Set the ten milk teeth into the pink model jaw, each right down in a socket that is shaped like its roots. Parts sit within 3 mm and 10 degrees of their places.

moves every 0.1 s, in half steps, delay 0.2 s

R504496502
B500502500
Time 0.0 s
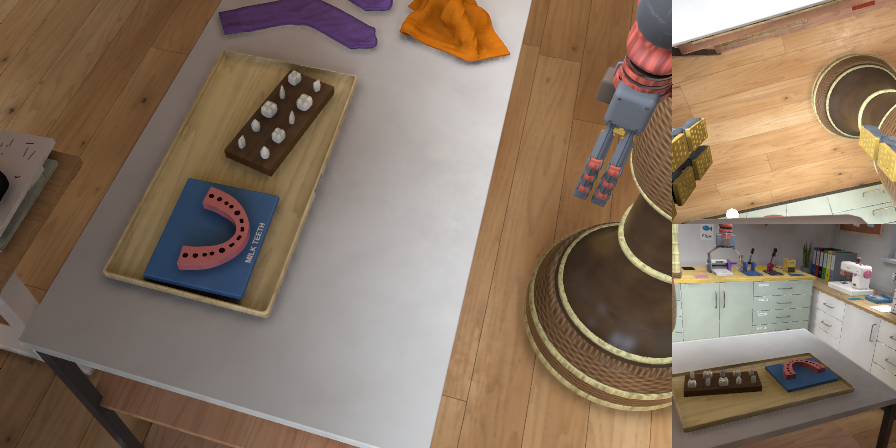C556 R593704417500600500549500587132e661571467

B501507500
R502498498 B502514500
B504522500
B505529500
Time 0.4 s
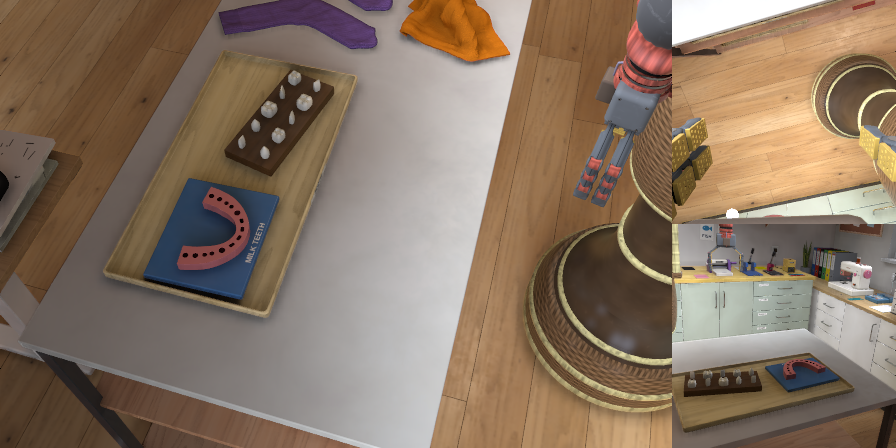C556 R592704417500600500549500587132e660571467

B506536500
B507542500
B508547500
B508551500
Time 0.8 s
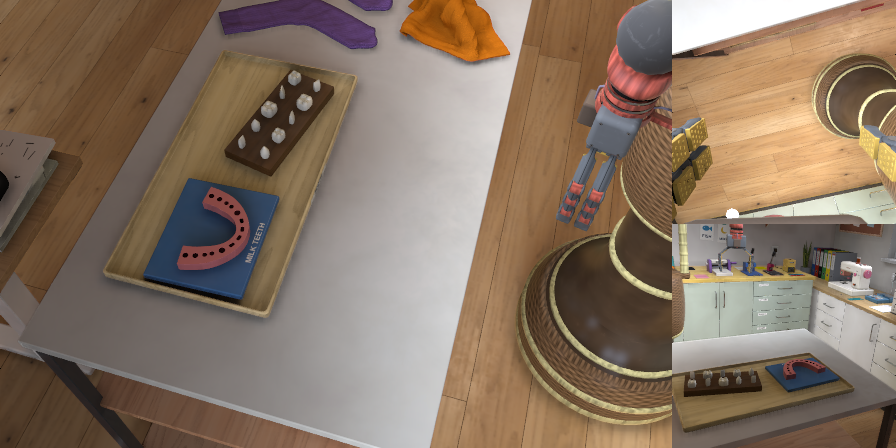C556 R583705406500600500549500587132e653572457

B509555500
B509559500
B510561500
B510561499
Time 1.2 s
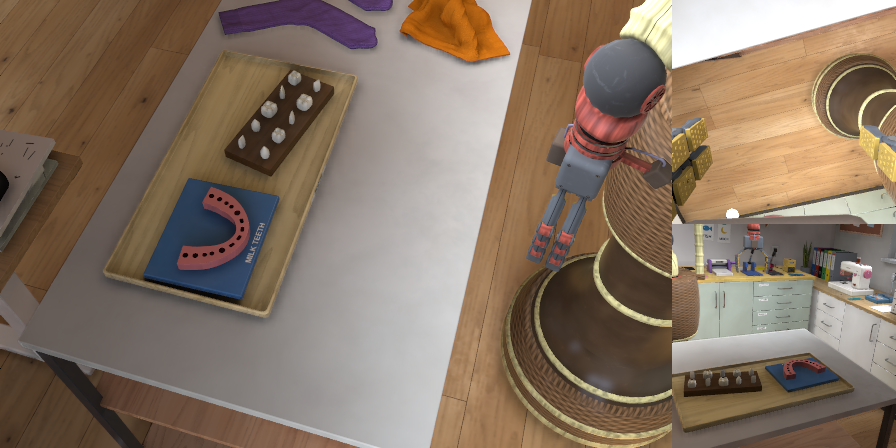C556 R570704389500600500549500587132e640571441

B510561499
B510561500
B510559500
B509556500
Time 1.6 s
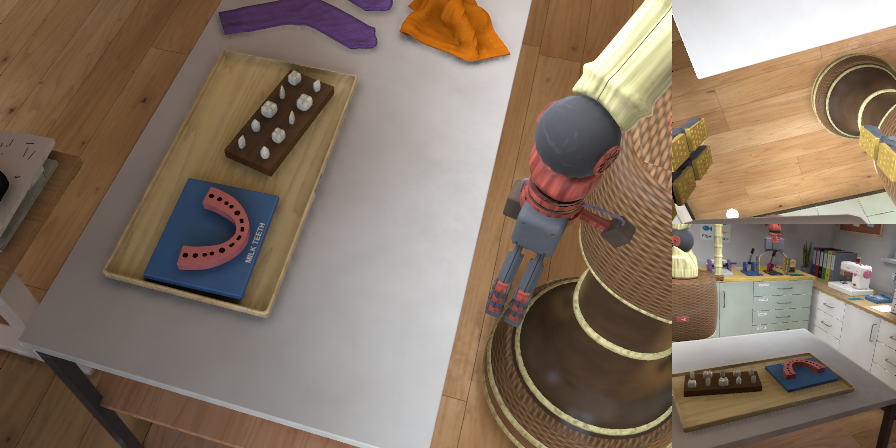C556 R554705370500600500550500587132e624571422

B508552500
B508548500
B507542500
B506536500
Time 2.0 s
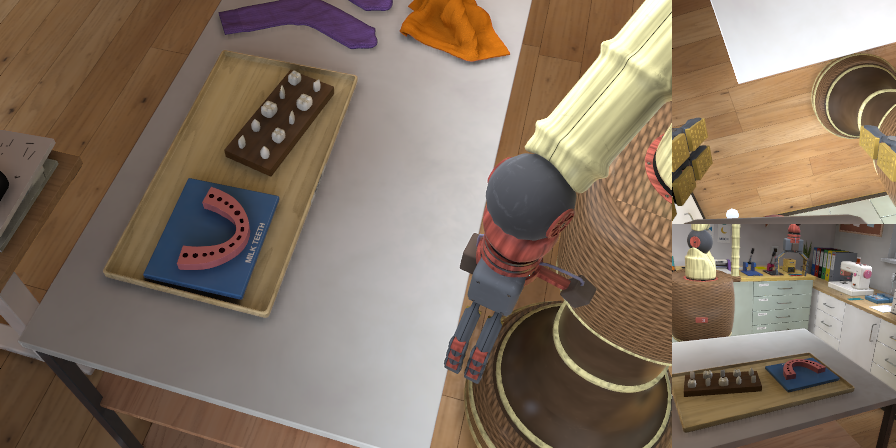C556 R539705352500600500550500587132e609571404

B505530500
B504523500
B502516500
B501508500
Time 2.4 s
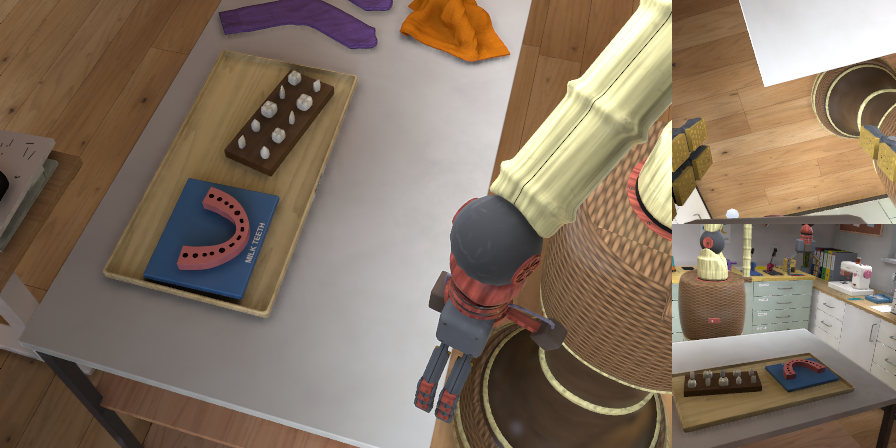C556 R530704341500600500550500587132e600571392

hold
hold
R502496502
hold
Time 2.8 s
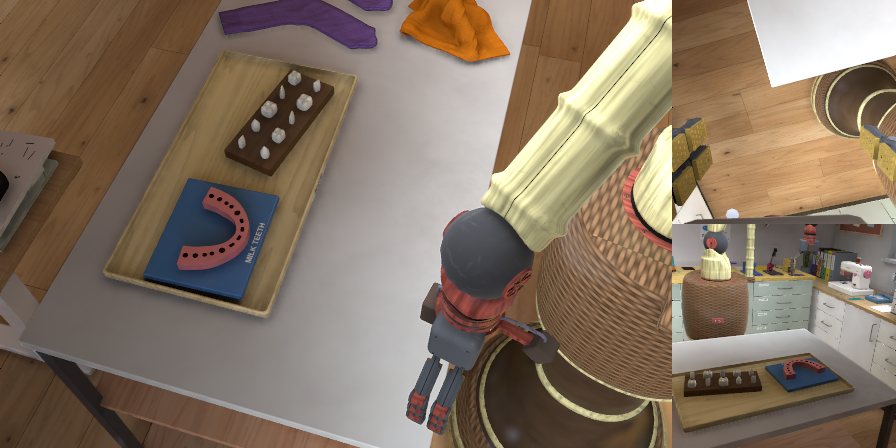C556 R529704338500600500550500587132e597571388

hold
hold
hold
hold
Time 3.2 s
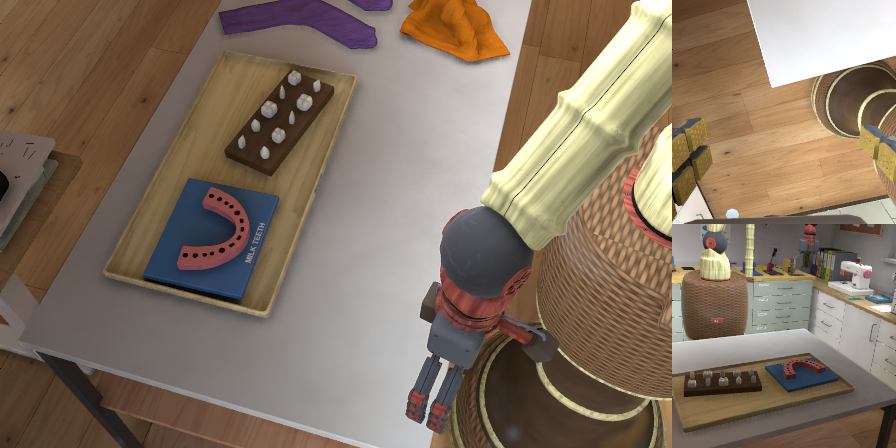C556 R528704338500600500550500587132e597571388

R501500518500494500460
R493504538500490500460
R488506562500486500460
R485508581500482500500
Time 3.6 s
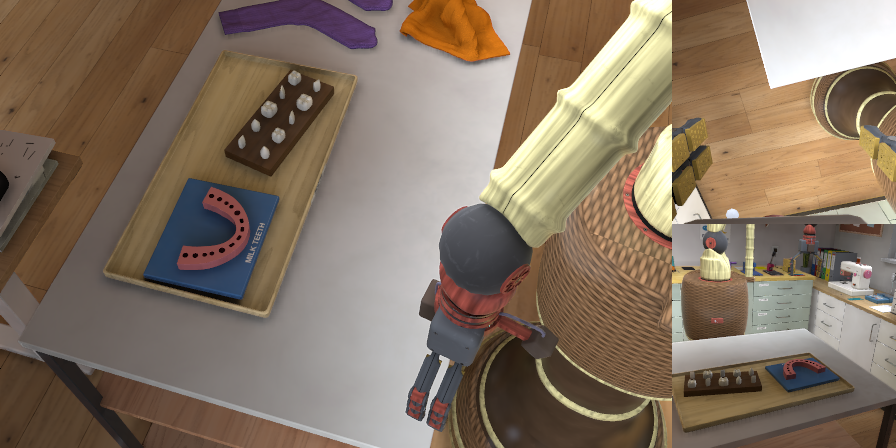C556 R528705340500600500547500588132e597571389

R483512597500480500500
R480514603502482502460
R478514607502482502460
R478514607502482502460
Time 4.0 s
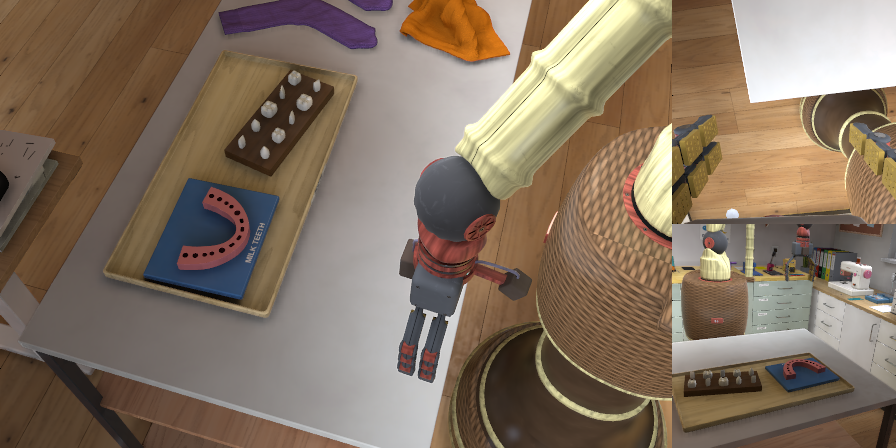C556 R524708357501600499536501593114e596571394

R478516609502482500460
R478516609502482500460
R478516609502480502460
R478516609502480502460
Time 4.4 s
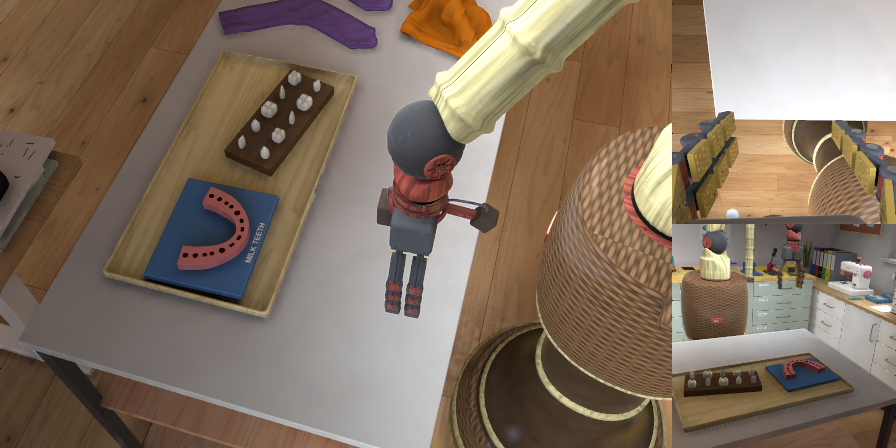C556 R518711379501600499524501597088e594571401

R480516609502482502460
R478516609502482502460
R478516609504482502467
R478518609504480500500
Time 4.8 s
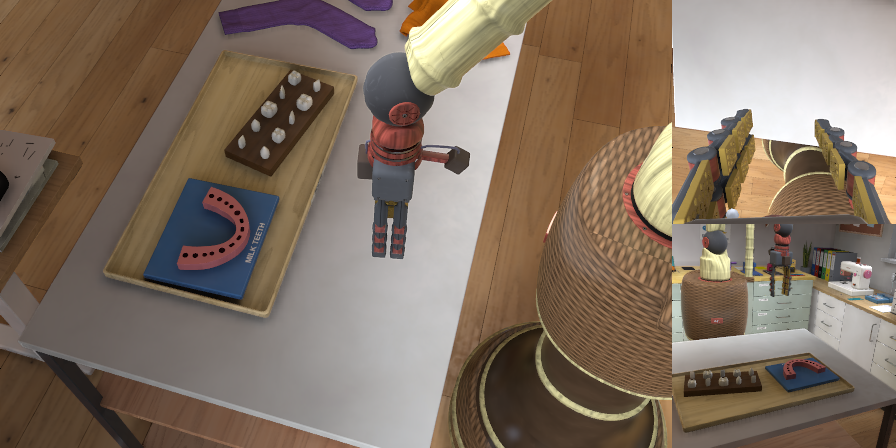C556 R513715402500600499510501599055e589572408

R476518607502480500500
R478518607502482500500
R476518609502482502500
R478518609502482502500
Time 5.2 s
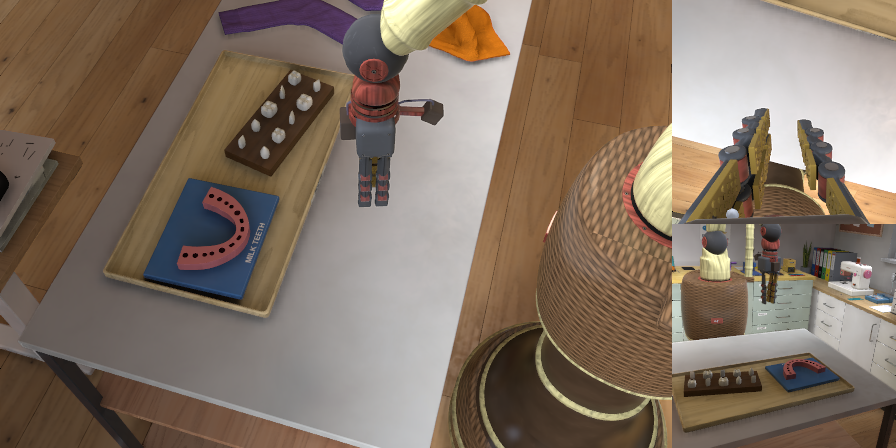C556 R507719424500600499496501600026e583575415

R478518609502480502500
R476518607502480502500
R476520607502482502500
R476522607502482502500
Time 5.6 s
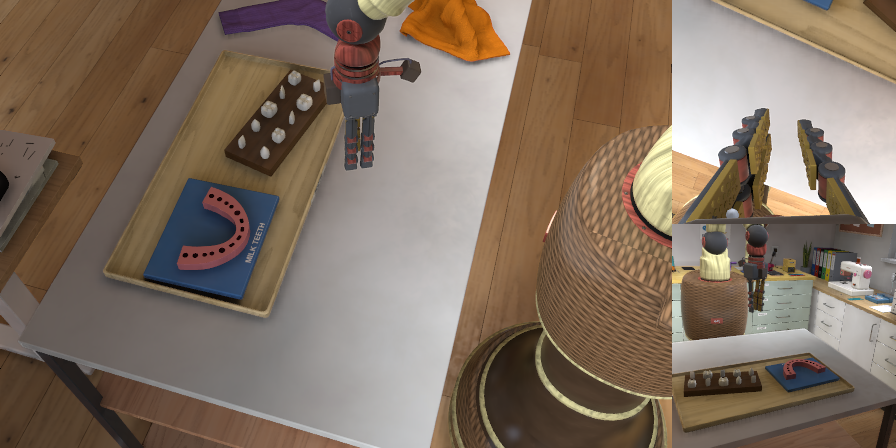C556 R502724446500600499483501599026e576580425

R478522609504482500500
R478522609504480500500
R476522607502480502500
R476524607502482502500
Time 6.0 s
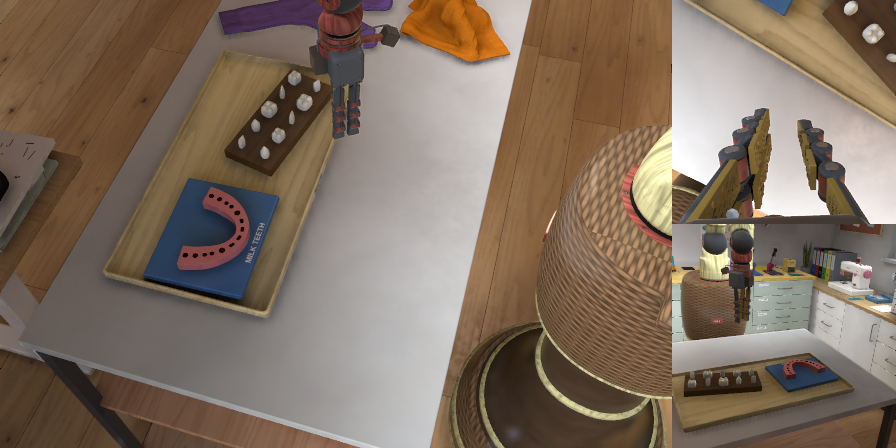C556 R497729468501600499470501596026e569586436

R478526607502482502500
R478528607502480502500
R476530605502480502500
R476532605502482500500
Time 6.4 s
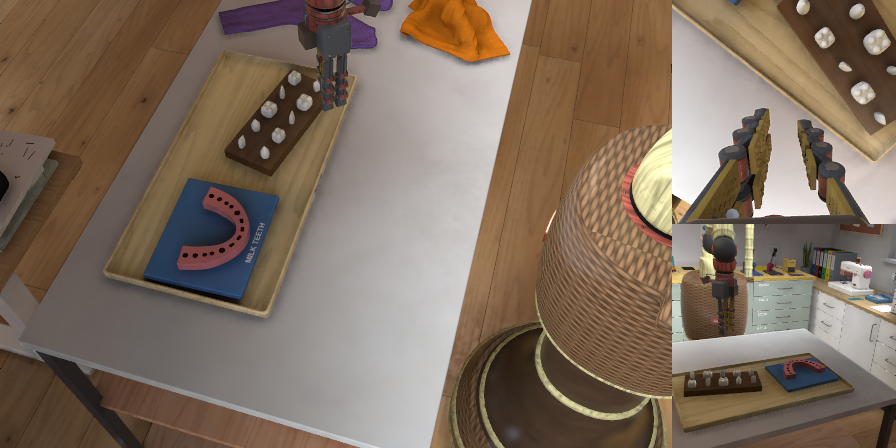C556 R491735489500600499458501591026e562595448

R478536603502482500500
R479540599502482502500
R481542589502480502500
R485546575502482502500
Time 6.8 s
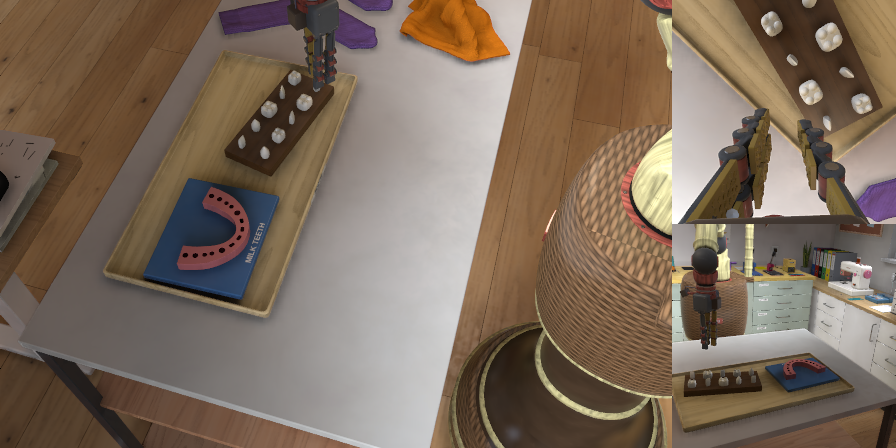C556 R486742511501600499446501584026e556608461

R488542550502484502500
R493536526502488502500
R496520510
hold
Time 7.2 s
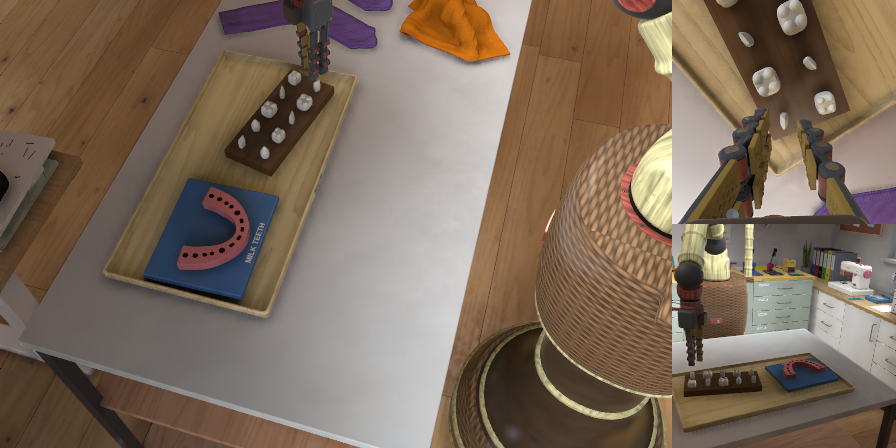C556 R483752525500600499436501577026e552621471

hold
hold
hold
hold
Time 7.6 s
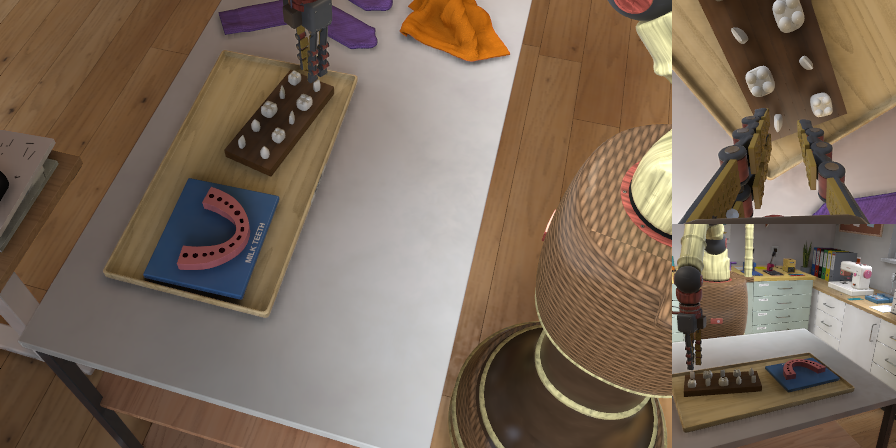C556 R482754525500600500435500576026e551623472

R502496498
R502494498
hold
hold
hold
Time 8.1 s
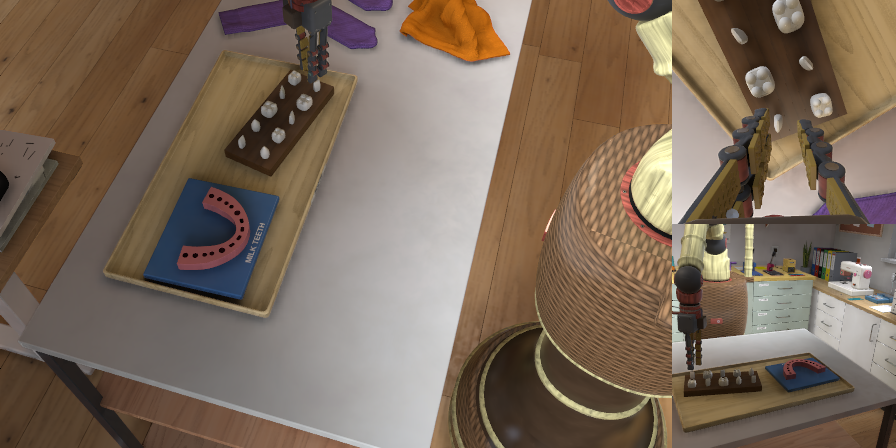C556 R482754525500600500435500576026e551623472

R512516498
R520536497500502500500
R518546497
R508536500500502500500
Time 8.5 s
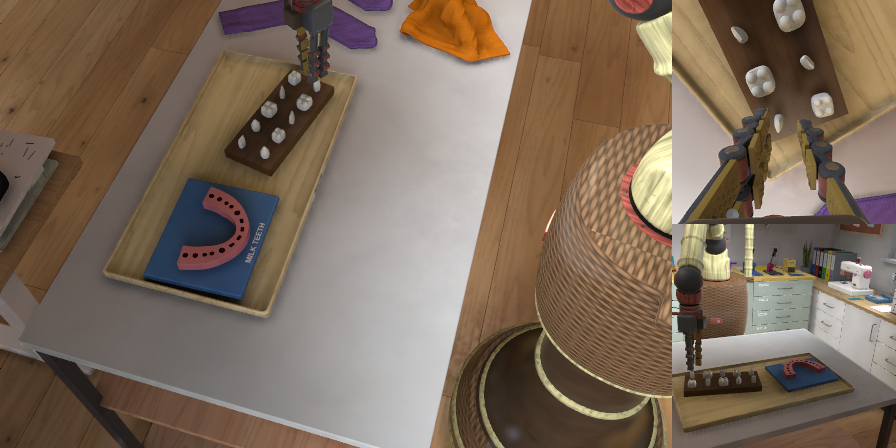C556 R483756525500600500435500576026e551623472

R502528500
R502522500
R502512498
hold
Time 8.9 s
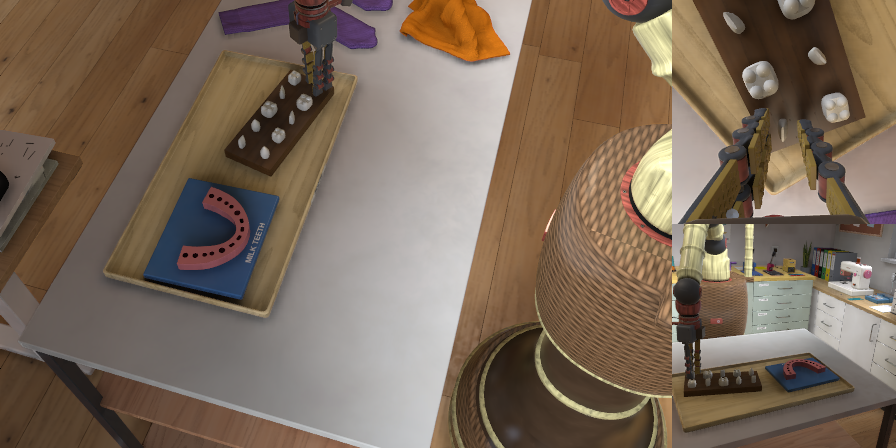C556 R485764525500600499436501577026e550628474

hold
hold
hold
hold
R502496500500500500474
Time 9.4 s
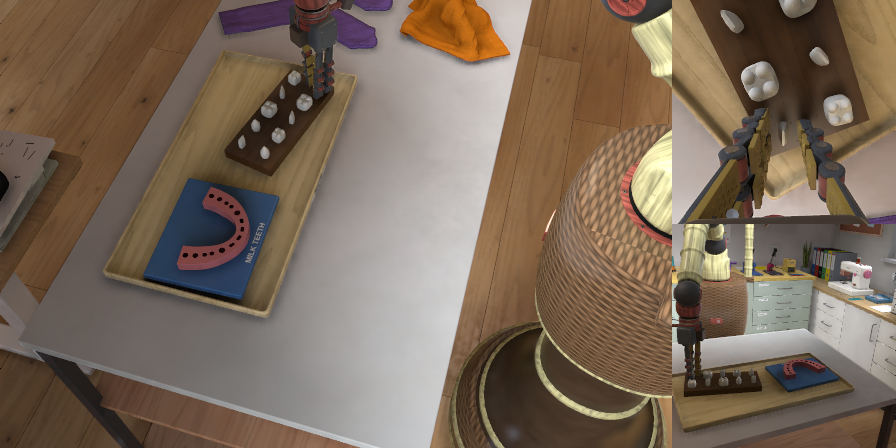C556 R485765525500600500436500577026e550629474

hold
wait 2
R502498498
hold
hold
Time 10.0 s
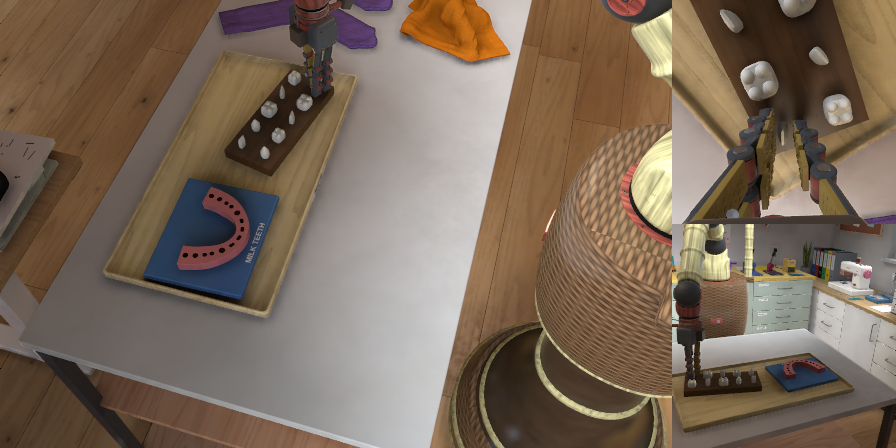C556 R485765525500600500436500577013e550629474

hold
hold
hold
hold
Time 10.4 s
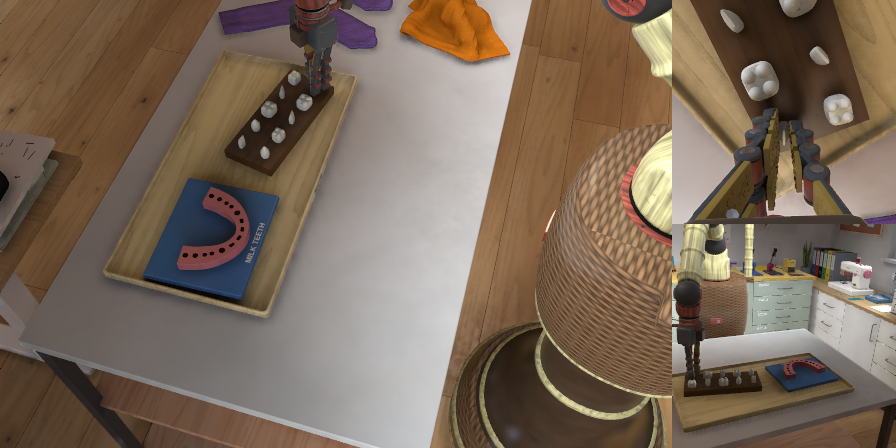C556 R485765525500600500436500577009e550629474

hold
R502478498
R502456496
R498426492
R495418476
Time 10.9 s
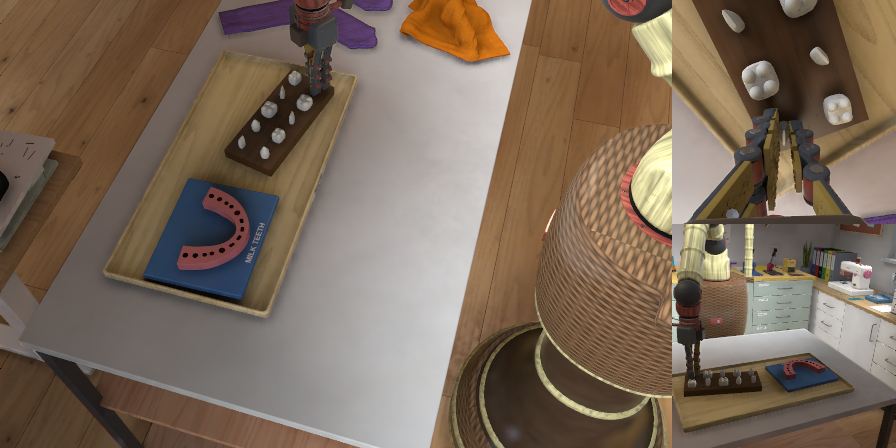C556 R485763525500600500436500577009e550629474

R482426449
R469446421
R461470401
R458486395
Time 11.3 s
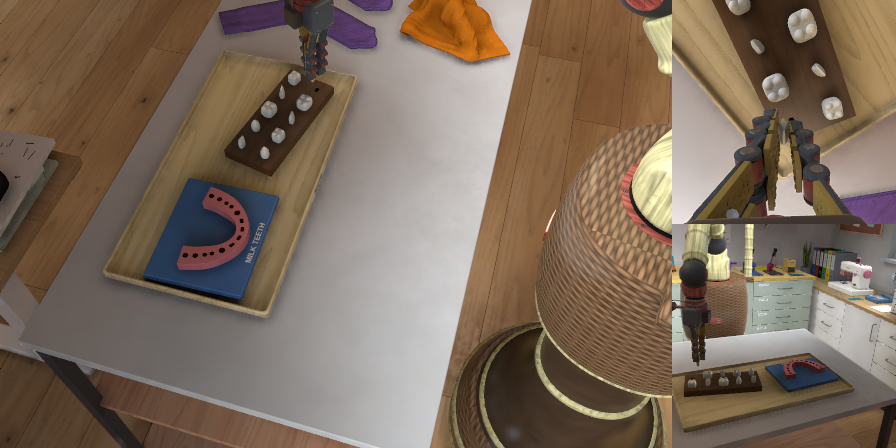C556 R482749518500600500436500577009e552618469

R460496393500498500500
R460498395
R462496395
R460496395
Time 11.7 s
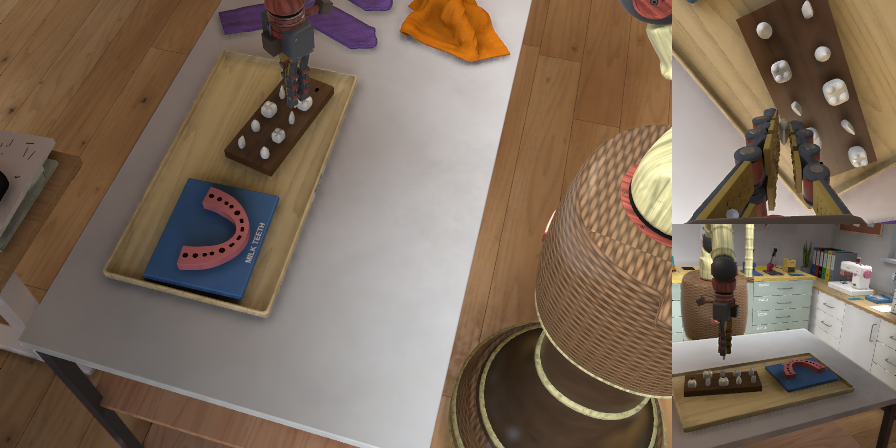C556 R474746497500600501435500576009e549613457

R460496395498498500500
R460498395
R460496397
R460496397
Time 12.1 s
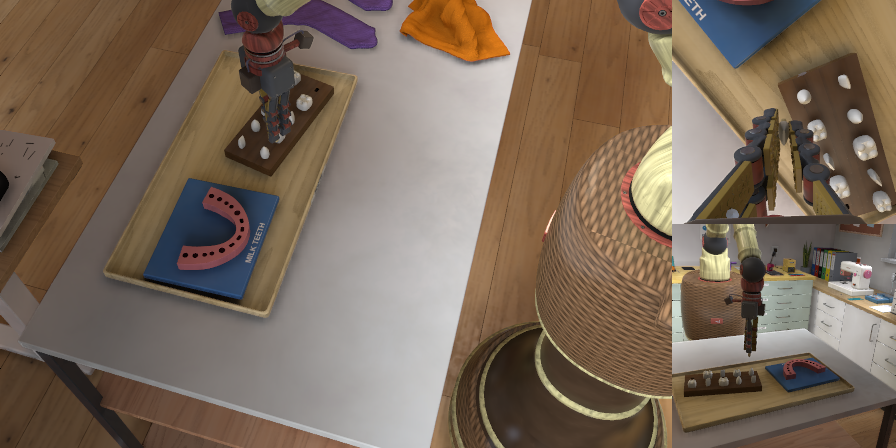C556 R465747475501600501435500576009e544612445

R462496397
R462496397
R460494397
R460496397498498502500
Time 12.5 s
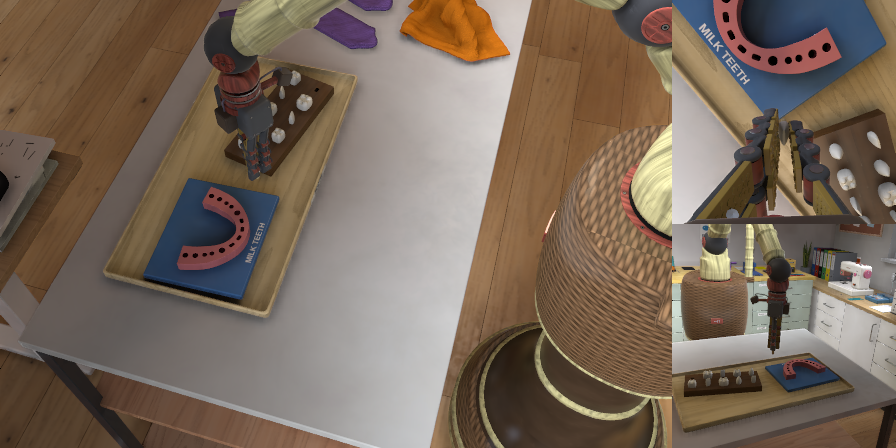C556 R457747453501600500435500576009e540613434

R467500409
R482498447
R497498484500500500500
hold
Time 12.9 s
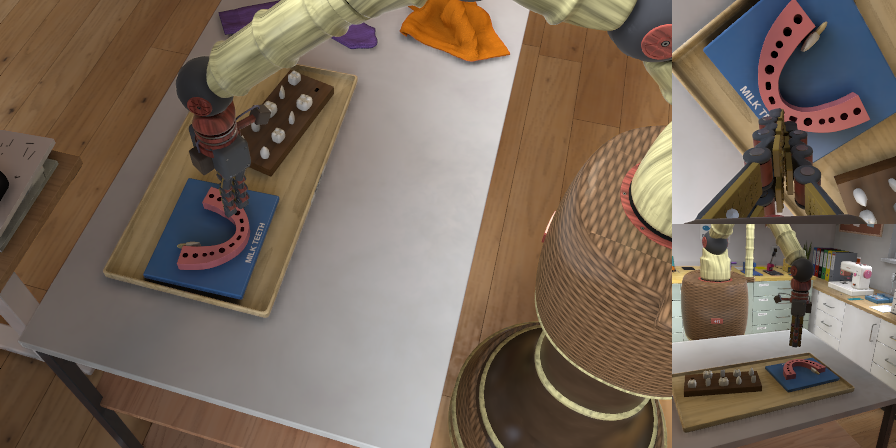C556 R449747433500600500434500575000e536616424

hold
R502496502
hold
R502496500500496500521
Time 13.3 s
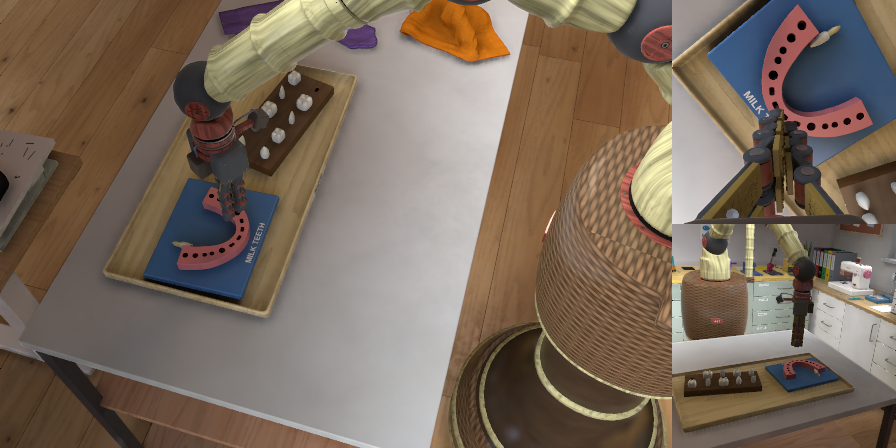C556 R449747433500600500434500575000e536616422

R500498500500486500500
R498498500500476500500
R496498500502468500500
R492498498502464502500
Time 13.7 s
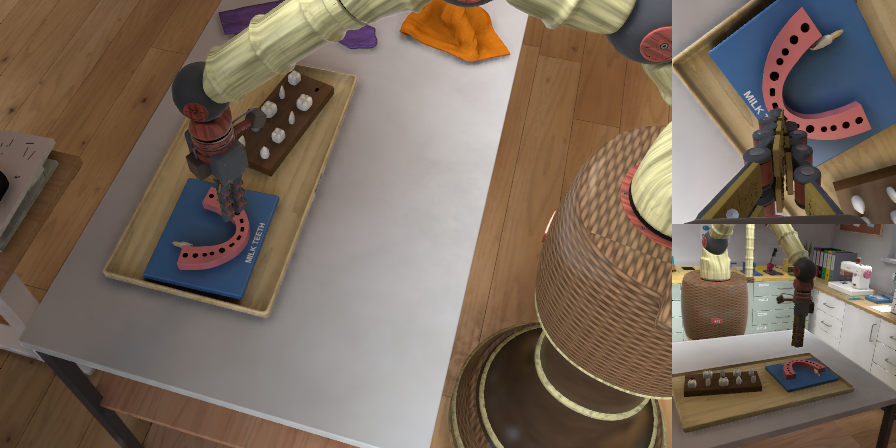C556 R449747433500600500429500571000e535616422

R492500498502462502500
R490500498502462502500
R488500500500460500500
R486500498500460500500
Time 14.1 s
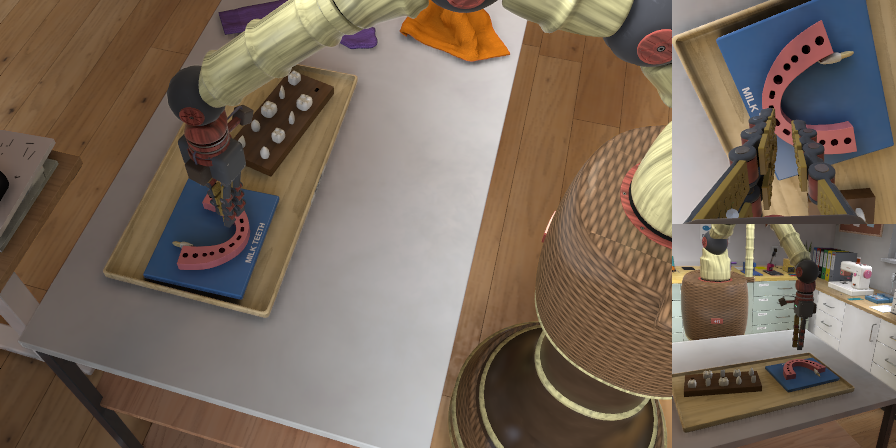C556 R447748432500600502414499551019e534618422

R486502498502462500500
R486502498502462502500
R484502499500462502500
R482502499500462502500
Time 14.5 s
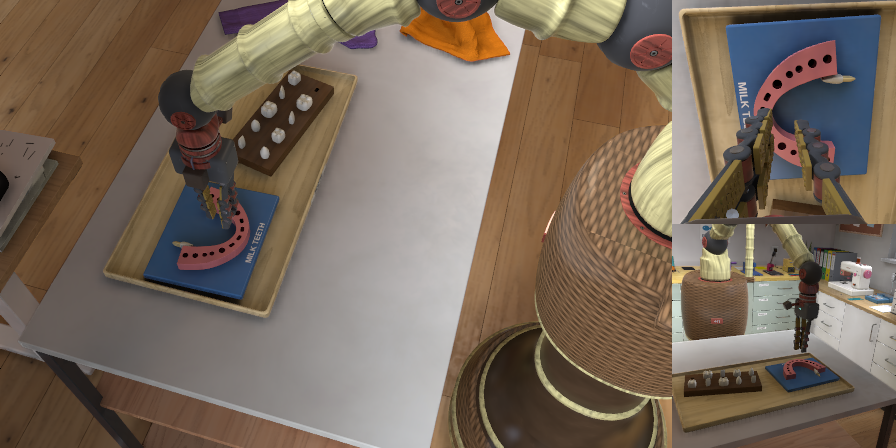C556 R443749432499600503403499525021e532621421

R480504497502462502500
R480506497502462500500
R478506497502462500500
R476504497500462502500
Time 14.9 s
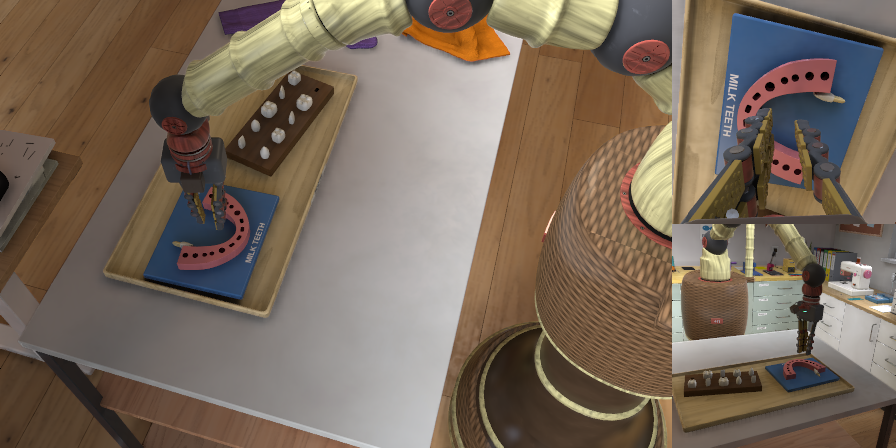C556 R439750431498600503400498497021e530624421

R478506497500462502500
R478506497502462502500
R478506497502462502500
R480506497502462502500
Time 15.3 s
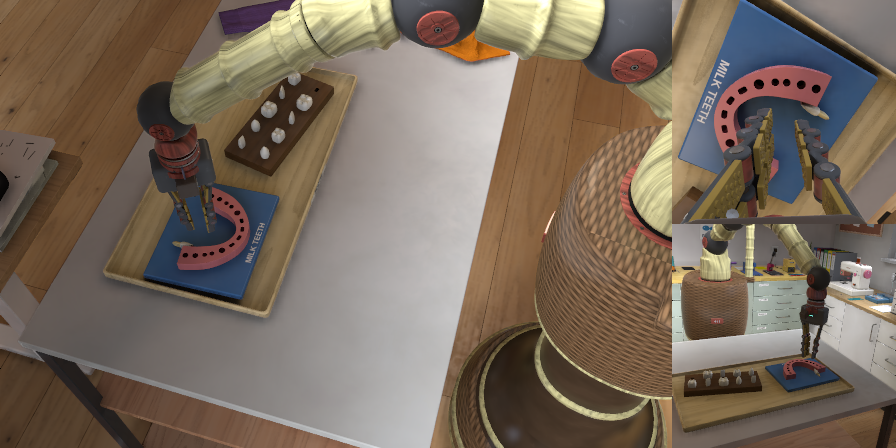C556 R433753431497600503406498467021e527630420

R482506497500462502500
R484506497500462500500
R486506498500462500500
R486506498502462502500
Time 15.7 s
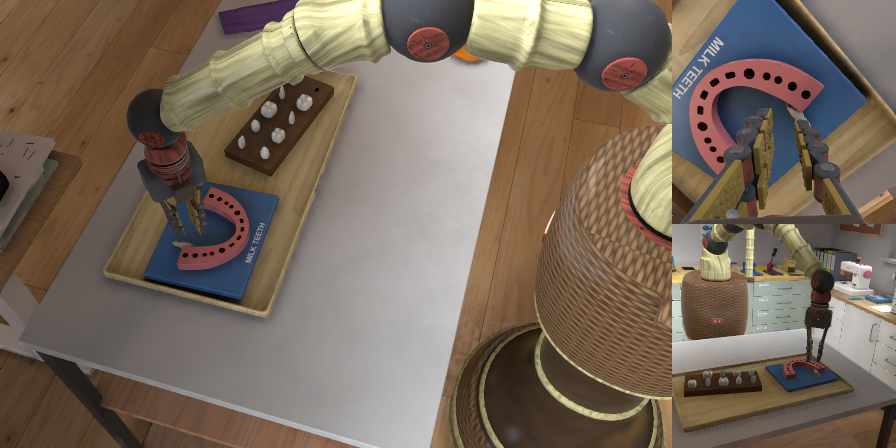C556 R428755430496600503416498446021e525634420

R488504498502462502500
R490504498502462502500
R492506500500462502500
R494506500500462502500
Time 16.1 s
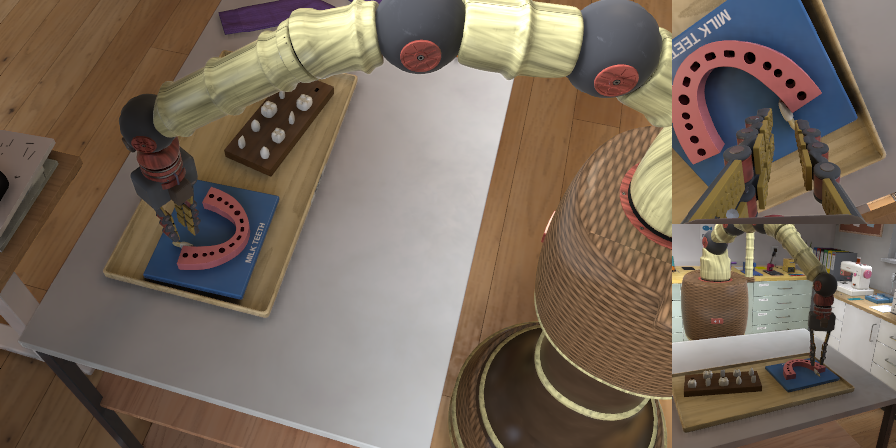C556 R425757429495600503434499425021e523638420

R496506500500462500500
R500506498502464500500
R500504500502470502500
R502500500500478502500
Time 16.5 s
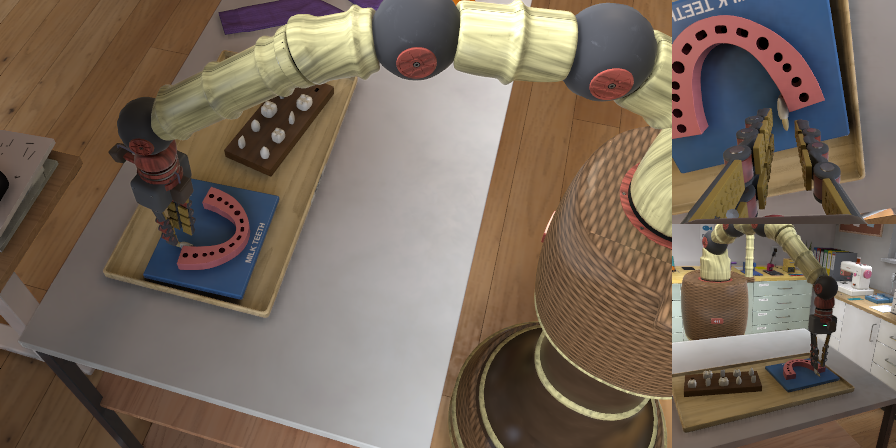C556 R423759429494600502457500410021e522641420

hold
hold
hold
hold
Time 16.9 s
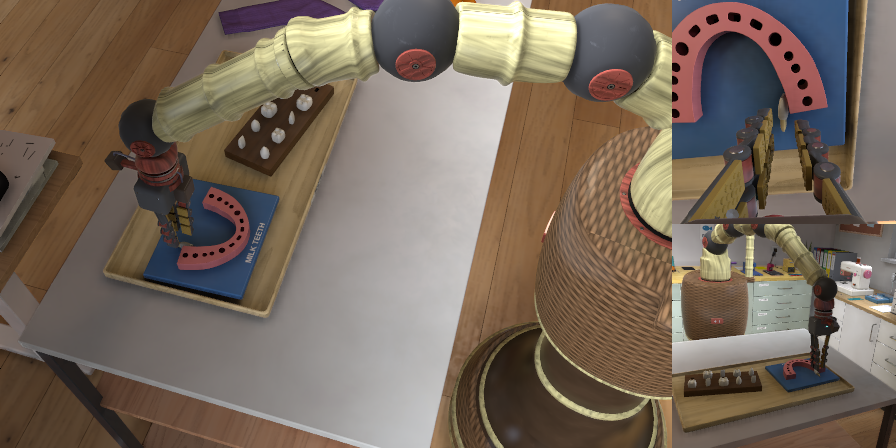C556 R423760429493600502469500405021e522642420

hold
R506494502
hold
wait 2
R502510500498496492500
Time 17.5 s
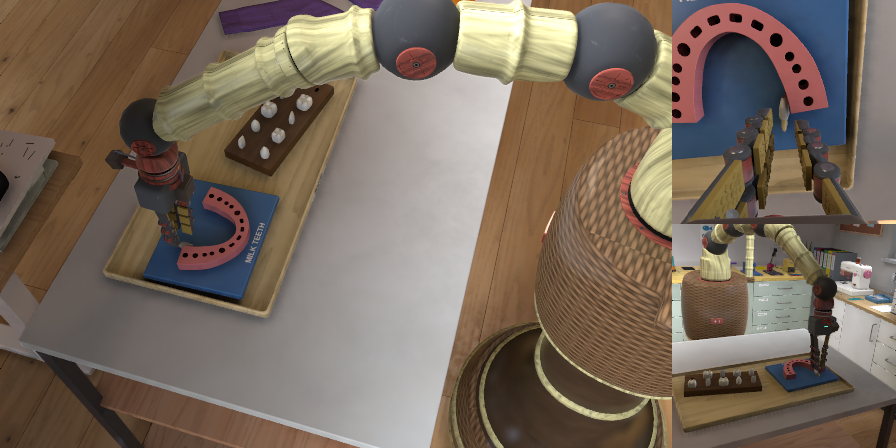C556 R423759429493600502469500405021e523641420

R502524500498494486500
R502532500498496488500
R502526500
R506516500
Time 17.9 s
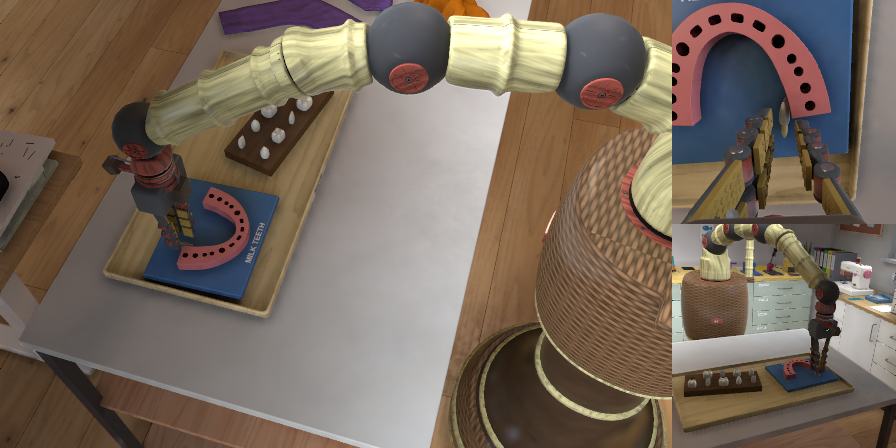C556 R423763429499600501471501404021e520648420

R506508500
R504500500
hold
hold
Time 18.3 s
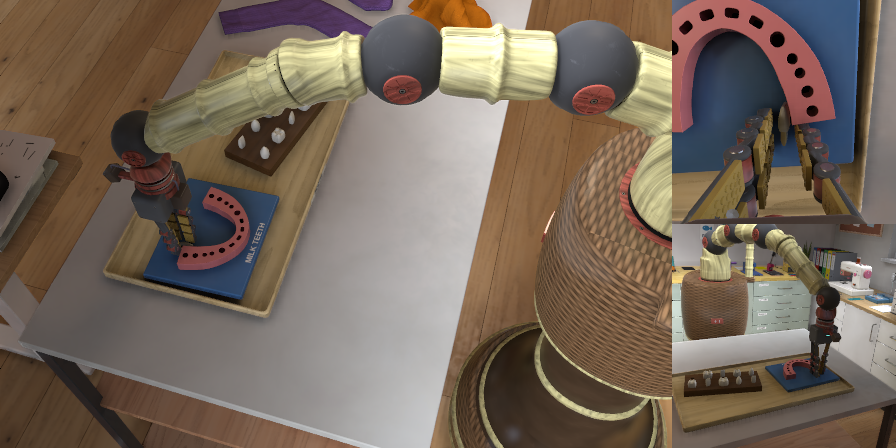C556 R423767429500600500471501404021e519652421

R504496500500500500488
hold
hold
hold
hold
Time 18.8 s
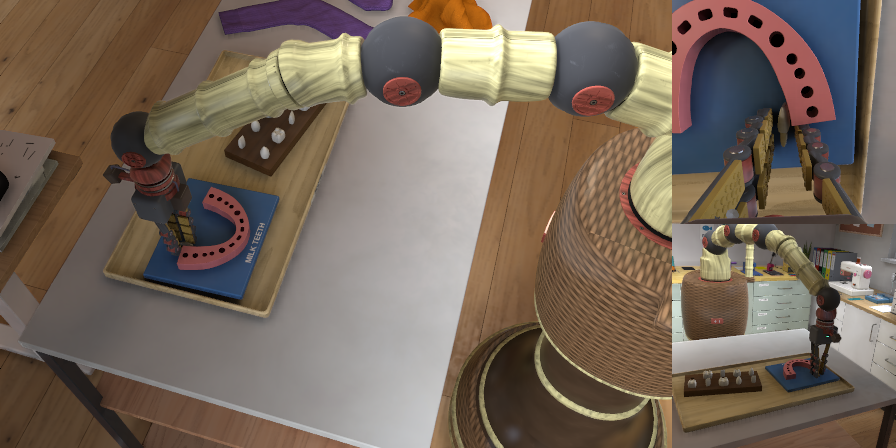C556 R423767429501600500471501404021e519653421

R504496502
hold
hold
hold
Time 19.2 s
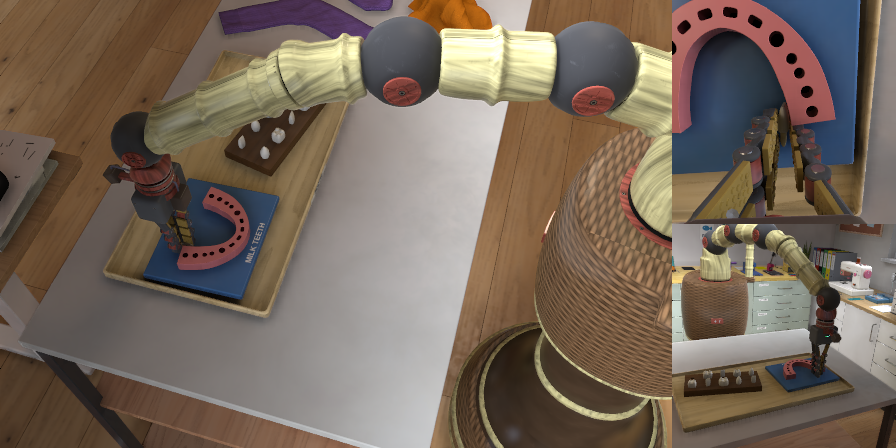C556 R423767429501600500471501404010e519653421

hold
R500496500
R494496502
R490496504
R490496506
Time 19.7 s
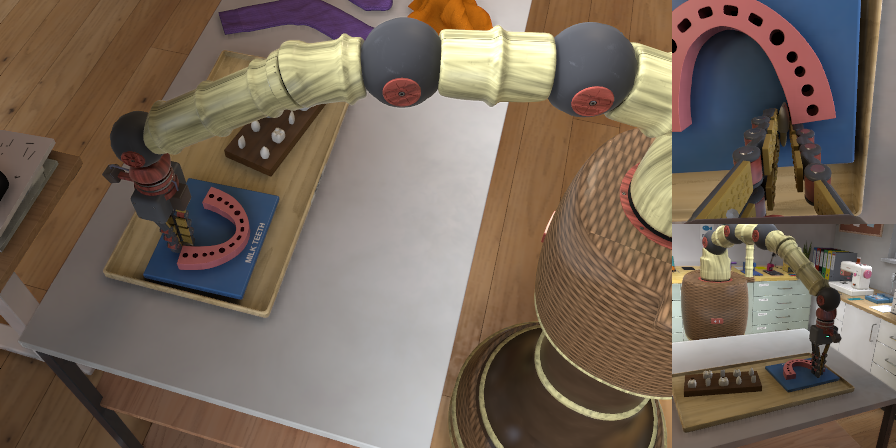C556 R422767429500600500471501404010e519654421

R490496506
R494496504
hold
hold
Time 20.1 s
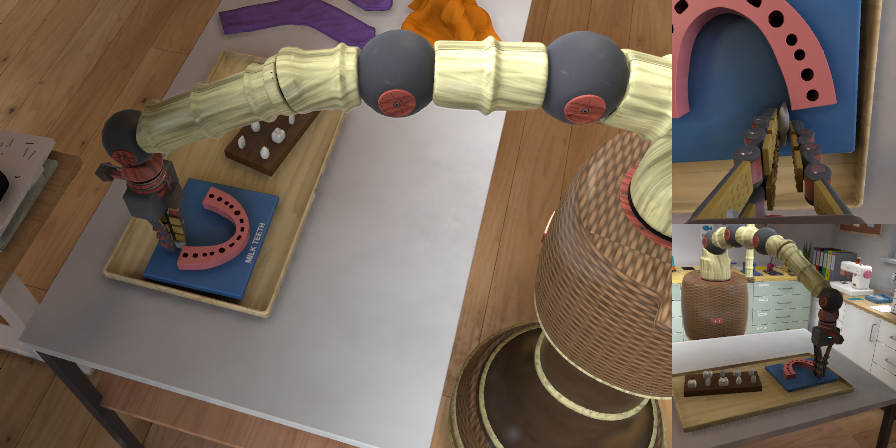C556 R419767430501600500471501404010e518659421

hold
hold
hold
R504496500500500502506
hold
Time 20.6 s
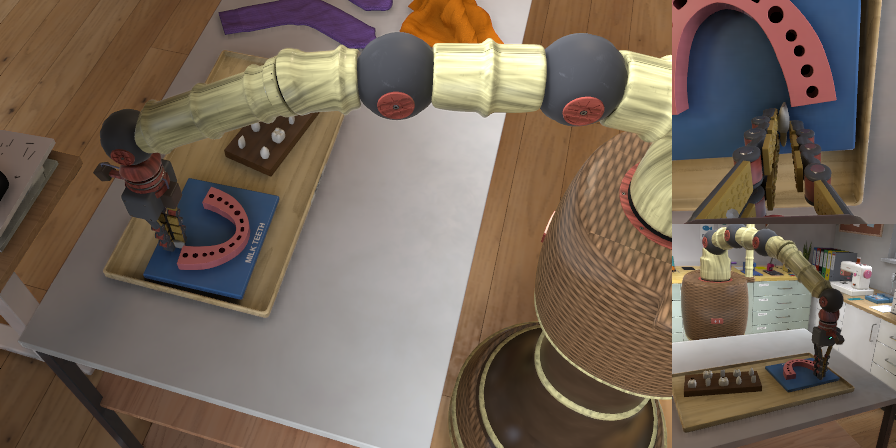C556 R419767430501600500471501404010e518660421

hold
hold
hold
hold
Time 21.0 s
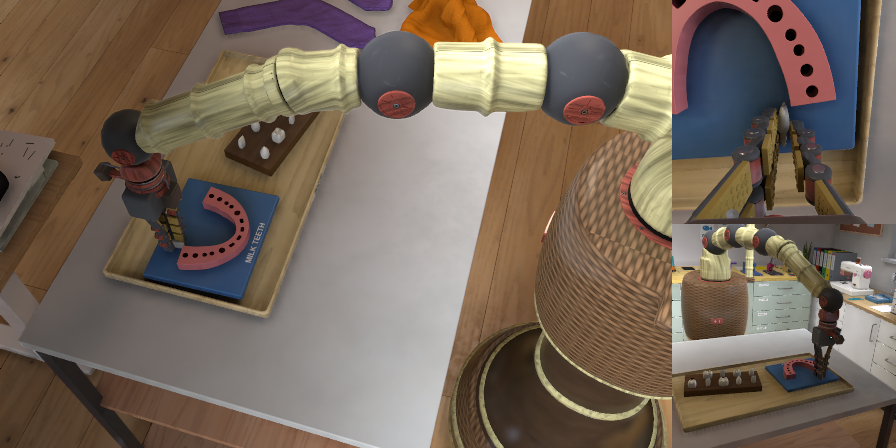C556 R419767430500600501471501404014e518659421

hold
hold
R512494500500500504500
R520494497502500508500
R524492495502500510500
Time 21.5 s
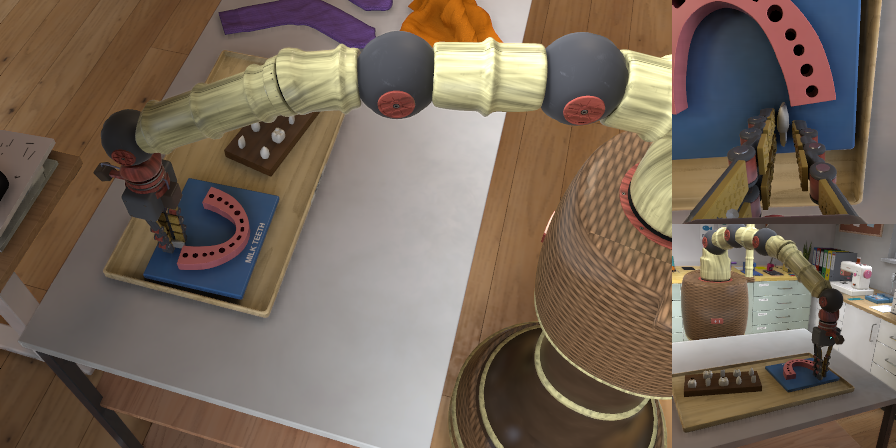C556 R419767430500600501471501404016e518659421

R522494493502500508500
hold
R506498500
R504498502500500500500
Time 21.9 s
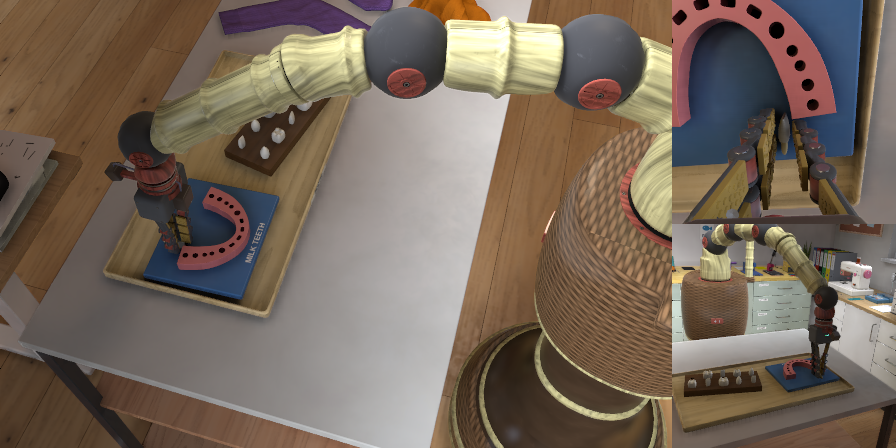C556 R422767429494600502471500404016e521649420

hold
hold
hold
hold
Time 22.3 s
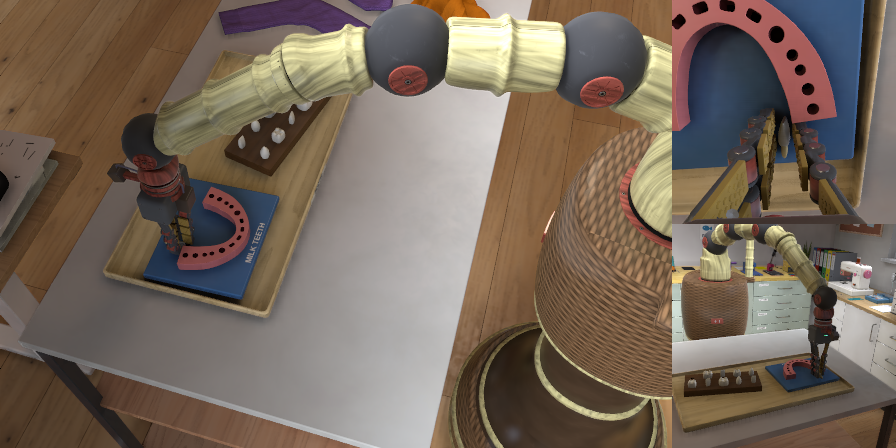C556 R422767429494600502471500404016e521648420

R502496500500500500493
hold
hold
hold
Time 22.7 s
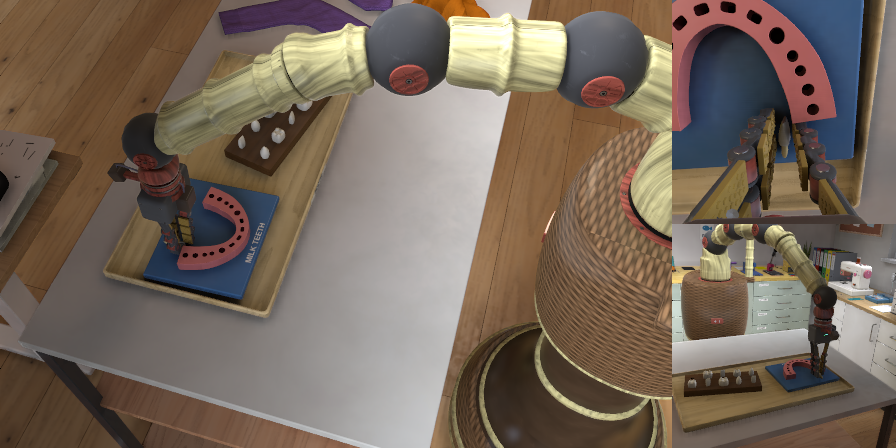C556 R422767429494600502471500404016e521648420

hold
hold
hold
hold
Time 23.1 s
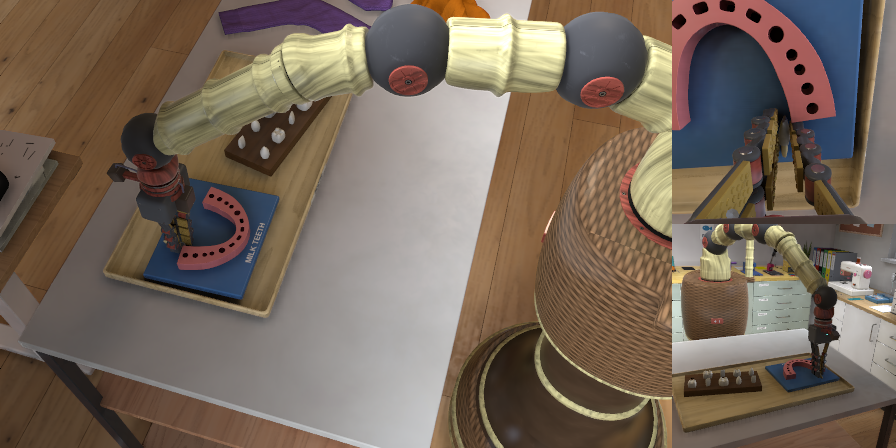C556 R422767429494600502471500404010e521648420

R504476500
R504458500
R504452500496508500500
R506464500490516498500
R506472500484524497500
R506476500482528497500
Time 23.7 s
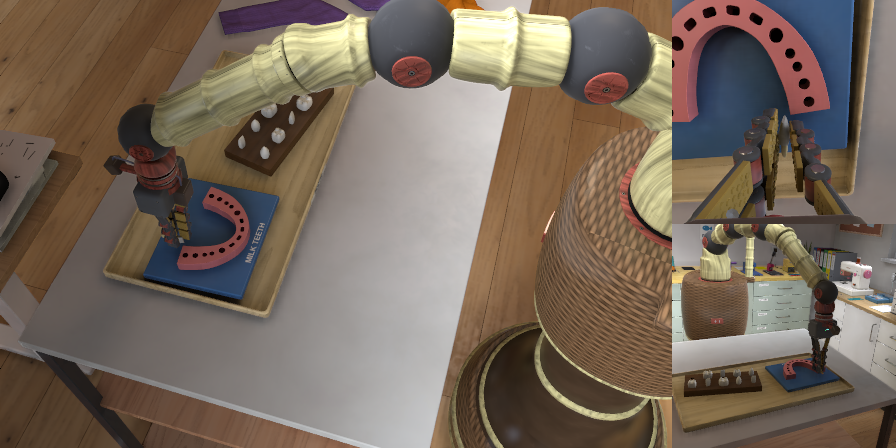C556 R422761429494600501469499405010e522644420

R510478500480532497500
R514478498478532497500
R520480497478532495500
R522482497480532495500
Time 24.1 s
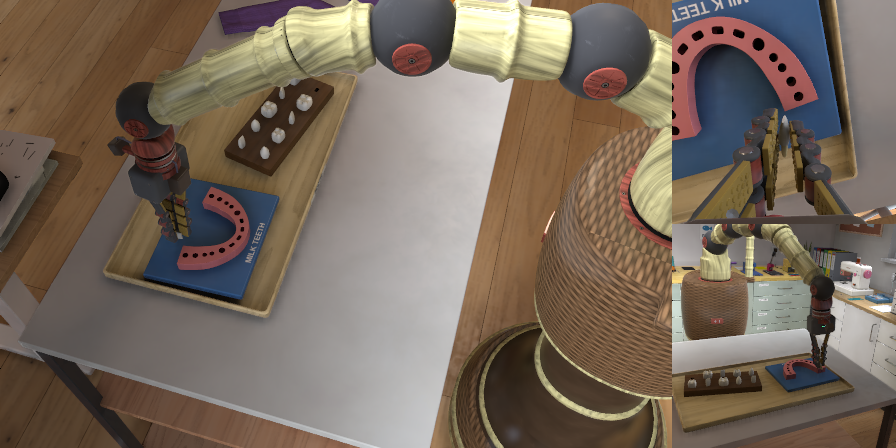C556 R423757429496599490451490413010e522643424

R524484497480534495500
R526488495478534497500
R528490497478532497500
R526490499480532497500
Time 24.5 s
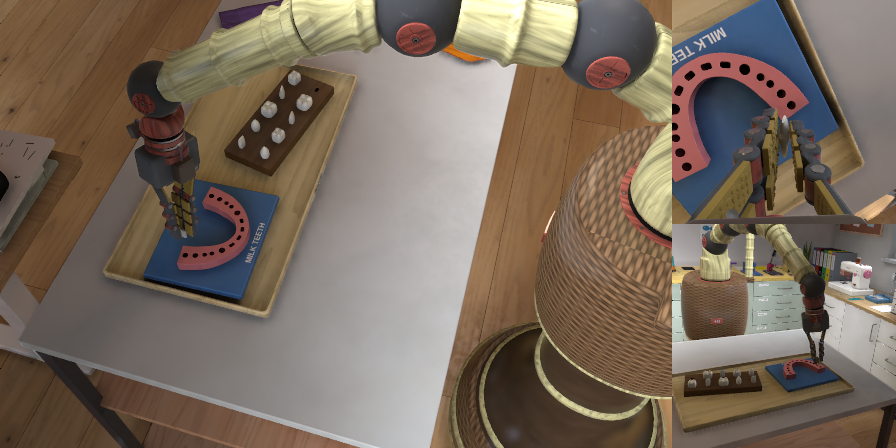C556 R427754428495597477432480429010e524639429

R526492497480532495500
R526494497478532495500
R524494497478532497500
R526496497478532497500
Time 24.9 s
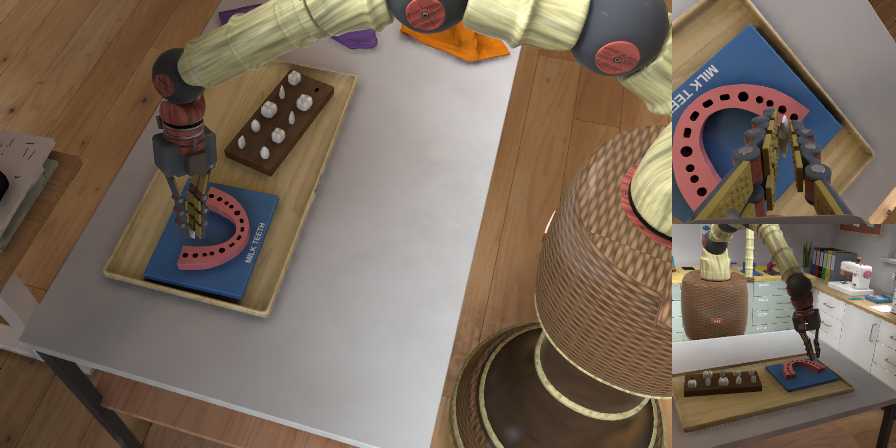C556 R431753428491593465417473451010e527634433

R526494497480532495500
R524494497480532495500
R522494497478532497500
R522498497478532497500
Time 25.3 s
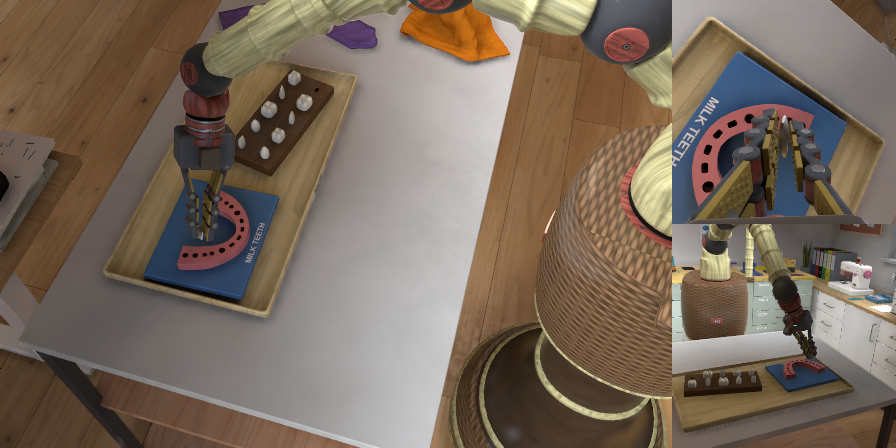C556 R436753427484587454408470475010e531630437

R522496497478532495500
R520496499480532495500
R518496499480532497500
R518496497480532497500
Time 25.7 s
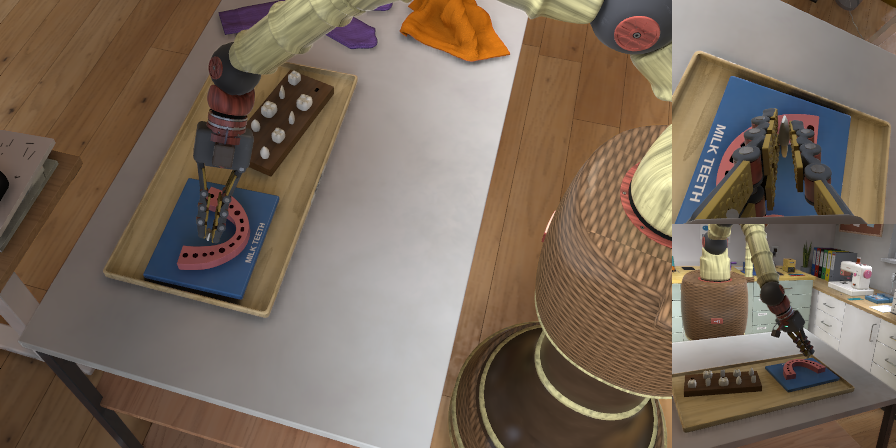C556 R440753426475580446404472502010e534627440

R516498499478534497500
R514498500478534495500
R514500500478532495500
R512496500480532497500
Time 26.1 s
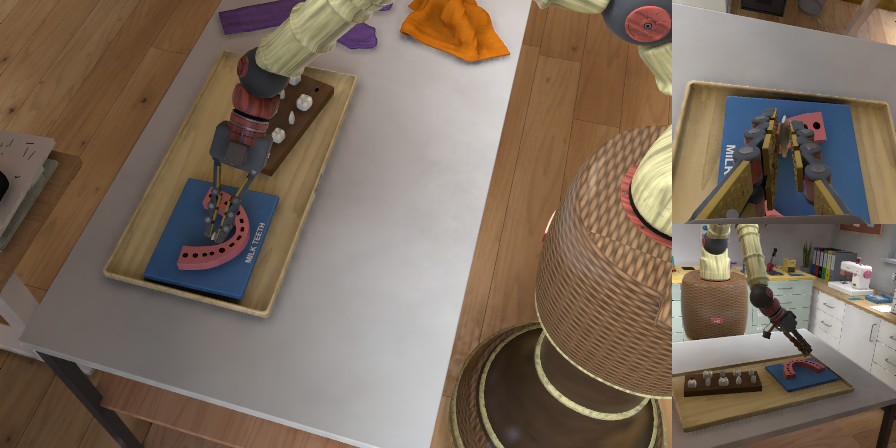C556 R443753426463572441408478532010e538625443

R514500500480532497500
R510498500480532497500
R510500500480532497500
R508500500480532497500
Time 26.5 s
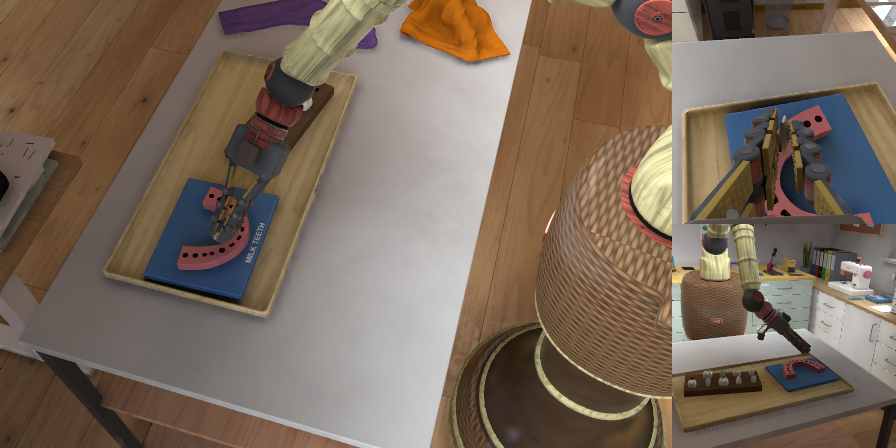C556 R445753426453566441416486552010e540625444

R506500502482528497500
R504500502486520496500
R504500500492512498500
R502498500
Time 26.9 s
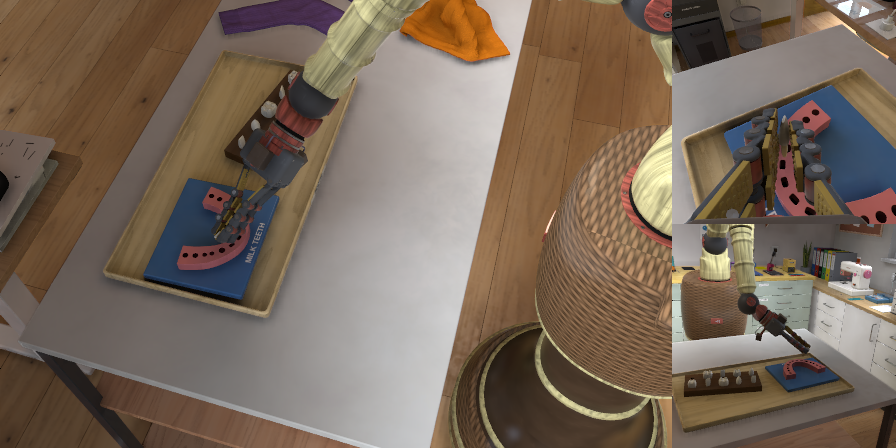C556 R446754426442559444429497571010e542625444

hold
hold
R504506500
R502516498
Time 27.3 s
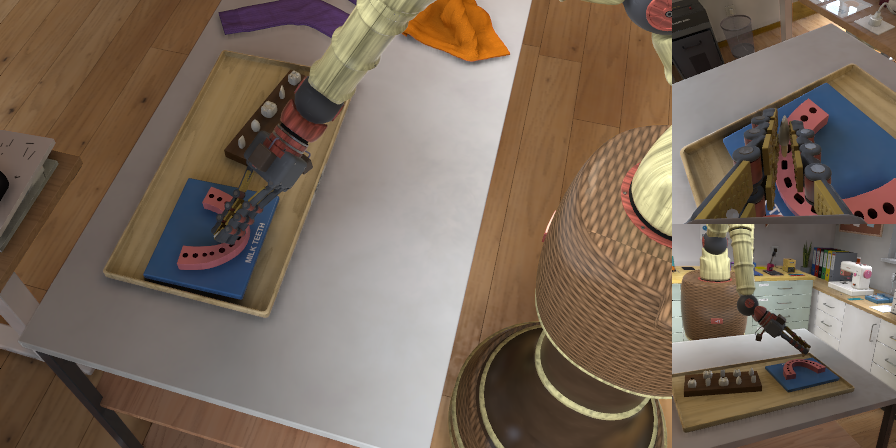C556 R446755426439558445433500574010e542625444

R504518500
R504510502
R508506504
R508504504
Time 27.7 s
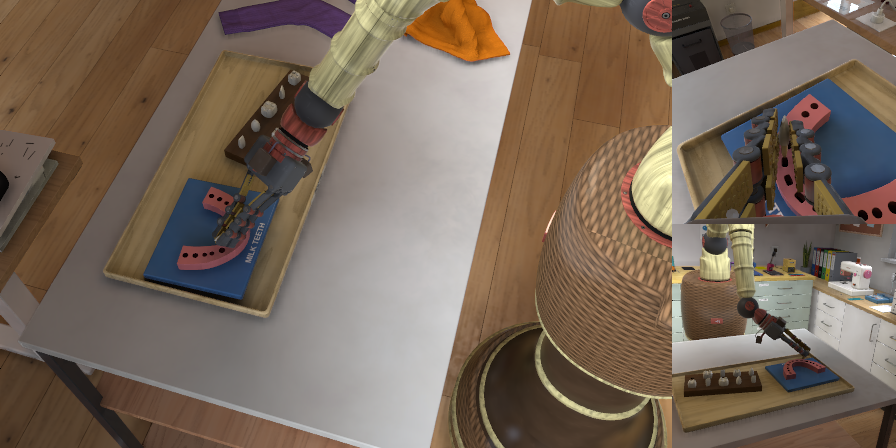C556 R446758426440558445433500574010e541628444

R506504504
R504502504
R506500504
R508496504
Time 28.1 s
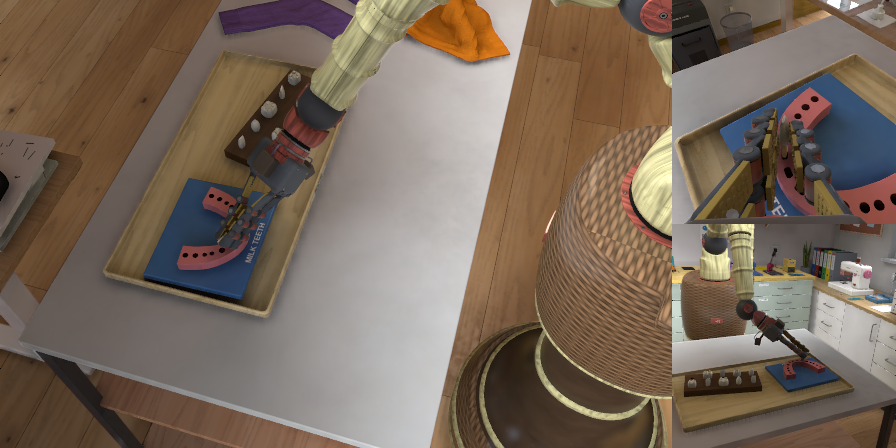C556 R447759426439558445433500574010e541629445

R508494504
R508494506
R508494506
R510496506
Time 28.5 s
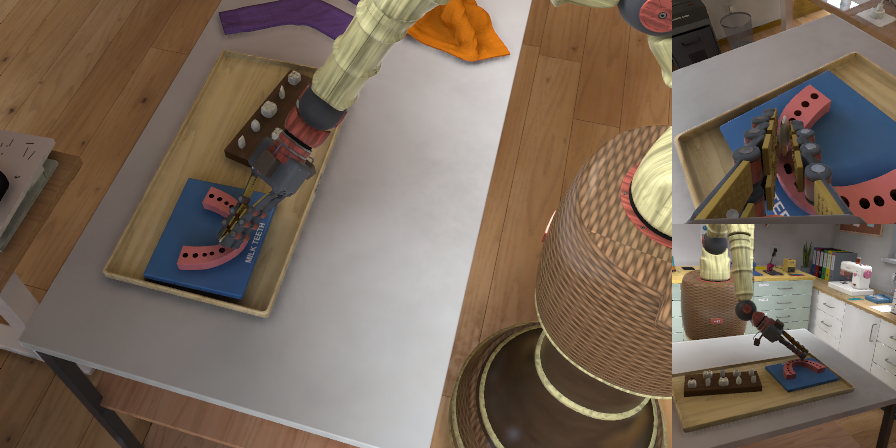C556 R448760427439558445433500574011e541629445

R510496506
R508498506502500498500
R506496502508500490500
R504496498517500479500
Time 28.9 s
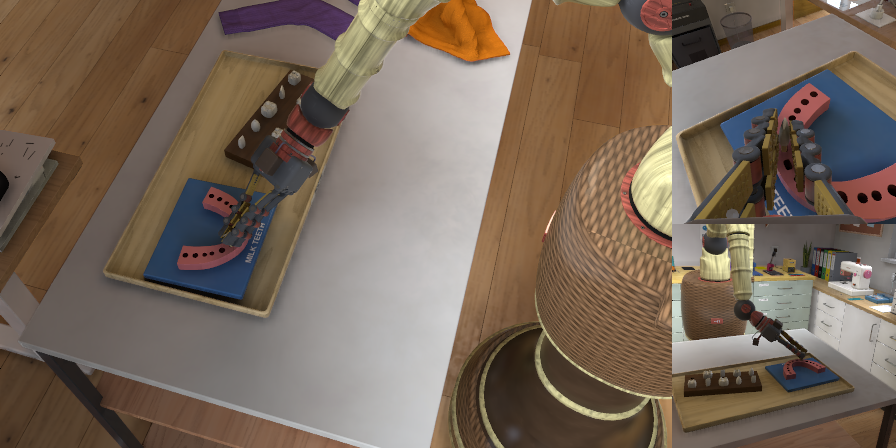C556 R449760428439557445433500574011e542629446

R502496496523500475500
R500498496523500473500
R500498496521500473500
R500498496521500473500
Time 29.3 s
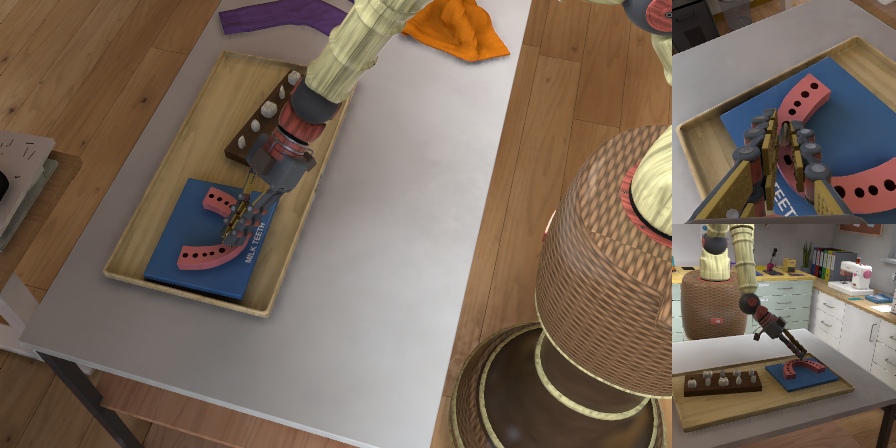C556 R449760428448571453433500574011e541622440

R502498496523498475500
R502498496523498475500
R502500496521500475500
R500500496521502475500
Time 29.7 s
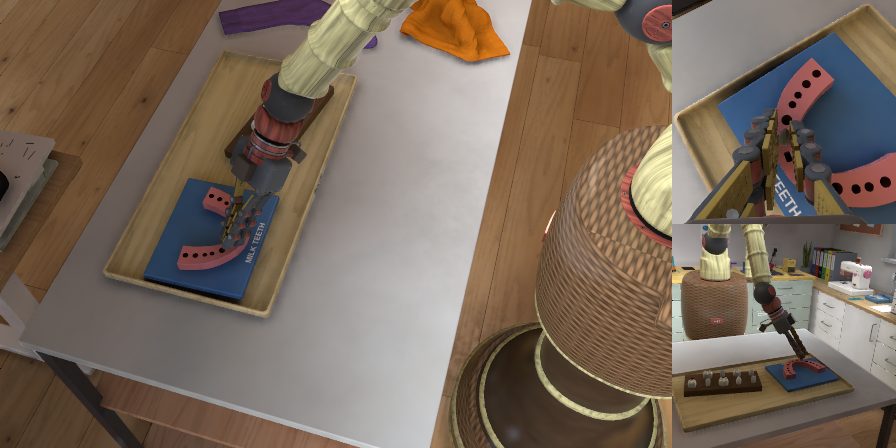C556 R448760427460584464433500574011e539618435

R502502496521500473500
R500502496523500473500
R502502498523500473500
R502502498523500475500
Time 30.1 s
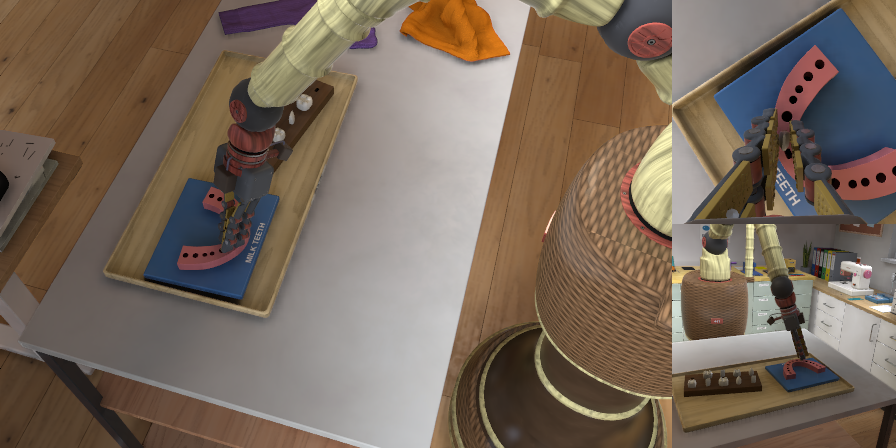C556 R447760426476594478433500574011e535617429

R502500498523500475500
R502500500521500477500
R502500500514502486500
hold
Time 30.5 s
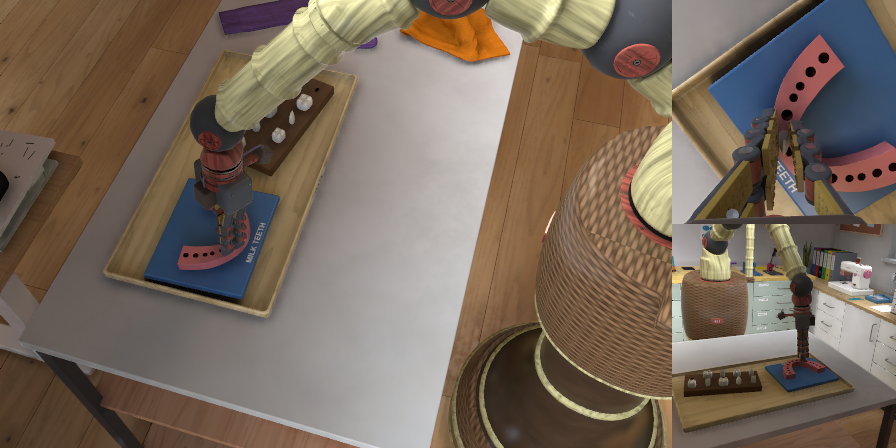C556 R446761425493600494432500574011e530621421

hold
hold
R504494502500500500516
hold
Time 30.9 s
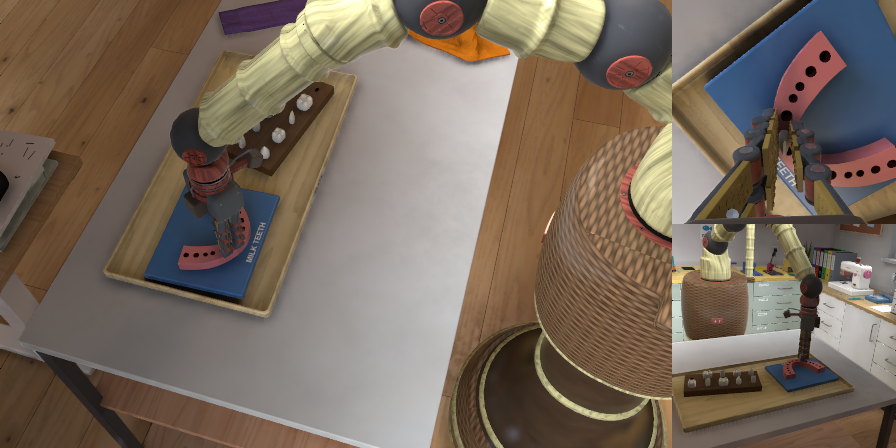C556 R446762425500600500433500574010e528624419

R504496502
hold
hold
hold
hold
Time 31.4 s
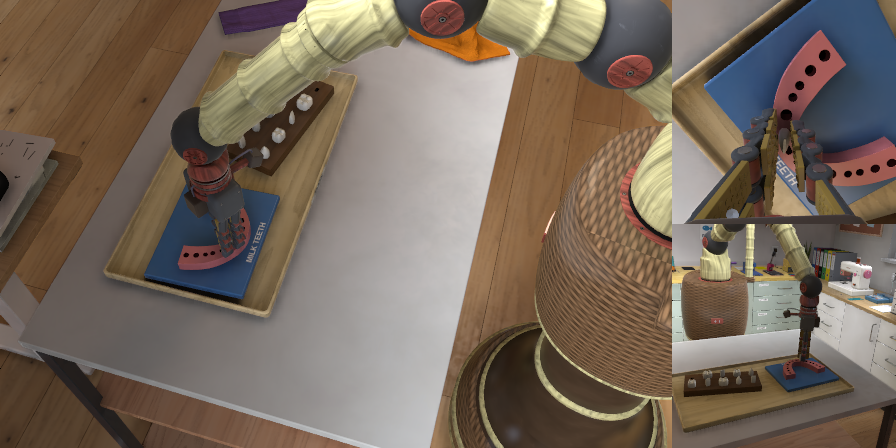C556 R446762425500600500433500574015e528624419

hold
hold
hold
R504476500
R504456504
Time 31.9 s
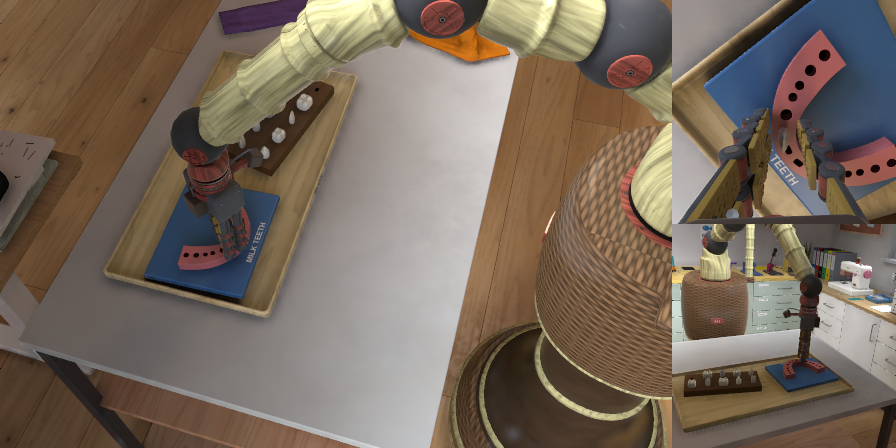C556 R446762425500600500433500574027e528624419

R503442526500496500500
R508448552500494500500
R507464582498490500500
R507480600498486500500
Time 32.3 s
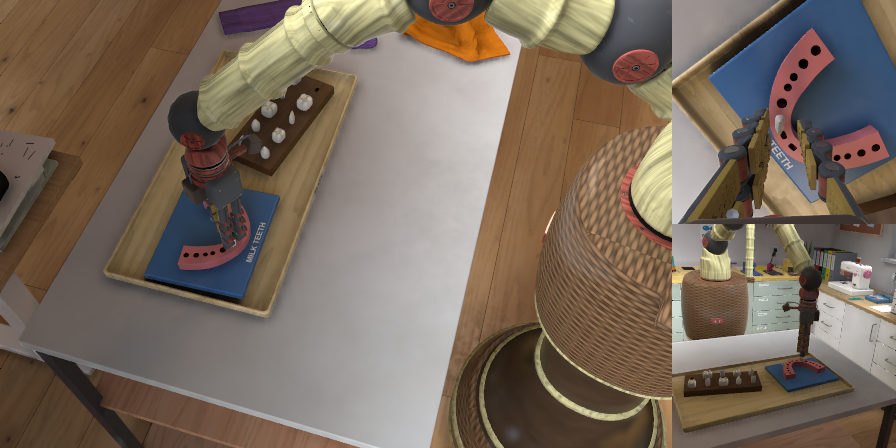C556 R446754429500600501432500573027e530620420

R508494608500484500500
R508494608500486500500
R510496606502486500500
R508494606502484500500
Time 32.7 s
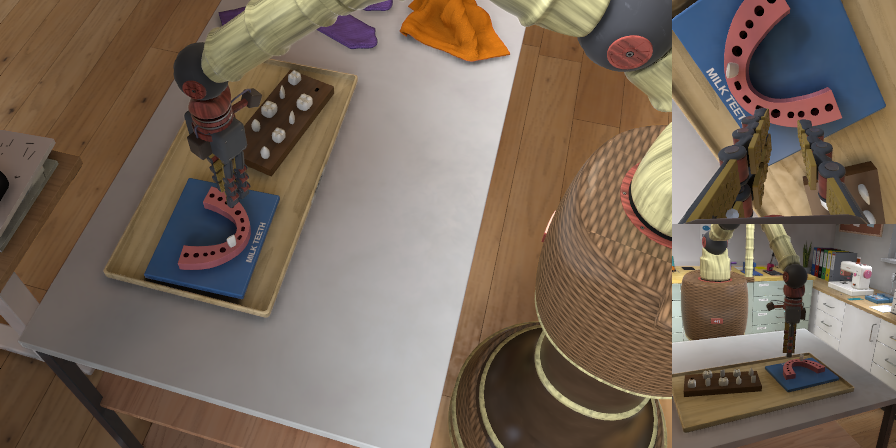C556 R447751451500600499425501566027e532620433

R508496606502484500500
R508500606500486500500
R509508598500486500500
R509516584500486502500
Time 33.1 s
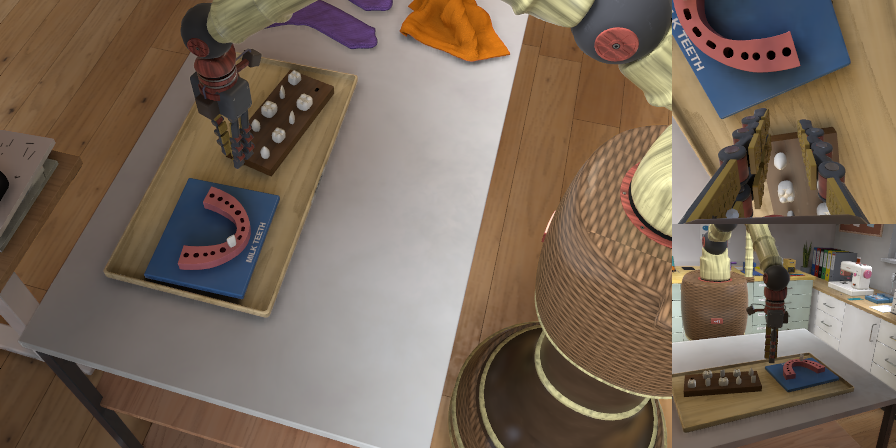C556 R447751473500600500418501557027e533625444

R506522556502488502500
R503522532502490502500
R502516512502494500500
hold
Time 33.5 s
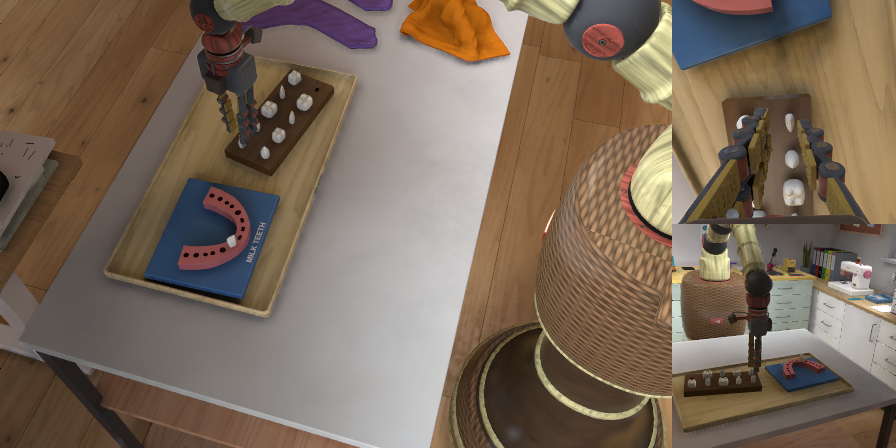C556 R448755486500600499414500550027e533630451

hold
hold
R502512502500498500500
R500526506
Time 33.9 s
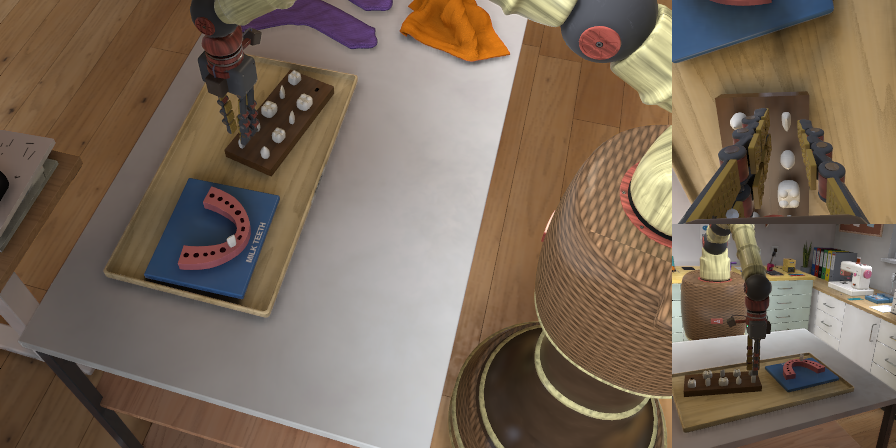C556 R448756487500600500413500549027e532632452

R500534504500498500500
R500526502
R502520500
R504516500
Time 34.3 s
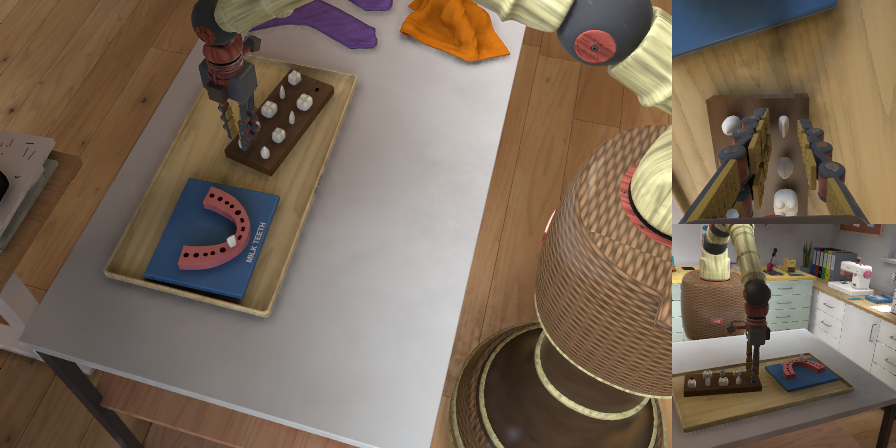C556 R447762487501600500412501547027e531636452

R504508500
hold
hold
hold
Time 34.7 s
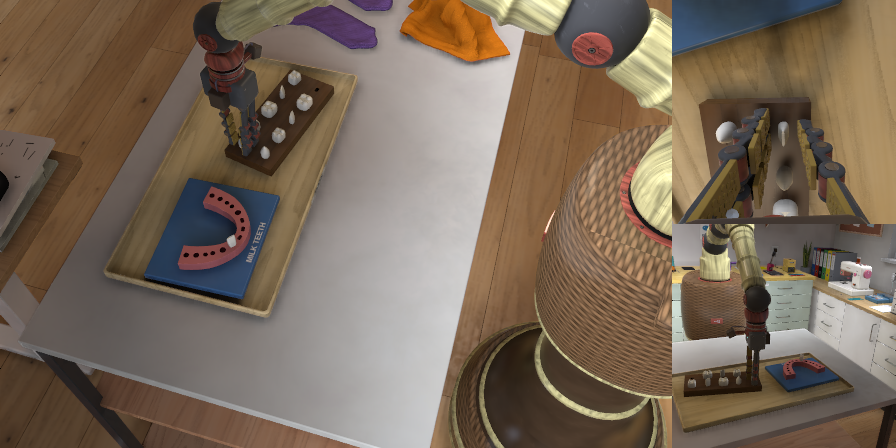C556 R447765487500600500412500547027e530638453

R504496500500500502473
hold
hold
hold
hold
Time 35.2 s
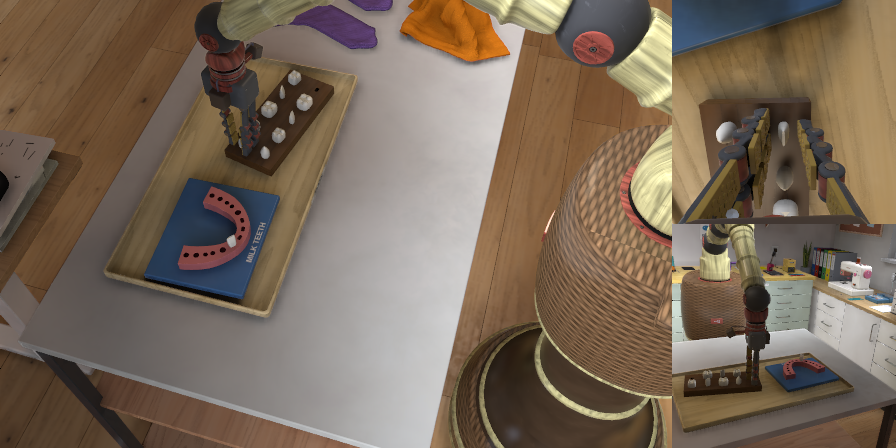C556 R448765487500600500412500547026e530638453

hold
hold
hold
hold
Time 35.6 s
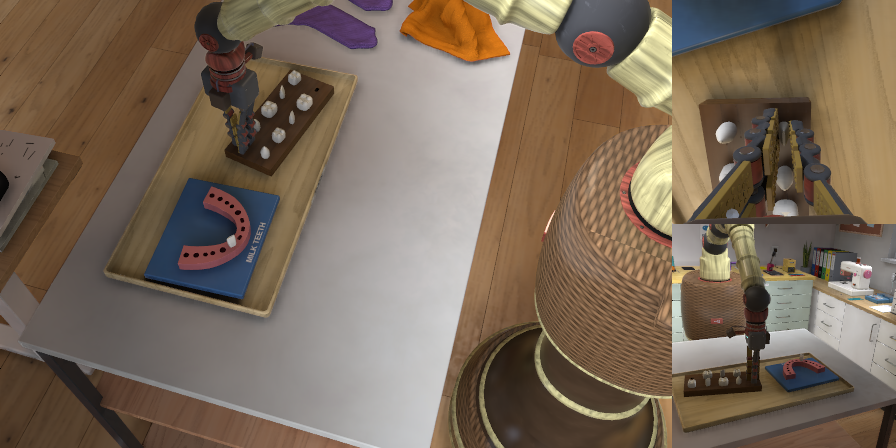C556 R448765487500600500412500547010e530638453

hold
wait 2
R504476500
R504456498
R502430492
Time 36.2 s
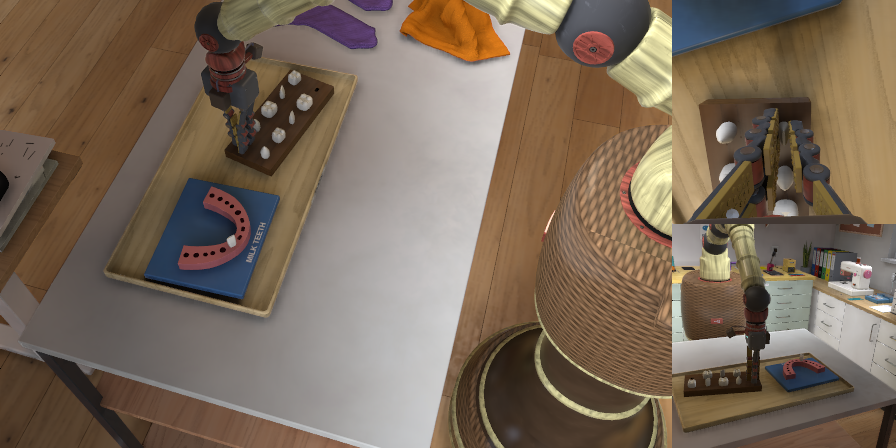C556 R448765487500600500412500547009e530638453

R505420480
R504424452500498498500
R505444424
R507470402
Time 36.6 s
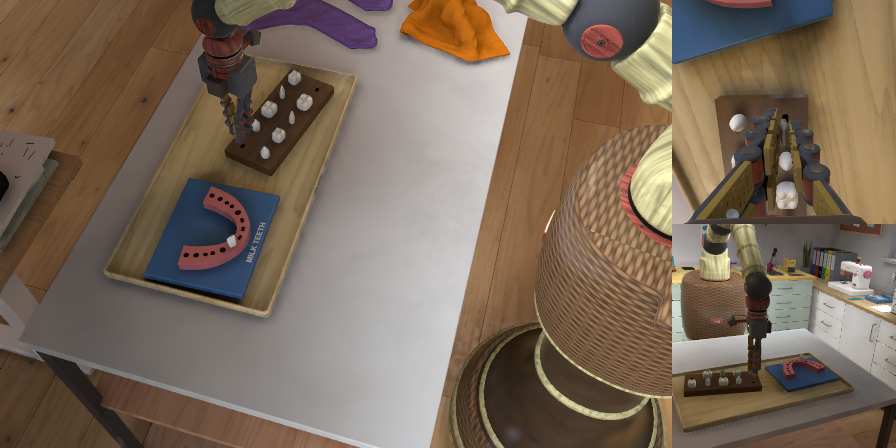C556 R448754485499600500412499547009e533629450

R506484396498498500500
R506494394
R506496394498498500500
R506498394
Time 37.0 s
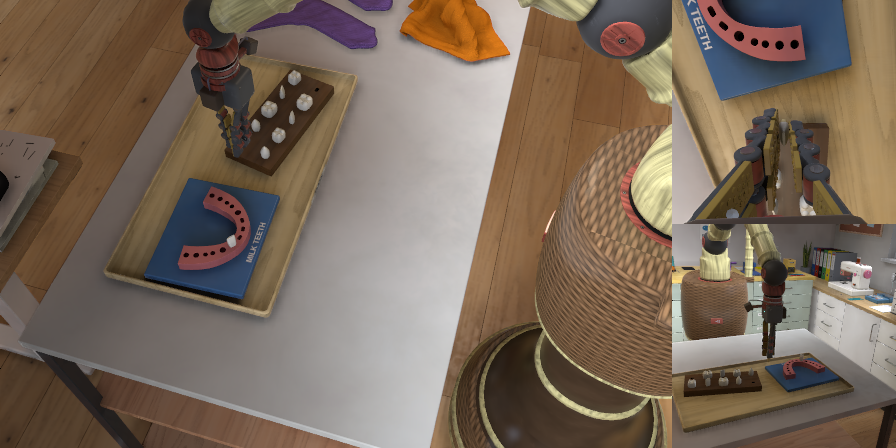C556 R448747467500600501411500546009e534620440

R506496396
R507498404498498500500
R507502418
R506506438
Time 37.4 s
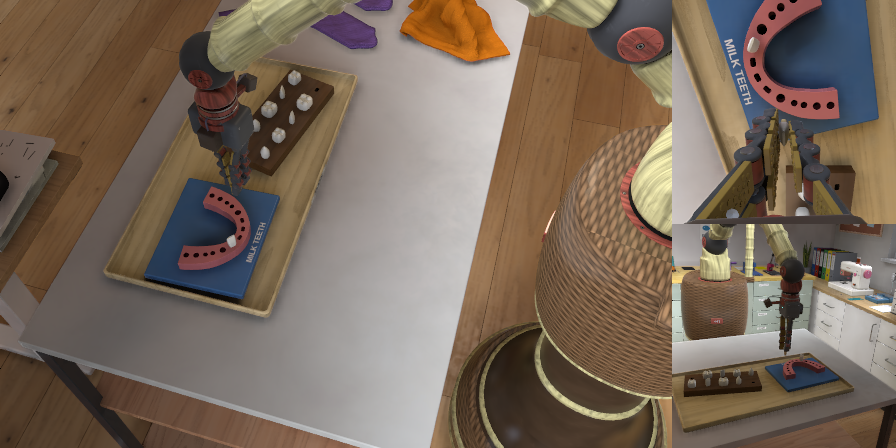C556 R449747445500600500411500546009e535615429

R503508458
R503506480
R504502494500498500500
hold
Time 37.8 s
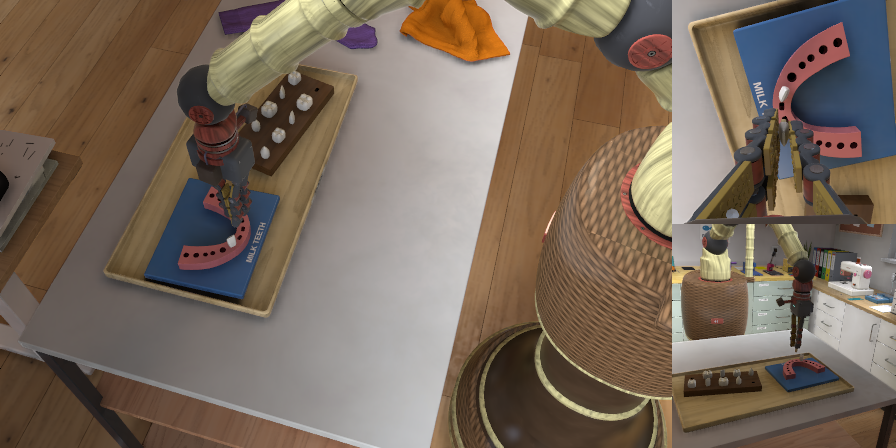C556 R450748431500600500411500545009e534614422

hold
R504510500
R502526500
R502534500
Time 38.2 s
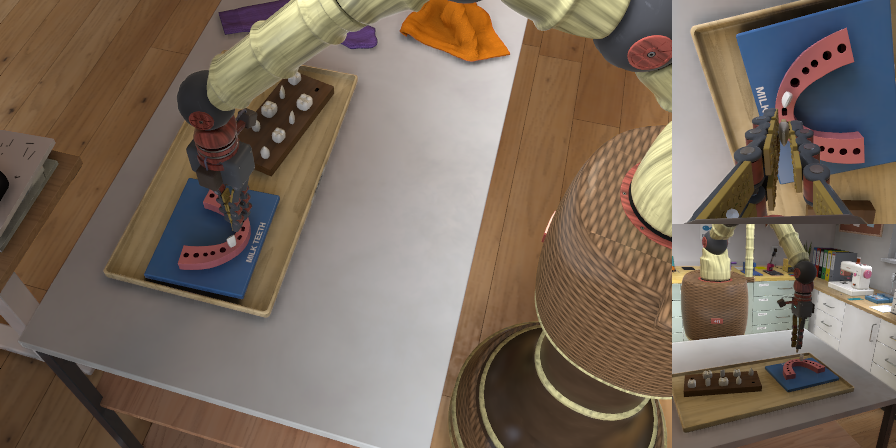C556 R450749430500600500410500544009e534614421

R500530502
R502524502
R504520502
R504516500
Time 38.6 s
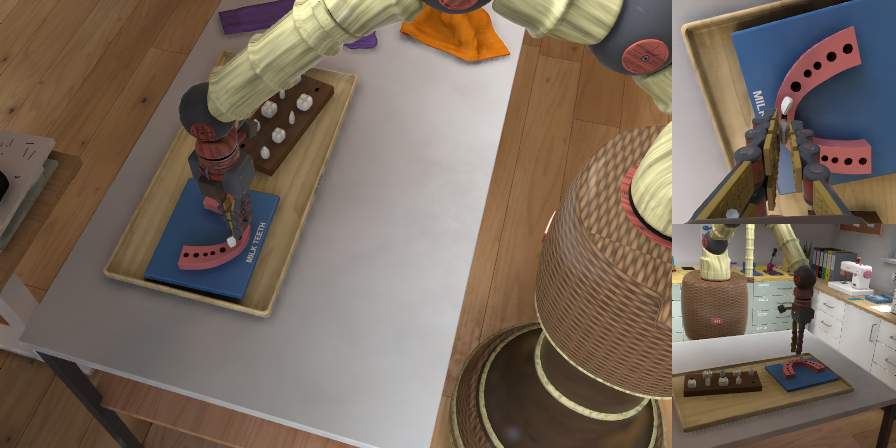C556 R450755430500600500410500544009e532619422

R504516500
R502512500
R502508502
R502502502
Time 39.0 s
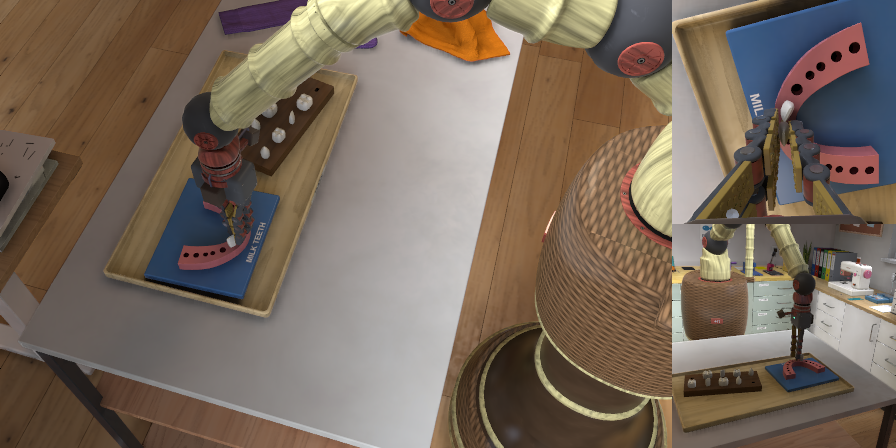C556 R450760430500600500410500544009e531621422

hold
R504496500
hold
R504496500500500500517
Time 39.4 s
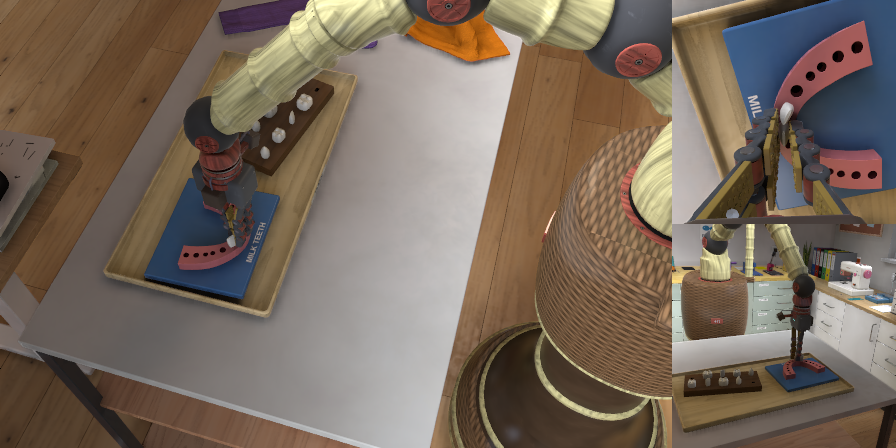C556 R450762430500600500410500544009e530622422

hold
hold
hold
hold
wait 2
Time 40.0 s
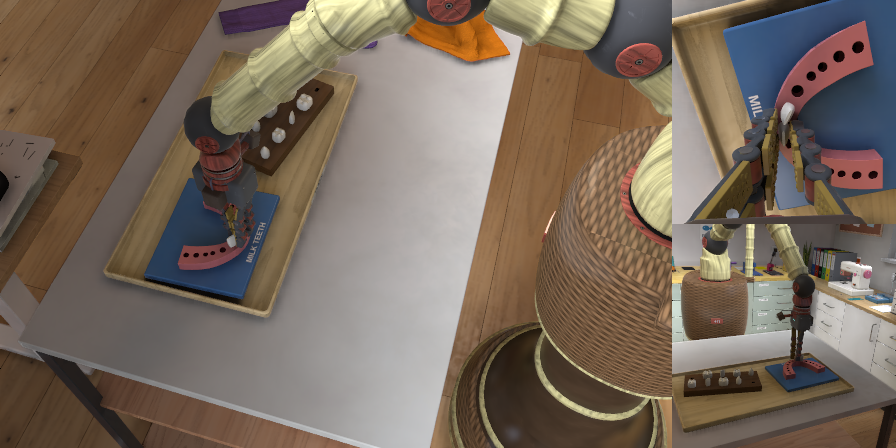C556 R450762430500600500410500544014e530622422

hold
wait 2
R502476500
R504456504
R509442526500498500500
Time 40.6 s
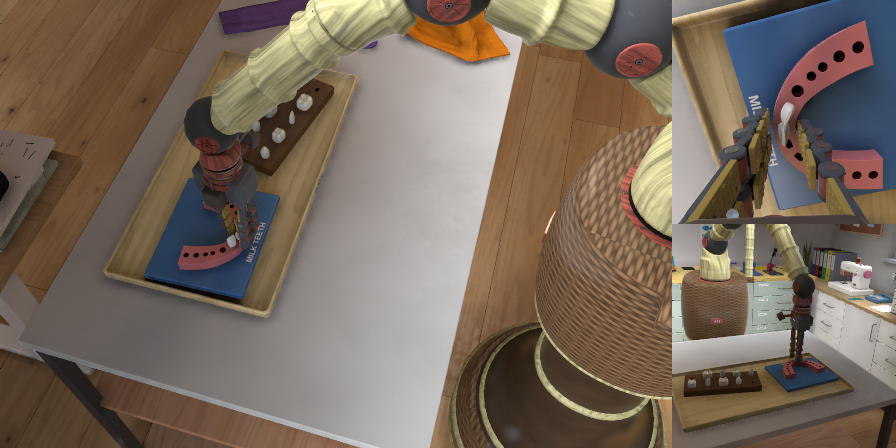C556 R450762430500600500410500544026e530622422

R522448553500496500500
R527462581500492500500
R533480599500490500500
R538494607500490500500
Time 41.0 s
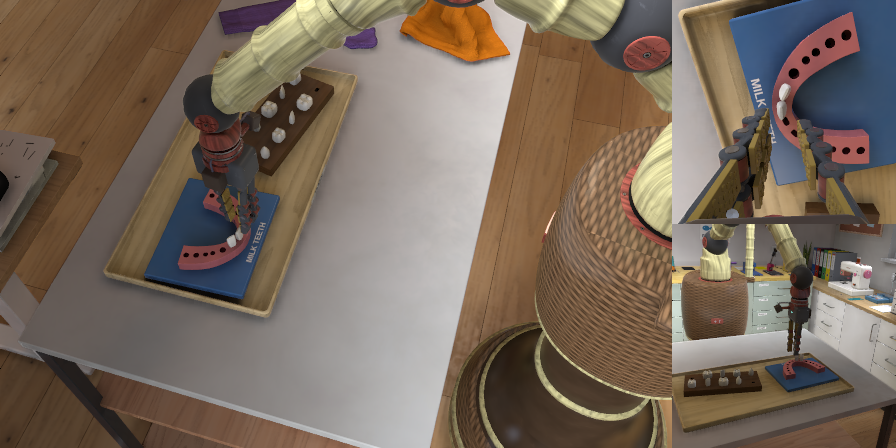C556 R452753435500600500410500543026e534616424

R536498607500490500500
R536496607500490500500
R538496607500490500500
R538496607500490500500
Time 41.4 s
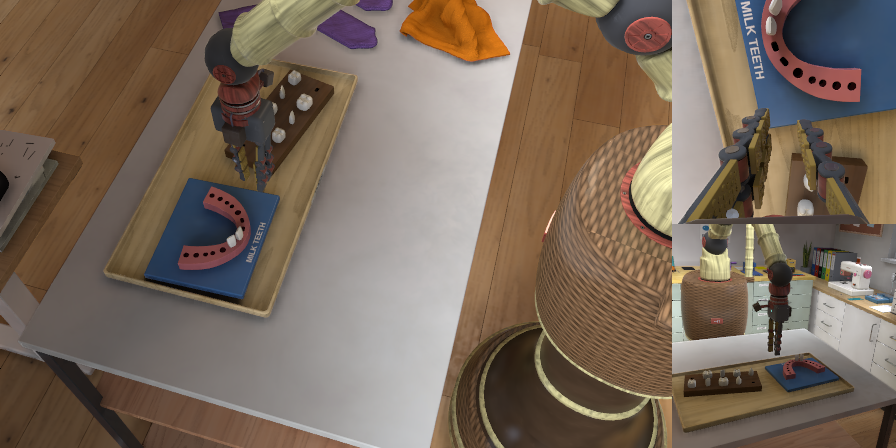C556 R458751456500600500407500536026e538614436

R538496607502490500500
R536496607502490500500
R536500605502490500500
R533508599502492500500
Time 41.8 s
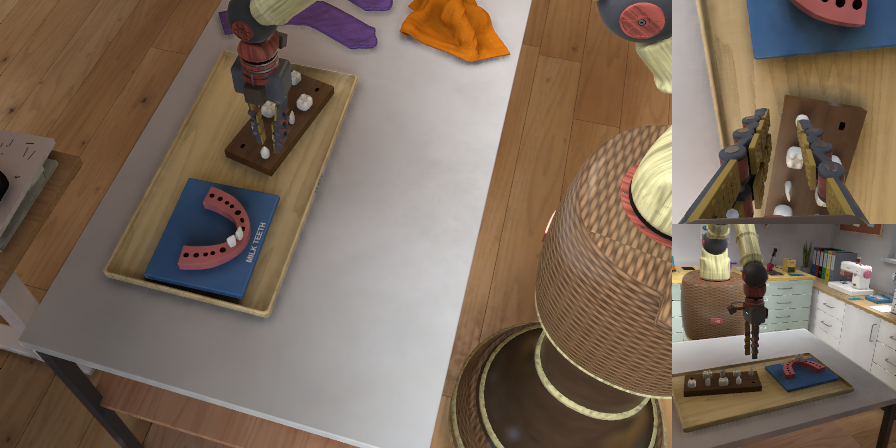C556 R464751479500600499404500529026e541614447

R529516585502492500500
R522524557500492500500
R513526534500492500500
R508518514
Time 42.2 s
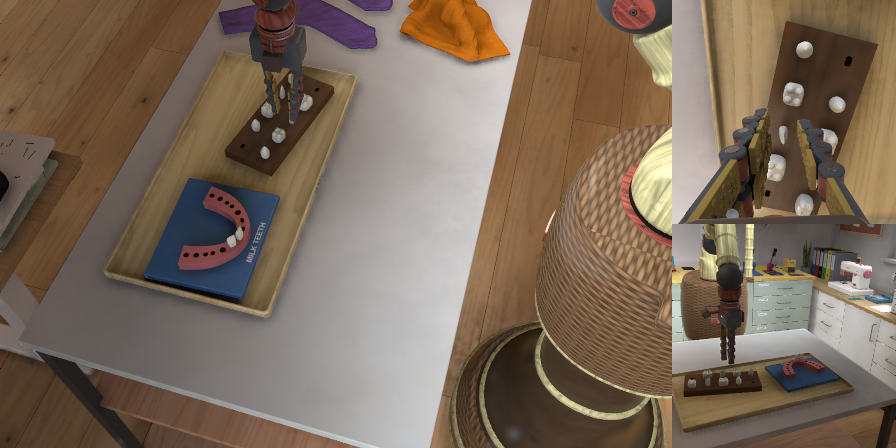C556 R471753499500600500403500523026e544618458

hold
R502496498
hold
hold
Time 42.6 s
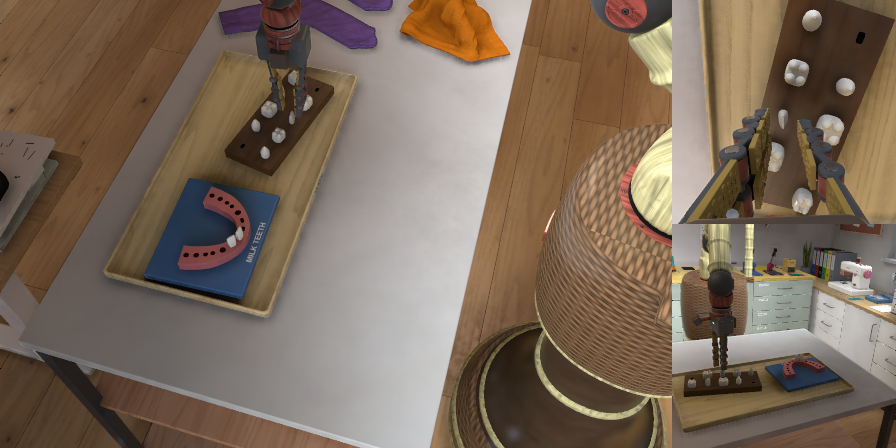C556 R472757504500600499402500520026e544621461

hold
R502498500
R502498500
R502498500
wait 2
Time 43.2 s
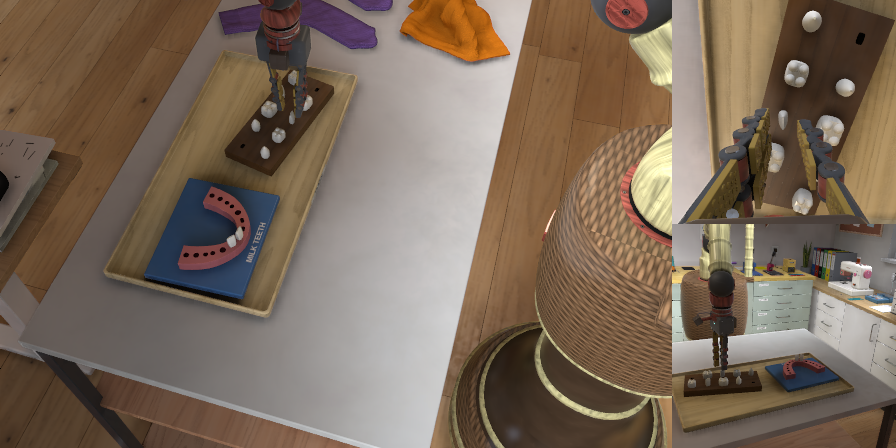C556 R472757503500600500402500520026e544621461

R502512498500502500500
R502526498500504500500
R504532498
R502524500
R504520500
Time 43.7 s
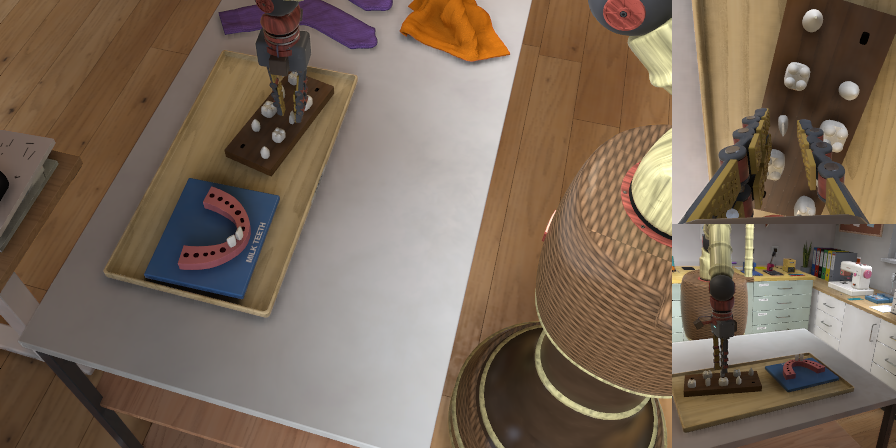C556 R472761503501600500402501521026e543623462

R504516500
R502506500
hold
hold
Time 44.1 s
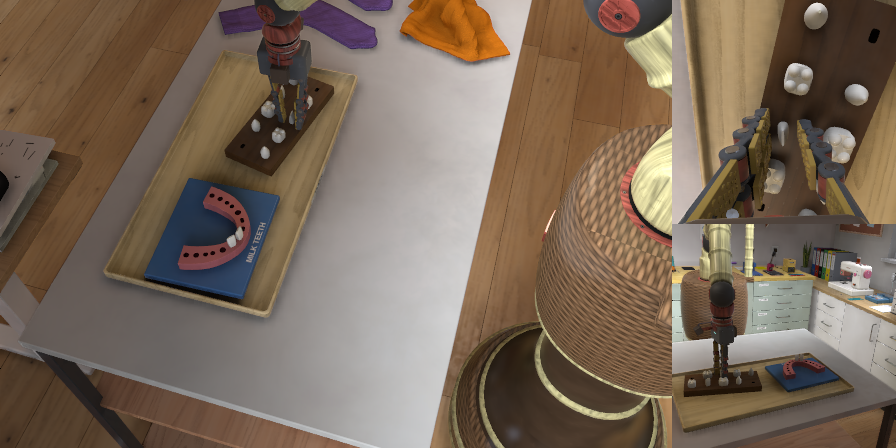C556 R472766503501600500402501521026e542627462

hold
hold
hold
R502496500500500500474
R504496500
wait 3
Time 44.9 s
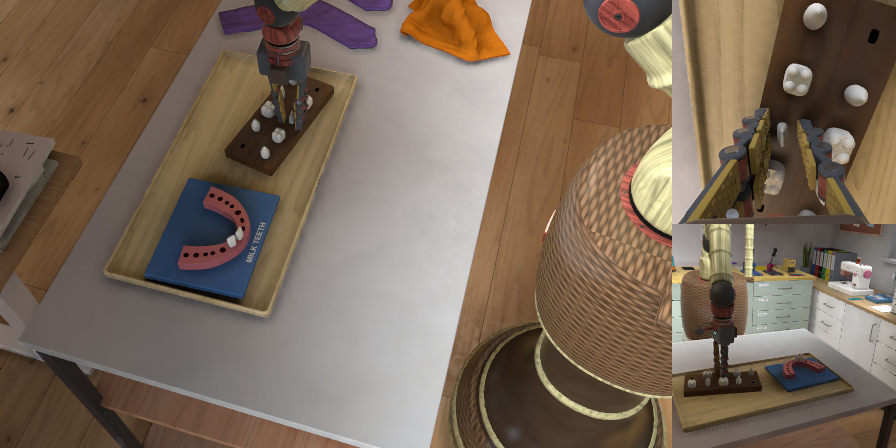C556 R472765503501600500402501521026e541627462

hold
hold
hold
hold
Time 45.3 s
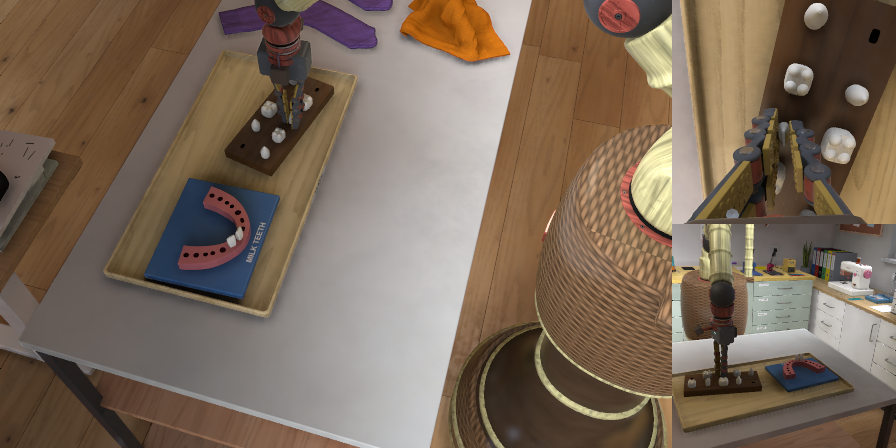C556 R472765503501600500402501521010e541627462

hold
hold
hold
R502476500
R502456500
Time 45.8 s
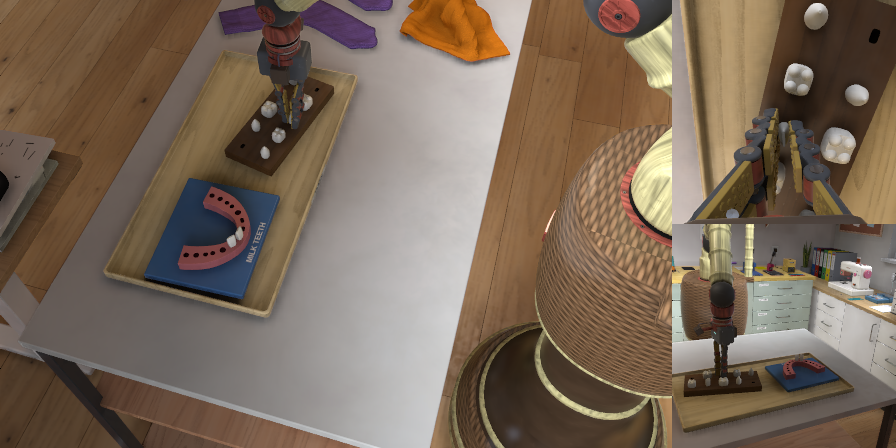C556 R472765503501600500402501521009e541627462

R500430492
R499422478500498500500
R486426448500496500500
R477446421500494500500
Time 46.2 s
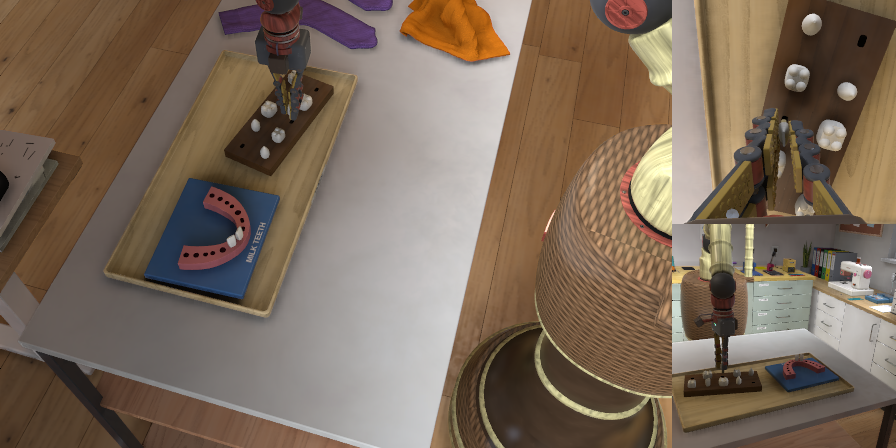C556 R472756502500600500402500521009e543622461

R471472401500492500500
R468488397500492500500
R468496395498492500500
R468496397498492500500
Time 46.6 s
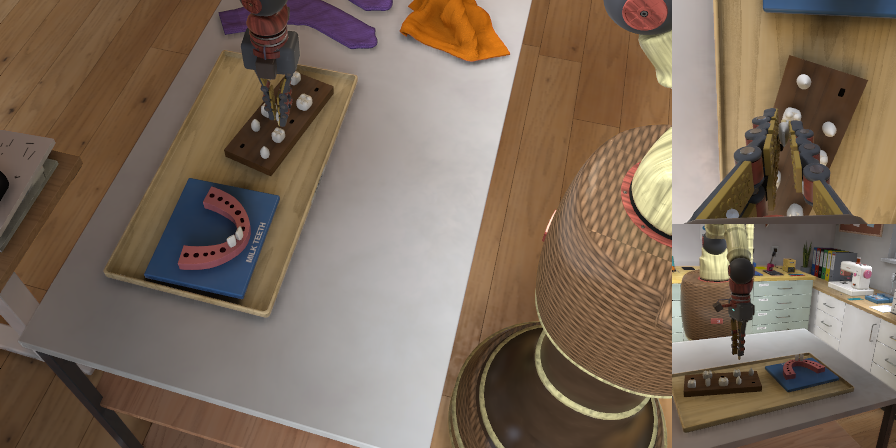C556 R466747483500600501401500516009e543613448

R470496397498492500500
R470496395498494500500
R470496395498494500500
R470496397500492500500
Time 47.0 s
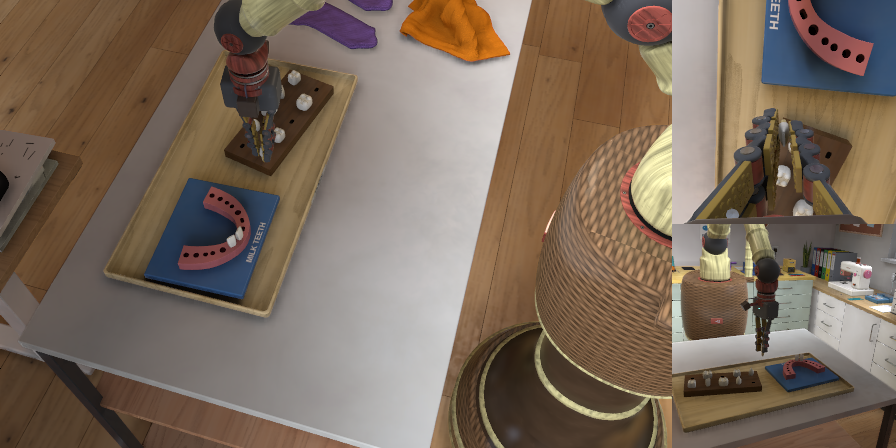C556 R460747464500600500401500511009e540612440

R473500405500492502500
R475502417498492502500
R482506439498494500500
R489510458498496500500
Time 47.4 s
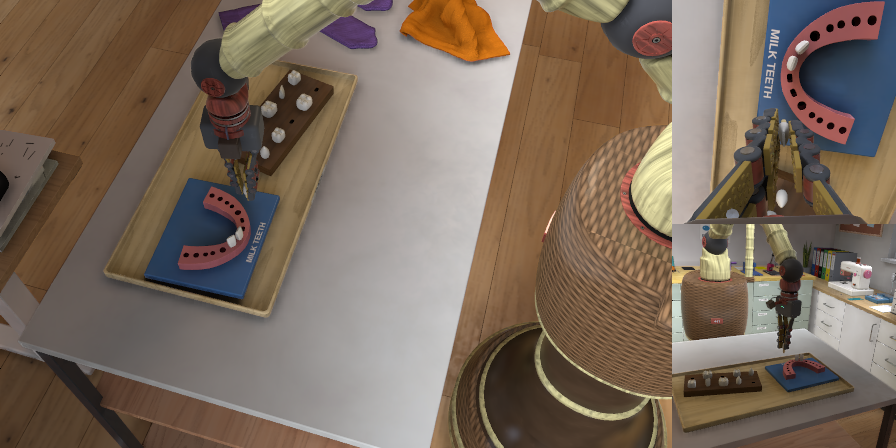C556 R453747443500600501400500506009e537613429

R495508478
hold
hold
hold
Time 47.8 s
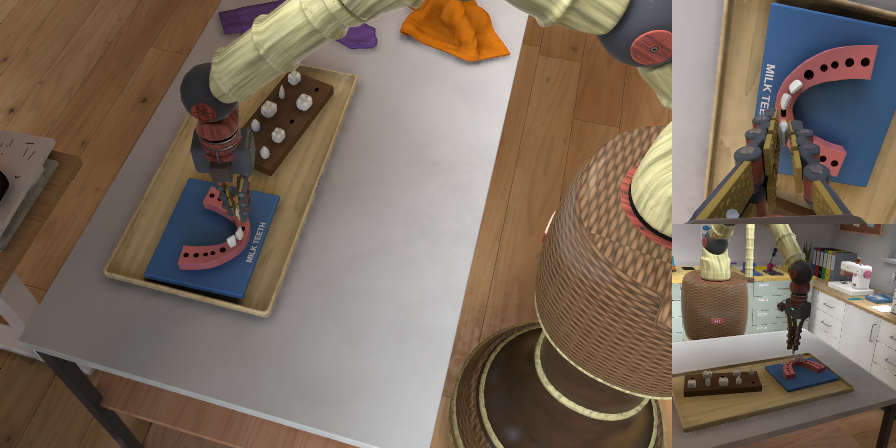C556 R451750435500600500400500504009e535615424

hold
hold
R504512502
R504526502
R506534500
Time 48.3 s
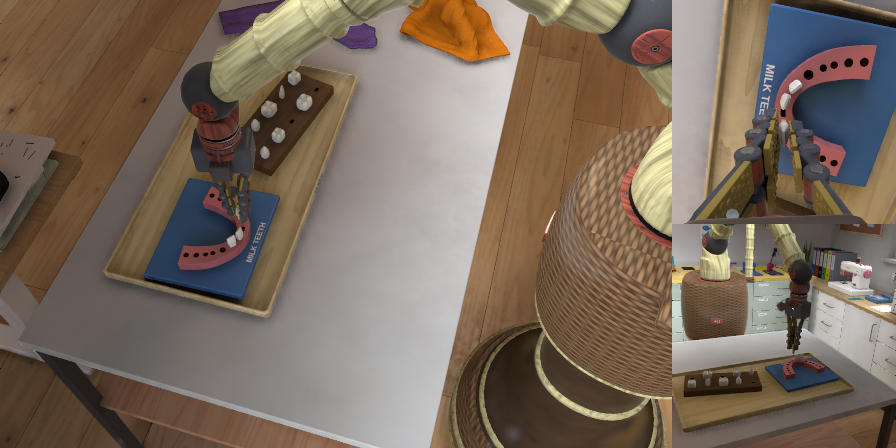C556 R451749435500600500400500504009e535615424

R504528500
R504524500
R502520502
R504516502
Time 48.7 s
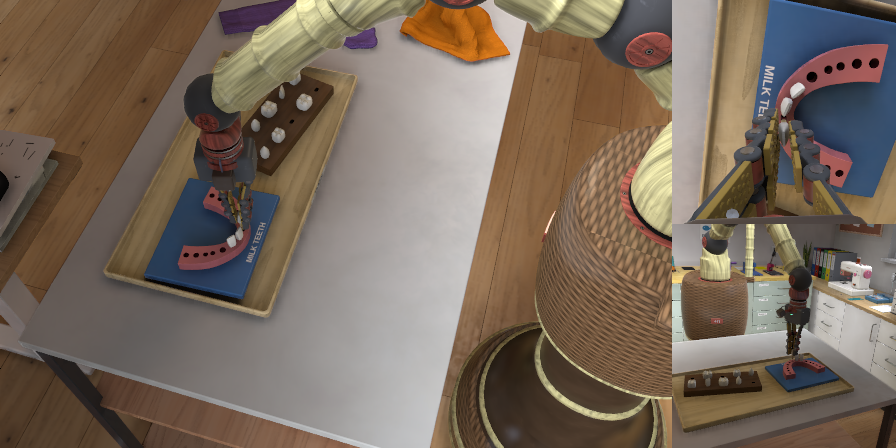C556 R451756435500600500400500504009e533619424

R504514500
R502512500
R502508500
R502502502
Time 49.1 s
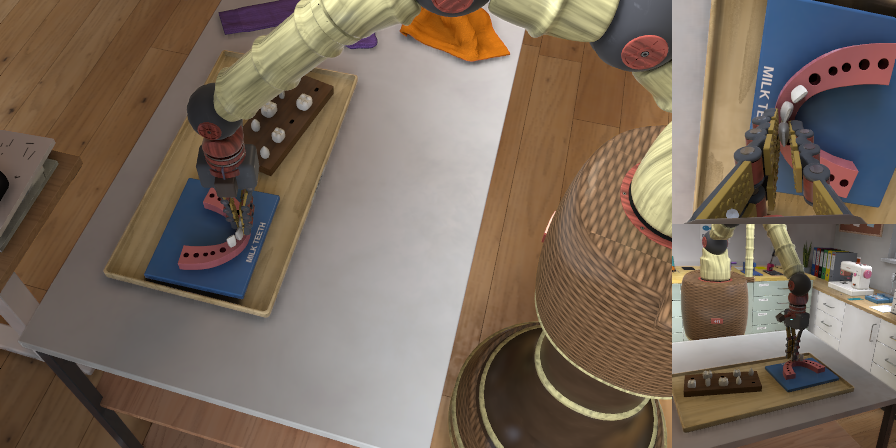C556 R451760435500600500400500504009e532622424

hold
hold
R502498500500500500517
hold
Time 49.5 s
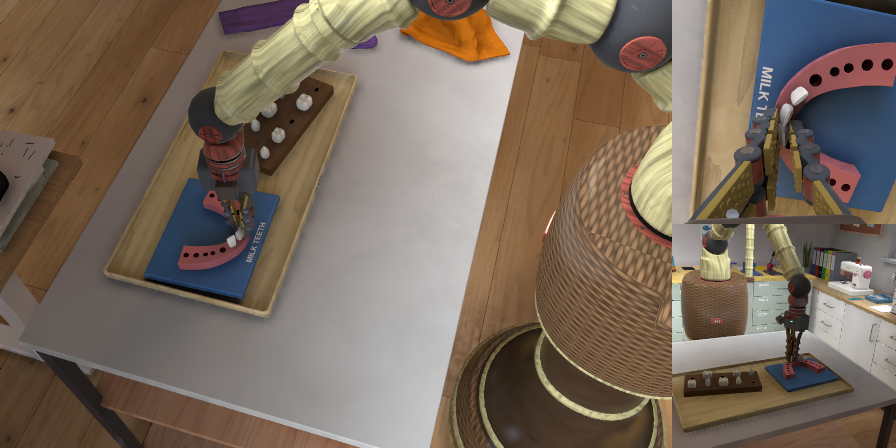C556 R451762435500600500400500504009e531623424

hold
hold
hold
hold
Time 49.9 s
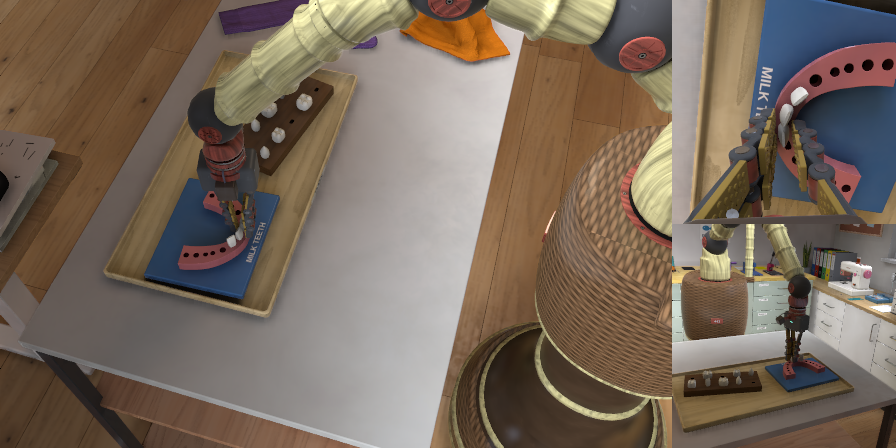C556 R451762435500600500400500504019e531623424

hold
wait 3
R504476502
R504456506
R507442526
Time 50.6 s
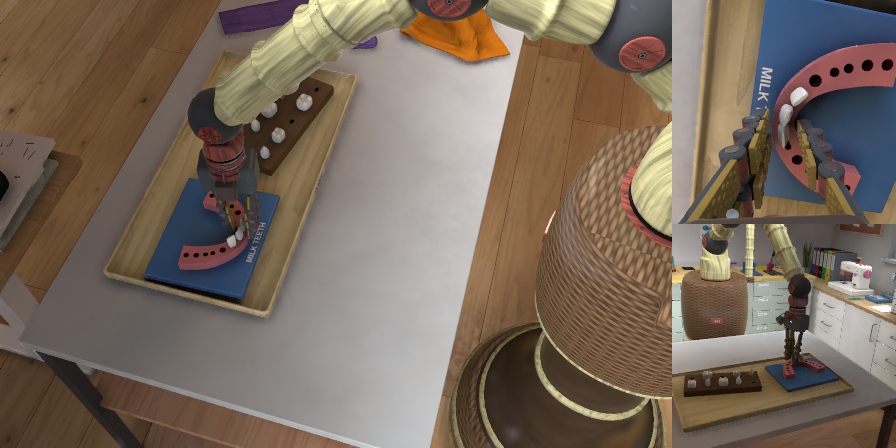C556 R451762435500600500400500504026e531623424

R516448551500502500500
R519462581
R521478601500502500500
R522492609500504500500
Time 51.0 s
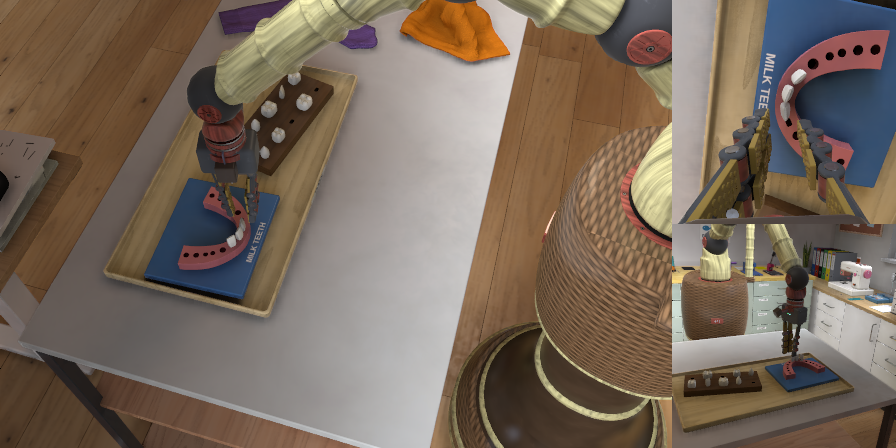C556 R452753440500600500400500504026e534617427

R522494609
R524496609502504500500
R526496609
R526498609500504500500
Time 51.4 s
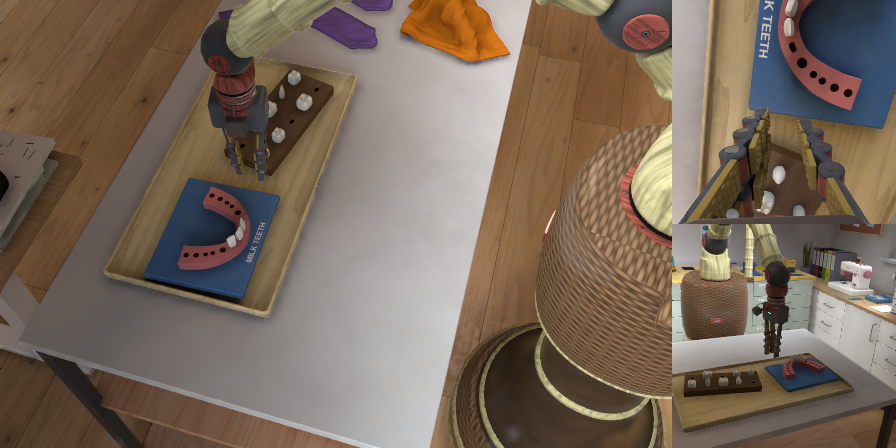C556 R456751461500600499400500506026e537617438

R524496609
R524496611
R524496609502502500500
R524498609502504500500
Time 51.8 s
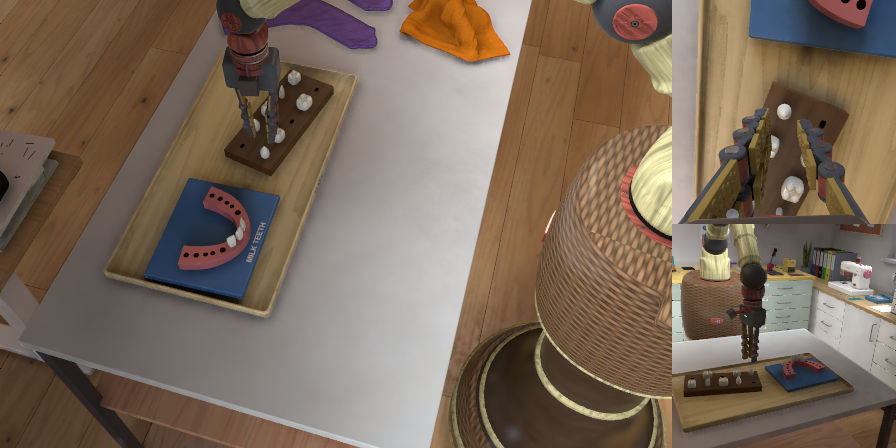C556 R460751484500600499400500509026e540620450

R522500607502504500500
R521508599502504500500
R519516585
R514522560
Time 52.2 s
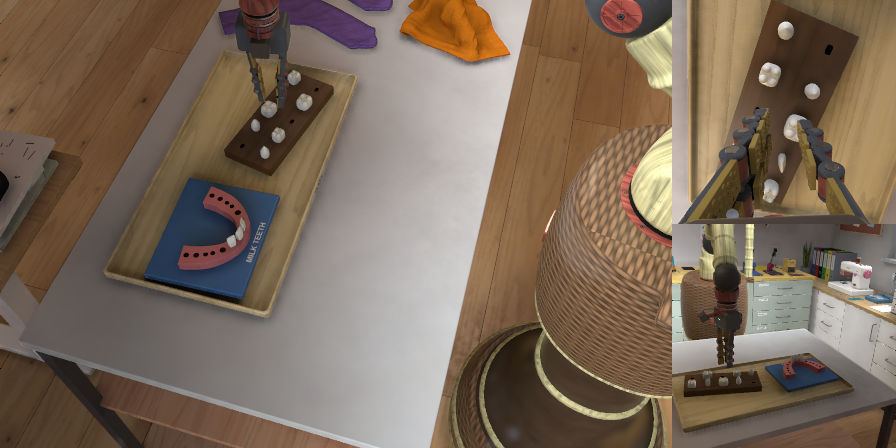C556 R464751507500600499401500511026e542625462

R509526534500502502500
R506518512
R504506502502502500500
hold
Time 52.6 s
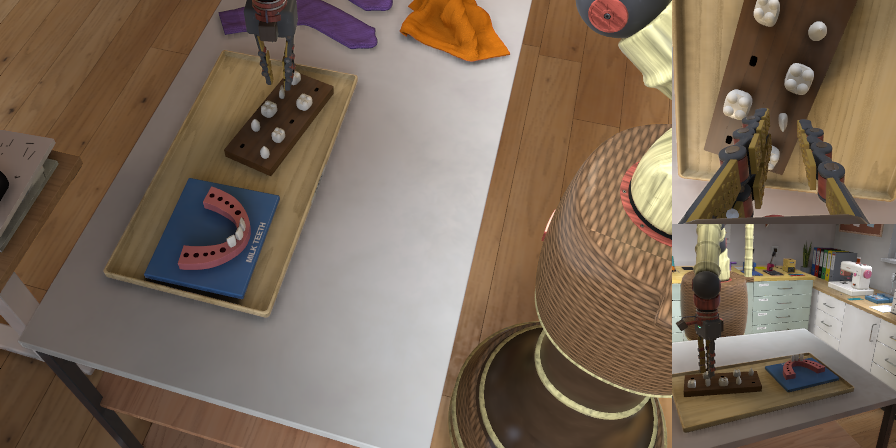C556 R466756521500600499401500512026e542633469

hold
hold
hold
R502512500
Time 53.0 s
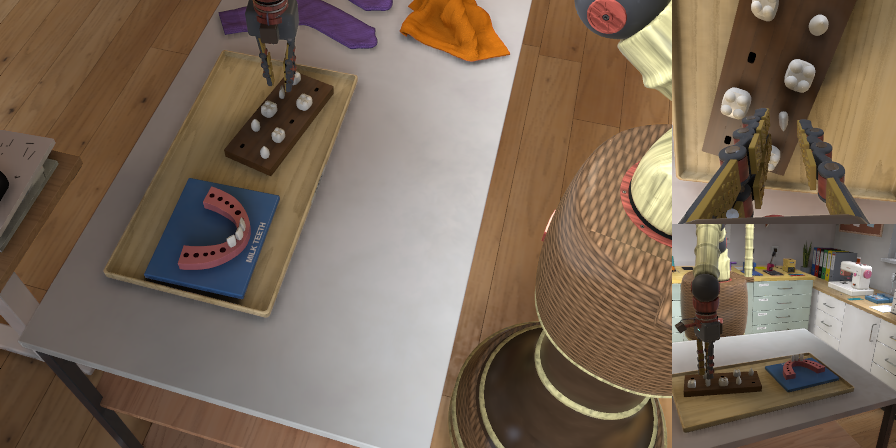C556 R466757521500600500401500513026e542633470

R502524500500498500500
R504532500
R502526500
R504522498
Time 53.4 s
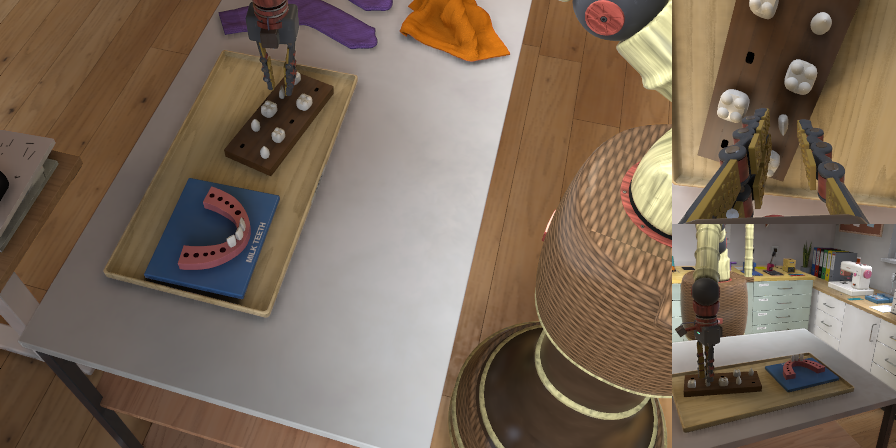C556 R466761521500600500401500512026e542635470

R502514498500500502500
R502506500
hold
hold
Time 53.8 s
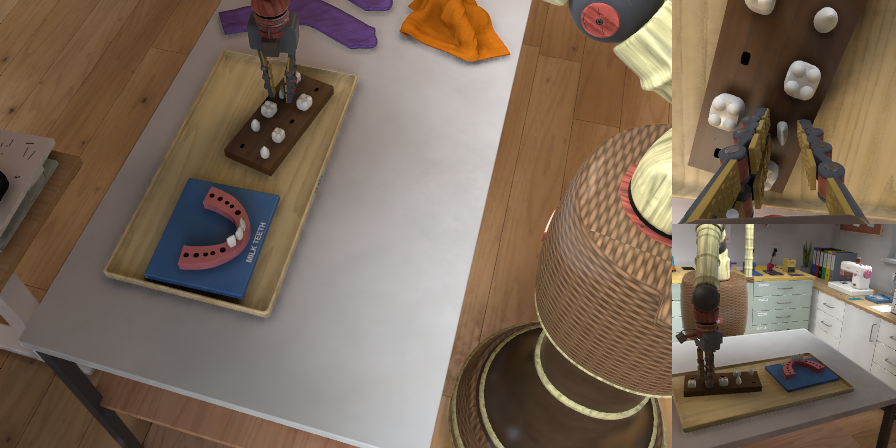C556 R466765521500600500401500512026e541639471

hold
hold
R504496498
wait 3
R504496498500500500474
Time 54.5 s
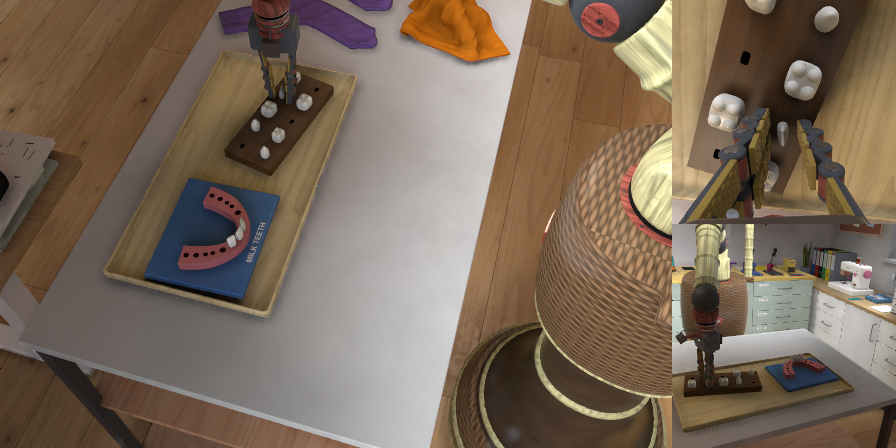C556 R466765521500600500401500512026e541639471

hold
hold
hold
hold
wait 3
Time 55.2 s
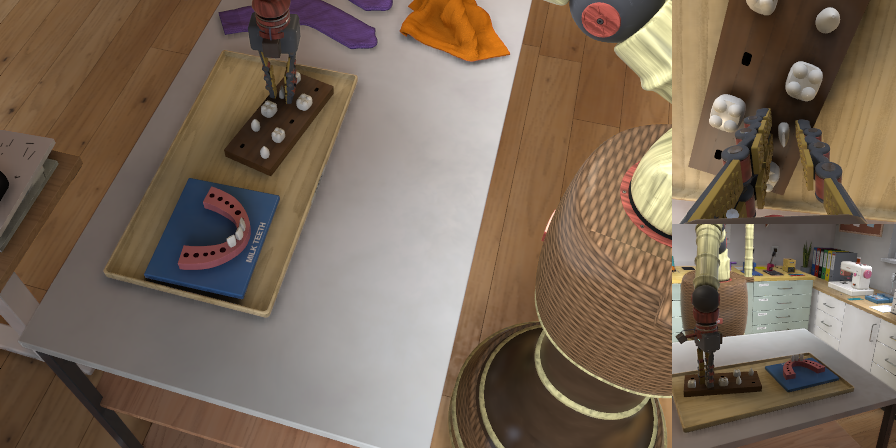C556 R466765521500600500401500512020e541639471

hold
R502476498
R502454498
R502428490500498500500
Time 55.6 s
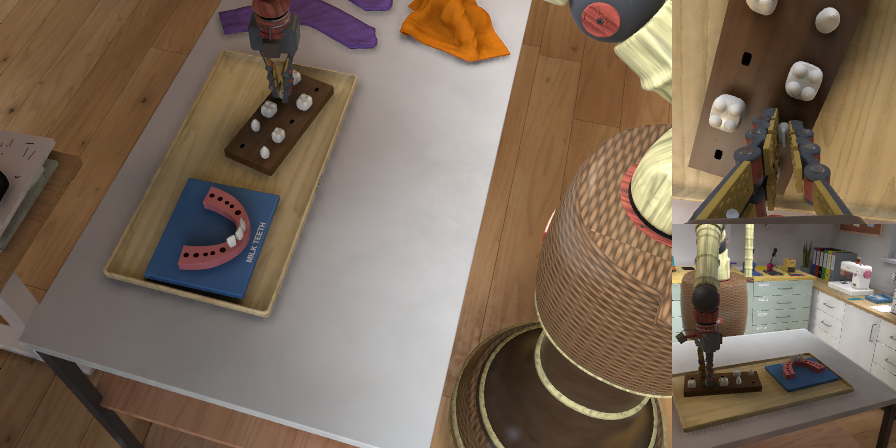C556 R466765521500600500401500512009e541639471

R499420478500494500500
R490426448500490500500
R485446418500486500500
R482470397500484498500
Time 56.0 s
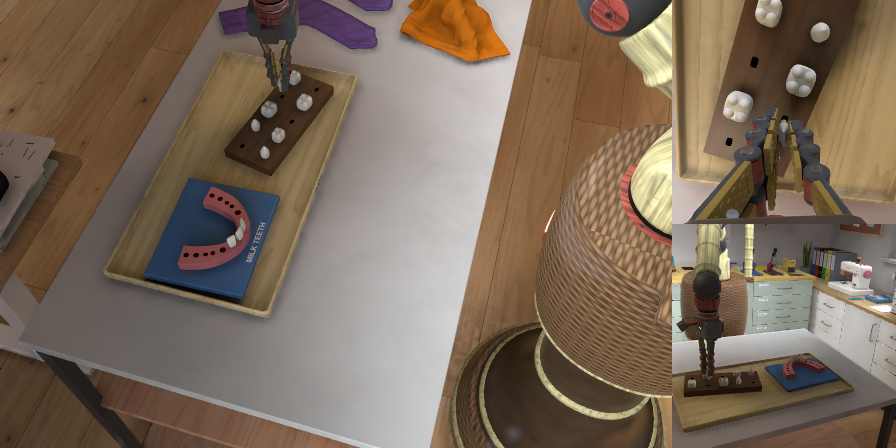C556 R466754519500600500401500510009e543630468

R478486391500484498500
R478496391498484500500
R480496393498484500500
R482496393498484500500
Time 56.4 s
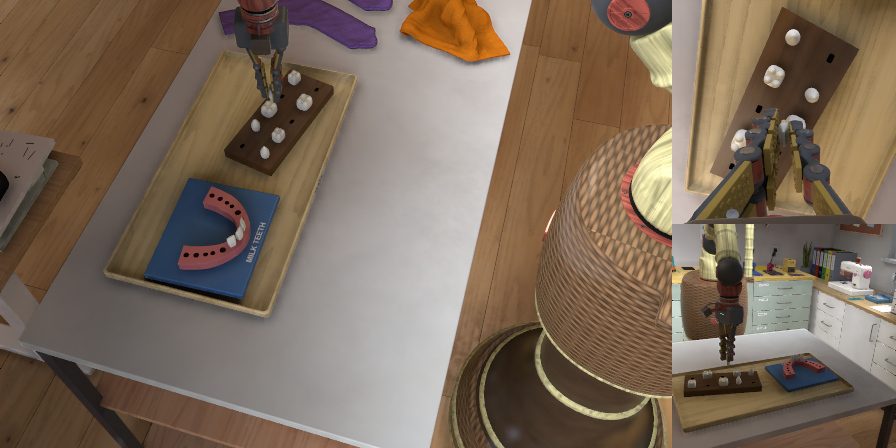C556 R462747500500600501400500500009e542621457

R482496393498486500500
R480496393498486500500
R480496393498484500500
R480496393500484500500
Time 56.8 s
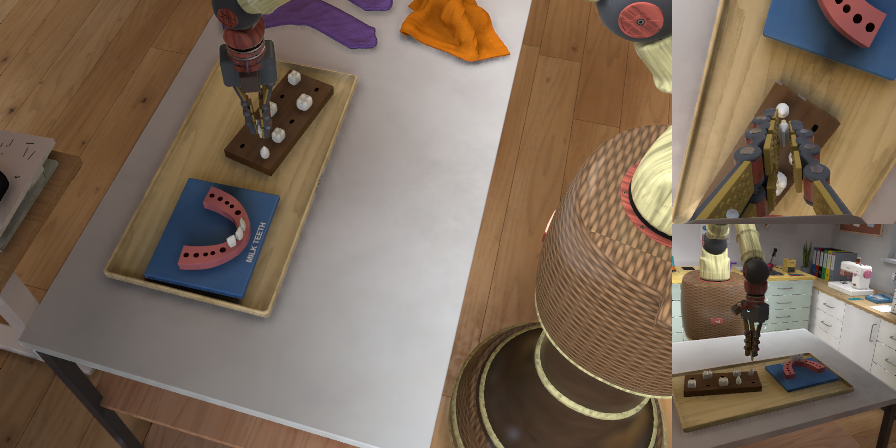C556 R458747477500600500401500489009e540617446

R480498393500484502500
R483500401498484502500
R485502412498484500500
R488506436498486500500
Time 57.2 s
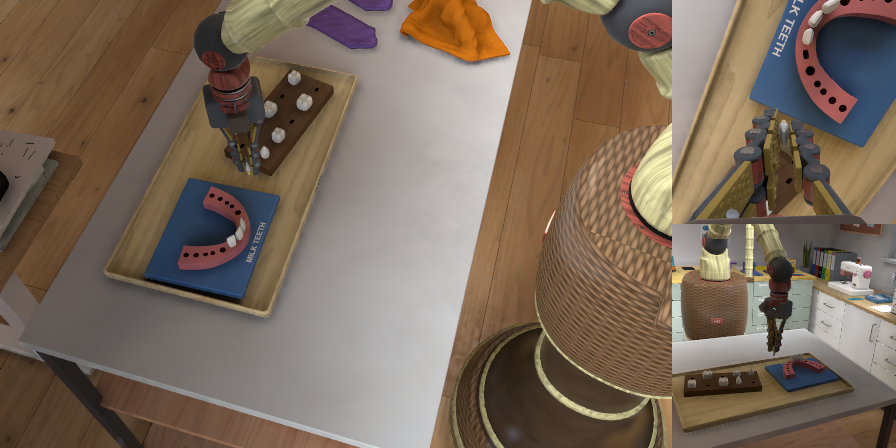C556 R453747455500600501402500478009e537615434

R492510456498490500500
R499506478498494500500
R502500494
Re488504502
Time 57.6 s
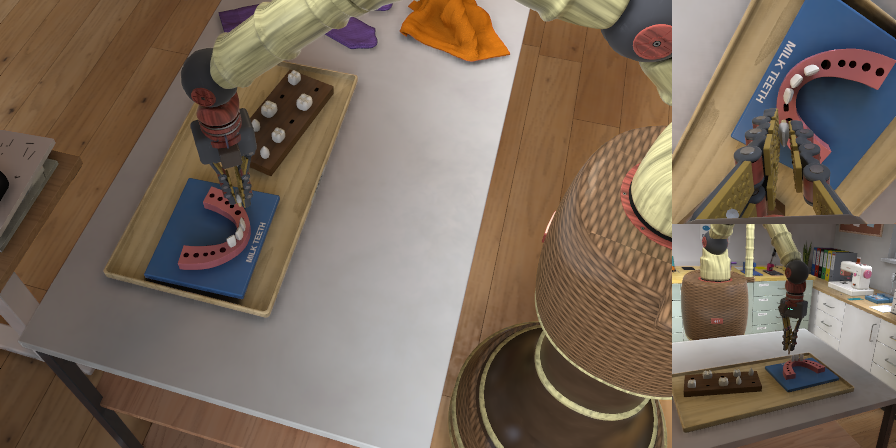C556 R451749440500600500405500468009e535616426

R504496502
hold
hold
R502512500
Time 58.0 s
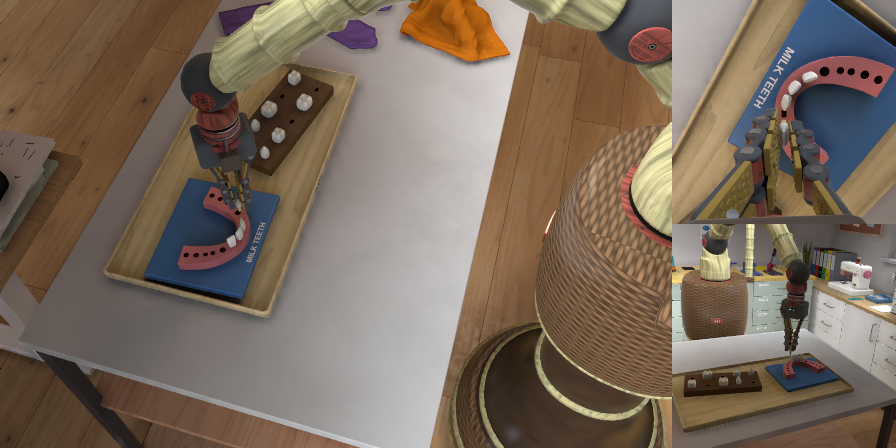C556 R450749439500600500405500467009e535616426

R502526502
R504534502
R502528502
R502522500
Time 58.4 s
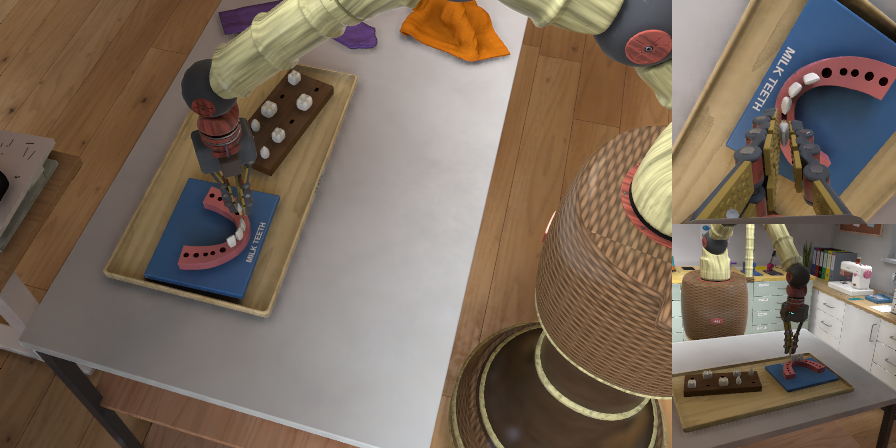C556 R450753439501600500405501467009e534618426

R504520500
R504518500
R502516500
R502512502
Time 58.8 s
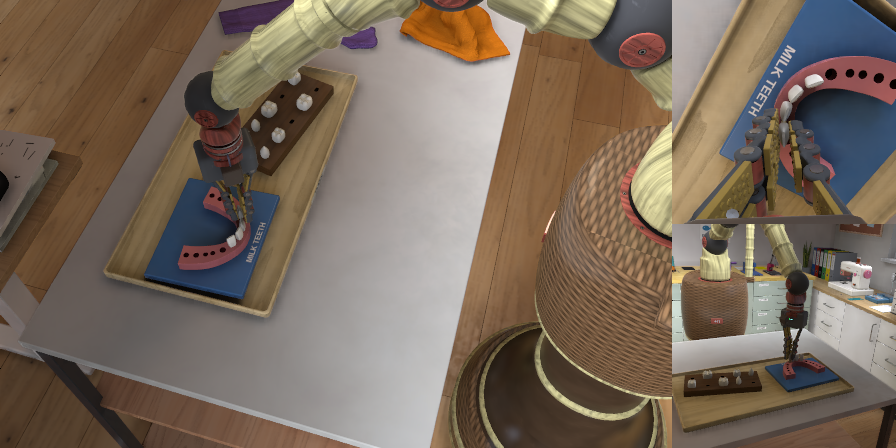C556 R450759439501600500405501467009e532621427

R502508502
hold
R502498500
hold
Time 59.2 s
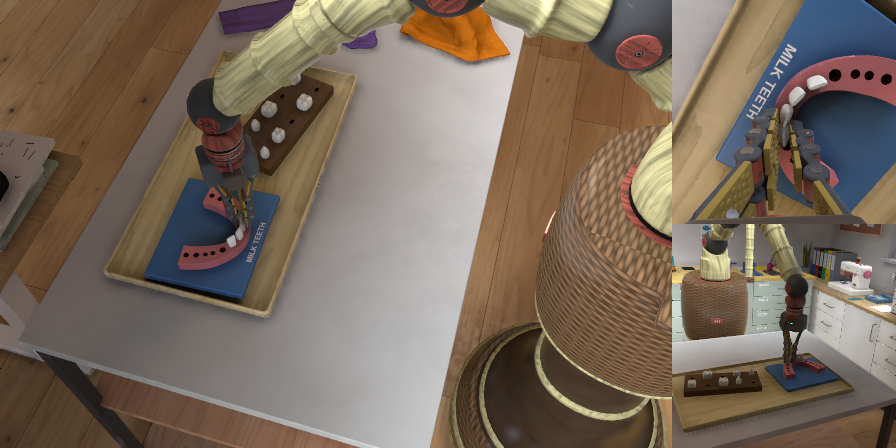C556 R450762439500600500405500467009e531624427

hold
R502496500500500502517
hold
hold
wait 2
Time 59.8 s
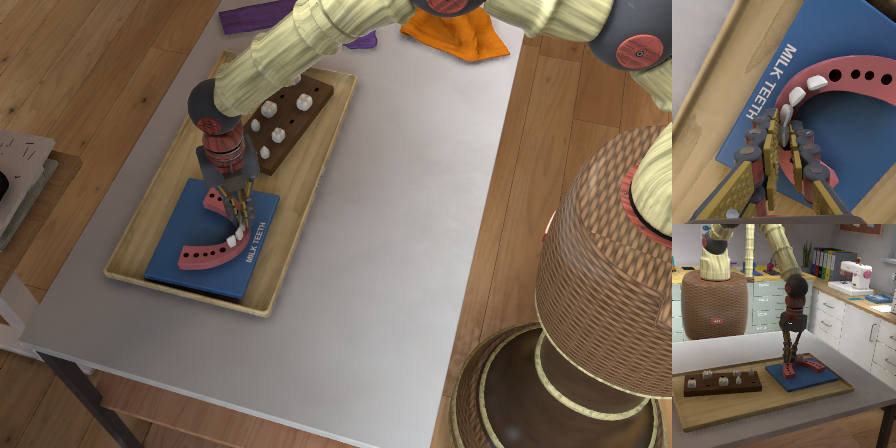C556 R450762439500600500405500467010e531624427

hold
hold
hold
hold
hold
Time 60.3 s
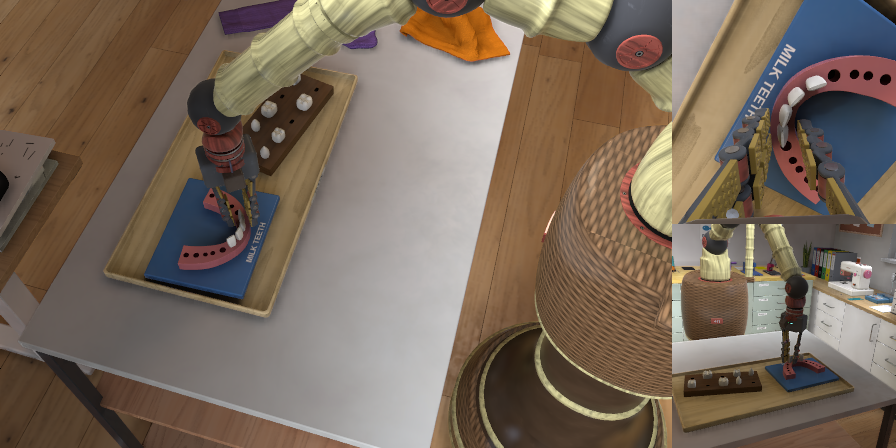C556 R450762439500600500405500467026e531624427

R504478500500500500504
R504458504
R509442526500504500500
R518446553500508500500
R523462585500514500500
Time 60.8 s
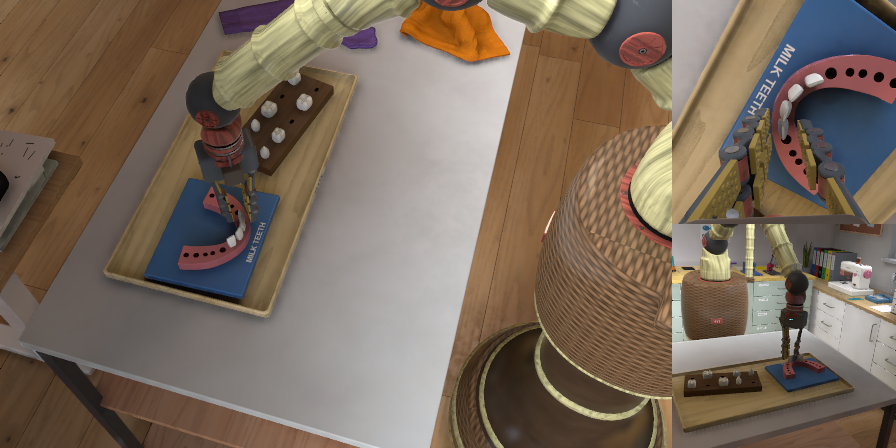C556 R450757440500600500405500467026e532621427

R526480603500518500500
R530494611500522498500
R530498609500522500500
R527506601500522500500
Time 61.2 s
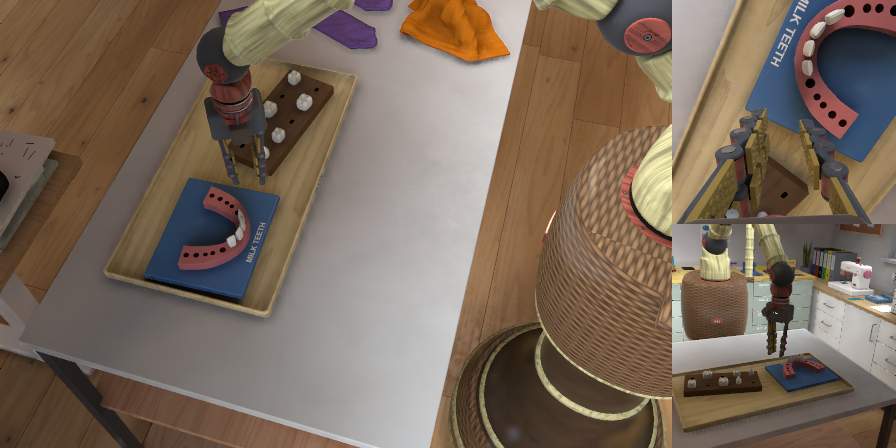C556 R455751458500600500403500478030e536617434

R525514587502520500500
R518524561502518500500
R511528536502514500500
R506520514
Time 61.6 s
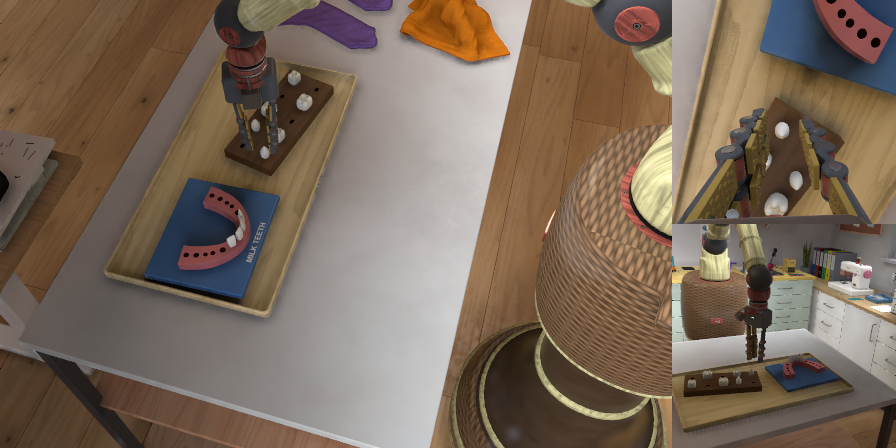C556 R459753477500600500400500493030e538619446

hold
hold
hold
hold
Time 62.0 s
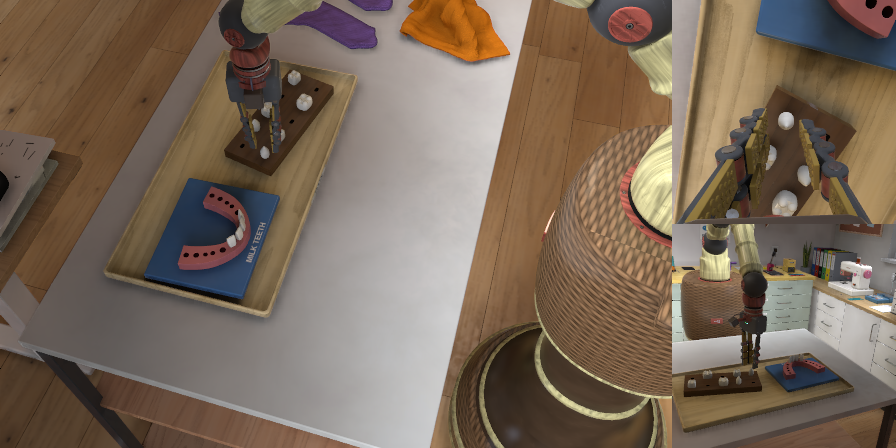C556 R460757480500600500400500497030e538622449

hold
R498518502500502500500
R496538502
R498544502
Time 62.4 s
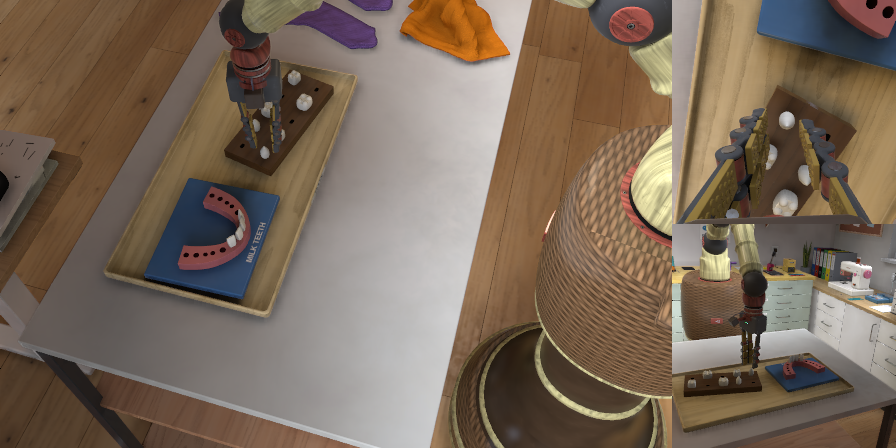C556 R460757480500600500400500497030e538622448

R500528502500500502500
R504510500
R506500500
R504496500
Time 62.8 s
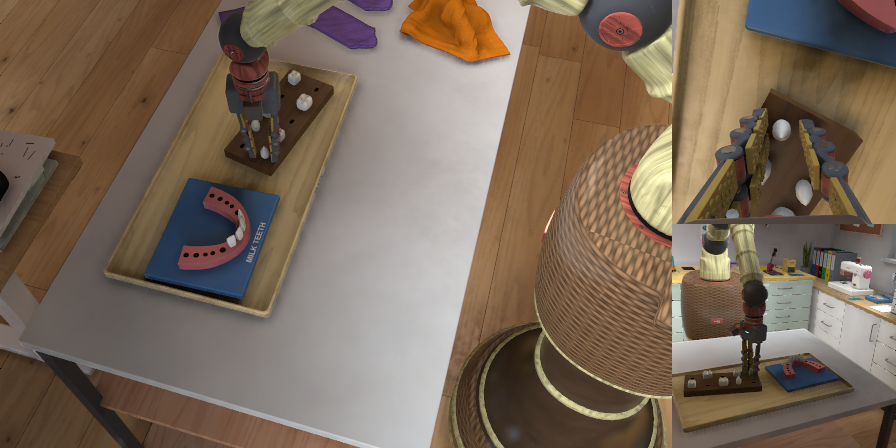C556 R459765481500600500400500498030e535628449

hold
hold
hold
R502496500500500500470
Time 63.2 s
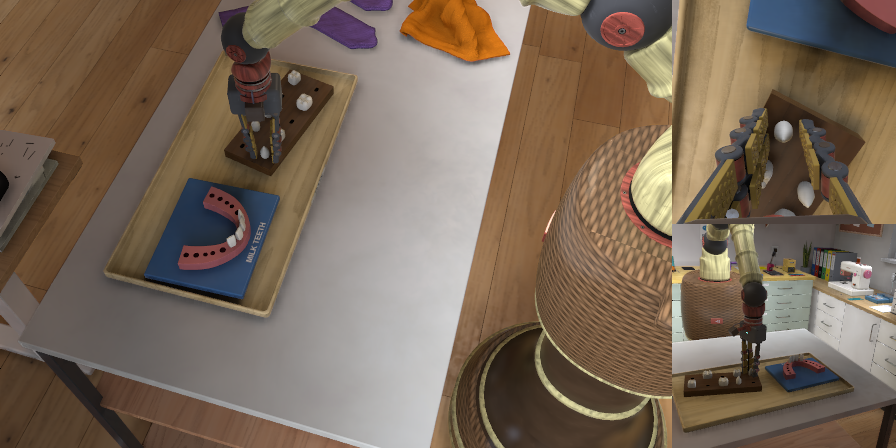C556 R459765481500600500400500498030e535628450

hold
hold
hold
hold
hold
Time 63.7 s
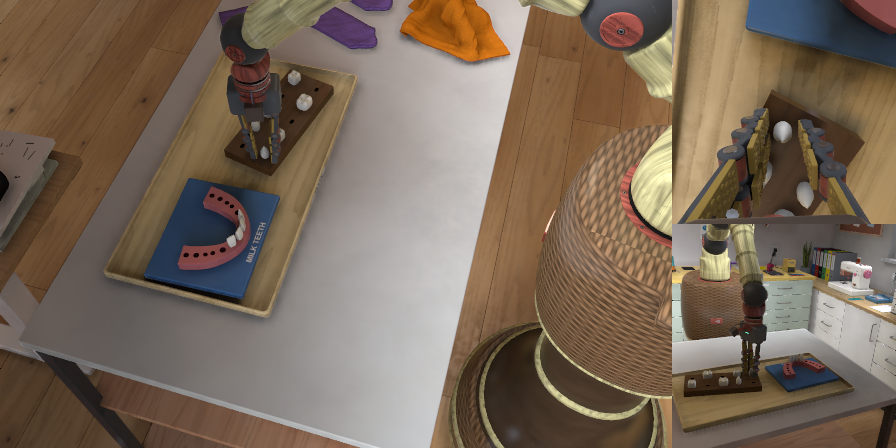C556 R459766481500600500400500498025e535628449

hold
hold
hold
hold
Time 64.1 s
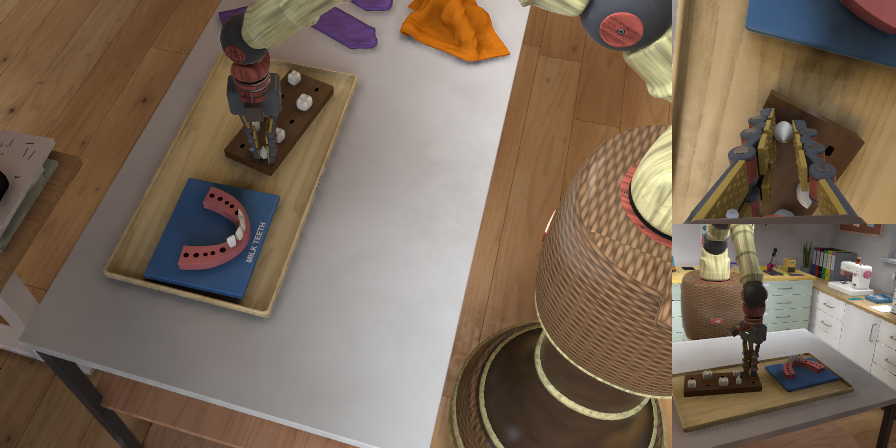C556 R459766481500600500400500498015e535628449

hold
hold
R504478500
R504456500
R500432496500496500500
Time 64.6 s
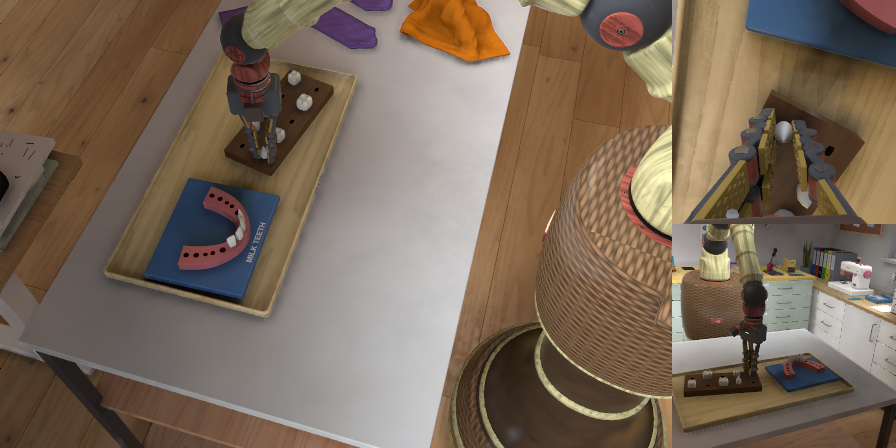C556 R459765481500600500400500498015e535628449

R498424486500490500500
R491430462500480500500
R484444439498472500500
R477466421498466500500
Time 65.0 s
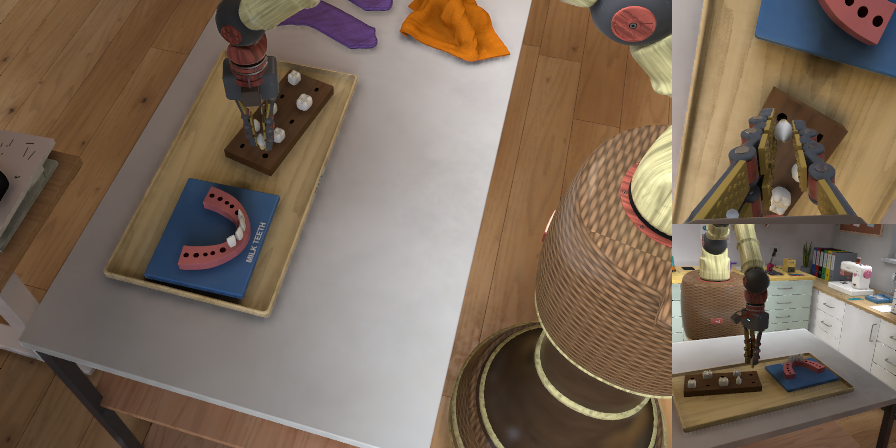C556 R458753479500600501400500494015e538621447

R473480415500466500500
R475494413500466500500
R475496415498466500500
R479500425498466500500
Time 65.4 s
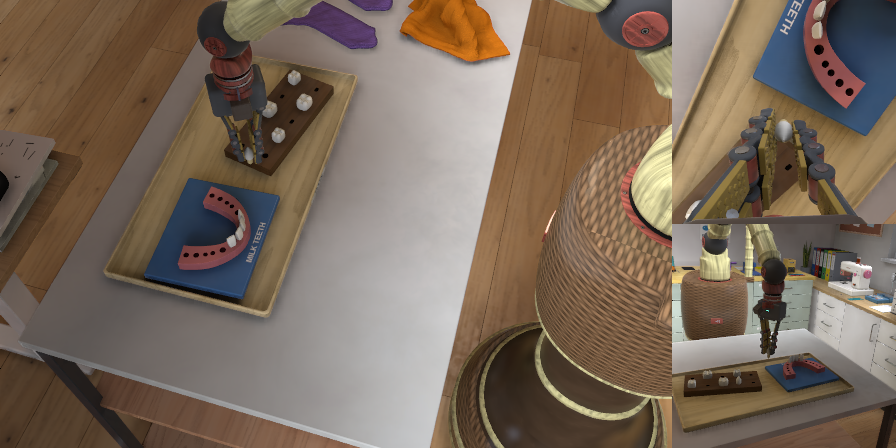C556 R453747462500600501404500471015e538616439

R482502437498468500500
R488506452500472500500
R493510466500478502500
R497506484498486502500
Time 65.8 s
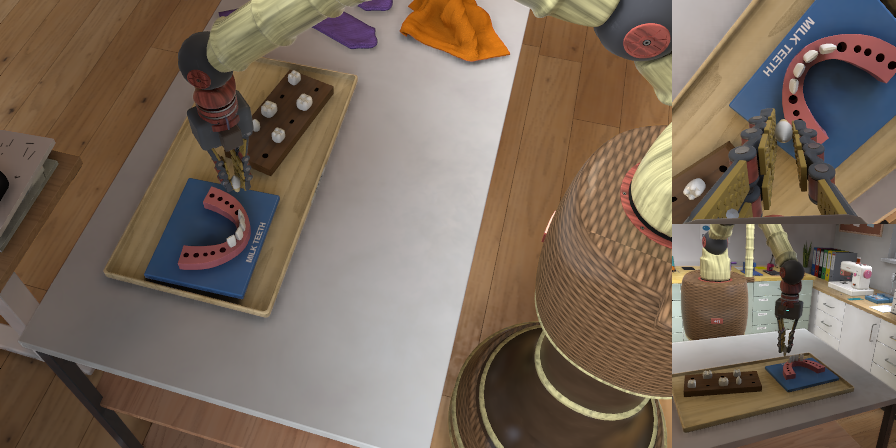C556 R449748447500600500414500449015e535617431

hold
hold
hold
R504510500
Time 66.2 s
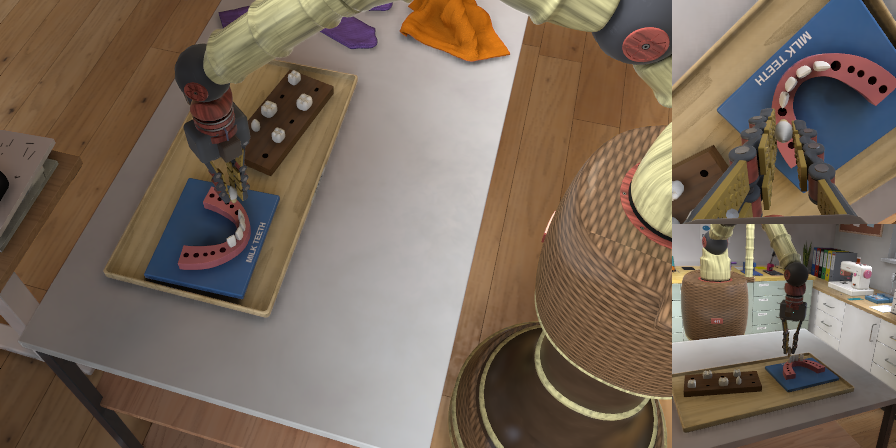C556 R448749444500600500419500442015e534619429

R504526500
R504534500
R502528500
R504524500
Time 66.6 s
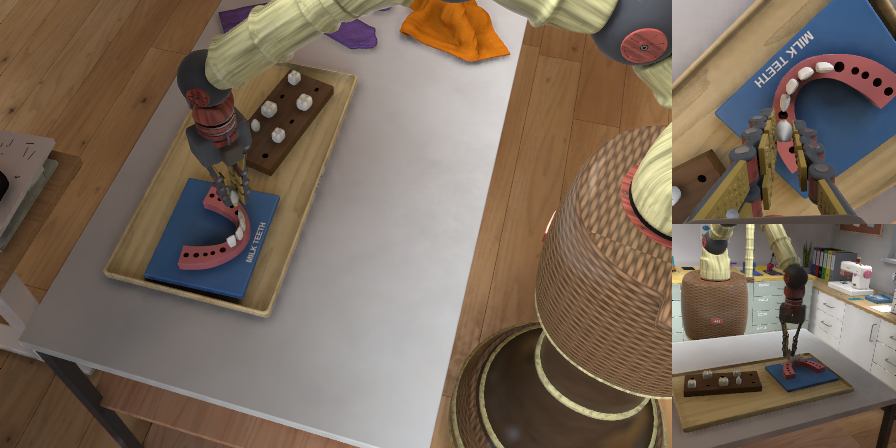C556 R448753444500600500419500442015e533620429

R504520500
R504516502
R504516502
R504514500
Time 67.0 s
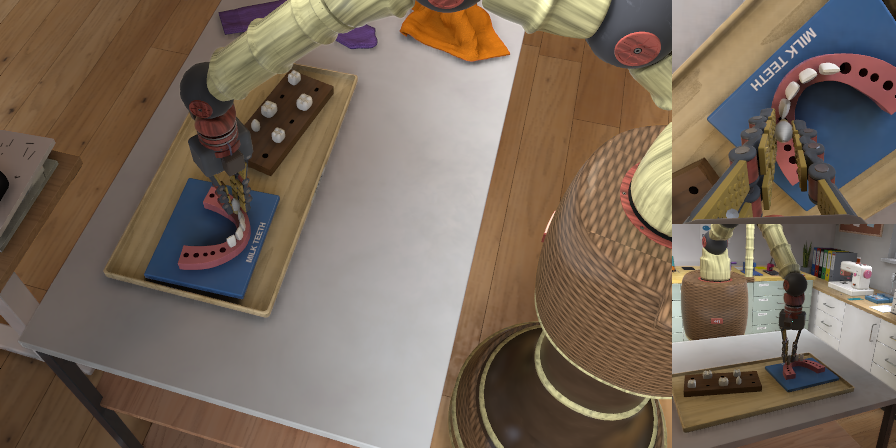C556 R448759444500600500419500442015e531624429

R502510500
R502502500
hold
hold
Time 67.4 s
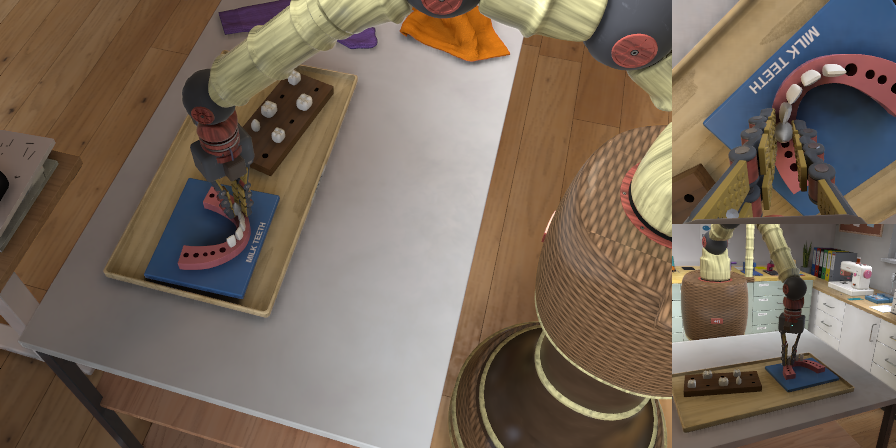C556 R448762444500600499419500442015e530626429

R502496500500500500515
hold
hold
hold
hold
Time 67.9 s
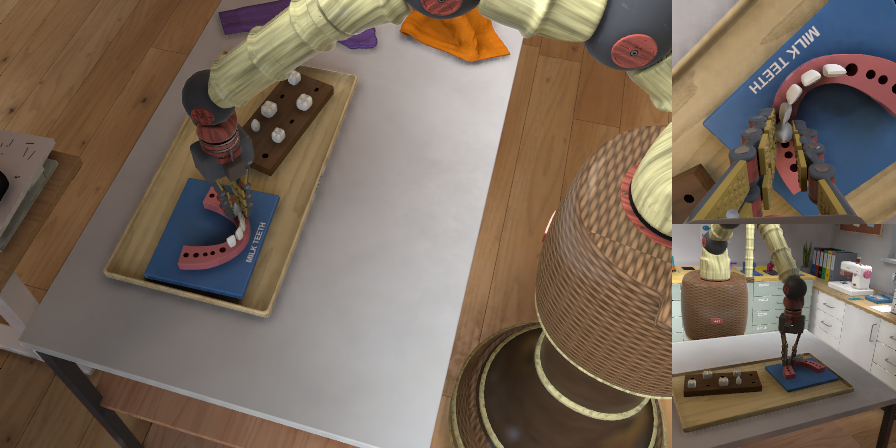C556 R448762444500600500419500442015e530626429

hold
hold
hold
hold
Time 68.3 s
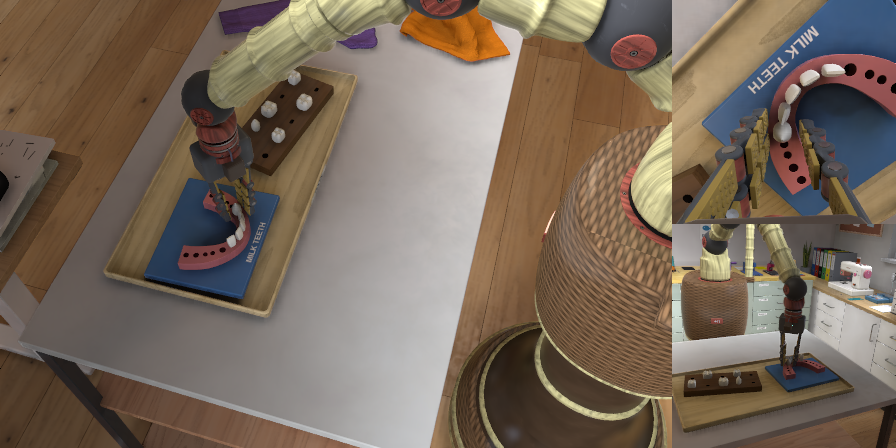C556 R448762444500600500419500442030e530626429

hold
R504476502
R504456506500502500500
R505442528500508500500
R512448556500516500500
R513462588500526500500
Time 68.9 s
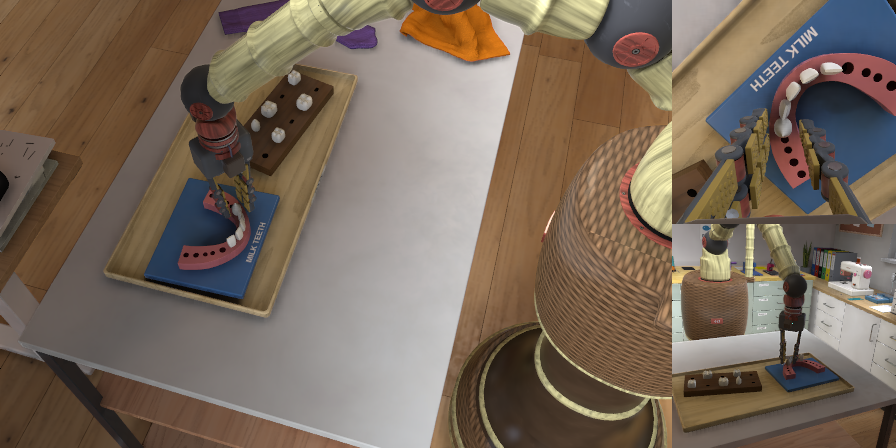C556 R448758444500600500418500442030e531624429

R516480608500534500500
R516494616500540500500
R516496616500540500500
R516496614502540500500
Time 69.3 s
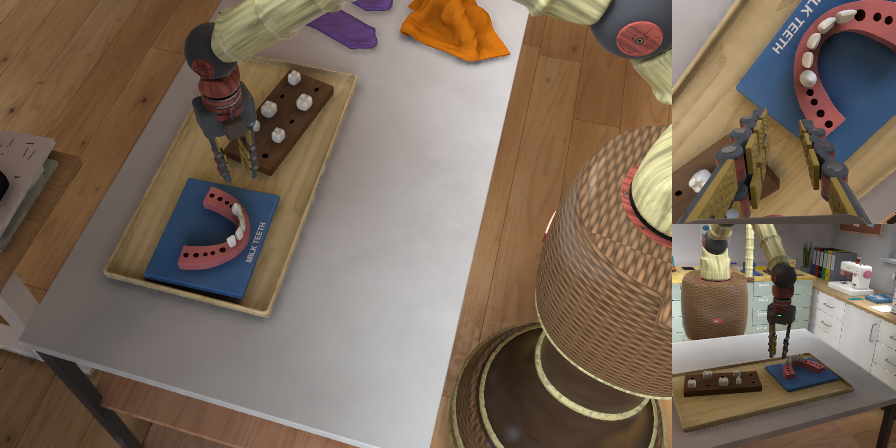C556 R450751460500600500410500457030e534621437

R516498612502540500500
R516506604502540500500
R513514594502538500500
R510526564502534500500
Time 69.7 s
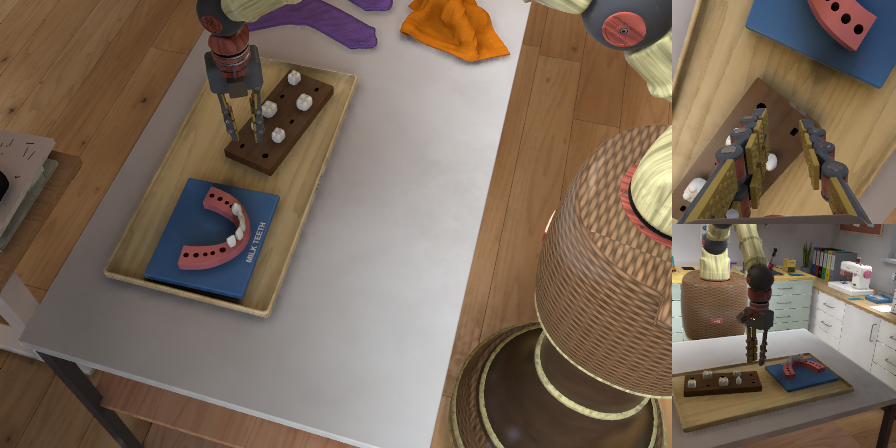C556 R452751483500600499401500484030e536625449

R507530536500528500500
R504520514
R502504504502506502500
hold
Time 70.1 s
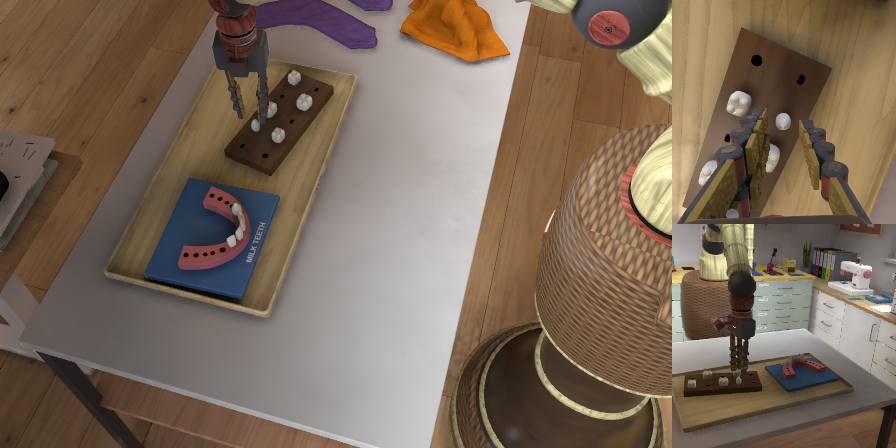C556 R453756498501600499400501509030e536633457

hold
R504518500
R504538502
R506544500
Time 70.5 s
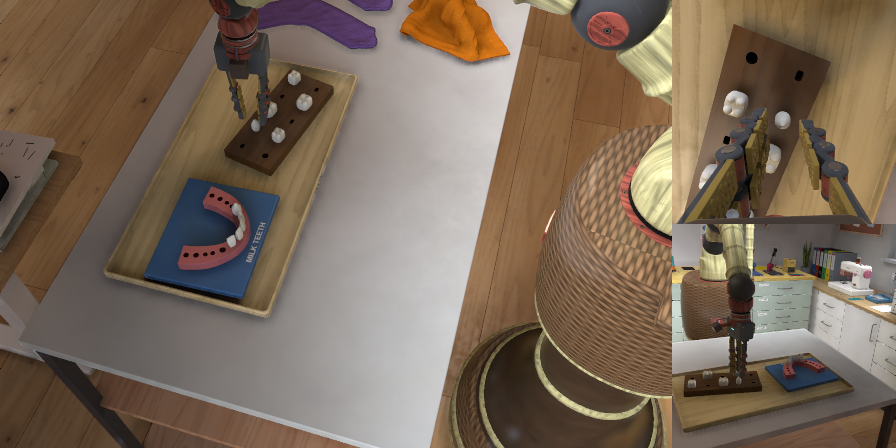C556 R453757498500600500401500512030e536633458

R502528500
R502510500
R504500500
R504494500
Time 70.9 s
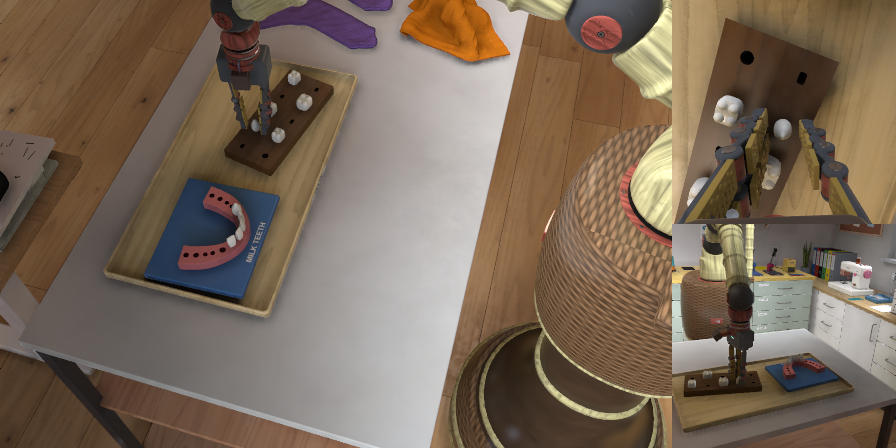C556 R453765499500600500401500512030e534638458

hold
R504496500500500500470
hold
hold
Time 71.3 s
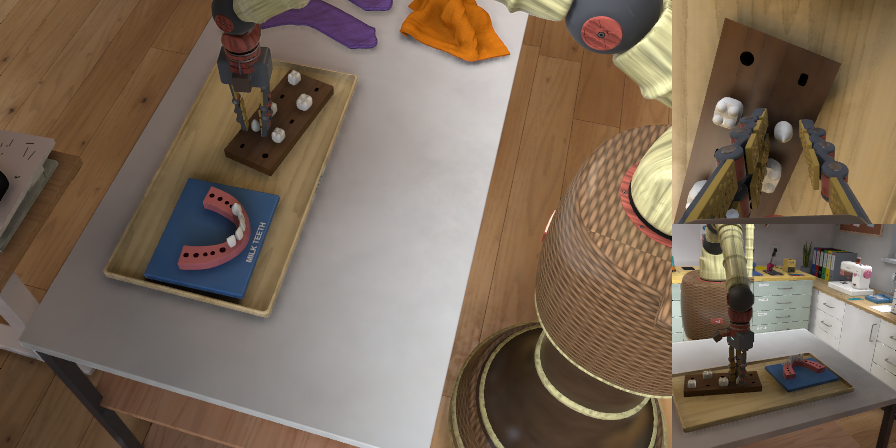C556 R454765498500600500401500512030e534638458

R504496500
hold
hold
hold
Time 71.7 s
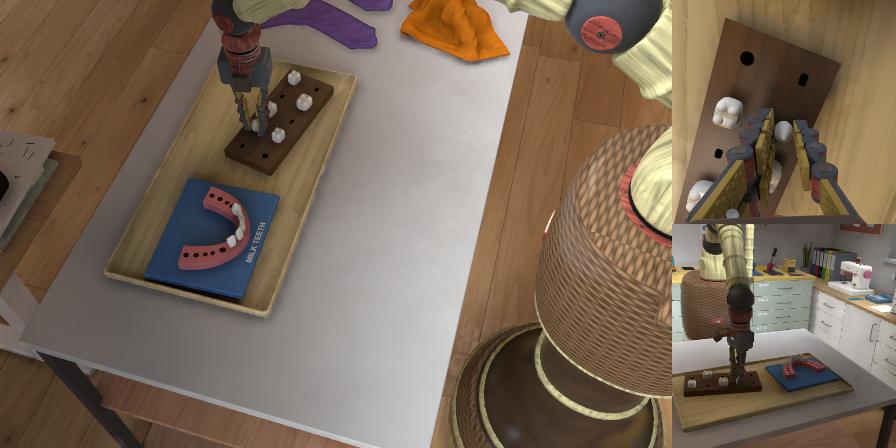C556 R454765498500600500401500512016e534638458

hold
hold
hold
R504478500
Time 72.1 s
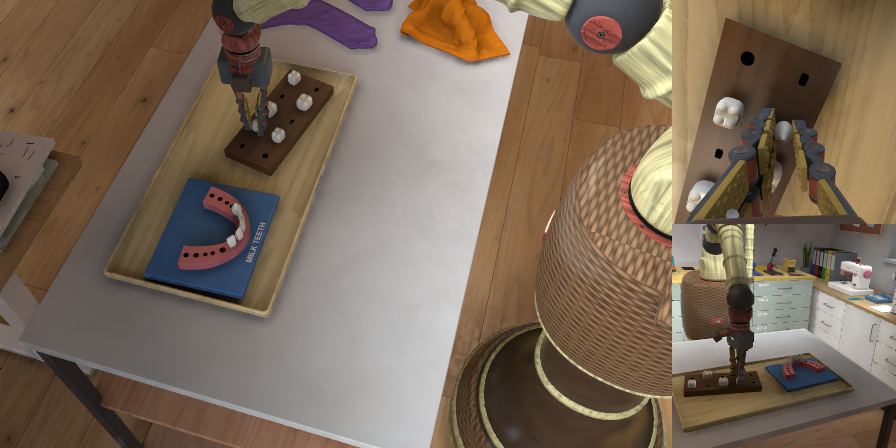C556 R454765498500600500401500512015e534638458

R504456498500502500500
R502428490500506500500
R499416476500512500500
R492424444500522500500
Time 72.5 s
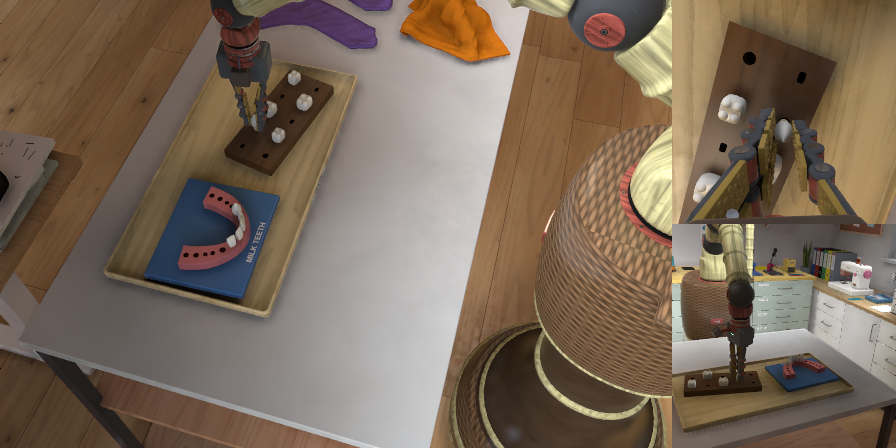C556 R454760498500600500401500513015e535635458

R489446412498534498500
R486474392498540498500
R484488388500540500500
R484496386500540500500
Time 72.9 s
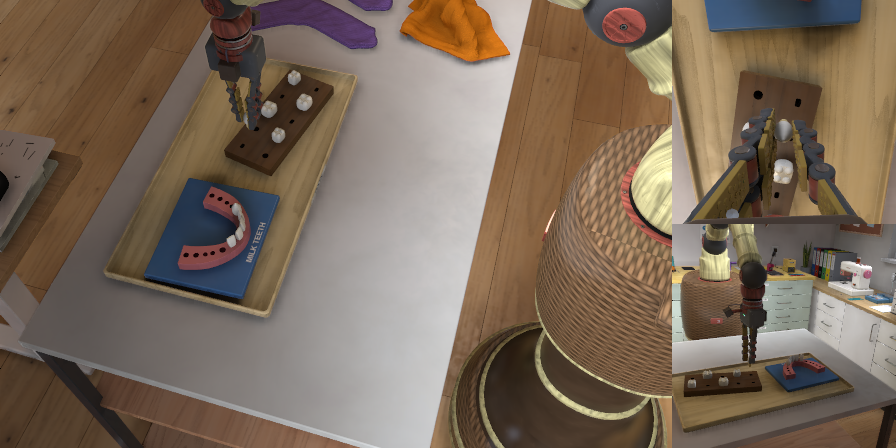C556 R452747485500600500405500531015e537625451

R484496386500540500500
R486494386498540500500
R486496386498540500500
R486496386498540500500
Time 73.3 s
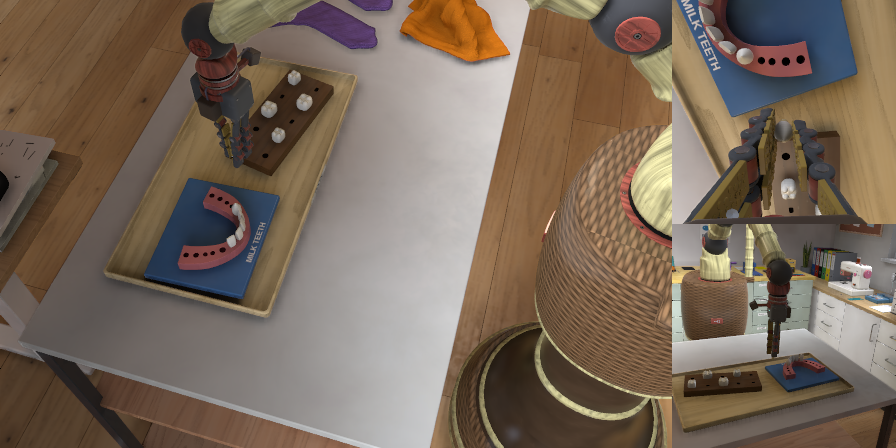C556 R448747461500600501417500556015e535620438

R484496388498540500500
R484498394500540500500
R487502406500540500500
R494508428498534500500
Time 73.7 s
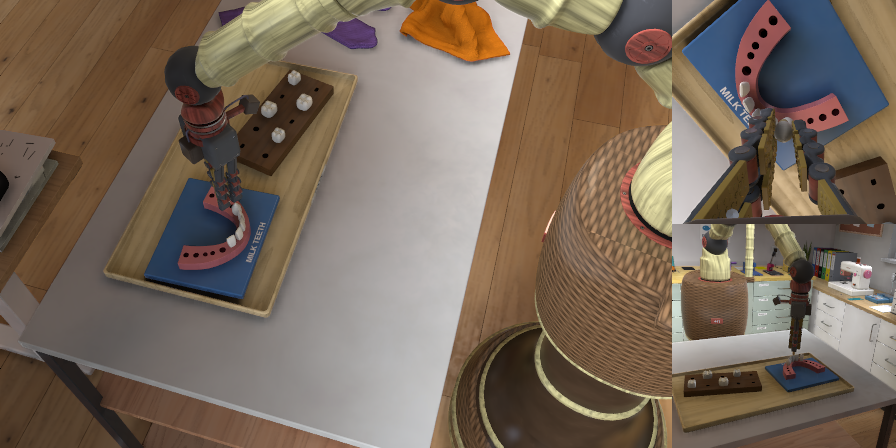C556 R445747438500600500437500577015e533619426

R496510452498526502500
R499506476498516502500
hold
hold
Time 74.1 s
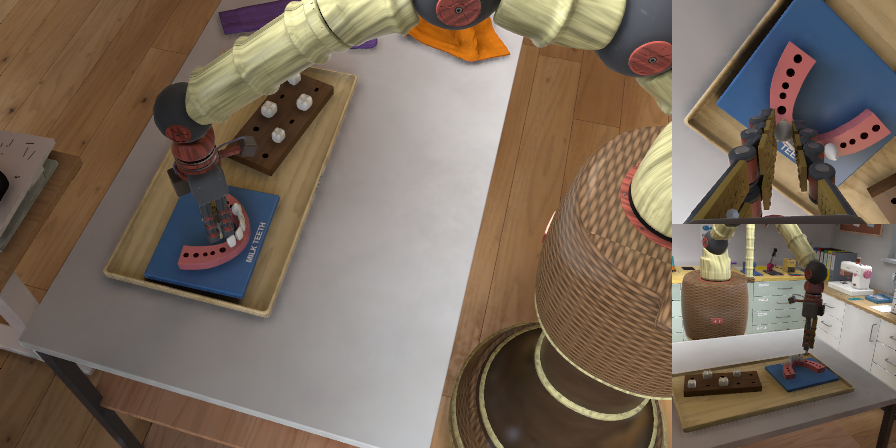C556 R443749424500600500455500589015e532620418

hold
hold
R504512500
R502526502
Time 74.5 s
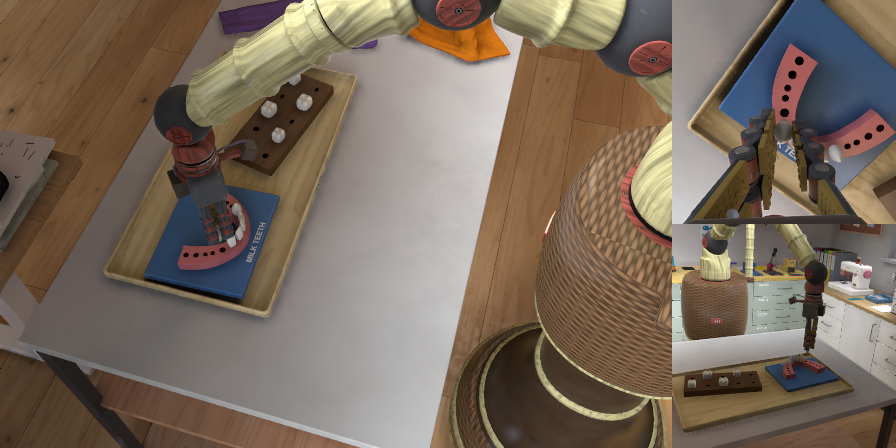C556 R443749424500600500456500590015e532621418

R504534502
R502528502
R502522502
R502520502
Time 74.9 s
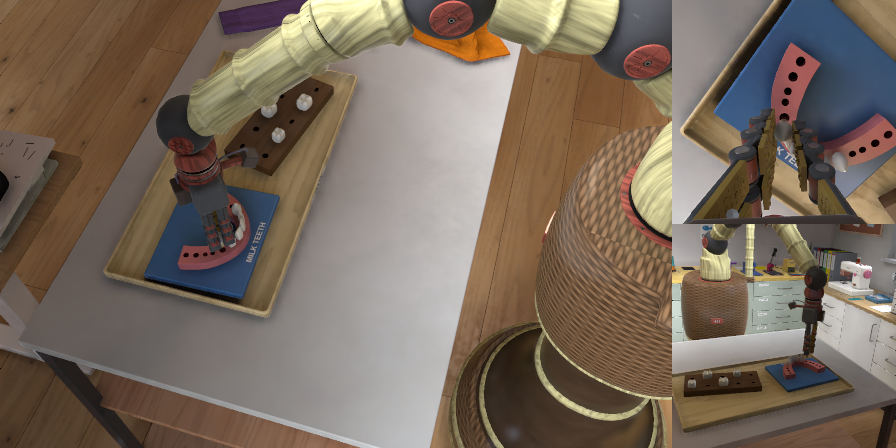C556 R443755424500600500456500590015e530624418

R504518502
R504516500
R502510500
R502506500
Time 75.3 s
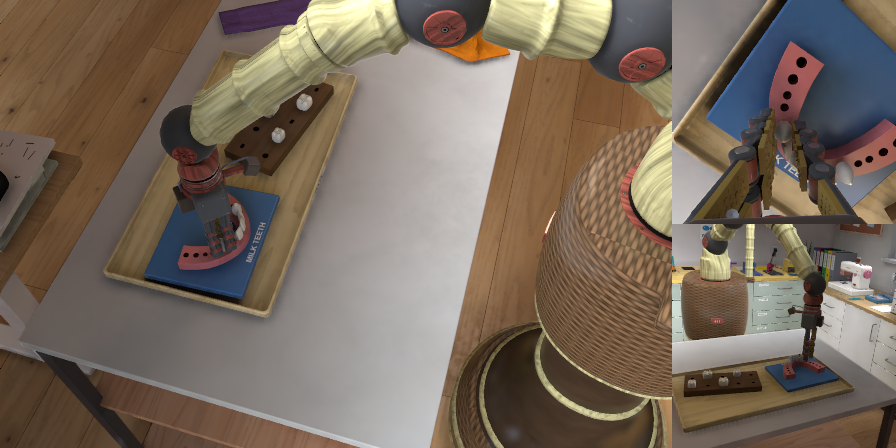C556 R443760424500600500456500590015e529627418

Re482514503
R504498500
hold
hold
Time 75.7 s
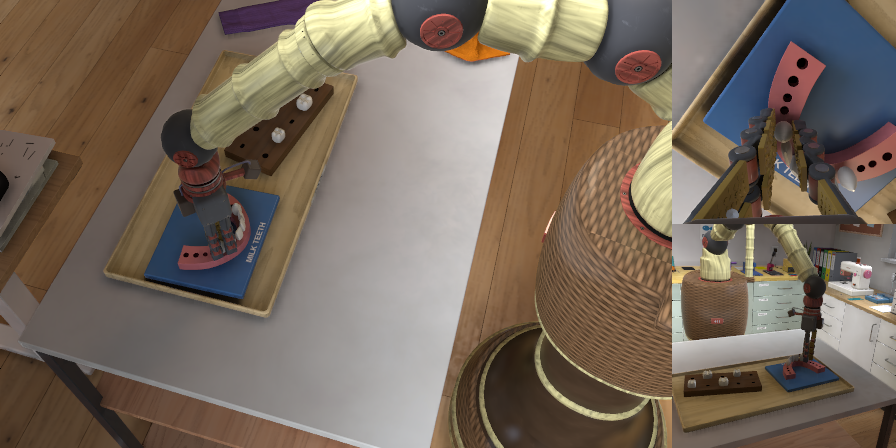C556 R443762424500600500456500590015e528628418

R504498502500500500515
hold
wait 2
R502496500
hold
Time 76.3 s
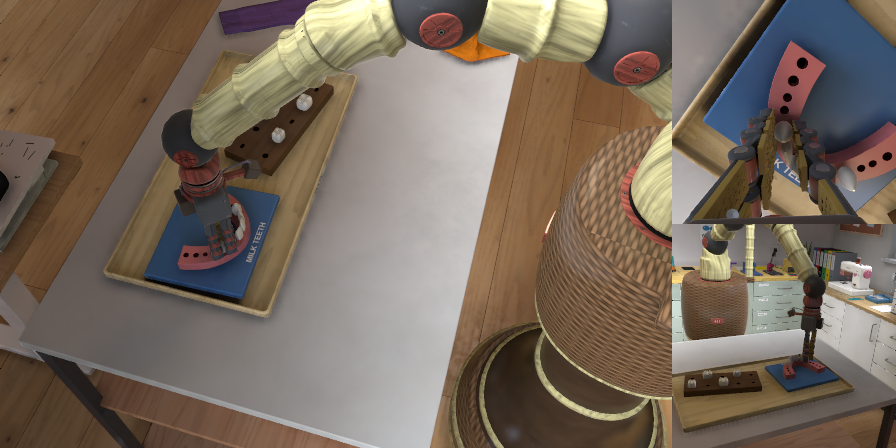C556 R443762424500600500456500590018e528628418

hold
hold
hold
hold
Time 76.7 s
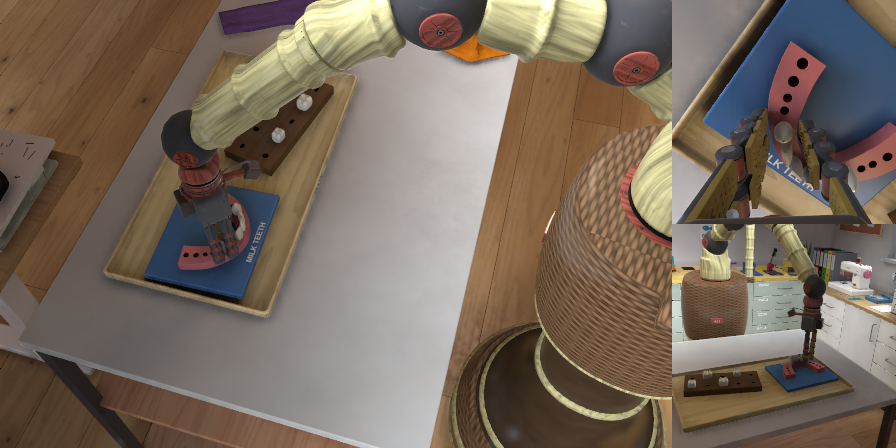C556 R443762424500600500456500590030e528628418

R504478500500500500505
R504458504500498500500
R511442524500494500500
R522448549500490500500
R529462577500486500500
R535480593500480500500
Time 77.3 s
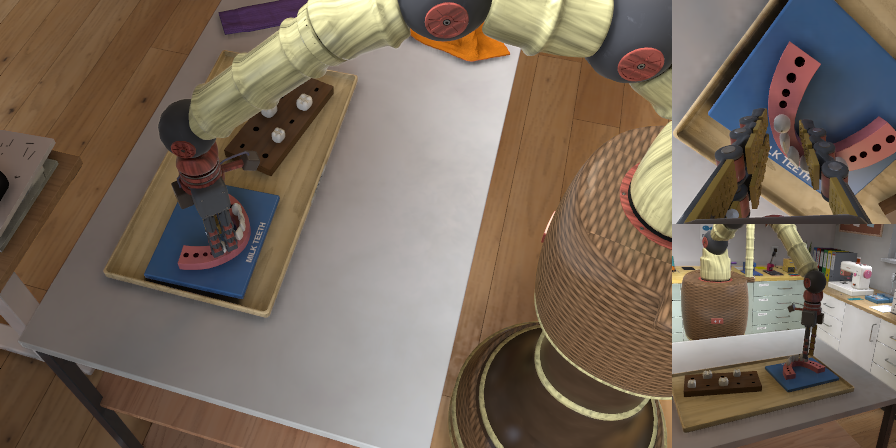C556 R443755425500600500455500589030e530624419

R537492601500476500500
R539494601500476500500
R539496601500476500500
R539496601500476500500
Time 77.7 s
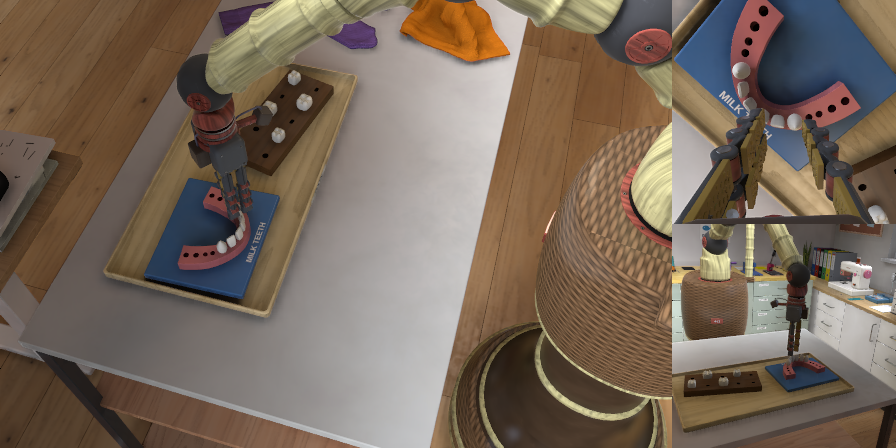C556 R449751443500600500443500582035e534618428

R539496601502476500500
R537496601502476500500
R537498601502476500500
R537500601500476500500
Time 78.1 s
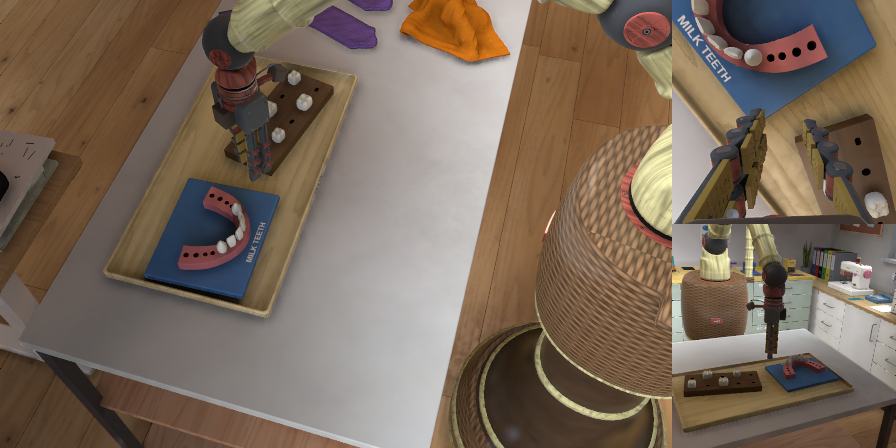C556 R456751464500600499430500571035e538617439

R535508591500476500500
R531516577502476500500
R522524551502480500500
R511526530502484500500
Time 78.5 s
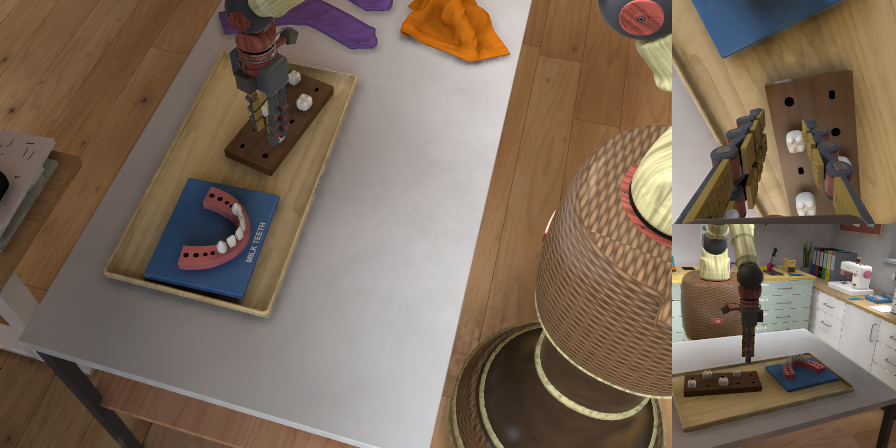C556 R463752484500600499419500558035e541618450

R506516512
hold
R504496500500500500500
hold
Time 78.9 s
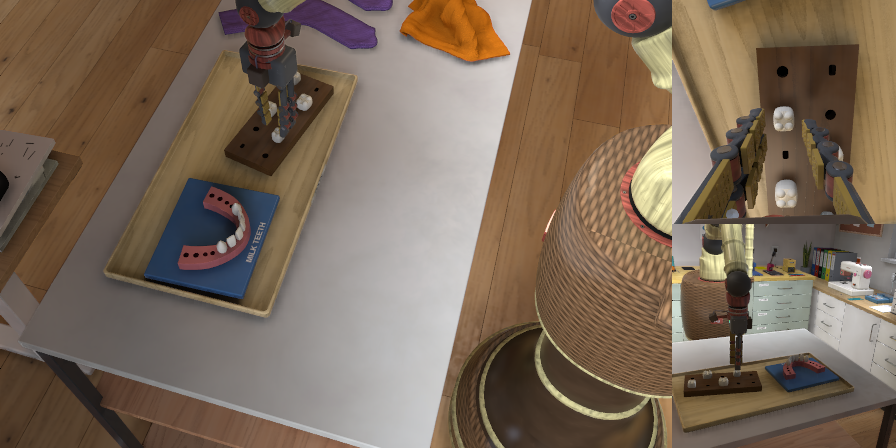C556 R466757492500600500412500548035e541622455

hold
hold
hold
R500510498
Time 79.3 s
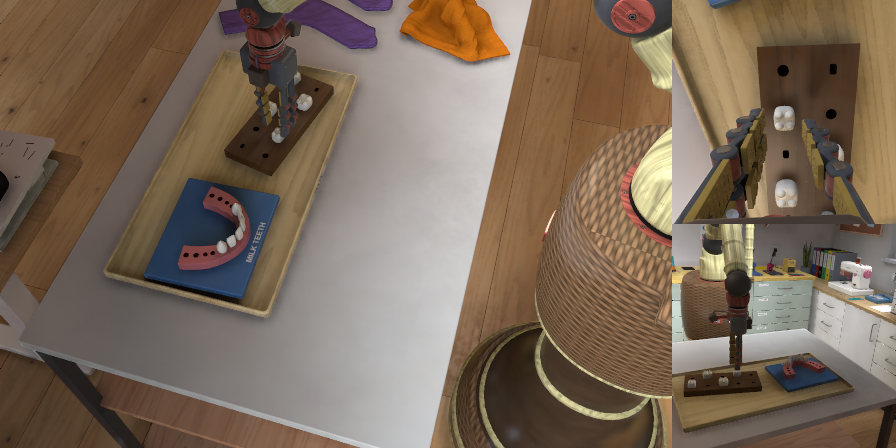C556 R466757492500600500412500548035e541622455

R500524498
R502532500
R500526502
R502520502
R504516500
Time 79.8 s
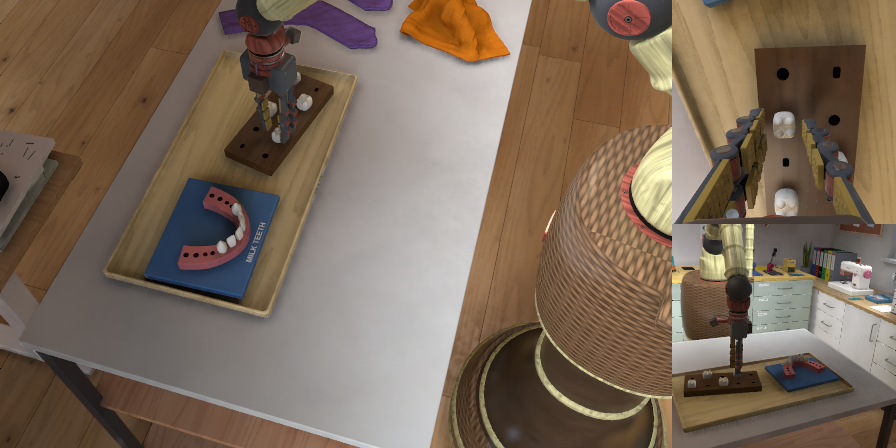C556 R465761492501600500412501548035e539625455

R504506500
hold
hold
R502496500500500500465
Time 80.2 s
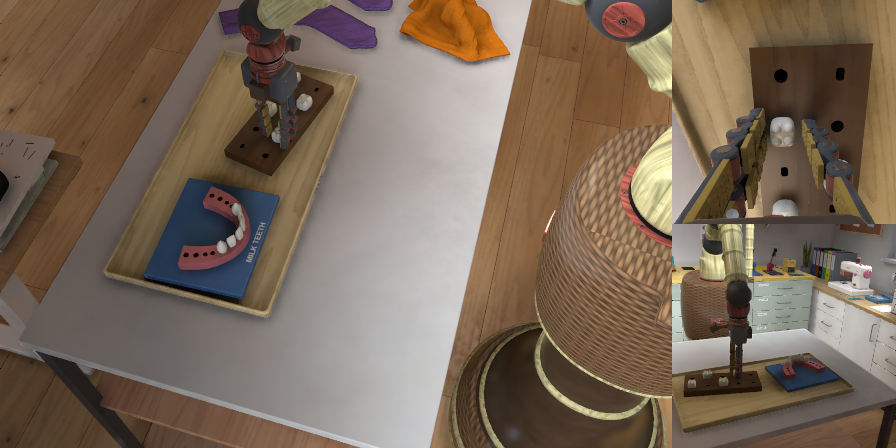C556 R465765492501600500412501548035e538628456

Re490506506
R504498500
hold
hold
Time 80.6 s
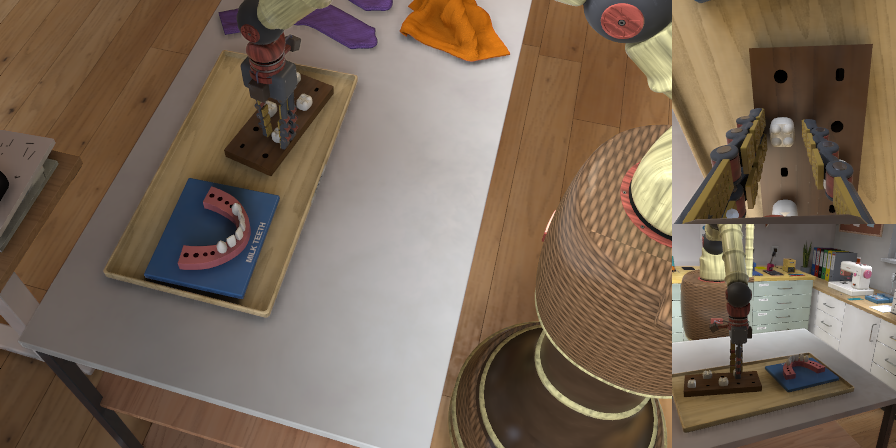C556 R465765492501600500412501548035e538627456

hold
hold
hold
hold
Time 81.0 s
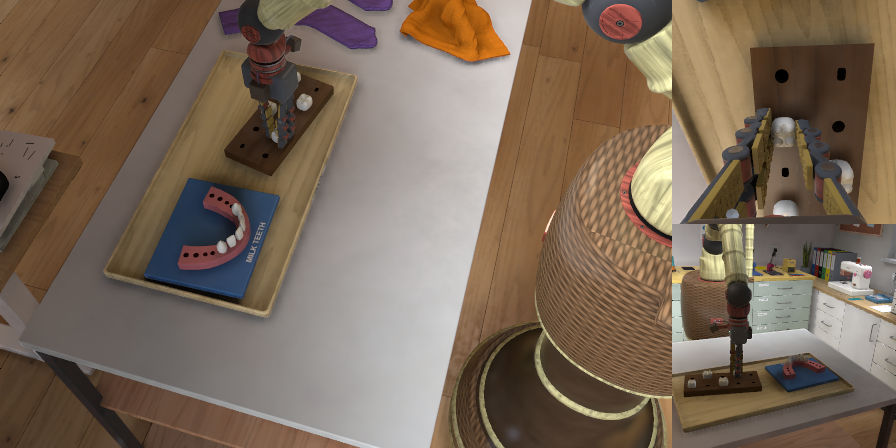C556 R465766492501600500412501548022e538627456

hold
hold
hold
R502476500
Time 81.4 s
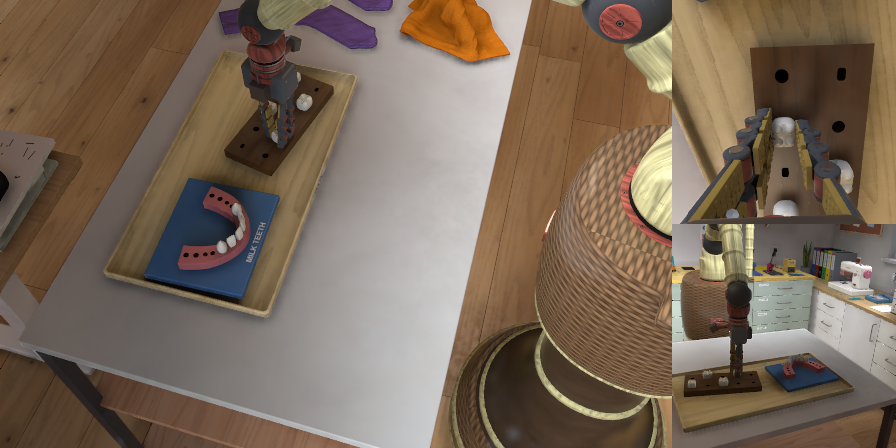C556 R465766492501600500412501548021e538627456

R502456500500498502500
R502440498500494502500
R502440494500488500500
R495442484500478500500
R489450474500468500500
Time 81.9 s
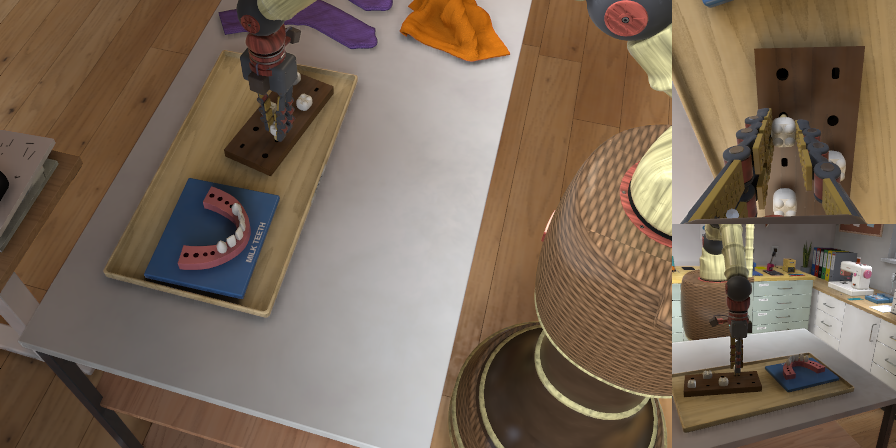C556 R465759492500600500412500547021e540623455

R485464463500462498500
R479472457500462500500
R476480451498462500500
R476486451498462500500
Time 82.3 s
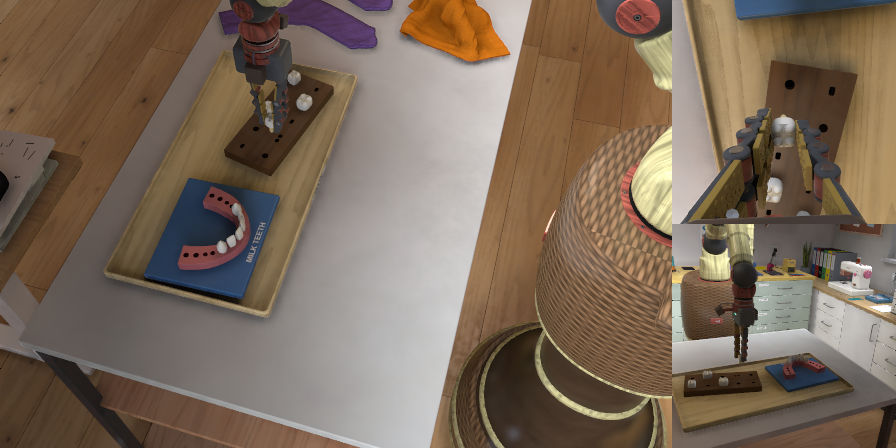C556 R463749487500600500404500528021e541617451

R476492449500462500500
R476496449500462500500
R476496447498460502500
R476496449498462502500
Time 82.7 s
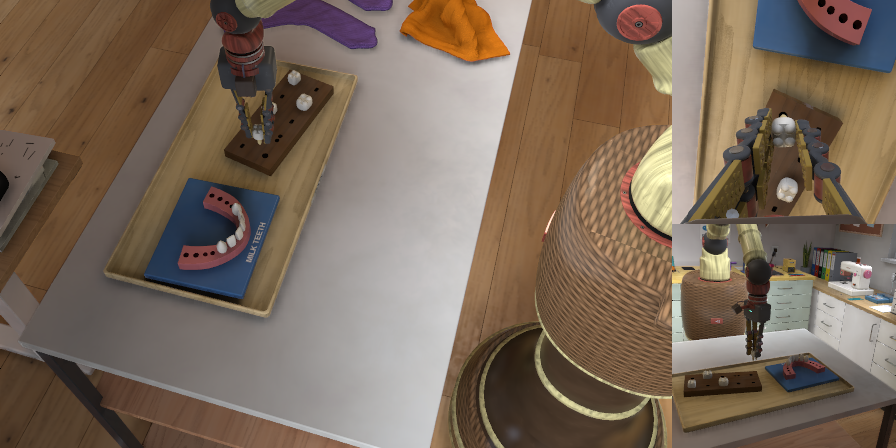C556 R458747476500600500400500501021e539617445

R476494449500462502500
R476496451500462500500
R476496451500462500500
R478498453498462500500
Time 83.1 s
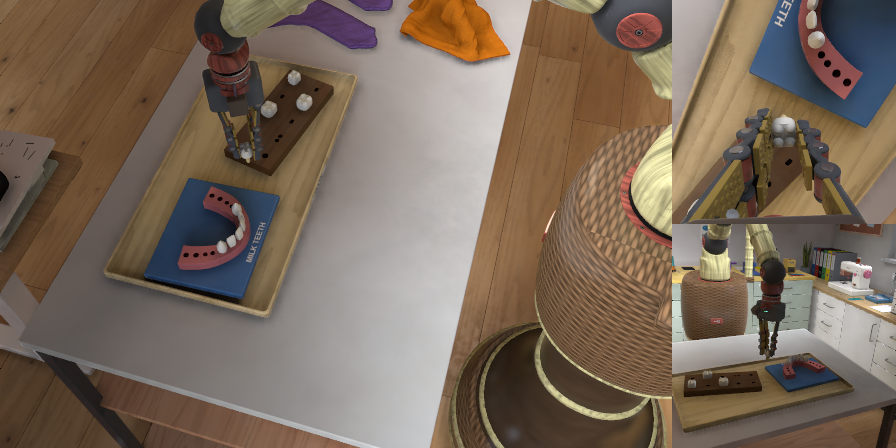C556 R452747465500600500404500473021e537618439

R479498457498462502500
R483500463498462502500
R487502466500462502500
R489502472500462500500
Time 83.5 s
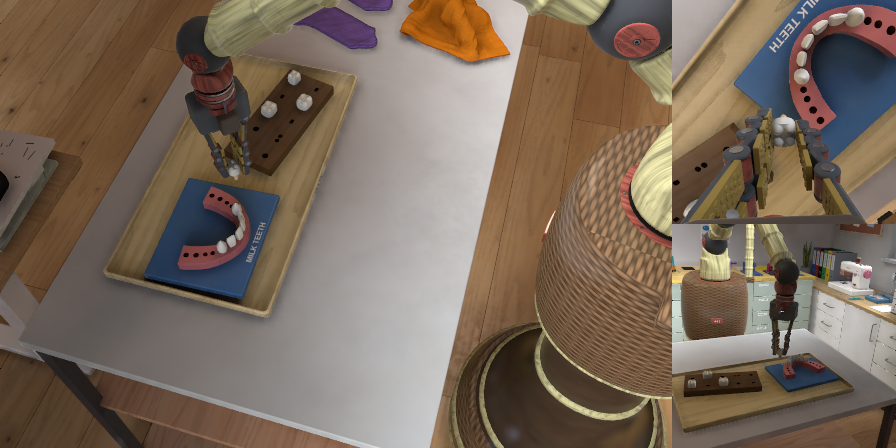C556 R447747455500600500414500448021e534620434

R493504480500466500500
R496506488500474500500
R500504494500486500500
hold
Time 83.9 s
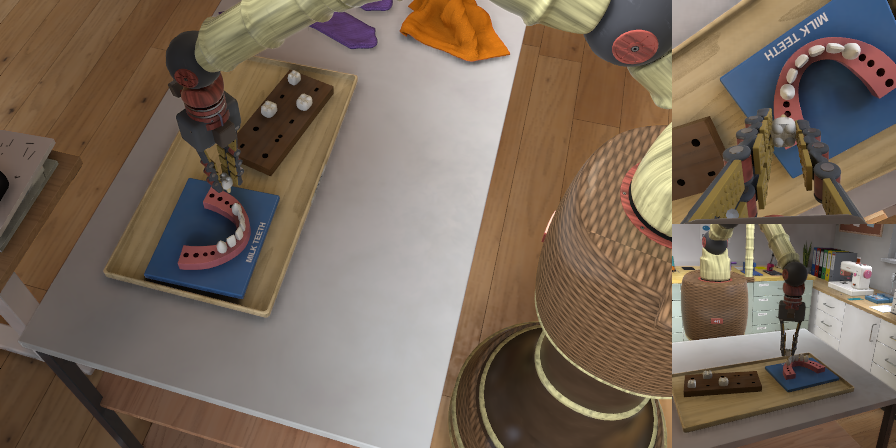C556 R444748449500600500431500428021e532622431

hold
hold
hold
hold
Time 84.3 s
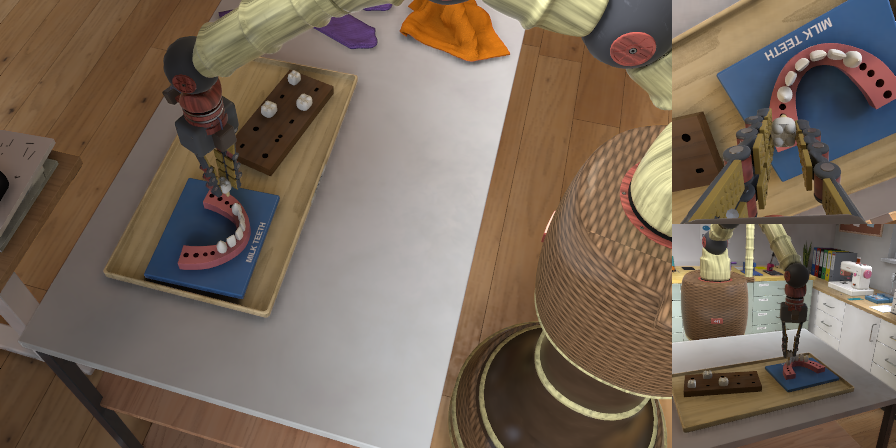C556 R443749449500600500436500423021e532622431

R504498502
hold
hold
hold
R504510500
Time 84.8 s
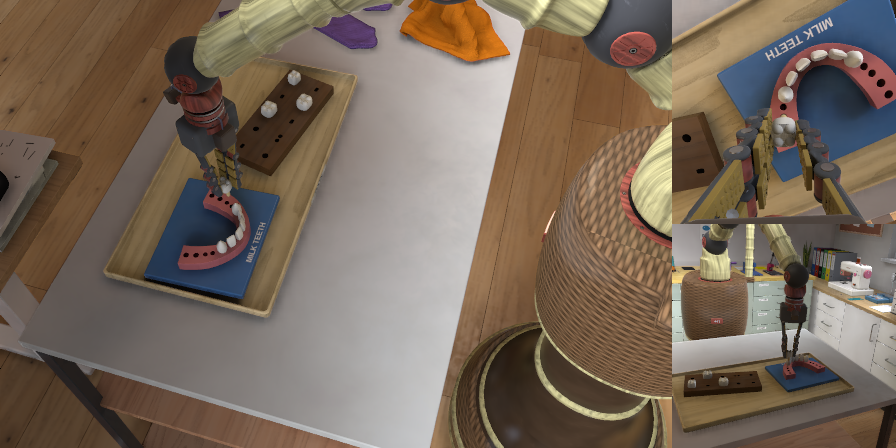C556 R444750449500600500436500423021e532622431

R504524500
R504534500
R502528502
R504524500
R504520500
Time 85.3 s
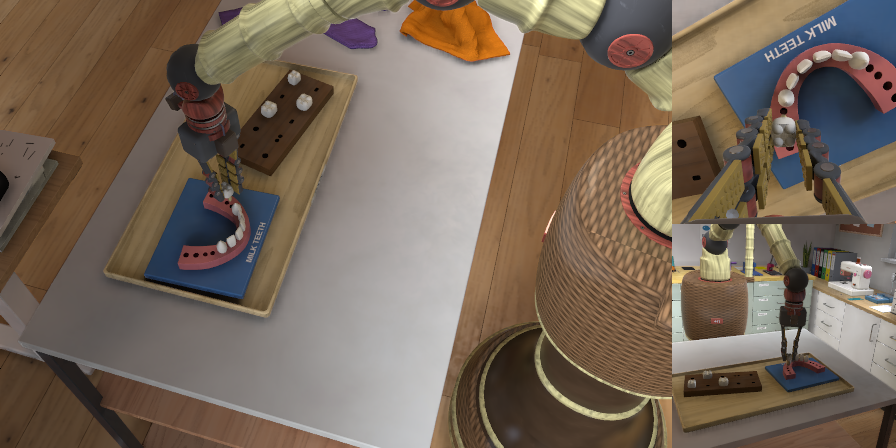C556 R444754449501600500436501423021e530625431

R504516500
R504514502
R502512502
R502510500
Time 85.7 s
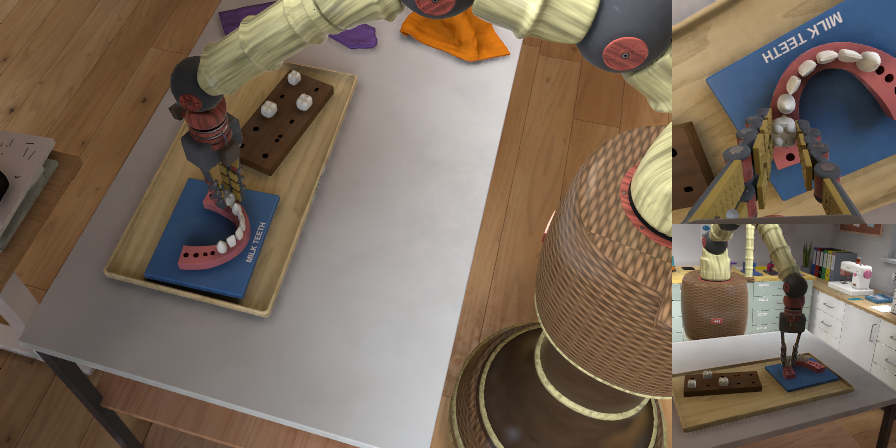C556 R444759449501600500436500423021e529628431

hold
hold
R504496502500500502514
hold
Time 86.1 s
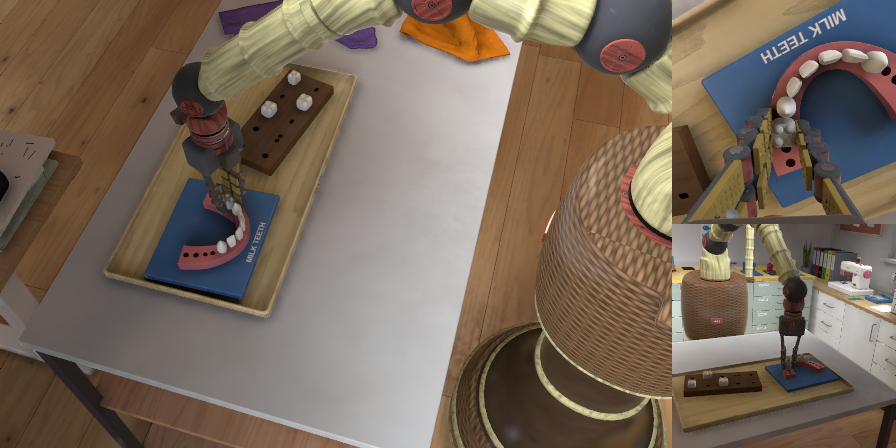C556 R444762449500600500436500423021e528630431

hold
hold
R502496500
hold
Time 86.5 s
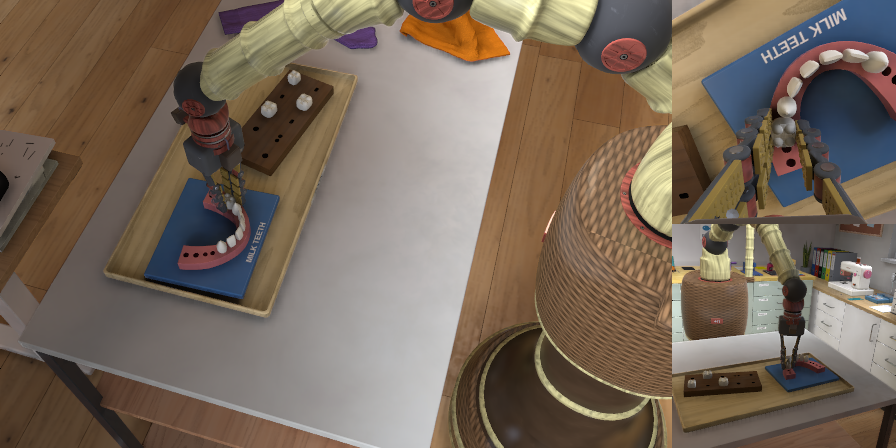C556 R444762449500600500436500423022e529630432

hold
R504496500
hold
hold
R504478502
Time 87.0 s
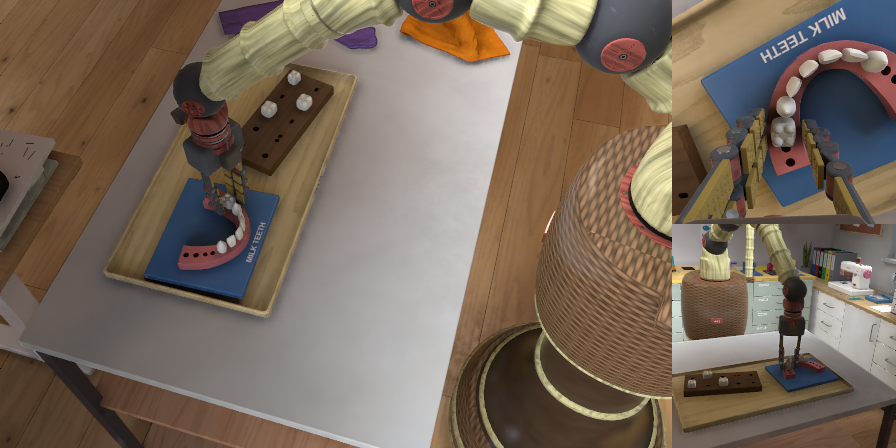C556 R444762449500600500436500423035e529630432

R504458504
R509444516500506500500
R515448534500514500500
R522460555500524500500
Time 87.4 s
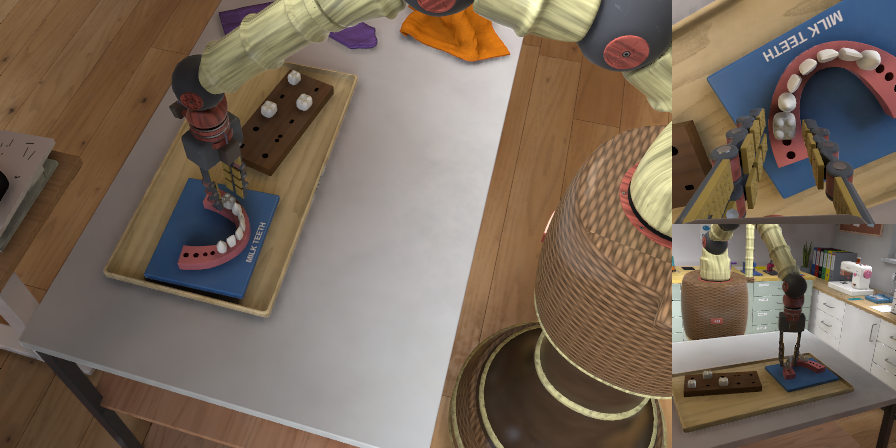C556 R444757449500600500435500424035e530627431

R528476571498534500500
R531490581498538498500
R531494581500538498500
R531496579502538500500
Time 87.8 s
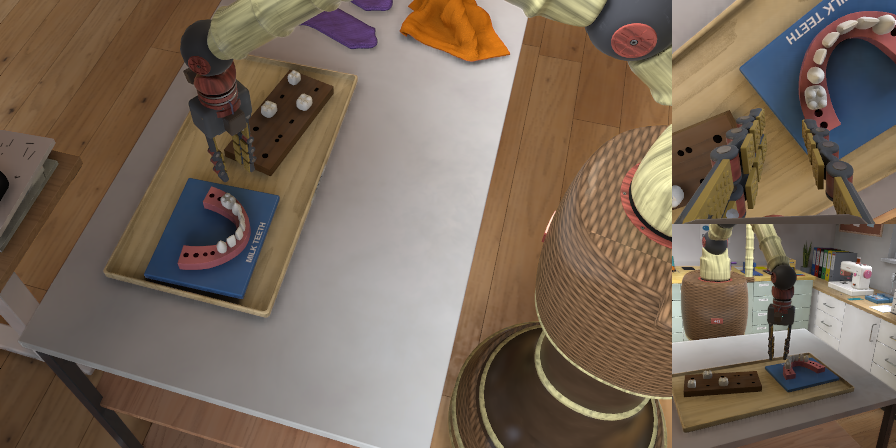C556 R448751461500600500422499437035e533622437

R531496579502538500500
R533496579500538500500
R531496579500538500500
R531496579500538500500
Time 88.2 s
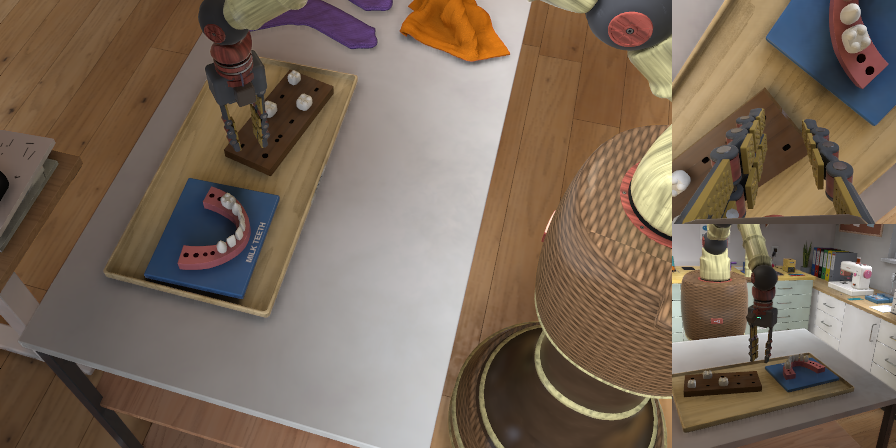C556 R454751478500600500408500461035e536622445

R531496581502538500500
R531496581502538500500
R531496579502538500500
R531496579500538500500
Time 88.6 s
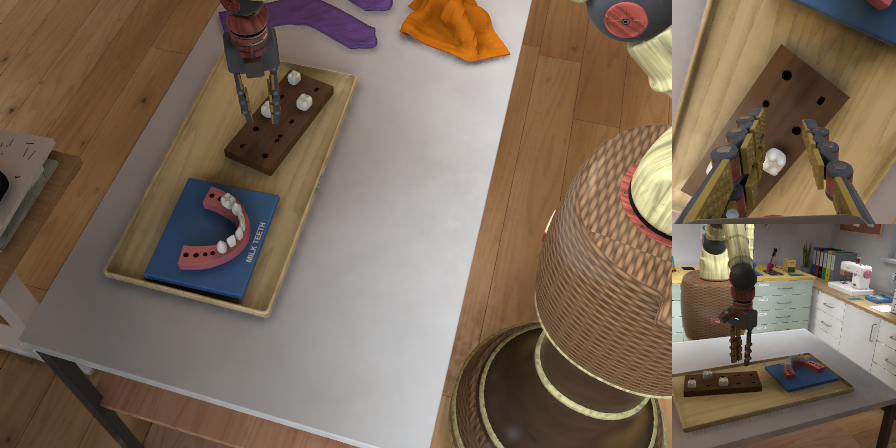C556 R459751494500600500401500487035e539623454

R533496579500538500500
R533498581500538500500
R531498579502538500500
R531502577502538500500
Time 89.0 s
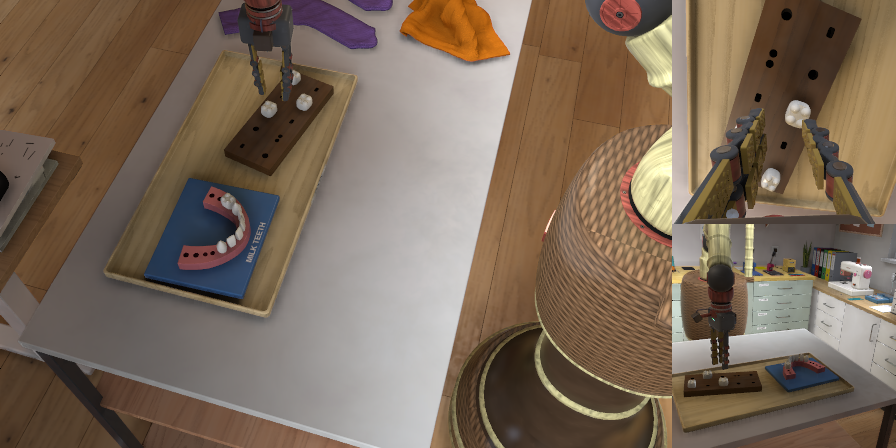C556 R465750511500600499401500515035e542625463

R529504573502538500500
R524512561500538500500
R518516547500536500500
R515524530502532500500
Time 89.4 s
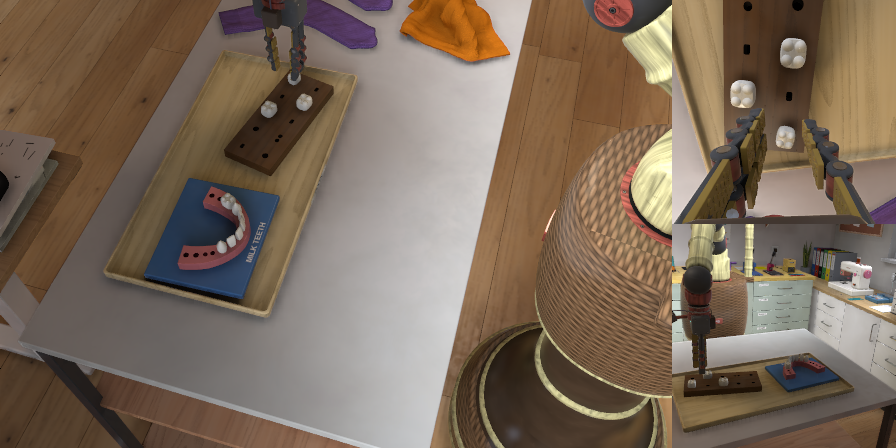C556 R470752527500600500409500541035e545630471

R509522516502524500500
R504512504502514500500
hold
hold
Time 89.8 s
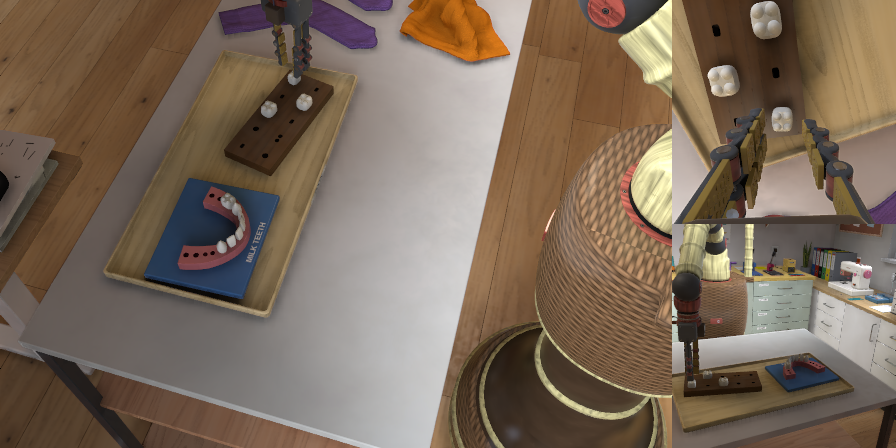C556 R472757533500600500419500559035e546635475

hold
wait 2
R500498496
hold
R502496498
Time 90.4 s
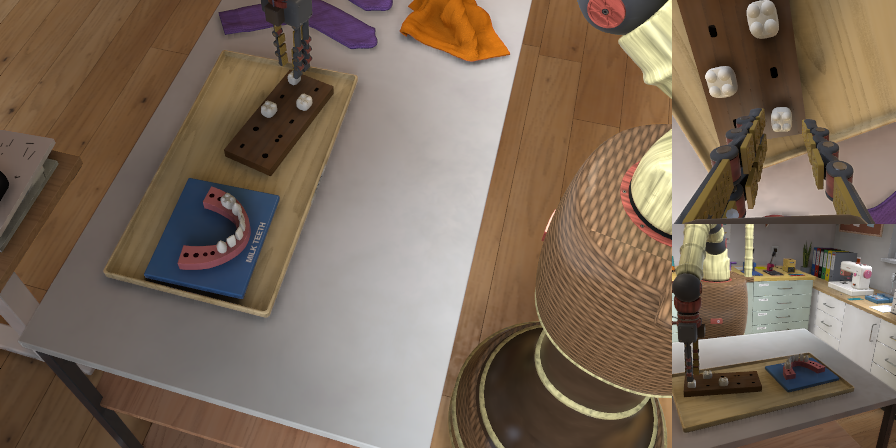C556 R472757532500600500420500560035e546635475

hold
hold
R506518498
R506538498
R506544498
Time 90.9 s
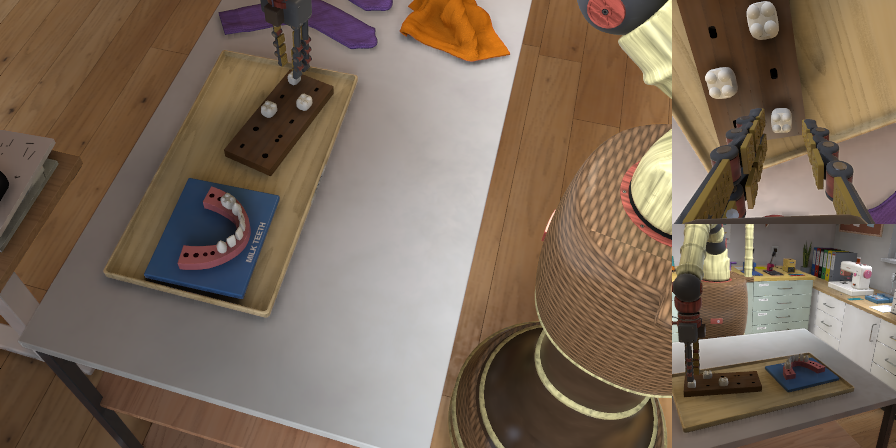C556 R472757532500600500420500559035e546635475

R502528500
R502510500
R504502498
hold
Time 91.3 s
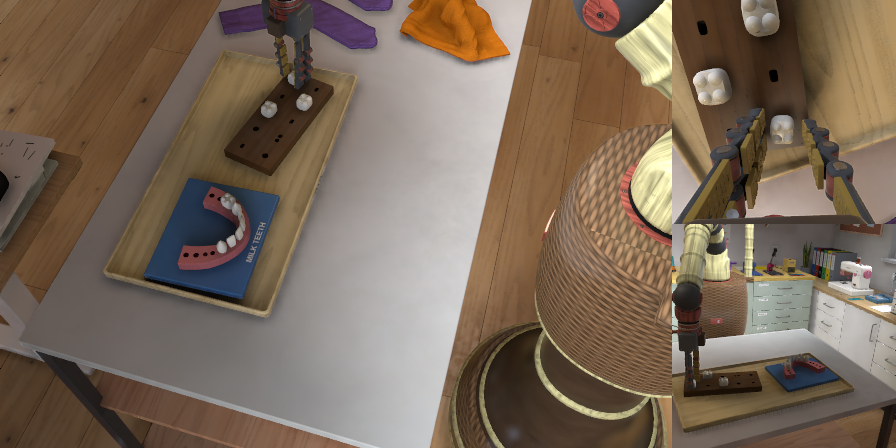C556 R473765532500600500420500559035e545640476

hold
R502496498500500500465
hold
hold
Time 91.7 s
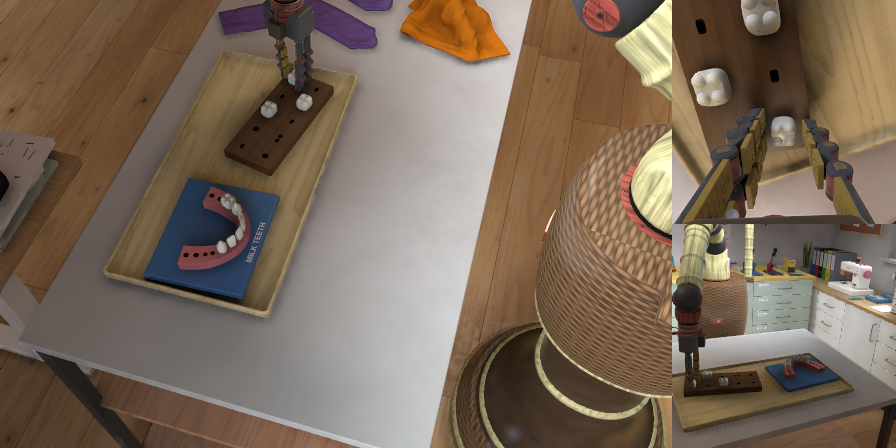C556 R473766532500600500420500559035e545640476

hold
hold
hold
hold
hold
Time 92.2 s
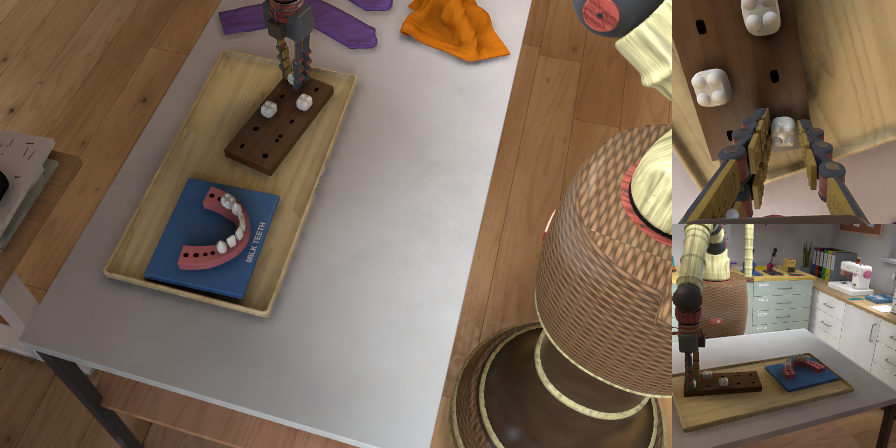C556 R473765532500600500420500559023e545640476

hold
hold
hold
hold
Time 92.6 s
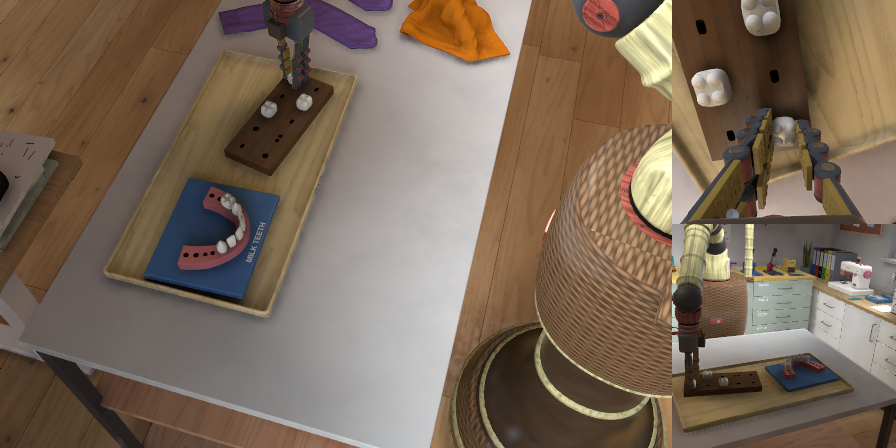C556 R473765532500600500420500559021e545640476

R502476498
R502454496
R500428490500504502500
R497420476500506500500
R486426448500512500500
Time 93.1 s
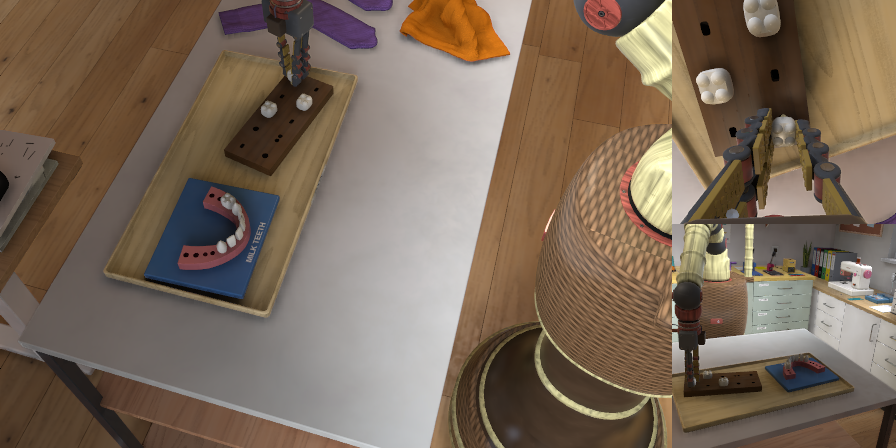C556 R473762532500600500420500559021e545637476

R475448421498516498500
R469472401498518498500
R466486395500518498500
R466494395500518500500
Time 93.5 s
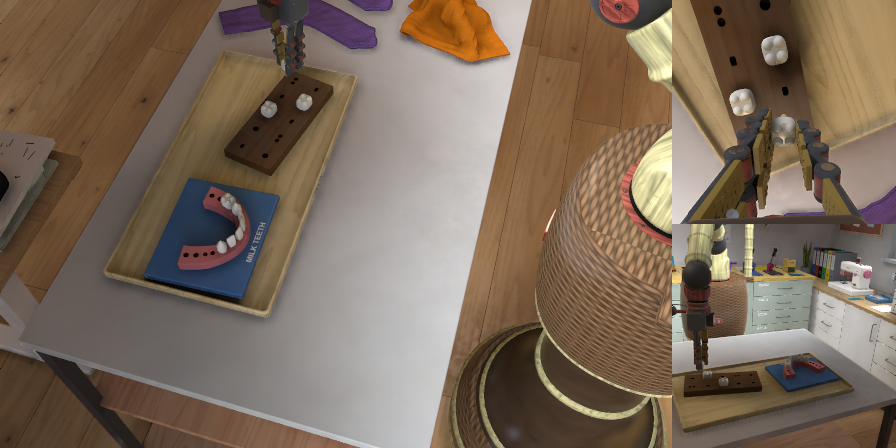C556 R470748523500600500425499566021e546626469

R466494395500518500500
R468496395498518500500
R468498397498518500500
R468496397498518502500
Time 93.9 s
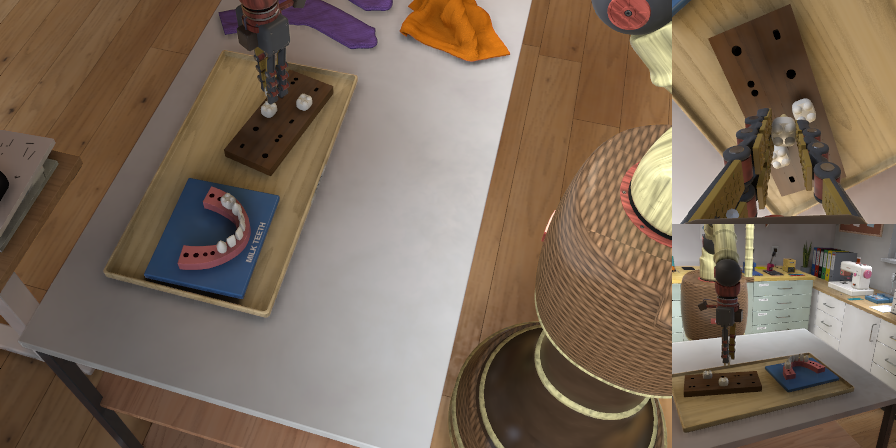C556 R463747501500600501434500575021e542621458

R468496397498520502500
R468494397500520500500
R466496397500518500500
R466498397500518500500
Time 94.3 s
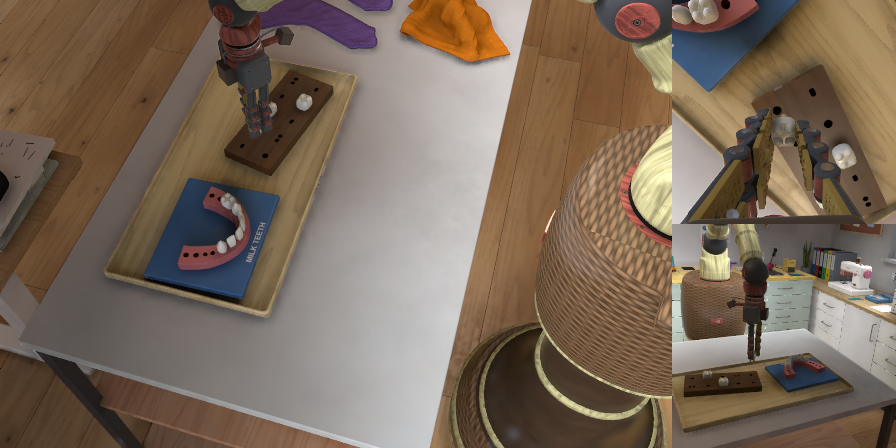C556 R456747479500600500444500583021e539619447

R468498397498518500500
R469496399498518500500
R469494399498518502500
R468496397498518502500
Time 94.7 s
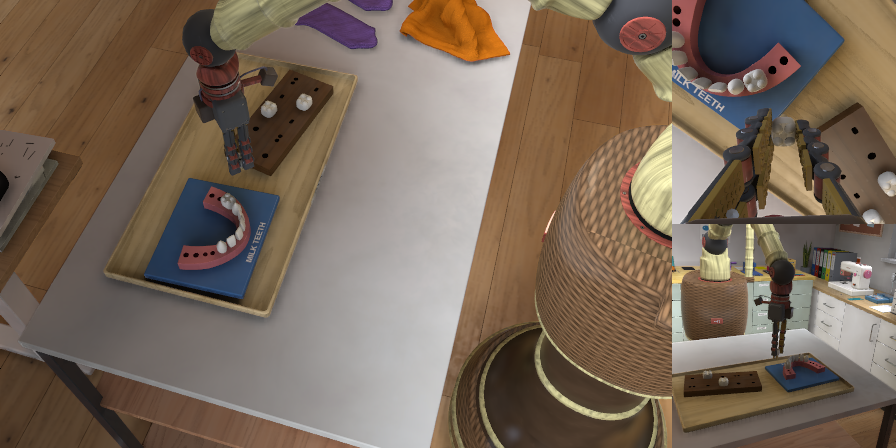C556 R449747458500600501456500590021e535619435

R468496397500518500500
R471498405500518500500
R473502417498518500500
R482506439498516502500
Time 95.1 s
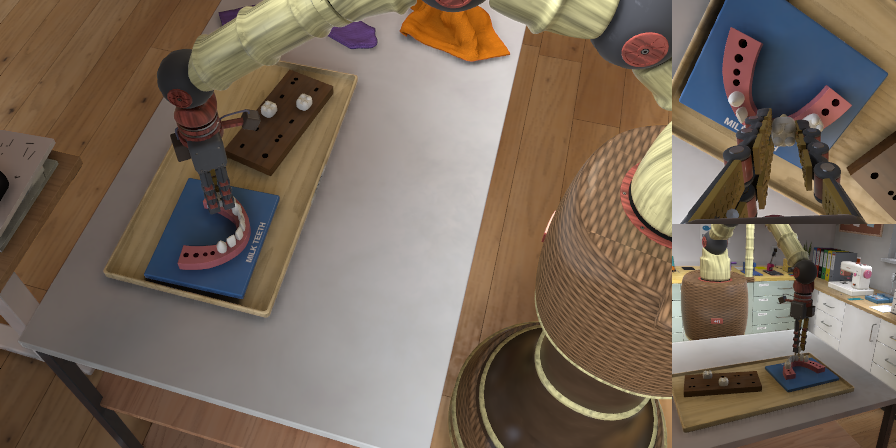C556 R442747436500600500468500595021e532621424

R491510458498512502500
R497506480500508502500
Re482514499
hold
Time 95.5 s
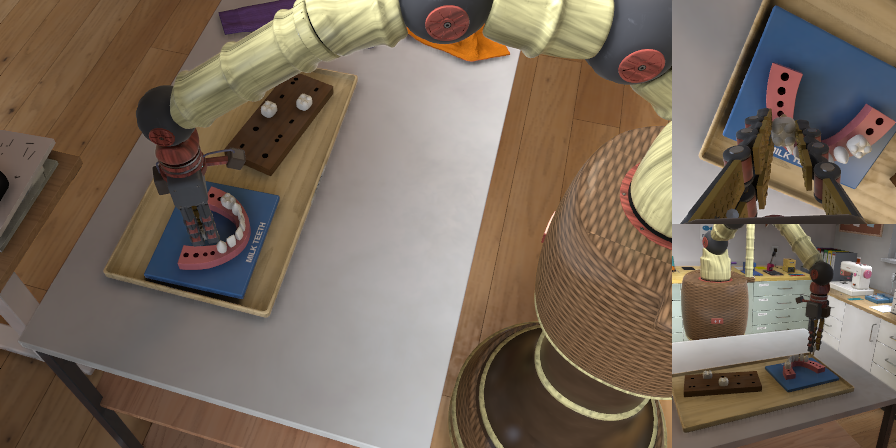C556 R437749422500600500479500598021e529625417

hold
hold
hold
hold
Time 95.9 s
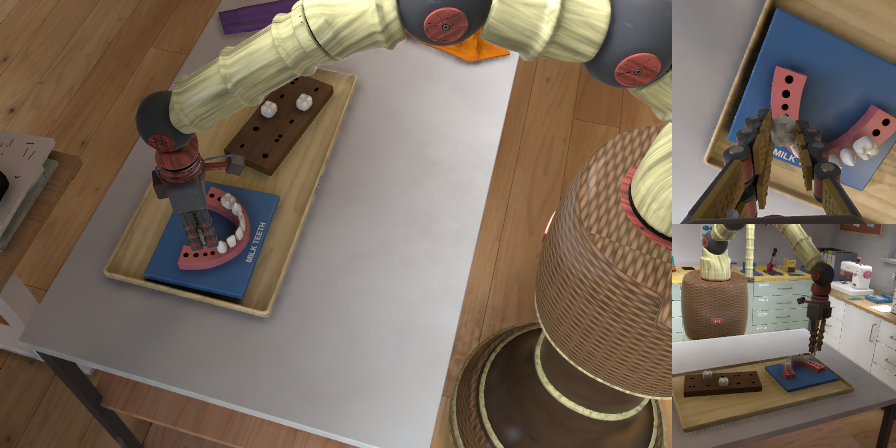C556 R437749421500600500481500598021e528625417

R504494502
hold
hold
hold
R502510502
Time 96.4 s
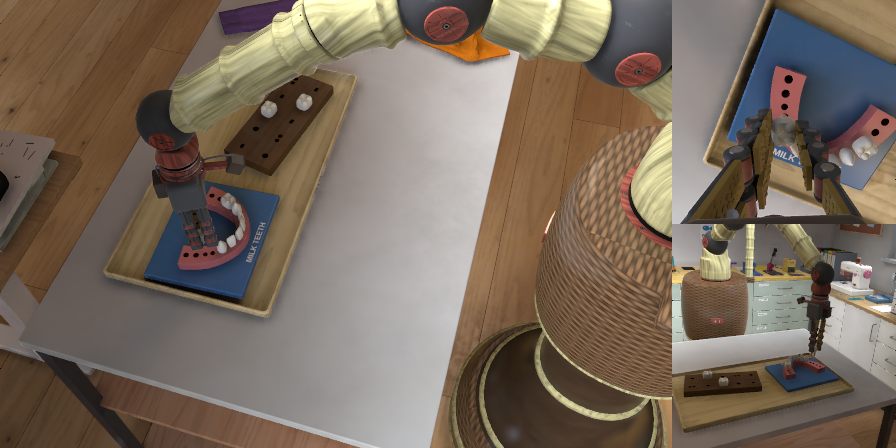C556 R437749422500600500480500598021e529625417

R502524502
R504534504
R502530502
R504524502
R504520500
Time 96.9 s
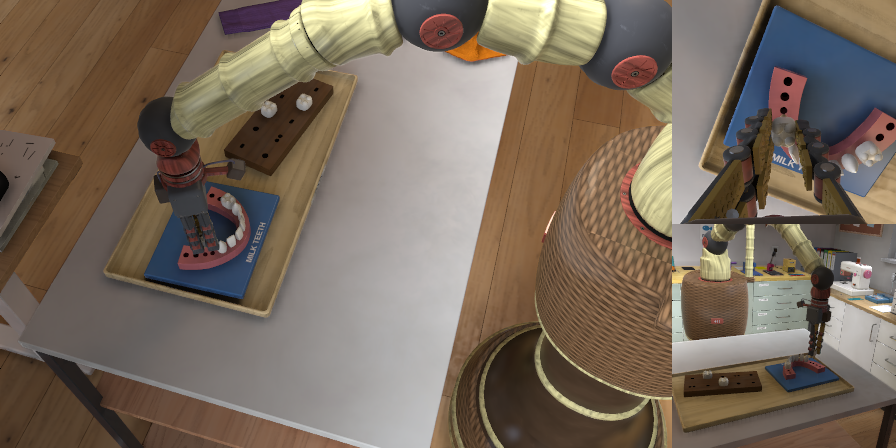C556 R437754422500600500480500598021e527628417

R504516500
R504516500
R502512502
R502510502
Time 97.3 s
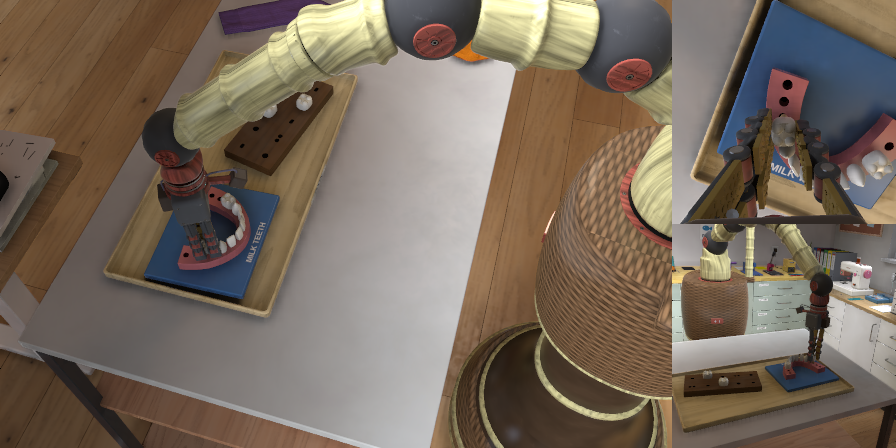C556 R437759422500600500480500598021e526631417

hold
hold
hold
R504496502500500500514
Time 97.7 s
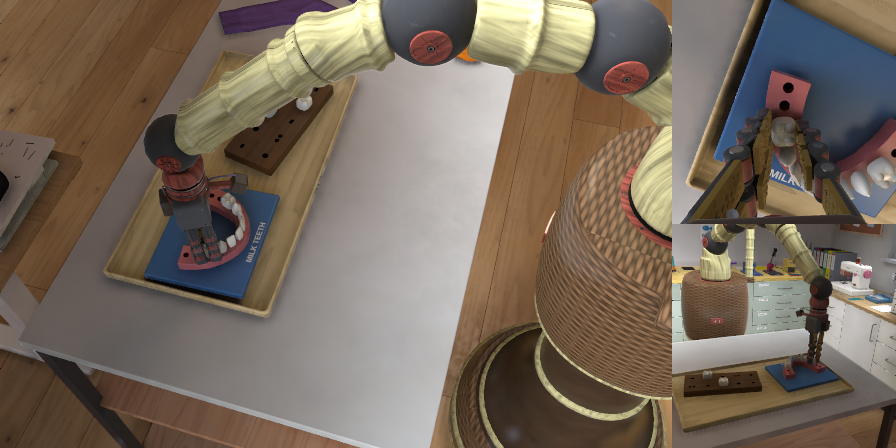C556 R437762422500600500480500598021e525633417

hold
hold
hold
hold
hold
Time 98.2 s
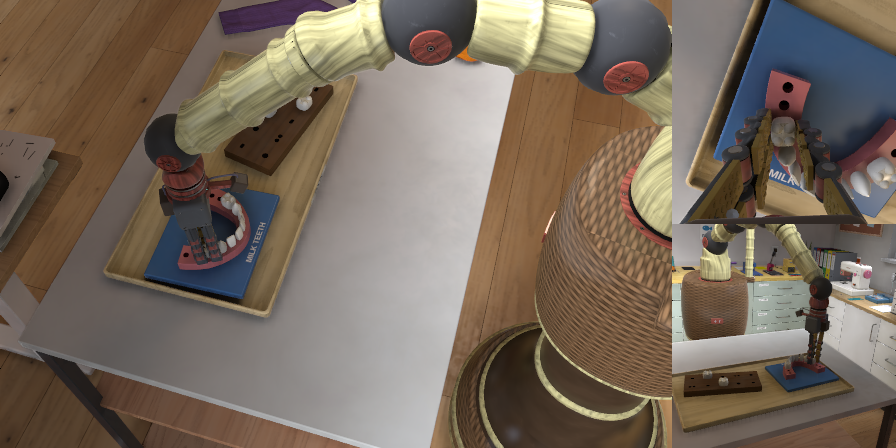C556 R437762422500600500480500598025e525633417

hold
hold
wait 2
R504476500500500500505
R504456504
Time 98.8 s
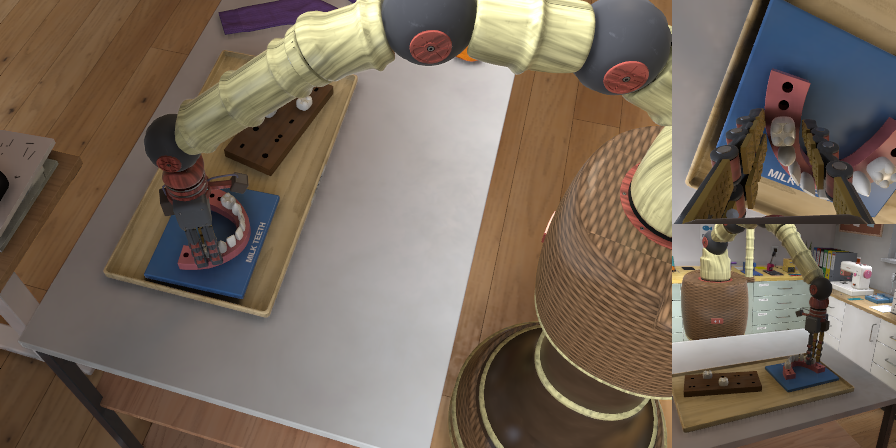C556 R437762422500600500480500598035e525633417

R513442524500494502500
R528446551500488500500
R541462579498482500500
R547478596498478500500
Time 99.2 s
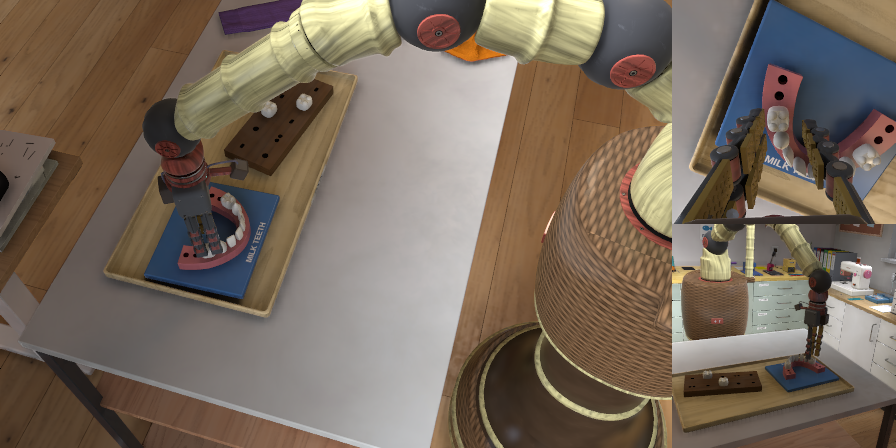C556 R438754425500600500478500597035e527628418

R552494604500474500500
R552496604502472498500
R552496602502474498500
R550494602500474500500
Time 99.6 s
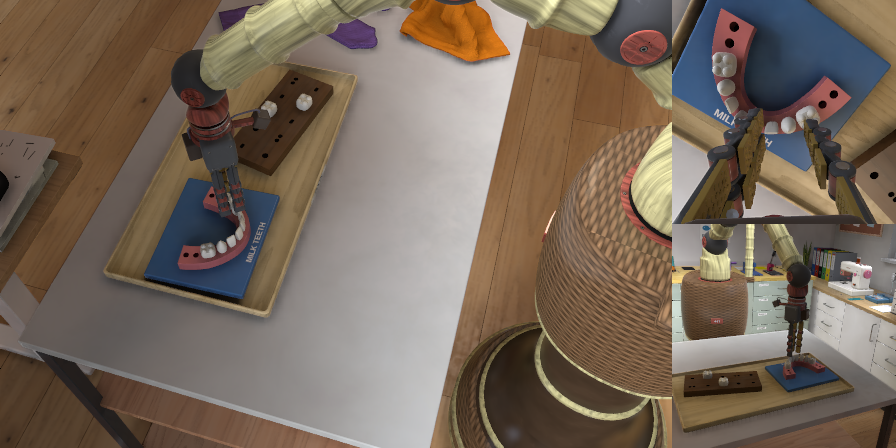C556 R447750445499600499462500593040e533620428

R552494604500474500500
R554498604500474500500
R552498604502474500500
R552496604502472500500
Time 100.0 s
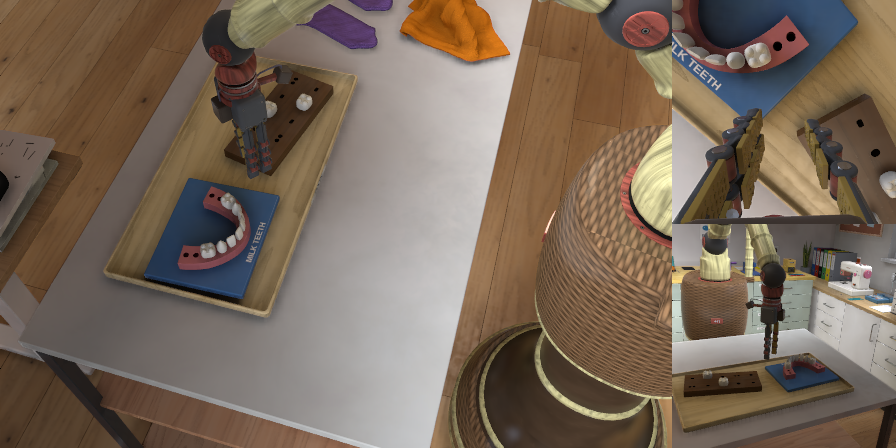C556 R458750469500600499443501582040e539617442

R552496604502472500500
R552496604500474500500
R552498602500474500500
R550500602500474500500
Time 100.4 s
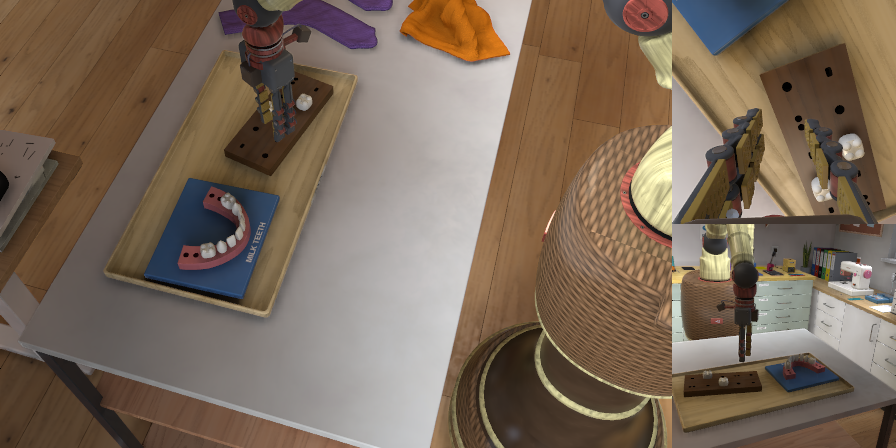C556 R467750488500600500430500571040e543616450

R547508594502474500500
R541516583502474500500
R528524557502478500500
R517528531502482500500
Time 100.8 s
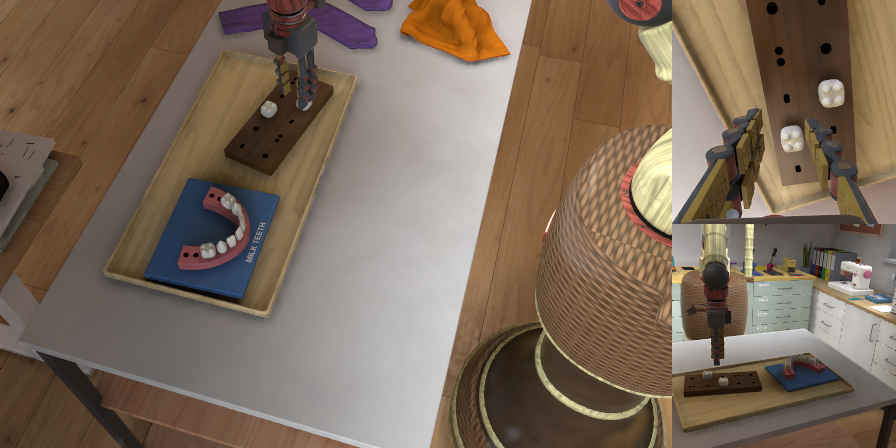C556 R476752508500600499418501557040e547618462

R508520510
hold
R502494498500500500500
hold
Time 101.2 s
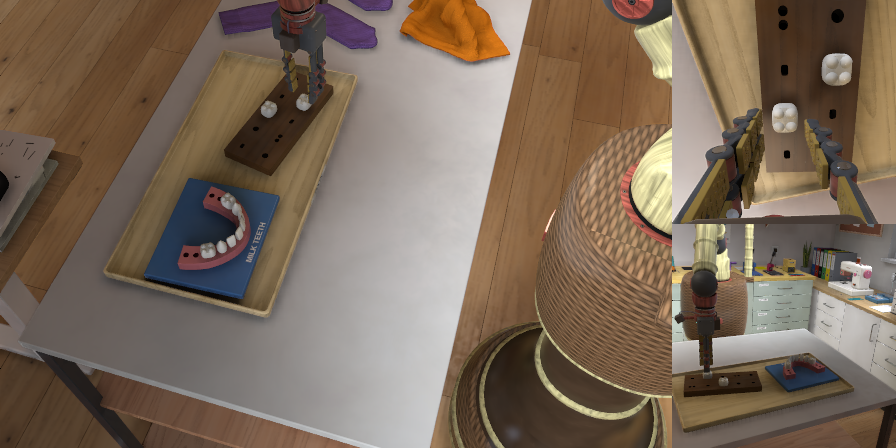C556 R479757515500600500412500548040e548622467

hold
R502498500
hold
R502498500
R502498498
hold
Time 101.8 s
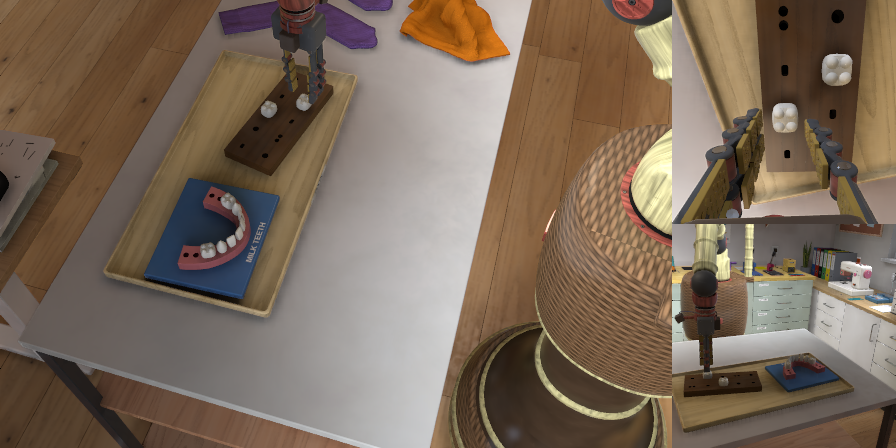C556 R479757514501600500412501548040e548622467

R502498500
Re490506506
hold
R500508498
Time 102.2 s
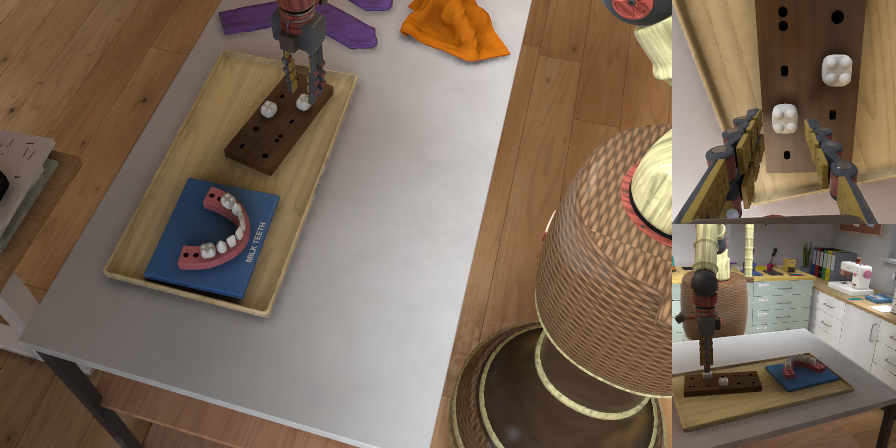C556 R479757514500600500412501548040e548623467

R498528498
R500540498
R502536500
R500518500
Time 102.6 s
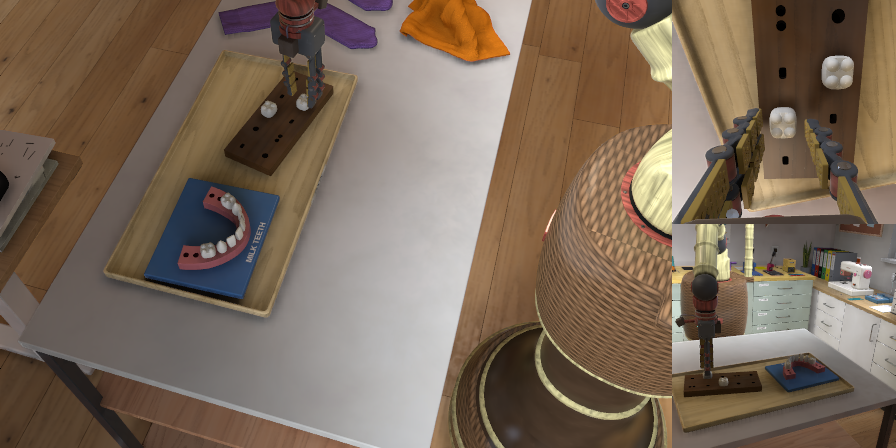C556 R478761514501600500412501548040e547624468

R502506500
hold
hold
hold
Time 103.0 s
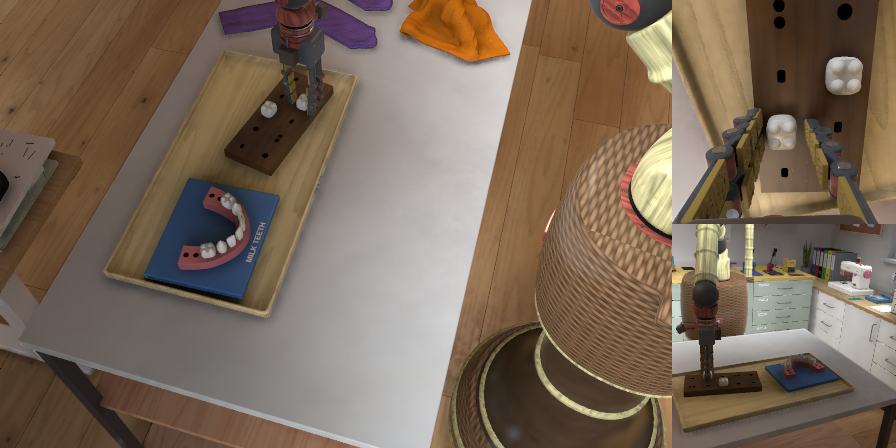C556 R478766514501600500412501548040e545628468

R502496500500500502460
R504496498
hold
hold
hold
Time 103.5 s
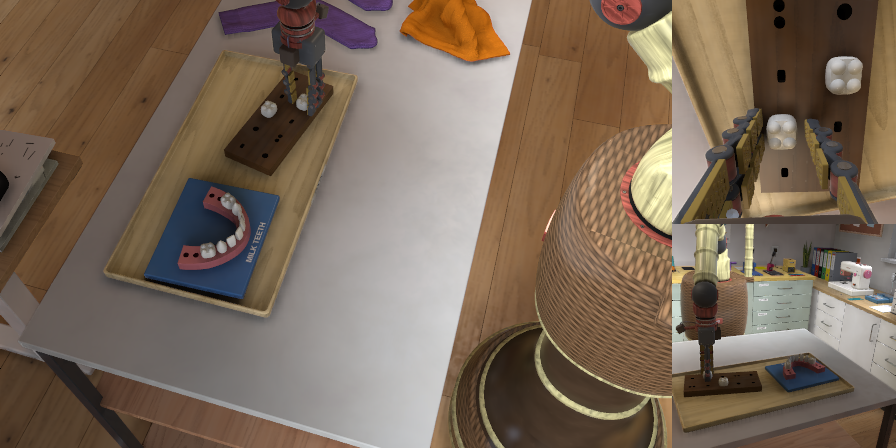C556 R478766514500600500412500548040e546628468

R502496500
hold
hold
hold
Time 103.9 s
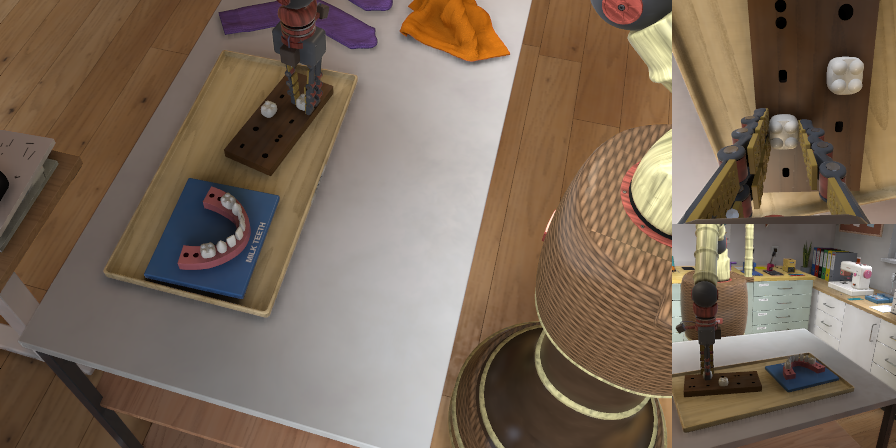C556 R478765514500600500412500548027e546627468

hold
hold
hold
R504476500
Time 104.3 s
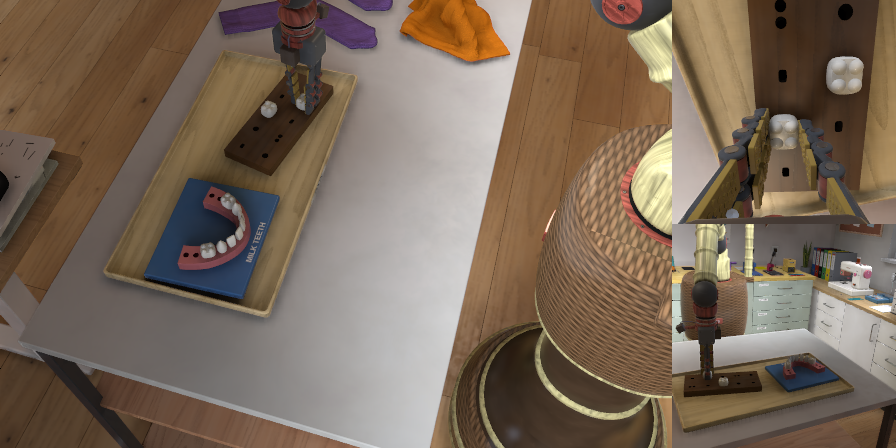C556 R478765514500600500412500548027e546627468

R502456498
R500436496500506500500
R498432490500512498500
R487436478500522500500
R477446463500532500500
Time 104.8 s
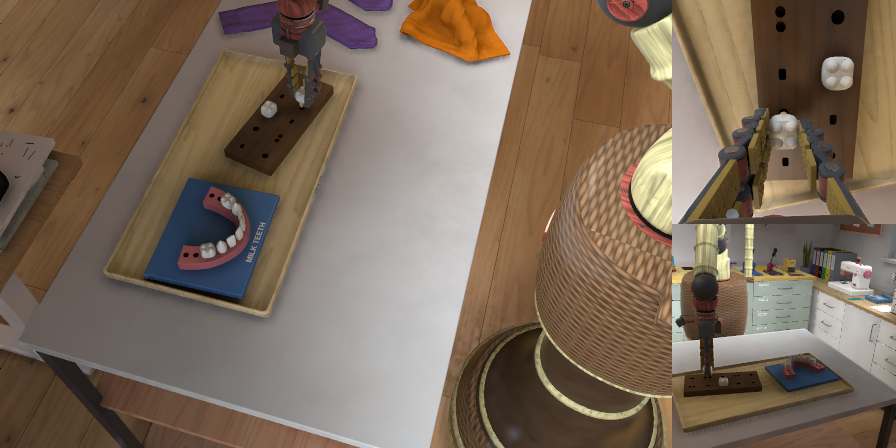C556 R478759514500600500413500549026e547623467

R466464447500538500500
R462474441500540498500
R460488437500540498500
R460494439500538500500
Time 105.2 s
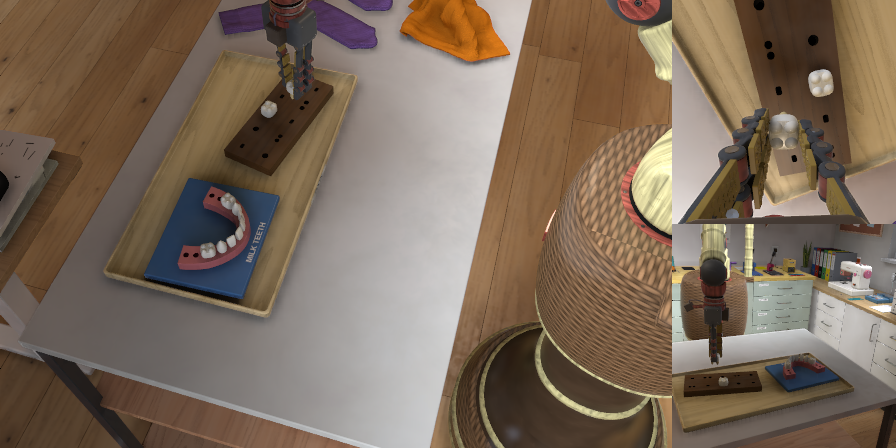C556 R474748507499600500425499566026e548616461

R460496439500538502500
R462496439498538502500
R462496439498540500500
R462496439500540500500
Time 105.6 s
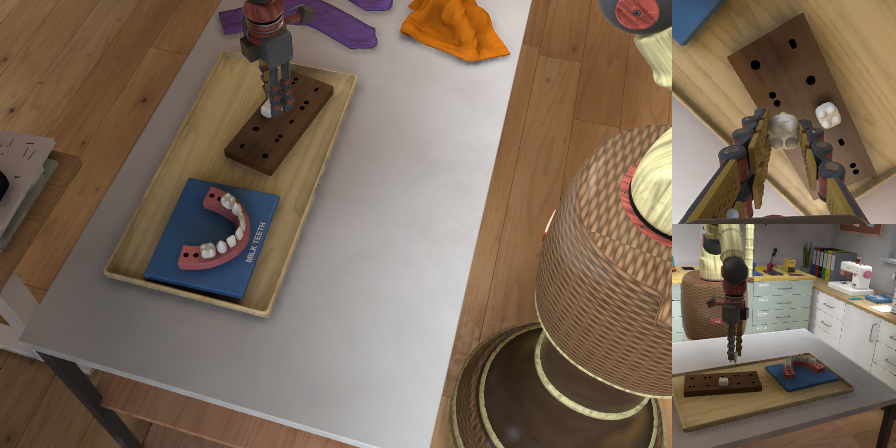C556 R465747494500600501446500584026e543617454

R460496439500538502500
R460494439500538502500
R460496439498538500500
R460496439500540500500
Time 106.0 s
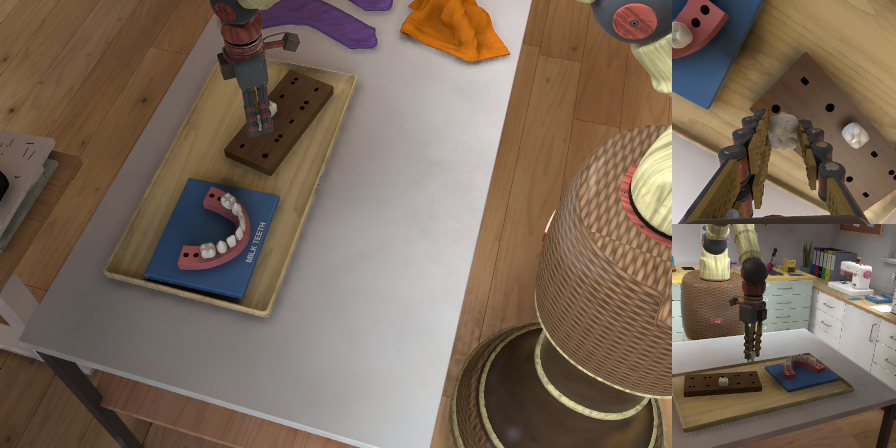C556 R456747482500600501471500596026e539619448

R460496441500540500500
R462496439500538502500
R464498443498538502500
R466498447500538502500
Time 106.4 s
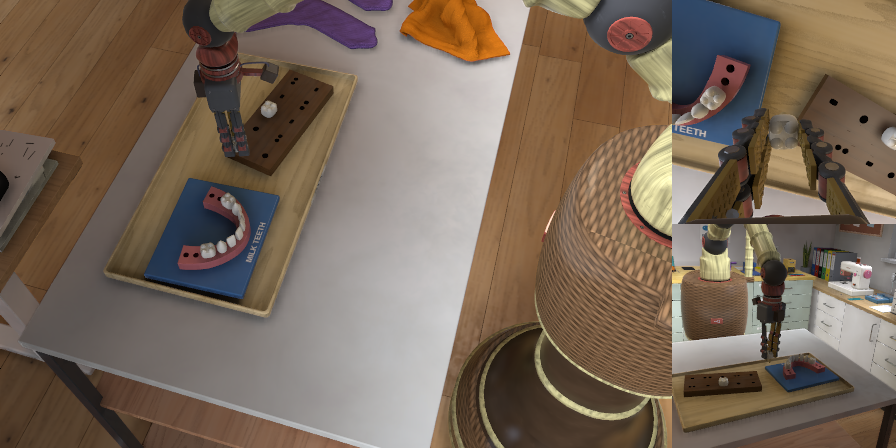C556 R448746469501600501499499600026e534622441

R470500455500538500500
R477504463500538500500
R483506473498534502500
R491508482500526502500
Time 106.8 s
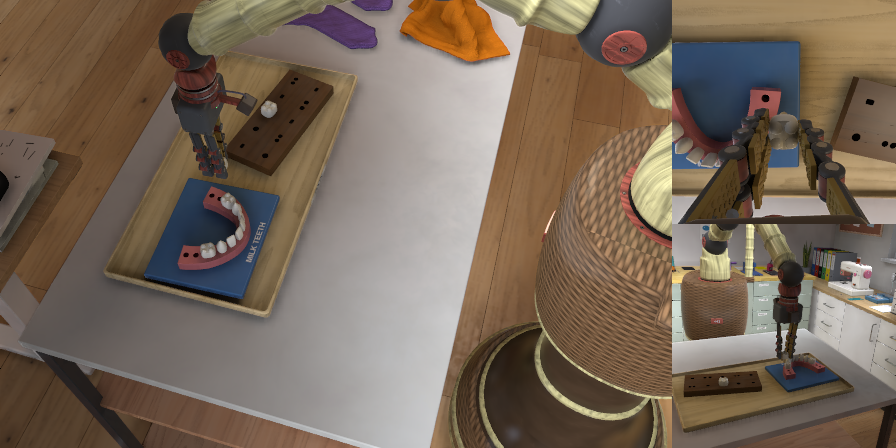C556 R439747457500600501530499596026e530627434

R498502492500514502500
hold
hold
R504496500
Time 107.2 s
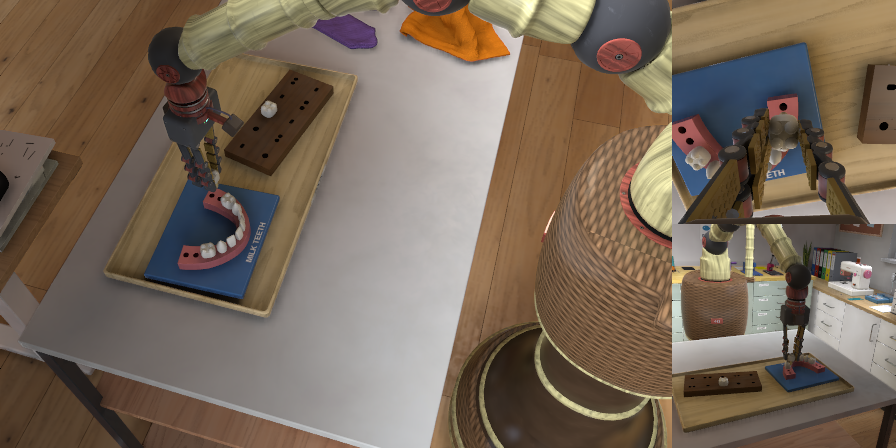C556 R437749453500600501544500590026e529628433

R502498500
R504512500
R506526500
R506534500
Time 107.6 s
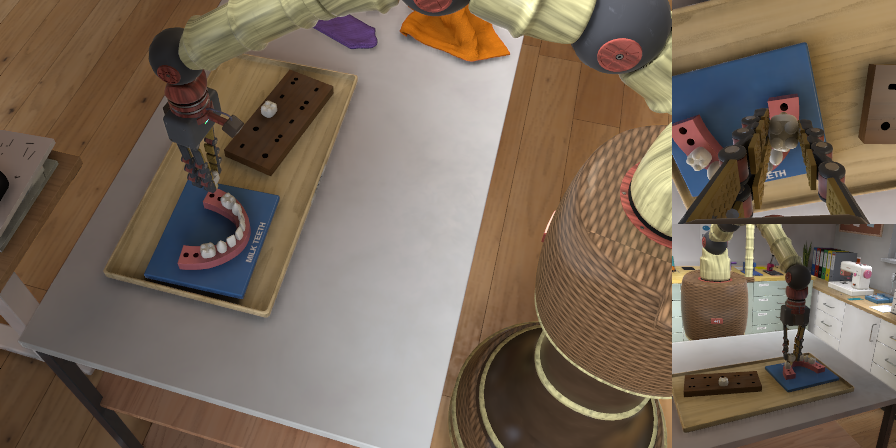C556 R437749453500600500544500590026e529628433

R504528500
R504522500
R504520500
R504518500
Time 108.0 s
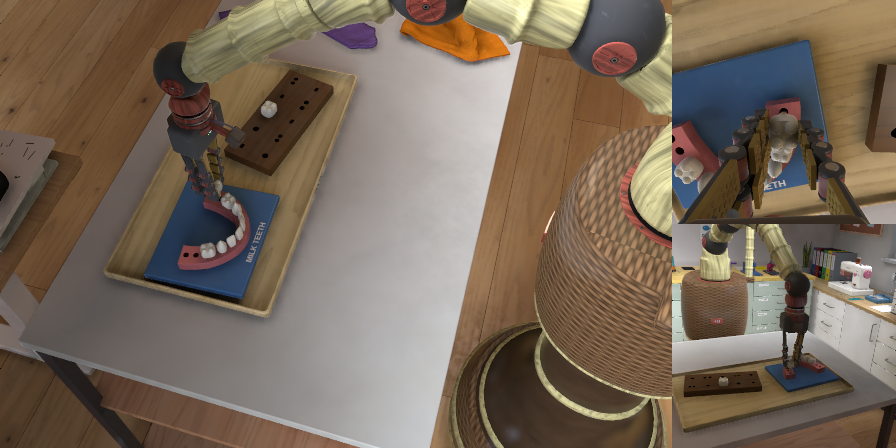C556 R437756453500600500544500590026e527632433

R504516502
R504510500
R502508500
R502502500
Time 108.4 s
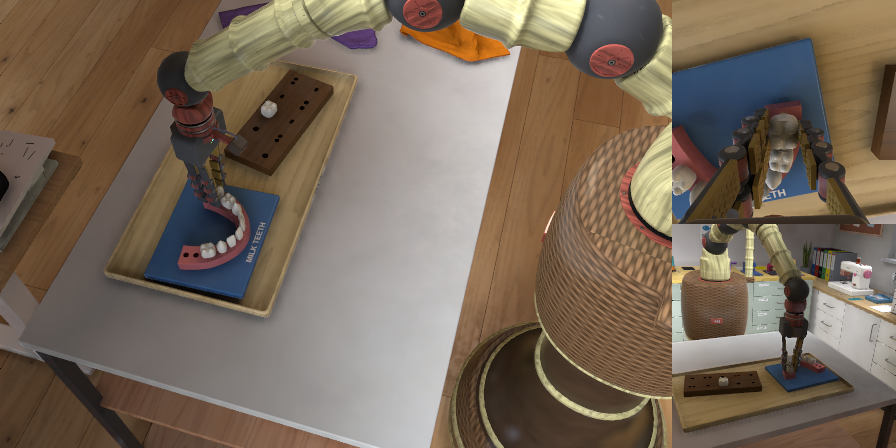C556 R438761453500600500544500590026e527635434

hold
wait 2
R504496500500502500514
hold
hold
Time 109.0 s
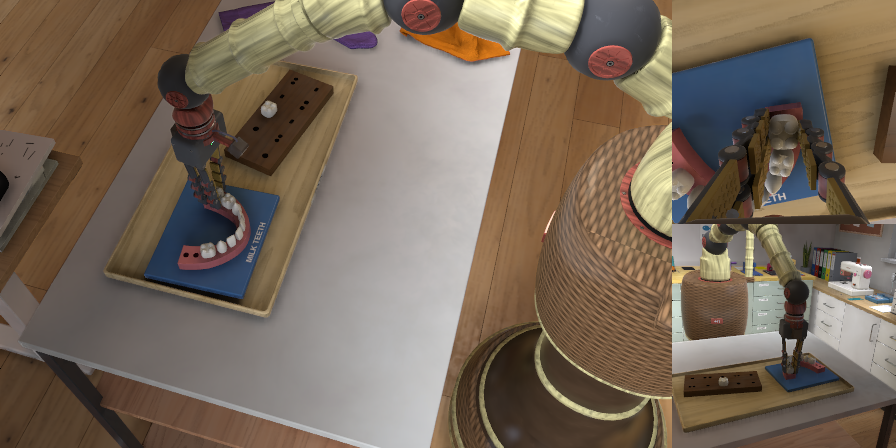C556 R437762453500600500544500590026e526636434

hold
hold
hold
hold
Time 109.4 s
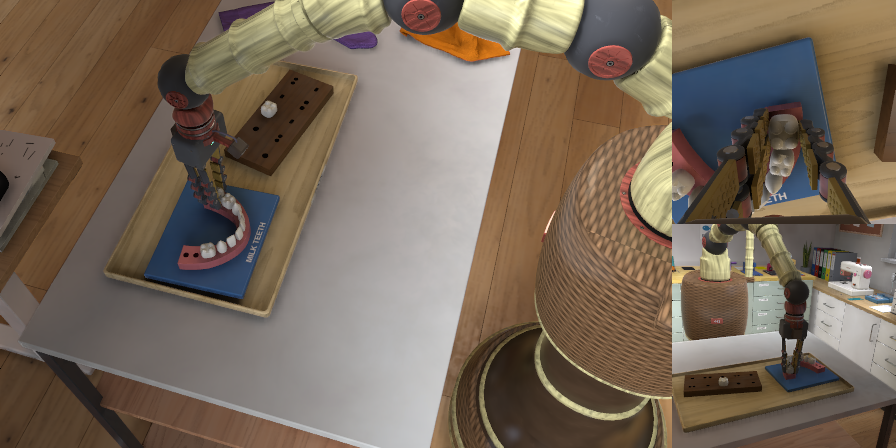C556 R437762453500600500545500589031e526636434

hold
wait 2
R504476502
R504458502500498500500
R506446512500492500500
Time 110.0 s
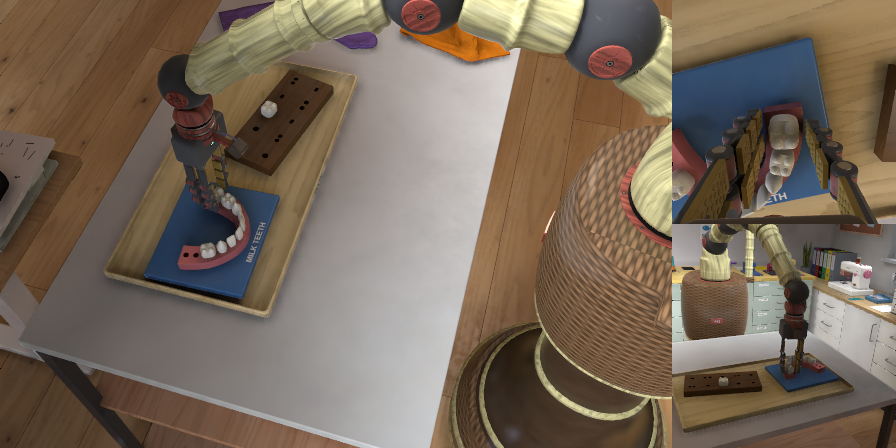C556 R438762453500600500545500589041e526636434

R513454522500484500500
R519466537498474500500
R524478549498466500500
R528488557500462500500
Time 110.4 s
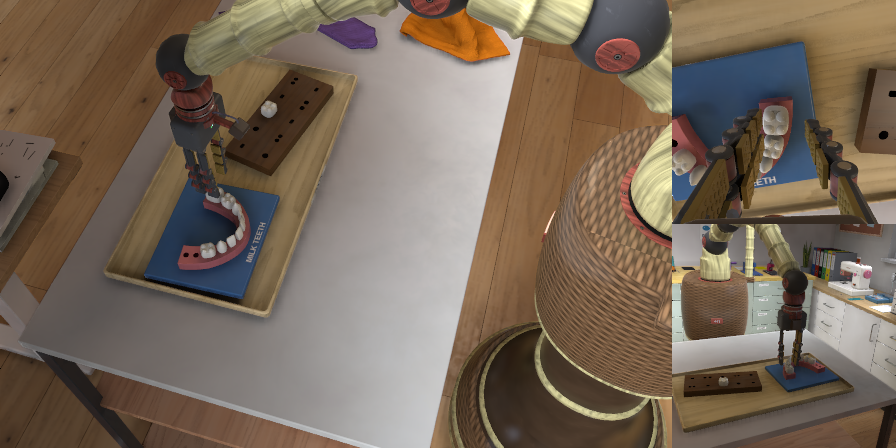C556 R439753456499600500538500593041e528630434

R526490557500462500500
R526492557500462500500
R528496555500462500500
R528496557502462500500
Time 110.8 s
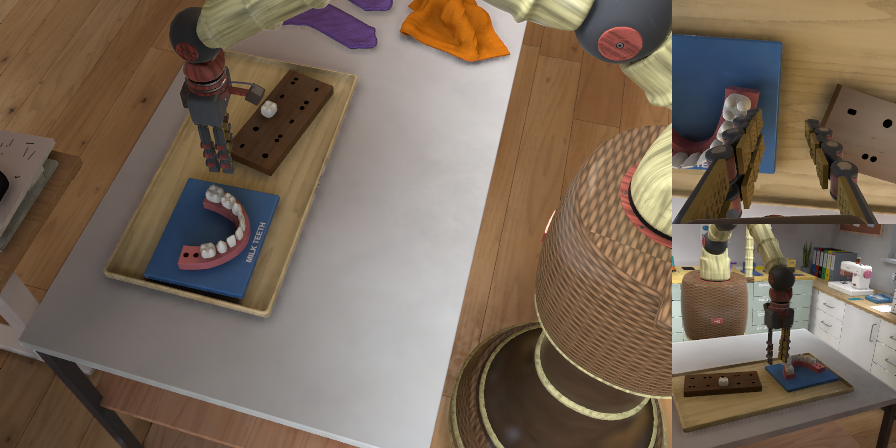C556 R443751467500600500512500599041e531627440

R528496557502462500500
R526496557500460500500
R526496557500460500500
R526496557500462500500
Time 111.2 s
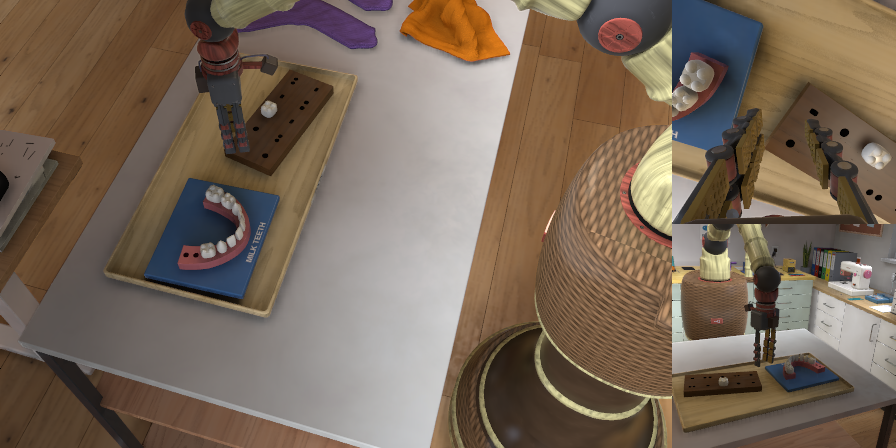C556 R448751479500600500484500599041e534627446

R528496557500462500500
R528496557500462500500
R528498557502462500500
R526500555502462500500
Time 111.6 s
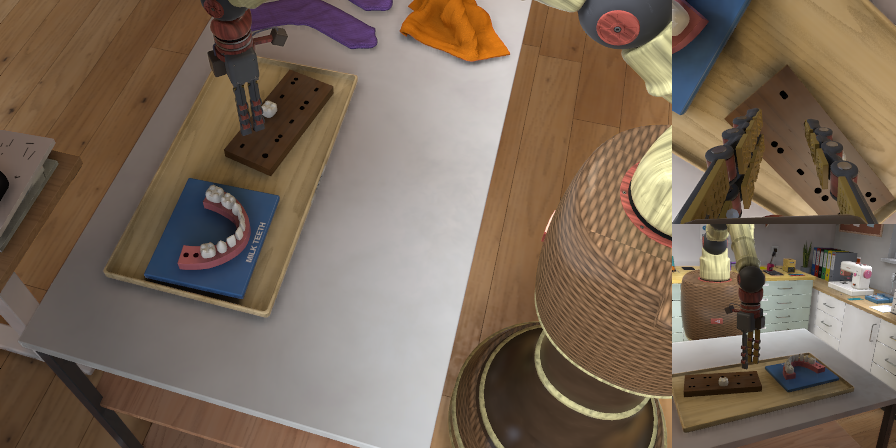C556 R453751491500600499457500590041e536627452

R526502553500462500500
R522506547500462500500
R519510543500462500500
R517514533500462502500
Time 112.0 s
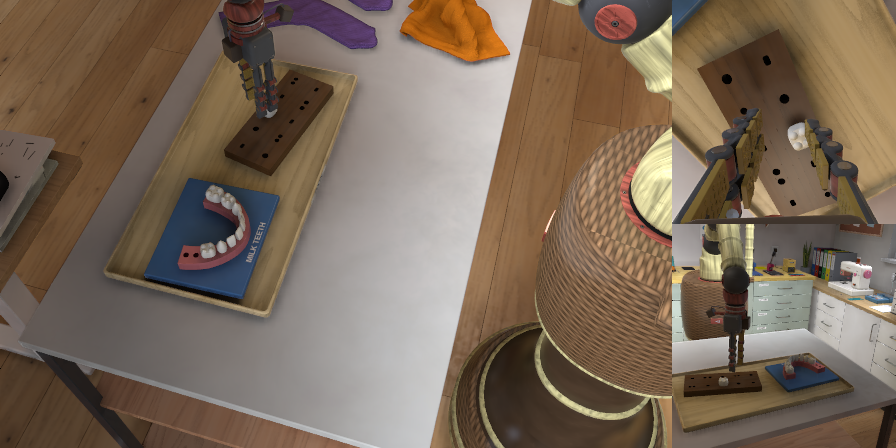C556 R457751502500600500434500576041e538628458

R515514526500462502500
R510516514500466500500
R506514506502474500500
R502508502502486500500
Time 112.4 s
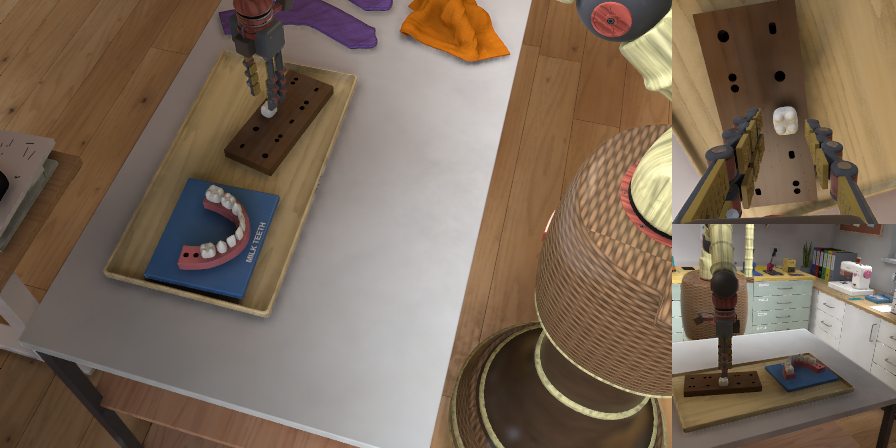C556 R460755509500600500417500555041e540631463

hold
hold
R504496500
hold
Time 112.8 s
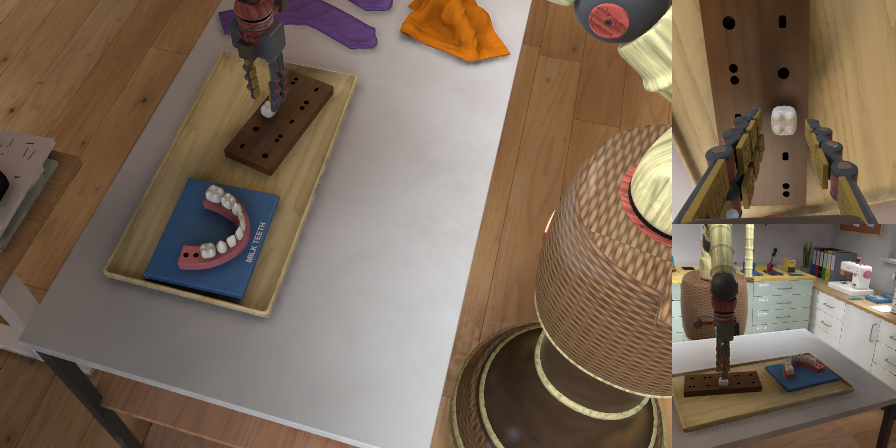C556 R460757509500600500412500547041e539633463

hold
R502510502
R502524504
R504532504
R504528502
R504520500
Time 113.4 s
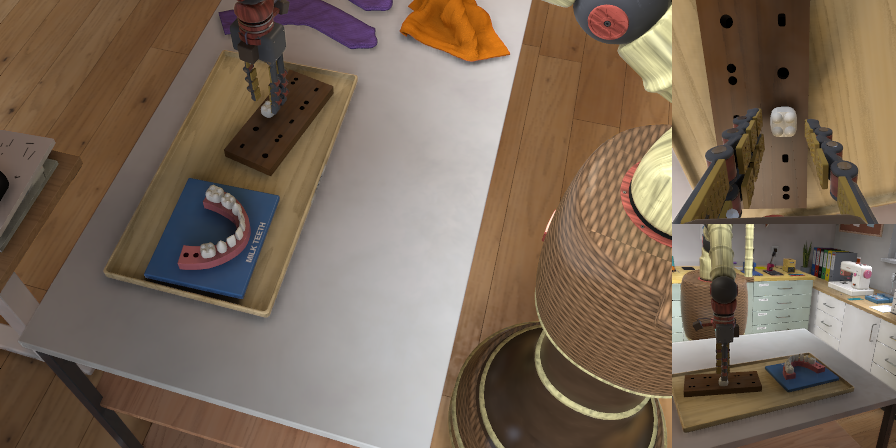C556 R460759510500600500412500548041e538635464

R504514498
R504506500
R502502500
hold
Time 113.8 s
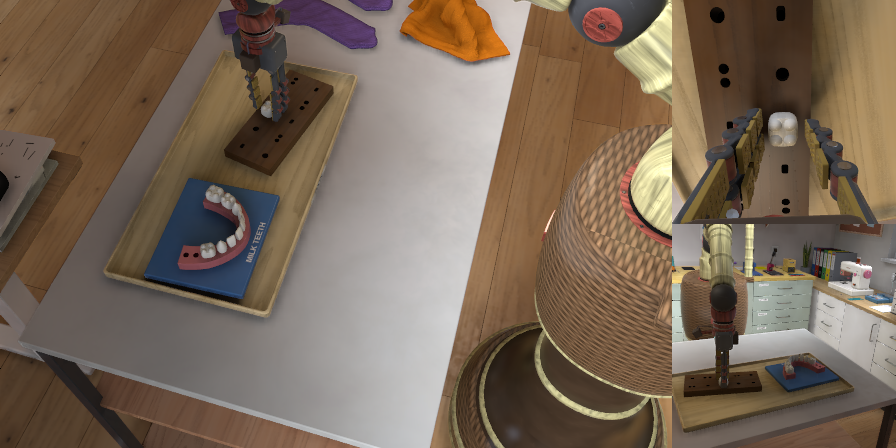C556 R460765510500600500412500548041e538638464

hold
R504494500500500500460
hold
R502496500
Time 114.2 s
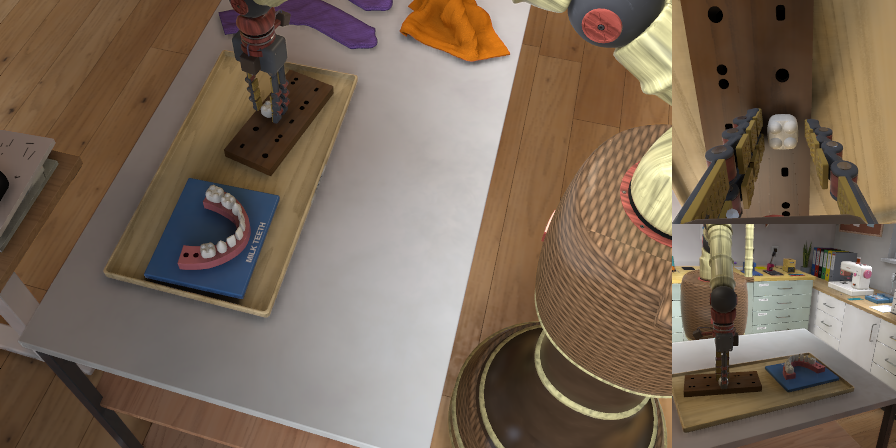C556 R460766510500600500412500548041e537639464

hold
hold
hold
hold
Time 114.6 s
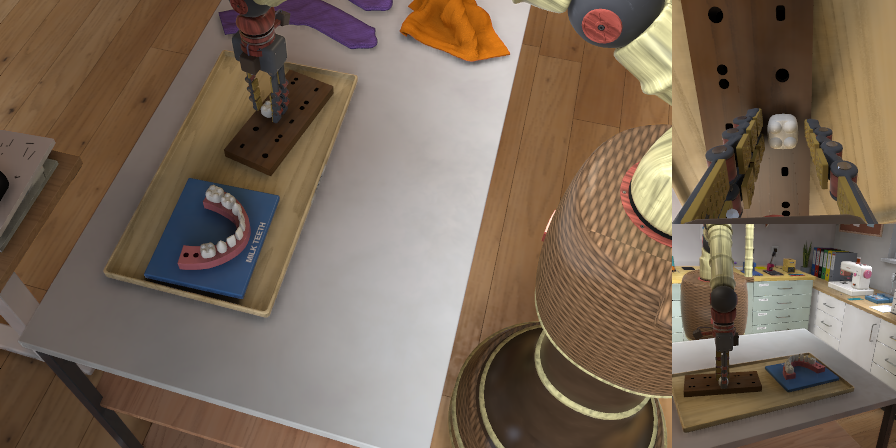C556 R460766510501600500412500548039e537639464

hold
hold
hold
hold
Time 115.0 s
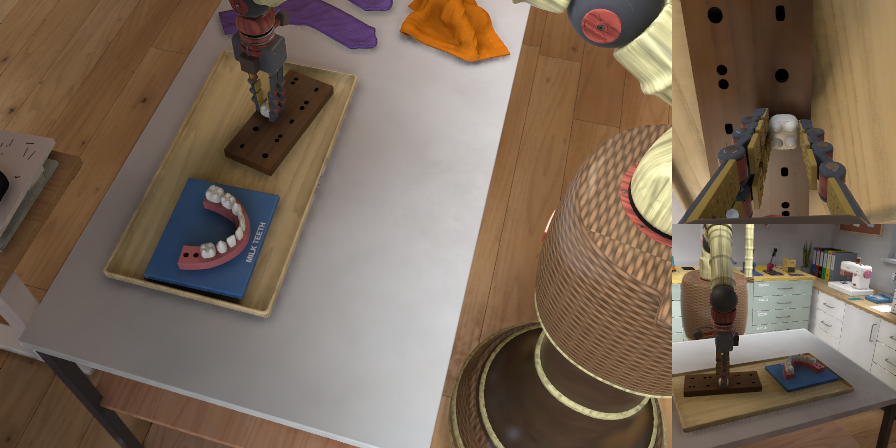C556 R460766510501600500412500548027e537639464

hold
R504476498
R504454498500502502500
R500428492500506502500
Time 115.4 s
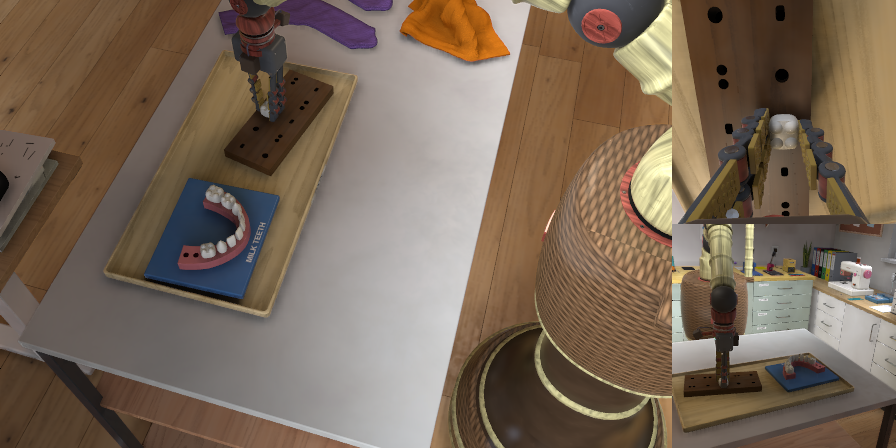C556 R460766510501600500412500548027e537639464

R497420478498510500500
R484426451498520500500
R475446423500528498500
R469472403500534498500
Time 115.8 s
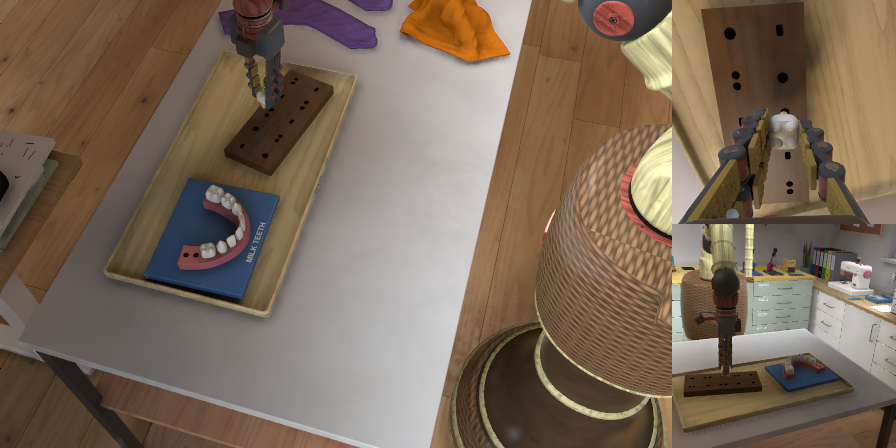C556 R459752507499600500415499552027e540630462

R464486397500534500500
R464496395498534500500
R464496397498534500500
R466496397498536500500
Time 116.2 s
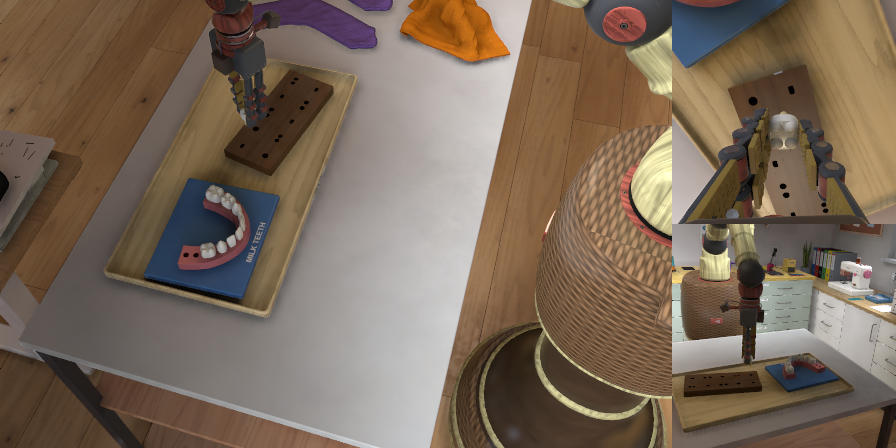C556 R452747487500600501429500571027e538624452

R466496397500536500500
R466494397500534500500
R466496397500534500500
R466496397498534502500
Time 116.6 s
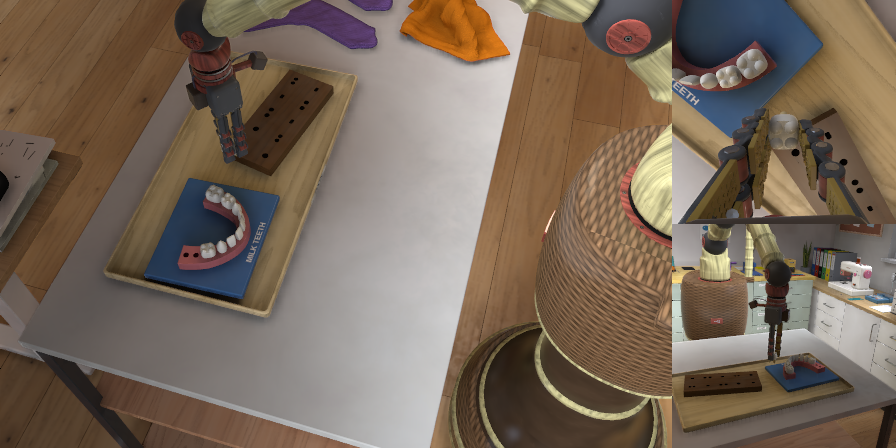C556 R445747465501600501449500586027e534624441

R466496397498534502500
R467496399498534502500
R469496399500534500500
R471498407500534500500
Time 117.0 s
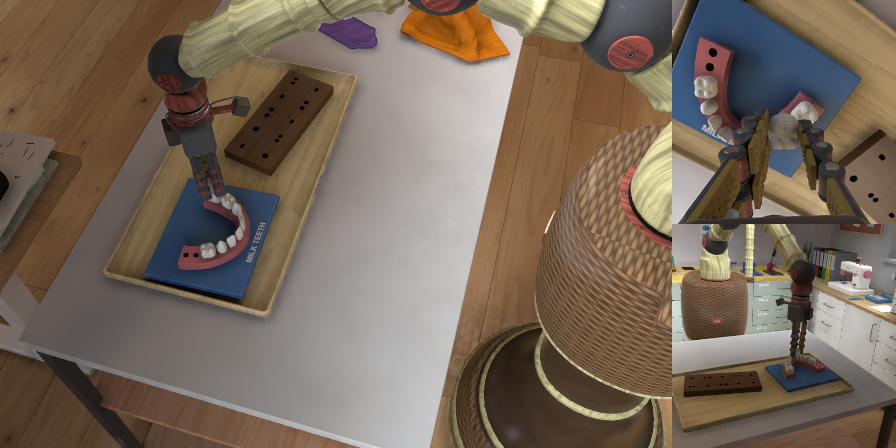C556 R437747444500600500472500596027e530625430

R473502417500534500500
R482508439498530500500
R487510458498524502500
R495506480
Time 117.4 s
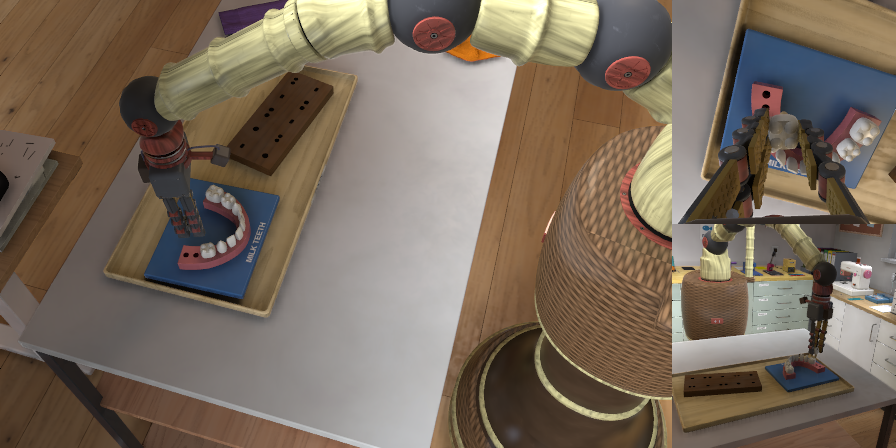C556 R431748425501600501496499600027e526630419

hold
R504494500
hold
R504496500500502500500
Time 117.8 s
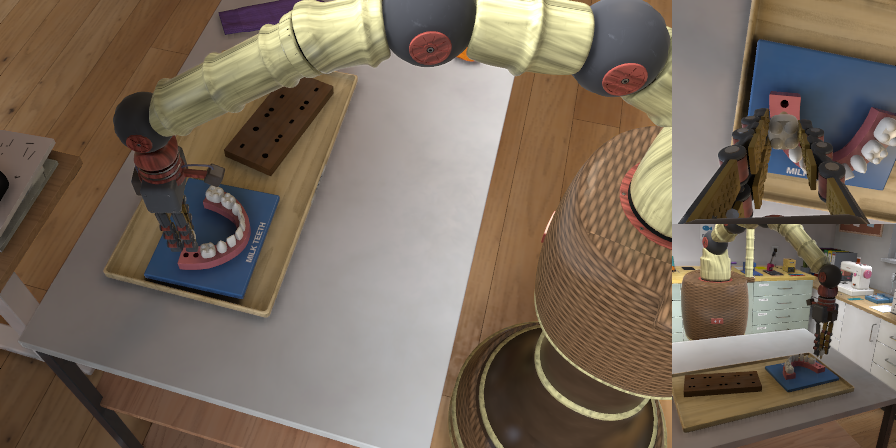C556 R430749421500600500503500600027e525632416

hold
R502504502500500500500
R500516502
R500528502
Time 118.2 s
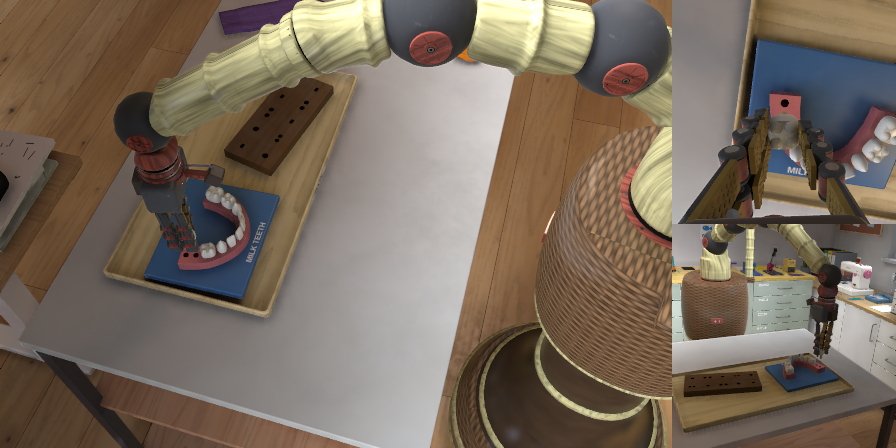C556 R430749421500600500504500600026e525632416

R502532502
R502526502
R504522502
R504518500
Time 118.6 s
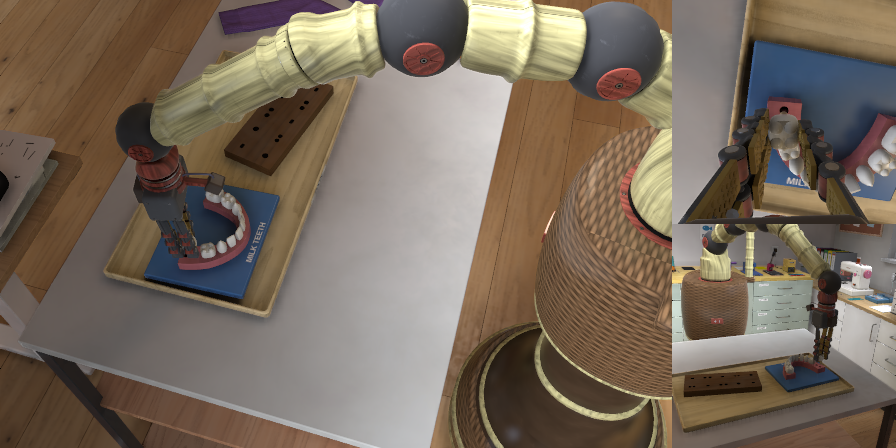C556 R429756421500600500504500600026e524637417

R504516500
R502512500
R502510502
R504506502
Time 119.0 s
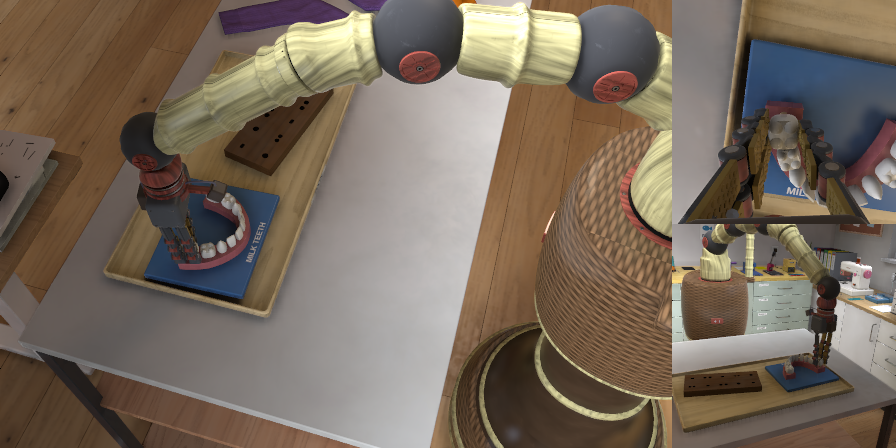C556 R429760421500600500504500600026e523640417

hold
hold
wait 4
Re490510498
hold
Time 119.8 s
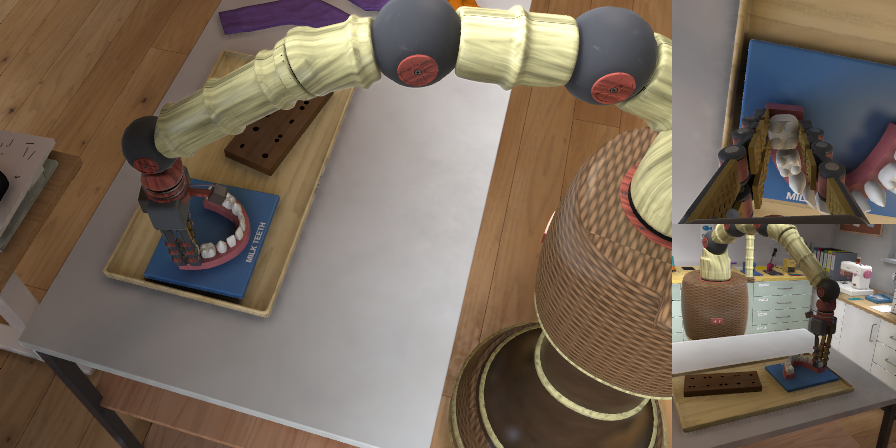C556 R429762421500600500504500600026e522641417

hold
hold
R506496502500500500514
hold
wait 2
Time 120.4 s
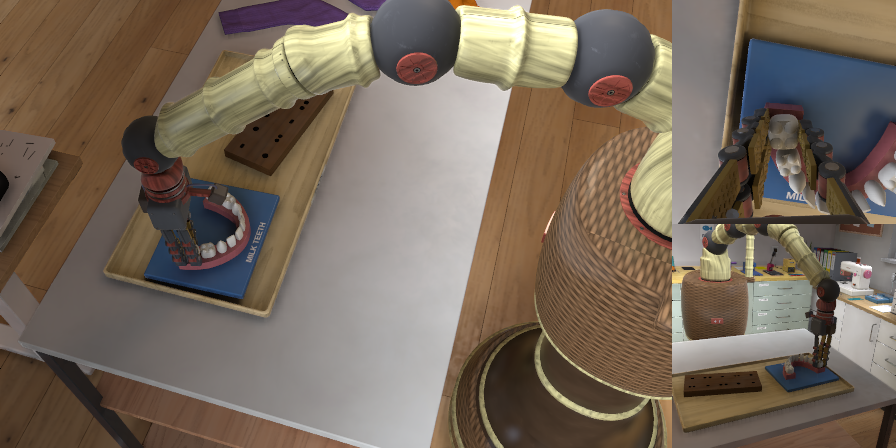C556 R429762421500600500504500600026e522640417

hold
R502494500
hold
hold
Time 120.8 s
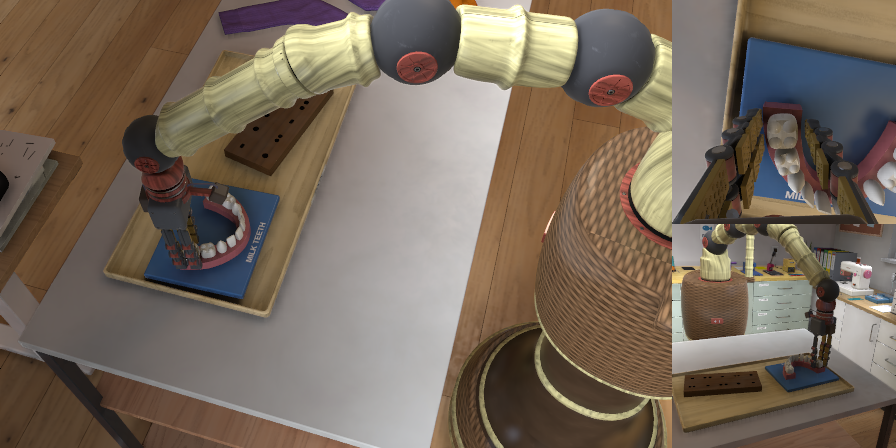C556 R429762422500600500504500600041e522640417

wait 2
R504480500500500500540
R504462500500500500540
R504438500500500502540
R506424500500500500540
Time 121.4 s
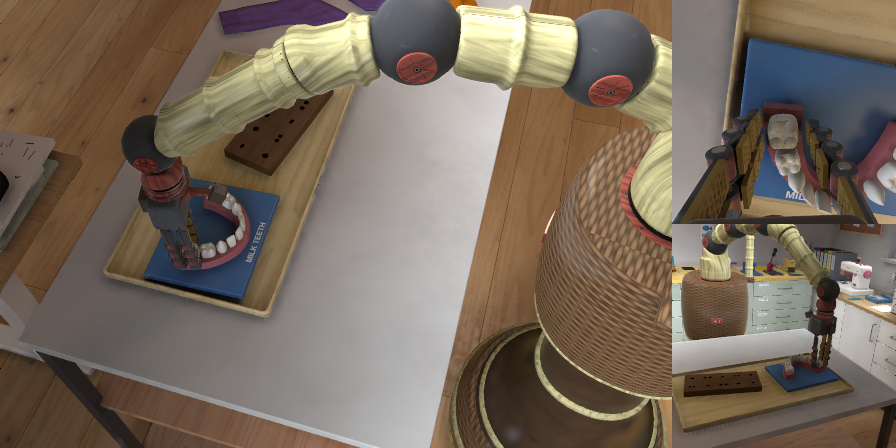C556 R429761422501600500504500600041e522640417

R508408502500500500540
R512404504500500500540
R526416507500500500540
R542438509500500498540
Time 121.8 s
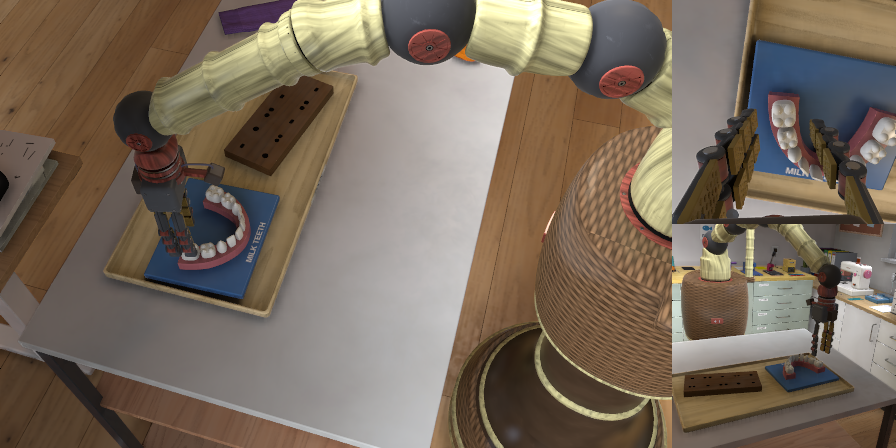C556 R430747421500600500504500600054e525630417

R546466510500500498540
R540486511500500500540
R526498507500500500540
R512498502500500500534
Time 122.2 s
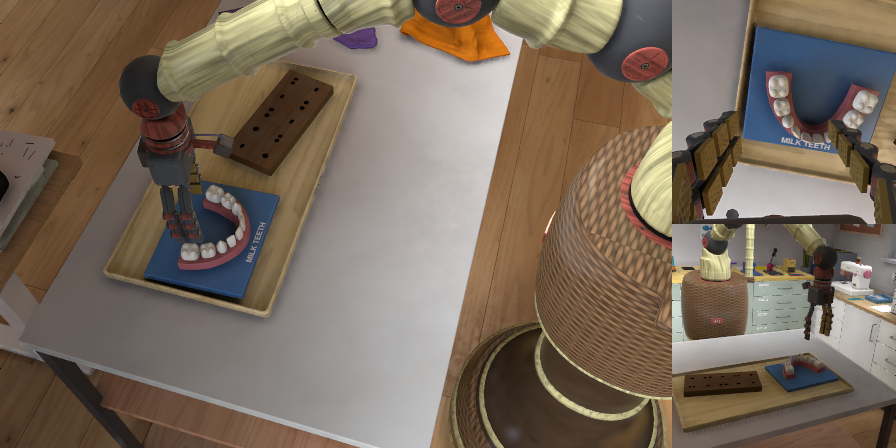C556 R436734423500600500504500600089e532618417

R502496500
hold
hold
hold
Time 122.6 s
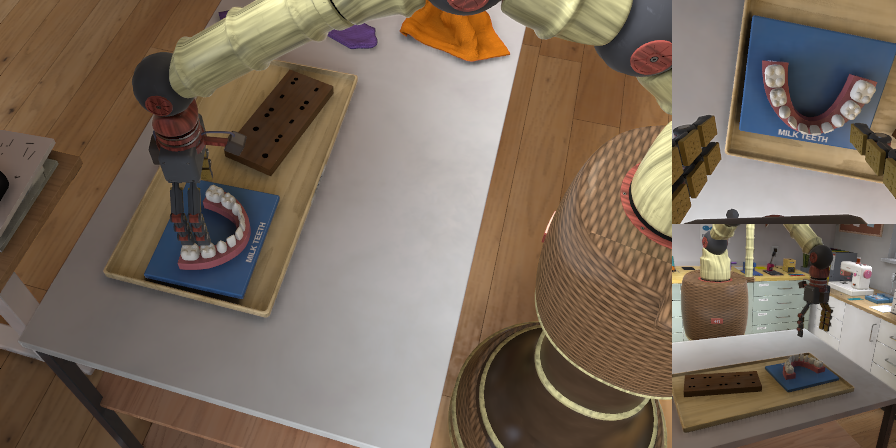C556 R439735424500600500504500600124e533615418

hold
hold
hold
hold
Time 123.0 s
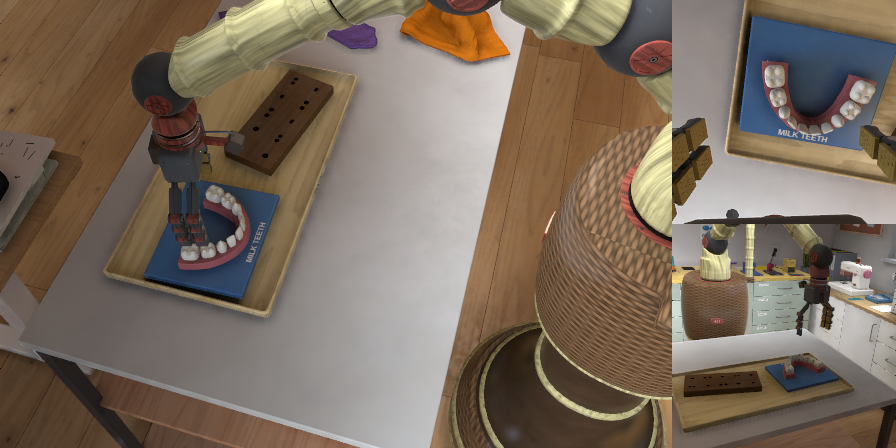C556 R439734424500600500504500600132e533615418

hold
hold
hold
hold
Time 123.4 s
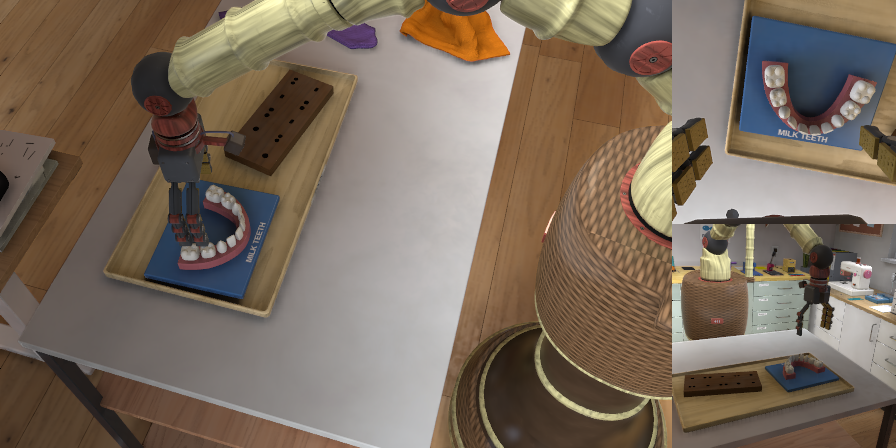C556 R439734424500600500504500600132e533615418

done
